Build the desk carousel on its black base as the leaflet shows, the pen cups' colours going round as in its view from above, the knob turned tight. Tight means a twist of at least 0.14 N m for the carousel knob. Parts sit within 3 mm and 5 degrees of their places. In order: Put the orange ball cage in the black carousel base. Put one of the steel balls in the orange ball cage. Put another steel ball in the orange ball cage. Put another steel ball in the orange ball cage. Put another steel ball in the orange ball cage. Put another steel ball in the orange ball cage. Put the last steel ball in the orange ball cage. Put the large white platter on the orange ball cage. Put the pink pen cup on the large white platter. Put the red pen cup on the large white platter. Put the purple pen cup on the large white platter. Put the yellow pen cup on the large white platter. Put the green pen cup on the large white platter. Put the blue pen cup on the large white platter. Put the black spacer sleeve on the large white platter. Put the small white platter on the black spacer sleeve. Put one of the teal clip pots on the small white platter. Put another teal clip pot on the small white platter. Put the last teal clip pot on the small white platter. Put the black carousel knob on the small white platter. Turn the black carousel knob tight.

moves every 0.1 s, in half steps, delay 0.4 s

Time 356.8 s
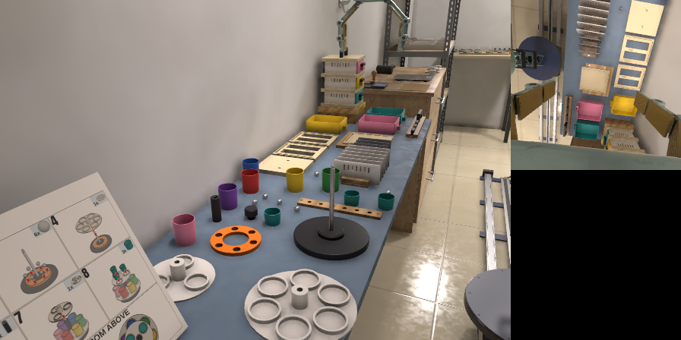C523 R600542609500600500411500545176e671372569

hold
B502500500
B509500500
B518500500
B527500500
B536499500
B543499500
B551500500
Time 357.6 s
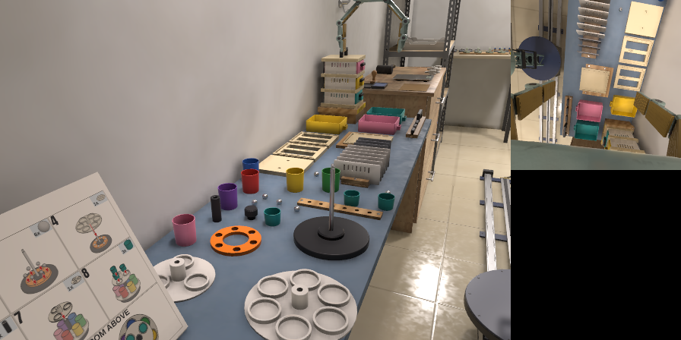C523 R599542608500600500411500545176e671372568

B556500500
B561499499
B565499499
B567499499
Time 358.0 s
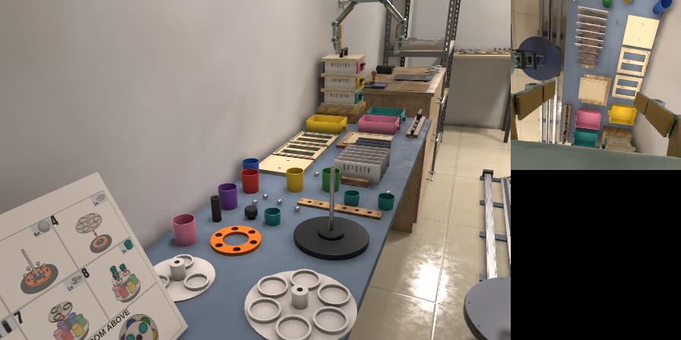C523 R592542594500600500411500545176e664372556

B569499500
B569499500
B567499500
B564500500
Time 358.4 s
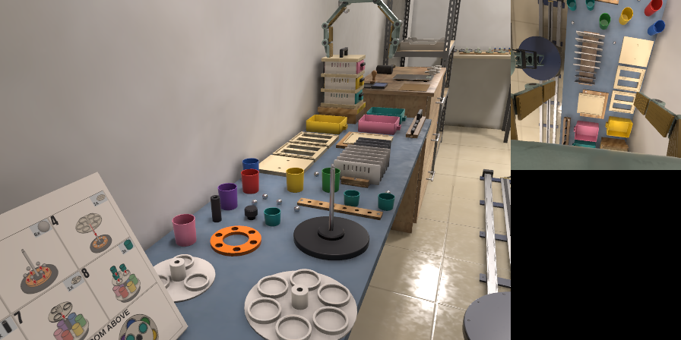C523 R580542571500600500411500545176e653372534

B561500500
B557499500
B551499500
B544500499
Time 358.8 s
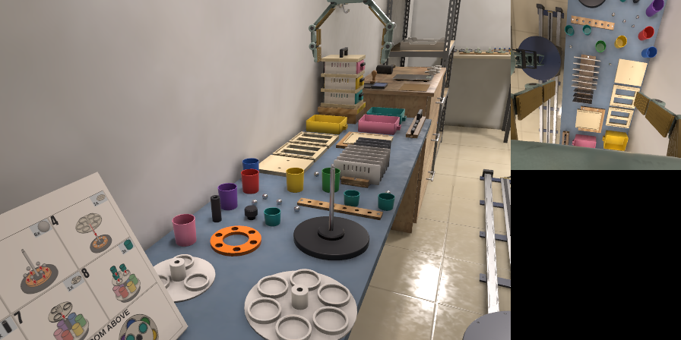C523 R567542546500600500411500545176e639372509

B536500499
B528499500
B519500500
B510500500
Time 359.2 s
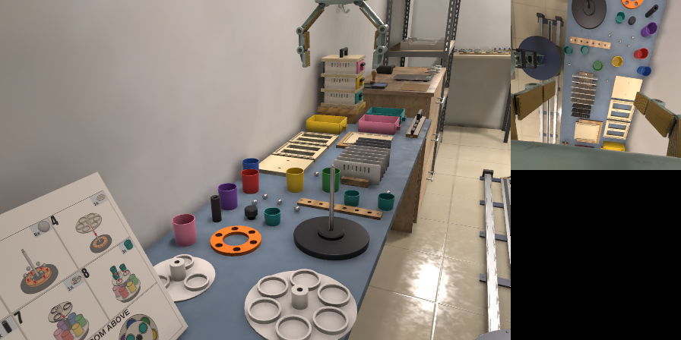C523 R556542526500600500411500545176e628372488

hold
hold
hold
hold
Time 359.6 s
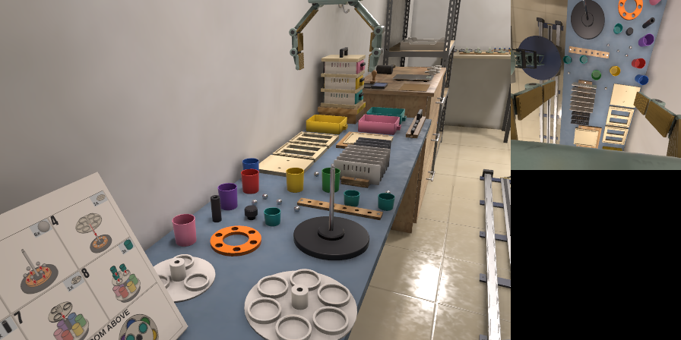C523 R552542516500600500411500545176e623372477

hold
hold
hold
R498502498500500500460
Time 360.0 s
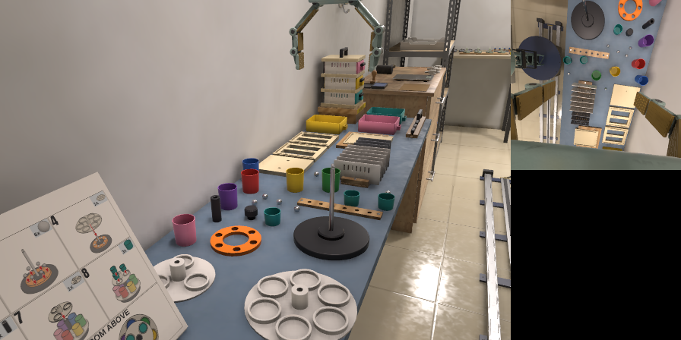C523 R552542517500600500411500545176e622372476

R486514487500500500460
R471528474500502500460
R452548455500502500470
R442560443500502500500
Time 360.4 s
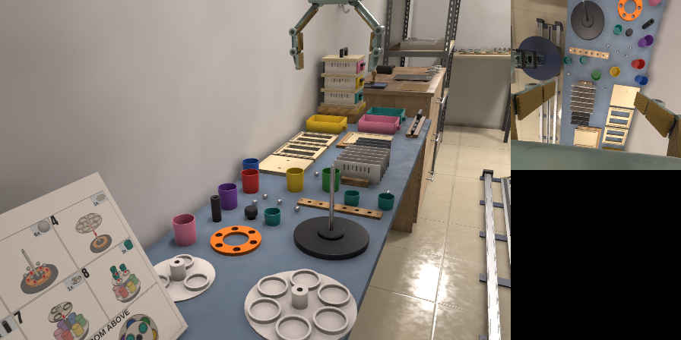C523 R551542516500600500411500545176e622372476

R435566438
R431566437500502502500
R433566437
R433568437499504504500
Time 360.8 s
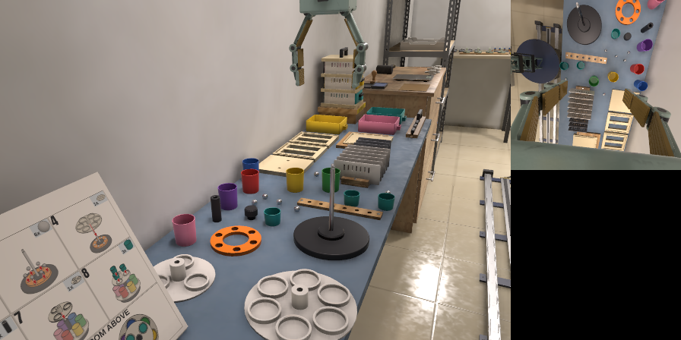C523 R545549510501600500411501546132e616375475

R433568437
R433566437499502504500
R433568437499502504500
R433568437
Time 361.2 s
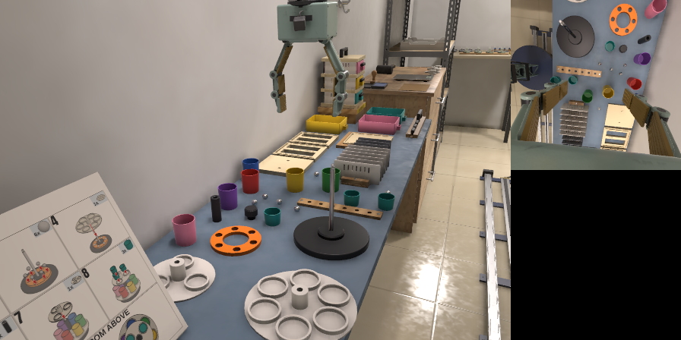C523 R531563497502600501412501548132e600384472

R433568437497502504500
R433568437497504504500
R433568437
R435568438499502506500
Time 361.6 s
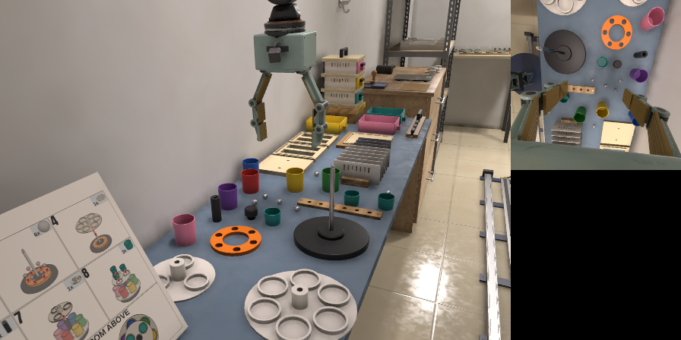C523 R517577484502600501413501550132e585396466

R435570438499502506500
R435572440
R435572440499502504500
R440572445
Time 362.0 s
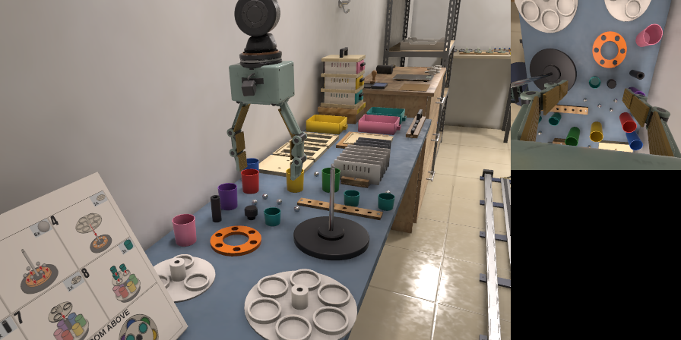C523 R504591470502600500414502552132e571409459

R454562458499502504500
R471546474
R486524489
hold
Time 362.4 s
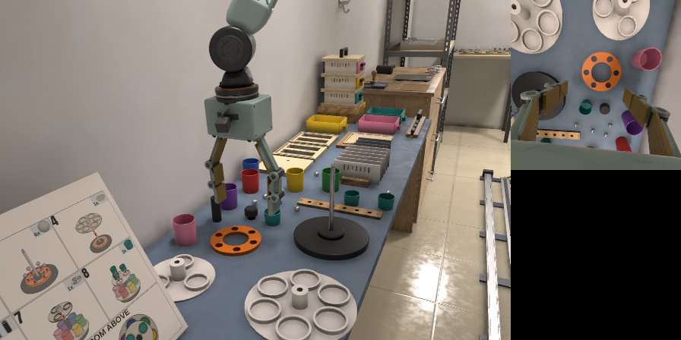C523 R490606458502600501415501553132e558424451

hold
hold
hold
hold
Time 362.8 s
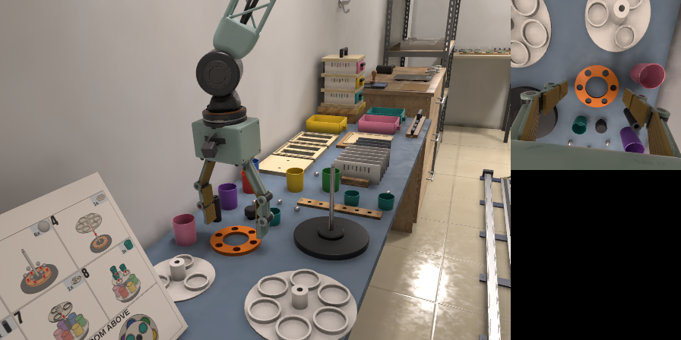C523 R485615453502600501416501554132e552434447

R500510500500502502500
R500522502
R500530502
R500526500
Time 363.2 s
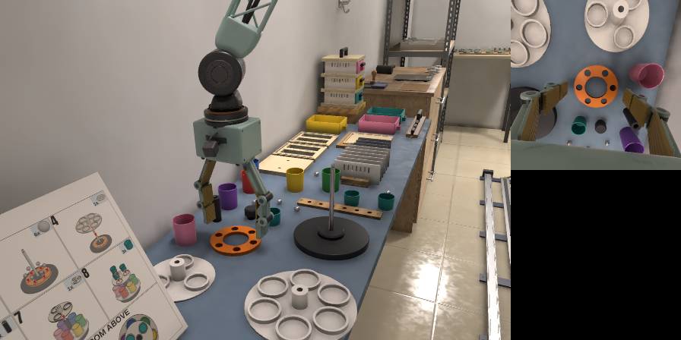C523 R485614453500600500416500554132e552433447

R500522500
R500520500
R500514500
hold
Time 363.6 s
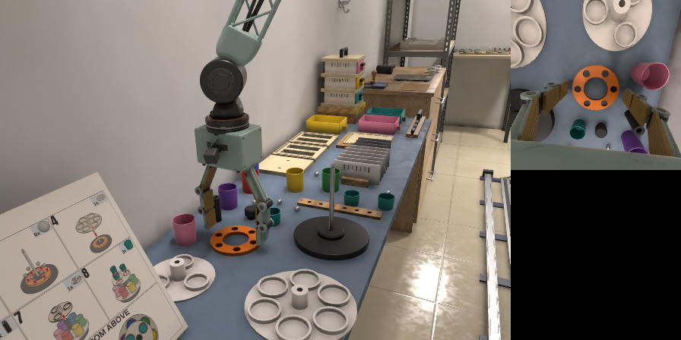C523 R485619453500600500416500554132e551436448

hold
hold
R500500500500500500479
hold
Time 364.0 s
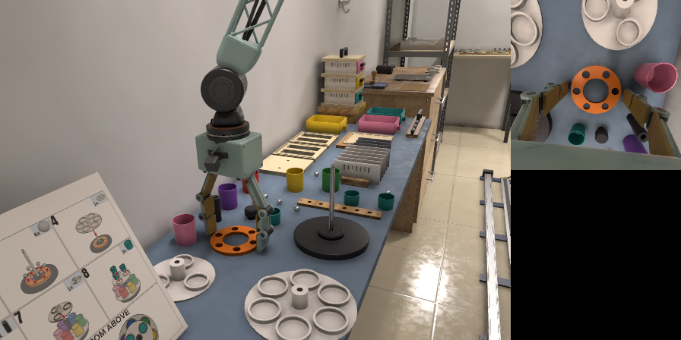C523 R485622453500600500416500554132e549439448

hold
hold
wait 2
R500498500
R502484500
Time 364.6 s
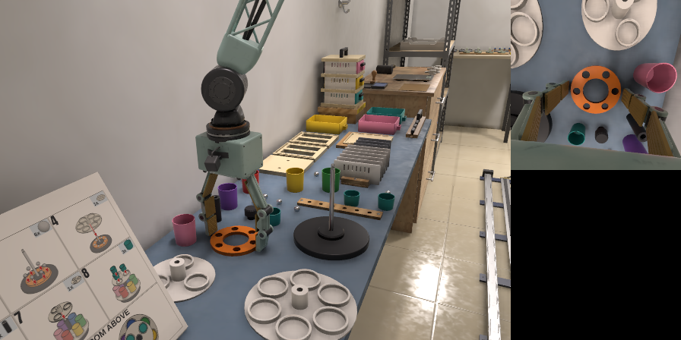C523 R485622453500600500416500554122e549439448

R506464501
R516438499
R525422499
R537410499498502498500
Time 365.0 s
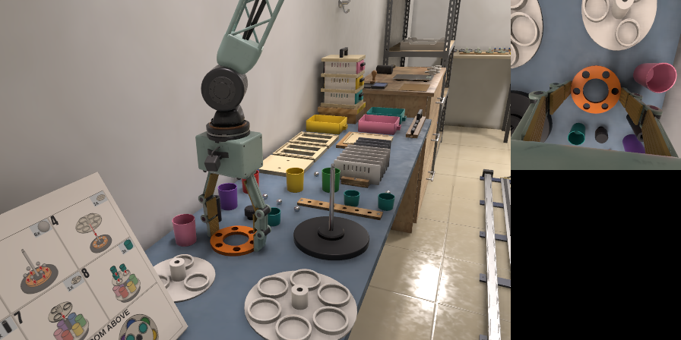C523 R485622453500600500416500554117e549439448

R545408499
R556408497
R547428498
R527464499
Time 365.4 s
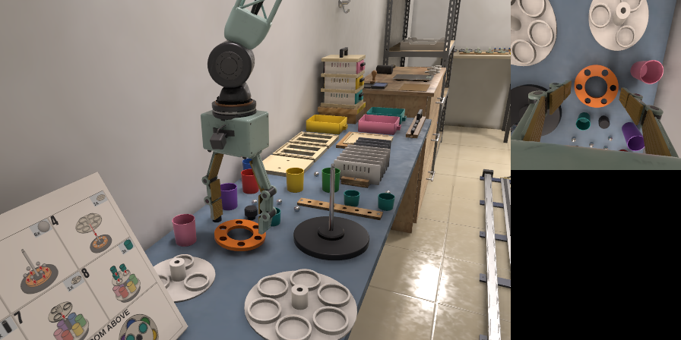C523 R489609453498600500416498554117e555428447

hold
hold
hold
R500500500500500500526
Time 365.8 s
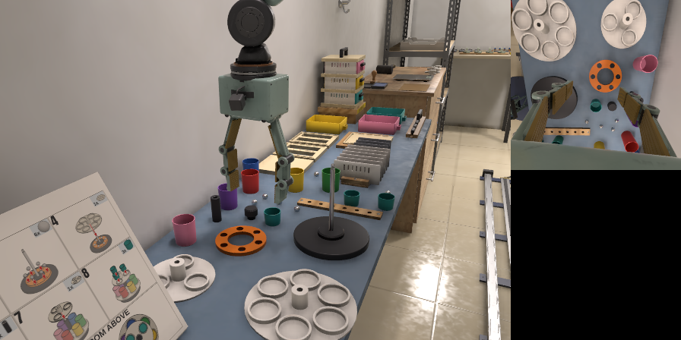C523 R499592453498600500417498555111e567411447

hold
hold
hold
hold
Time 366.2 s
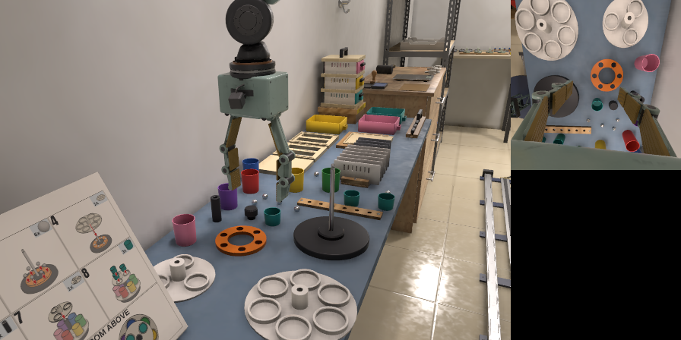C523 R499592453500600500417500555111e567411447

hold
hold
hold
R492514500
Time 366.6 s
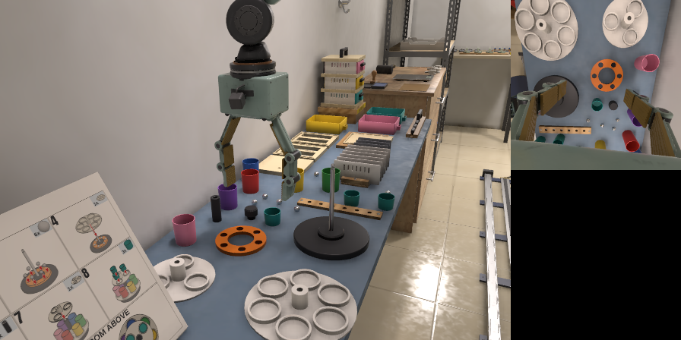C523 R499592453499600500417500555137e567411447

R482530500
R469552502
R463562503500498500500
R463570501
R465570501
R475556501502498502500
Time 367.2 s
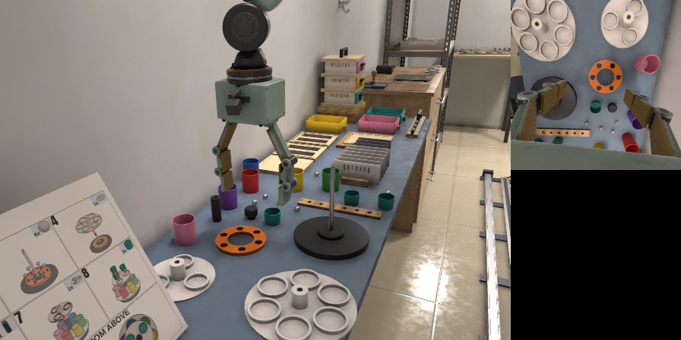C523 R497596453500600499417500555137e565414447

R487542501
R496522499
hold
hold
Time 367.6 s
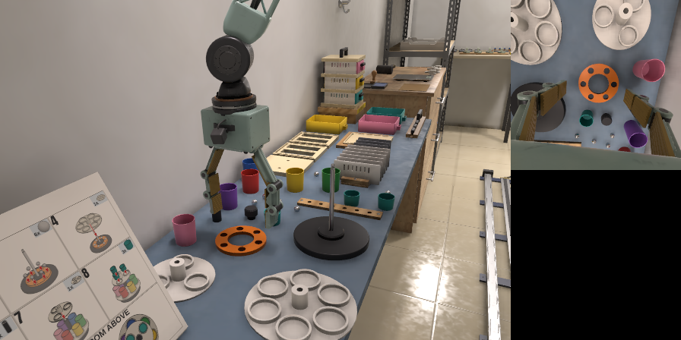C523 R489610453501600499416501554137e556427448

hold
R500512500
R500524500
R500530500
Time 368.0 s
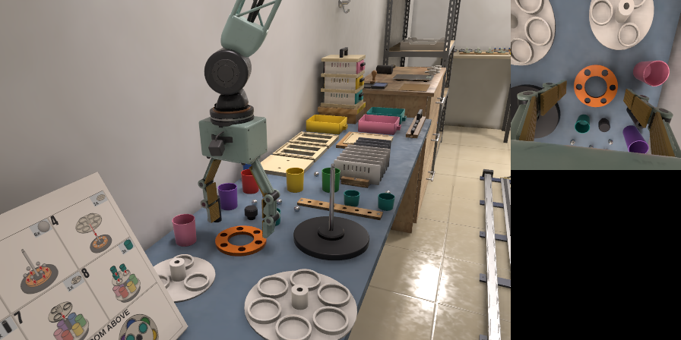C523 R488614453500600500416500554137e553432448

R500526500
R500522500
R500522500
hold
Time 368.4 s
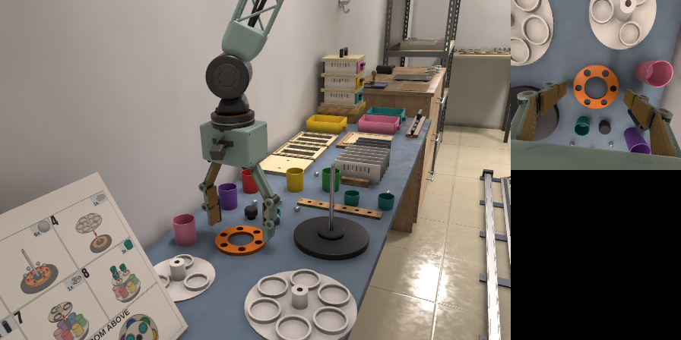C523 R488617453500600500416500554137e552433448

hold
hold
hold
R500502500500500500474
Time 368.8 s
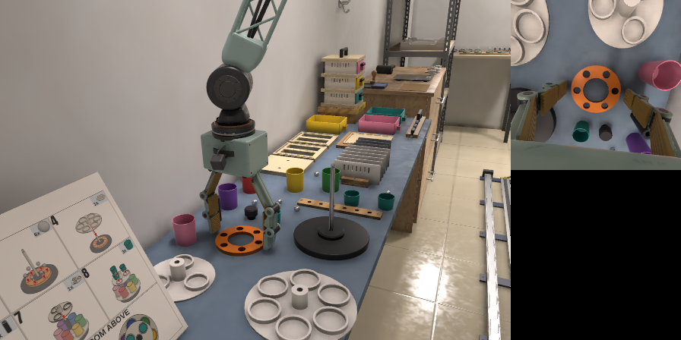C523 R488622453500600500416500554137e550437448

hold
hold
hold
hold
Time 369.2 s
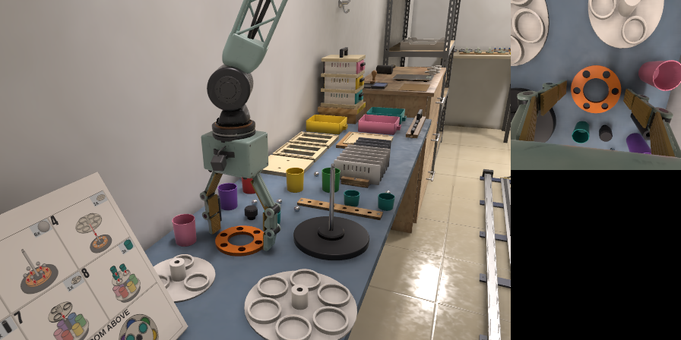C523 R488622453500600500416500554137e550437448

hold
R500496500
R502484500
R506464499500502500500
R516442499
R527424499
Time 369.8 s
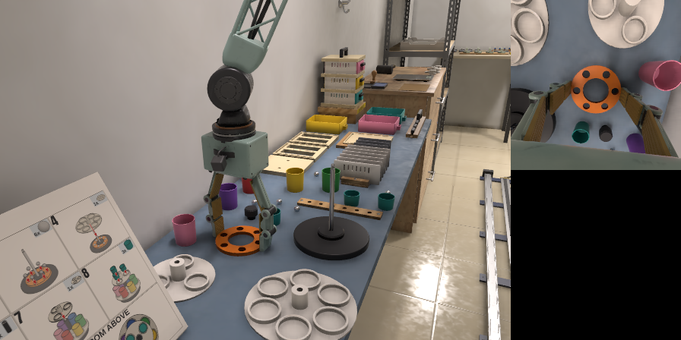C523 R488622453500600500416500554117e550437448

R539412500
R545408499
R551408498
R555412499499502496500
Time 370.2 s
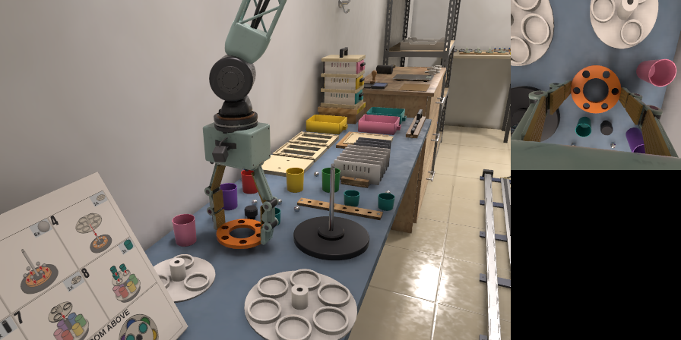C523 R490616453499600500416499554117e553431448

R561416500
R566418499
R570422498501502494500
R574426499
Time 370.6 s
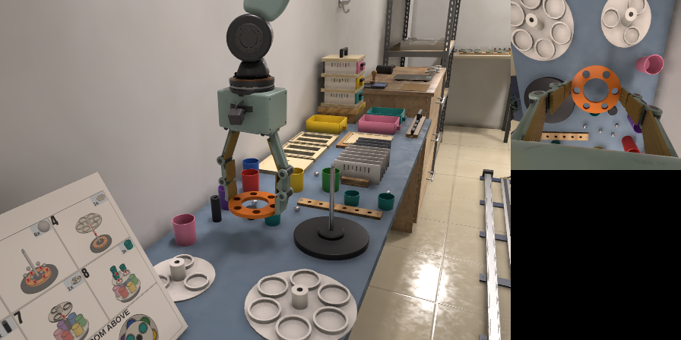C523 R499597453498600500416498554117e565414447

R582434497
R587444495499500496500
R593462495
R593480493
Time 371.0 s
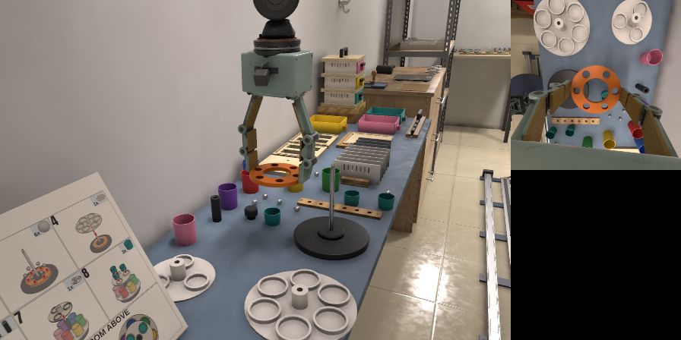C523 R512580453498600500417498556117e579398447

R571506494499502496500
R542524496
R515522499
R502510498
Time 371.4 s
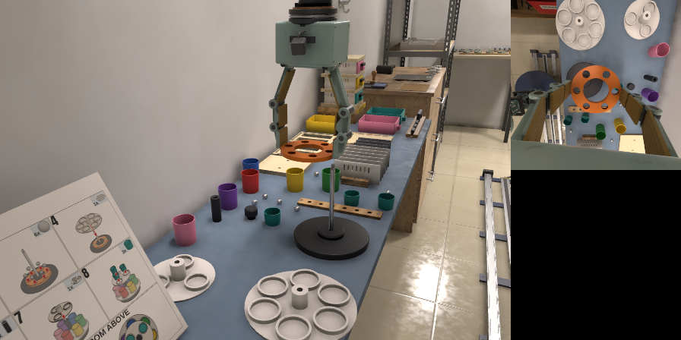C523 R530568452498600500417498556117e594384446

hold
hold
R500528500
R500556500500498500500
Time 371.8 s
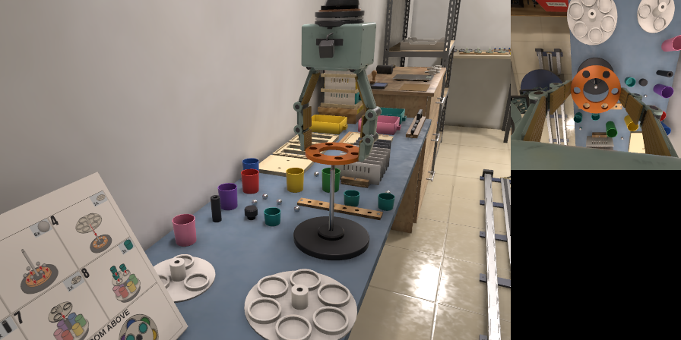C523 R540571451499600500418500557117e596383446

R498580500
R500584500
R500588500
R500592500
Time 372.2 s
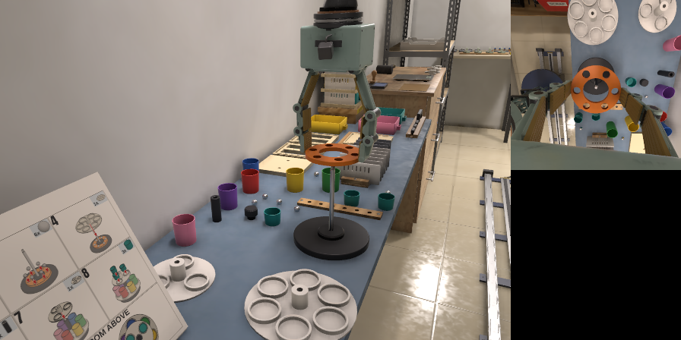C523 R540572451500600500418500557117e595384446

R502590500
R500588500
R500580500
R500568500
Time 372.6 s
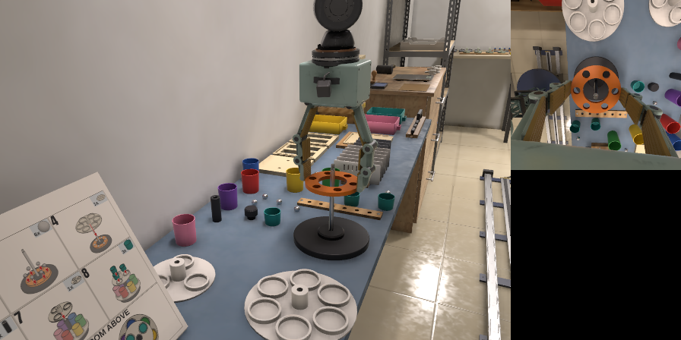C523 R539590451501600500417501556117e581396447

R500550500
R500534500
R500520500
R500516500
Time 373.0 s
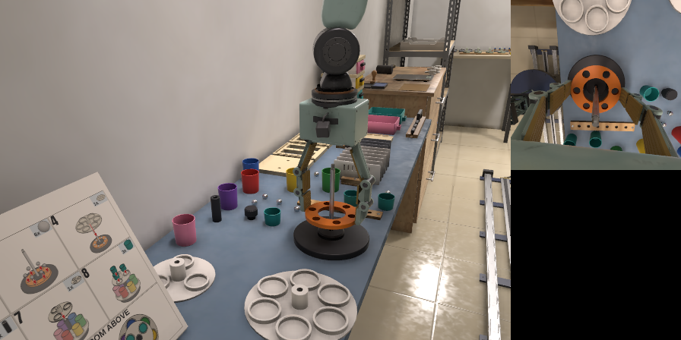C523 R540609451501600500417501556117e568410449

hold
hold
hold
hold
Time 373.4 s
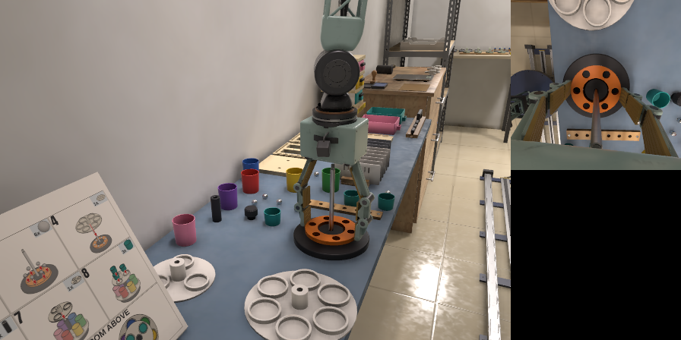C523 R540617451500600500417500556117e563417449

R500500500500500500512
hold
hold
hold
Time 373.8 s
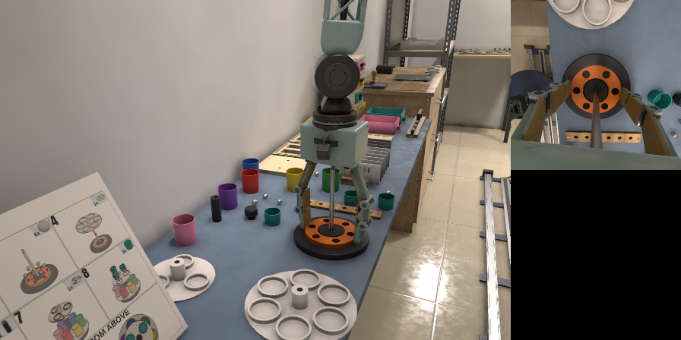C523 R540618451500600500417500556117e562418449

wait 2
R502480511
R503460527500502500500
R504448562
R506452591
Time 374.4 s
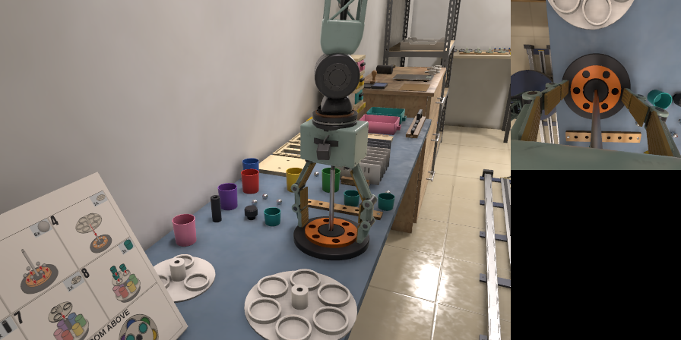C523 R540618451500600500417500556129e562418449

R506462609500502498500
R507468614
R507478616502502498500
R508480618502502498500
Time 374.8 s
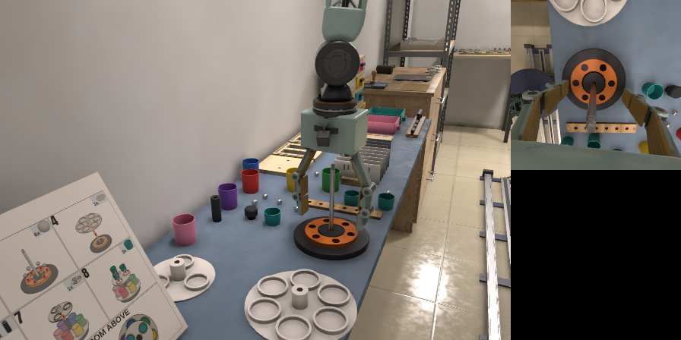C523 R540612457499600500418499557129e567412454

R508484618502504500500
R506486620
R508490618
R506492618504502499500
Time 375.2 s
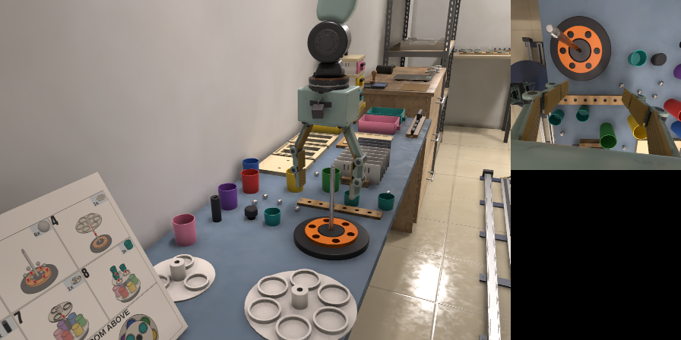C523 R541605480500600499418501557129e575407471

R508496618
R506498620504502499500
R508504620504502501500
R507510616504504501500
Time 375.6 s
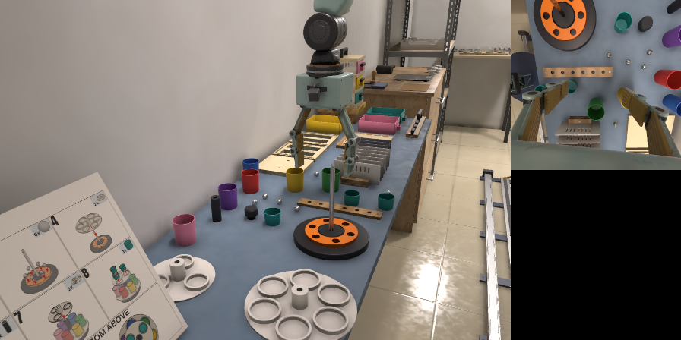C523 R543601505499600498419501559129e582407488

R505512593
R503510564
R502506531
hold
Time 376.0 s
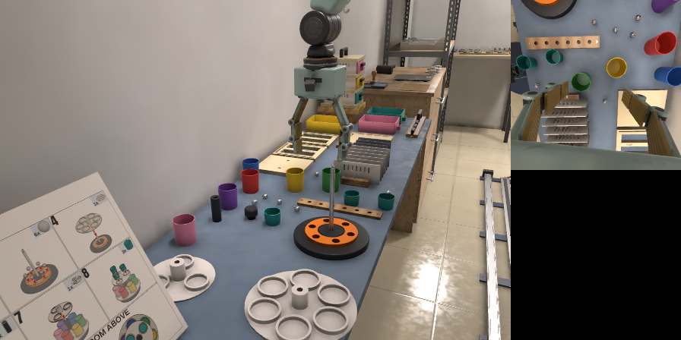C523 R544601529500600498420501560129e587410503

hold
R498500500
hold
hold
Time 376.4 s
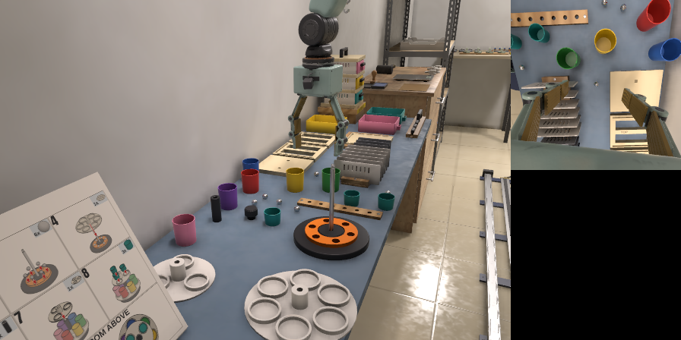C523 R545602544500600498421501561129e590414513

R500500500500500498460
R500500500500500498460
R498502500500500500460
R500500500502500500460
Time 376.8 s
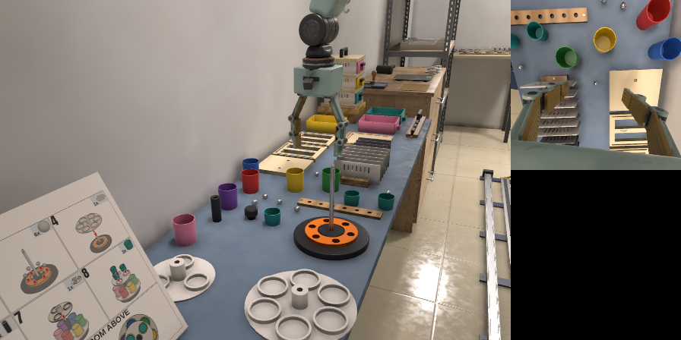C523 R545602544500600500421500561129e590413512

R500500500500500500460
R500500500500500500460
R500500500500500500460
R500500500500500500473
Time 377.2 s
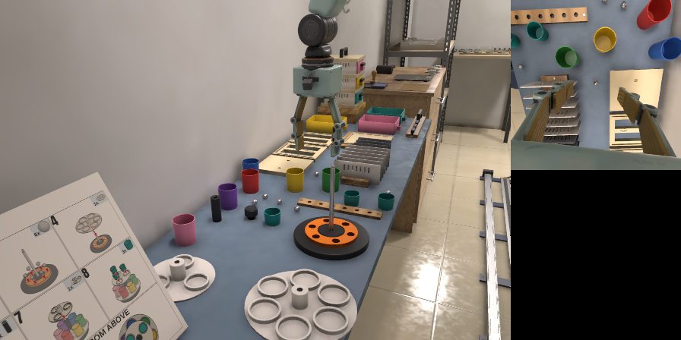C523 R545603544500600500421500561102e589414512

hold
hold
hold
hold
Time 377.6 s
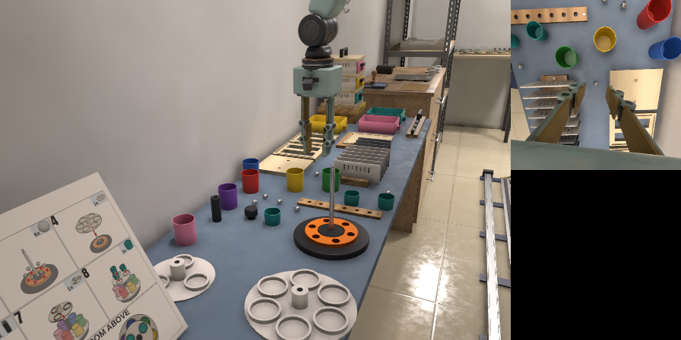C523 R545603544500600500421500561044e589413512

hold
hold
hold
hold
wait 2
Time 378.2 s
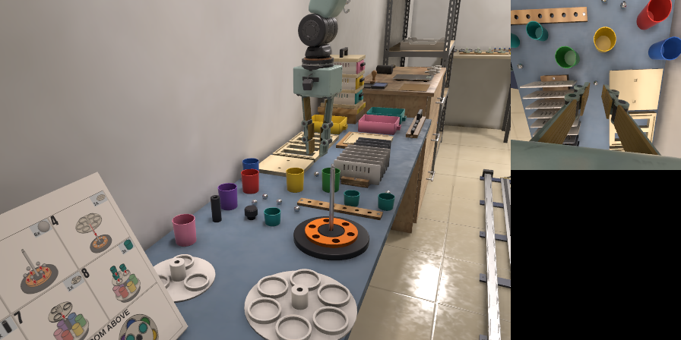C523 R545603544500600500421500561032e589414512

R500510500
R500528500
R500546500
R500552500
R500550498
R500548500
R500542500
R500532500
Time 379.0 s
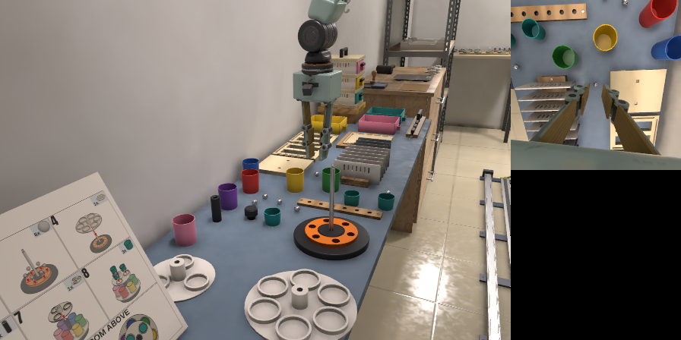C523 R545608544500600500421500561032e587417513

R500518498
R500508500
hold
hold
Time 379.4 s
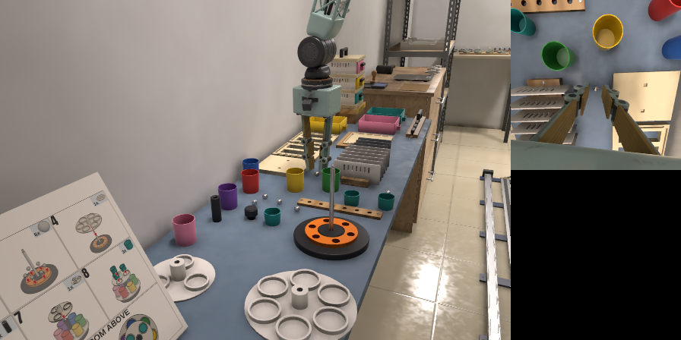C523 R545618544501600500421501561032e583425516

hold
R500500500500500500480
R500500500
hold
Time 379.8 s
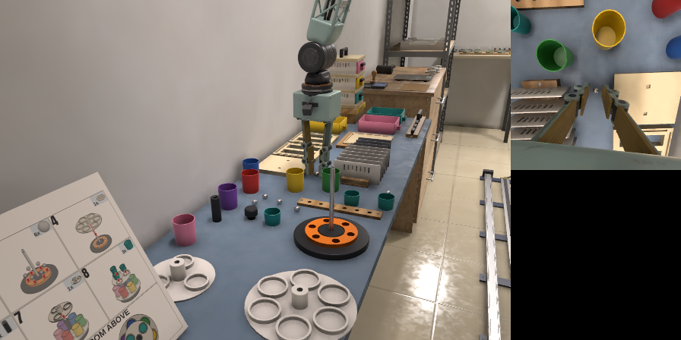C523 R545620544500600500421500561032e582427517

hold
hold
hold
R500490498
R499472496
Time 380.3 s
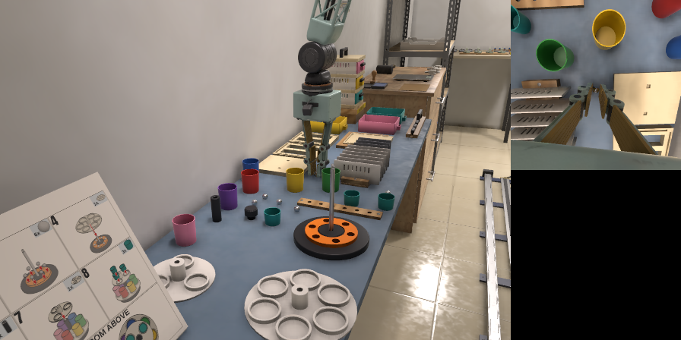C523 R545620544500600500421500561015e582427517

R493448484
R486430467
R482430441
R481440416
R485458397
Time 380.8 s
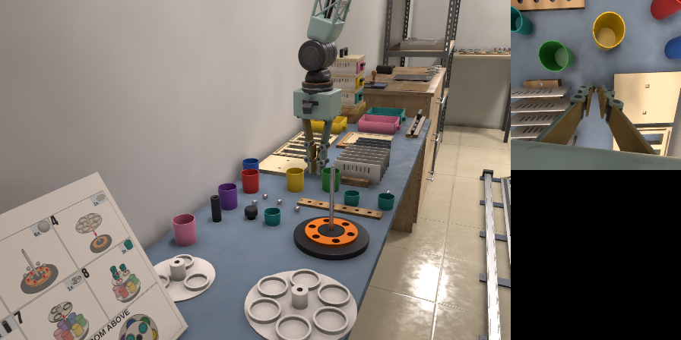C523 R545618543500600500421500561015e583425516

R491474386
R500488382
R508498383
R516502383
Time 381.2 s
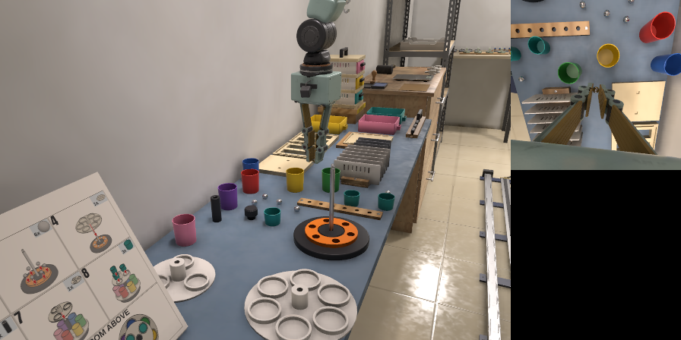C523 R542604532500600501421499561015e585413505

R520506382
R522512382
R522516384
R522520384
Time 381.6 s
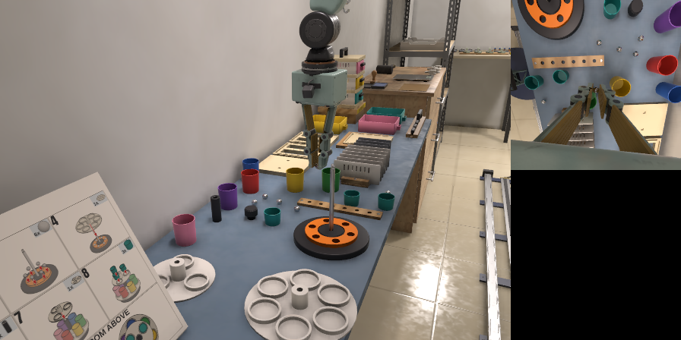C523 R541601508500600502421499561015e582407488

R522522384
R518526393
R510530410
R505534436
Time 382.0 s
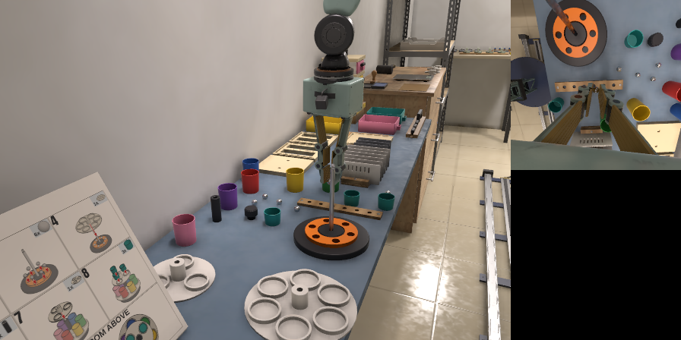C523 R545602484500600502421499561015e578405473

R501536464
R501534484
R501526496
R500516500
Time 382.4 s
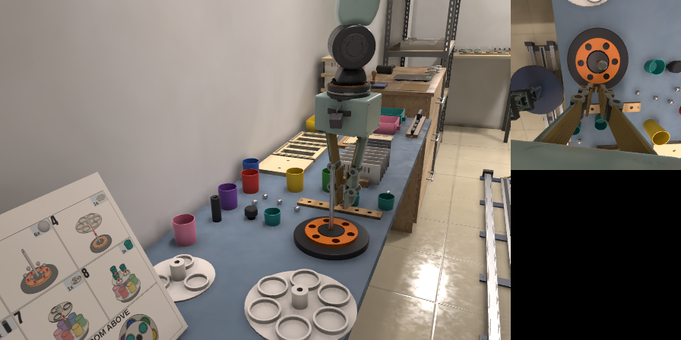C523 R549607462500600501421499561015e572407457

hold
R500502500
hold
hold
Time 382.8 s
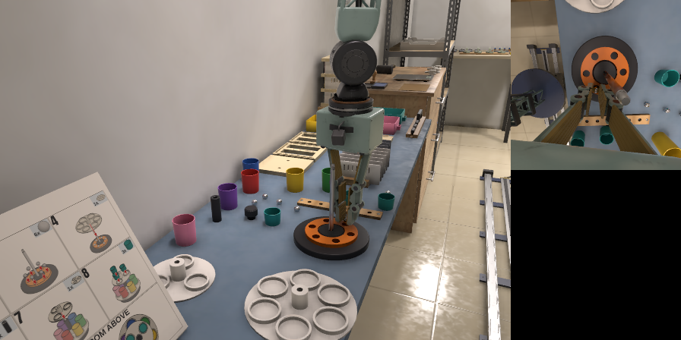C523 R549614457501600500421500561015e567413455

R500500500500500500510
R500500500500500500509
hold
hold
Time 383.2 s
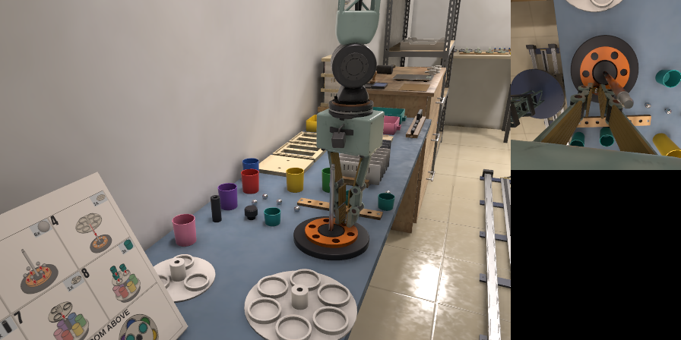C523 R549615457500600500421500561015e566413455

hold
hold
hold
hold
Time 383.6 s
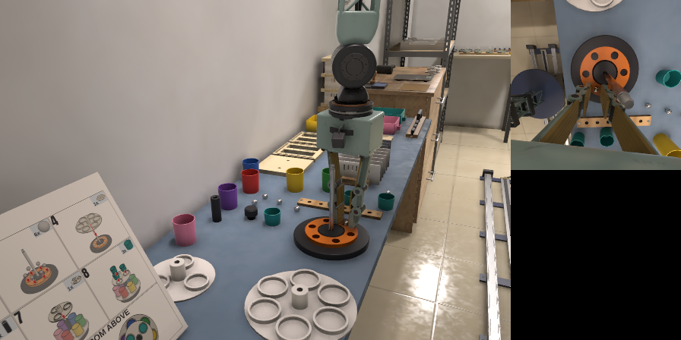C523 R549615457500600500421500561024e566414455

R497478504
R489458512
R468448538
R444460564500500500500
R430478582
R429494585
R427512587
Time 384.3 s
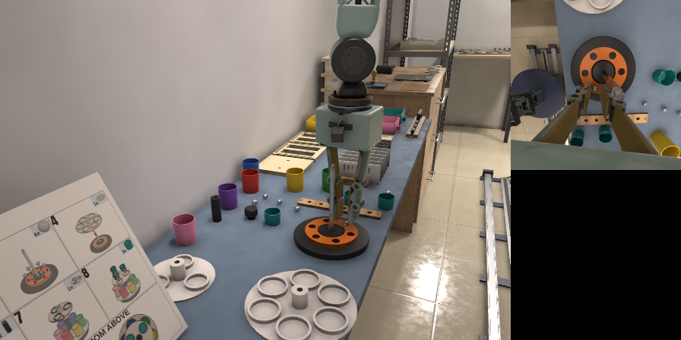C523 R548610458500600500421500561024e569410455

R430522582
R449530561
R470534537
R487524516
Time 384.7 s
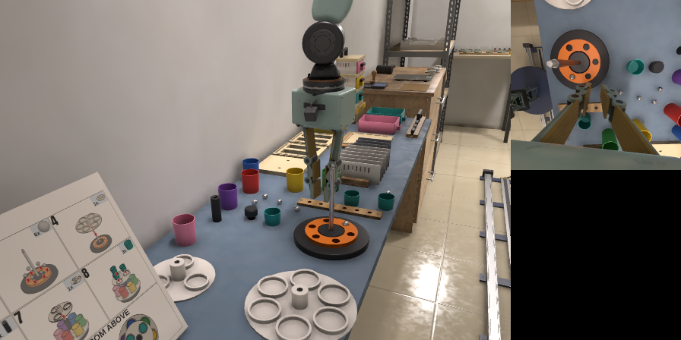C523 R536605473501600499421501561024e572409465

hold
hold
hold
R500510500502500502512
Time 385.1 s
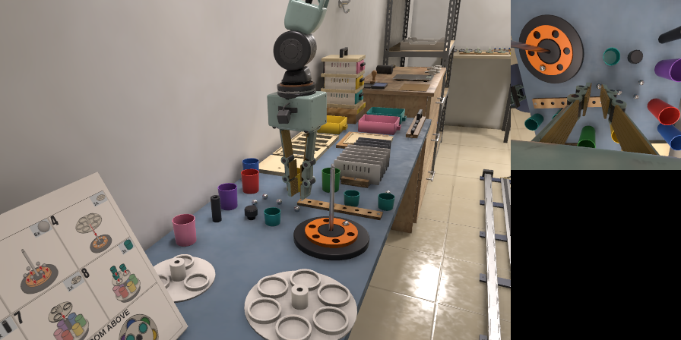C523 R525610486502600499421502561024e568417474

R498520500
R498526500
R498524500
R500520500
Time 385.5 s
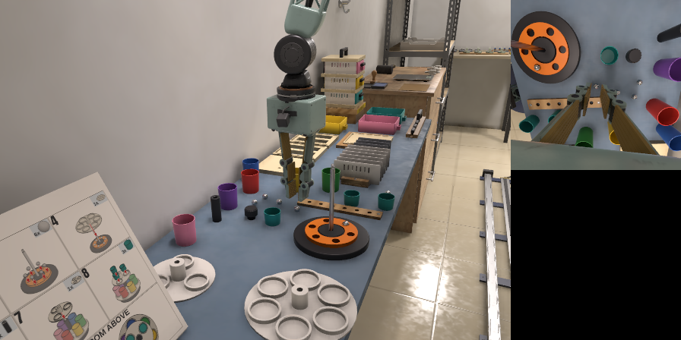C523 R524611487500600500421500561024e567418474

R500518500500500500500
R500518500
R500518500
R500512500
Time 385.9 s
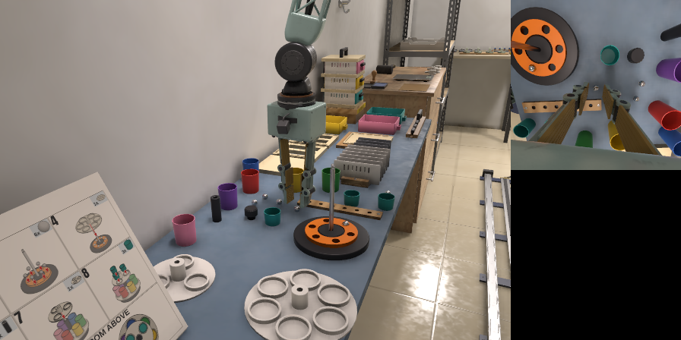C523 R524616487500600500421500561036e565421474

hold
hold
hold
R500502500500500500476
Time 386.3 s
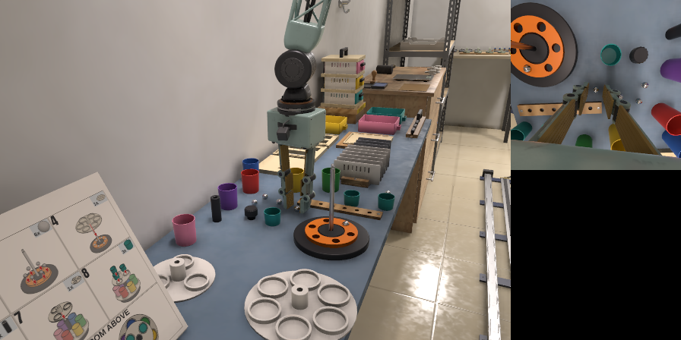C523 R524620487500600500421500561036e563424475

hold
hold
hold
hold
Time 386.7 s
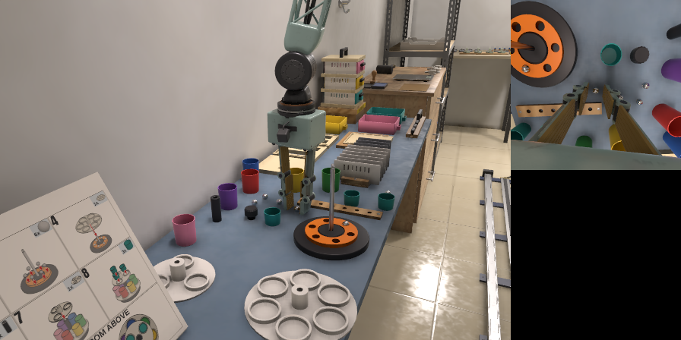C523 R524620487500600500421500561036e562425475

hold
R502496498
R506484491
R512470482
R522456464
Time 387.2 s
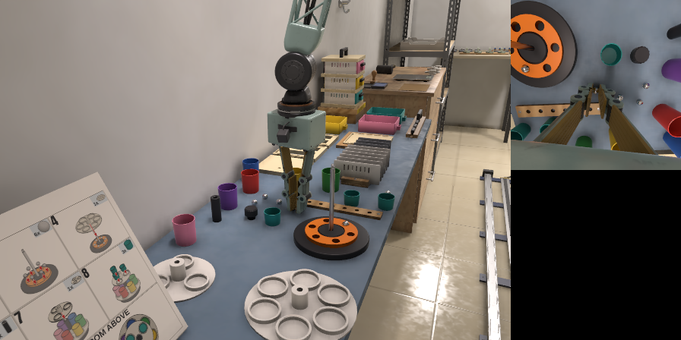C523 R524620487500600500421500561015e562425475

R534448446
R546450428
R551462421
R548488424
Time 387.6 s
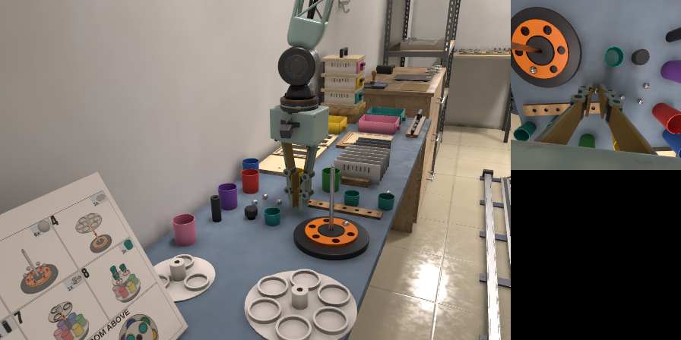C523 R525616484499600500421499561015e564422474

R542510437
R524528462
R511536486
R500530498
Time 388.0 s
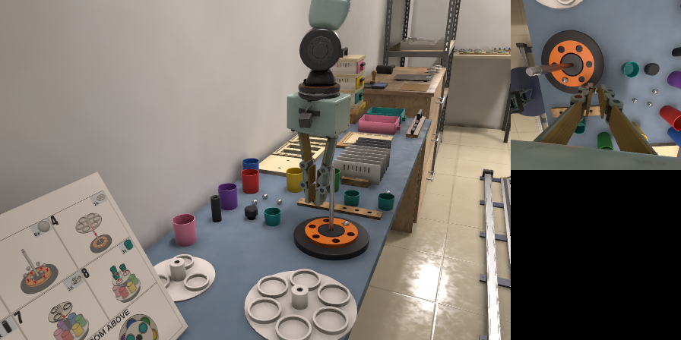C523 R535607469498600501421498561015e570411463

R498522500
hold
hold
hold
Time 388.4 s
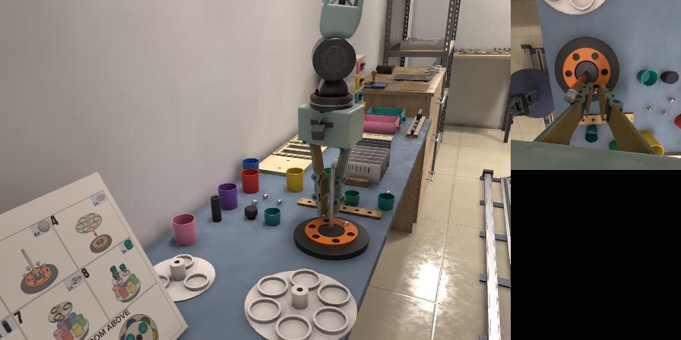C523 R540613463500600501421500561015e567412457

R502500500500500500510
R500502500500500500509
R500500500
hold
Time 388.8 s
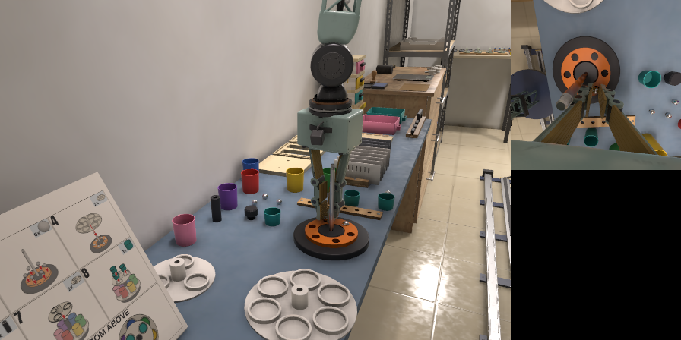C523 R539614462500600500421500561015e565415458

hold
hold
hold
hold
hold
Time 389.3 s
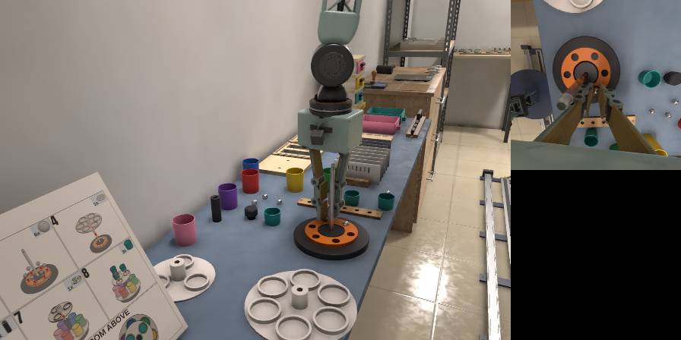C523 R539615462500600500421500561015e565415458

hold
R497482504500502500500
R490462510500506500500
R471452533500508500500
R448460555500510500500
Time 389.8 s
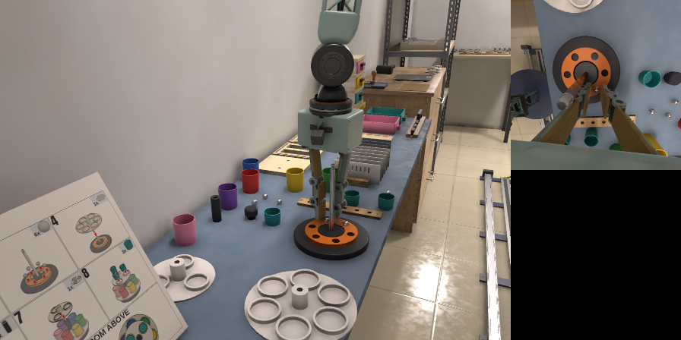C523 R539614462500600500421500561024e565415458

R432476570500512498500
R429486569500512498500
R423498566500512500500
R419506565502512502500
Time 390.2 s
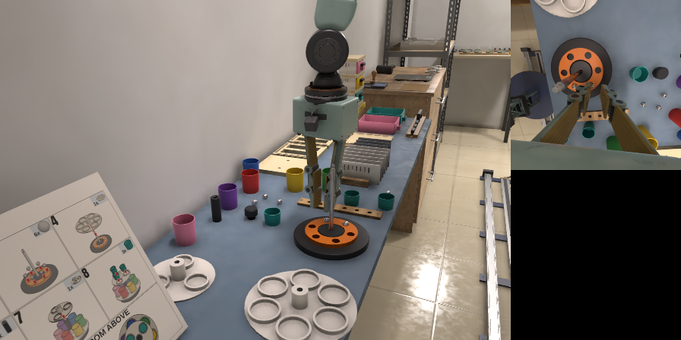C523 R535607467499600500423499564024e569410459

R420512563502512502500
R420516561502512502500
R420520561504512503500
R425522558503512505500
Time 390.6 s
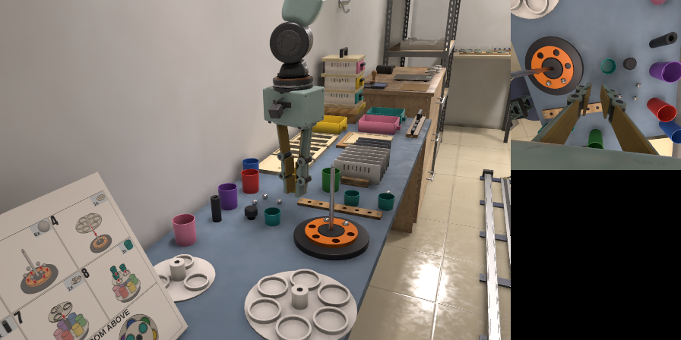C523 R520605481501600499429501571024e569413467

R442522545503510505500
R463522533503508505500
R480514516
hold
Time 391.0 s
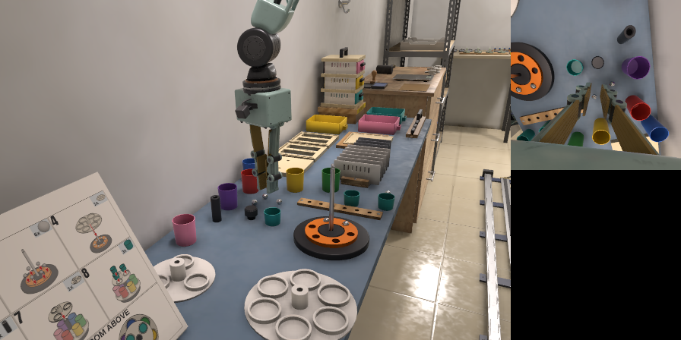C523 R503608494502600499436502577024e564423475

hold
hold
R500510500500500502508
R500520498
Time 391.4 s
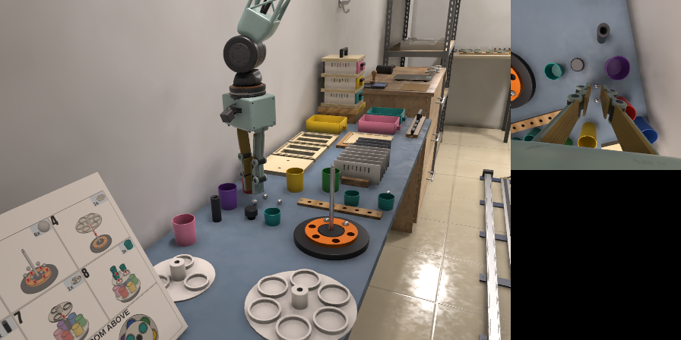C523 R496611499501600500439501580024e560430479

R500526500500500500500
R500524500
R500520500
R500518500
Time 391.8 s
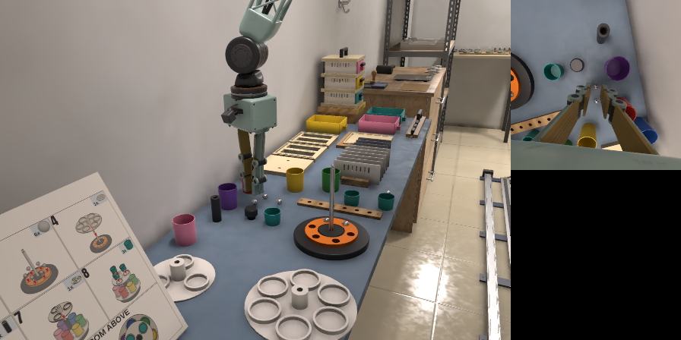C523 R496612499500600500439500579024e560430479

R500518500
R500518500
R500512500
R500504500
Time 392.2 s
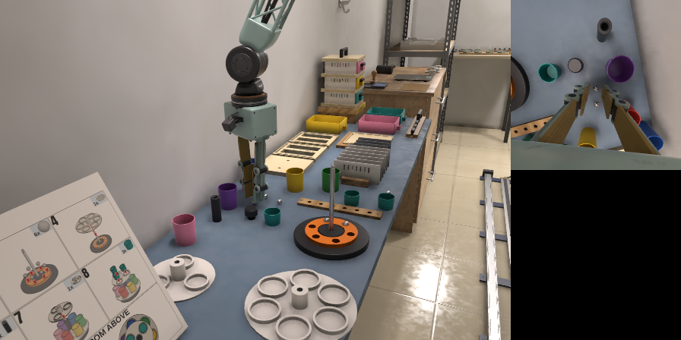C523 R496617499500600500439500579032e558434479

hold
hold
R500500500500500500480
hold
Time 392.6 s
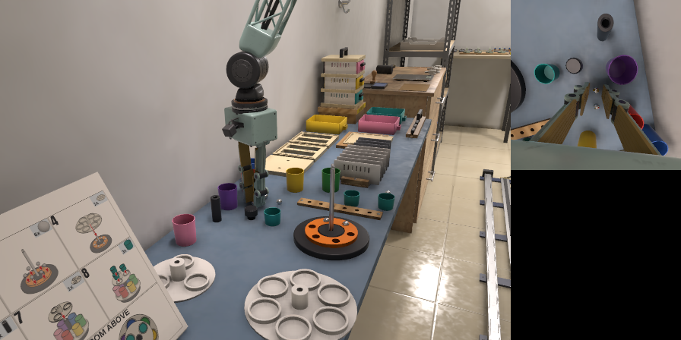C523 R496620499500600500439500579032e557436480

hold
hold
hold
hold
R503492495
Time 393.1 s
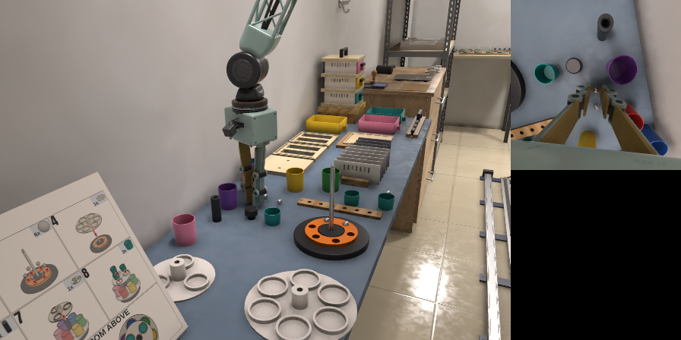C523 R496620499500600500439500579017e557436480

R509480486
R521464470
R534454452
R544452436
R549452422
R551460412
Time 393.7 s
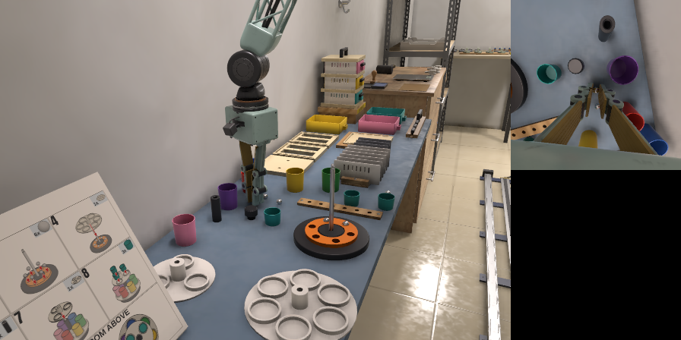C523 R497619498499600500439499579015e558434479

R554470407
R554482405
R554490405
R556500405
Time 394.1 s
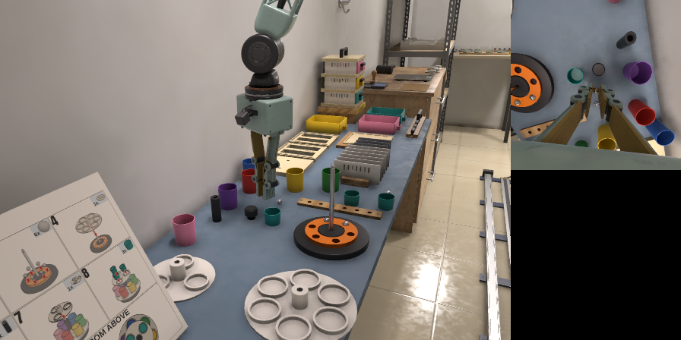C523 R505609486498600501439498580015e563422470

R558510406
R556520416
R549528429
R535532450
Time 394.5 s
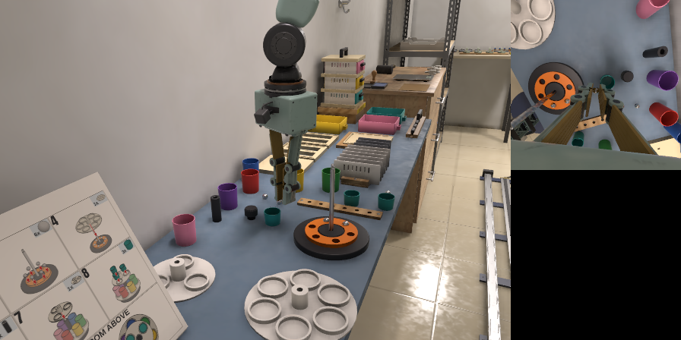C523 R516604466498600502439498580015e567413457

R520536471
R508532489
R500524498
R500514502
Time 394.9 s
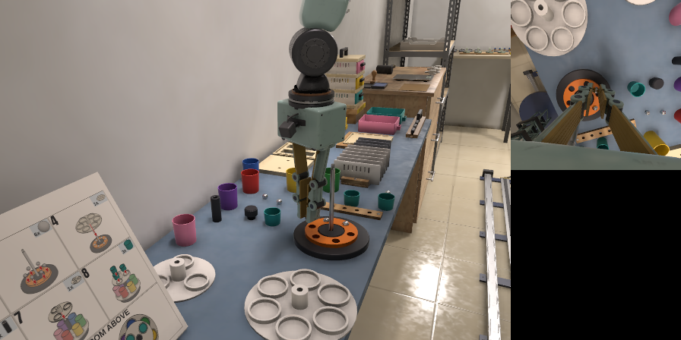C523 R528607449499600502439498579015e567411445

hold
hold
hold
hold
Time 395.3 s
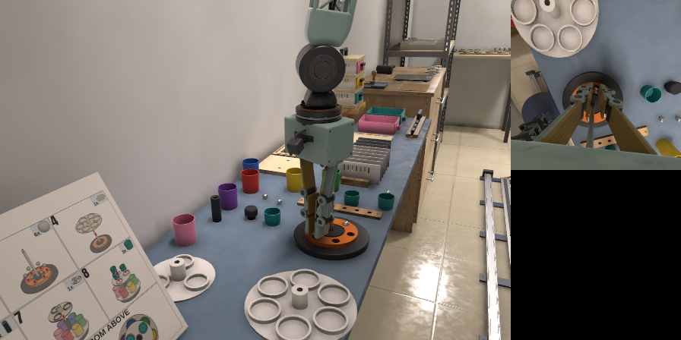C523 R530614445500600500439500579015e563416443

R500500500500500500510
R500500500500500500509
hold
hold
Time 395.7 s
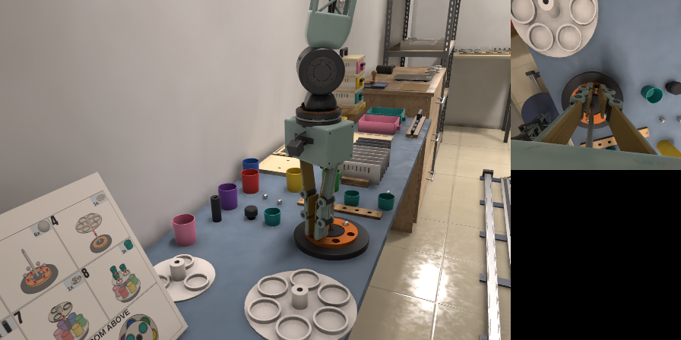C523 R530615445500600500439500579015e563416443

hold
hold
hold
hold
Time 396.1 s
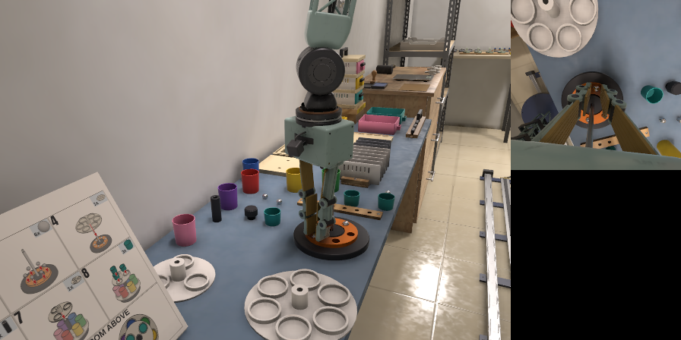C523 R530615445500600500439500579024e563417443

R500478498500502500500
R500452498500504500500
R500418500500506500500
R498400502500508500500
R500390500500510498500
R502390498500510498500
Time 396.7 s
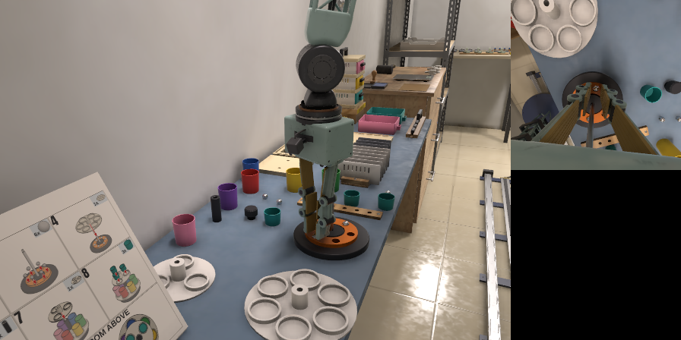C523 R530612445500600500440500580024e563415443

R500390500498510498500
R505394505498510498500
R524412523500510498500
R544438544500510498500
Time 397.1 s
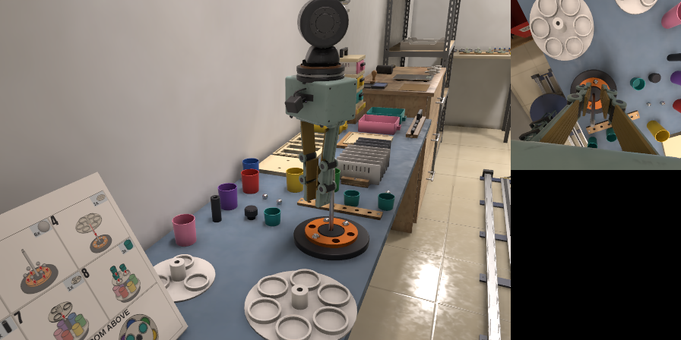C523 R530591445499600501445499584024e576400442

R562476564498512498500
R571510574498512498500
R574538575500510498500
R573548572502510498500
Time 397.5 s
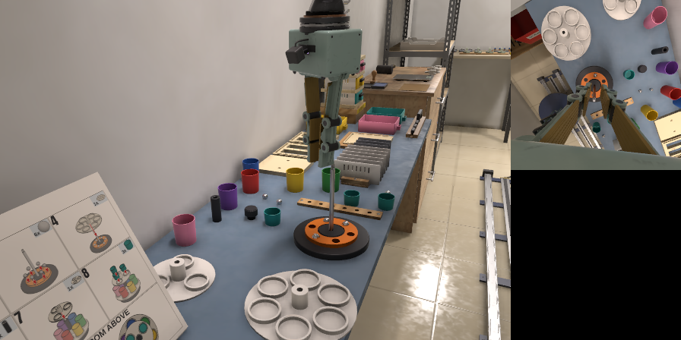C523 R533571448499600501451499587024e592386443

R571554570503510496500
R568560567503510496500
R566562565503510496500
R566562567502510498500
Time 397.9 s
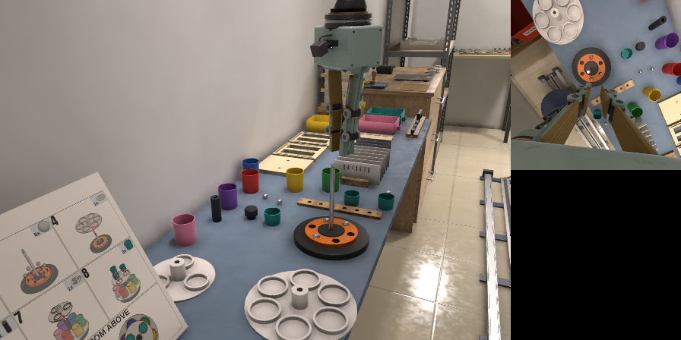C523 R548573463498600499458500591024e598382453

R568562567502510498500
R568560567502510498500
R568560565502510498500
R568558567500510498500
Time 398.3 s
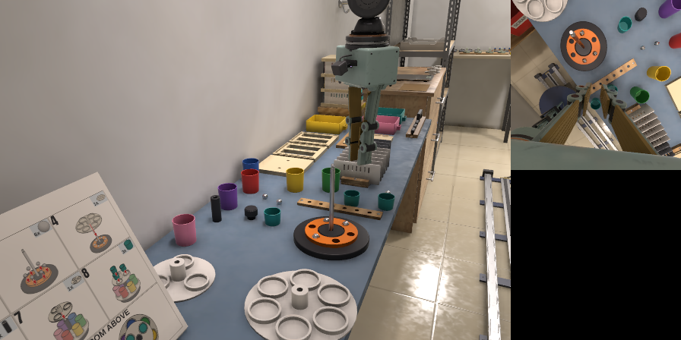C523 R562585477499600499465500594024e595387465

R568556567500510498500
R562554566500510500500
R548546553500508500500
R531534537
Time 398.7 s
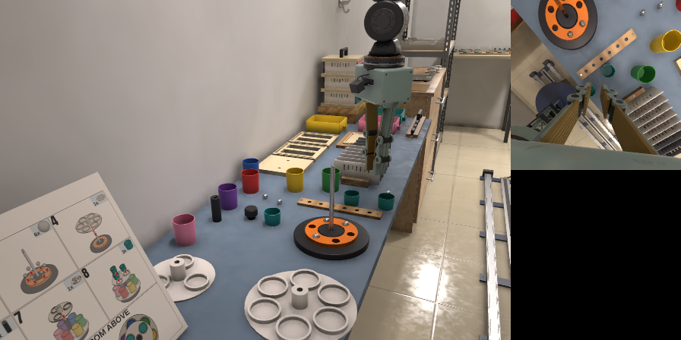C523 R576598491499600500472500596024e591395482

R515520515502502498500
hold
hold
R500500500
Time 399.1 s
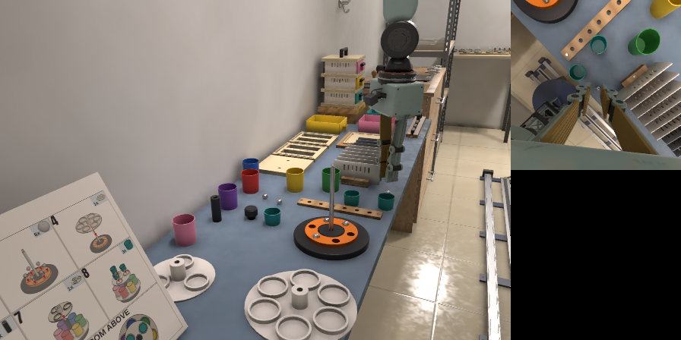C523 R588609502499600499478501597024e590405501

R500502500500500498507
R500512498
R500524498
R500532500
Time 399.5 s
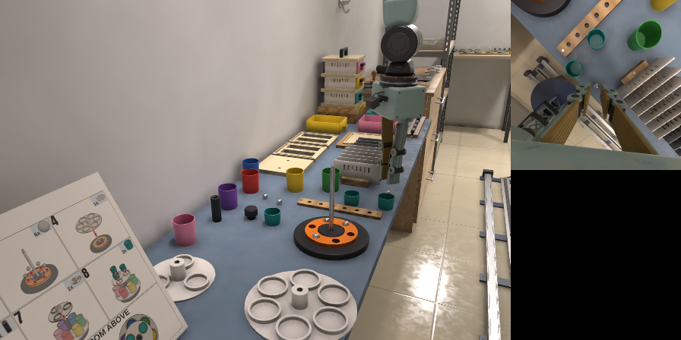C523 R589610504499600500478500598024e589408504

R500530500
R500524500
R500518500
R502516500
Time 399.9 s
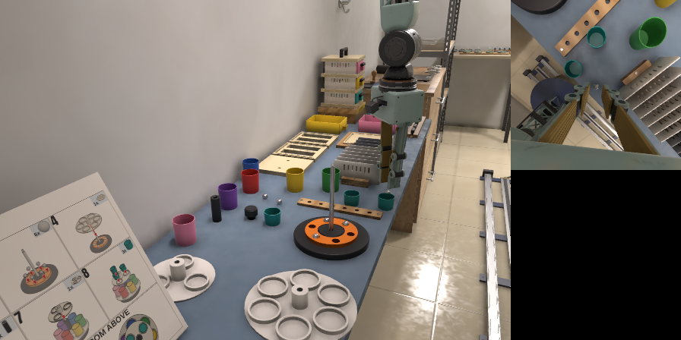C523 R589614504500600500478500598031e587410504

R500518500
R500512500
hold
hold
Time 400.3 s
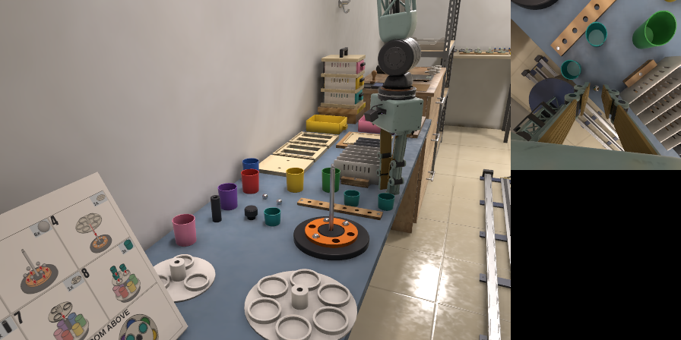C523 R589618504500600500478500598031e584415507

hold
R500500500500500500481
hold
hold
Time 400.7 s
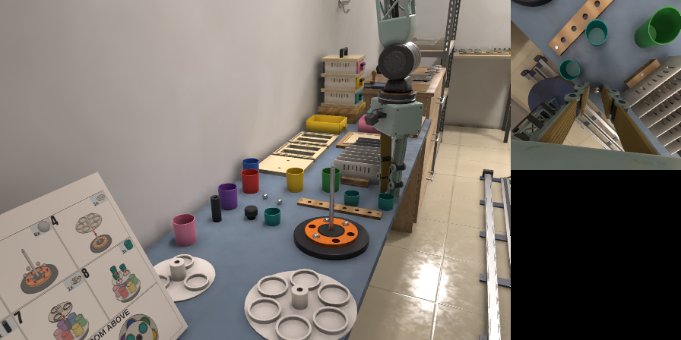C523 R589620504500600500478500598031e582418508

hold
hold
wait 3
R500498500
R500482500
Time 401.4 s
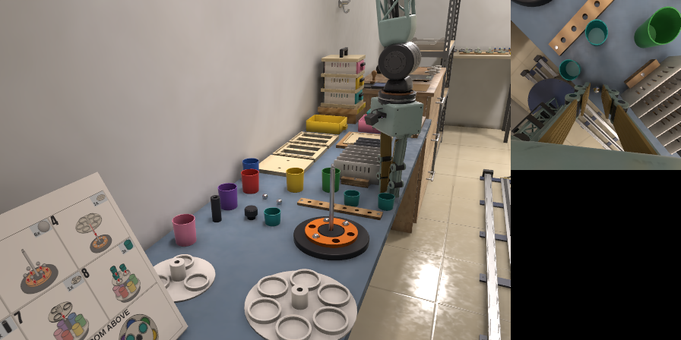C523 R589620504500600500478500598025e582418508

R498464498
R491444484
R478438467
R461448441500500500500
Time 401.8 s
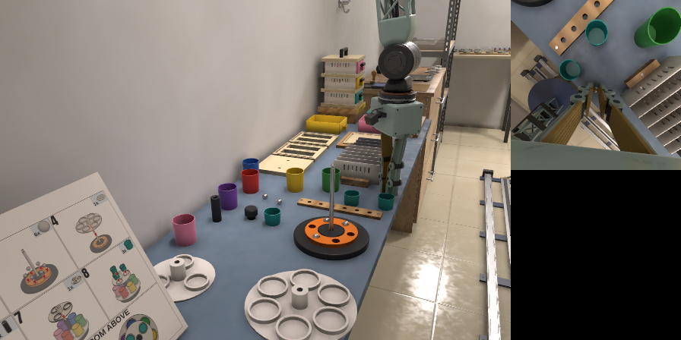C523 R589620504500600500478500598015e583418508

R448466424
R438482414
R439488410
R439496410
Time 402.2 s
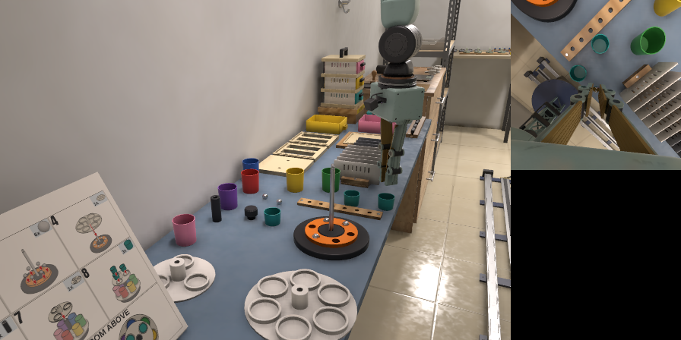C523 R586608499500600500478500598015e587408500

R439500412
R438502414
R438504414
R436506413
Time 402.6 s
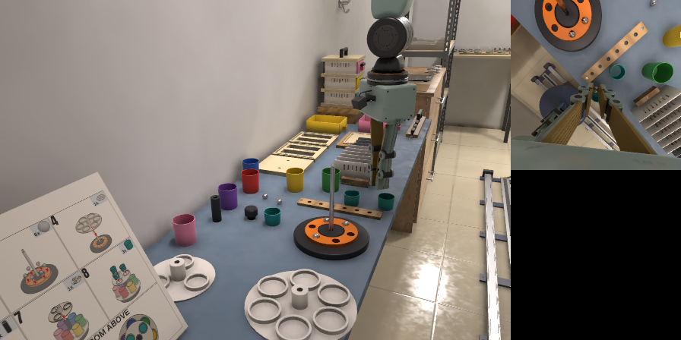C523 R574605481500600500478500598015e582402480

R436510413
R441516420
R451522433
R470530457
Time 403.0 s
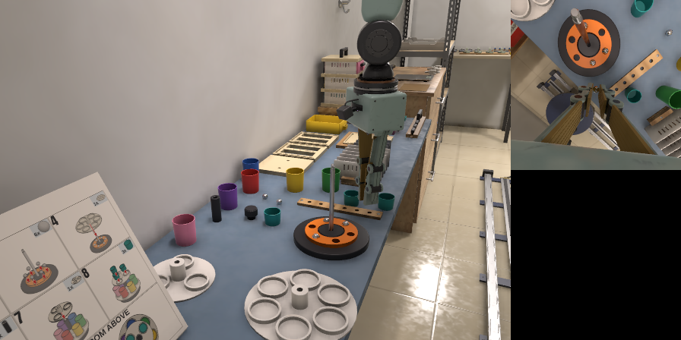C523 R562606462500600500478500598015e576403462

R486534479
R497532495
R500522500
hold
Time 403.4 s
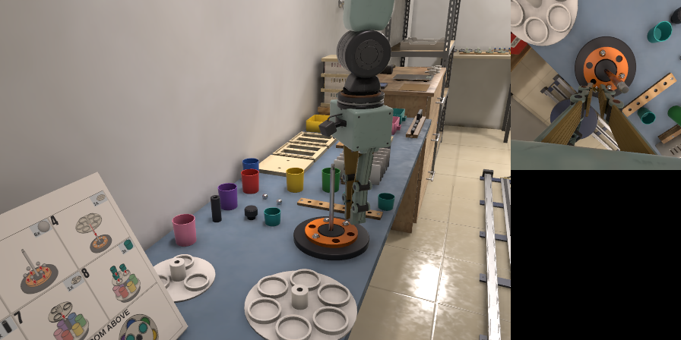C523 R551609447501600501478499598015e570407447

R500504500
hold
hold
R500500500500500500510
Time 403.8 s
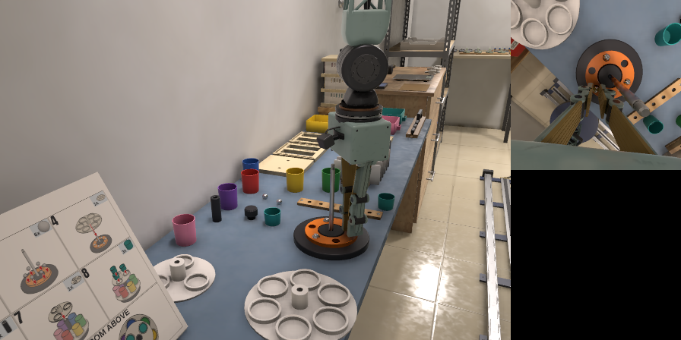C523 R550615446500600500478500598015e565413445

R500500500500500500509
hold
hold
hold
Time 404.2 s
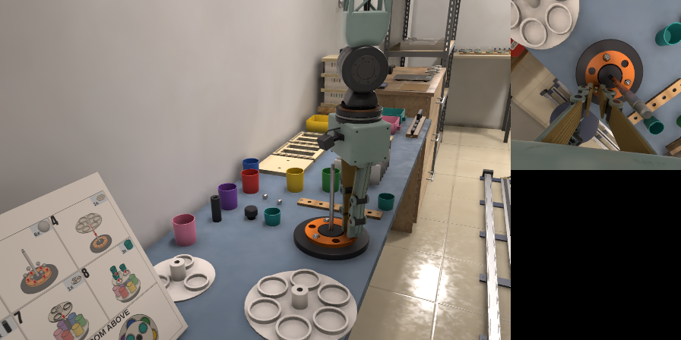C523 R550615446500600500478500598015e565413445

hold
R499480504
R499462516500502500500
R497452546500504500500
R492462576
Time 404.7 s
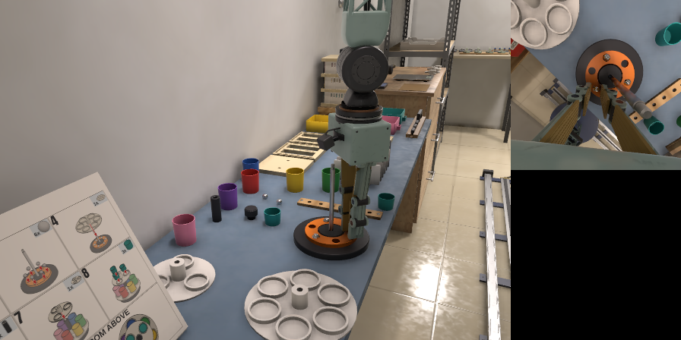C523 R550615446500600500478500598024e565413445

R488474596500504498500
R484484599
R466496595502504500500
R449504588502504500500
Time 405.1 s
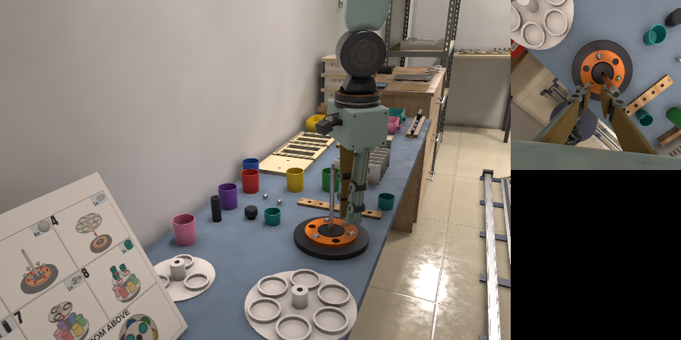C523 R549607452499600500480500598024e570408448

R433510576502504500500
R422512570502504500500
R420512563
R418512563504504501500
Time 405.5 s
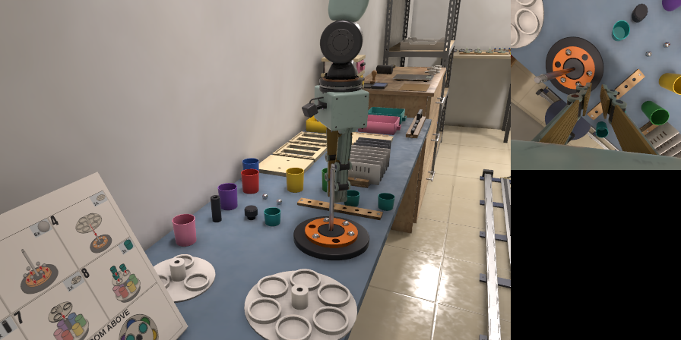C523 R545605472500600499482501598024e574406464

R420516561
R422518561504504503500
R439520549
R459518532503502505500
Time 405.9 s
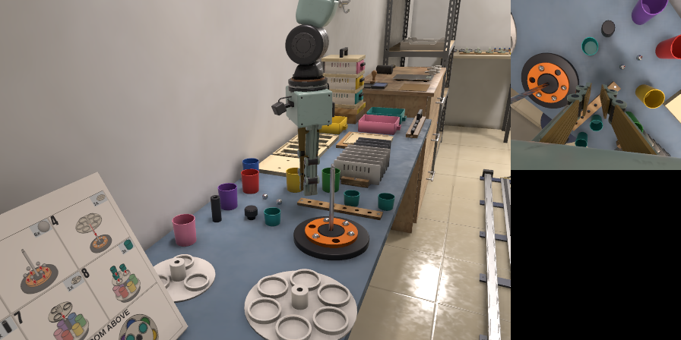C523 R529607486501600499484501599024e571412473

R481512514
R493504505
hold
hold
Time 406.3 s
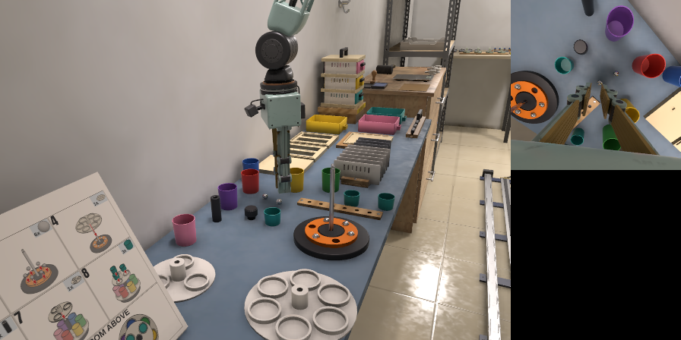C523 R515610497502600499487501599024e566421479

hold
R500510500500500500511
R498520500
R498526500
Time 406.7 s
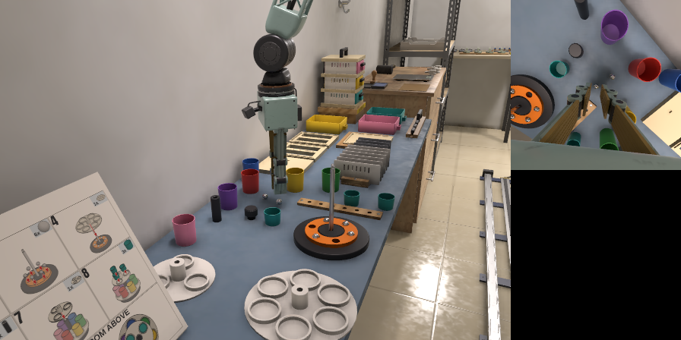C523 R513611498500600500487500599024e565423480

R500524500
R500520500
R500518500
R500516498
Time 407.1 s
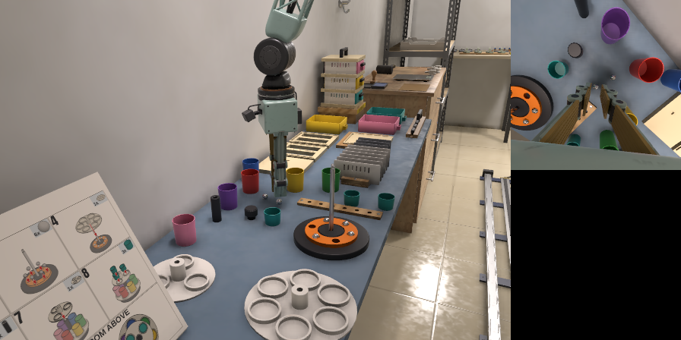C523 R513614498500600500487500599028e565424480

R500518500
R500514500
hold
hold
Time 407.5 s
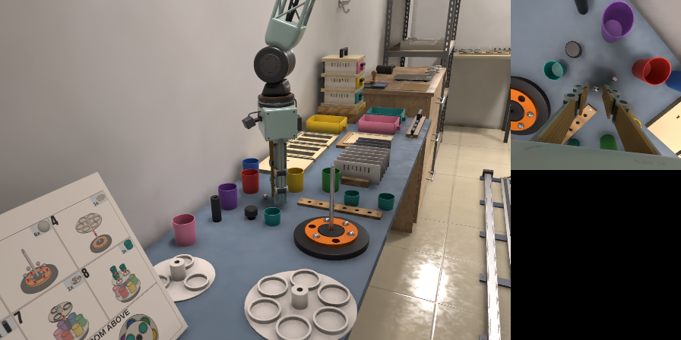C523 R513618498500600500487500599035e562428481

hold
R500500500500500500477
hold
hold
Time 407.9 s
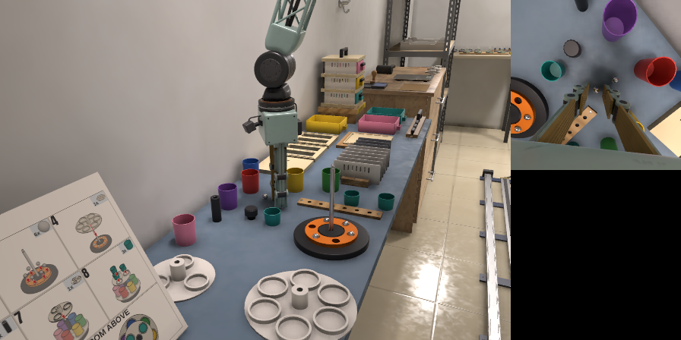C523 R513620498500600500487500599035e561430481

hold
hold
hold
R500498498
R505488487
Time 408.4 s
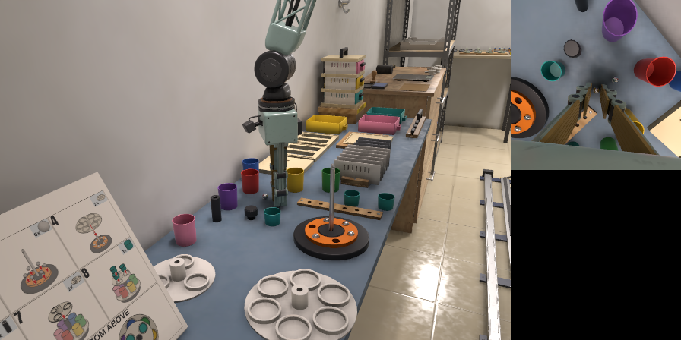C523 R513620498500600500487500599016e561430481

R512476472
R521464447
R529460426
R535460409
R539462402
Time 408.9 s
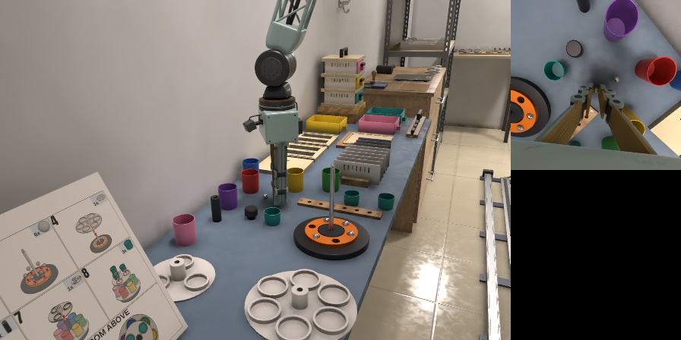C523 R514619496500600500487500599015e562429481

R541470398
R541478398
R537498408
R528514424
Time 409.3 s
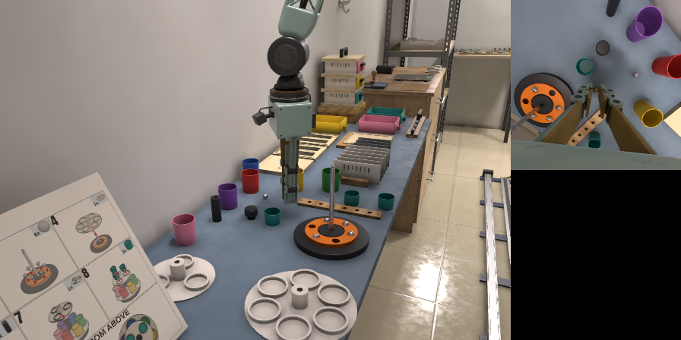C523 R520611481499600501487499599015e565419470

R518530453
R508536479
R503530496
R500520500
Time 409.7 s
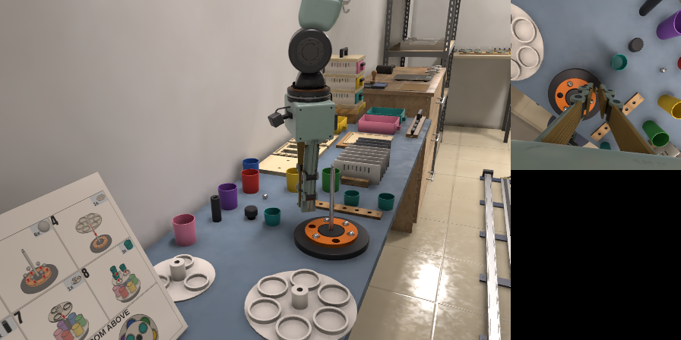C523 R528608461499600502487498599015e567412455

R500510500
hold
hold
hold
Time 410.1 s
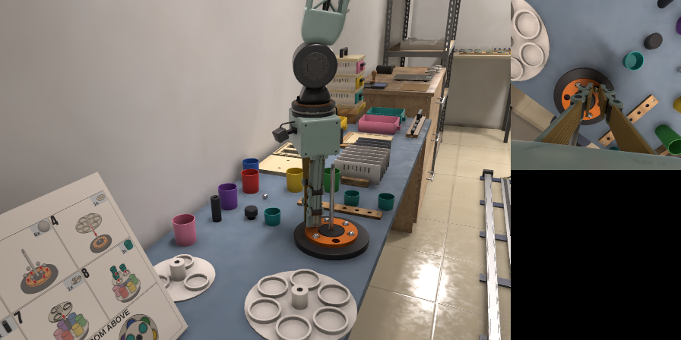C523 R530614456500600501487499599015e564416451

R500500500500500502509
hold
R502500500500500500500
hold
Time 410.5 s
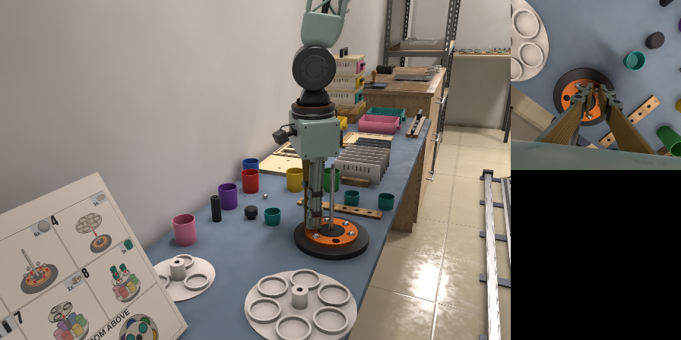C523 R530615456500600500487500599015e563417452

R500500500
hold
hold
hold
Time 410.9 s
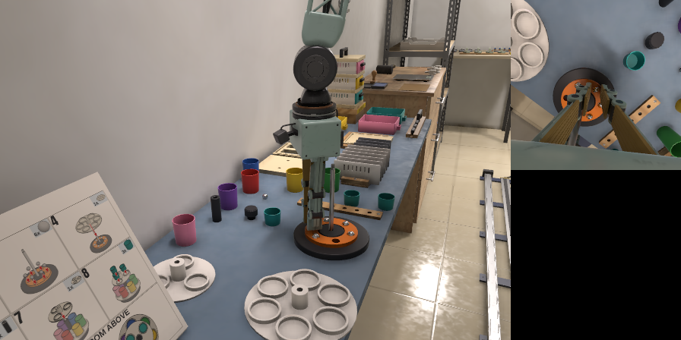C523 R530615456500600500487500599024e563417452

R497480504500506500500
R493462513500514500500
R482452539500524500500
R466460566500530500500
R456474587500532500500
R455486591500532500500
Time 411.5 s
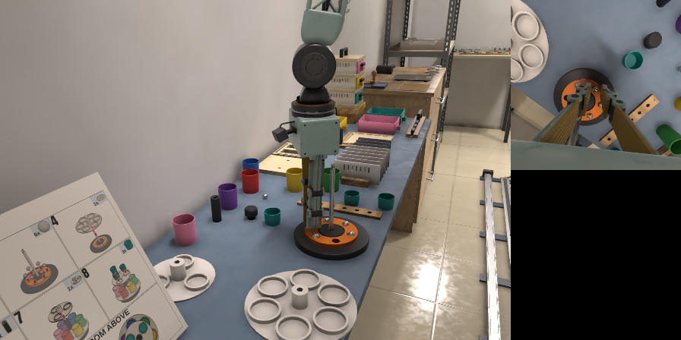C523 R529612457500600500490500599024e564416452

R454500593500532500500
R454506593502532500500
R454510593502532500500
R453514590502532502500
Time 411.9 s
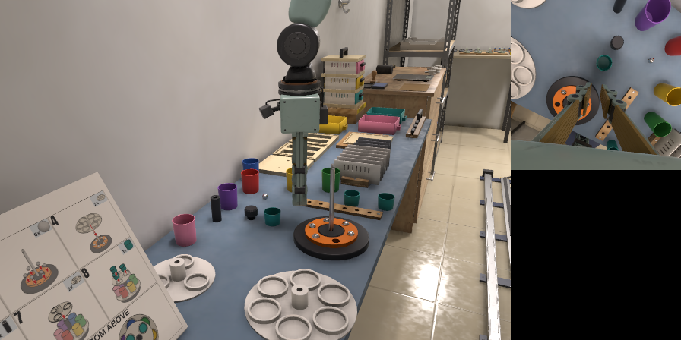C523 R522605471500600500511500599024e568412460

R455518591504532503500
R458520585504530503500
R466522566504524503500
R476522546504518503500
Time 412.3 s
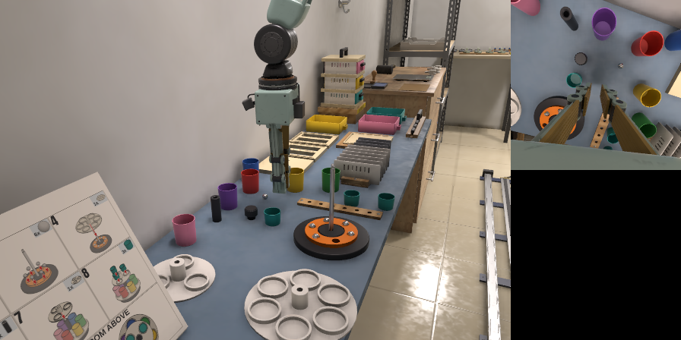C523 R513606490501600499534501594024e567417473

R490514520
hold
hold
hold
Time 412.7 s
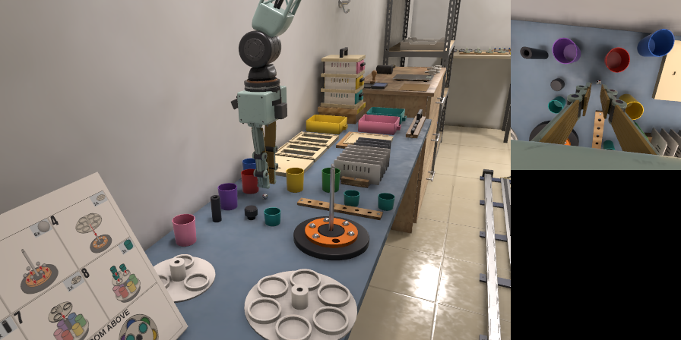C523 R505610506501600499552501585024e565426484

R498510500500500500512
R498520500500500500500
R500526500
R502524498
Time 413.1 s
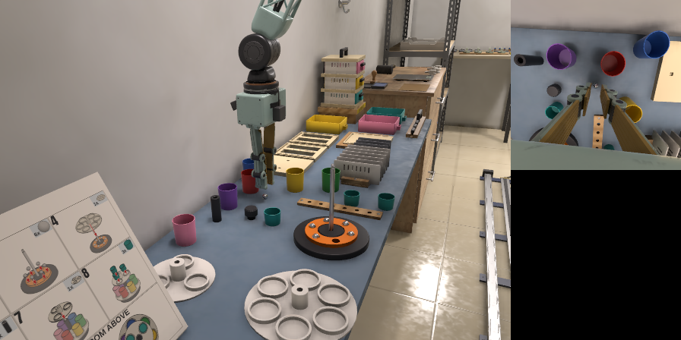C523 R504611507500600500554500584024e564428485

R500518500
R498518500
R500518500
R500518500
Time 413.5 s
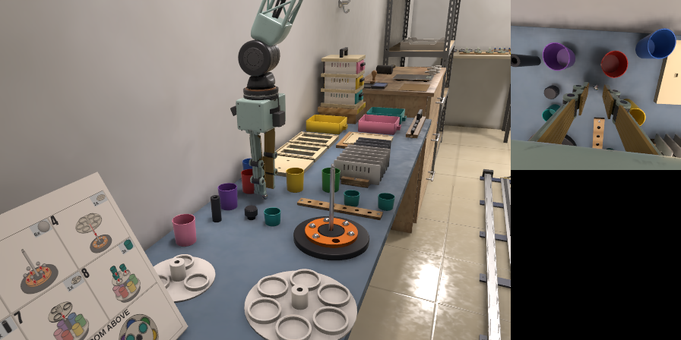C523 R504615507500600500554500584036e562430485

R500514500
hold
hold
hold
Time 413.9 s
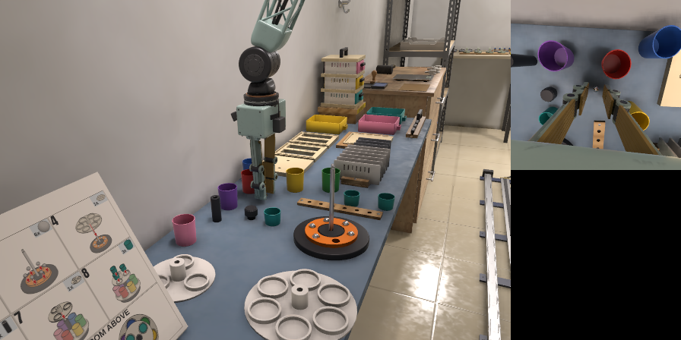C523 R504619507500600500554500584036e561433486

R500500500500500500476
hold
hold
hold
hold
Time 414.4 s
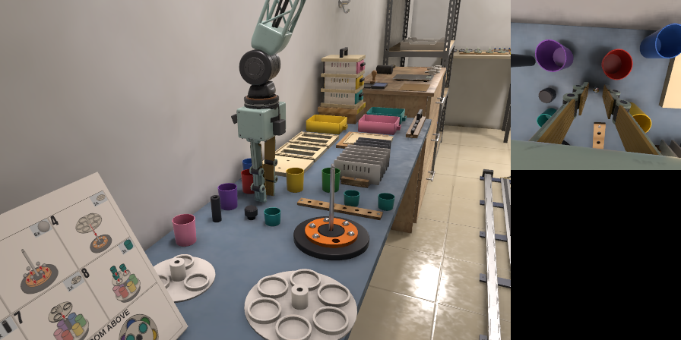C523 R504620507500600500554500584036e560434486

hold
R504494493
R508482479500502500500
R515470458500506500500
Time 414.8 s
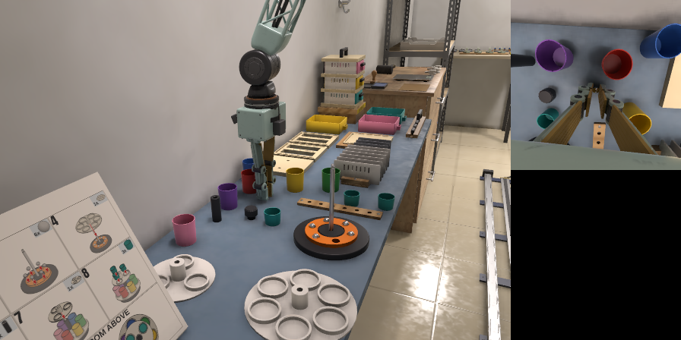C523 R504620507500600500554500584015e560434486

R521462437500508500500
R527458418500508500500
R530454406500508498500
R531456398500510498500
R532460396498510498500
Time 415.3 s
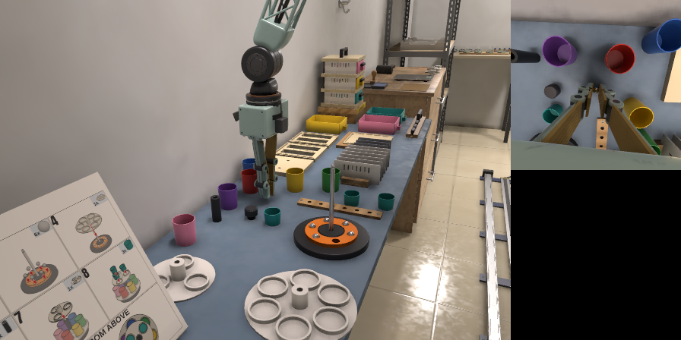C523 R505617503499600500555500583015e562430483

R532462396496510497500
R529462398496510497500
R532466396496510497500
R532466394496510497500
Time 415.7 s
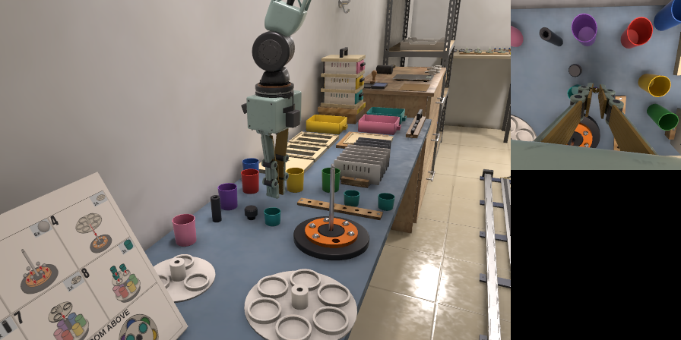C523 R511608485499600501561500579015e565419470

R532468394496510497500
R536468397498510498500
R548470404498508498500
R562478417496508497500
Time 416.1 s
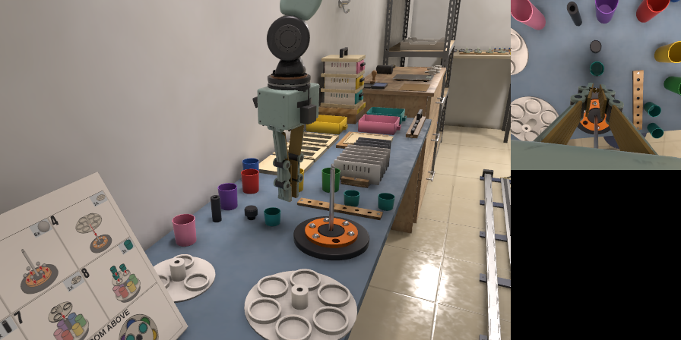C523 R518600463498600501567500575015e569409454

R567504451496508497500
R564546497
R548576526
R527586528
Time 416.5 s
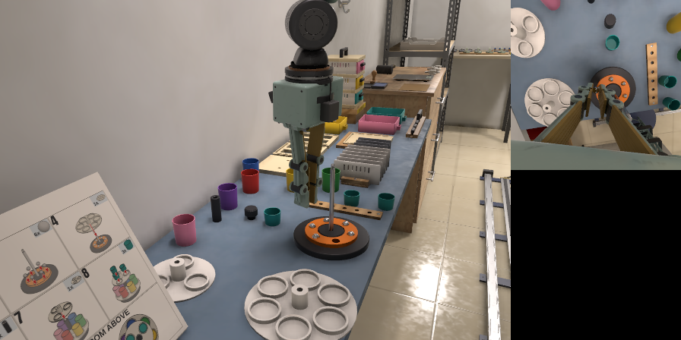C523 R526594442499600502572500570015e575401439

R512572513
R503556505
R502538502
R502524500
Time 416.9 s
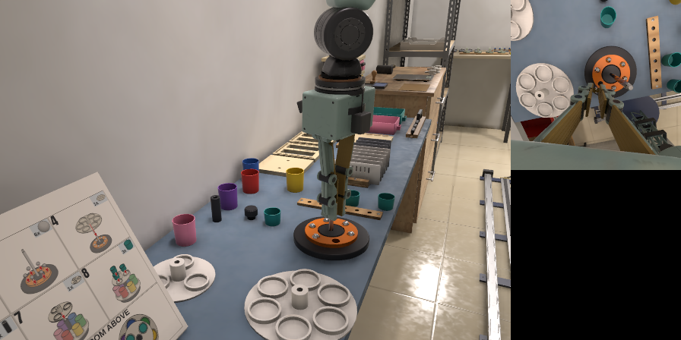C523 R539601438499600501574500567015e573403437

R500514500
hold
hold
R500500500500500500509
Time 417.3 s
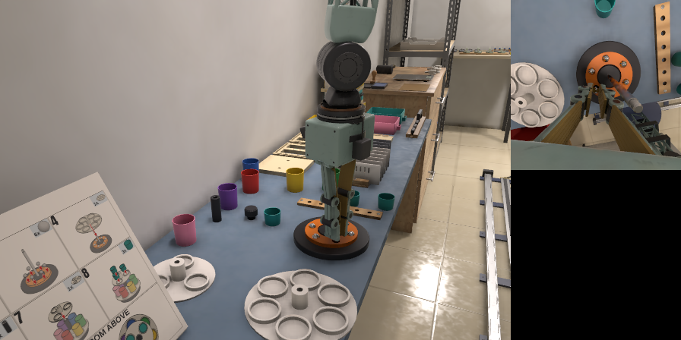C523 R540613440500600500574500567015e565413439

hold
hold
hold
hold
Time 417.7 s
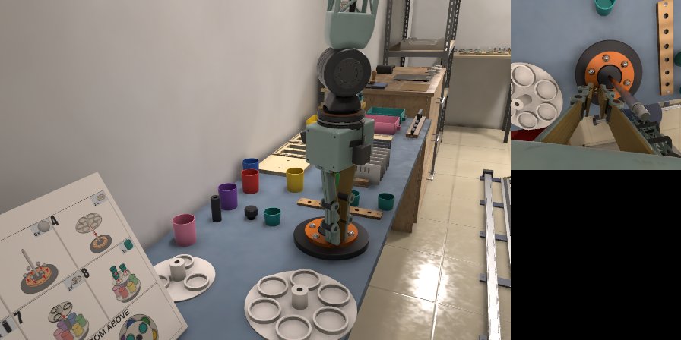C523 R540615440500600500574500567015e564415439

hold
R497480495
R493458486
R478446459
R461452433
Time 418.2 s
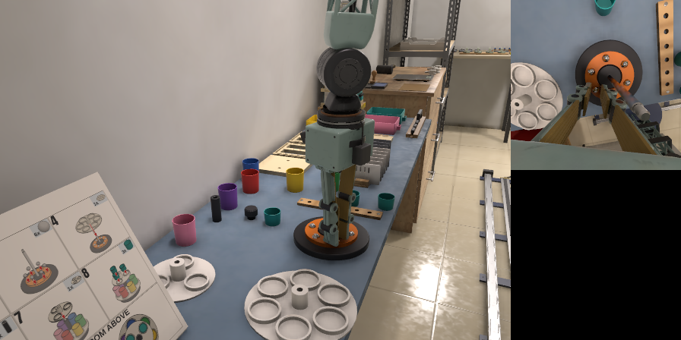C523 R540615440500600500574500567024e564415439

R449466412
R448476408
R448490406
R448498406
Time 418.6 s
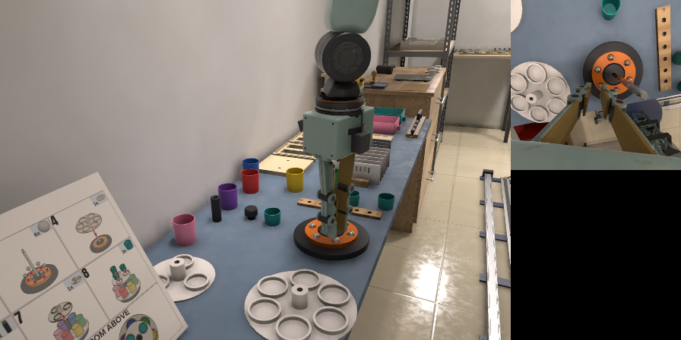C523 R537607434499600500574500567024e568409436

R448508406
R447514409
R460520428
R473520452
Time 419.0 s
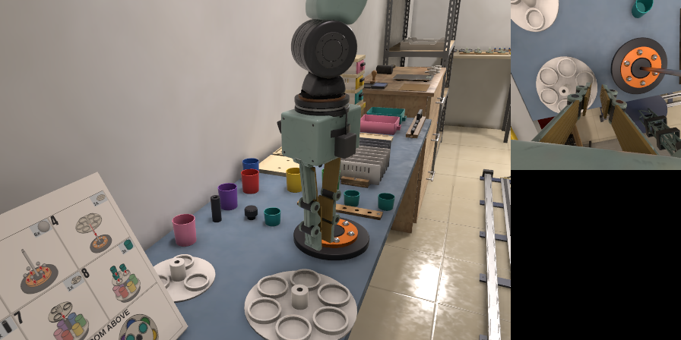C523 R526602415501600502574498567024e570408421

R486514477
hold
hold
R502500502
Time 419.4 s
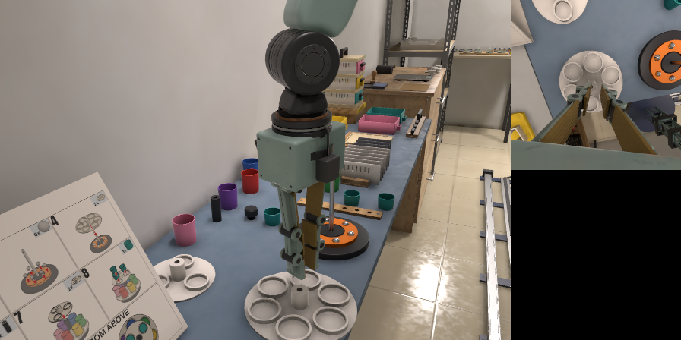C523 R517605399501600502574498567024e567414409

hold
hold
R500508500498500500526
R500518500
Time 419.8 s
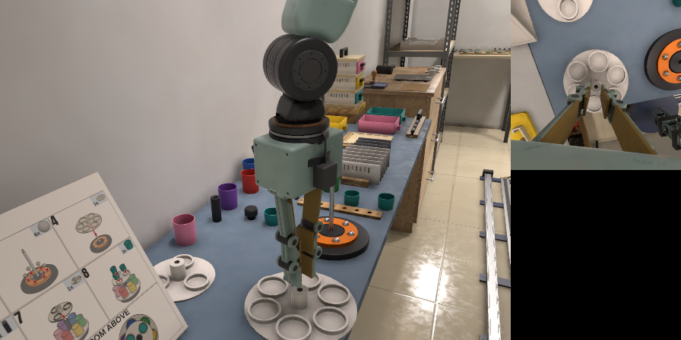C523 R516606397500600501574499567024e566416407

R500524502500500500500
R500524500
R502530500
R500540500
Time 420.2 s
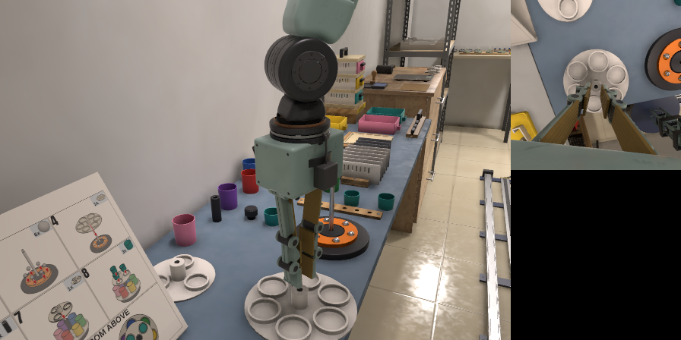C523 R516607397500600500574500567026e566416408

R500538500
R500524500
R500510500
R500504500
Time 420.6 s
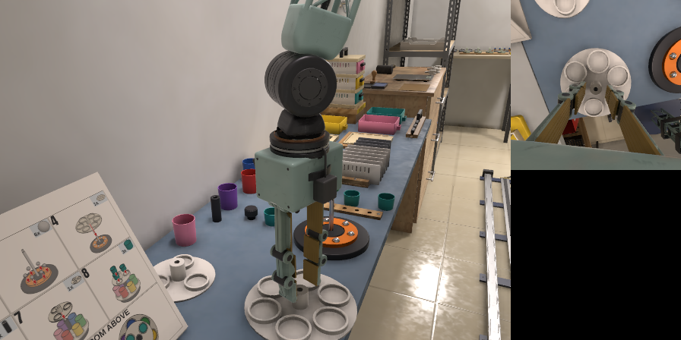C523 R516613397500600500574500567050e563420407

hold
hold
R500500500500500500471
hold
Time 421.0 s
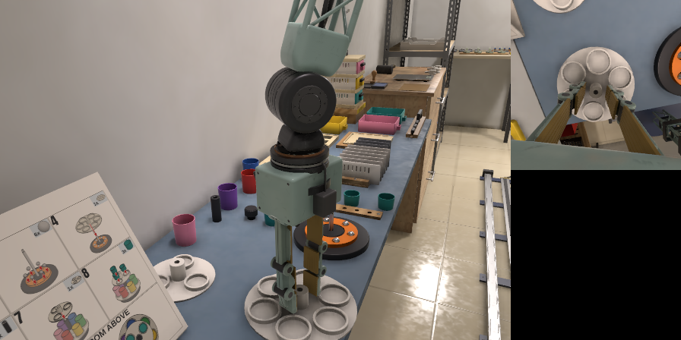C523 R516618397500600500574500567050e560424407

hold
hold
hold
hold
R500490500500498500500
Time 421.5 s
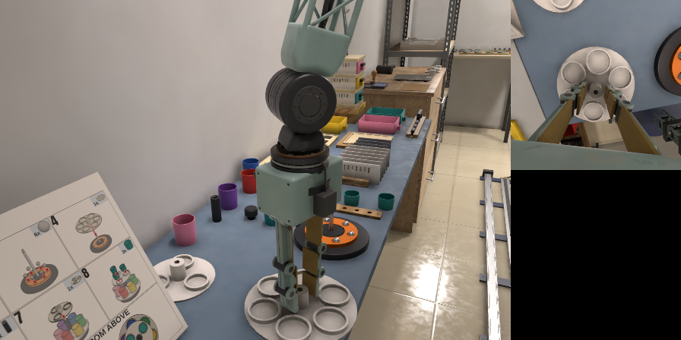C523 R516618397500600500574500567037e560424407

R500472502
R503444507500494500500
R506420511500492500500
R510402520500490500500
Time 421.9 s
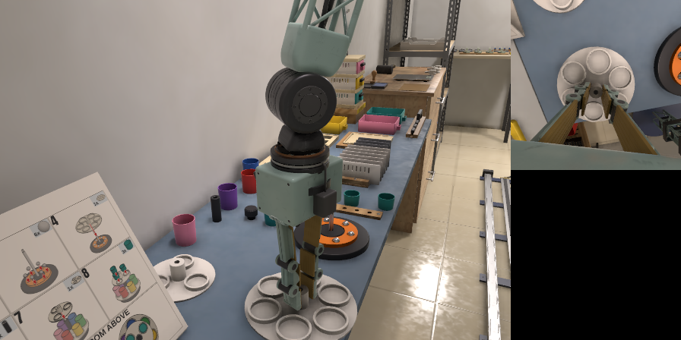C523 R516618397500600500574500567028e560424407

R512394529500490498500
R518394542500490498500
R522398553500490498500
R528404563500490498500
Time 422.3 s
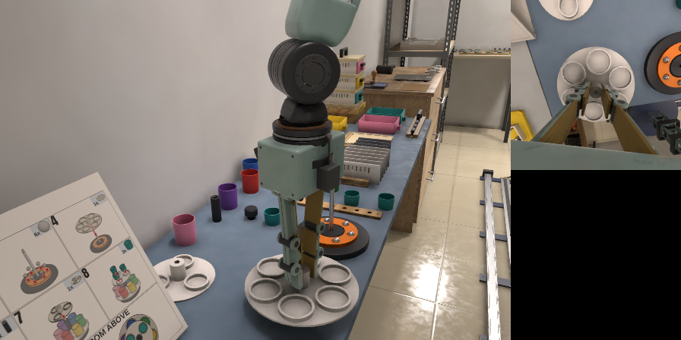C523 R517605399499600500571501571028e565416409

R532412572501488496500
R535422579503488496500
R537430587503490496500
R540440594502490498500
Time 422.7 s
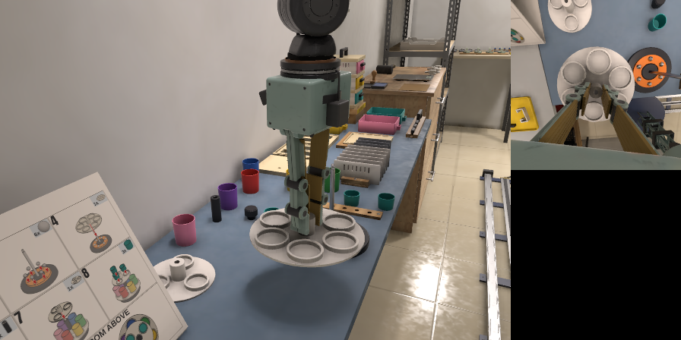C523 R521584408498600499565501576028e579399416

R543452599502488498500
R544468603503488496500
R546486605503490496500
R539510590503492496500
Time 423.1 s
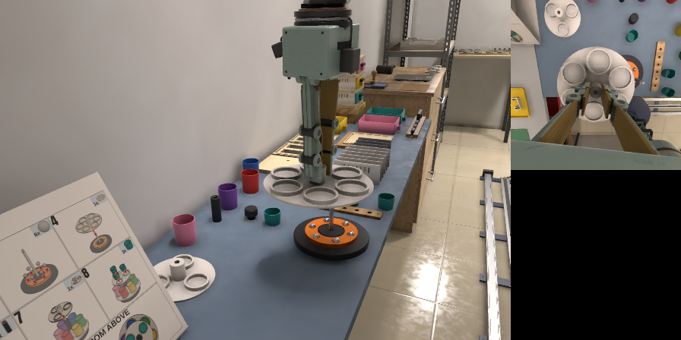C523 R528568424499600499559502581028e592386428

R525528558502494498500
R513530527505496497500
R504518509
hold
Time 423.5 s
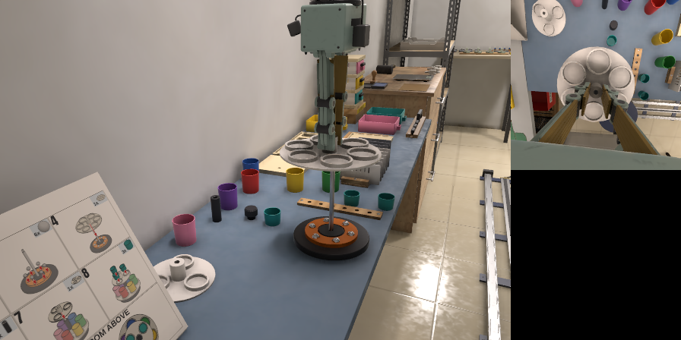C523 R537562446499600498552502586028e601379441

hold
R500512500
R500522500
R500528500500500502500
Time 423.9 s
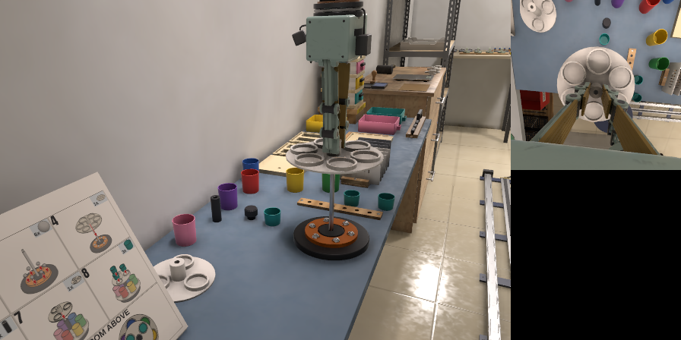C523 R540567451500600500550500587028e599381445

R500524500
R500526500
R500536500
R500562500
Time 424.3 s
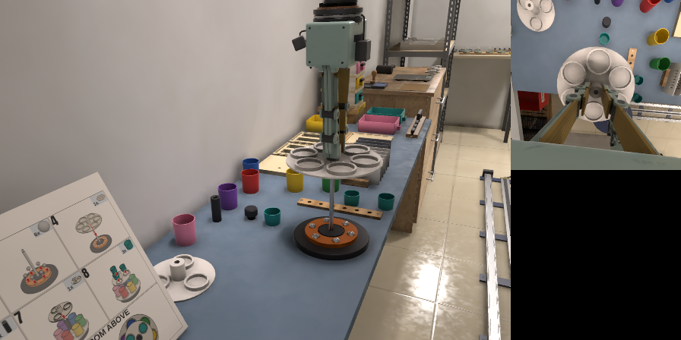C523 R540570451500600500550500587028e597382445

R500592500
R500610500
R500608500
R500590500
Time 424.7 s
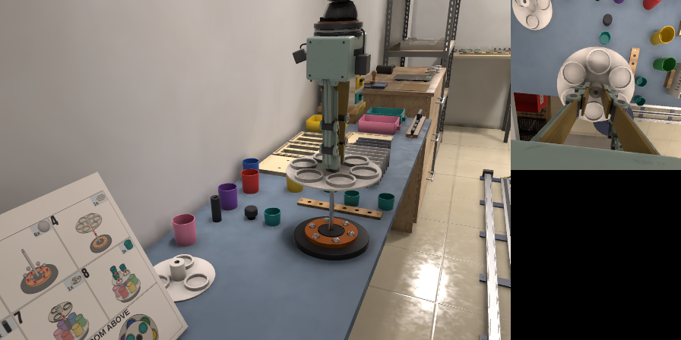C523 R540577451500600500550500587028e593385446

R500574500
R502548500
R500532500
R500520500
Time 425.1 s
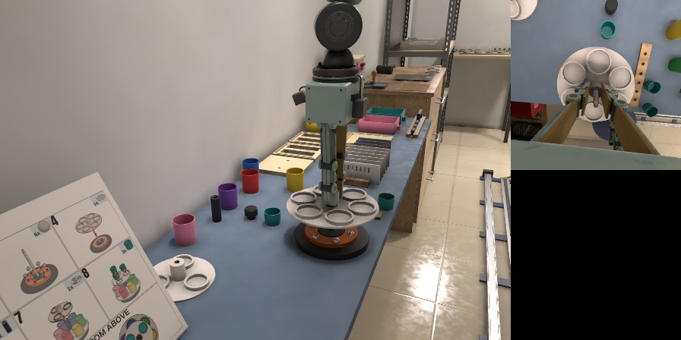C523 R540599451500600500550500587028e577400447

R500512500
hold
hold
hold
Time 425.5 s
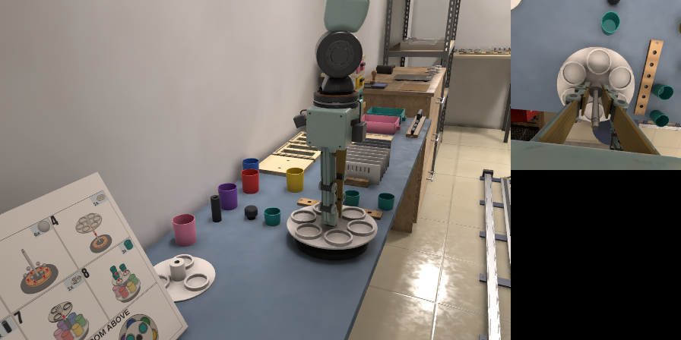C523 R540609451500600500550500587028e568409448

hold
R500502500500500500539
hold
hold
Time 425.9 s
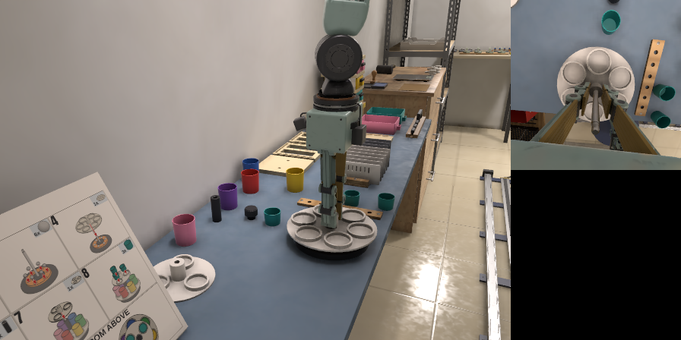C523 R540610451500600500550500587028e567411448

R500500500
hold
hold
hold
hold
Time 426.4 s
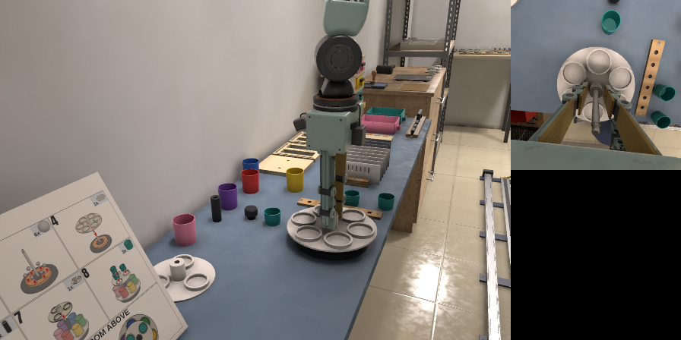C523 R540610451500600500550500587046e567411448

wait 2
R484490507
R462480517500498500500
R436472525
R415472527
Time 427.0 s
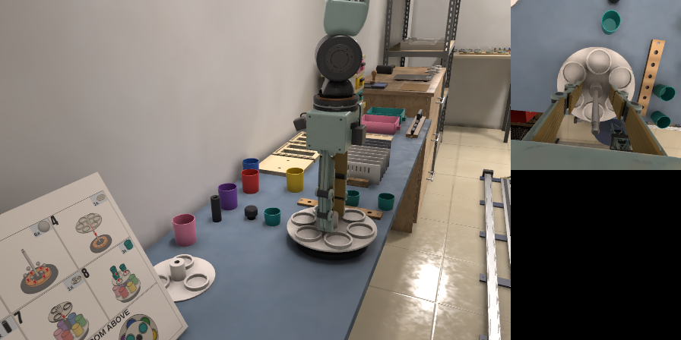C523 R540610451500600500550500587068e567411448

R401472523
R397476513
R396478501502498502500
R395482493
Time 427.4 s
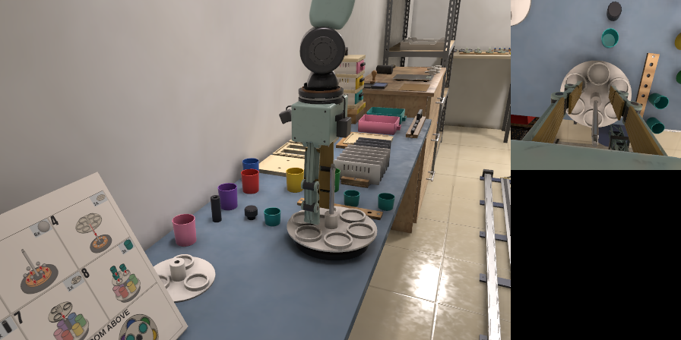C523 R530606455500600500549500587068e568410450

R396486489
R397488487499498504500
R397492487
R394494490
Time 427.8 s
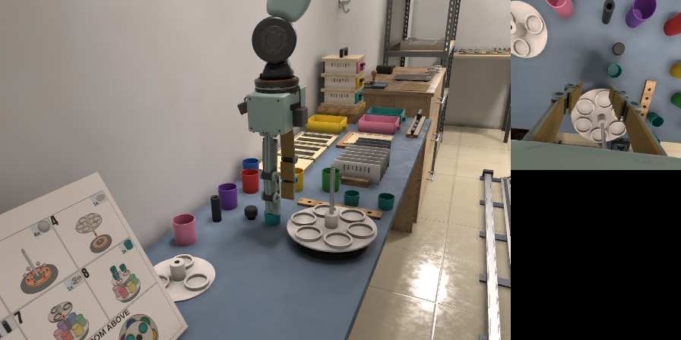C523 R509601457501600500548500588068e566413451

R395496495
R394500501501498504500
R395502505
R398508508
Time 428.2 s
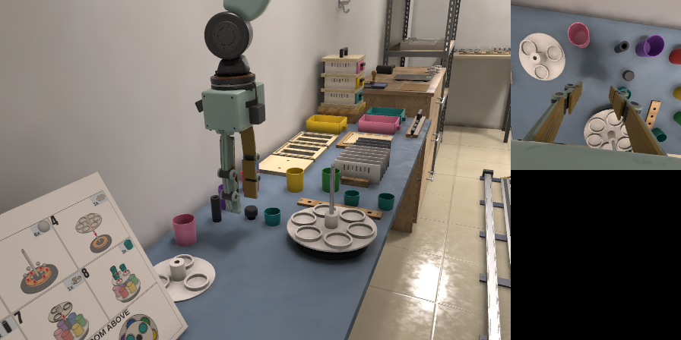C523 R487598454501600500547500588068e560420448

R420512510
R445516509
R473512505
hold
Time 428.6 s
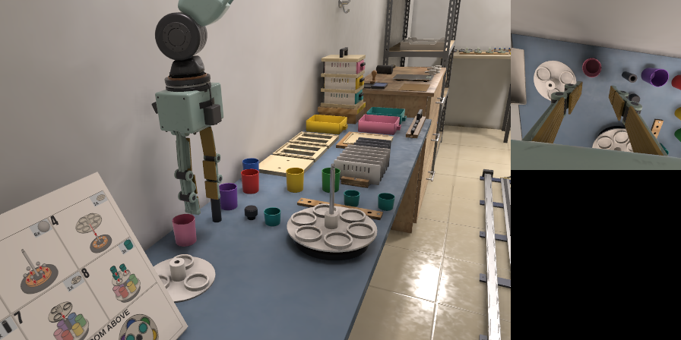C523 R465598454502600500547499589068e553432447

hold
hold
R502520502500500502495
R502538502
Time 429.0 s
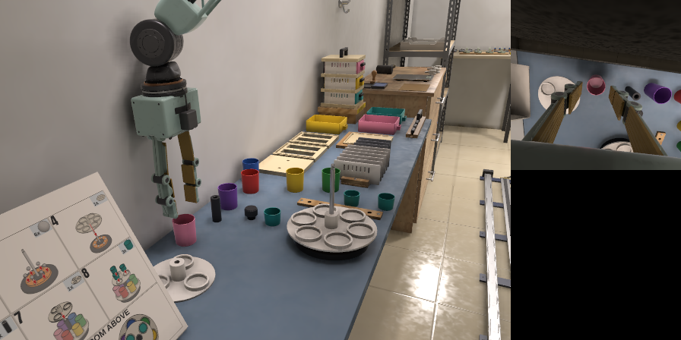C523 R456600456501600500546499589068e547443448

R502550502
R500544500
R500532500
R500526500
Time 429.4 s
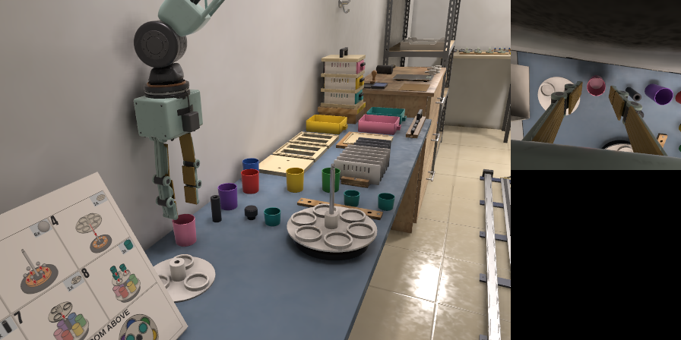C523 R456602456500600500546500589068e547442448

R500512500
hold
hold
R500500500
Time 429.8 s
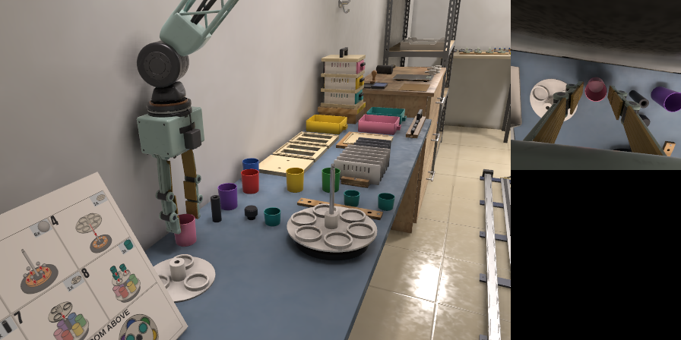C523 R456611456500600500546500589063e545448448

R500502500500500500485
hold
hold
hold
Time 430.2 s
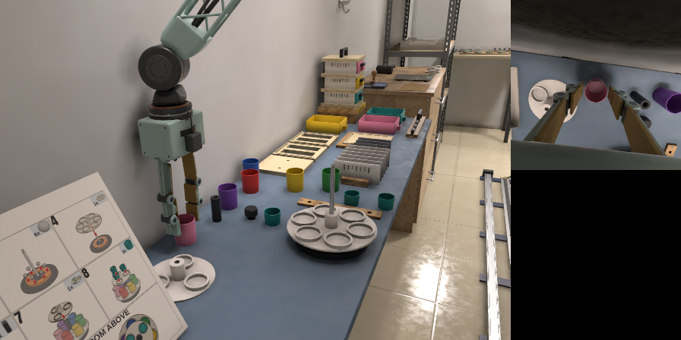C523 R456611456499600500546500589063e544449448

R502496498
R515488497500500500497
R530476494
R556464487
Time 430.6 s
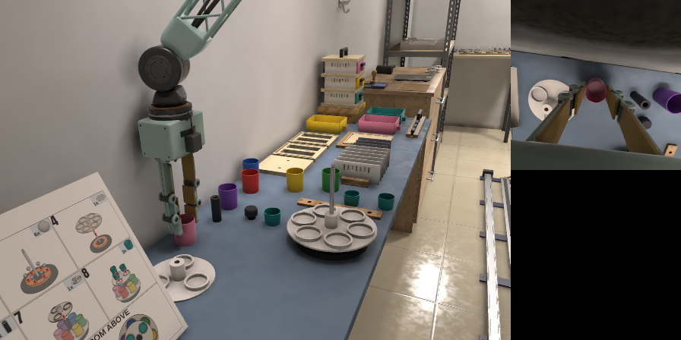C523 R456612456499600500546500589050e544449448

R578460479500502498500
R594460468500504498500
R599464463
R603470456499502496500
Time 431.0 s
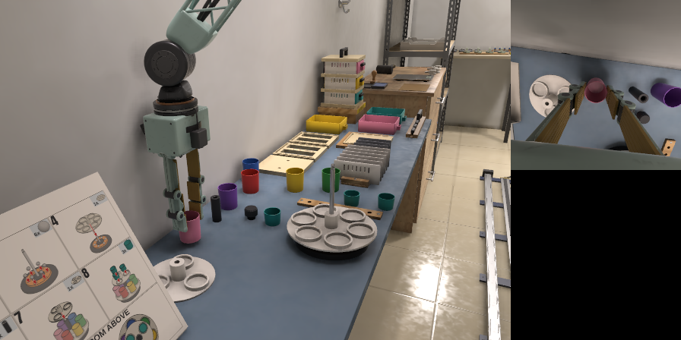C523 R460608455499600500546500589050e546445448

R606472452499502496500
R606480450499504496500
R606484450
R604488450499504494500
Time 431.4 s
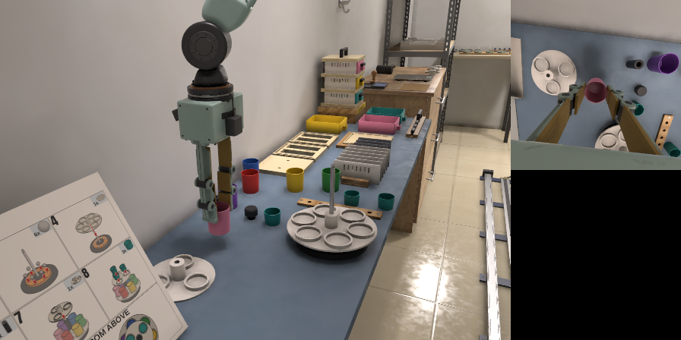C523 R480601449498600500548501588050e555427445

R606492450
R609498455499502494500
R612500464499502496500
R613502485499504496500
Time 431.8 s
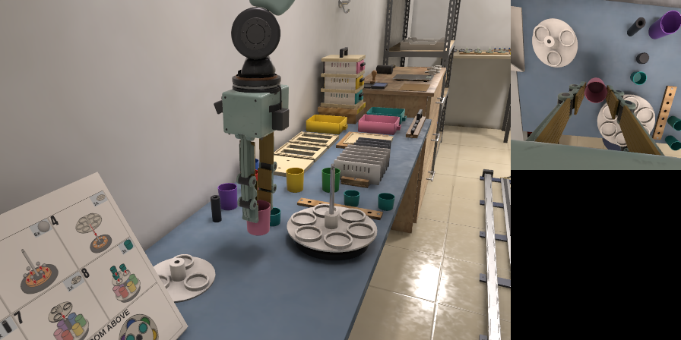C523 R501597439497600500550501587050e565413438

R609498504
R585498522499502494500
R553496529499502494500
R524498521
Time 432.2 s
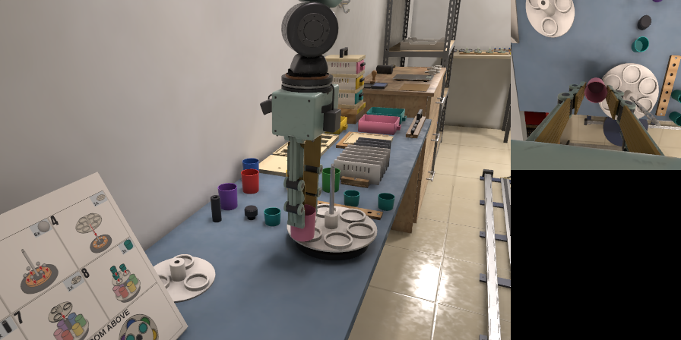C523 R524596430497600500552501585050e573404432

R506500509
hold
hold
R500518500
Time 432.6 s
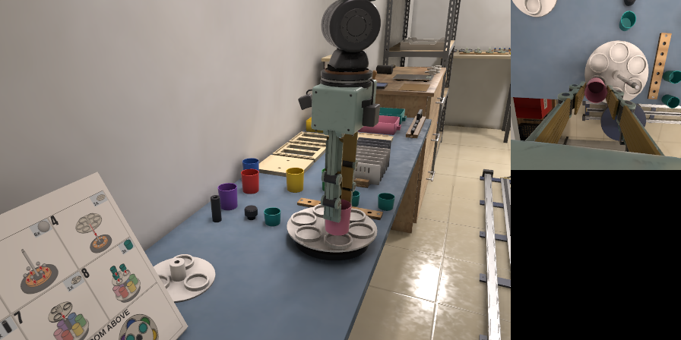C523 R540595434498600500554501584050e578398434

R500532500
R498536500
R500524500
R500514500
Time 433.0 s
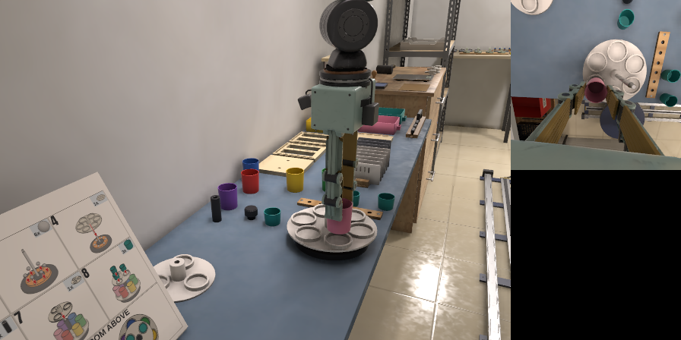C523 R540595435500600500554500584050e578399435

R500510500
R500506500
hold
R500500500
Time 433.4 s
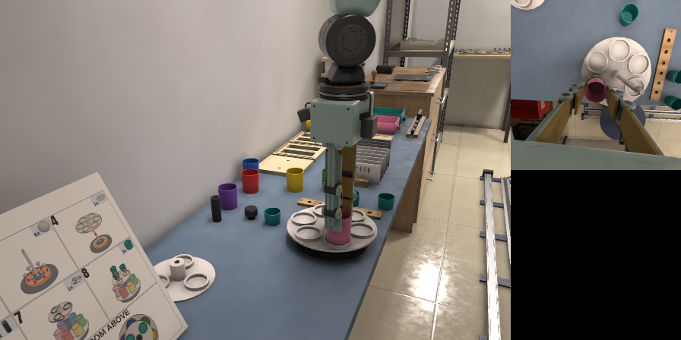C523 R540602435500600500554500584050e573403435

hold
R500500500500500500518
hold
hold
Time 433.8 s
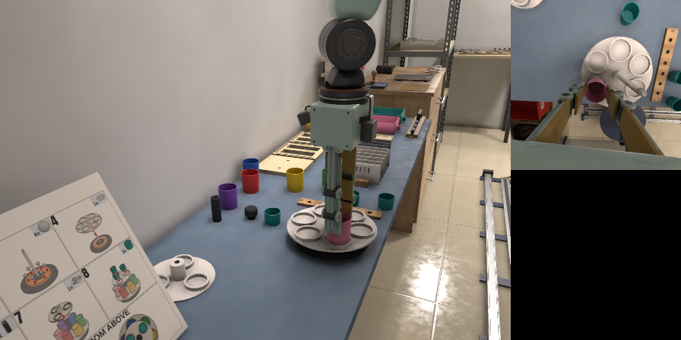C523 R540603435500600500554500584050e572404435

hold
hold
hold
hold
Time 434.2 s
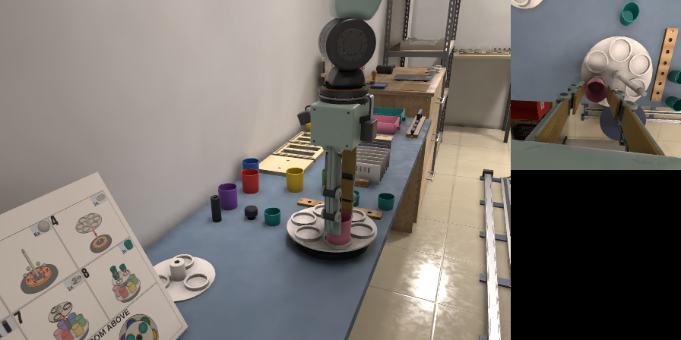C523 R540603435500600500554500584062e572404435

hold
R500478500
R500452500
R502420500
R500402500
R500392502
R498392508
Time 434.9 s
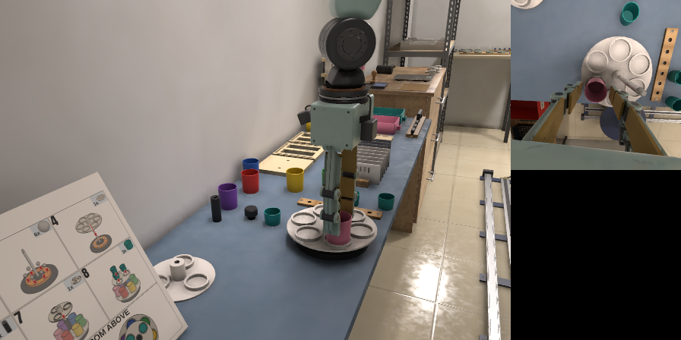C523 R540601435500600500554500584068e573403435

R489410534
R479434563
R468470587
R461498598
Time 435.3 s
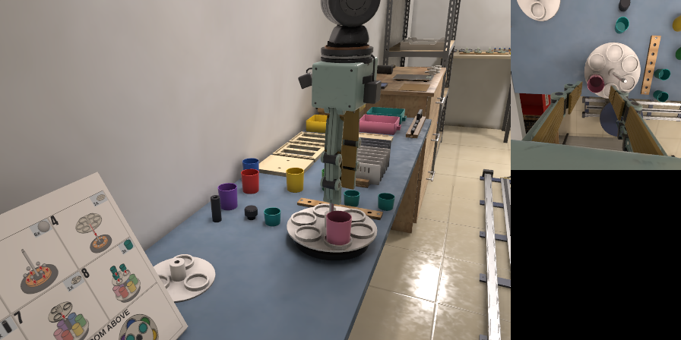C523 R540582435499600500554500584068e587389435

R457520599
R455532599
R452538594
R450540592
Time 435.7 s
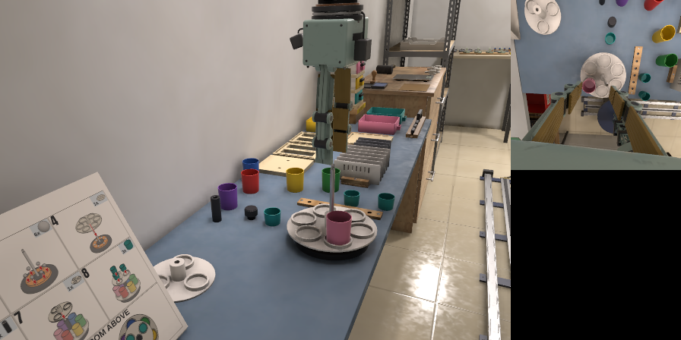C523 R536568446499600500554501584068e597382442

R448542591
R446544591
R447544589
R445542589
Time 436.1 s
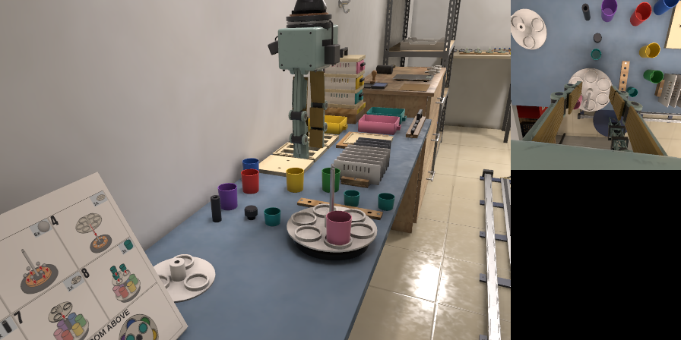C523 R527573466501600499554501584068e589389455

R445542589
R443542588
R445542589
R445540589
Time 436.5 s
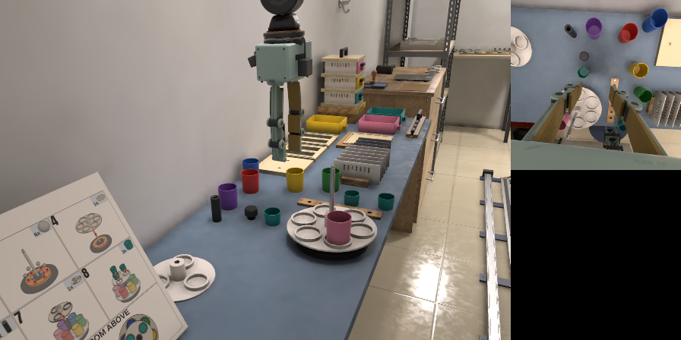C523 R516581484501600499554501584068e580400467

R447542589
R450542586
R461540570
R474532546
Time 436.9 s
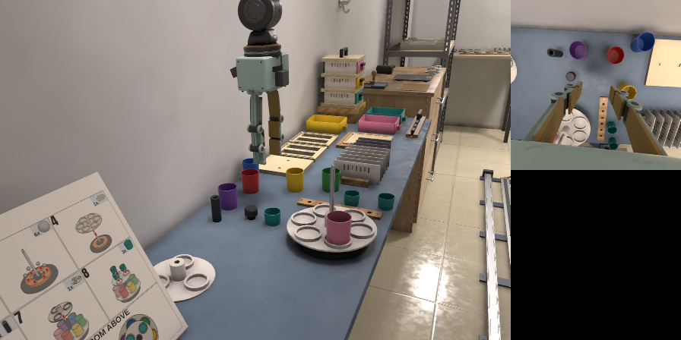C523 R505590503501600499554500584068e573413479

R487520522
R494508507
hold
hold
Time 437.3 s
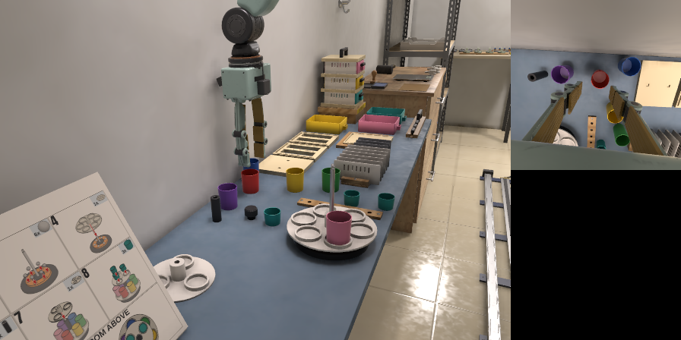C523 R495597519502600499554500584068e567426489

hold
hold
R500520500
R502538500
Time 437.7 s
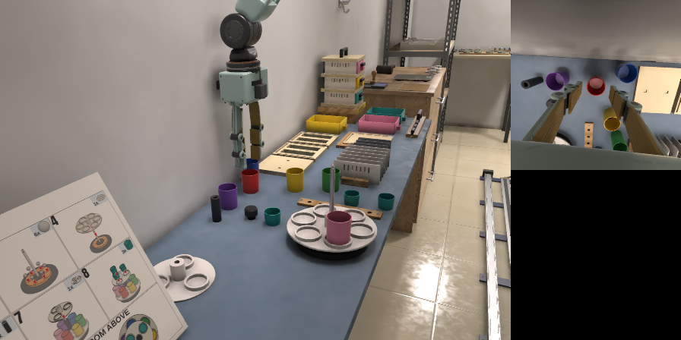C523 R493600522500600500554500584068e566428491

R502548500
R500542500
R500532500
R500528500
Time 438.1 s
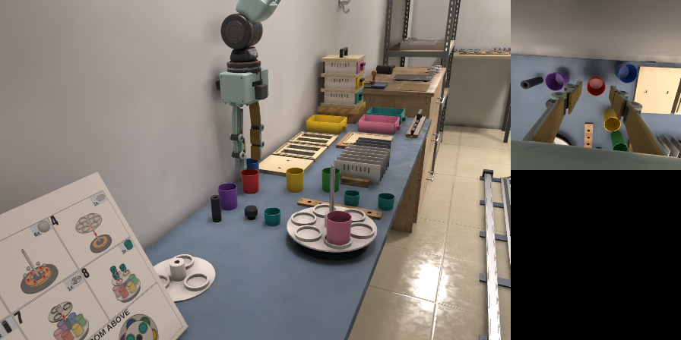C523 R493601522500600500554500584068e566428491

R500512500
hold
hold
hold
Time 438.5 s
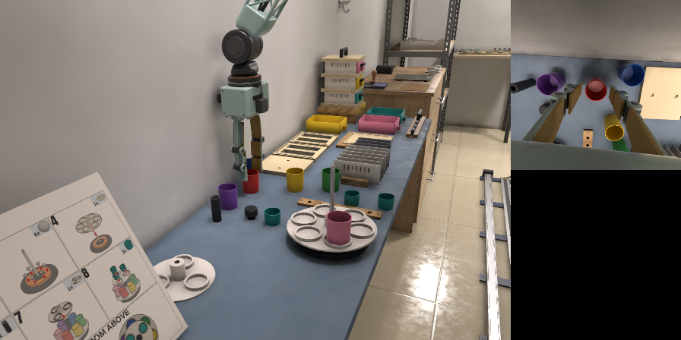C523 R493610522500600500554500584068e563435492

R500500500500500500479
hold
hold
hold
hold
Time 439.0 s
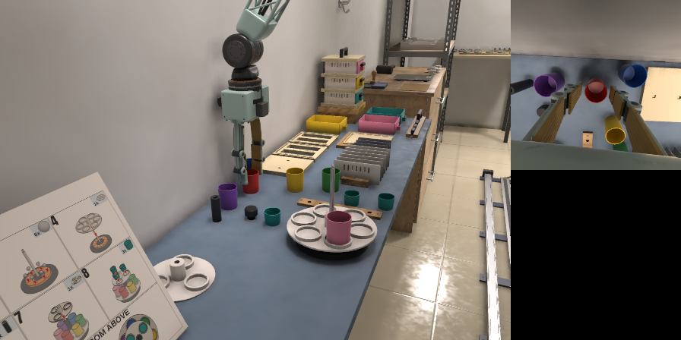C523 R493612522500600500554500584068e562436493

hold
R505494497
R513482488500496500500
R528470473500492500500
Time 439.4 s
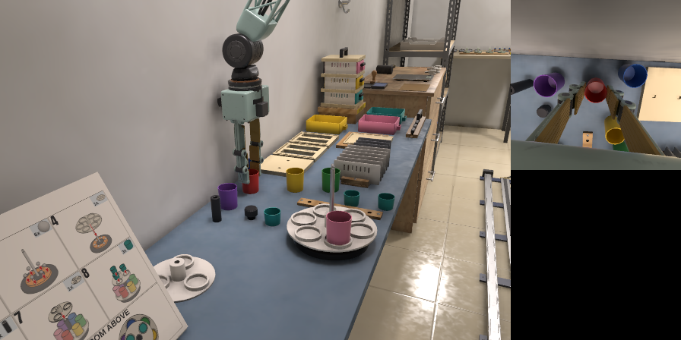C523 R493612522500600500554500584050e562436493

R545462458500490500500
R564464446500488500500
R576464440500486500500
R582470437498486498500
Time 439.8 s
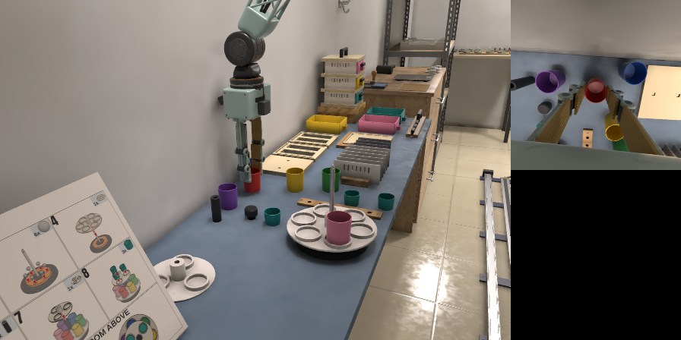C523 R495609521500600500552500585050e563434492

R584472438499486496500
R586474438499486496500
R586476438497484495500
R588480439497484495500
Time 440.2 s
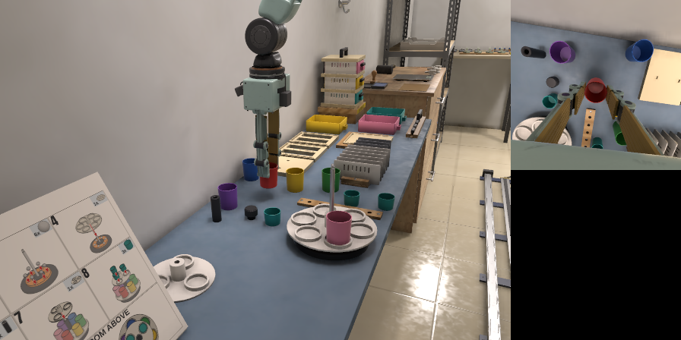C523 R509602509498600501544500590050e569420486

R586482438497486495500
R585484434499486496500
R580488429499484496500
R571490421499484496500
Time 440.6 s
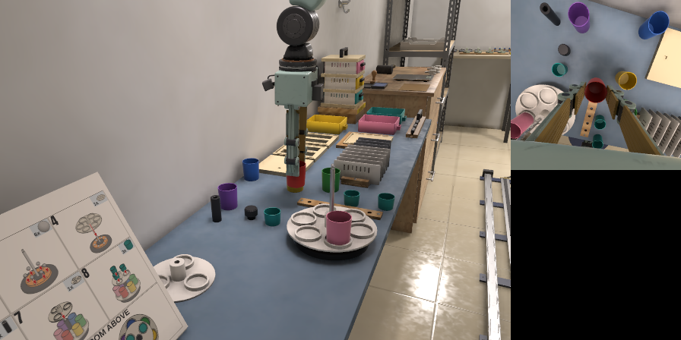C523 R527597497498600501534500594050e577408479

R559494412497486495500
R543496403497486495500
R530500396497486495500
R518502393499484496500
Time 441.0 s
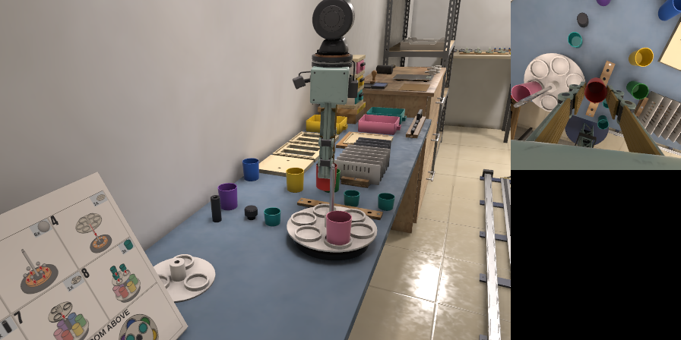C523 R544594482498600501524499597050e583399471

R512506392498484498500
R505510405496486497500
R502514429496490497500
R498514459
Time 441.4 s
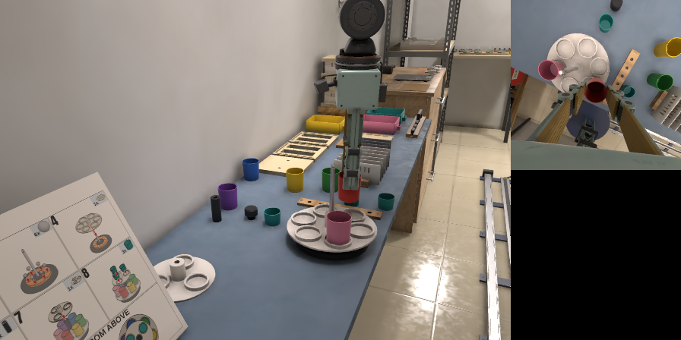C523 R553593462499600501514499599050e584394458

R500508482
R499502496
hold
hold
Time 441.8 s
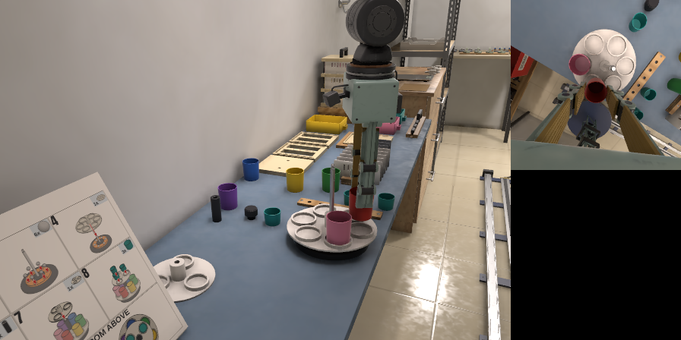C523 R554595445500600501505499600050e581395443

hold
R500518500
R500534500
R500536500500498500500
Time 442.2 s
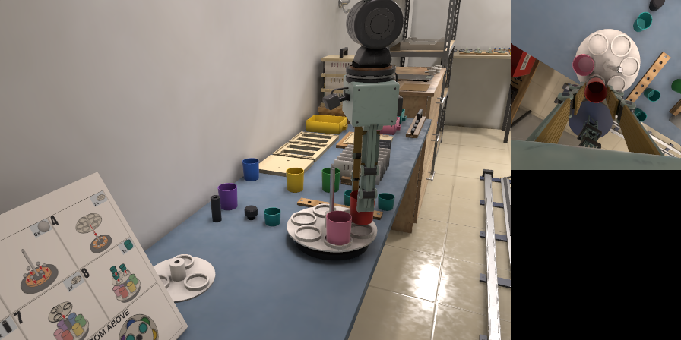C523 R554595443500600500505500600050e580396442

R500522500
R502512500
R500510500
R500506500
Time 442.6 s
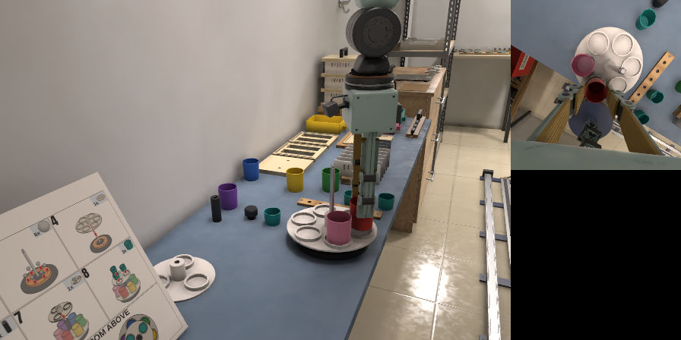C523 R554600443500600500505500600050e578399442

hold
hold
hold
hold
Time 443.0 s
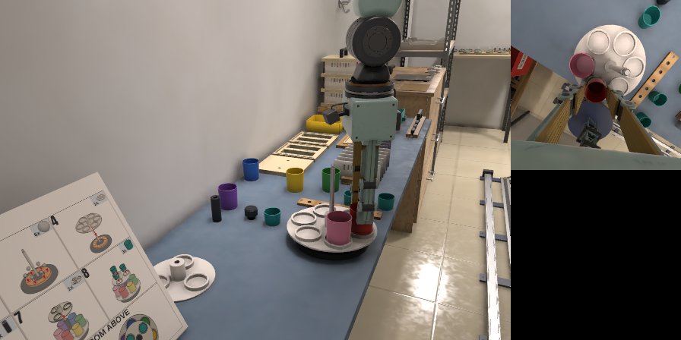C523 R554603444500600500504500600050e575402442

hold
R500502500500500500518
hold
hold
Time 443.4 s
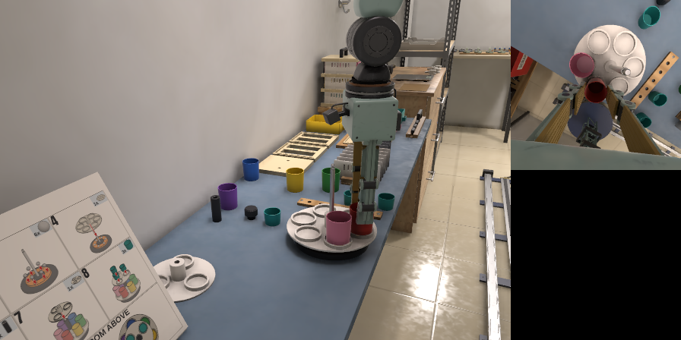C523 R554603444500600500504500600050e575402442

hold
hold
hold
R500476500500504500500
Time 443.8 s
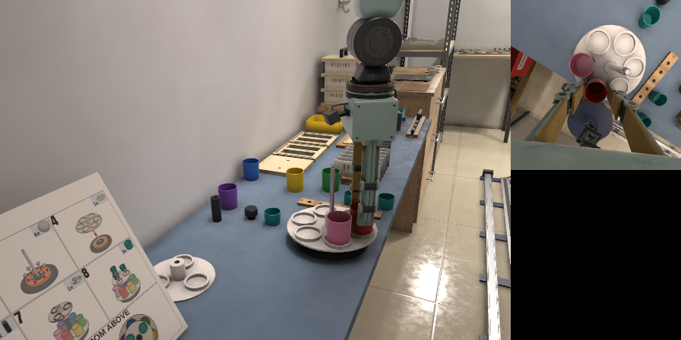C523 R554603444500600500504500600066e574402442

R496450501500506500500
R479428514500510500500
R456428528500512500500
R430446543500514498500
R412468551500512498500
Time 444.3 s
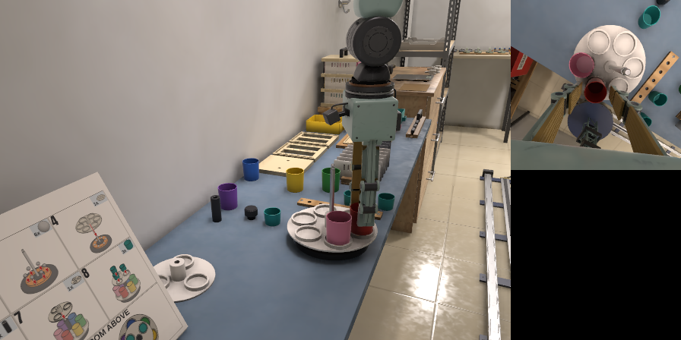C523 R554602444500600500505500600068e576401442

R400494557500514500500
R400504557500514500500
R400510557502514502500
R398516561502512502500
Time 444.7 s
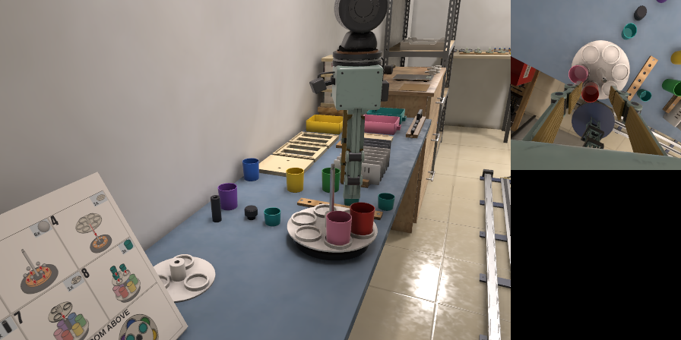C523 R546587448499600500513500599068e585392445

R404520562501512504500
R405522564501514504500
R409522567503514505500
R410522569503514505500
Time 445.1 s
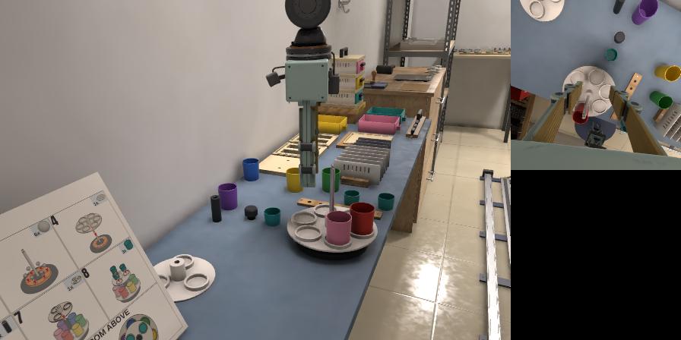C523 R525587460501600499523500597068e579398453

R414524572503514505500
R413526576503514505500
R416526579501512504500
R423526576501512504500
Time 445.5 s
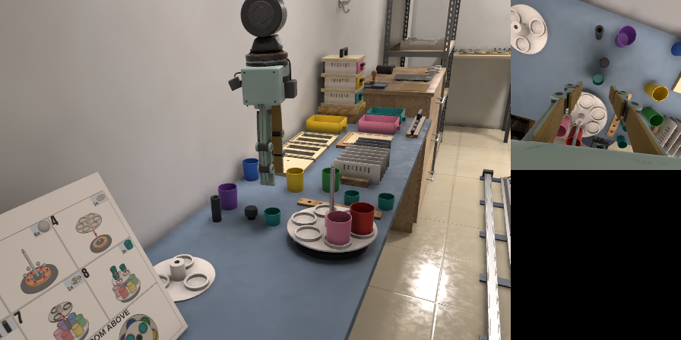C523 R506591473502600499532500595068e570409461

R440528563503510505500
R461526543503508505500
R481516521
R494508509
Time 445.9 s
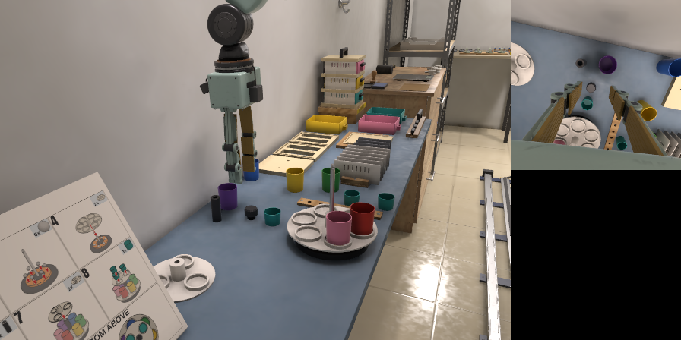C523 R488595488502600499541500591068e562423470

hold
hold
R500520500502500502497
R500538498
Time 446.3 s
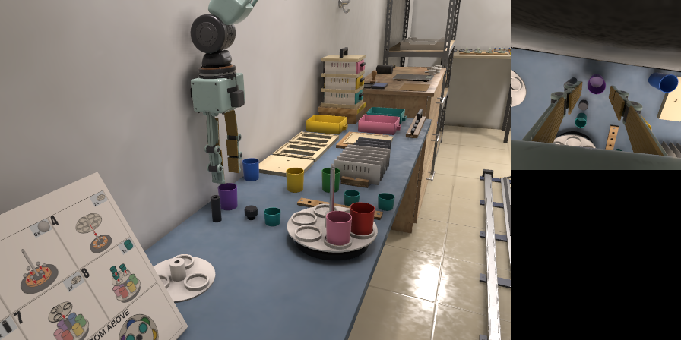C523 R479600498501600499546500589068e558432475

R500550500
R500544500
R500532500500500500500
R500524500
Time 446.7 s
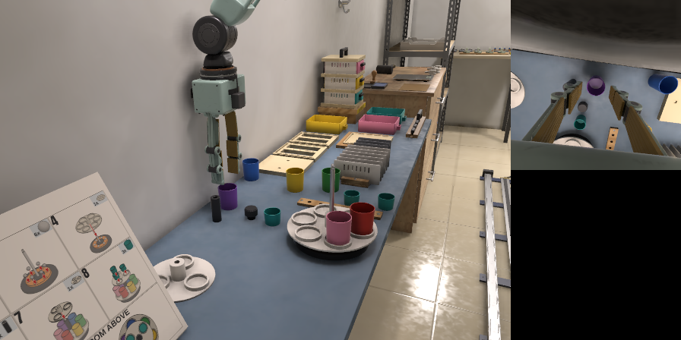C523 R479601498500600500546500589068e558432475

R500514500
hold
hold
hold
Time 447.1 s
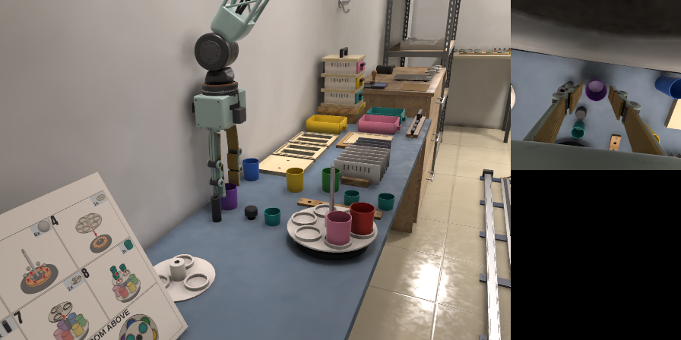C523 R479610498500600500546500589065e555438476

hold
R500500500500500500482
hold
hold
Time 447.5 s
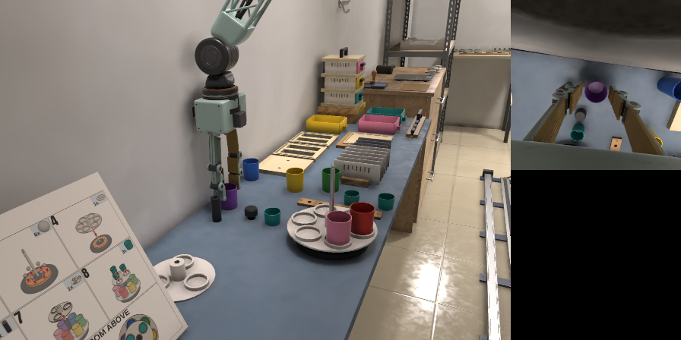C523 R478612498500600500546500589065e554439476

hold
hold
hold
R503490496
R507474493
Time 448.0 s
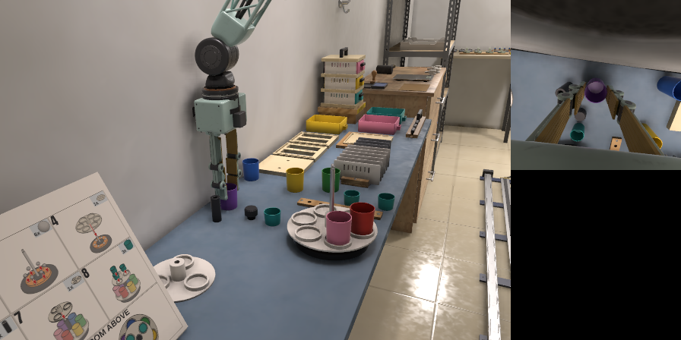C523 R478612498500600500546500589050e554439476

R519456479500498500500
R533444460
R547442442500496498500
R559446431
R568458420499496496500
R570466416499496496500
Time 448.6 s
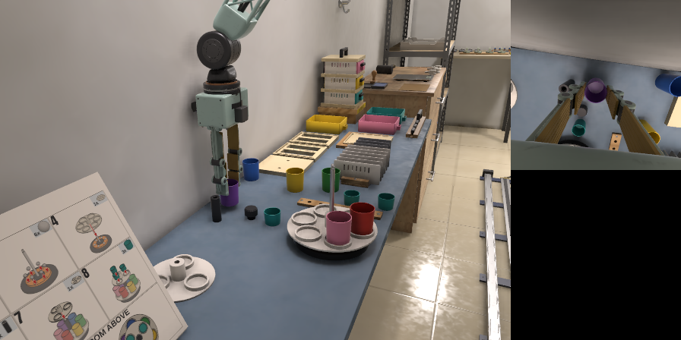C523 R480607496499600500546500589050e557434475

R573474413499496496500
R573484413497496495500
R573492413497496495500
R573500413497496495500
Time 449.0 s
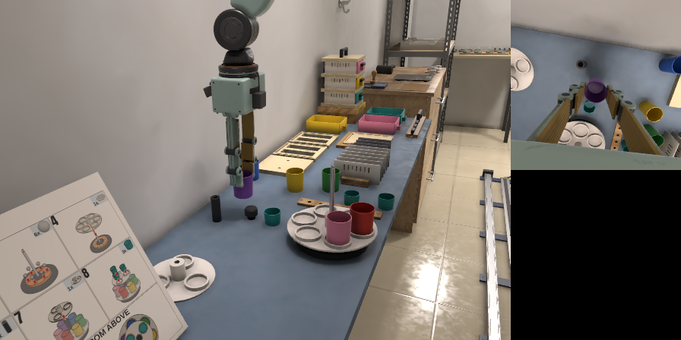C523 R492596483498600501544500590050e564418465

R574508411
R573514411498496498500
R565516424
R551514441
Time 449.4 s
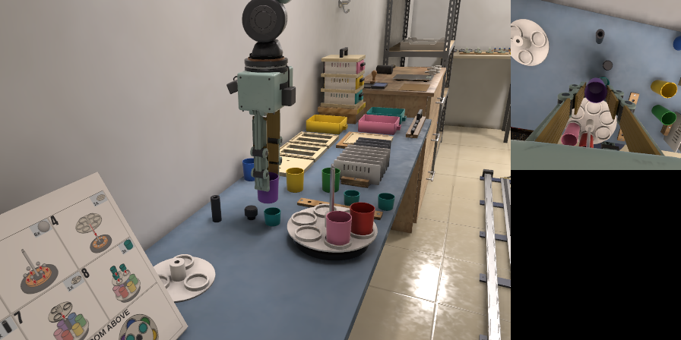C523 R507592465498600501541500591050e571408454

R528510465497498495500
R511506486
R500502498
hold
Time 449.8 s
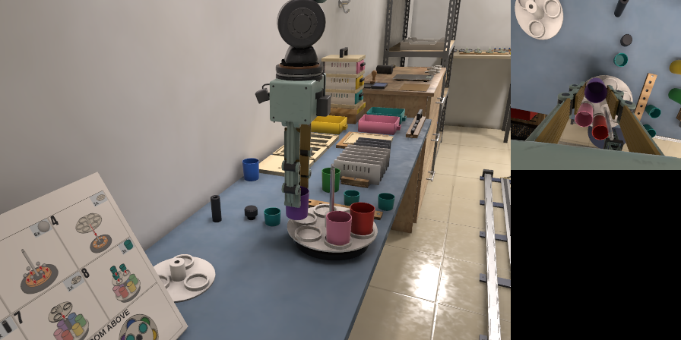C523 R522594447498600502539499592050e574403443

hold
R500516500
R500532500
R500536500
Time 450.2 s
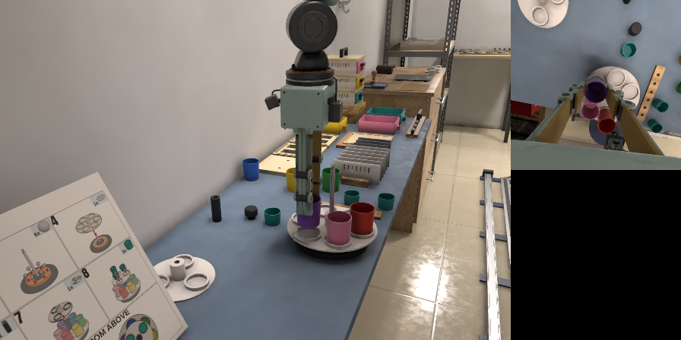C523 R525595443500600501538500592050e573403440

R500524500
R500512500
R500510500
R502506500
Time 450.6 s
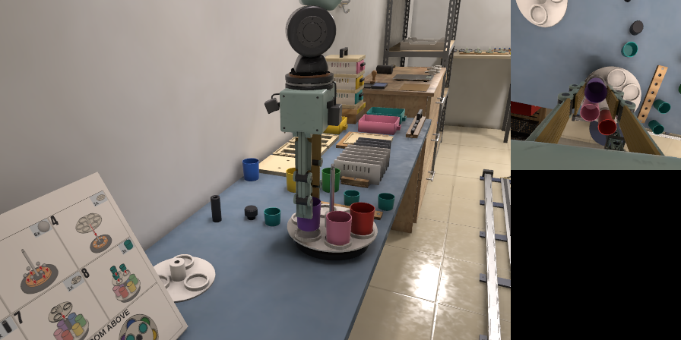C523 R525599443500600500538500592050e571405441

hold
hold
hold
R500500500500500500518
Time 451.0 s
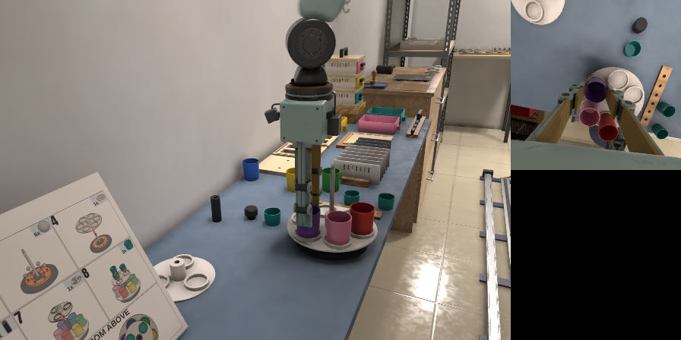C523 R525602443500600500538500592050e569408441

hold
hold
hold
hold
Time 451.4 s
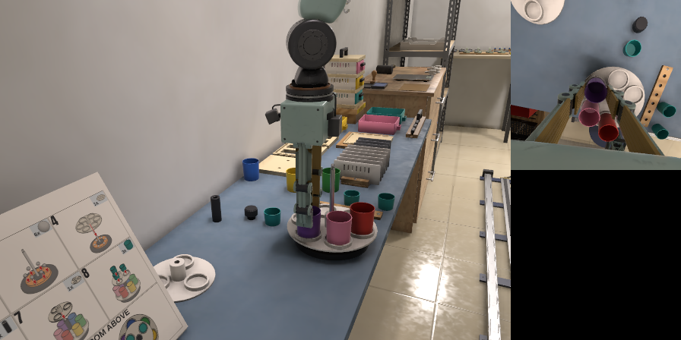C523 R525603443500600500538500592050e569408441

hold
R500478500500506500500
R499456504500514500500
R499438526500524500500
R495440556500530500500
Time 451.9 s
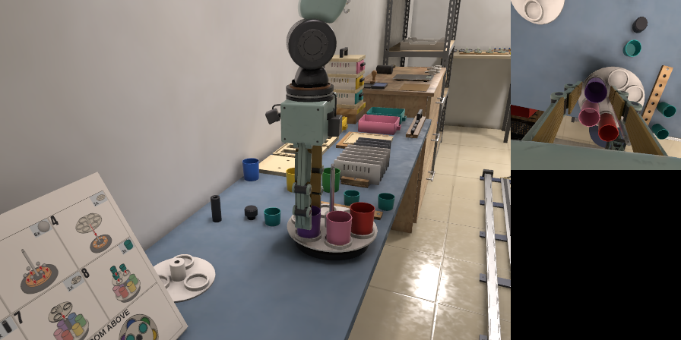C523 R526603443500600500538500592068e569408441

R494458587498532500500
R493480601498534500500
R494502609500534498500
R496508609502534498500
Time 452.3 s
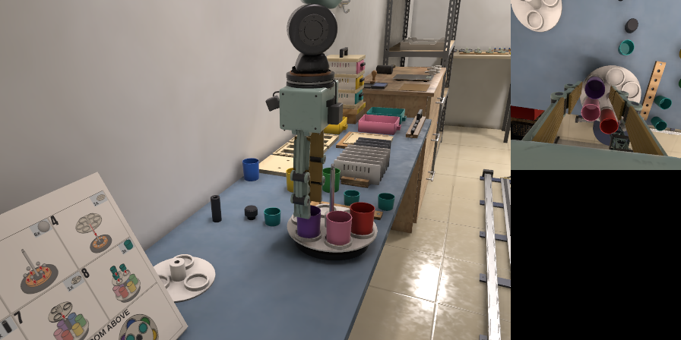C523 R525595444499600501547500588068e574403442

R500510608502532500500
R504512609502532500500
R504514609502534500500
R506514608504534501500
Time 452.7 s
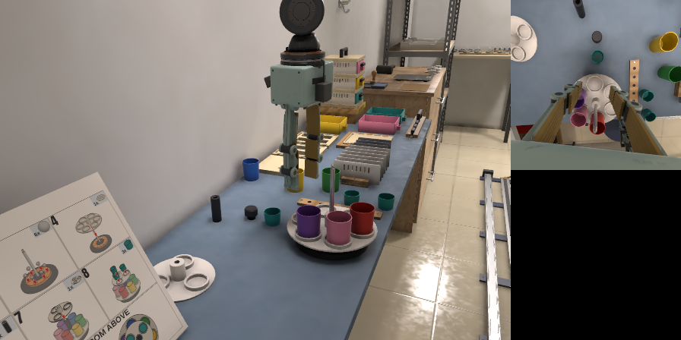C523 R524590464499600499567501575068e578400456

R506518608504532499500
R506518608504532499500
R504522607502532500500
R506524601504532501500
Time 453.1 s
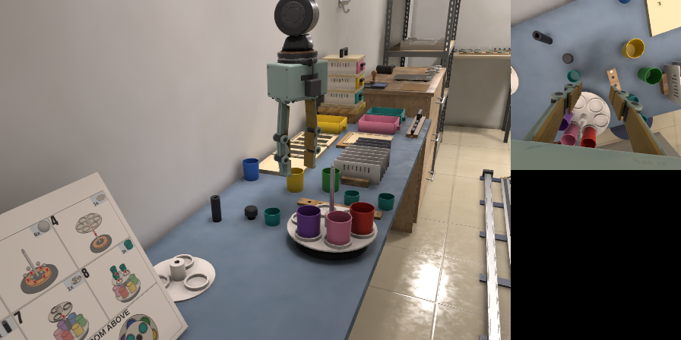C523 R524592486500600498582501557068e578403471

R504528580504526501500
R502524551504518501500
R501516525504510501500
hold
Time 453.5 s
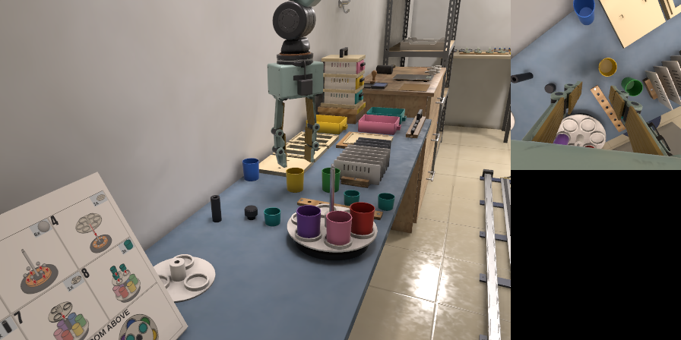C523 R525595509500600498594501535068e579408486

hold
hold
R500518500502498500504
R498538500
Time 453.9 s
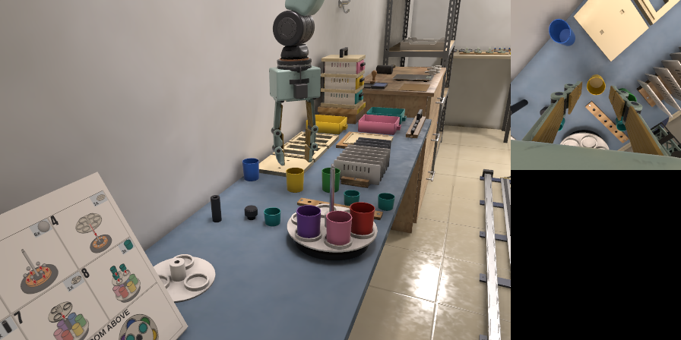C523 R526600521500600499598501521068e579413495

R498548500
R500544498
R502532500
R500524500
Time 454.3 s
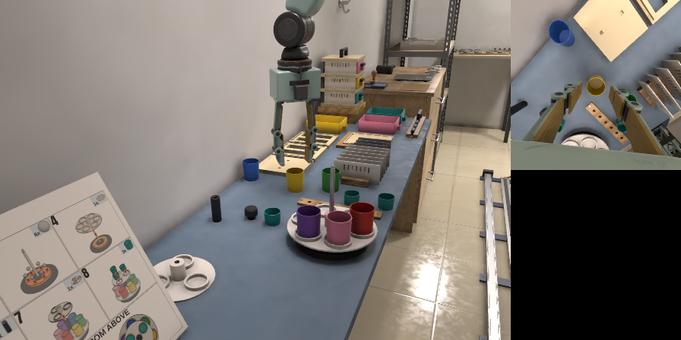C523 R526601521499600500598501522068e578414495

R500512500
R500504500
hold
hold
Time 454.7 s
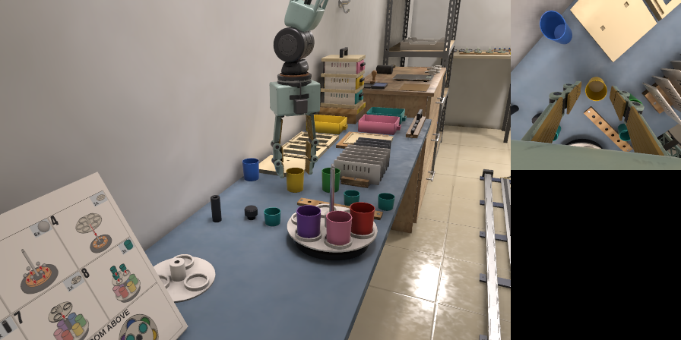C523 R526610521500600500598500522072e574420497

R500500500500500500475
hold
hold
hold
hold
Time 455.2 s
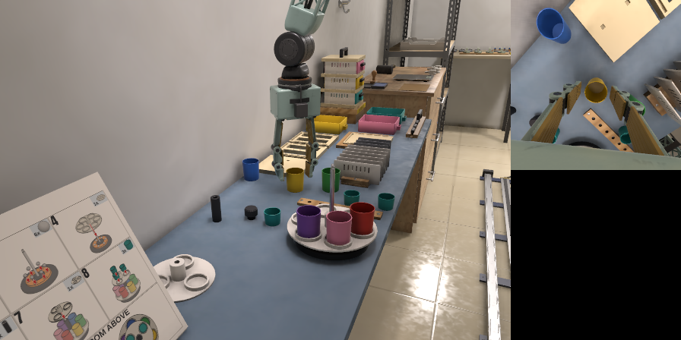C523 R526612521499600500598501522072e573422497

hold
R501494494500502500500
R508484483500504500500
R515472466500506500500
R525466446500506500500
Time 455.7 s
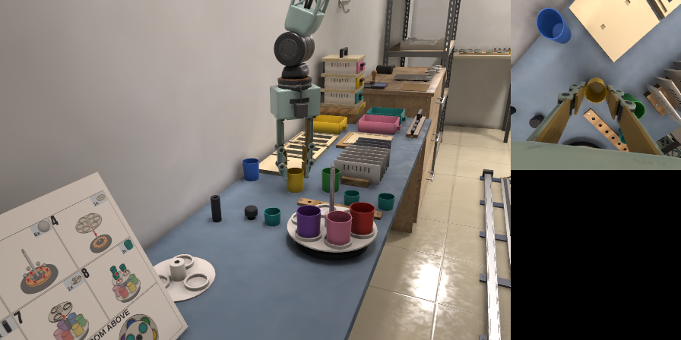C523 R526612521499600500598500522050e573422497

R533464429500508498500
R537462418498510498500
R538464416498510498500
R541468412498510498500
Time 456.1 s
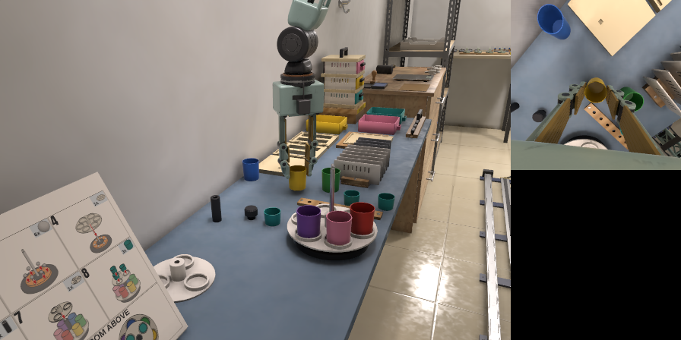C523 R528608516499600500598501519050e575418494

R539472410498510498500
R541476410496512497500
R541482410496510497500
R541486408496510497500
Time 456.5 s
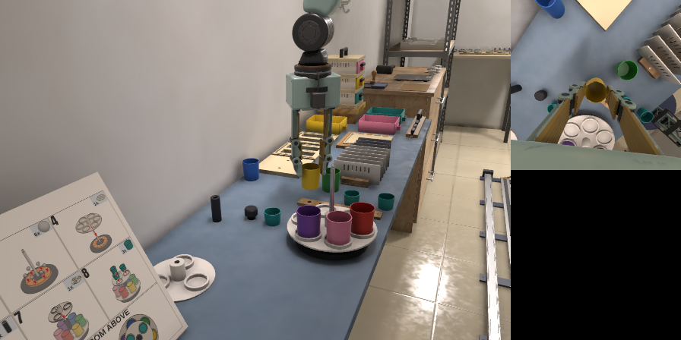C523 R536600500499600501599501512051e578408483

R541492408496510497500
R541498408496512497500
R537502420496510499500
R527504438498506500500
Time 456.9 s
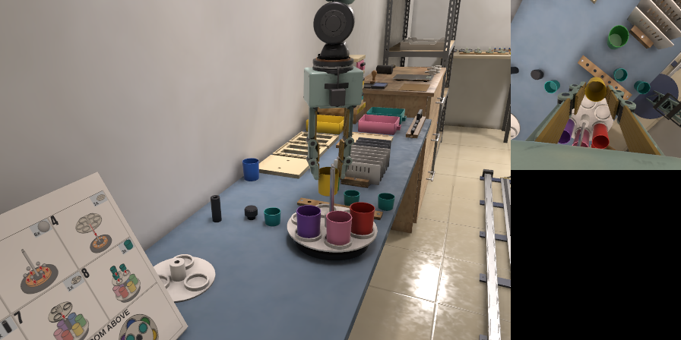C523 R544596481499600502600501504050e581400470

R518504463496504497500
hold
hold
R500502500
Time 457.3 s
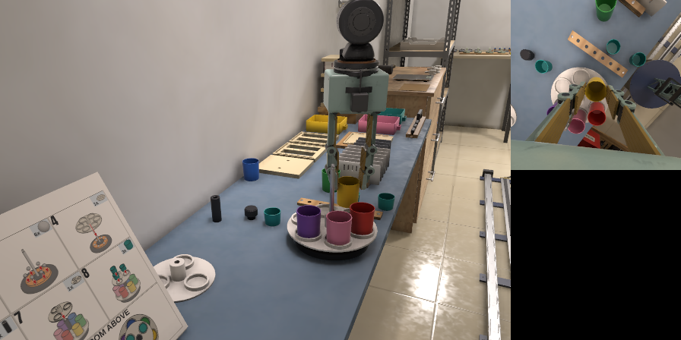C523 R552595463499600501600501497050e582396458

hold
R500510500
R500524500
R498532500
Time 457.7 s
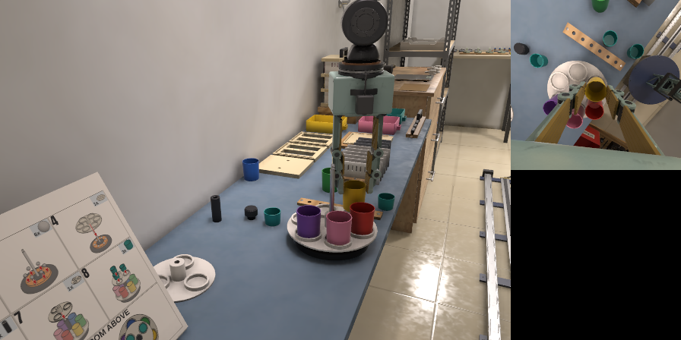C523 R554595460500600500600500496050e582396455

R498526500
R500516500
R500512500
R500508500
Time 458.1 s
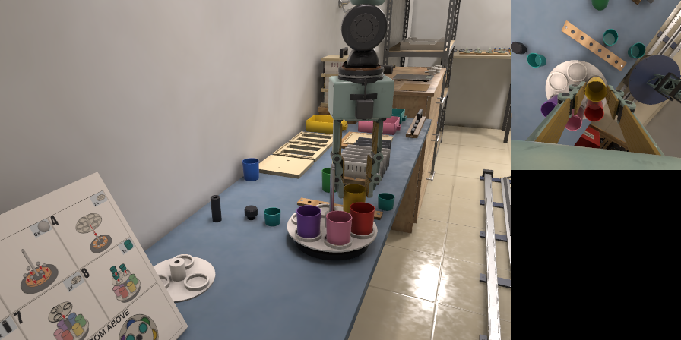C523 R554599460500600500600500496050e580398456

hold
hold
R500506500500500500517
hold
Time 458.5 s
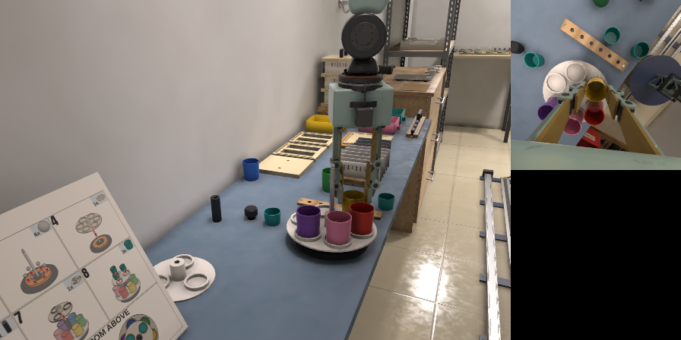C523 R554602460499600500600501496050e577401456

R500506500
hold
hold
hold
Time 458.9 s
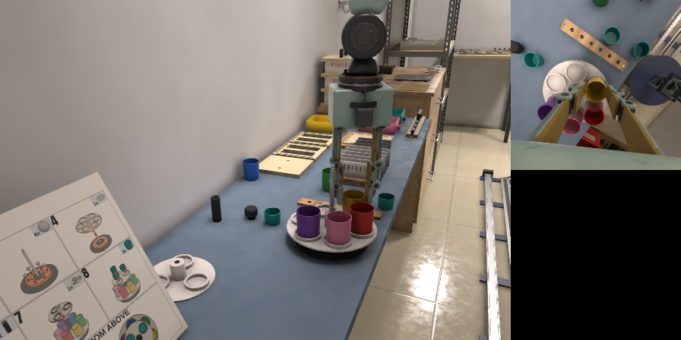C523 R554602460499600500600501496058e576402456

R501478506
R501458516
R499444543
R498450571
R495466595
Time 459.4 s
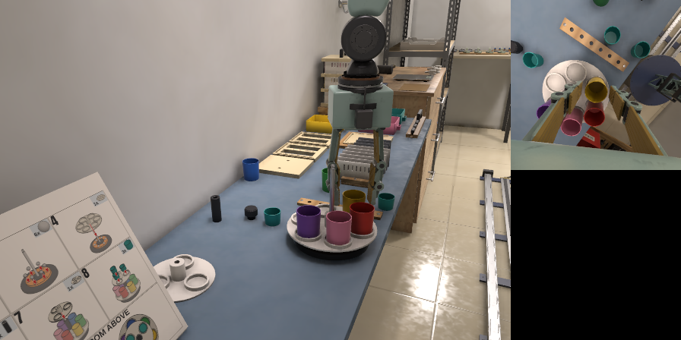C523 R554603460500600500600500496068e576402456

R495486603
R496506607502500498500
R496514607
R497518605
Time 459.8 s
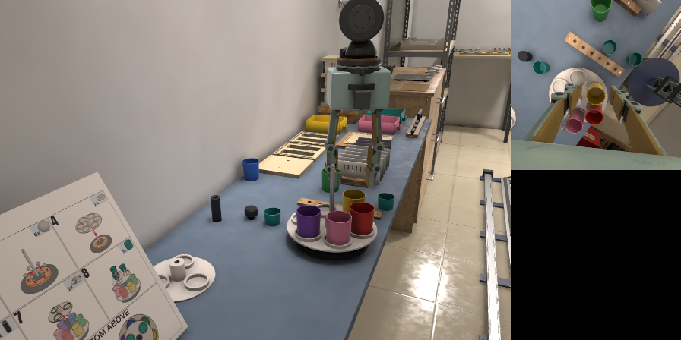C523 R553593468499600500600501496068e585395461

R494520607
R496524607
R497526602
R498530579
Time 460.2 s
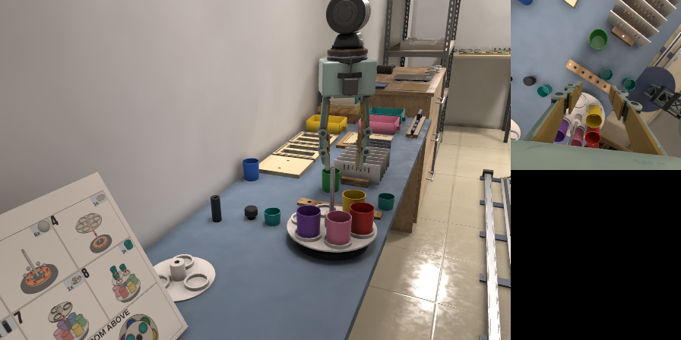C523 R553592489500600499600500496068e588396477

R497526553
R499516524
hold
R502502500
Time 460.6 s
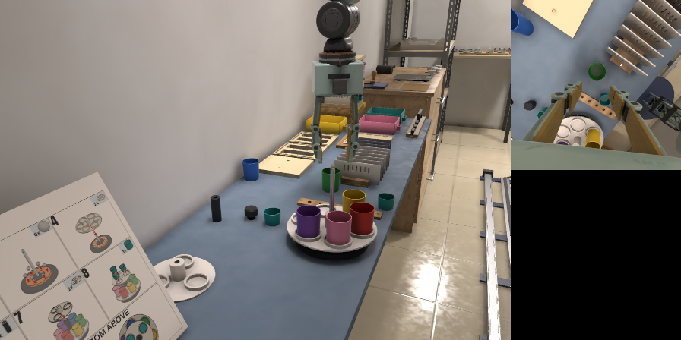C523 R552596511500600498600500496068e589402492

hold
R500504502502500500504
R498520500
R498536500
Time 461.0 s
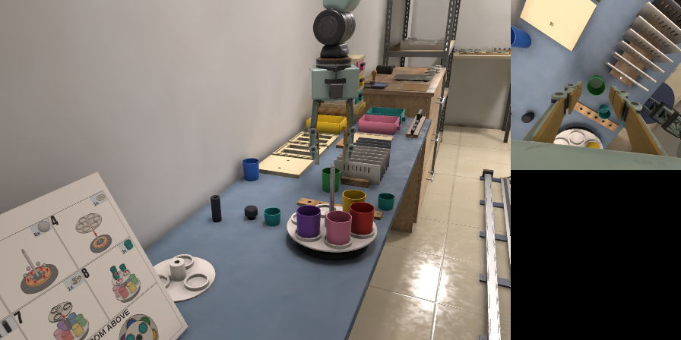C523 R551600518500600499600500496068e588405497

R500546500
R502544500
R500534500
R500524500
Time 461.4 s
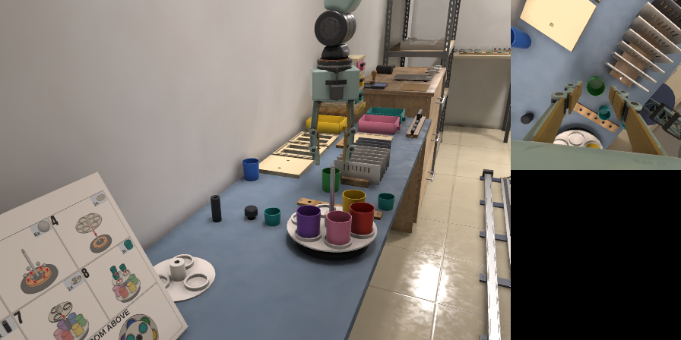C523 R551601518500600500600500496070e587406497

R500512500
hold
hold
hold
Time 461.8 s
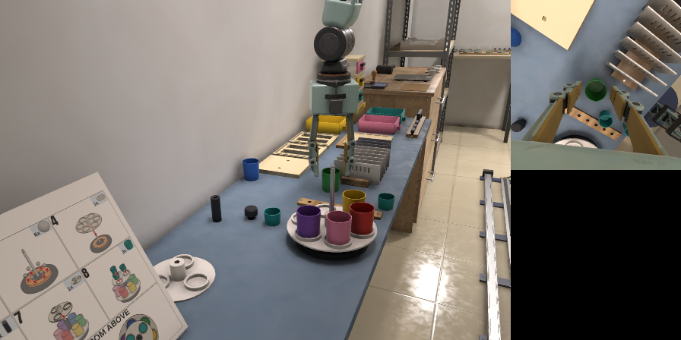C523 R551610518500600500600500496072e582413500

R500500500500500500476
hold
hold
hold
hold
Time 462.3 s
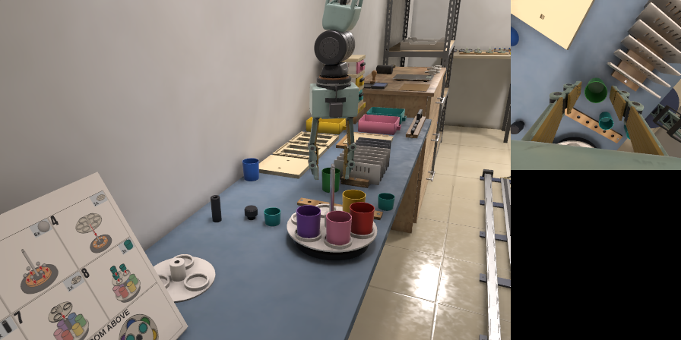C523 R551612518500600501600500496072e581414501

hold
R497494493500498500500
R496482481500492500497
R490468459500486500500
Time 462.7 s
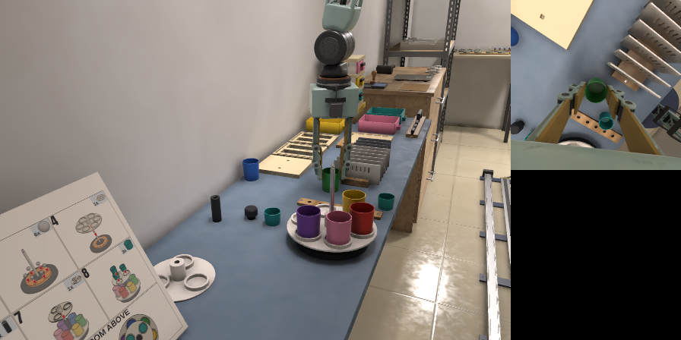C523 R551612518500600500600500496050e581414501

R485458436500480500500
R479454416500474500500
R477454405500472500500
R474456399498470498500
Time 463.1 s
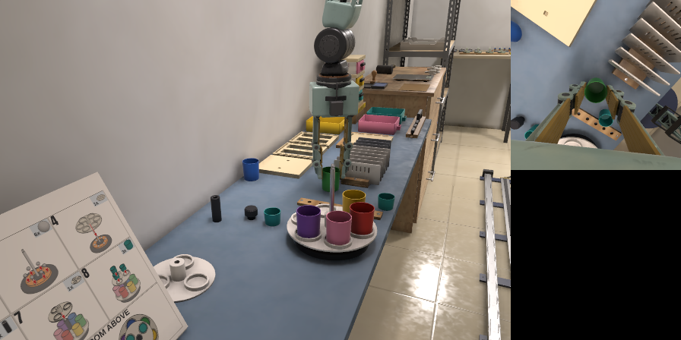C523 R551609516500600500600500499050e582413499

R475464395498470498500
R474474390496468499500
R474484388496470499500
R475494403496474499500
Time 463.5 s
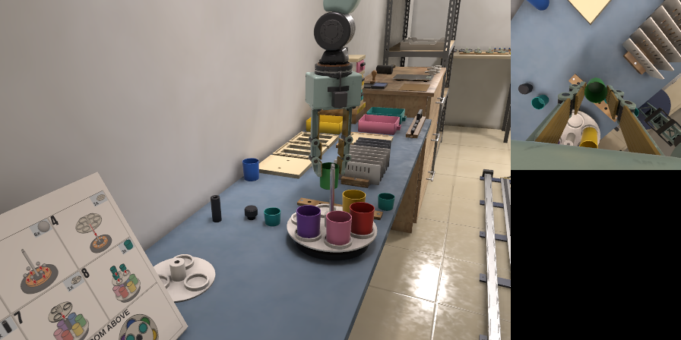C523 R546600498499600502598501518050e582405485

R481504425498480500500
R489506455496486501500
R496504481496494501500
hold
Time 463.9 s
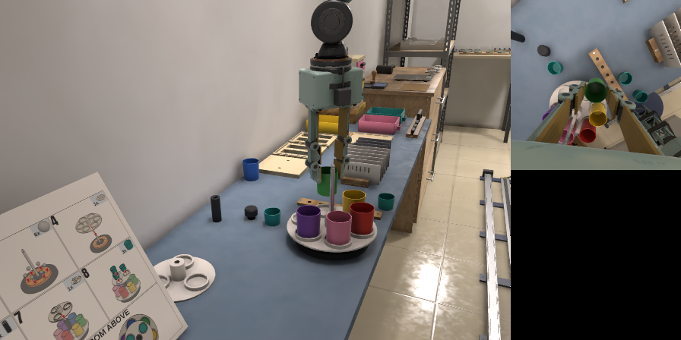C523 R541595476500600502592500539050e581400467

hold
hold
R500518502
R501532504498500500500
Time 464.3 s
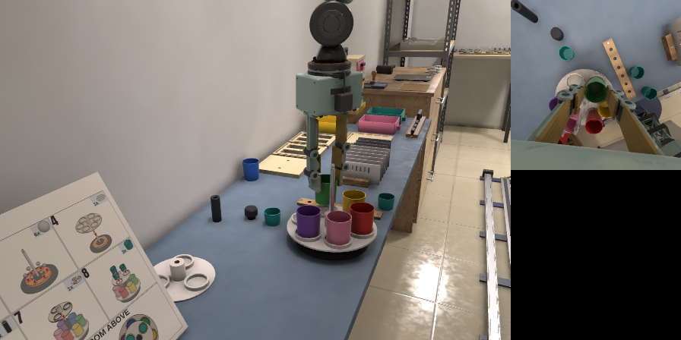C523 R539595467500600501589500546050e578400458

R501536504
R500522502
R500514500
R500512500
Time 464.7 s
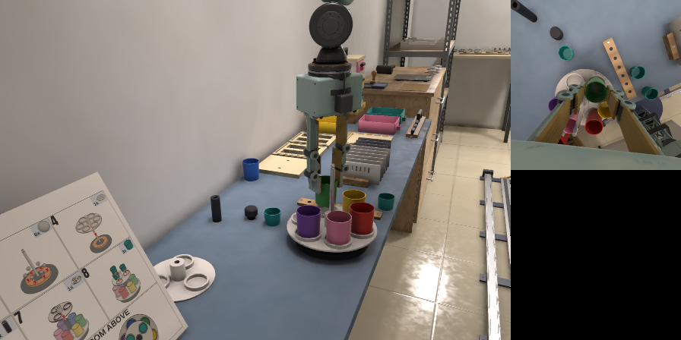C523 R539598467500600500589500546050e578401459

hold
hold
hold
R500500500502500500518
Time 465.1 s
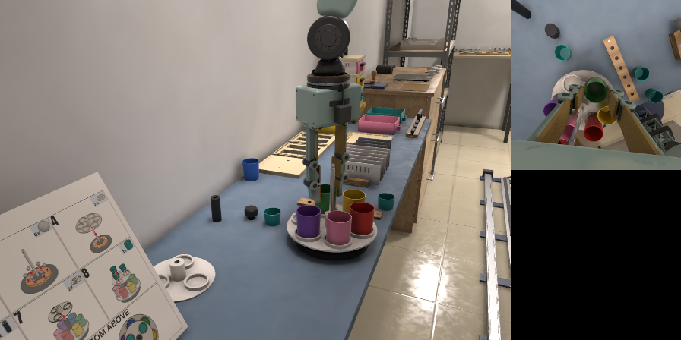C523 R539603468500600500589500546050e574405461

hold
R498500500500500500500
hold
hold
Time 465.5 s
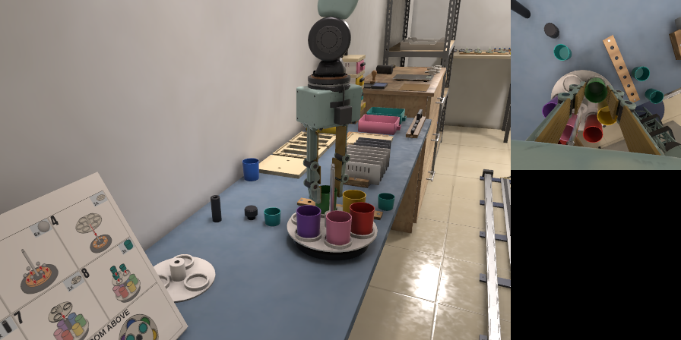C523 R539603468500600500589500546050e574406461

hold
hold
hold
R499478506502498500500
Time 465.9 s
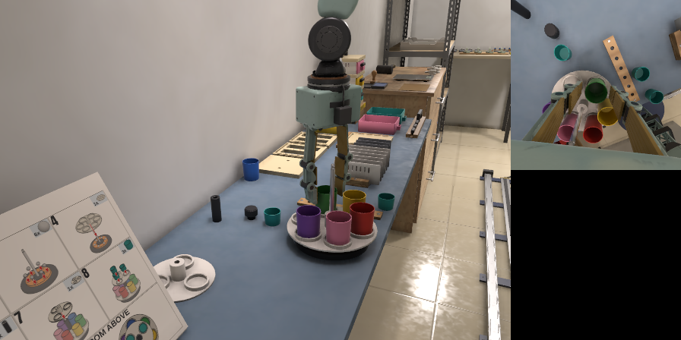C523 R539603468500600500589500546068e574406461

R493454515504494501500
R478434538505490503500
R462438566507486504500
R449460588509484504500
R443484597509486506500
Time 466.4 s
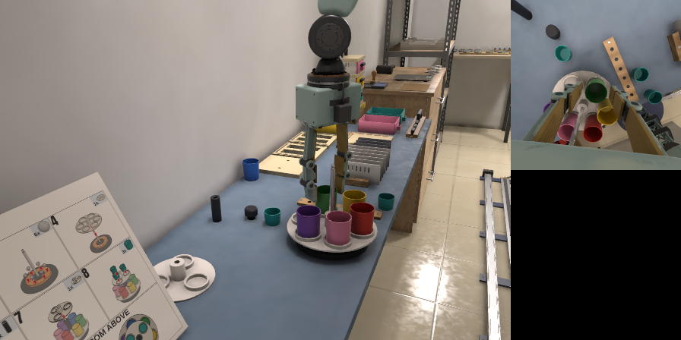C523 R539600469499600501588500547068e575405461

R440504602509486506500
R442512604509484506500
R442516602511484506500
R442518604513486509500
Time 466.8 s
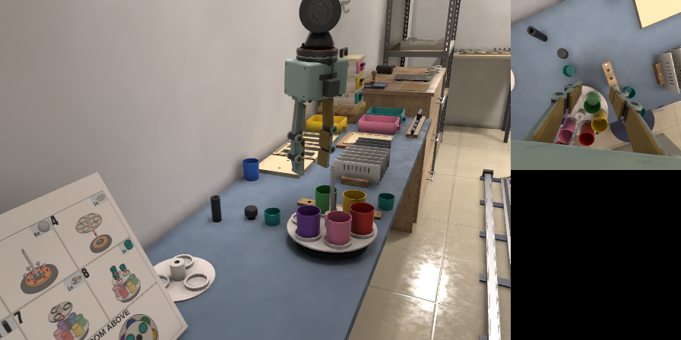C523 R531589482496600505583500556068e582398464

R442518604512486509500
R442518604510486510500
R440518604510486510500
R440514604510484510500
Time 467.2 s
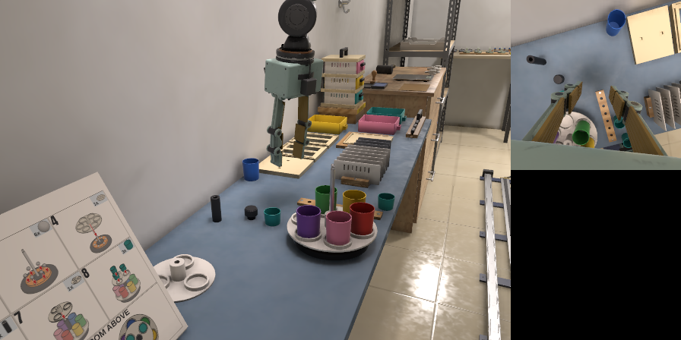C523 R518592504492599509576500565068e580404475

R440514604510484510500
R443516600510486510500
R457518581508490510500
R470518555509492508500
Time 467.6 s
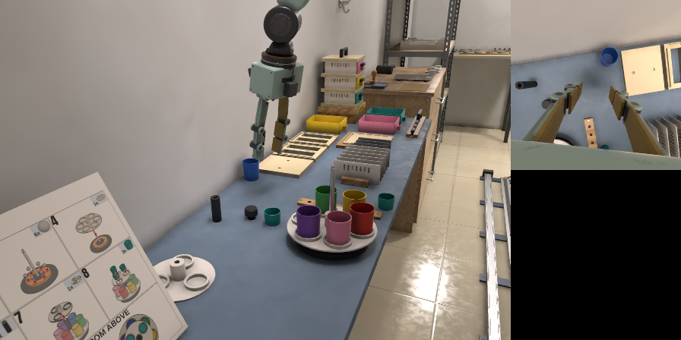C523 R506595525486598513569500572068e577412487

R484512529
hold
hold
R500502500502500502500
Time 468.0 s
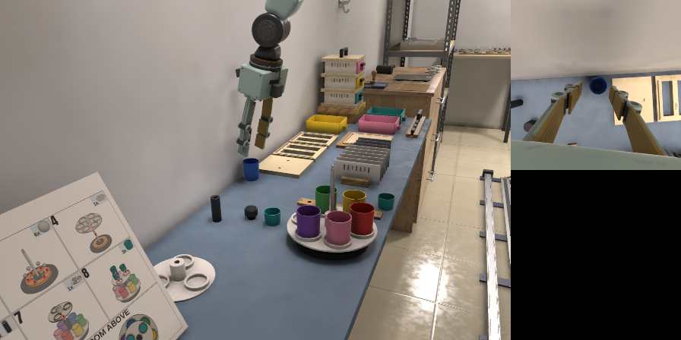C523 R496598543480597515562501578068e575420497

R500502500
hold
R500500500500502500495
R500508500500510500500
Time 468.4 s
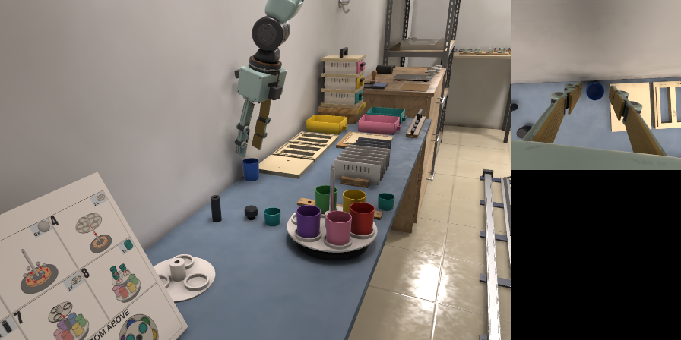C523 R494599545478596517561500579068e574422499

R500516498500516500500
R500528498500512500500
R500536500500506500500
R502542500
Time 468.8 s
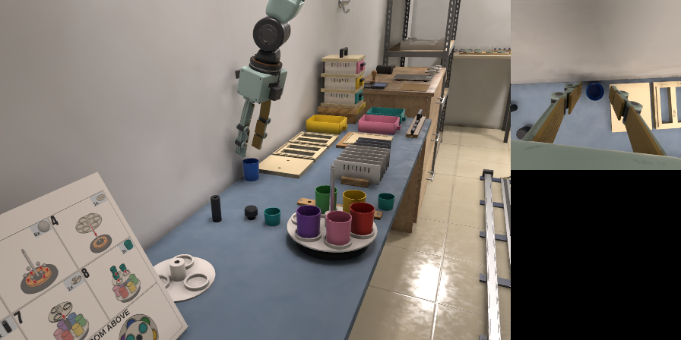C523 R494599545478596517562500578065e574422499

R500540500
R500532500
R500524500
R500512500
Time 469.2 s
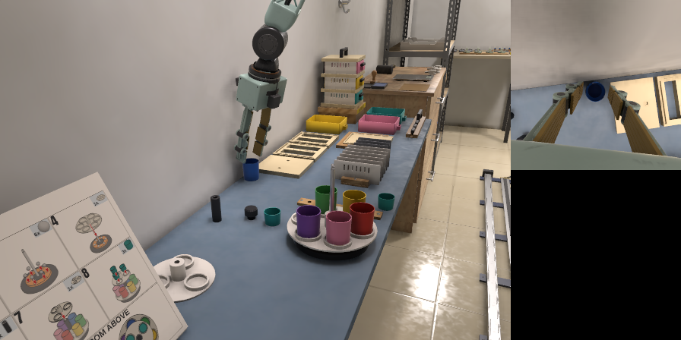C523 R494605545480596518568500574063e571426499

hold
hold
hold
R500498500500500500484
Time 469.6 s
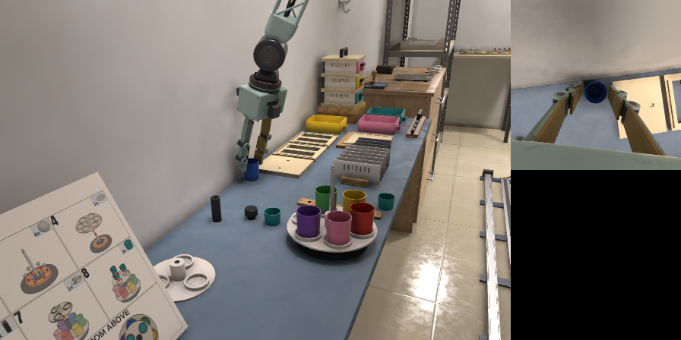C523 R494611545479596519568500574063e569431500

R500500500
hold
hold
hold
hold
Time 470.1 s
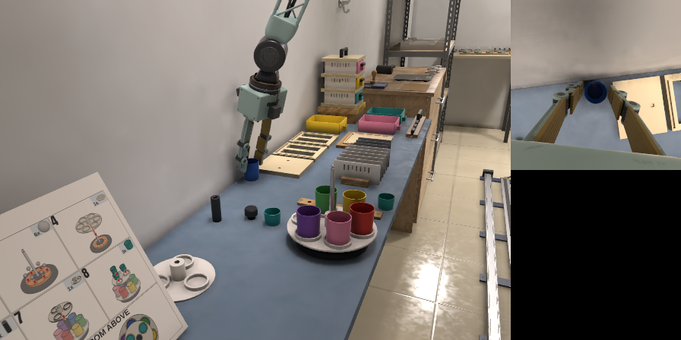C523 R494612545479596519568500574063e568431500

R500498498
R504490489500506500500
R508478473500514500500
R514468452500522500500
R520466435500528498500
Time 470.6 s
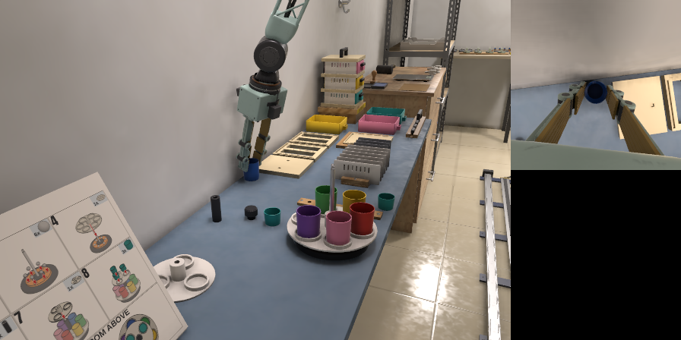C523 R494612545479596519568500574050e568431500

R524466421500532498500
R524466411501536496500
R526468405498538498500
R526472401499538496500
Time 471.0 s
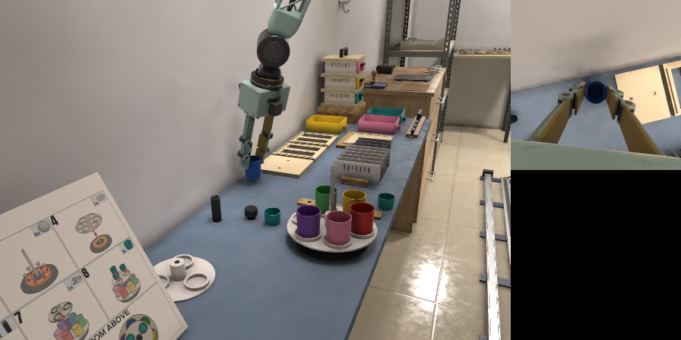C523 R496607538480596521576501565050e569427496

R528476402498538498500
R527478399498540498500
R529482400498540498500
R531482400497540495500
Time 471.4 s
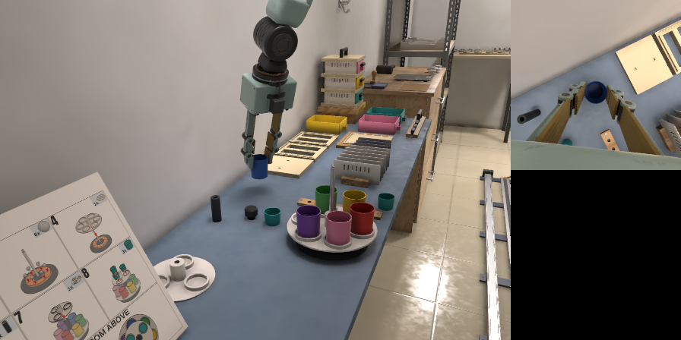C523 R501600520486596525590501544050e569418481

R535484399496540497500
R537486399496538497500
R539488402498538498500
R541488402496540497500
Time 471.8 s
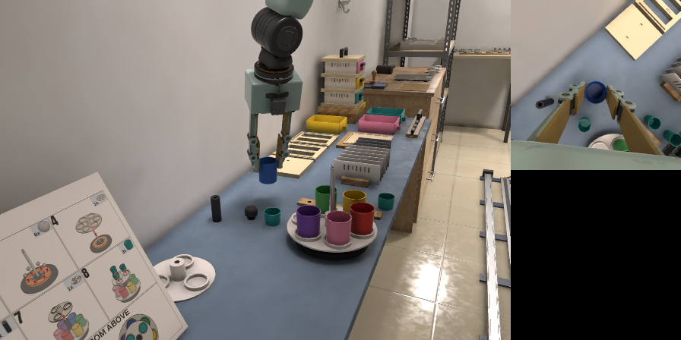C523 R507595499494596528598501517050e569412465

R545490403496540497500
R548490404496540497500
R543492421496532497500
R532492443496524497500
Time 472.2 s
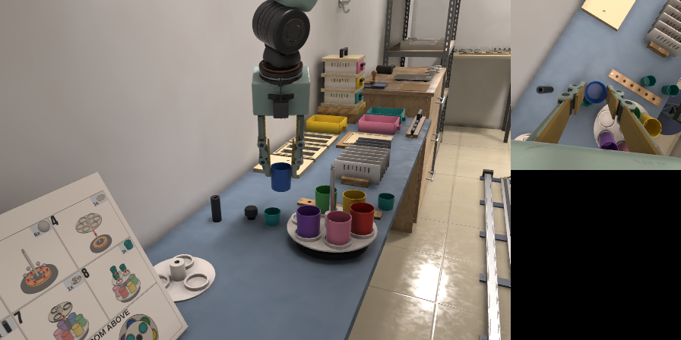C523 R515592479501596529599502490050e570408450

R518496471495514497500
hold
R500502498496502497500
hold
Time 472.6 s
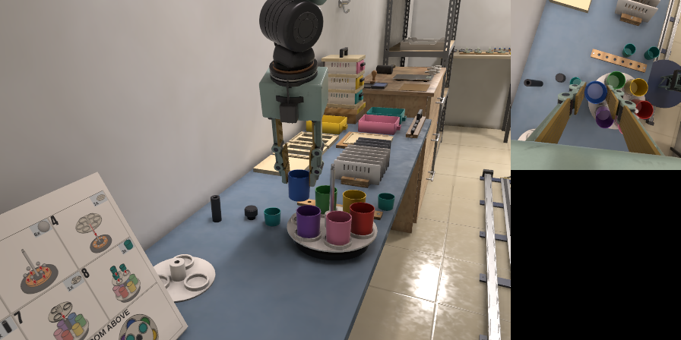C523 R524589461508596528594502466050e572404438

R500502500
R500514500
R498530498
R498534498
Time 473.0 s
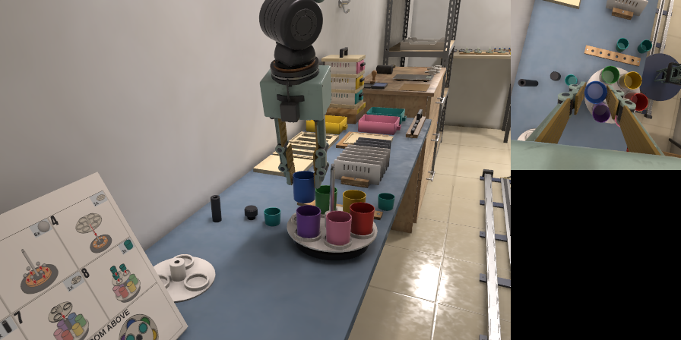C523 R525589459510596525592500462050e573404437

R498524500
R500524500
R500534500
R500536500
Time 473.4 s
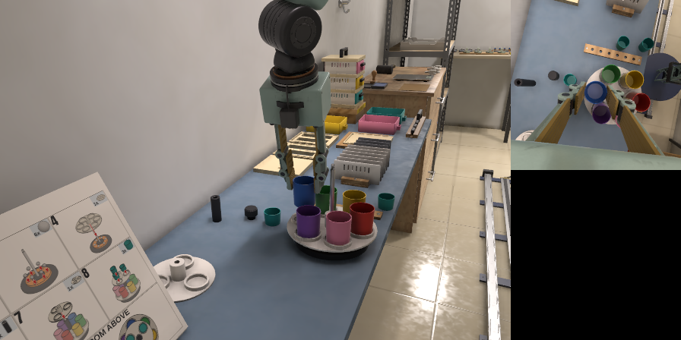C523 R525593459511596525592500462050e571406437

R500524500
R500516500
R500512500
hold
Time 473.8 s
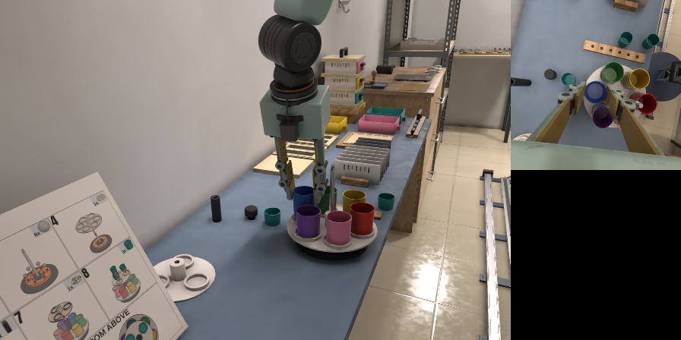C523 R525599459511596525592500462050e567411437

hold
hold
R500500500500500500510
R500500500500500500507
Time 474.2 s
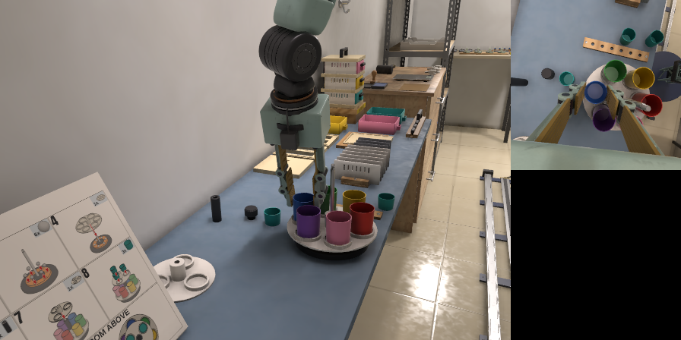C523 R525603459511596525592500462050e564414437

hold
hold
hold
hold
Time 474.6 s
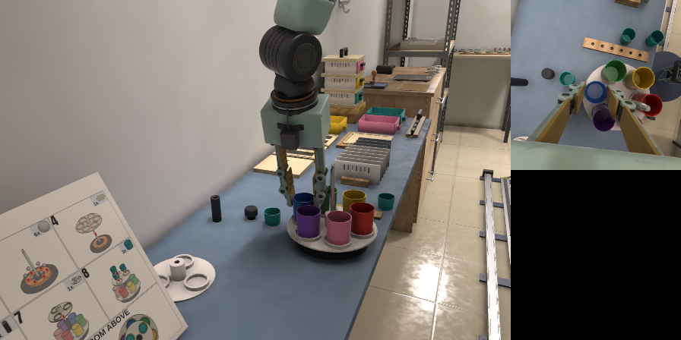C523 R525603459510596525592500462050e564414437

R500480500498500502500
R498456500496500501500
R491428504493500503500
R478420510491500504500
R451432520489500504500
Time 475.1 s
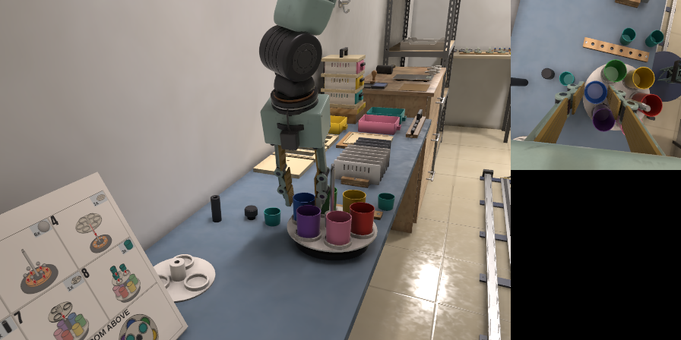C523 R525603459510596525592500462057e564414437

R428458530489500504500
R411496535489502502500
R408518538489502504500
R406530538489500506500
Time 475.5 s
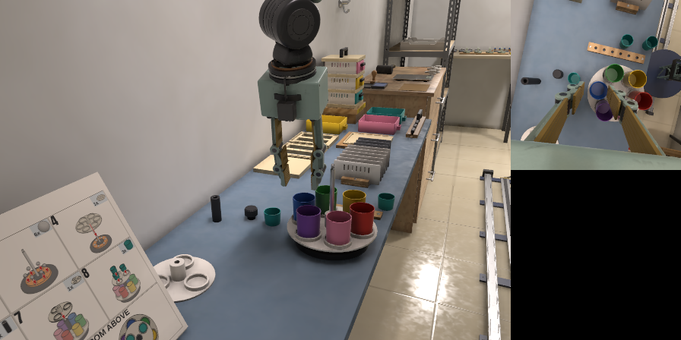C523 R522588460507598521593501462057e572404440

R408534538491498506500
R408532538490500508500
R408532538490500508500
R410532539490500508500
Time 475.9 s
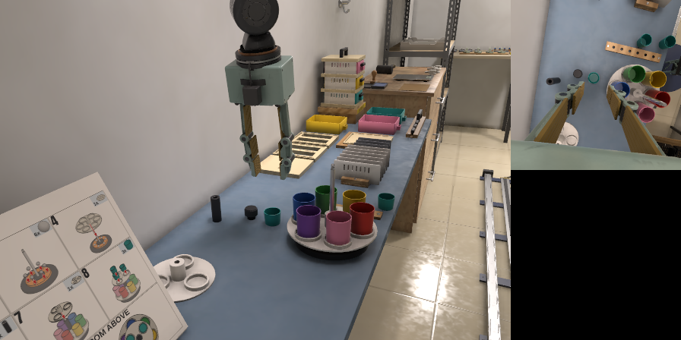C523 R504587467506599513592499461057e570407448

R413532537492500511500
R431532529492500509500
R453526519494500507500
R478516510
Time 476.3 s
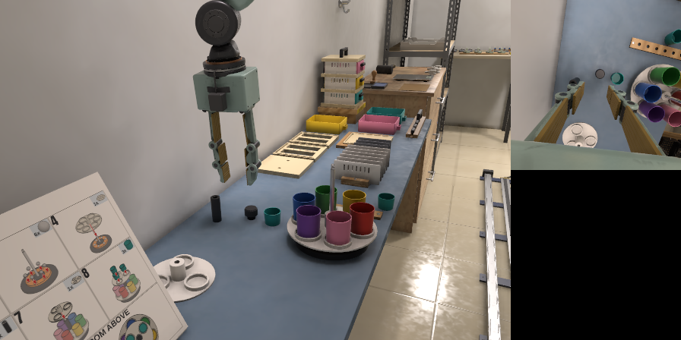C523 R485593475504600505592498461057e561420456

hold
R500502500
hold
hold
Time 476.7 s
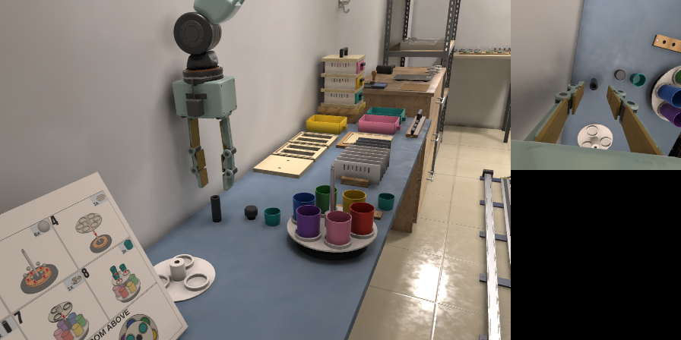C523 R472598480502600500592498461057e555432463

hold
R500524500500500502485
R498546500
R500558500
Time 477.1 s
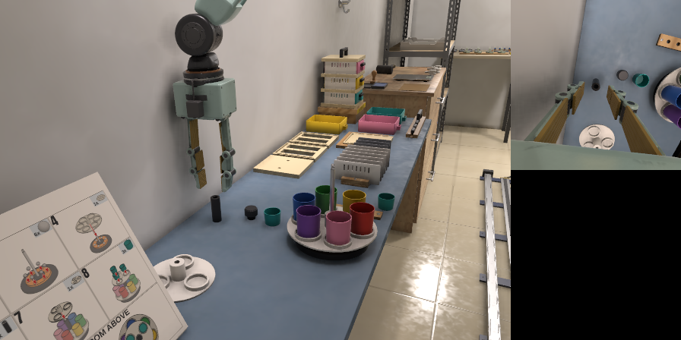C523 R472599480500600500592500461057e555432463

R500548500
R500536500
R500528500
hold
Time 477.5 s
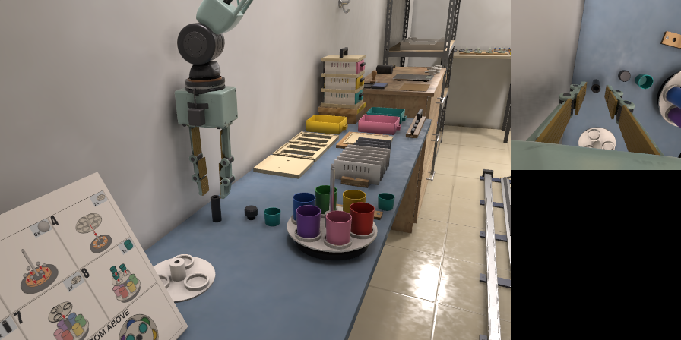C523 R472605480500600500592500461042e554435464

R500502500
hold
hold
R500500500500500500476
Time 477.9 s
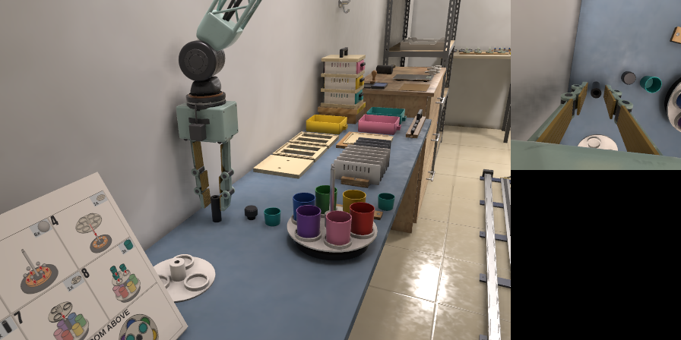C523 R472612480500600500592500461042e551440464

hold
R500500500
hold
hold
hold
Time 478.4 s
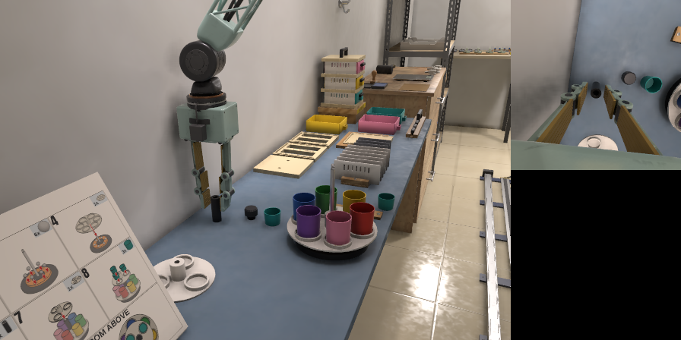C523 R472612480499600500592500461042e551440464

R507492497
R518480491500500500495
R536464483
R554450476
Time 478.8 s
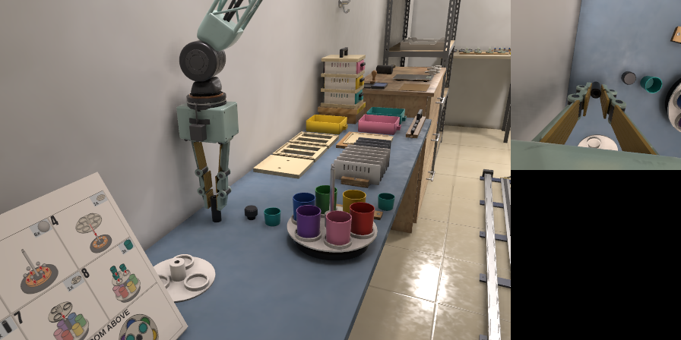C523 R472612480499600500592500461022e551440464

R569440471
R578430467
R579426465
R578422467499500494500
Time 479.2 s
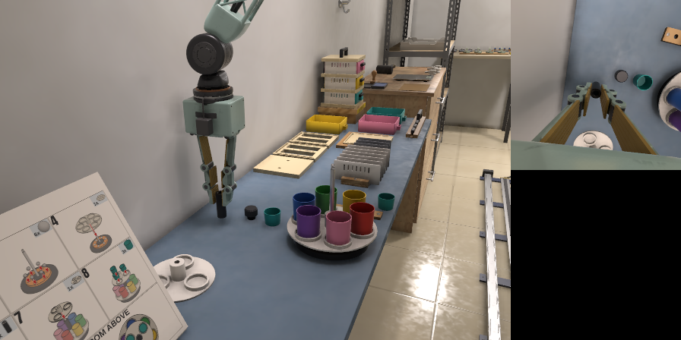C523 R477607478498600500592502461022e553435463

R578422469
R576420469
R576424467
R579426465
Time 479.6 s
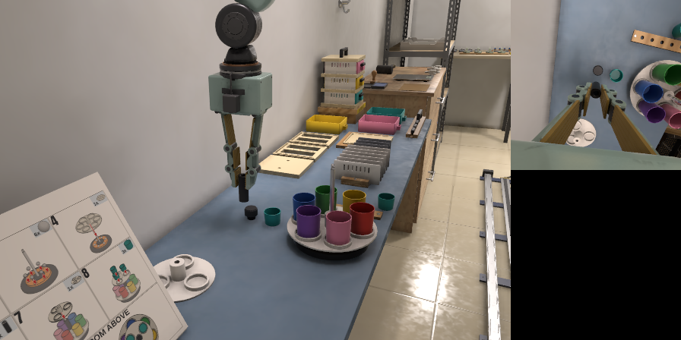C523 R493593471497600501592503461022e564417459

R585432464
R587438463
R592446462
R596454459
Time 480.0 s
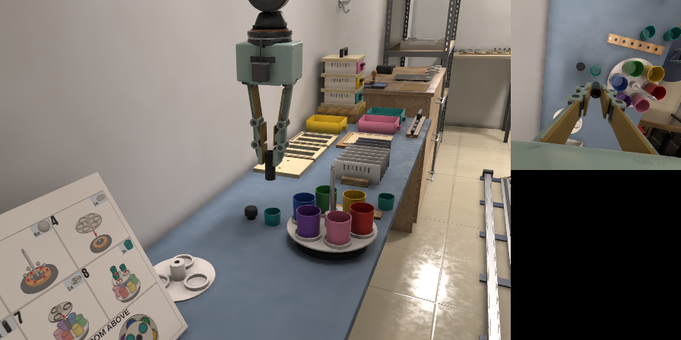C523 R509577464497600501592503461022e579399454

R587466463
R565484473
R540498484
hold
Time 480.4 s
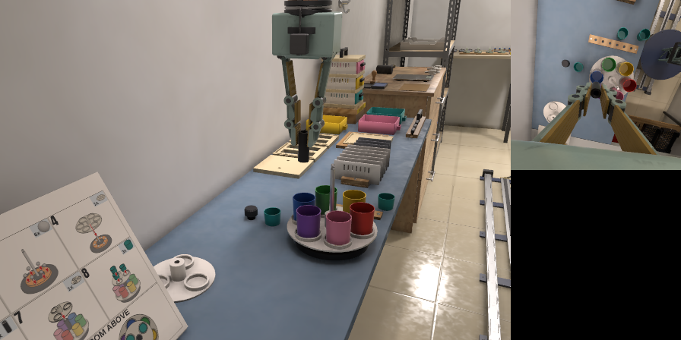C523 R527564456497600501592503461022e594384448

hold
hold
hold
R500510498
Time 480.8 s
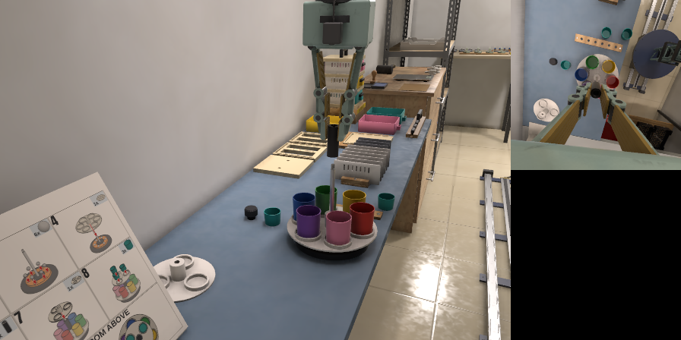C523 R540561451499600501592502461022e604377445

R500522500
R500528500
R500526500
R500526500
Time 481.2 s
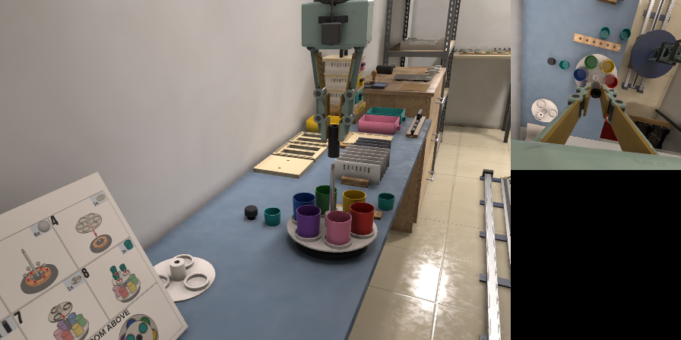C523 R540561451500600500592500461022e604377445

R500532500
R500546500
R500560500
R500570500
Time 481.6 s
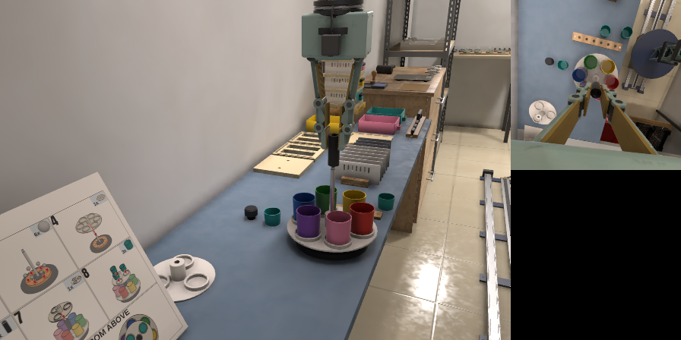C523 R540567451500600500592500461022e600380445

R500568500
R500566500
R500564500
R500550500
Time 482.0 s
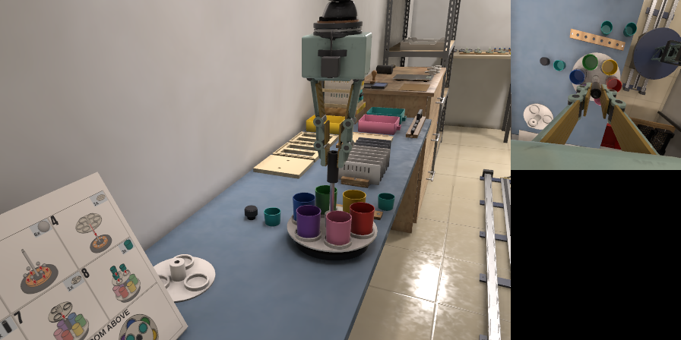C523 R540577451500600500592500461022e593385446

R502534500
R502520500
R500512500
hold
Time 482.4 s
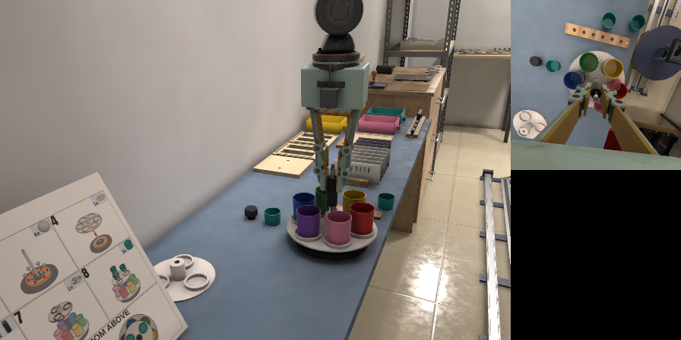C523 R540591451500600500592500461022e582395447

hold
R500500500
hold
R500500500500500500524
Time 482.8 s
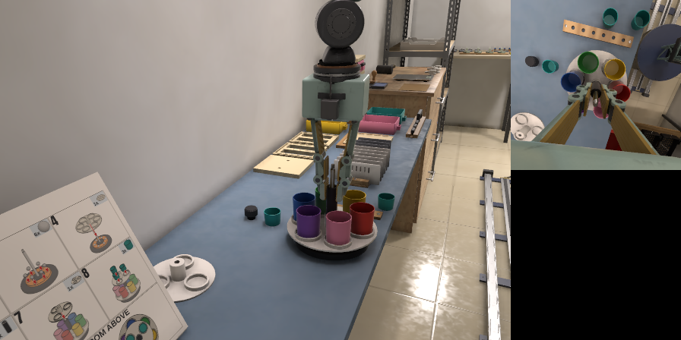C523 R540595451500600500592500461022e578399447

hold
hold
hold
hold
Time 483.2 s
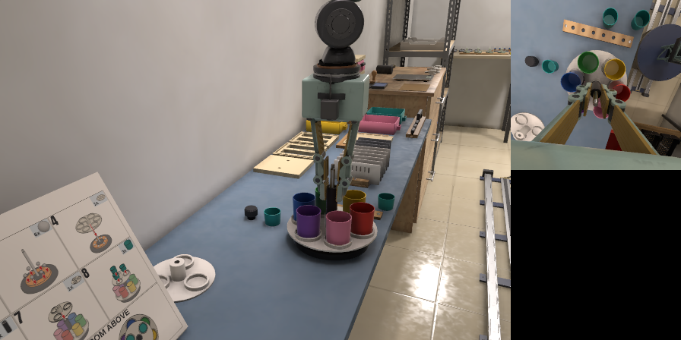C523 R540595451500600500592500461022e578399447

hold
hold
hold
R500478500500498500500
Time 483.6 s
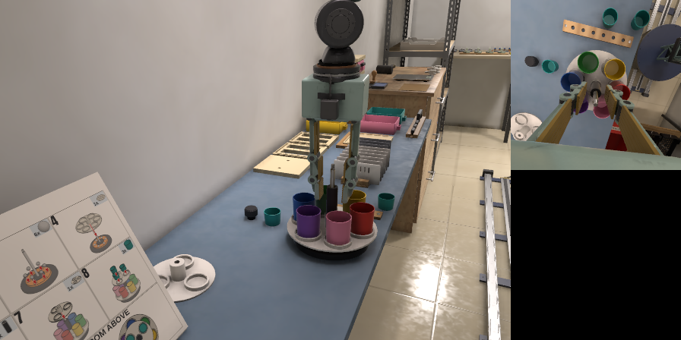C523 R540595451500600500592500461046e578399447

R500454500500496500500
R502422500500494500500
R500406498500492500500
R491398494500490498500
R478406487500490498500
R446442473500492498500
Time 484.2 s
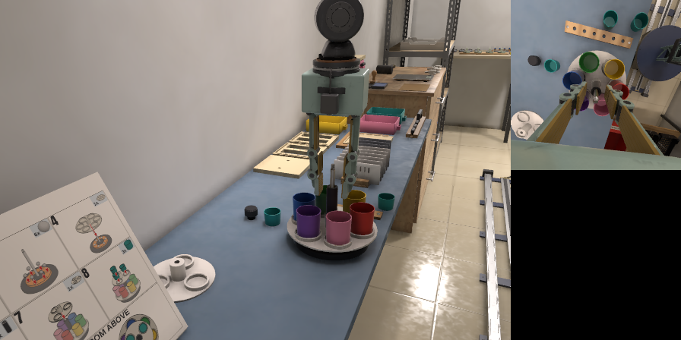C523 R540590451499600500593501463046e581395447

R421478459500492498500
R403510454500492498500
R401524455498490500500
R404532460498490502500
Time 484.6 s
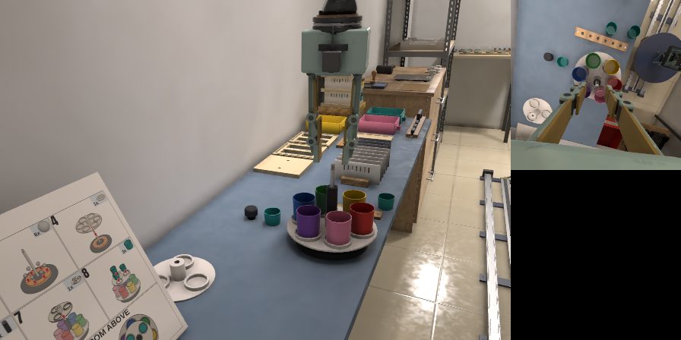C523 R538571450499600500595501469046e596383445

R404540462500492502500
R403544464499492504500
R405546466499490504500
R406550470499490504500
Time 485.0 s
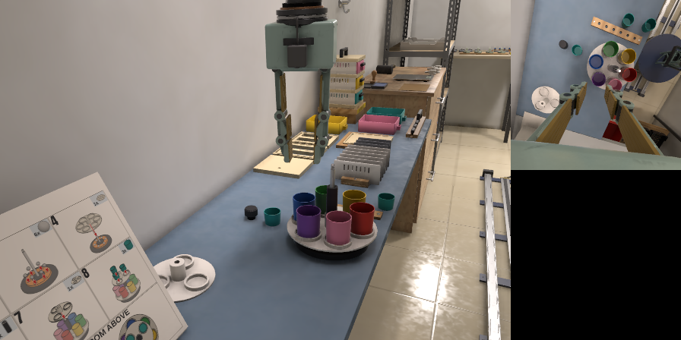C523 R520569441501600501597499475046e588389439

R406552472499492504500
R406554472499492506500
R408554473499490506500
R408558473499490506500
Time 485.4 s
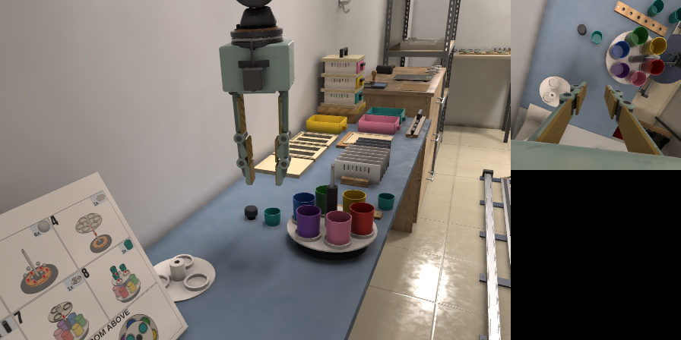C523 R501577434502600501598498481046e574402434

R409560475499492506500
R409562475499492506500
R415562476499492506500
R435556480499492506500
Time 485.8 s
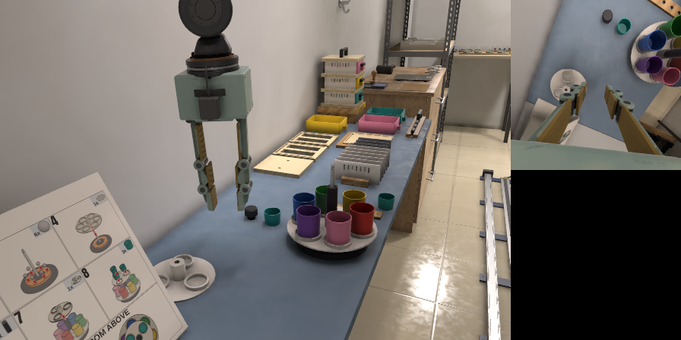C523 R481587428502600501599498487046e561418431

R458546485499494506500
R481526494
hold
hold
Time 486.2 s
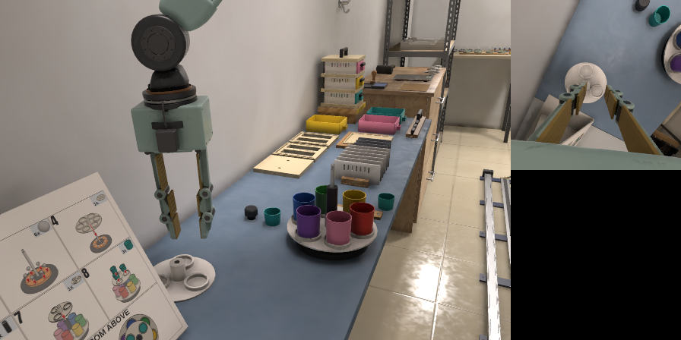C523 R463599423502600501600498493046e550437427

R500498500
R498504500
R500522498
R500540498
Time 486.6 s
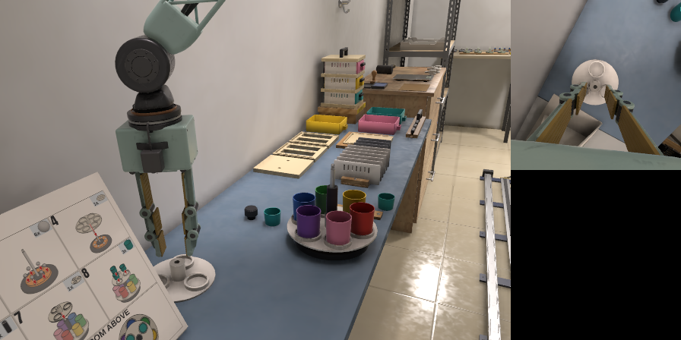C523 R458605421501600500600499496046e546444426

R500550500
R500544500
R500536500
R498524500
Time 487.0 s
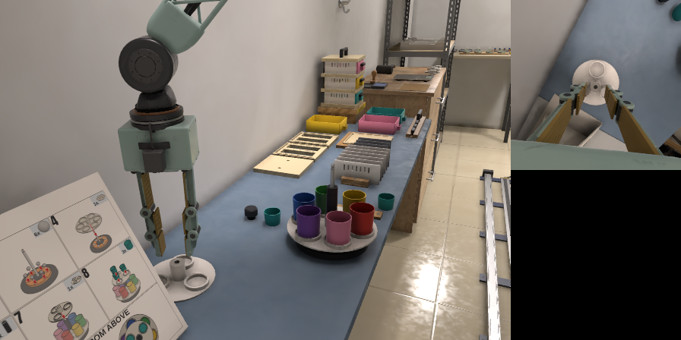C523 R458606421500600500600500496046e546444426

R500512500
hold
hold
hold
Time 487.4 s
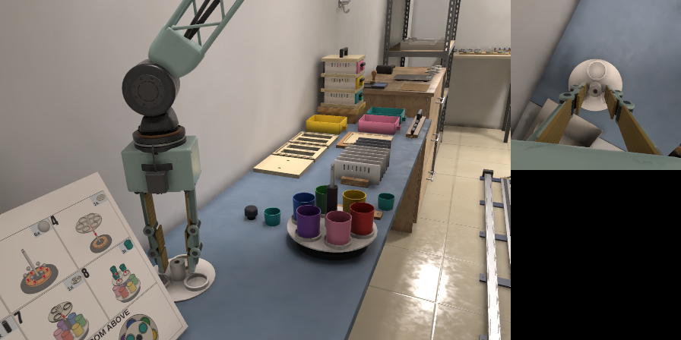C523 R458616421500600500600500496046e544450426

R500500500500500500477
hold
hold
hold
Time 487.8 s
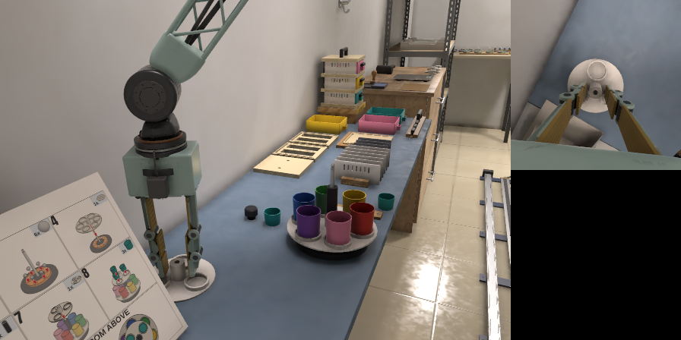C523 R458617421500600500600500496046e543451426

hold
hold
R502498500
R511488504500500500494
R525474509
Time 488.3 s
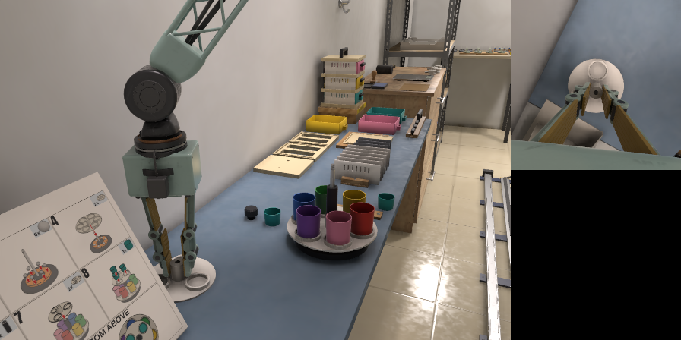C523 R458617421500600500600500496028e543451426

R543458517
R561446523
R576440528
R582436529501498496500
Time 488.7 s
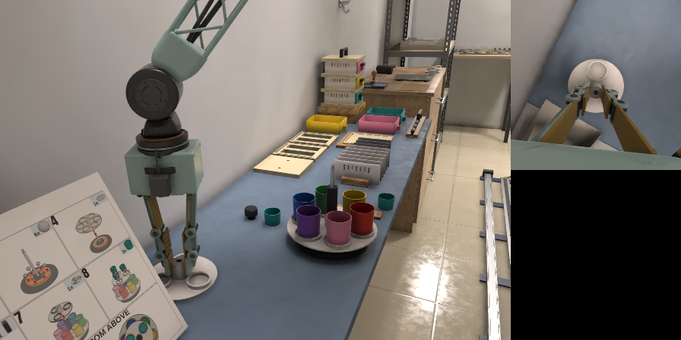C523 R459616421500600500600500496028e544450426

R582434529
R581434531
R579432531
R580432529
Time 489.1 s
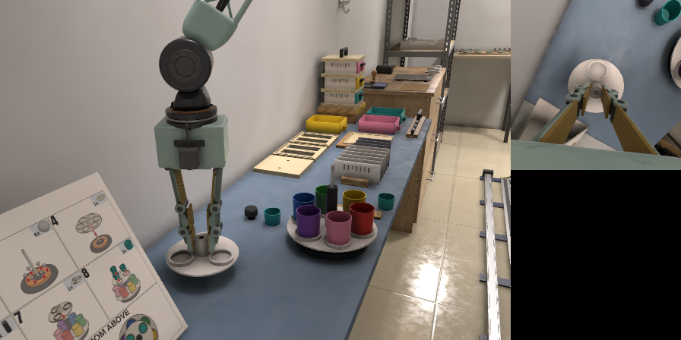C523 R472605426497600500600503496028e551434429

R580430529
R580430529501498494500
R579432531
R579432531
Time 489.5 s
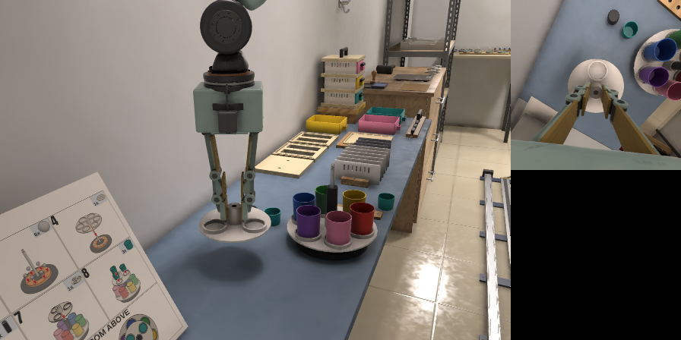C523 R489591432497600500600503496028e563416433

R581434531
R584436530
R587444532
R591450533
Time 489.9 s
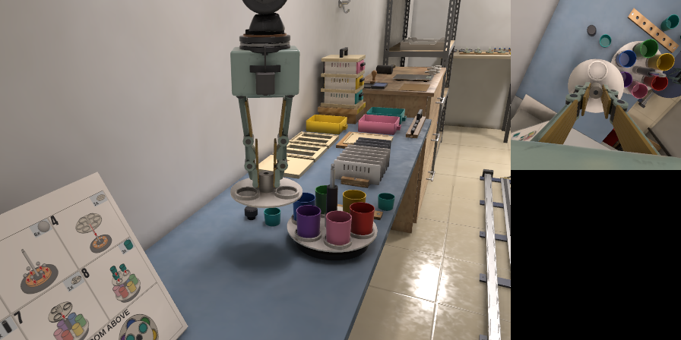C523 R506577438498600500600502497028e576400437

R593468535501498496500
R589490533
R563518523
R532532513501500494500
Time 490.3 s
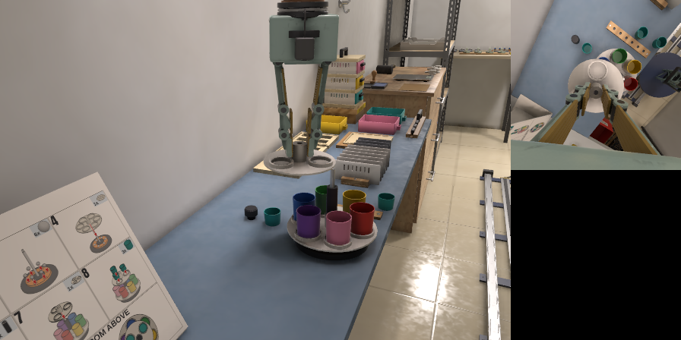C523 R523565445498600500600502497028e592386441

R509526504
hold
R500500500
hold
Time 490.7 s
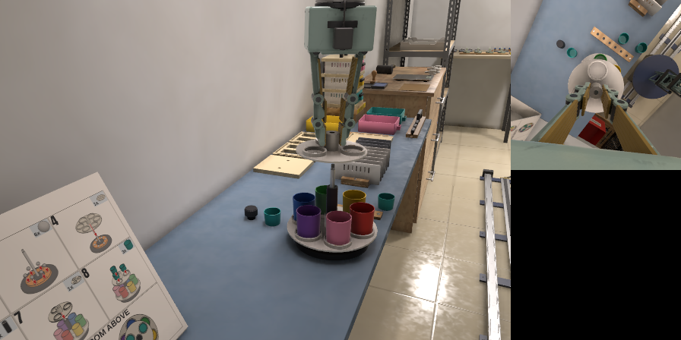C523 R539564451498600500600502498028e602378445

hold
hold
R500510500
R500520500
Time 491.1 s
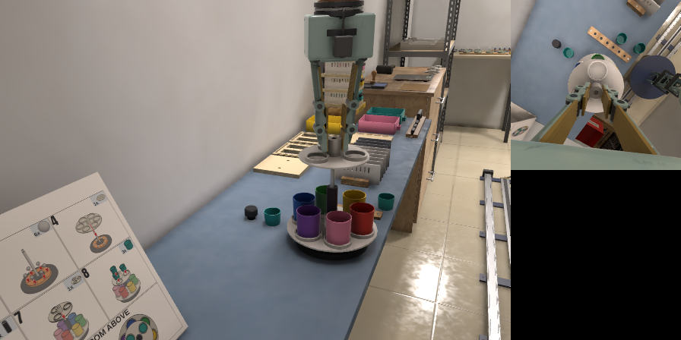C523 R540567451500600501600500498028e599380445

R498526500
R498526500
R500528500
R502532500
R500536500
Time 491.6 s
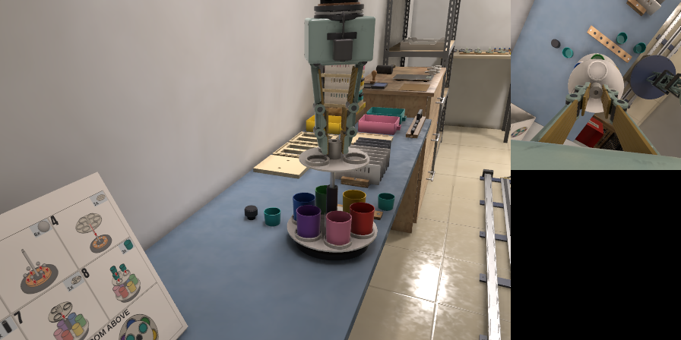C523 R540569451500600500600500498028e598381445

R500538500
R500538500500502500500
R500530500
R502520500
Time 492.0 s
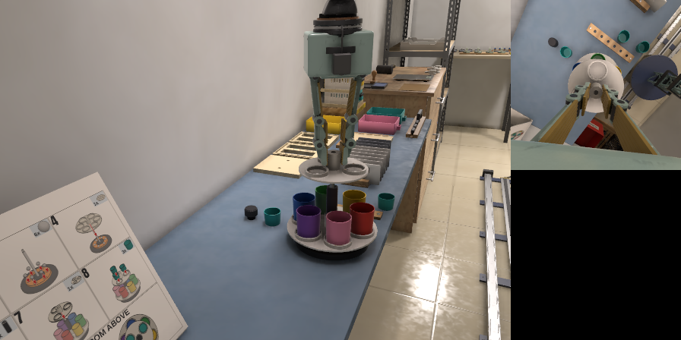C523 R540575451500600500600500498028e593385445

R500512500
R500504500
hold
hold
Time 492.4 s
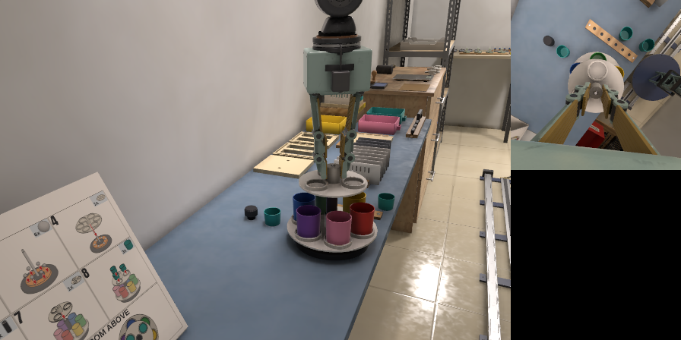C523 R540582451500600500600500497028e587390446

hold
hold
R500502500500500500530
hold
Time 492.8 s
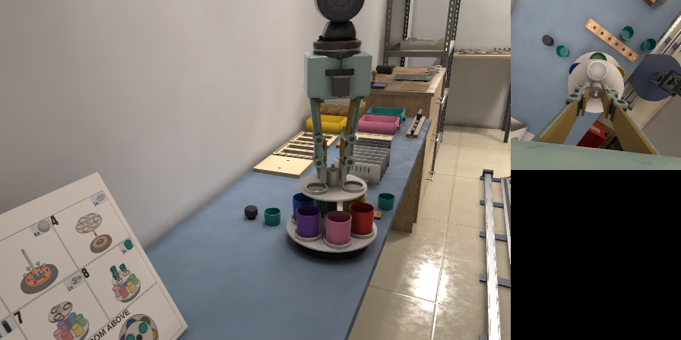C523 R539584451500600500600500498028e586391446

hold
R500500500
hold
hold
hold
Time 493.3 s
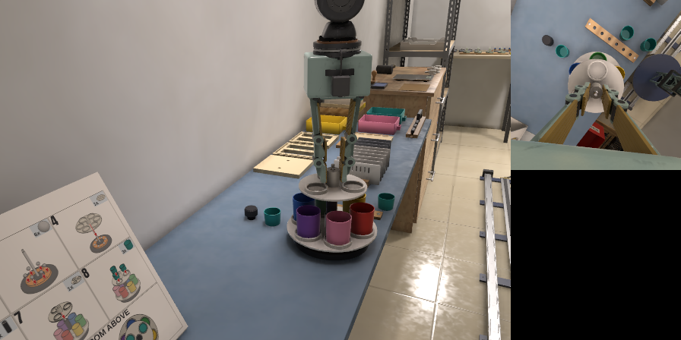C523 R540584451500600500600500498034e586391446

hold
R500480500
R502458502500498500500
R511436517
R519436537500498500500
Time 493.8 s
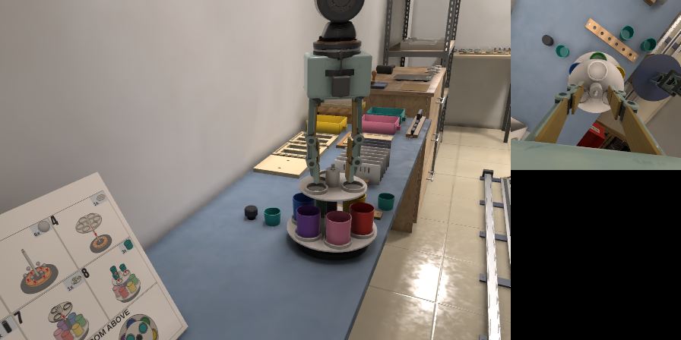C523 R540584451500600500600500498058e586391446

R530466561498498500500
R539506579
R539540586500498498500
R541552580502496498500
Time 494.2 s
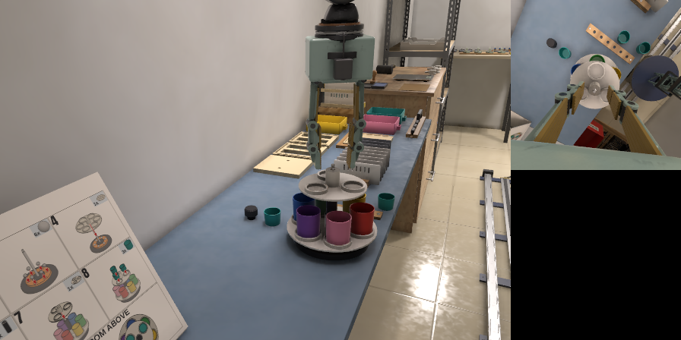C523 R541575453499600501600501499058e592386446

R540560574
R536566573502498498500
R534568570502498498500
R533570568
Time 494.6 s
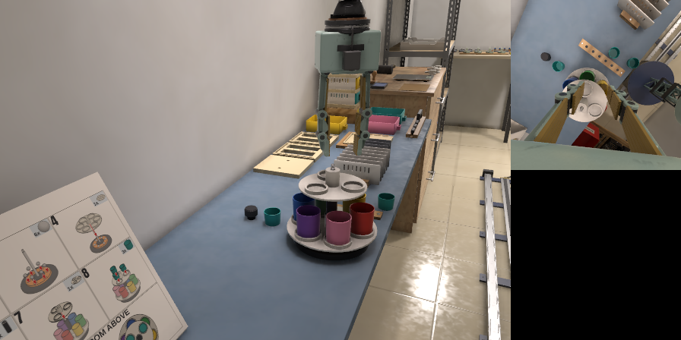C523 R549576469499600499600501501058e597383457

R530576561502498500500
R528580553
R519570537504498499500
R510552520504498499500
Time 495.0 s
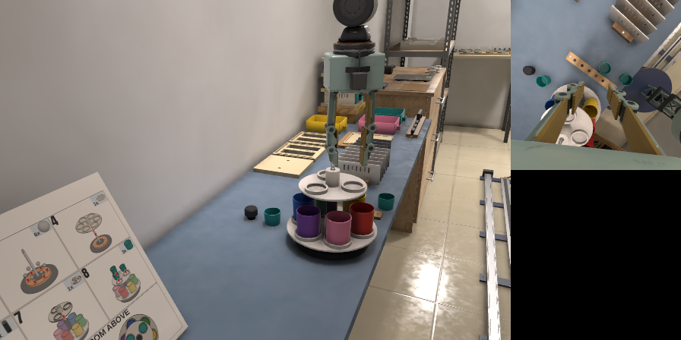C523 R556590484500600499600500503058e591391471

R503526507
hold
hold
R500500498
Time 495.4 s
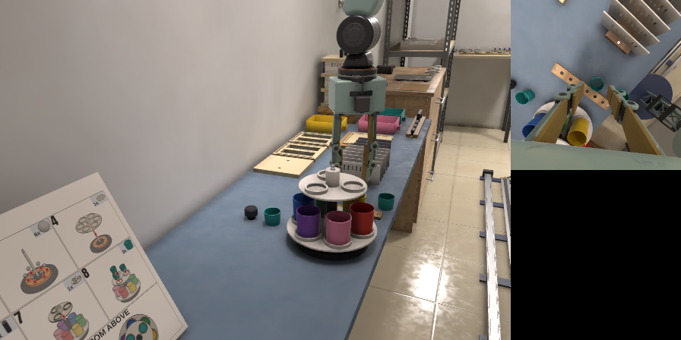C523 R561605493500600499600500504058e583403484

hold
hold
R500516500500500500496
R500534500
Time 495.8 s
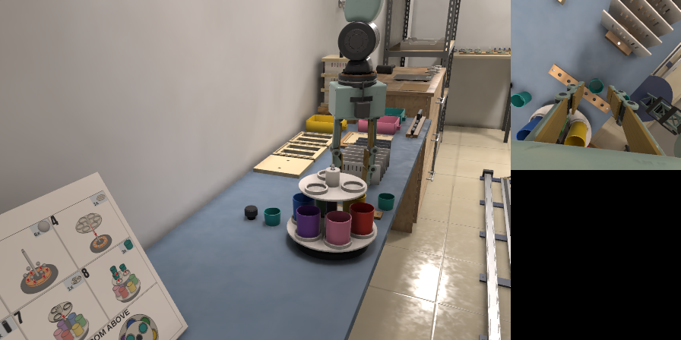C523 R561607494500600500600500504058e581406485

R500544500
R500540502
R500530500
R500522500
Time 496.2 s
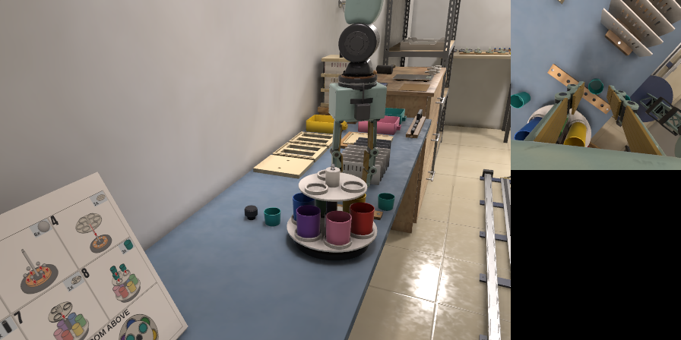C523 R561609493500600500600500504058e580407485

R500512500
hold
hold
hold
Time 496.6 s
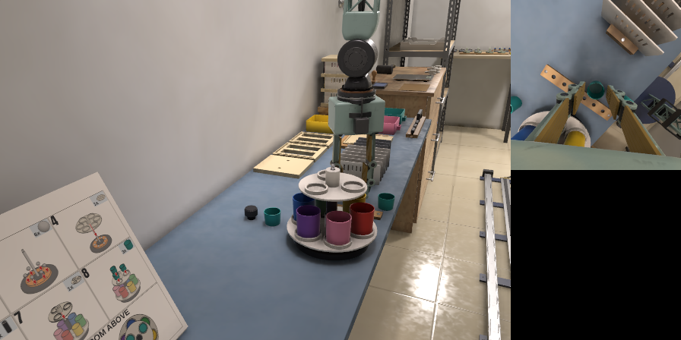C523 R561616494500600500600500504054e575414487

R500500500500500500483
R500500500
hold
hold
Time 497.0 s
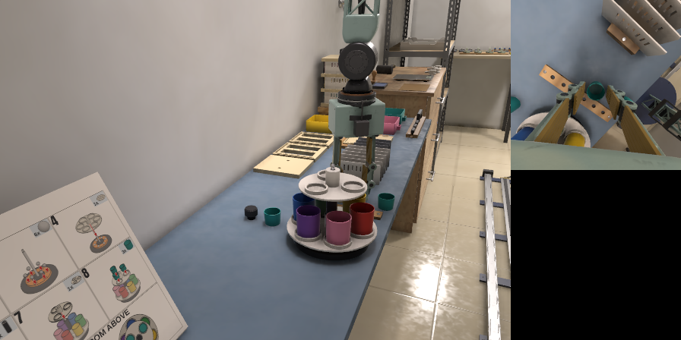C523 R561617494500600500600500504054e574416488

hold
hold
R500496500
R498482498
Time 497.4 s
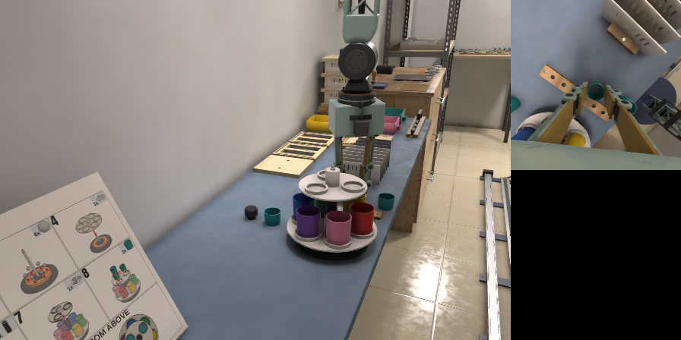C523 R561617494500600500600500504040e574416488

R495464493
R489442485
R482426478
R478414469
R473410462
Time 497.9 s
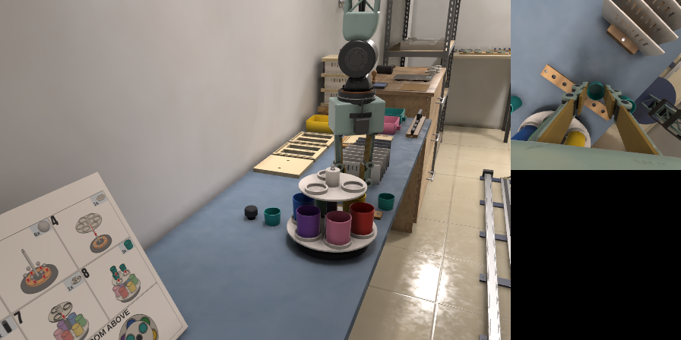C523 R561615493500600500600500504040e575414487

R468410457
R465412454
R460418447
R457426440
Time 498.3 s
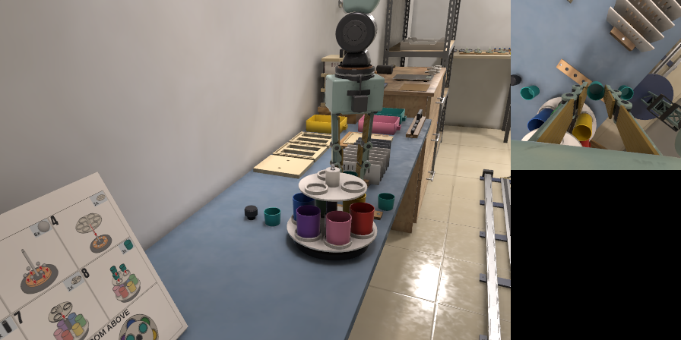C523 R557599488500600501600500504040e582402479

R451438431
R450450426
R458470434
R471486453
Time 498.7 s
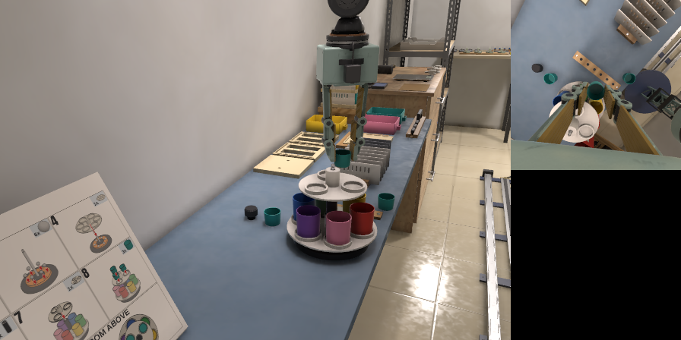C523 R550581478500600501600500504040e592389466

R484496476
hold
hold
hold
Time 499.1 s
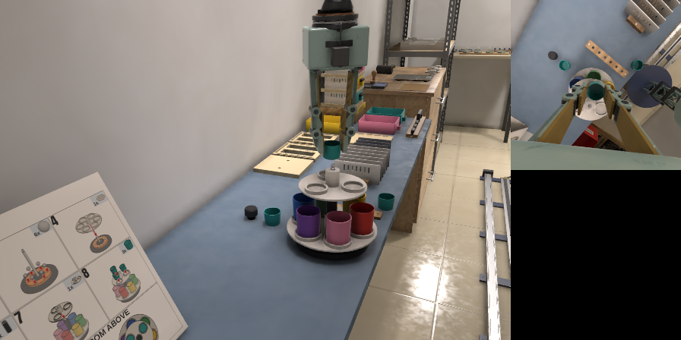C523 R541572464500600502600499504040e596384454

R500516500
R500532500
R500542500
R500536500500500502500
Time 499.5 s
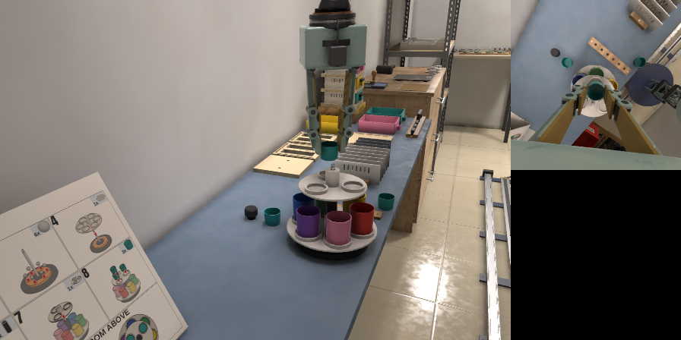C523 R539572463500600501600500504040e595384452

R500528500
R500520500
R500514500
R500510500
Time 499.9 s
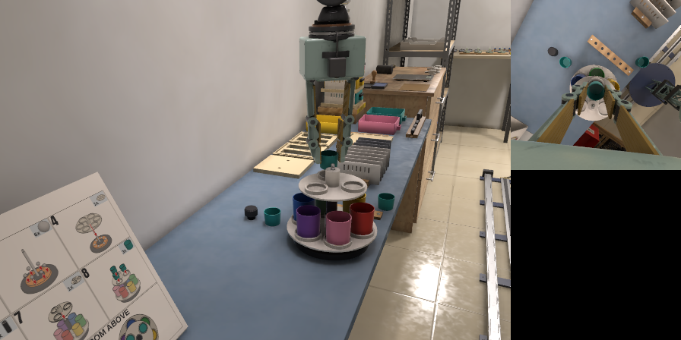C523 R539578462500600500600500504040e591387453

hold
R500502500
hold
hold
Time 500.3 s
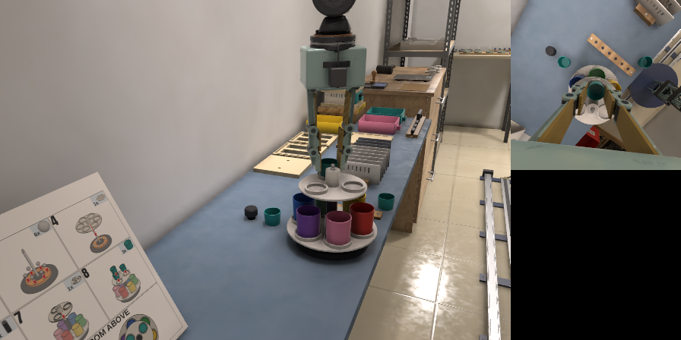C523 R539582462500600500600500504040e588390454

R500500500500500500520
hold
hold
hold
hold
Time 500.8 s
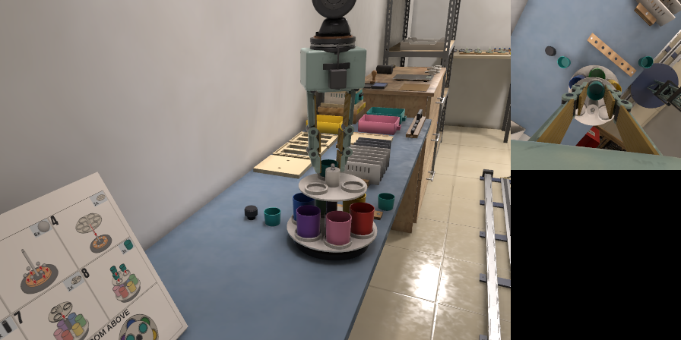C523 R539583463499600500600501504040e588391454

hold
hold
hold
R500478500
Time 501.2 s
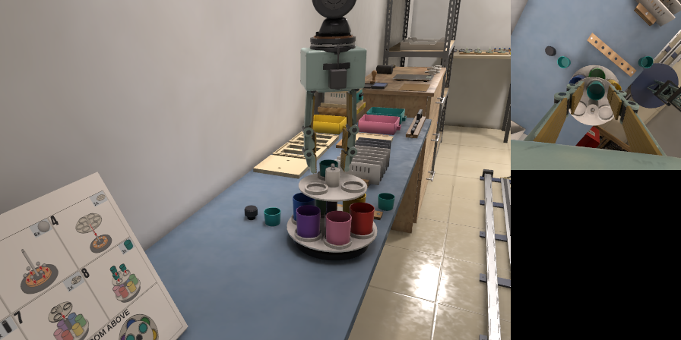C523 R539583463499600500600501504060e588391454

R502456500
R518434510
R536436522
R560466535
R577508542
R579544545
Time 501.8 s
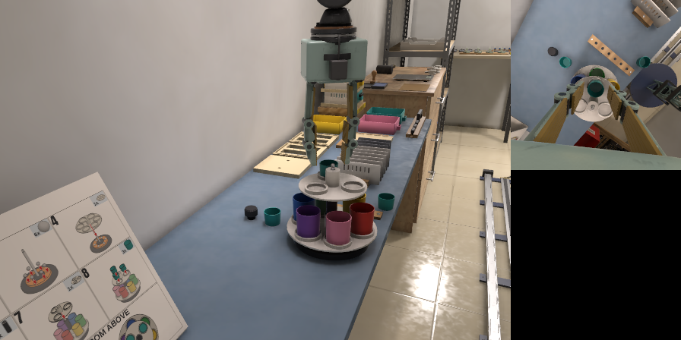C523 R540577463499600500600501504060e591388454

R577558544
R570566539
R566572538
R564574536
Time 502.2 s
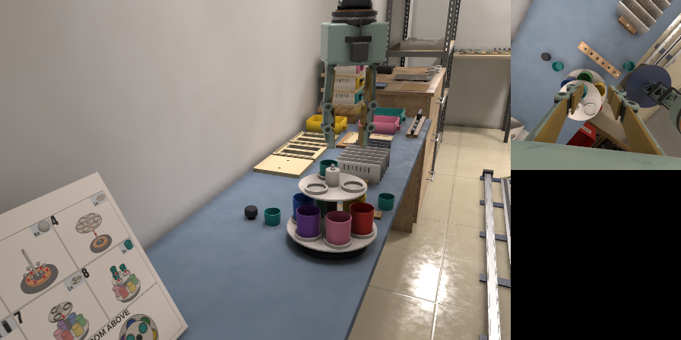C523 R552573470498600500600502504060e601380457

R562576535
R560576535
R557576530
R544562523
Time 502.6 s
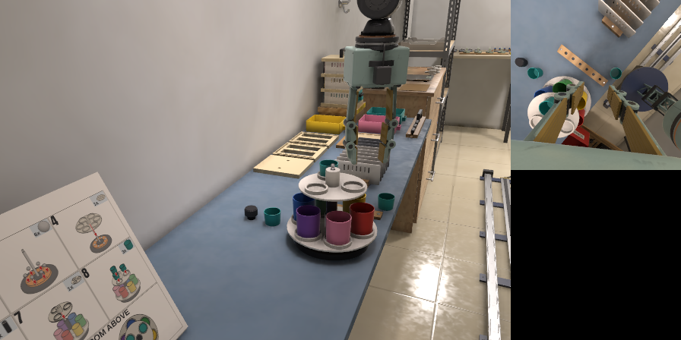C523 R567587479499600499600501504060e596386468

R530546514
R512524509
hold
hold
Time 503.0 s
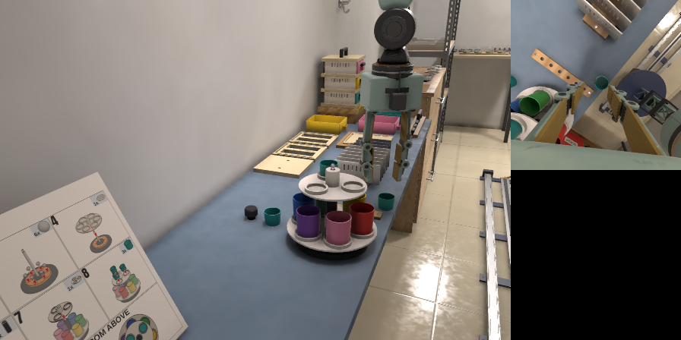C523 R579602485499600500600501504060e587398481

hold
R500518500500500498497
R502534500
R500542500
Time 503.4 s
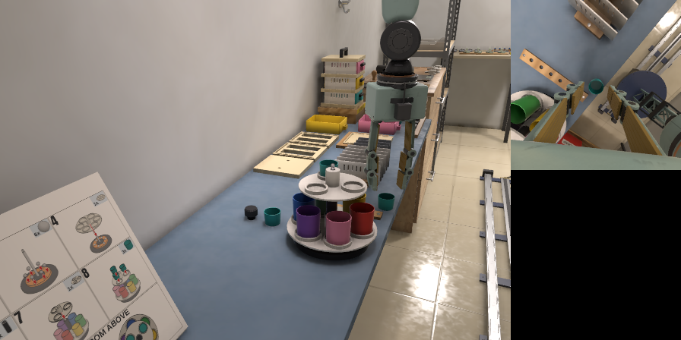C523 R582607487499600500600501504060e583404487

R500536500
R500530500
R500524500
R500512500
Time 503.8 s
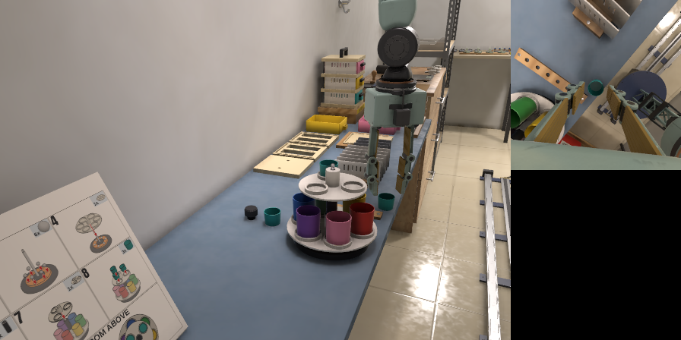C523 R582611487500600500600500504057e581408488

hold
hold
hold
R500500500500500500480
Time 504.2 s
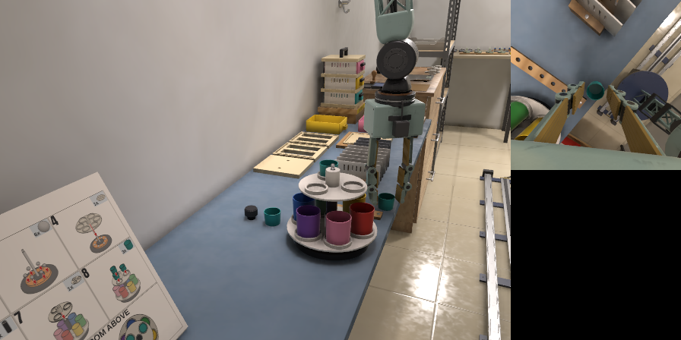C523 R582617487500600500600500504057e576415490

hold
hold
hold
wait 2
R498492498500498500500
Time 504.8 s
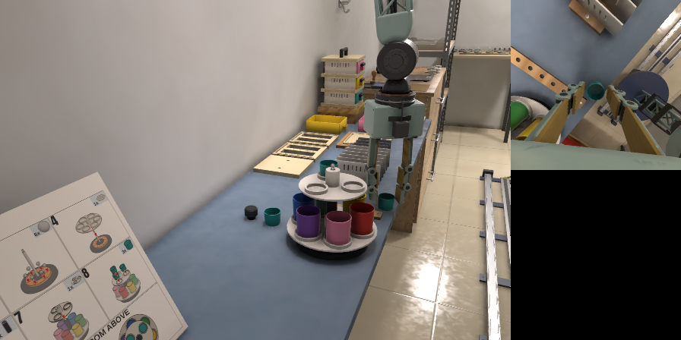C523 R582617487500600500600500504052e575415490

R495476495500494500500
R487456485500490500500
R477440473500486500500
R470430459500482500500
R463424452500480500500
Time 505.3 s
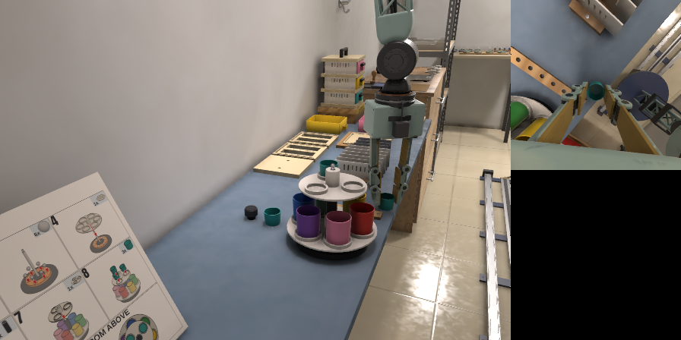C523 R582617487500600500600500505040e576414490

R462422445500480500500
R465424442498480498500
R468426436500478498500
R465428432500478500500
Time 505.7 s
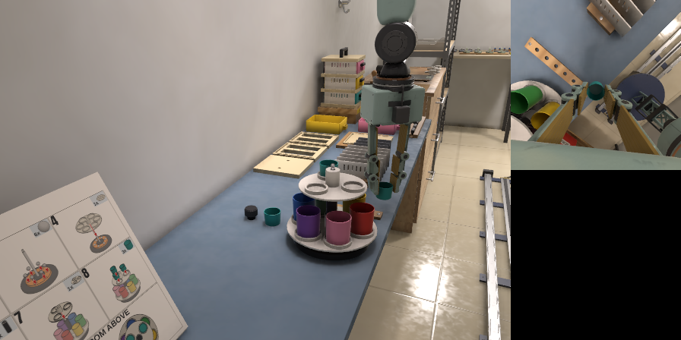C523 R577605482500600500599500515040e582403480

R461432431498478500500
R457440430496478499500
R447448428496478499500
R435458431498478502500
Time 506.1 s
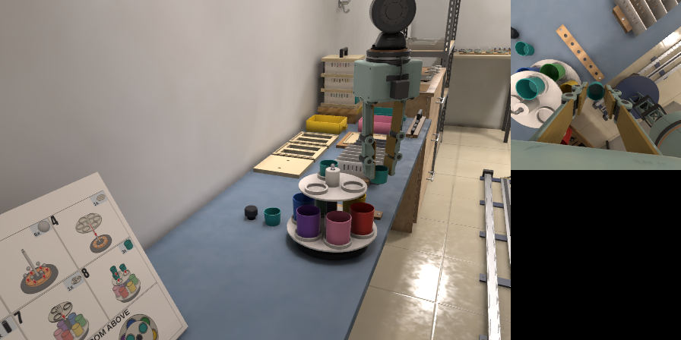C523 R570589470500600501596500529040e592389463

R434472444498480502500
R447484460496486499500
R466494477496492501500
R484500490
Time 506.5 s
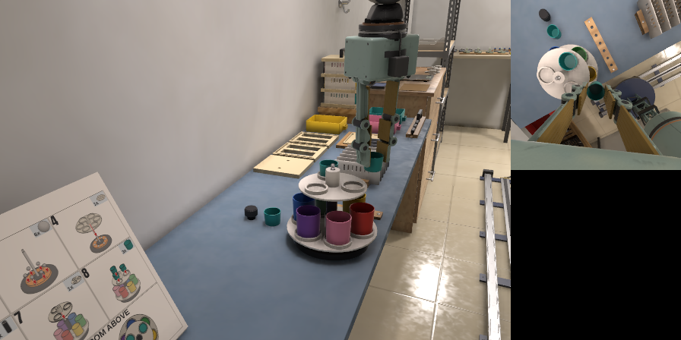C523 R561576455500600501590499544040e600380449

hold
hold
hold
R500516502
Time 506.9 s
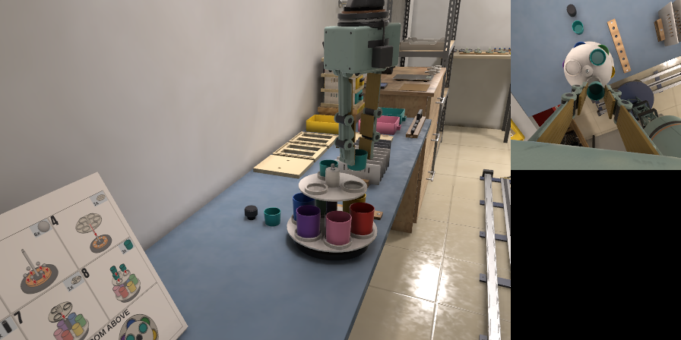C523 R550571446501600501585499553040e599380442

R500532502
R500542502
R500538500
R500530500
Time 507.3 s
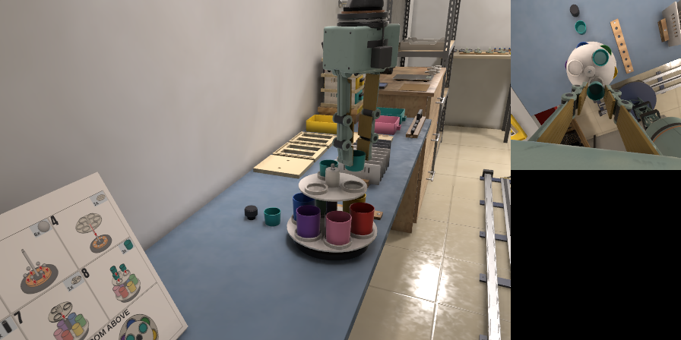C523 R549572446499600500585501553040e599380443

R500522500
R502514500
R500510500
R500506500
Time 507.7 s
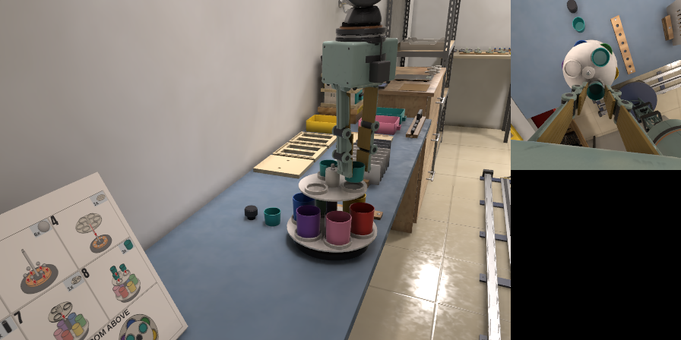C523 R550579446500600500585500553040e593385443

hold
hold
hold
R500500500500500500520
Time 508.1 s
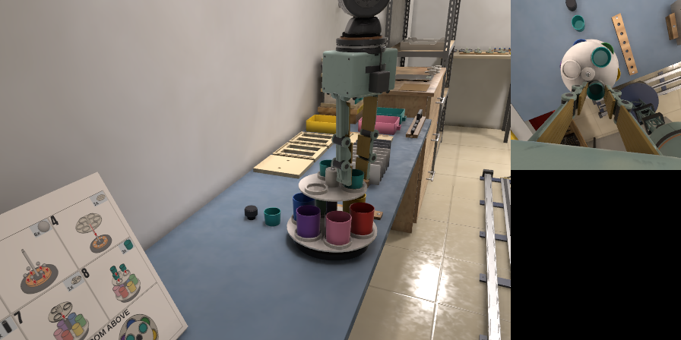C523 R549583446500600500585500553040e590387443

hold
hold
hold
hold
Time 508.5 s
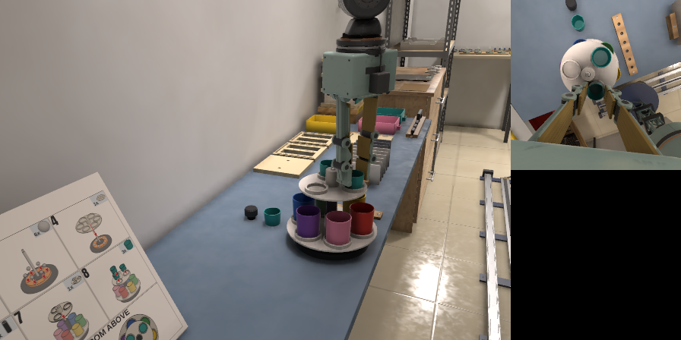C523 R549583446500600500585500553040e590387443

hold
R498478500500494500500
R491454502500488500500
R473430511500484500500
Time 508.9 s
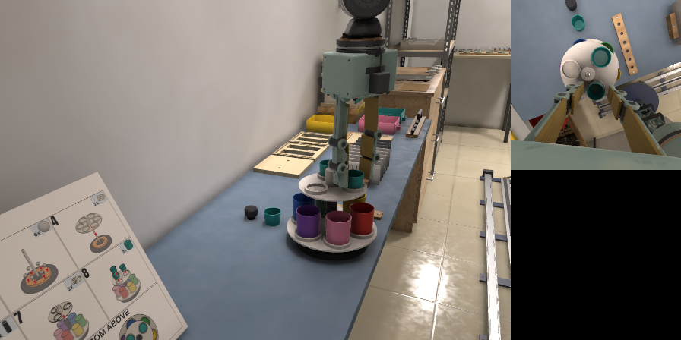C523 R549583446500600500584500553060e590387443

R448430522500480498500
R425458538500476498500
R410494551500474500500
R408528559500476500500
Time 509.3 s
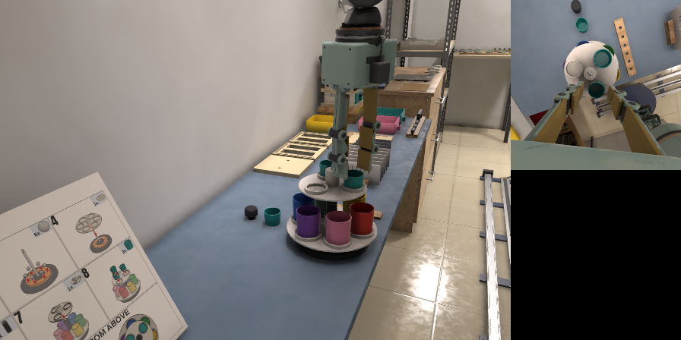C523 R549577446499600500581501558060e594384443

R412542559500476500500
R418552559502476502500
R420562559501476504500
R430574553503476505500
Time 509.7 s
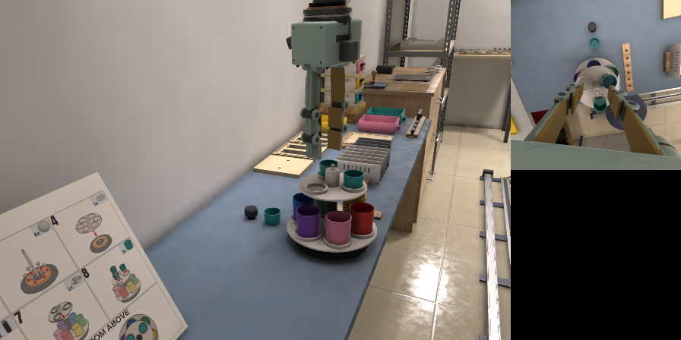C523 R533570455500600500570500571060e595383447

R440586545503476505500
R455600531503476505500
R469604522501478506500
R483588511501482504500
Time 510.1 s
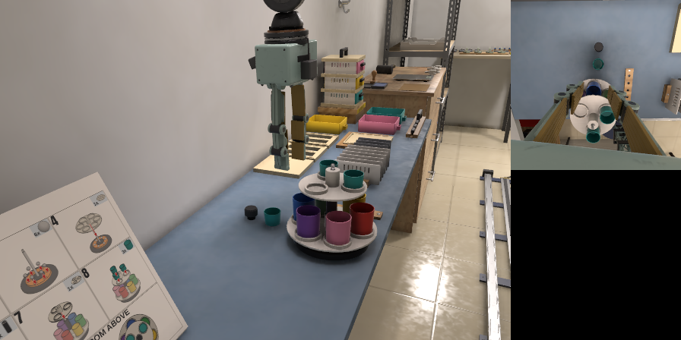C523 R516581466502600499557500582060e581396455

R493562505503486505500
R500532500
R500512500501498504500
hold
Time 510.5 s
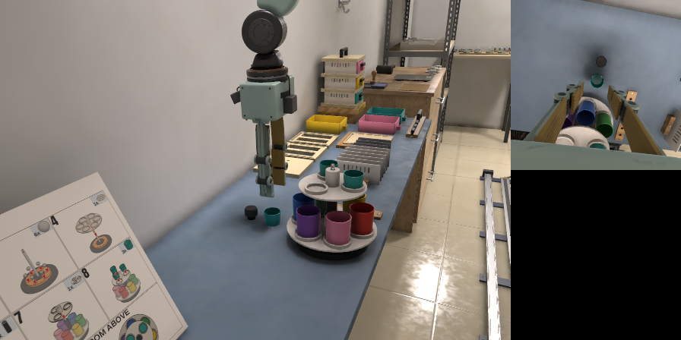C523 R508601472502600499543500590060e567413461

hold
R500518502
R501534504
R499544504
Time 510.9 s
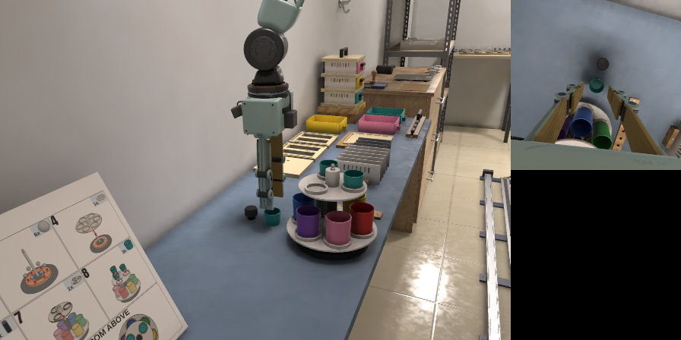C523 R507606473500600500538500592060e563419461

R500538502
R500530500
R500524500
R500514500
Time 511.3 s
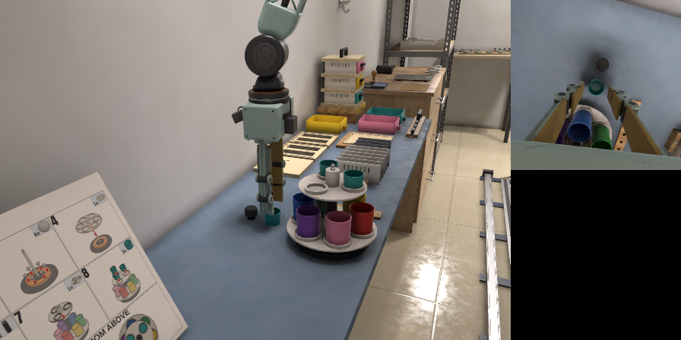C523 R507611473500600500538500592060e562421462

hold
hold
hold
R500500500500500500477
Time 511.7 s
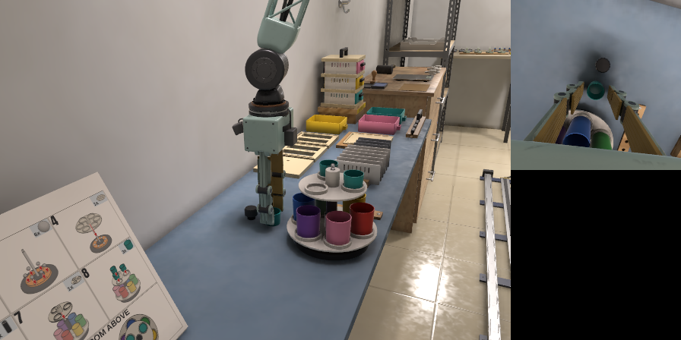C523 R507617473500600500538500592060e558426463

hold
hold
hold
hold
hold
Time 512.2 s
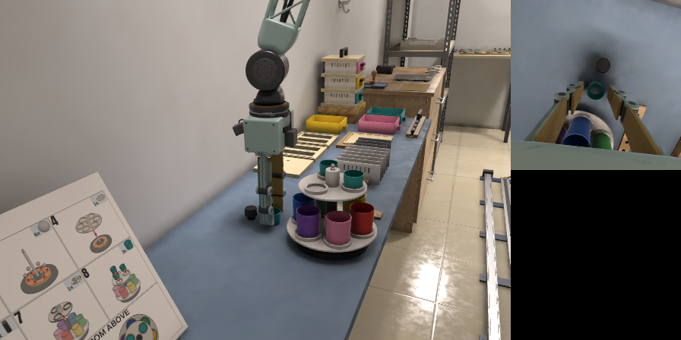C523 R507617473500600500538500592060e558427463

R500488498500498500500
R502470498500494500500
R506446493500490500500
R511422488500486500500
R516404481500482498500
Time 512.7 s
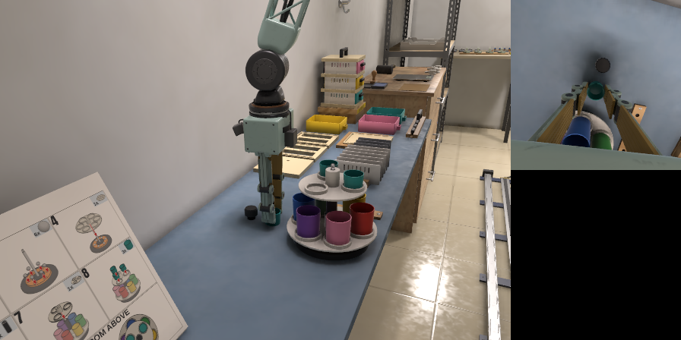C523 R507617473500600500538500592040e558427463

R521394476500480498500
R525392468498480498500
R532394462499480496500
R538400453499480496500
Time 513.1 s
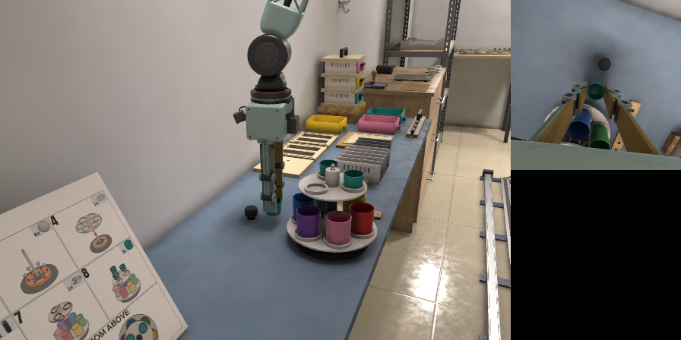C523 R508607472499600500532500595040e564418461

R545412442499480496500
R555428432499478496500
R563450423499478496500
R557480430499482496500
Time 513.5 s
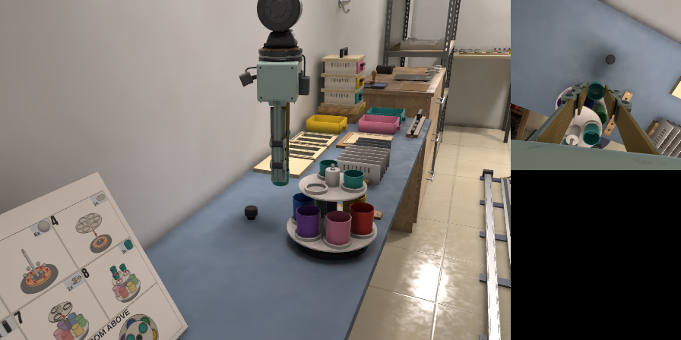C523 R514585466498600500518500598040e577400455

R539510449499486496500
R520524473497492495500
R508518491496496497500
hold
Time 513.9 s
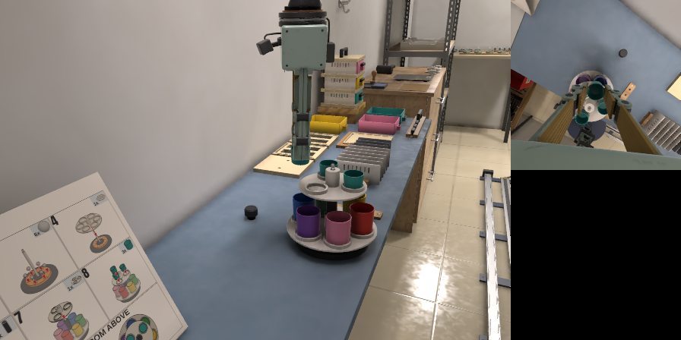C523 R524569452498600501503499600040e591387445

hold
hold
R500516500
R500532500
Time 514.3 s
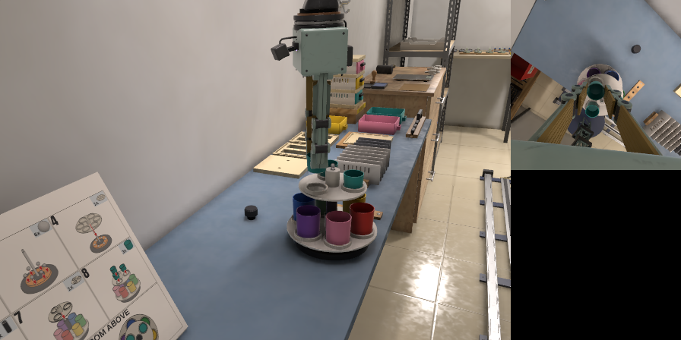C523 R530572445500600501496499600040e591386441

R498544500
R500540500
R500530500
R500522500
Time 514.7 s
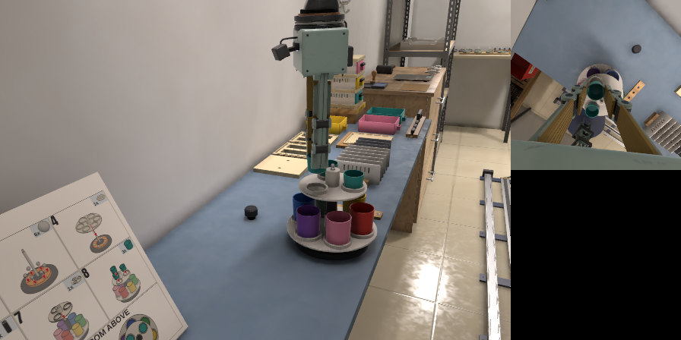C523 R530572445500600500496500600040e591387442

R500512500
R500510500
hold
R500502500
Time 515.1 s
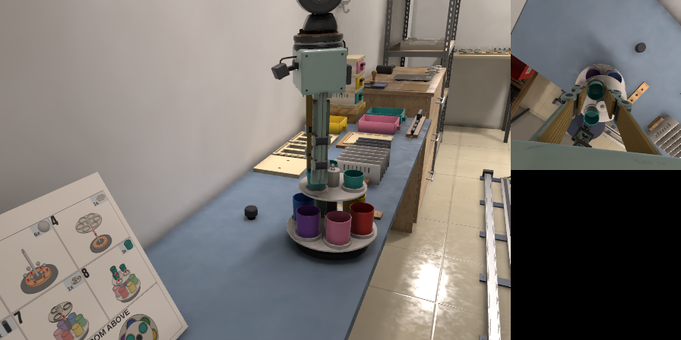C523 R530581445500600500496500600040e585392442

hold
hold
hold
R500500500500500500514
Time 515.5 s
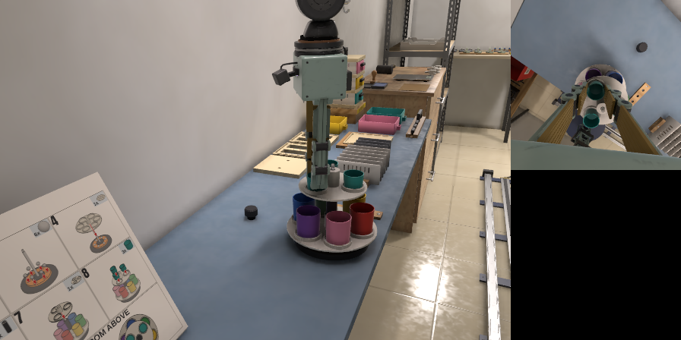C523 R530583445500600500496500600040e583393442

hold
hold
hold
hold
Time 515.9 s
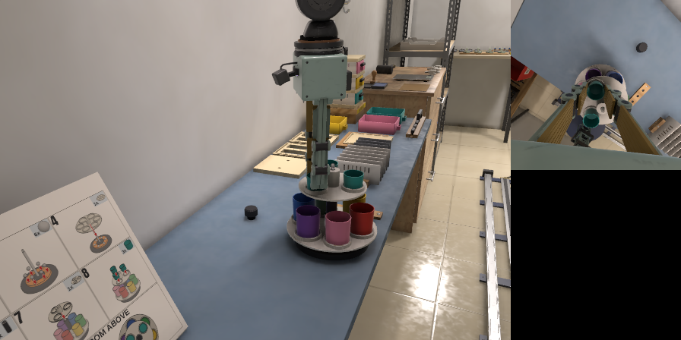C523 R530583445500600500496500600040e583393442

hold
R500478500500494500500
R498456502500488500500
R485434515500482500500
R469436532500476500500
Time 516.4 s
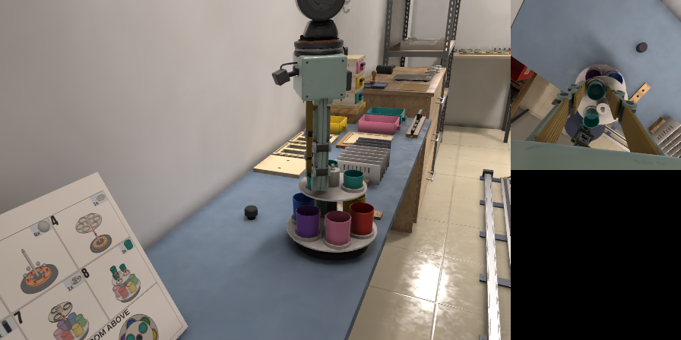C523 R530583445500600500496500600054e583393442

R449470551500472498500
R436512560500472500500
R431550565500472500500
R438564563500472500500
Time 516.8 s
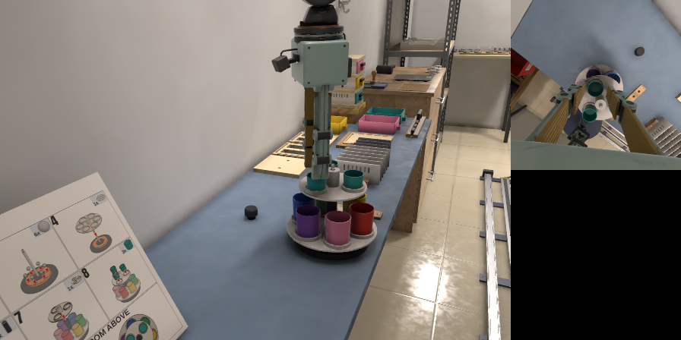C523 R529575446499600500488500599054e589388443

R441570559502472502500
R444576556504472503500
R448576555503474505500
R446578554501474504500
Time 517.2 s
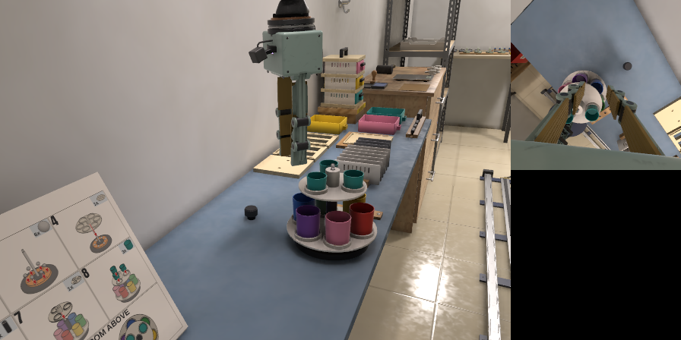C523 R517575458501600499468501595054e584393450

R446580554501472504500
R451578551501472504500
R462566537503478505500
R474550527503486505500
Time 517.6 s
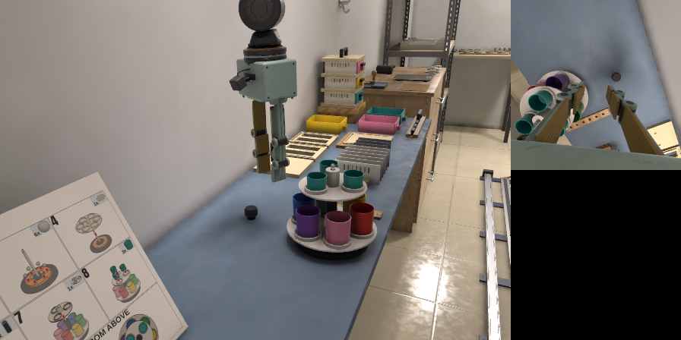C523 R506589469501600499450501587054e571408458

R487526512503492505500
hold
hold
hold
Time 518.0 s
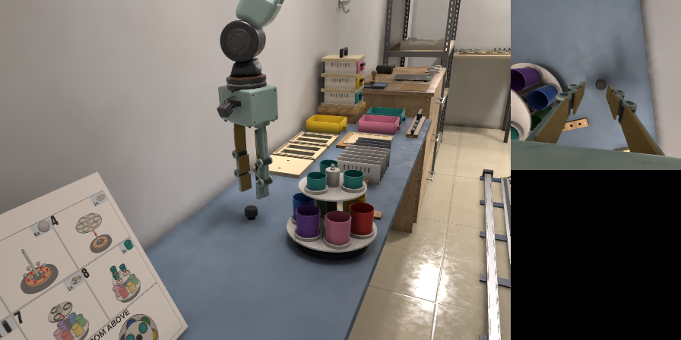C523 R496604479502600499435502576054e561423465

R500506502500490500500
R500514500500482500500
R500524500500486500500
R500532500
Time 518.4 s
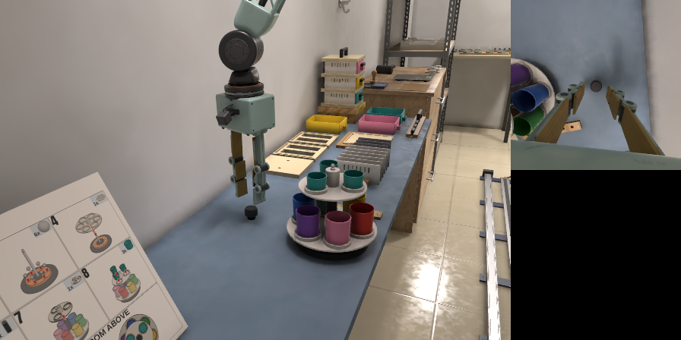C523 R494607481500600500432500574054e559426466

R500534500
R500534500
R498528500
R500522500
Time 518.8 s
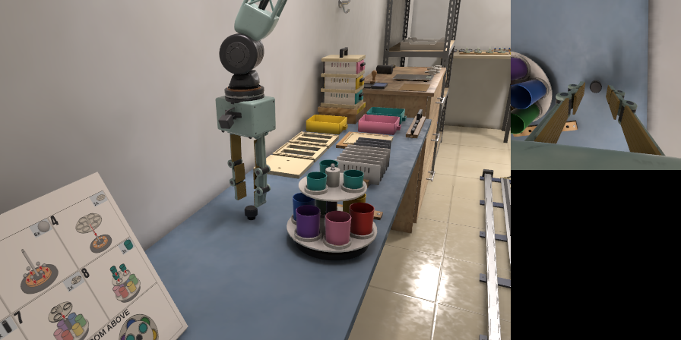C523 R494610481500600500426500568054e558428466

R500514500
hold
hold
hold
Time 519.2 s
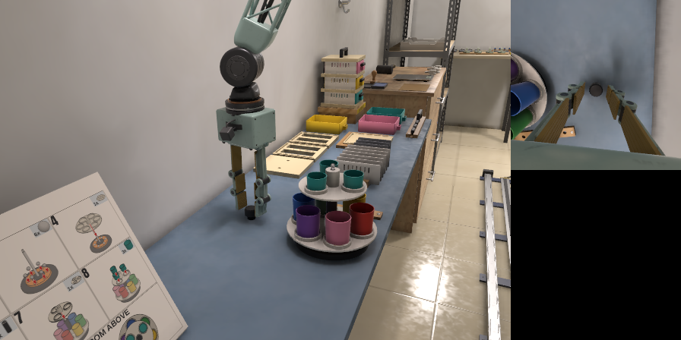C523 R494617481500600500426500568054e555433467

R500500500500500500473
hold
hold
hold
hold
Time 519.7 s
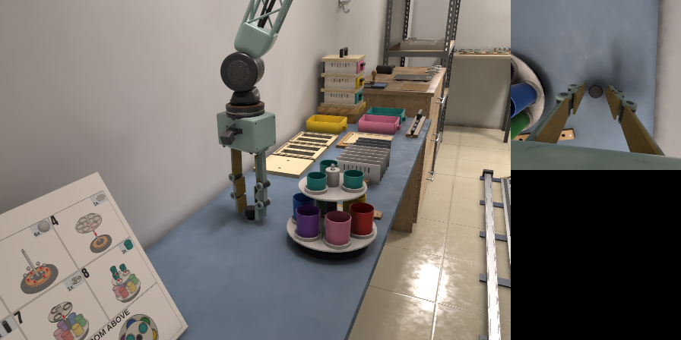C523 R494618481500600500426500568054e555434467

hold
R505490497500498500494
R512476492500494500500
R524454484500486500500
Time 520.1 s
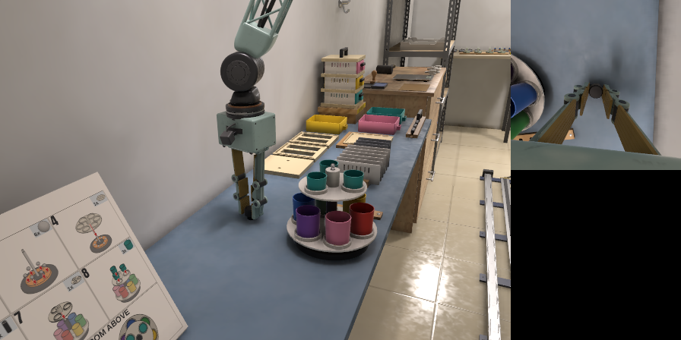C523 R494619481500600500426500568033e555434467

R538434475500480500500
R547418469500476498500
R556410465500474498500
R559408463499472496500
R561406462499472496500
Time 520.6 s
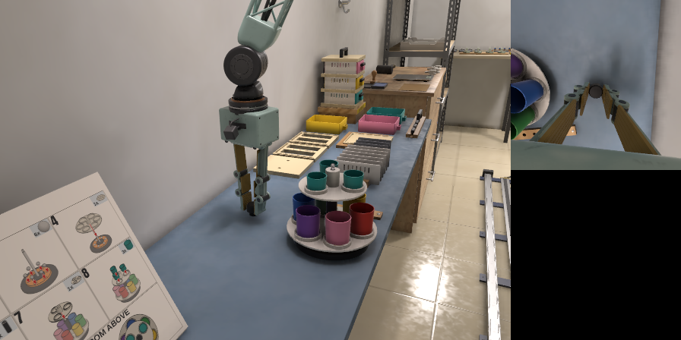C523 R496614479499600500423500564032e557429466

R561408460499472494500
R562412458499470494500
R566414456499470496500
R570416455499472496500
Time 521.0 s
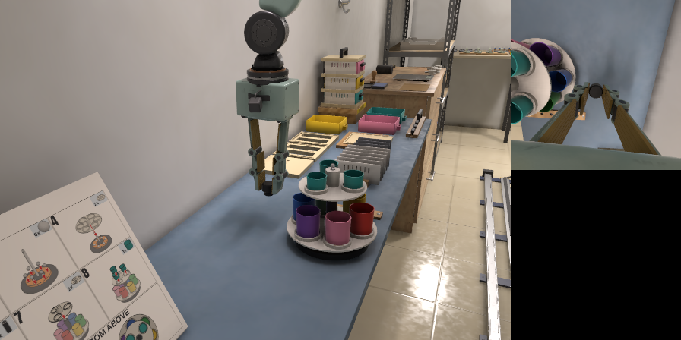C523 R507596472498600501413497549032e569411460

R575426452499472496500
R583440446499470494500
R573470452499474494500
R552502466499480496500
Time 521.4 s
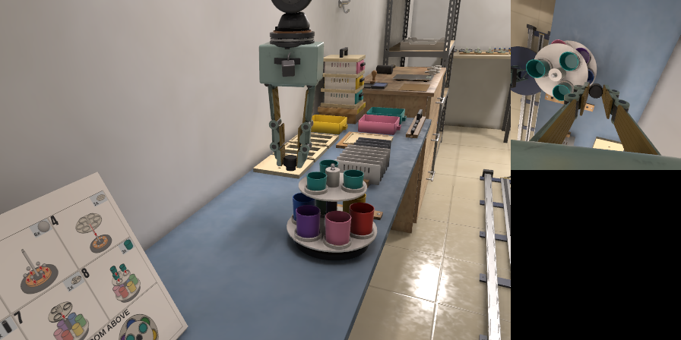C523 R520577463498600501404498529032e585393453

R526520483497488495500
R509516494
R502504498
hold
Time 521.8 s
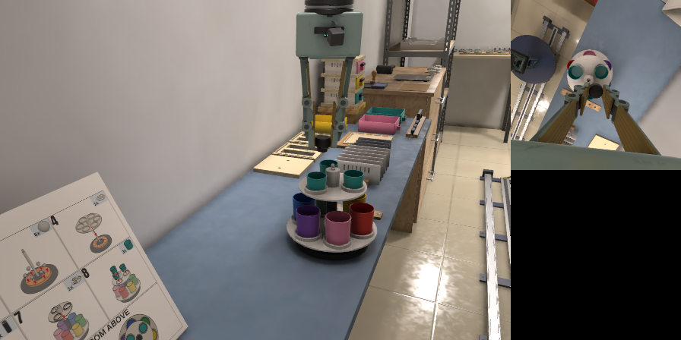C523 R536565453498600502400498510032e600380446

hold
R500512500
R500522500
R498526500
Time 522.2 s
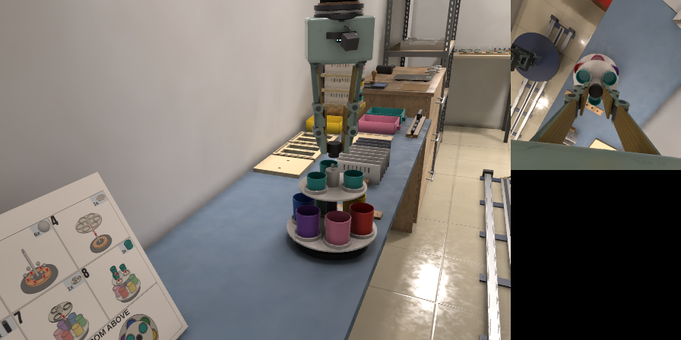C523 R540568451500600500400500504032e599381445

R500520500
R500516500
R500512500
R500506500
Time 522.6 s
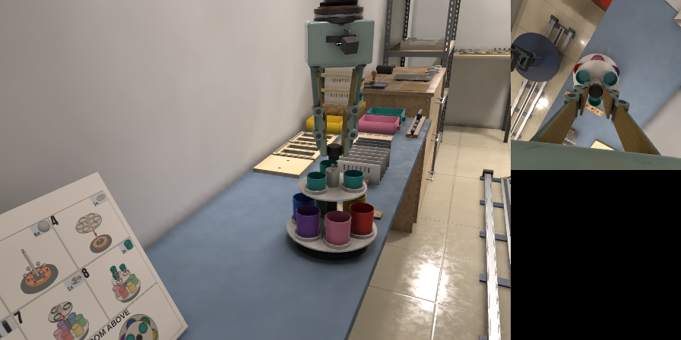C523 R540570451500600500400500504032e597382445

hold
hold
R500502500500534500500
R500502500500570500500
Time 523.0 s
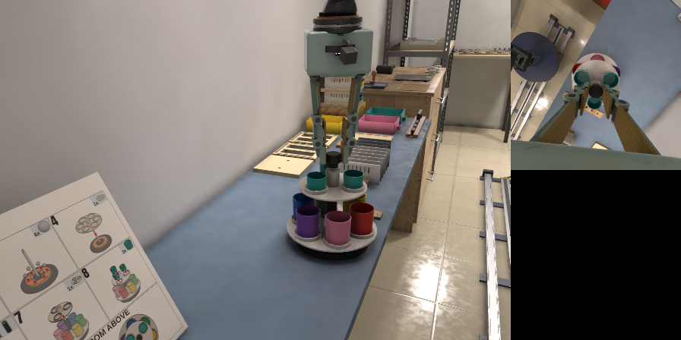C523 R539573451500600500400500504032e594384446

R500502500500586500500
R502502500500586500500
R502502500500586500500
R502502500500588500500
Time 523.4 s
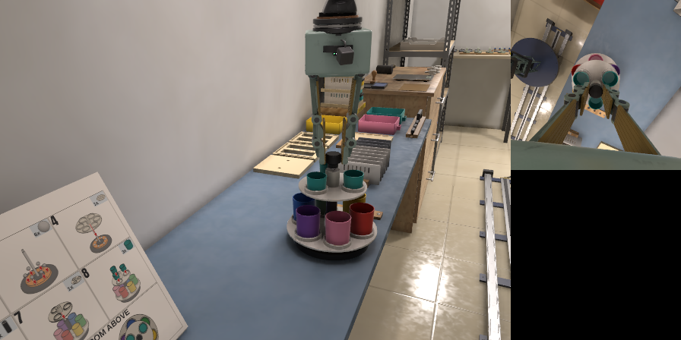C523 R539573451500600500402500520032e594384446

R502502500500588500500
R502502500500586500500
R502502500500586500500
R502502500500586500500
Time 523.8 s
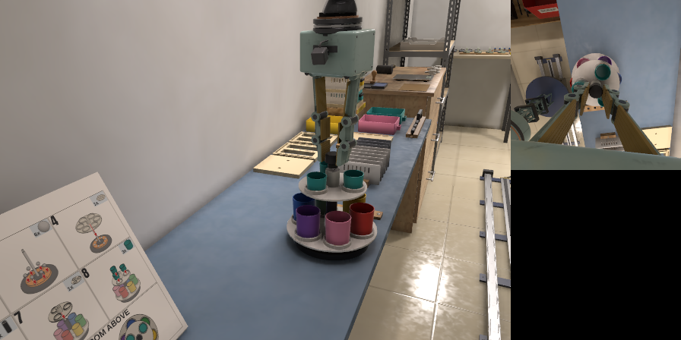C523 R539574451500600500432500573032e594384446

R502502498500586500500
R502502498500586500500
R502502498500586500500
R502502500500586500500
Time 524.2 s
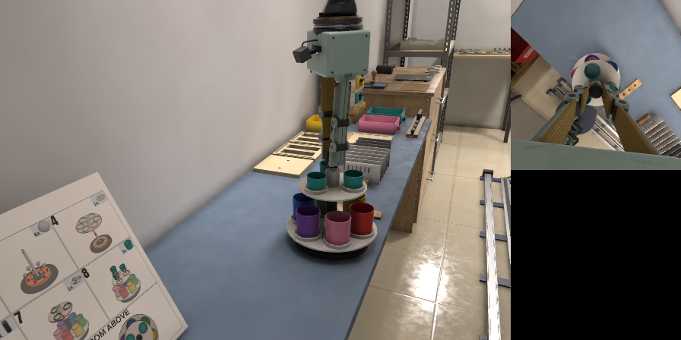C523 R539574451500600500488500599032e594384446

R502502500500586500500
R502502498500586500500
R502502498500586500500
R502502498498586500500
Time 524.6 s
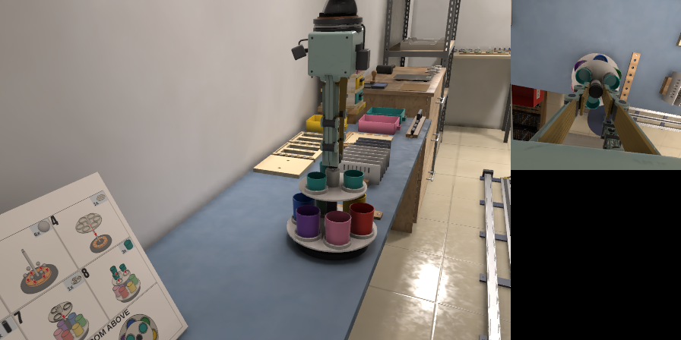C523 R539574451500600500548500588032e594384446

R500502498498588500500
R500502498498586500500
R500502498500586502500
R500502498500586502500
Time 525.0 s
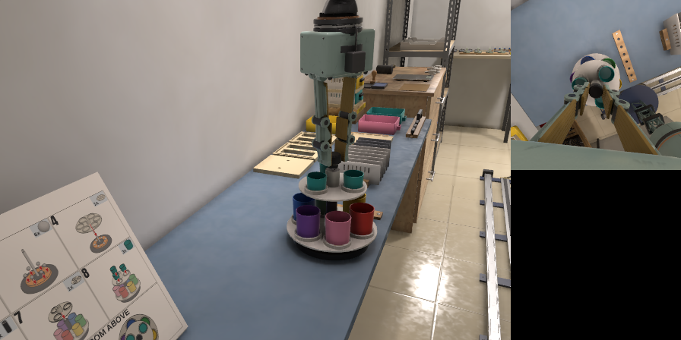C523 R539574451500600501590500544032e594384445

R500502498500586500500
R500502498498586502500
R500502498498586502500
R500502498500588502500
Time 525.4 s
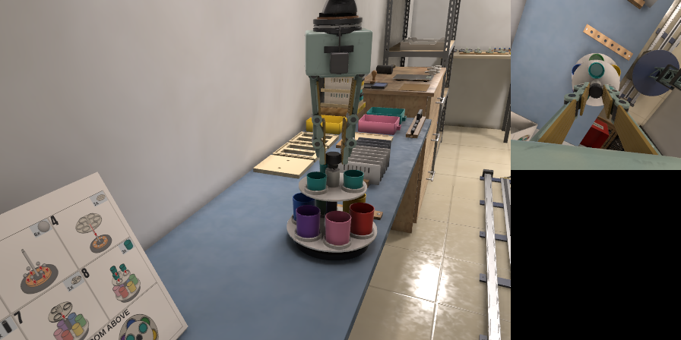C523 R540574451500600500599500483032e594384446

R500502498500588500500
R500502498500586500500
R500502498500586500500
R500502498500564500500
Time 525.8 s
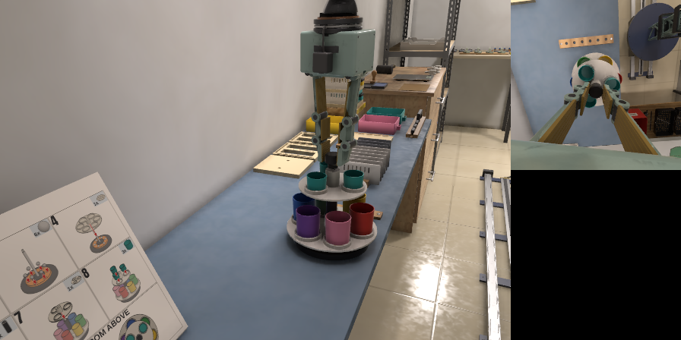C523 R540574451500600500570500429032e594384446

R500502500498532502500
hold
R500502500500500500500
hold
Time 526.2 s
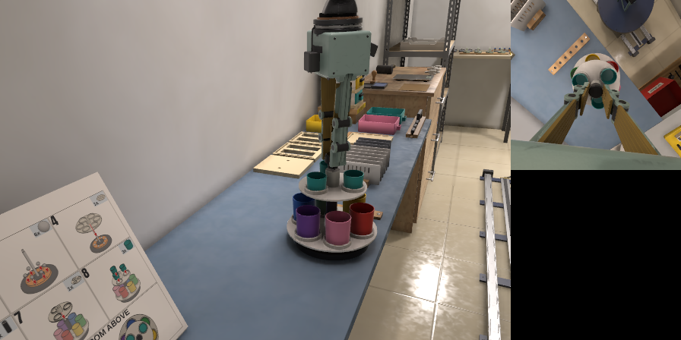C523 R540574451500600501516501401032e594384445

hold
R500502500500500500510
hold
hold
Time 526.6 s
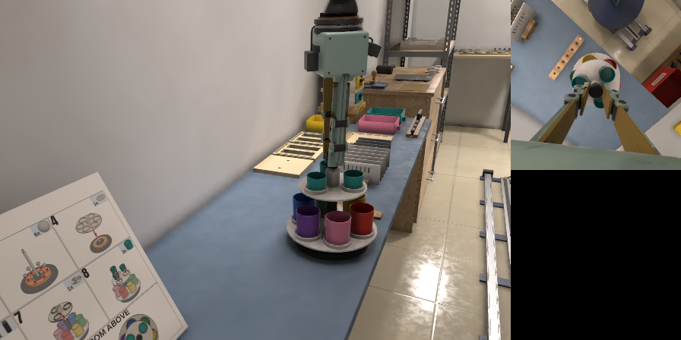C523 R540574451500600500509501400032e594384446

hold
hold
R500500500500478500500
R500500500500446500500
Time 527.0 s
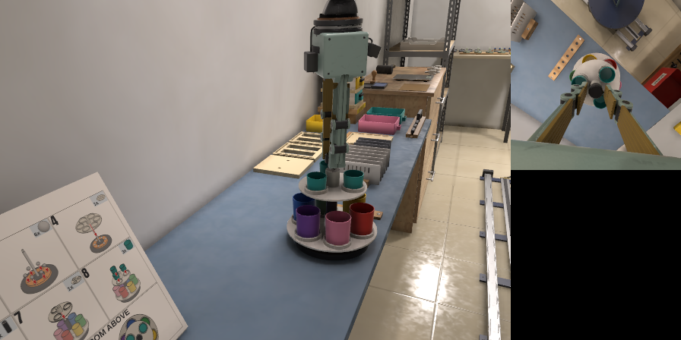C523 R540574451500600500509501400043e594385445

R500500500500424500500
R500500500500418500500
R500500500500418500500
R500500500500418500500
R500500500500416500500
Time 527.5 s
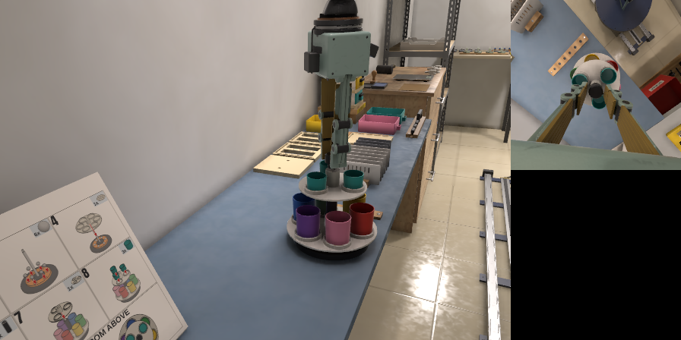C523 R540574451500600500526501404043e594385446

R500500500500418500500
R500500500500418500500
R500500500500418498500
R500500500500416498500
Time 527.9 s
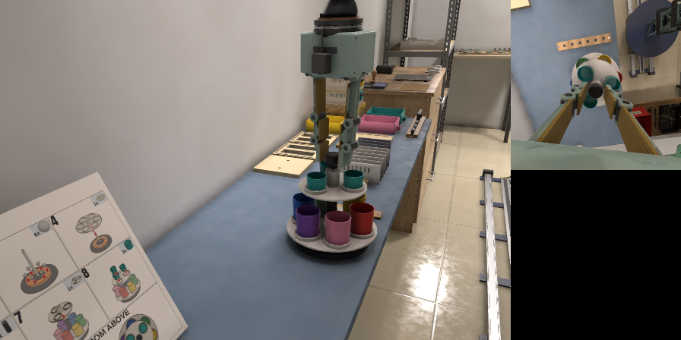C523 R540574451499600500576501435043e594385446

R500500498500418500500
R500500500500418502500
R500500500500418500500
R500500500502416500500
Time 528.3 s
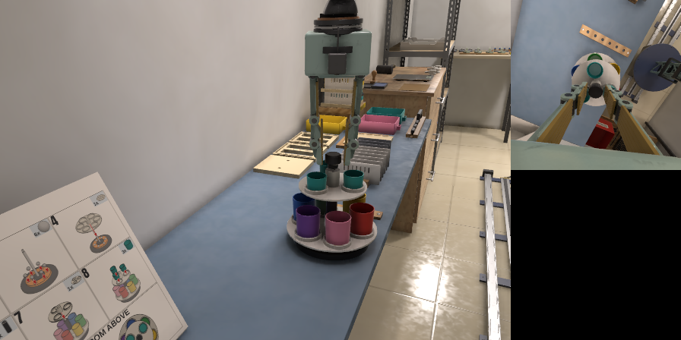C523 R540574451500600500599500490043e594385446

R500500500502418500500
R500500500500418500500
R500500500500418500500
R500500500500418500500
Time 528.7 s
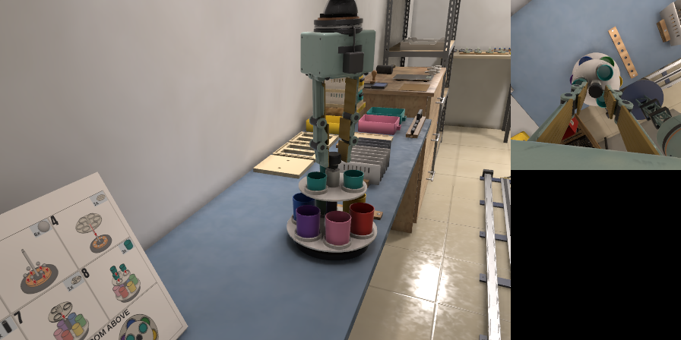C523 R540574451500600500588500548043e594385446

R500498500500418500500
R500500500500418498500
R500502500500418498500
R500500500500418500500
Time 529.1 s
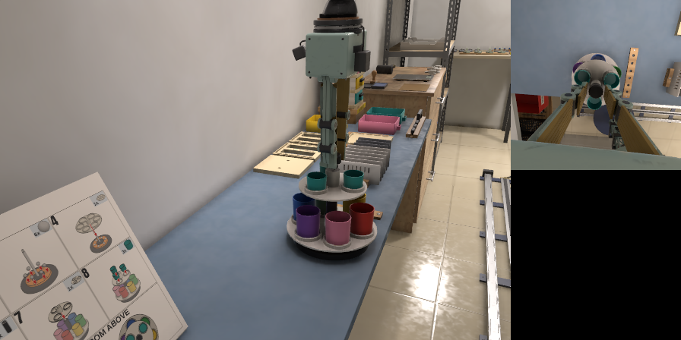C523 R539574451500600500545500590043e594385446

R498500502500418502500
R500500500500418500500
R500500498502416500500
R500500500500416500500
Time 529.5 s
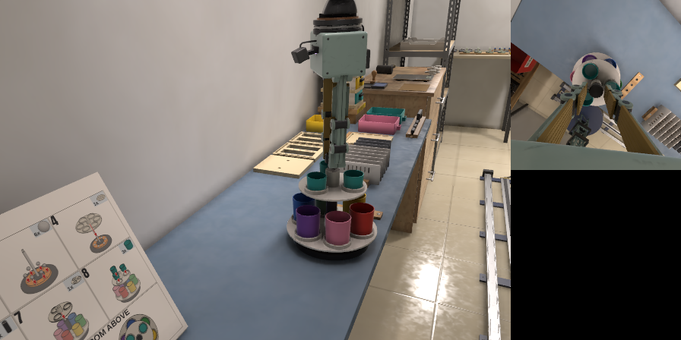C523 R540574451500600500486500599043e594385446

R500500500500418500500
R500500502500418500500
R500500498500418500500
R502498500500418500500
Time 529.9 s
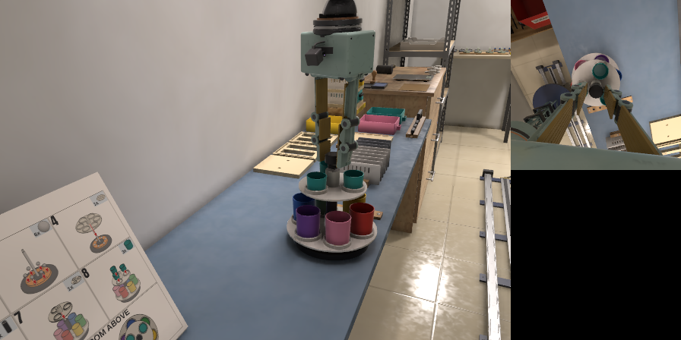C523 R539574451500600500432500573043e594385446

R500500500500418500500
R500502500500418500500
R500500500500418500500
R500500500500416500500
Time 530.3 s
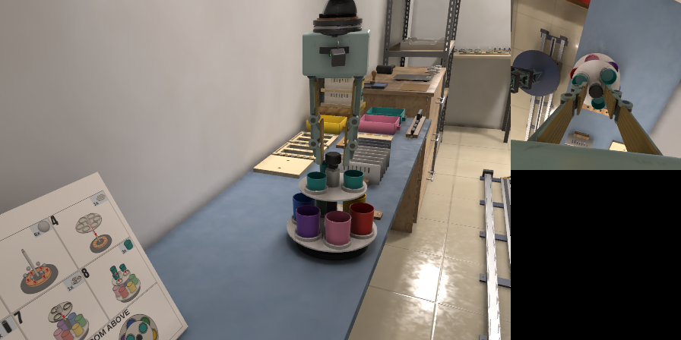C523 R540574451500600500403500522043e594385446

R500500500500416500500
R500500500500418500500
R500500500500418500500
R500500500500418500500
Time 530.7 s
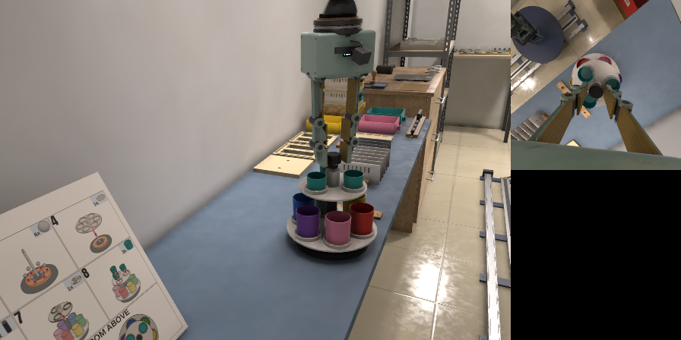C523 R540574451500600500407500463043e594385446

R500500500500436500500
R498500500500468500500
hold
R500500500
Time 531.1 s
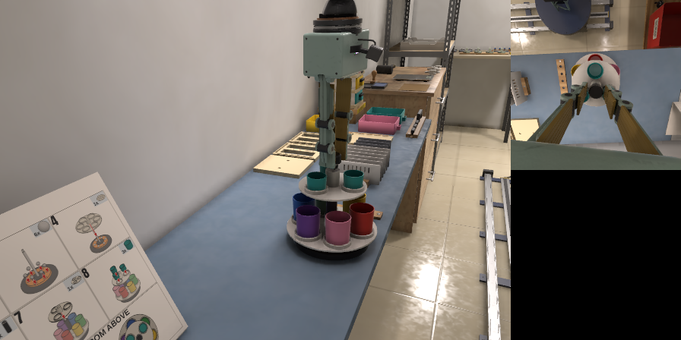C523 R540574451500600500445500417043e594385446

hold
R500500500500500500485
hold
R500500500
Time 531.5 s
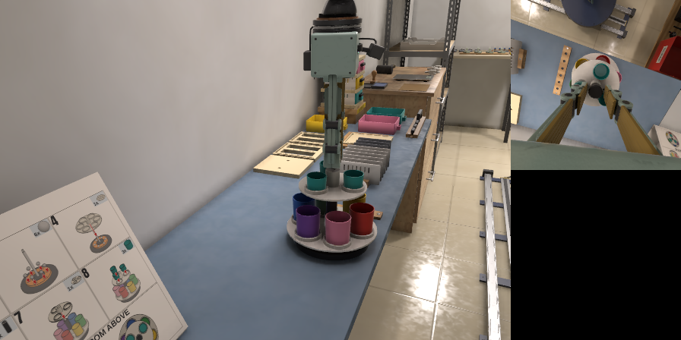C523 R539574451500600500471500404043e593385446

hold
hold
hold
R500500500500518500500
R500500500500550502500
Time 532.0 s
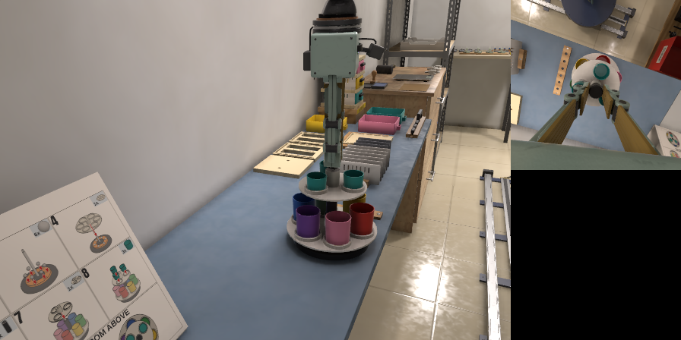C523 R540574451500600500471500404033e593385446

R500500500500574502500
R500500500500582500500
R500500500500582500500
R500500500500584500500
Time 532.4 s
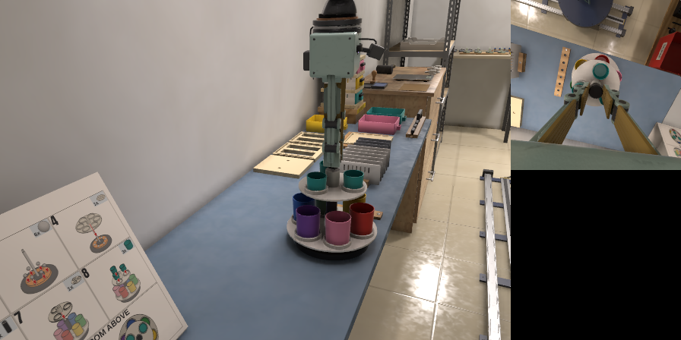C523 R540574451500600500463500407033e593385446

R500500500500584500500
R500500500498582500500
R500500500498582500500
R500500500500582500500
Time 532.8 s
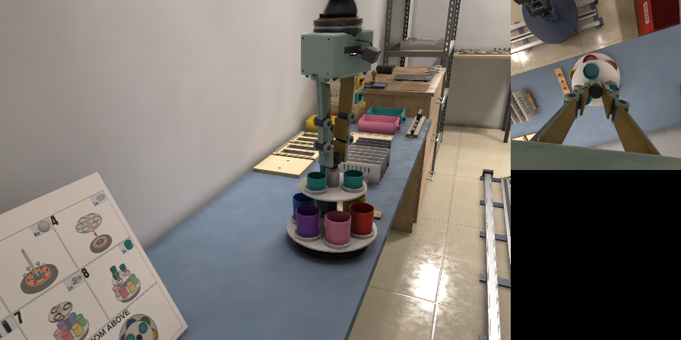C523 R540574451499600500417500444033e594385446

R500500500500582500500
R500500500500584500500
R500500500500584500500
R502500500500584500500
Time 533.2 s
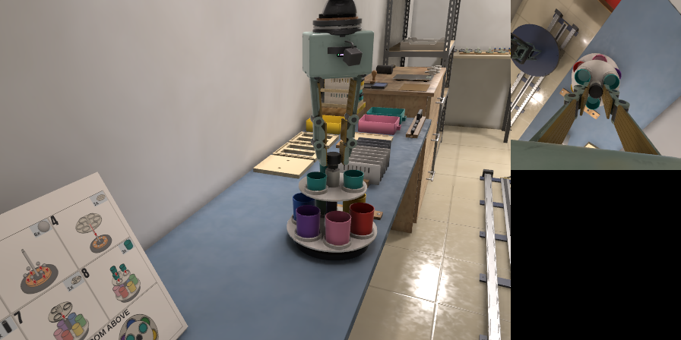C523 R539574451500600500400500501033e593385446

R502500500500582500500
R502500500500582500500
R502500500500582500500
R502500500500584500500
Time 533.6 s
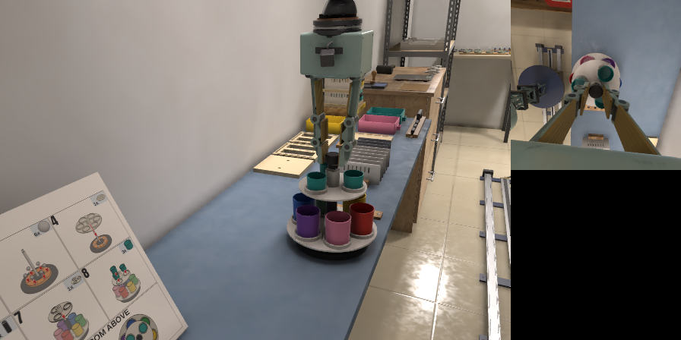C523 R539574451500600500418500558033e593385446

R502500500500582500500
R502500500500582500500
R502500498500584500500
R502500498500584500500
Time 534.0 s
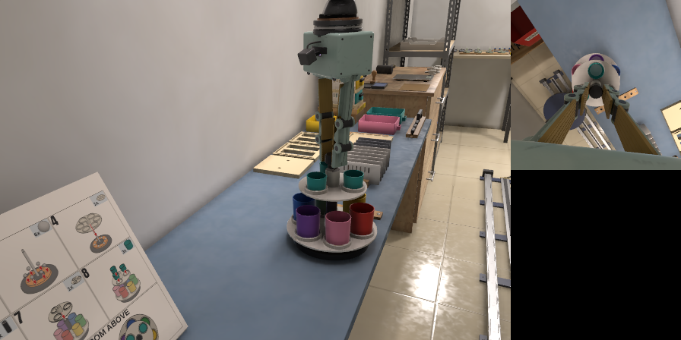C523 R539574451499600500465500594033e594385446

R502500498498582500500
R502500500498582500500
R502500500498582500500
R502500498498582500500
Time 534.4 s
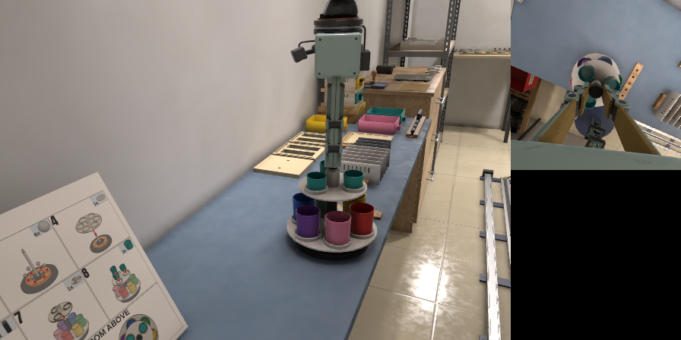C523 R539574451499600501525500597033e594385446

R500500498498582500500
R500500498498584500500
R500500498498582500500
R500500498498582500500
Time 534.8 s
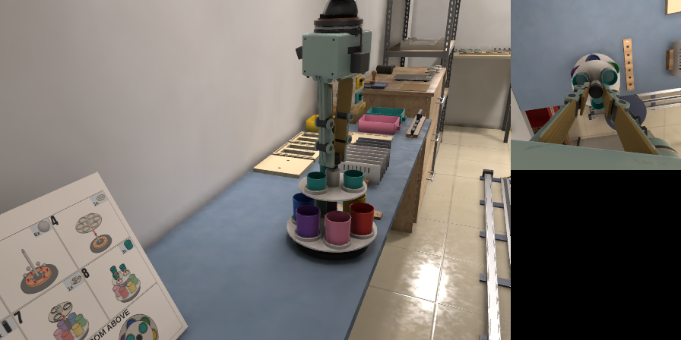C523 R539574451499600501575500566033e594385446

R500500498500582500500
R500500498500584502500
R500500498498582502500
R500500498498582502500
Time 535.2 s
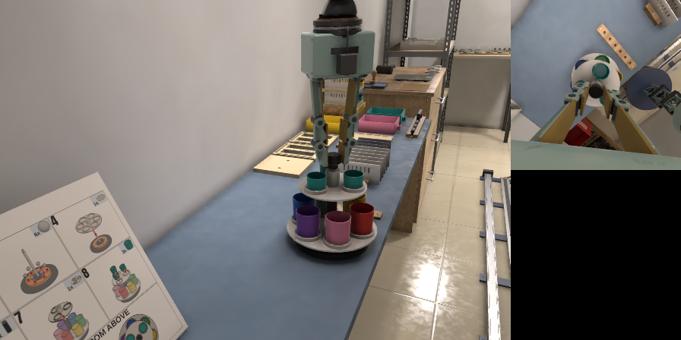C523 R539574451500600500599500512033e593385446

R500500498500582500500
R500500498500584500500
R500500498500582502500
R500500498498582502500
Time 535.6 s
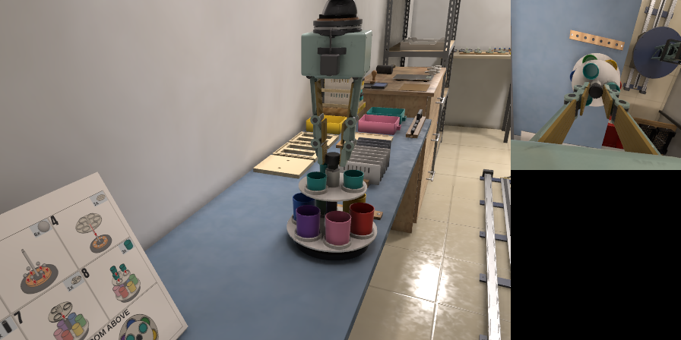C523 R540574451500600500588500453033e593385446

R500500498500582500500
R500500500500568500500
R500500498500536500500
hold
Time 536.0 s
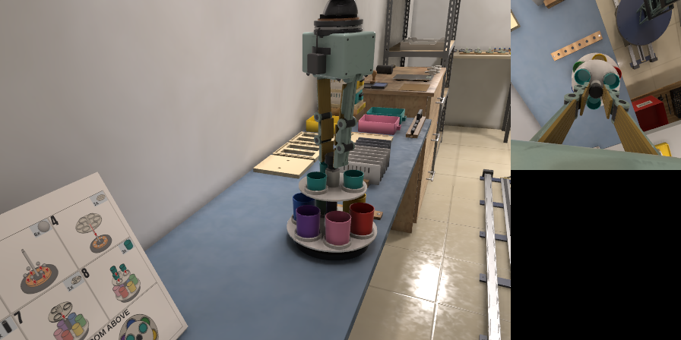C523 R540574451499600500546501411032e593385446

R500500498500500500500
R500500500
hold
R500500500500500500510
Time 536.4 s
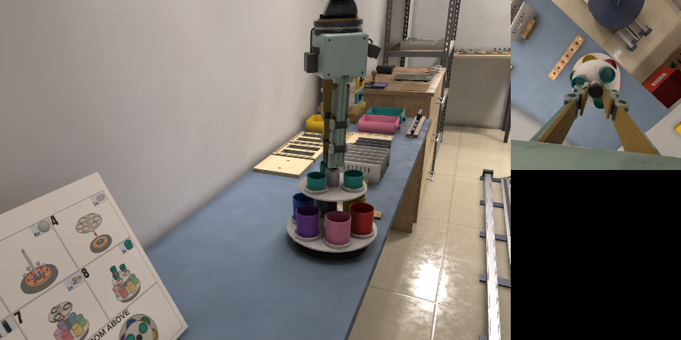C523 R540574451500600501509501400032e593385445

hold
hold
hold
R500500500500484500500
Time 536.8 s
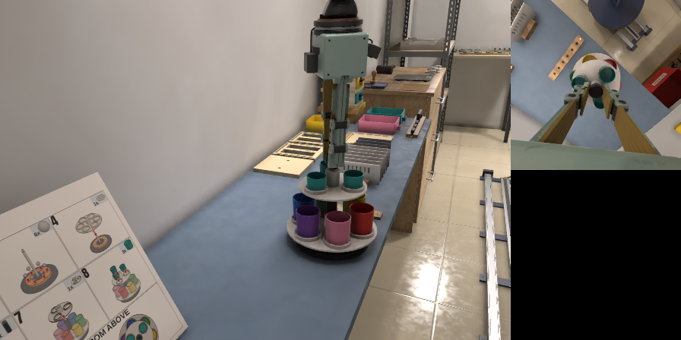C523 R540574451500600501509501400032e593385445

R500500500500452500500
R500500500500426500500
R500500500500418500500
R500500500500418500500
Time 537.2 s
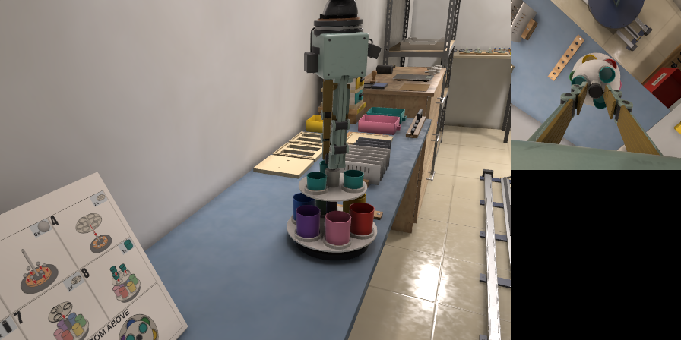C523 R540574451500600501509501400043e593385445

R500500500500418500500
R500500500500418498500
R500500500500418498500
R500500500500416500500
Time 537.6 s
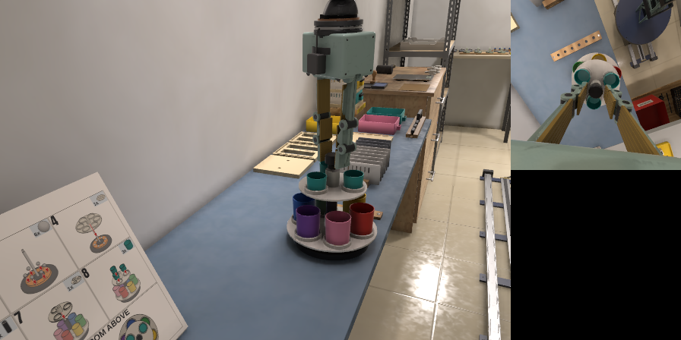C523 R540574451499600500557501418043e593385446

R500500500500416500500
R500500500500418500500
R500500500500418500500
R500500500500418500500
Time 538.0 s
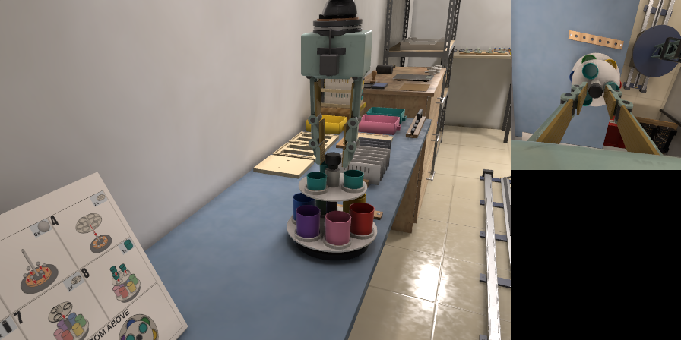C523 R540574451500600500594500465043e593385446

R500500500500418500500
R500500500500418500500
R500500500500418500500
R500500500500416500500
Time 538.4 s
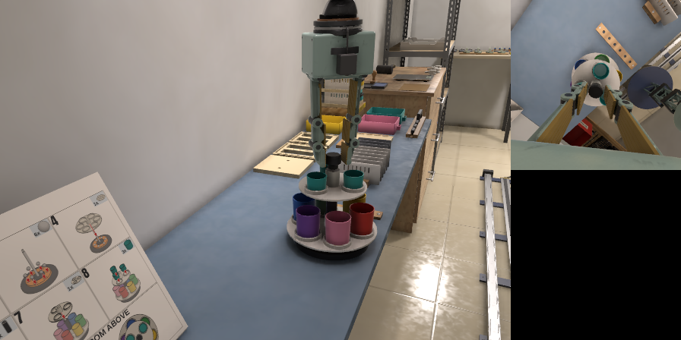C523 R540574451500600500597500525043e593385446

R500500500500416500500
R500500500500418500500
R500500500502418500500
R500500500502418500500
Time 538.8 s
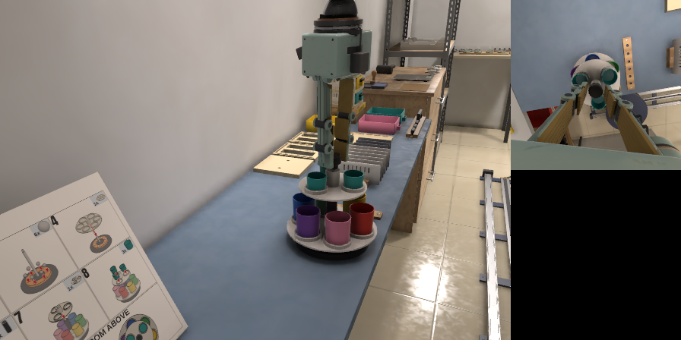C523 R540574451500600500566500575043e593385446

R500500500500418500500
R500500500500418500500
R500500500500418500500
R500498498500416500500
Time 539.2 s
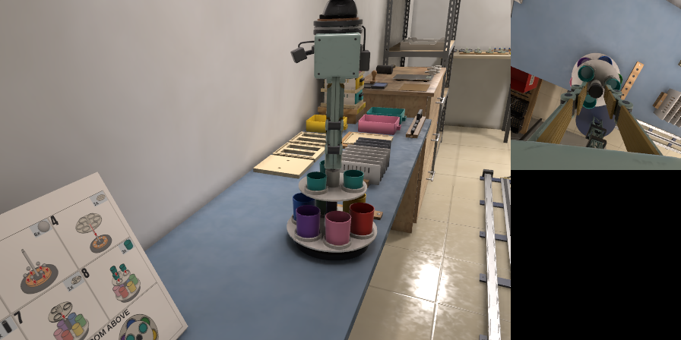C523 R540574451500600500511500599043e593385446

R500500500500416500500
R500500500500418500500
R500500500502418500500
R500500500502418500500
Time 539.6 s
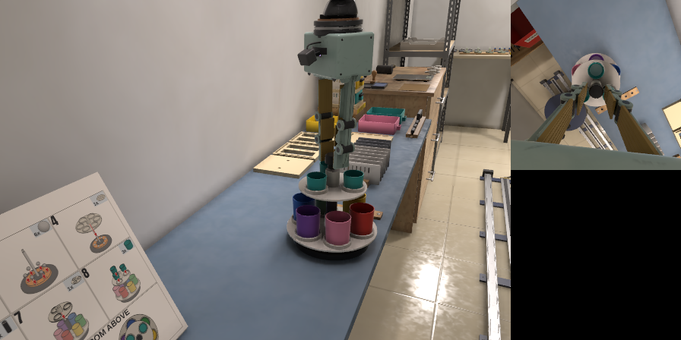C523 R540574451500600500453500588043e593385446

R500500500500418500500
R500500500500418500500
R500500500500418500500
R500500500500416500500
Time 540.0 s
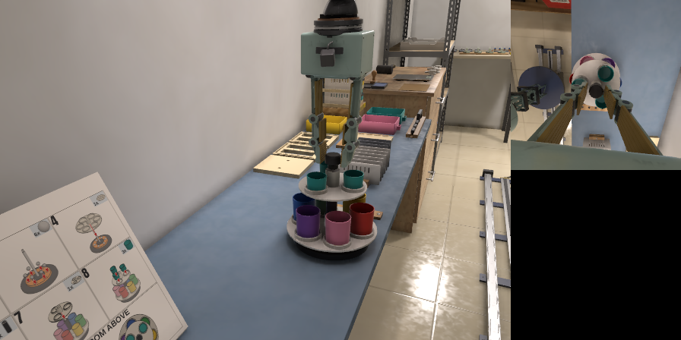C523 R540574451499600500411499546043e594385446

R500500502500416500500
R500500500500418500500
R500500500502418500500
R500500500502418500500
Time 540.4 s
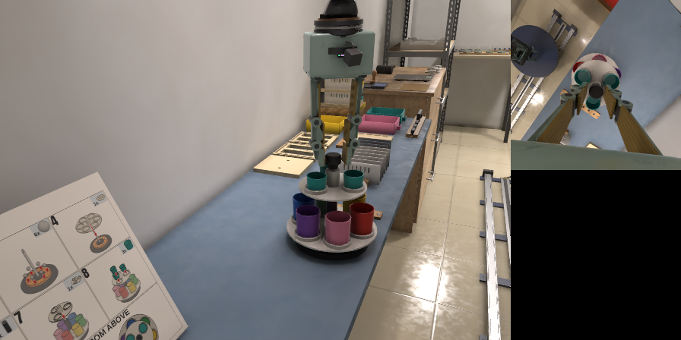C523 R540574451499600500401499488043e594385446

R500500500500418500500
R500500500500418500500
R500500500500430500500
R500500498500460500500
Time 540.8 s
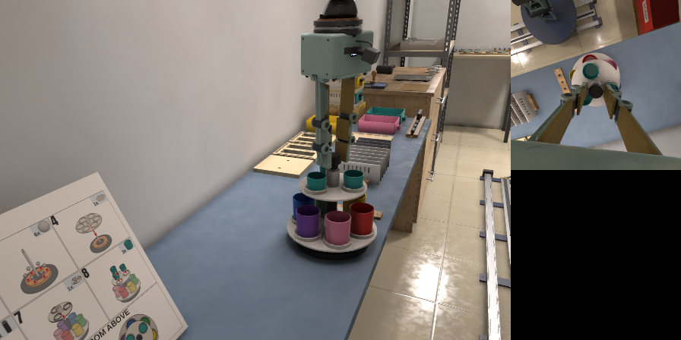C523 R540574451499600500425500433043e593385446

R500500500
hold
hold
R500500500500500500485
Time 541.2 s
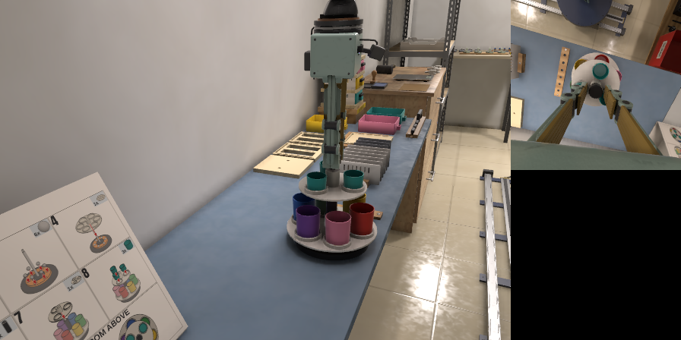C523 R540574451499600500470500405043e594385446

hold
hold
hold
R500500500500514500500
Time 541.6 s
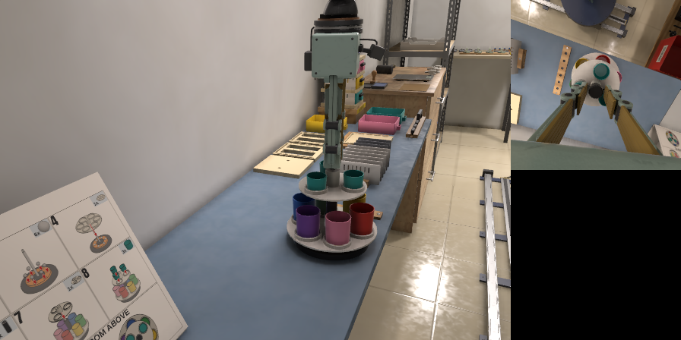C523 R540574451499600500471500404043e594385446

R500500500500544500500
R500500500500570500500
R500500500500582500500
R500500500500584500500
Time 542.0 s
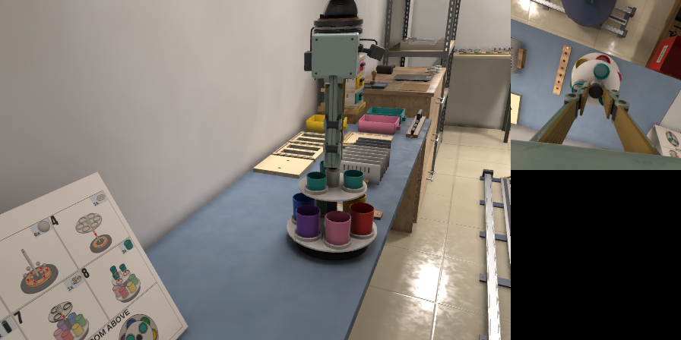C523 R540574451499600500471500404033e594385446

R500500500500582500500
R500500500500582500500
R500500500500582500500
R500500500500584500500
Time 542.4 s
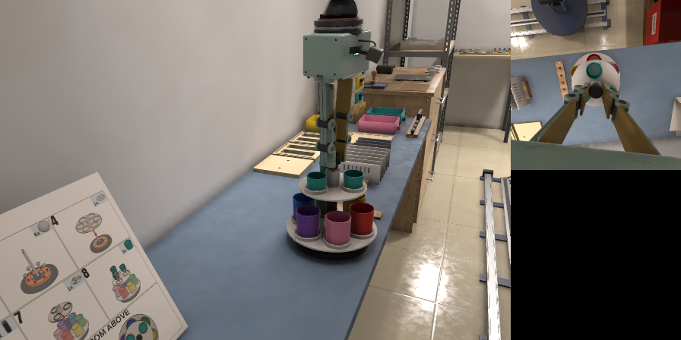C523 R540574451499600500428500430033e593385446

R500500500500582500500
R500500500498582500500
R500500500498582500500
R502500500500584500500
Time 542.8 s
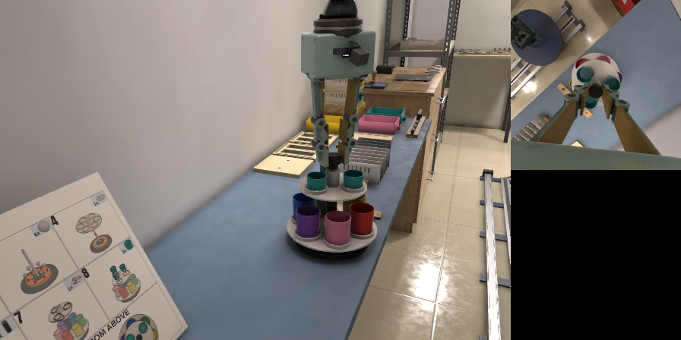C523 R540574451500600501401500483033e593385445

R502500500500582500500
R502500500500582500500
R502500500500582500500
R502500500500584500500
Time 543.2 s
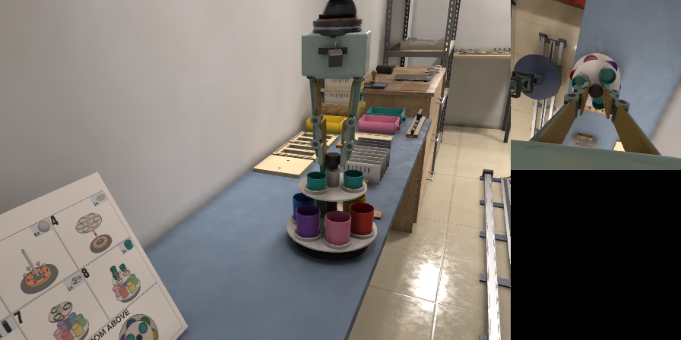C523 R539574451500600500409500542033e593385446

R502500500500584500500
R502500500500584500500
R502500500500582498500
R502500500500582500500
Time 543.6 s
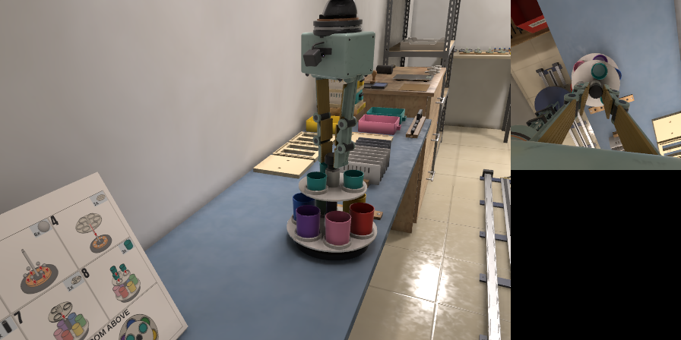C523 R539574451500600500449500586033e593385446

R502500498500582500500
R502500498500582500500
R502500500498584500500
R502500500498582500500
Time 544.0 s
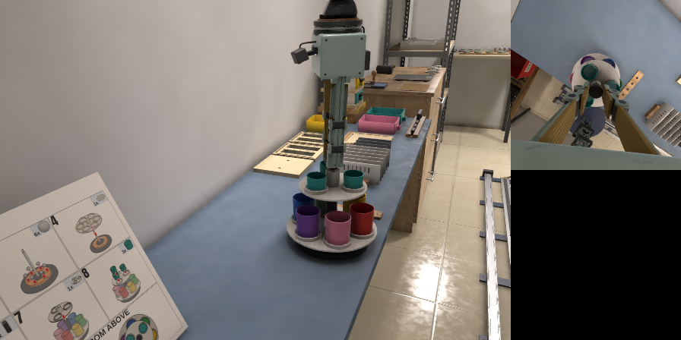C523 R539574451499600500507500600033e593385446

R502500498498582500500
R500500498498582500500
R500500498498584500500
R500500498498584500500
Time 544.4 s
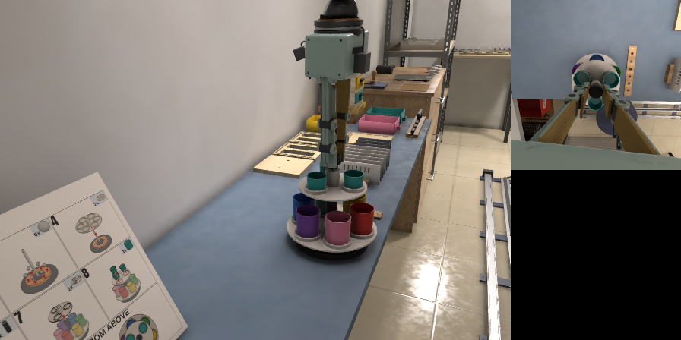C523 R539575451499600501563500578033e593385446

R502500498500582500500
R500500498498582500500
R500500498498582502500
R500500498498582502500
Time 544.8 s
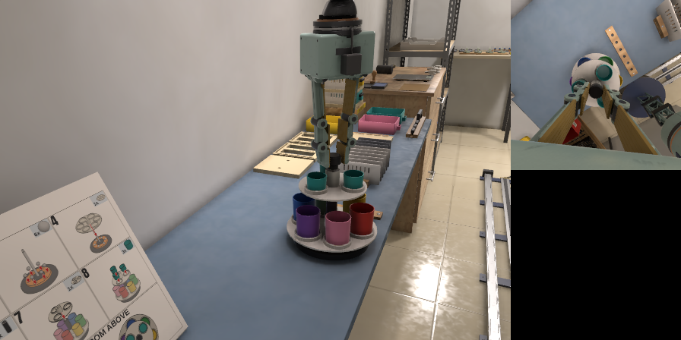C523 R539575451500600501596500529033e593385446

R500500498500584500500
R500500498500582500500
R500500498500582500500
R500500498500582502500
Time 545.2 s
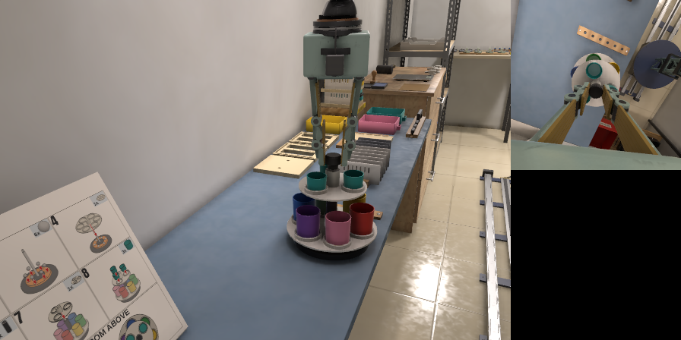C523 R540575451500600500595500470033e593385446

R500500498500582502500
R500500498500584502500
R500500500500574500500
R500500500500542500500
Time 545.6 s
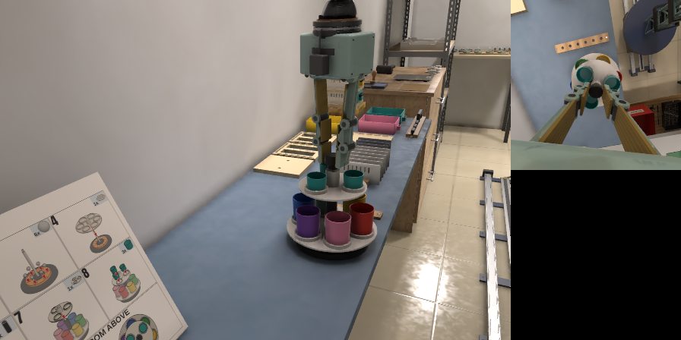C523 R540575451500600500561500421033e593385446

R500500500500514500500
hold
hold
R500500498500500500510
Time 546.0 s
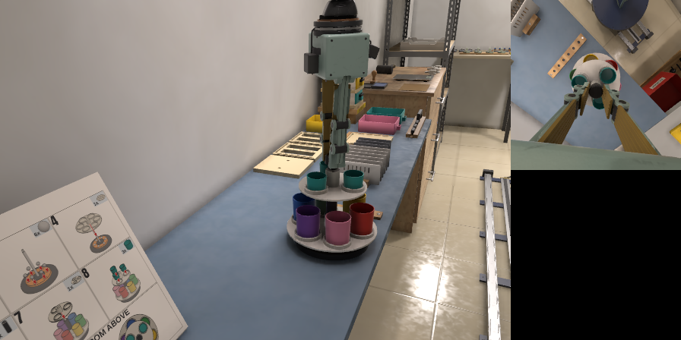C523 R540575451500600500511500401033e593385446

hold
hold
hold
R500500502500490500500
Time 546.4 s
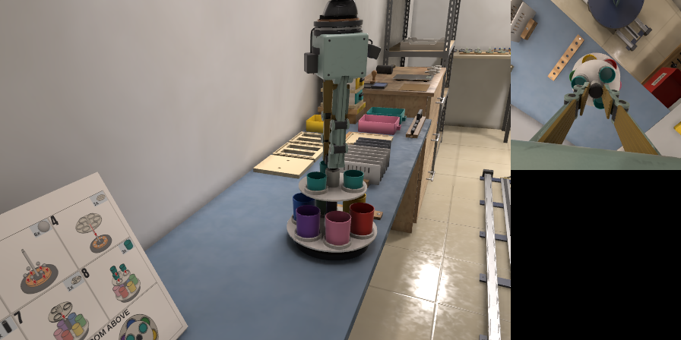C523 R540575451500600500509500400033e593385446

R500500502500460500500
R500500500500430500500
R500500500500418500500
R500500500500418500500
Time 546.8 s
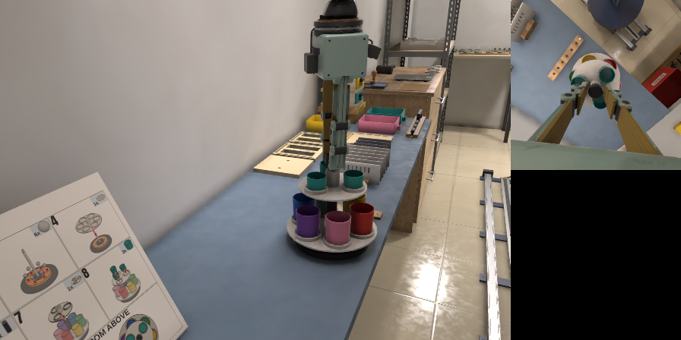C523 R540575451500600500509500400043e593385446

R500500500500416500500
R500500500500418500500
R500500500500418500500
R500500500500418500500
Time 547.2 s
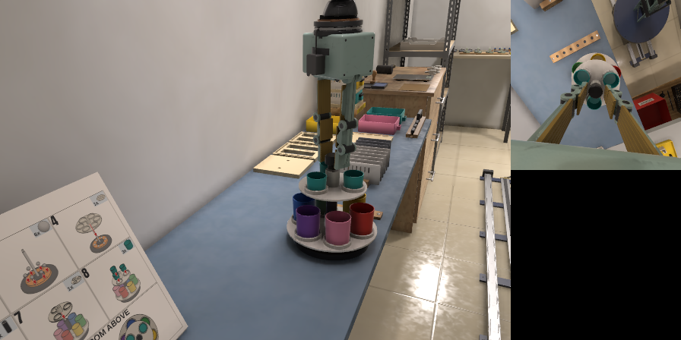C523 R540575451500600500555500416043e593385446

R500500500500418500500
R500500500500416500500
R500500500502416500500
R500500500502418500500
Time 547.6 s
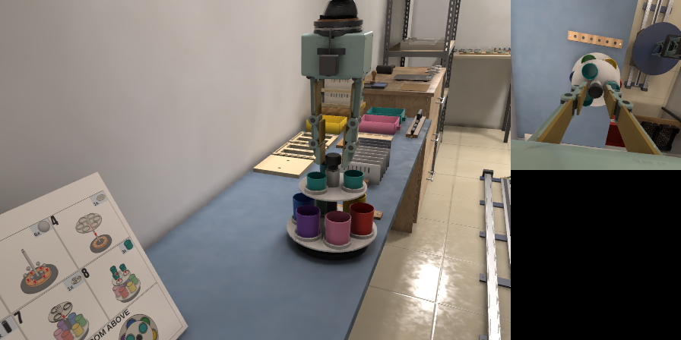C523 R540575451500600500593500462043e593385446

R500500498500418500500
R500500500500418498500
R500500500500418500500
R500500500500418500500
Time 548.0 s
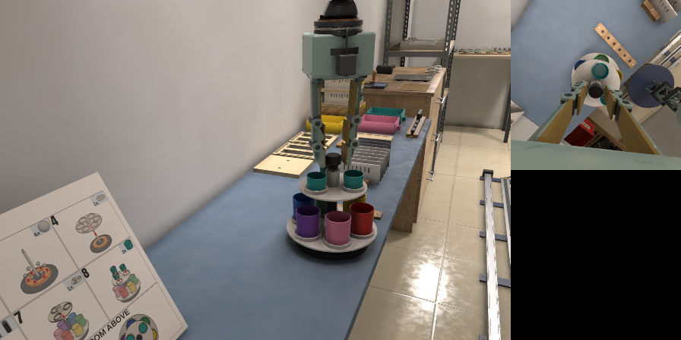C523 R540575451499600500598501522043e593385446

R500500502500418500500
R500500500500416500500
R500500500500416500500
R500500500500418500500
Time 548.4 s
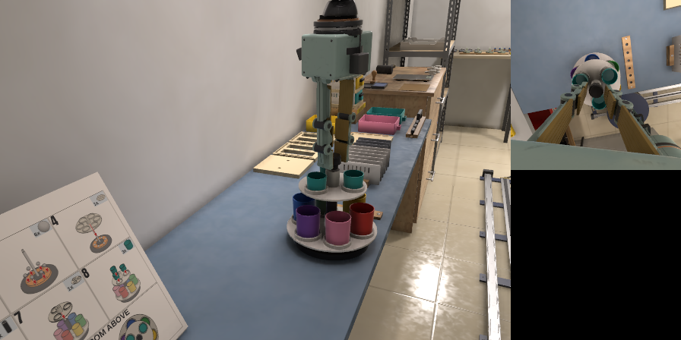C523 R540575451500600500568500573043e593385446

R500500500502418500500
R500500500502418500500
R500500500500416500500
R500500500500418500500
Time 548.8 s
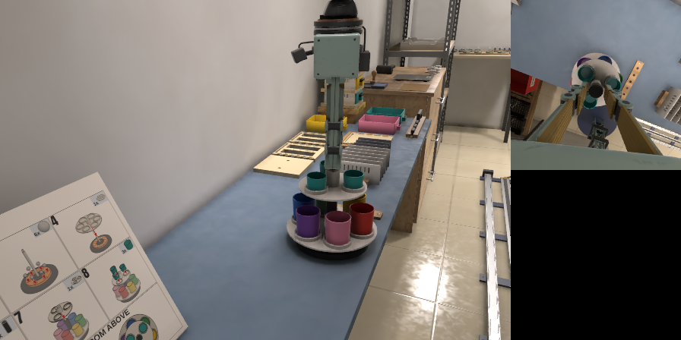C523 R540575451500600500514500599043e593385446

R500500500500418500500
R500498498500418500500
R500500500500418500500
R500500500500418500500
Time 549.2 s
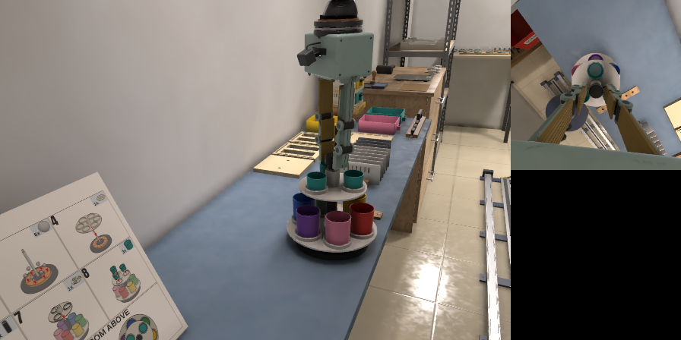C523 R540575451500600500455500590043e593385446

R500500500502418500500
R500500502502416500500
R500500500500418500500
R500500500500418500500
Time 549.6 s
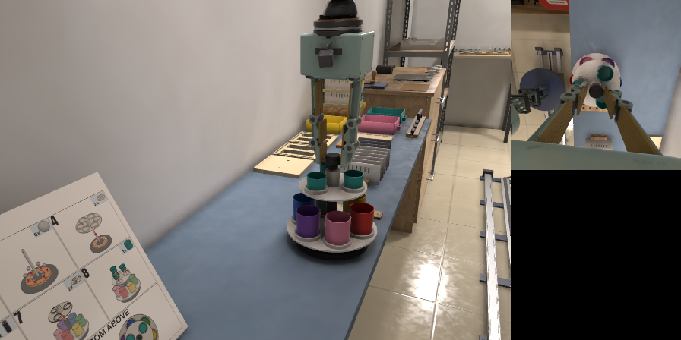C523 R540575451500600500413500549043e593385446

R500500500500418500500
R500500500500418500500
R500500500500418500500
R500500500500416500500
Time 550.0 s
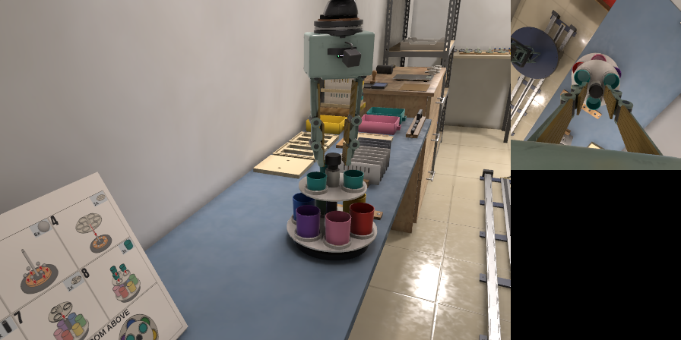C523 R540575451499600500400499491043e593385446

R500500500502418500500
R500500500502418500500
R500500498500426500500
R500500500500454500500
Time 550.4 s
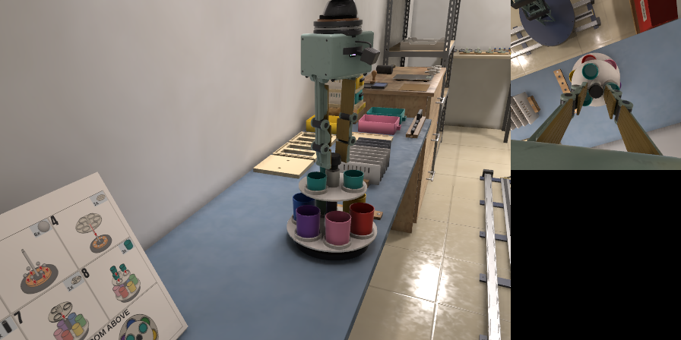C523 R540575451500600500423500436043e593385446

hold
hold
hold
R500500500500500500485
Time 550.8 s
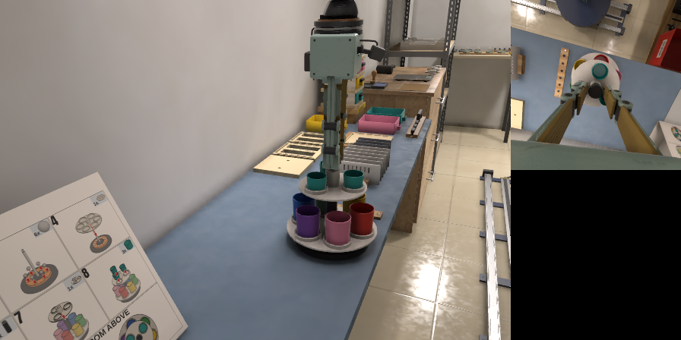C523 R540575451499600500469500405043e593385446

hold
hold
hold
hold
hold
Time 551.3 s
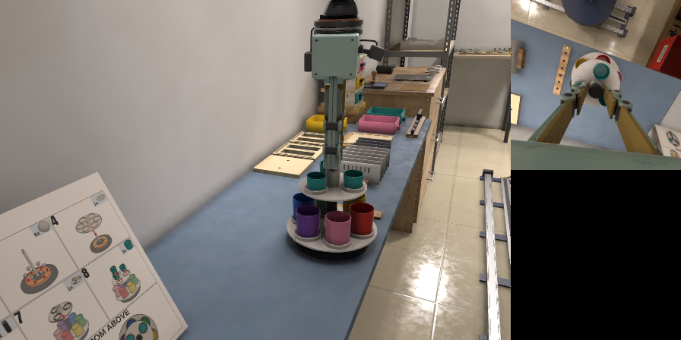C523 R540575451499600500471500404043e593385446

R500500500500508500500
R500500500500536500500
R500500500500566500500
R500500500500582500500
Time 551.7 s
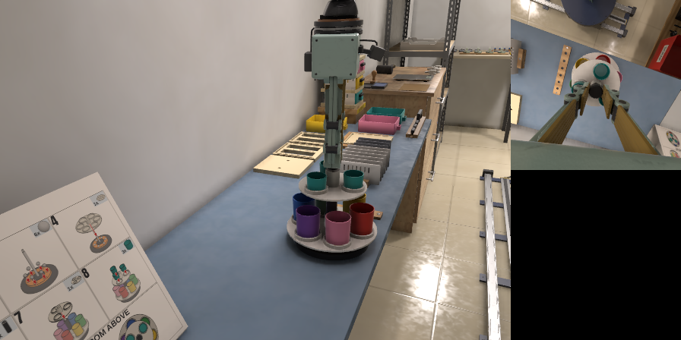C523 R540575451499600500471500404033e593385446

R500500500498582500500
R500500500498582500500
R500500500500582500500
R500500500500584500500
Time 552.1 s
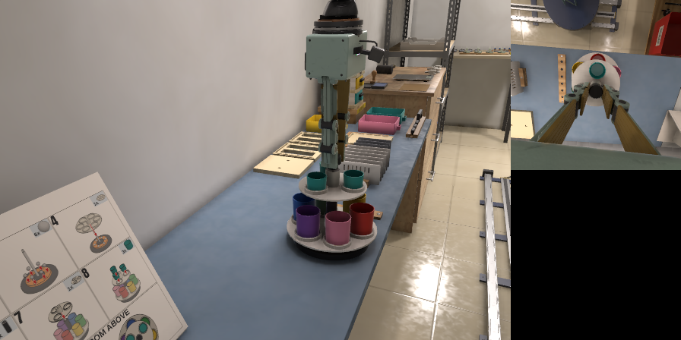C523 R540575451499600501442500418033e593385446

R500500500500582500500
R500500500498582500500
R500500500500582500500
R500500500500582500500
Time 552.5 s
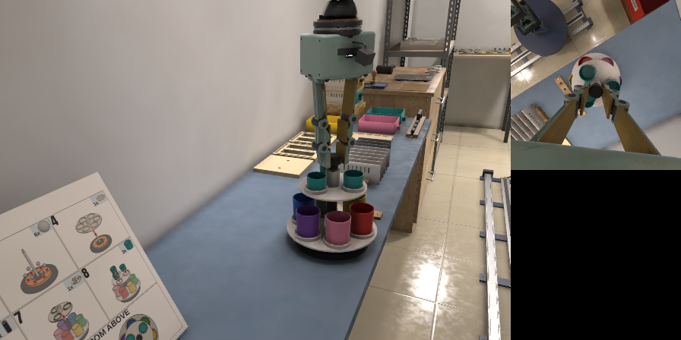C523 R540575451500600501406500466033e593385446

R500500500500584500500
R500500500500584500500
R502500500500582500500
R502500500500582502500
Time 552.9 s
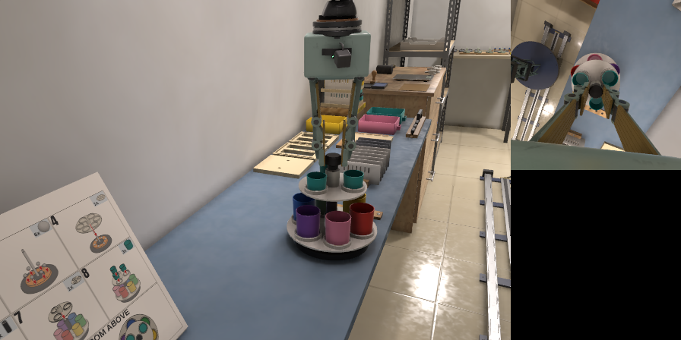C523 R539575451500600500403500524033e593385446

R502500500500582500500
R500500500500584500500
R500500500500582500500
R502500500500582500500
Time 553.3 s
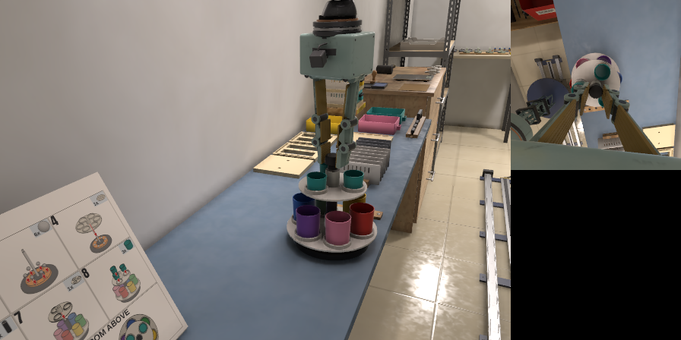C523 R539575451500600500434500575033e593385446

R500500500500584500500
R500500498500584500500
R502500498500582500500
R500500500500582500500
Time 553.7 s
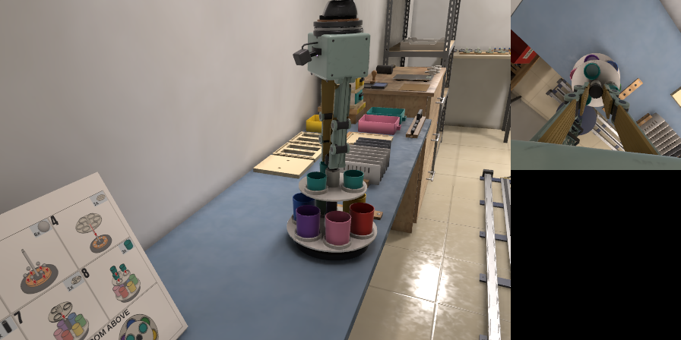C523 R539575451499600500488500599033e593385446

R502500500498582500500
R500500500498582500500
R500500498500584500500
R500500498500584500500
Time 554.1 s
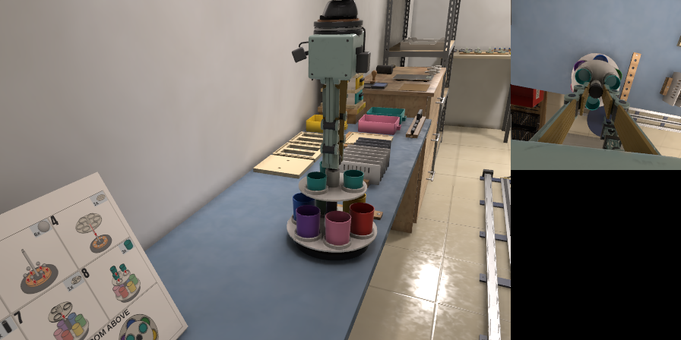C523 R539575451499600501547500588033e593385446

R500500498498582500500
R500500500498582500500
R500500500500584502500
R500500498500584500500
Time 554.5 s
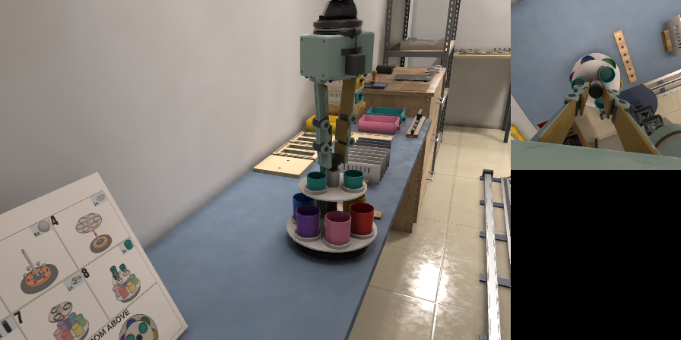C523 R539575451500600501589500546033e593385445

R500500498498582500500
R500500498498582502500
R500500500500582502500
R500500500500584500500
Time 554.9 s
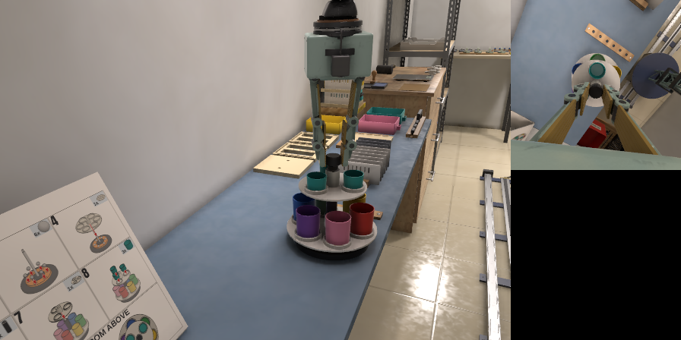C523 R539575451500600501599500487033e593385445

R500500498500582500500
R500500498500582500500
R500500498500582500500
R500500500500578502500
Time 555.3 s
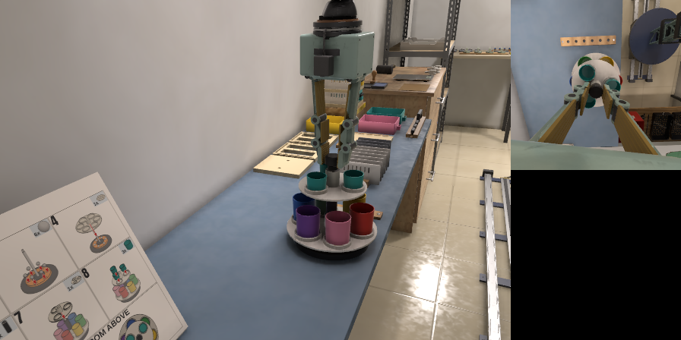C523 R540575451500600500575500433033e593385446

R500500500500550502500
hold
hold
hold
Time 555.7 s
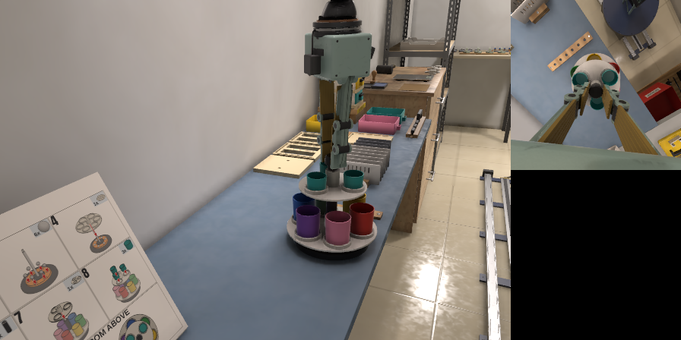C523 R540575451500600500524500403033e593385446

R500500500500500500510
hold
hold
hold
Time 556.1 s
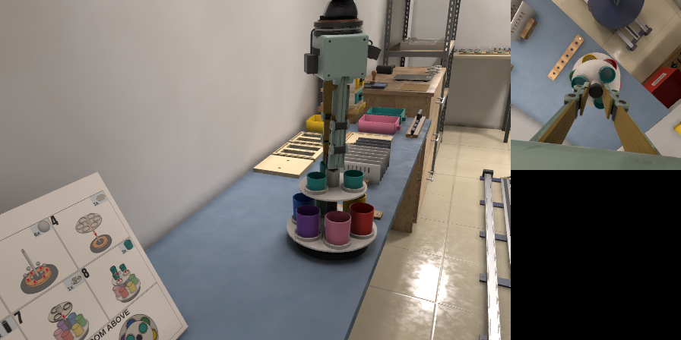C523 R540575451499600500509500400033e593385446

R500500500500482500500
R500500500500448500500
R500500500500424500500
R500500500500416500500
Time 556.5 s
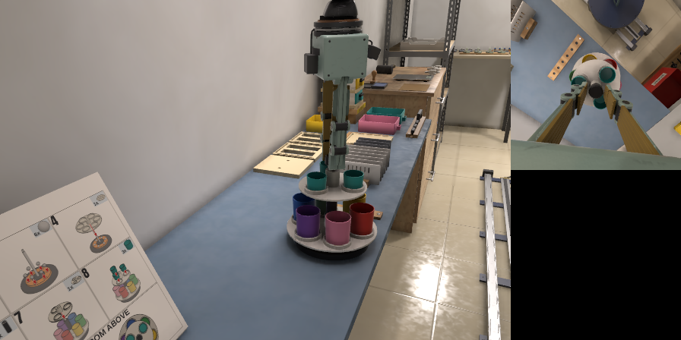C523 R540575451499600500509500400043e593385446

R500500500500416500500
R500500500500414500500
R500500500500414500500
R500500500502414500500
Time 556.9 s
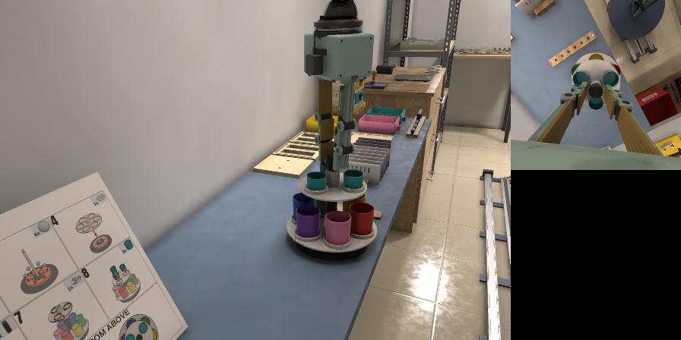C523 R540575451499600500546500411043e593385446

R500500500502414500500
R500500498500416498500
R500500500500416498500
R500500500500416500500
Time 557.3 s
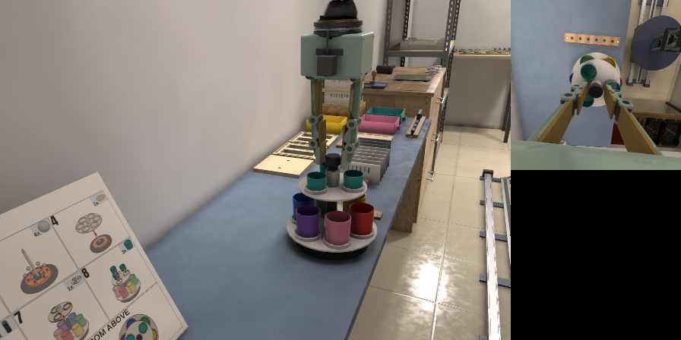C523 R540575451499600500589500455043e593385446

R500500500500416500500
R500500500500416500500
R500500500500414500500
R500500500500416500500
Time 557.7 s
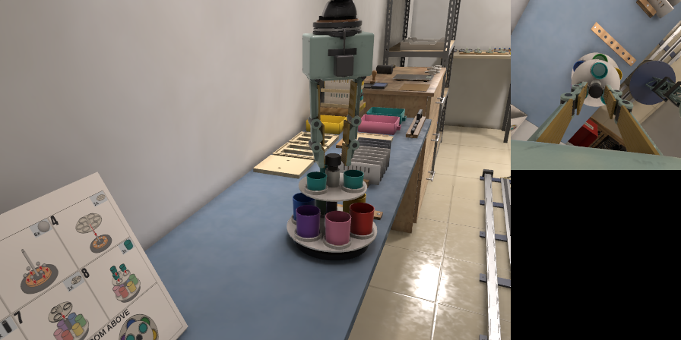C523 R540575451500600500599500516043e593385446

R500500500500416500500
R500500500500416500500
R502500500500414500500
R500500500500416500500
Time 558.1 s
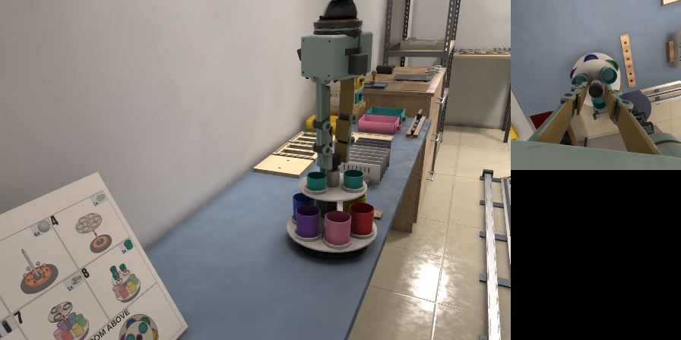C523 R540575451500600500571500570043e593385446

R500500500500440500500
R500500500502474500500
hold
R498500500500500500500
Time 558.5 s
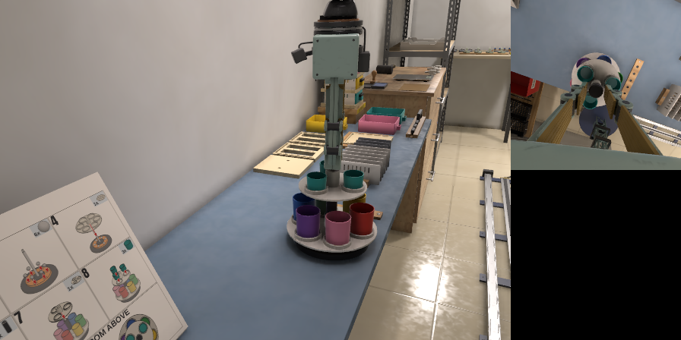C523 R540575451500600500517500598043e593385446

R500500500
hold
R500500500500500500484
hold
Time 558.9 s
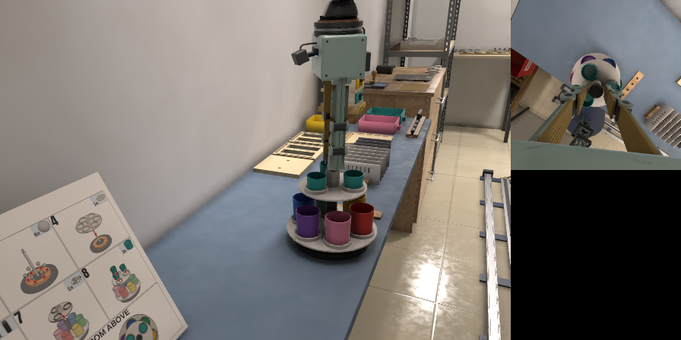C523 R540575451500600500498500600043e593385446

hold
hold
hold
hold
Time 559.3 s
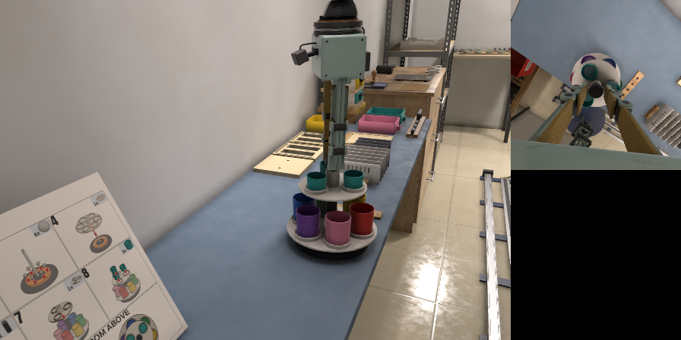C523 R540575451500600500498500600043e593385446

R500500500500502500500
R500500500500526500500
R500500500500558500500
R500500500500580500500
R500500500500584500500
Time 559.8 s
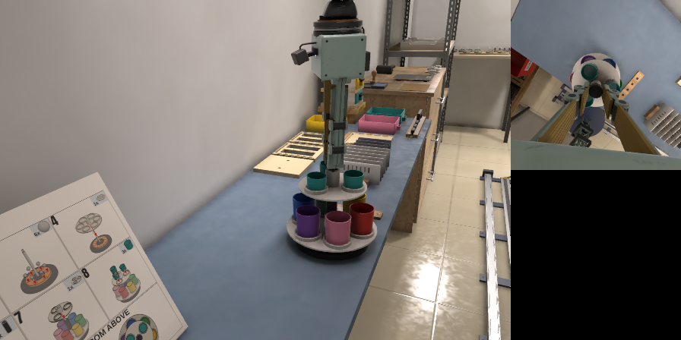C523 R540575451500600500498500600032e593385446

R500500500500584500500
R500500500500586500500
R500500500500586500500
R500500500500584500500
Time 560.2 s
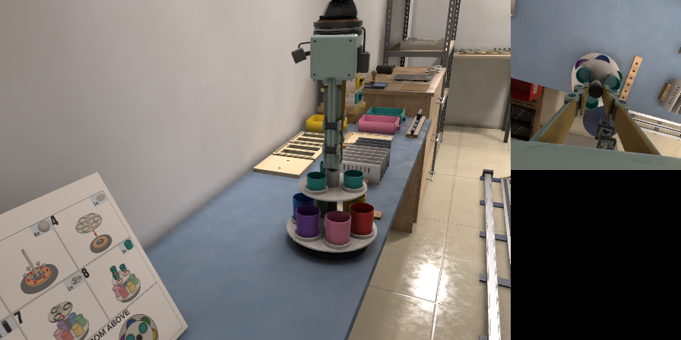C523 R540575451500600500540500592032e593385446

R500500500500584500500
R500500500500586500500
R500500500500584500500
R500500500500584502500
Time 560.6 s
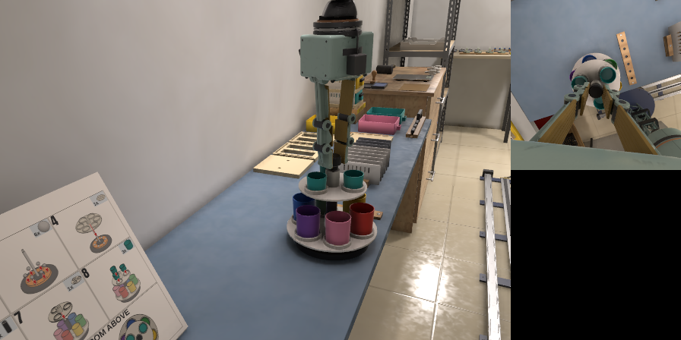C523 R539575451500600500586500552032e593385446

R500500500500586502500
R500500500500586500500
R500500500500584502500
R500500500500584502500
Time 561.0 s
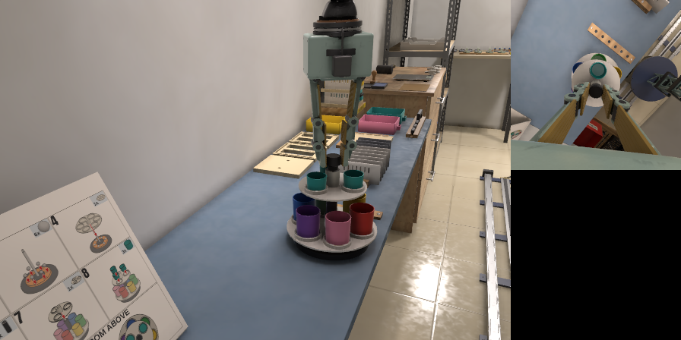C523 R539575451500600500600500493032e593385445

R500500500500584502500
R500500500500586500500
R500500500500586500500
R502500500500582500500
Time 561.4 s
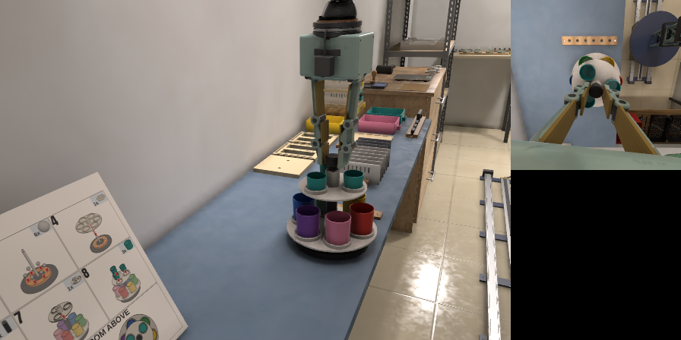C523 R539575451500600500577500436032e593385446

R502500500500556502500
hold
hold
hold
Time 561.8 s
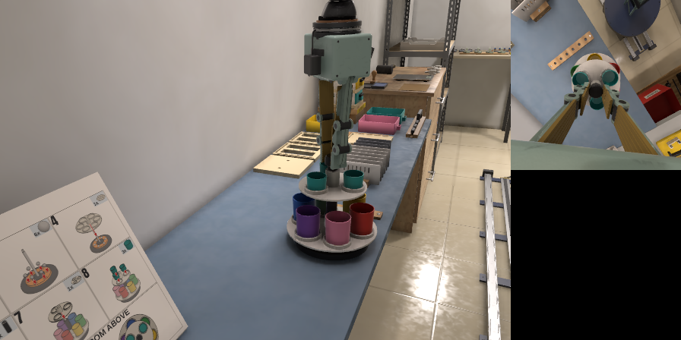C523 R539575451500600500526500403033e593385446

R498500500500504498537
hold
R500500500500502500500
hold
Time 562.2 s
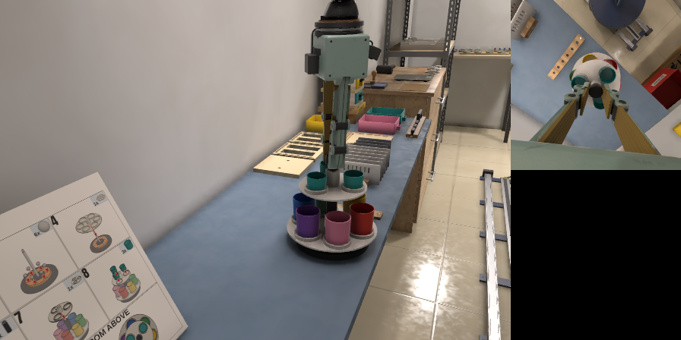C523 R540575451499600500510500401033e593385446

hold
hold
hold
hold
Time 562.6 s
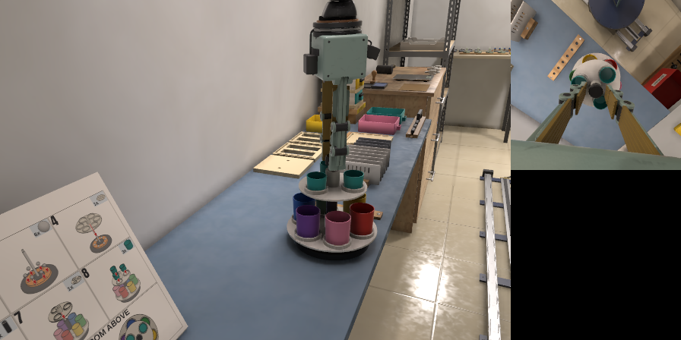C523 R540575451500600500509500400054e593385446

R500490500
R500468500
R500440500
R500414500
R500408498
R500424498
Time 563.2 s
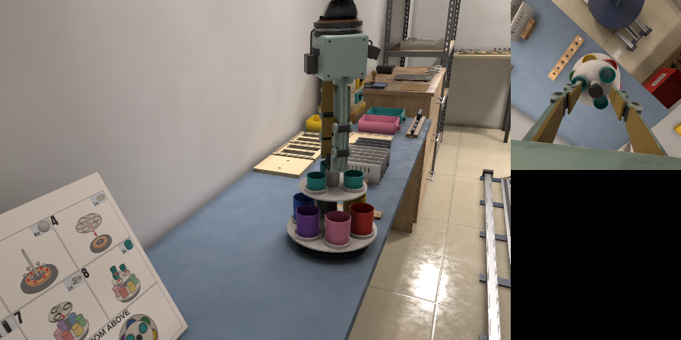C523 R540575451500600500509500400070e593385446

R500454500
R498480502
hold
hold
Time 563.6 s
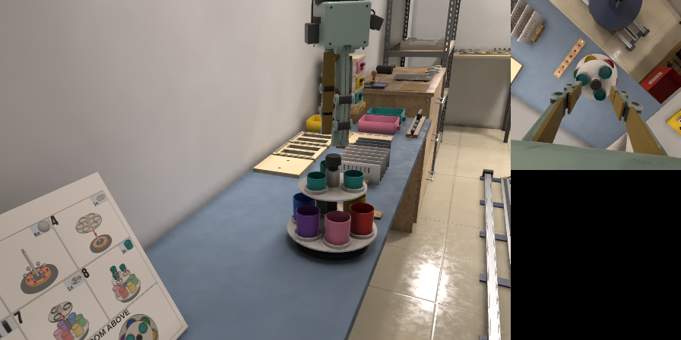C523 R540559451499600500509501400070e606376444

R500502500
hold
hold
hold
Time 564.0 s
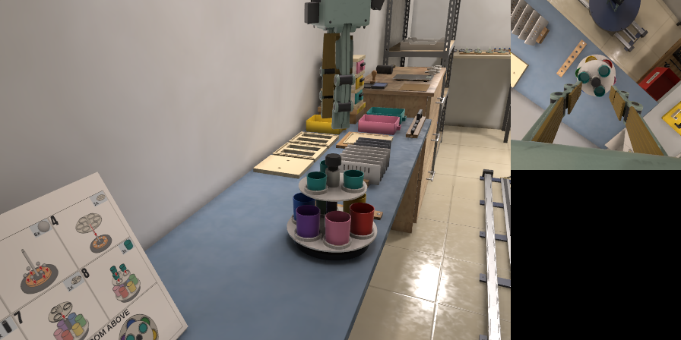C523 R540552451500600500509500400070e610373444

hold
hold
hold
hold
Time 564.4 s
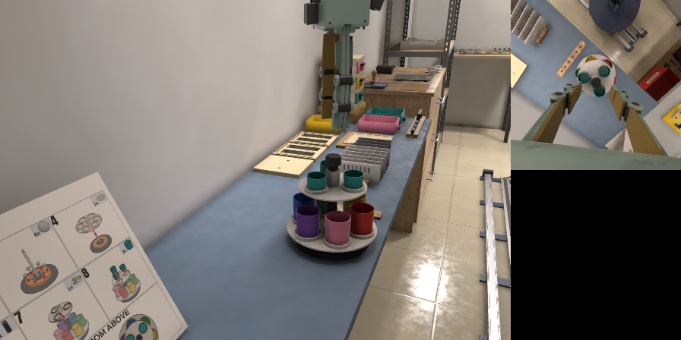C523 R540553451500600500509500400070e610373444

hold
hold
hold
hold
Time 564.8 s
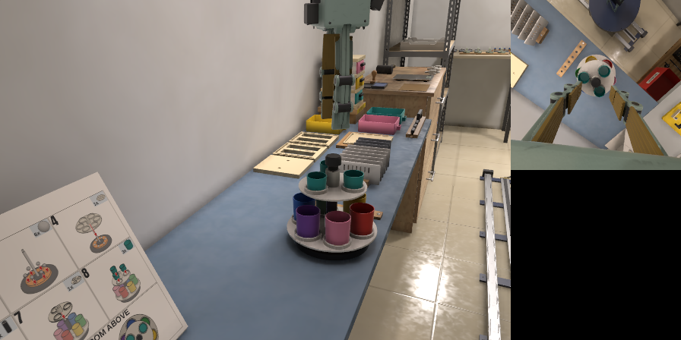C523 R540553451500600500509500400070e610373444

done
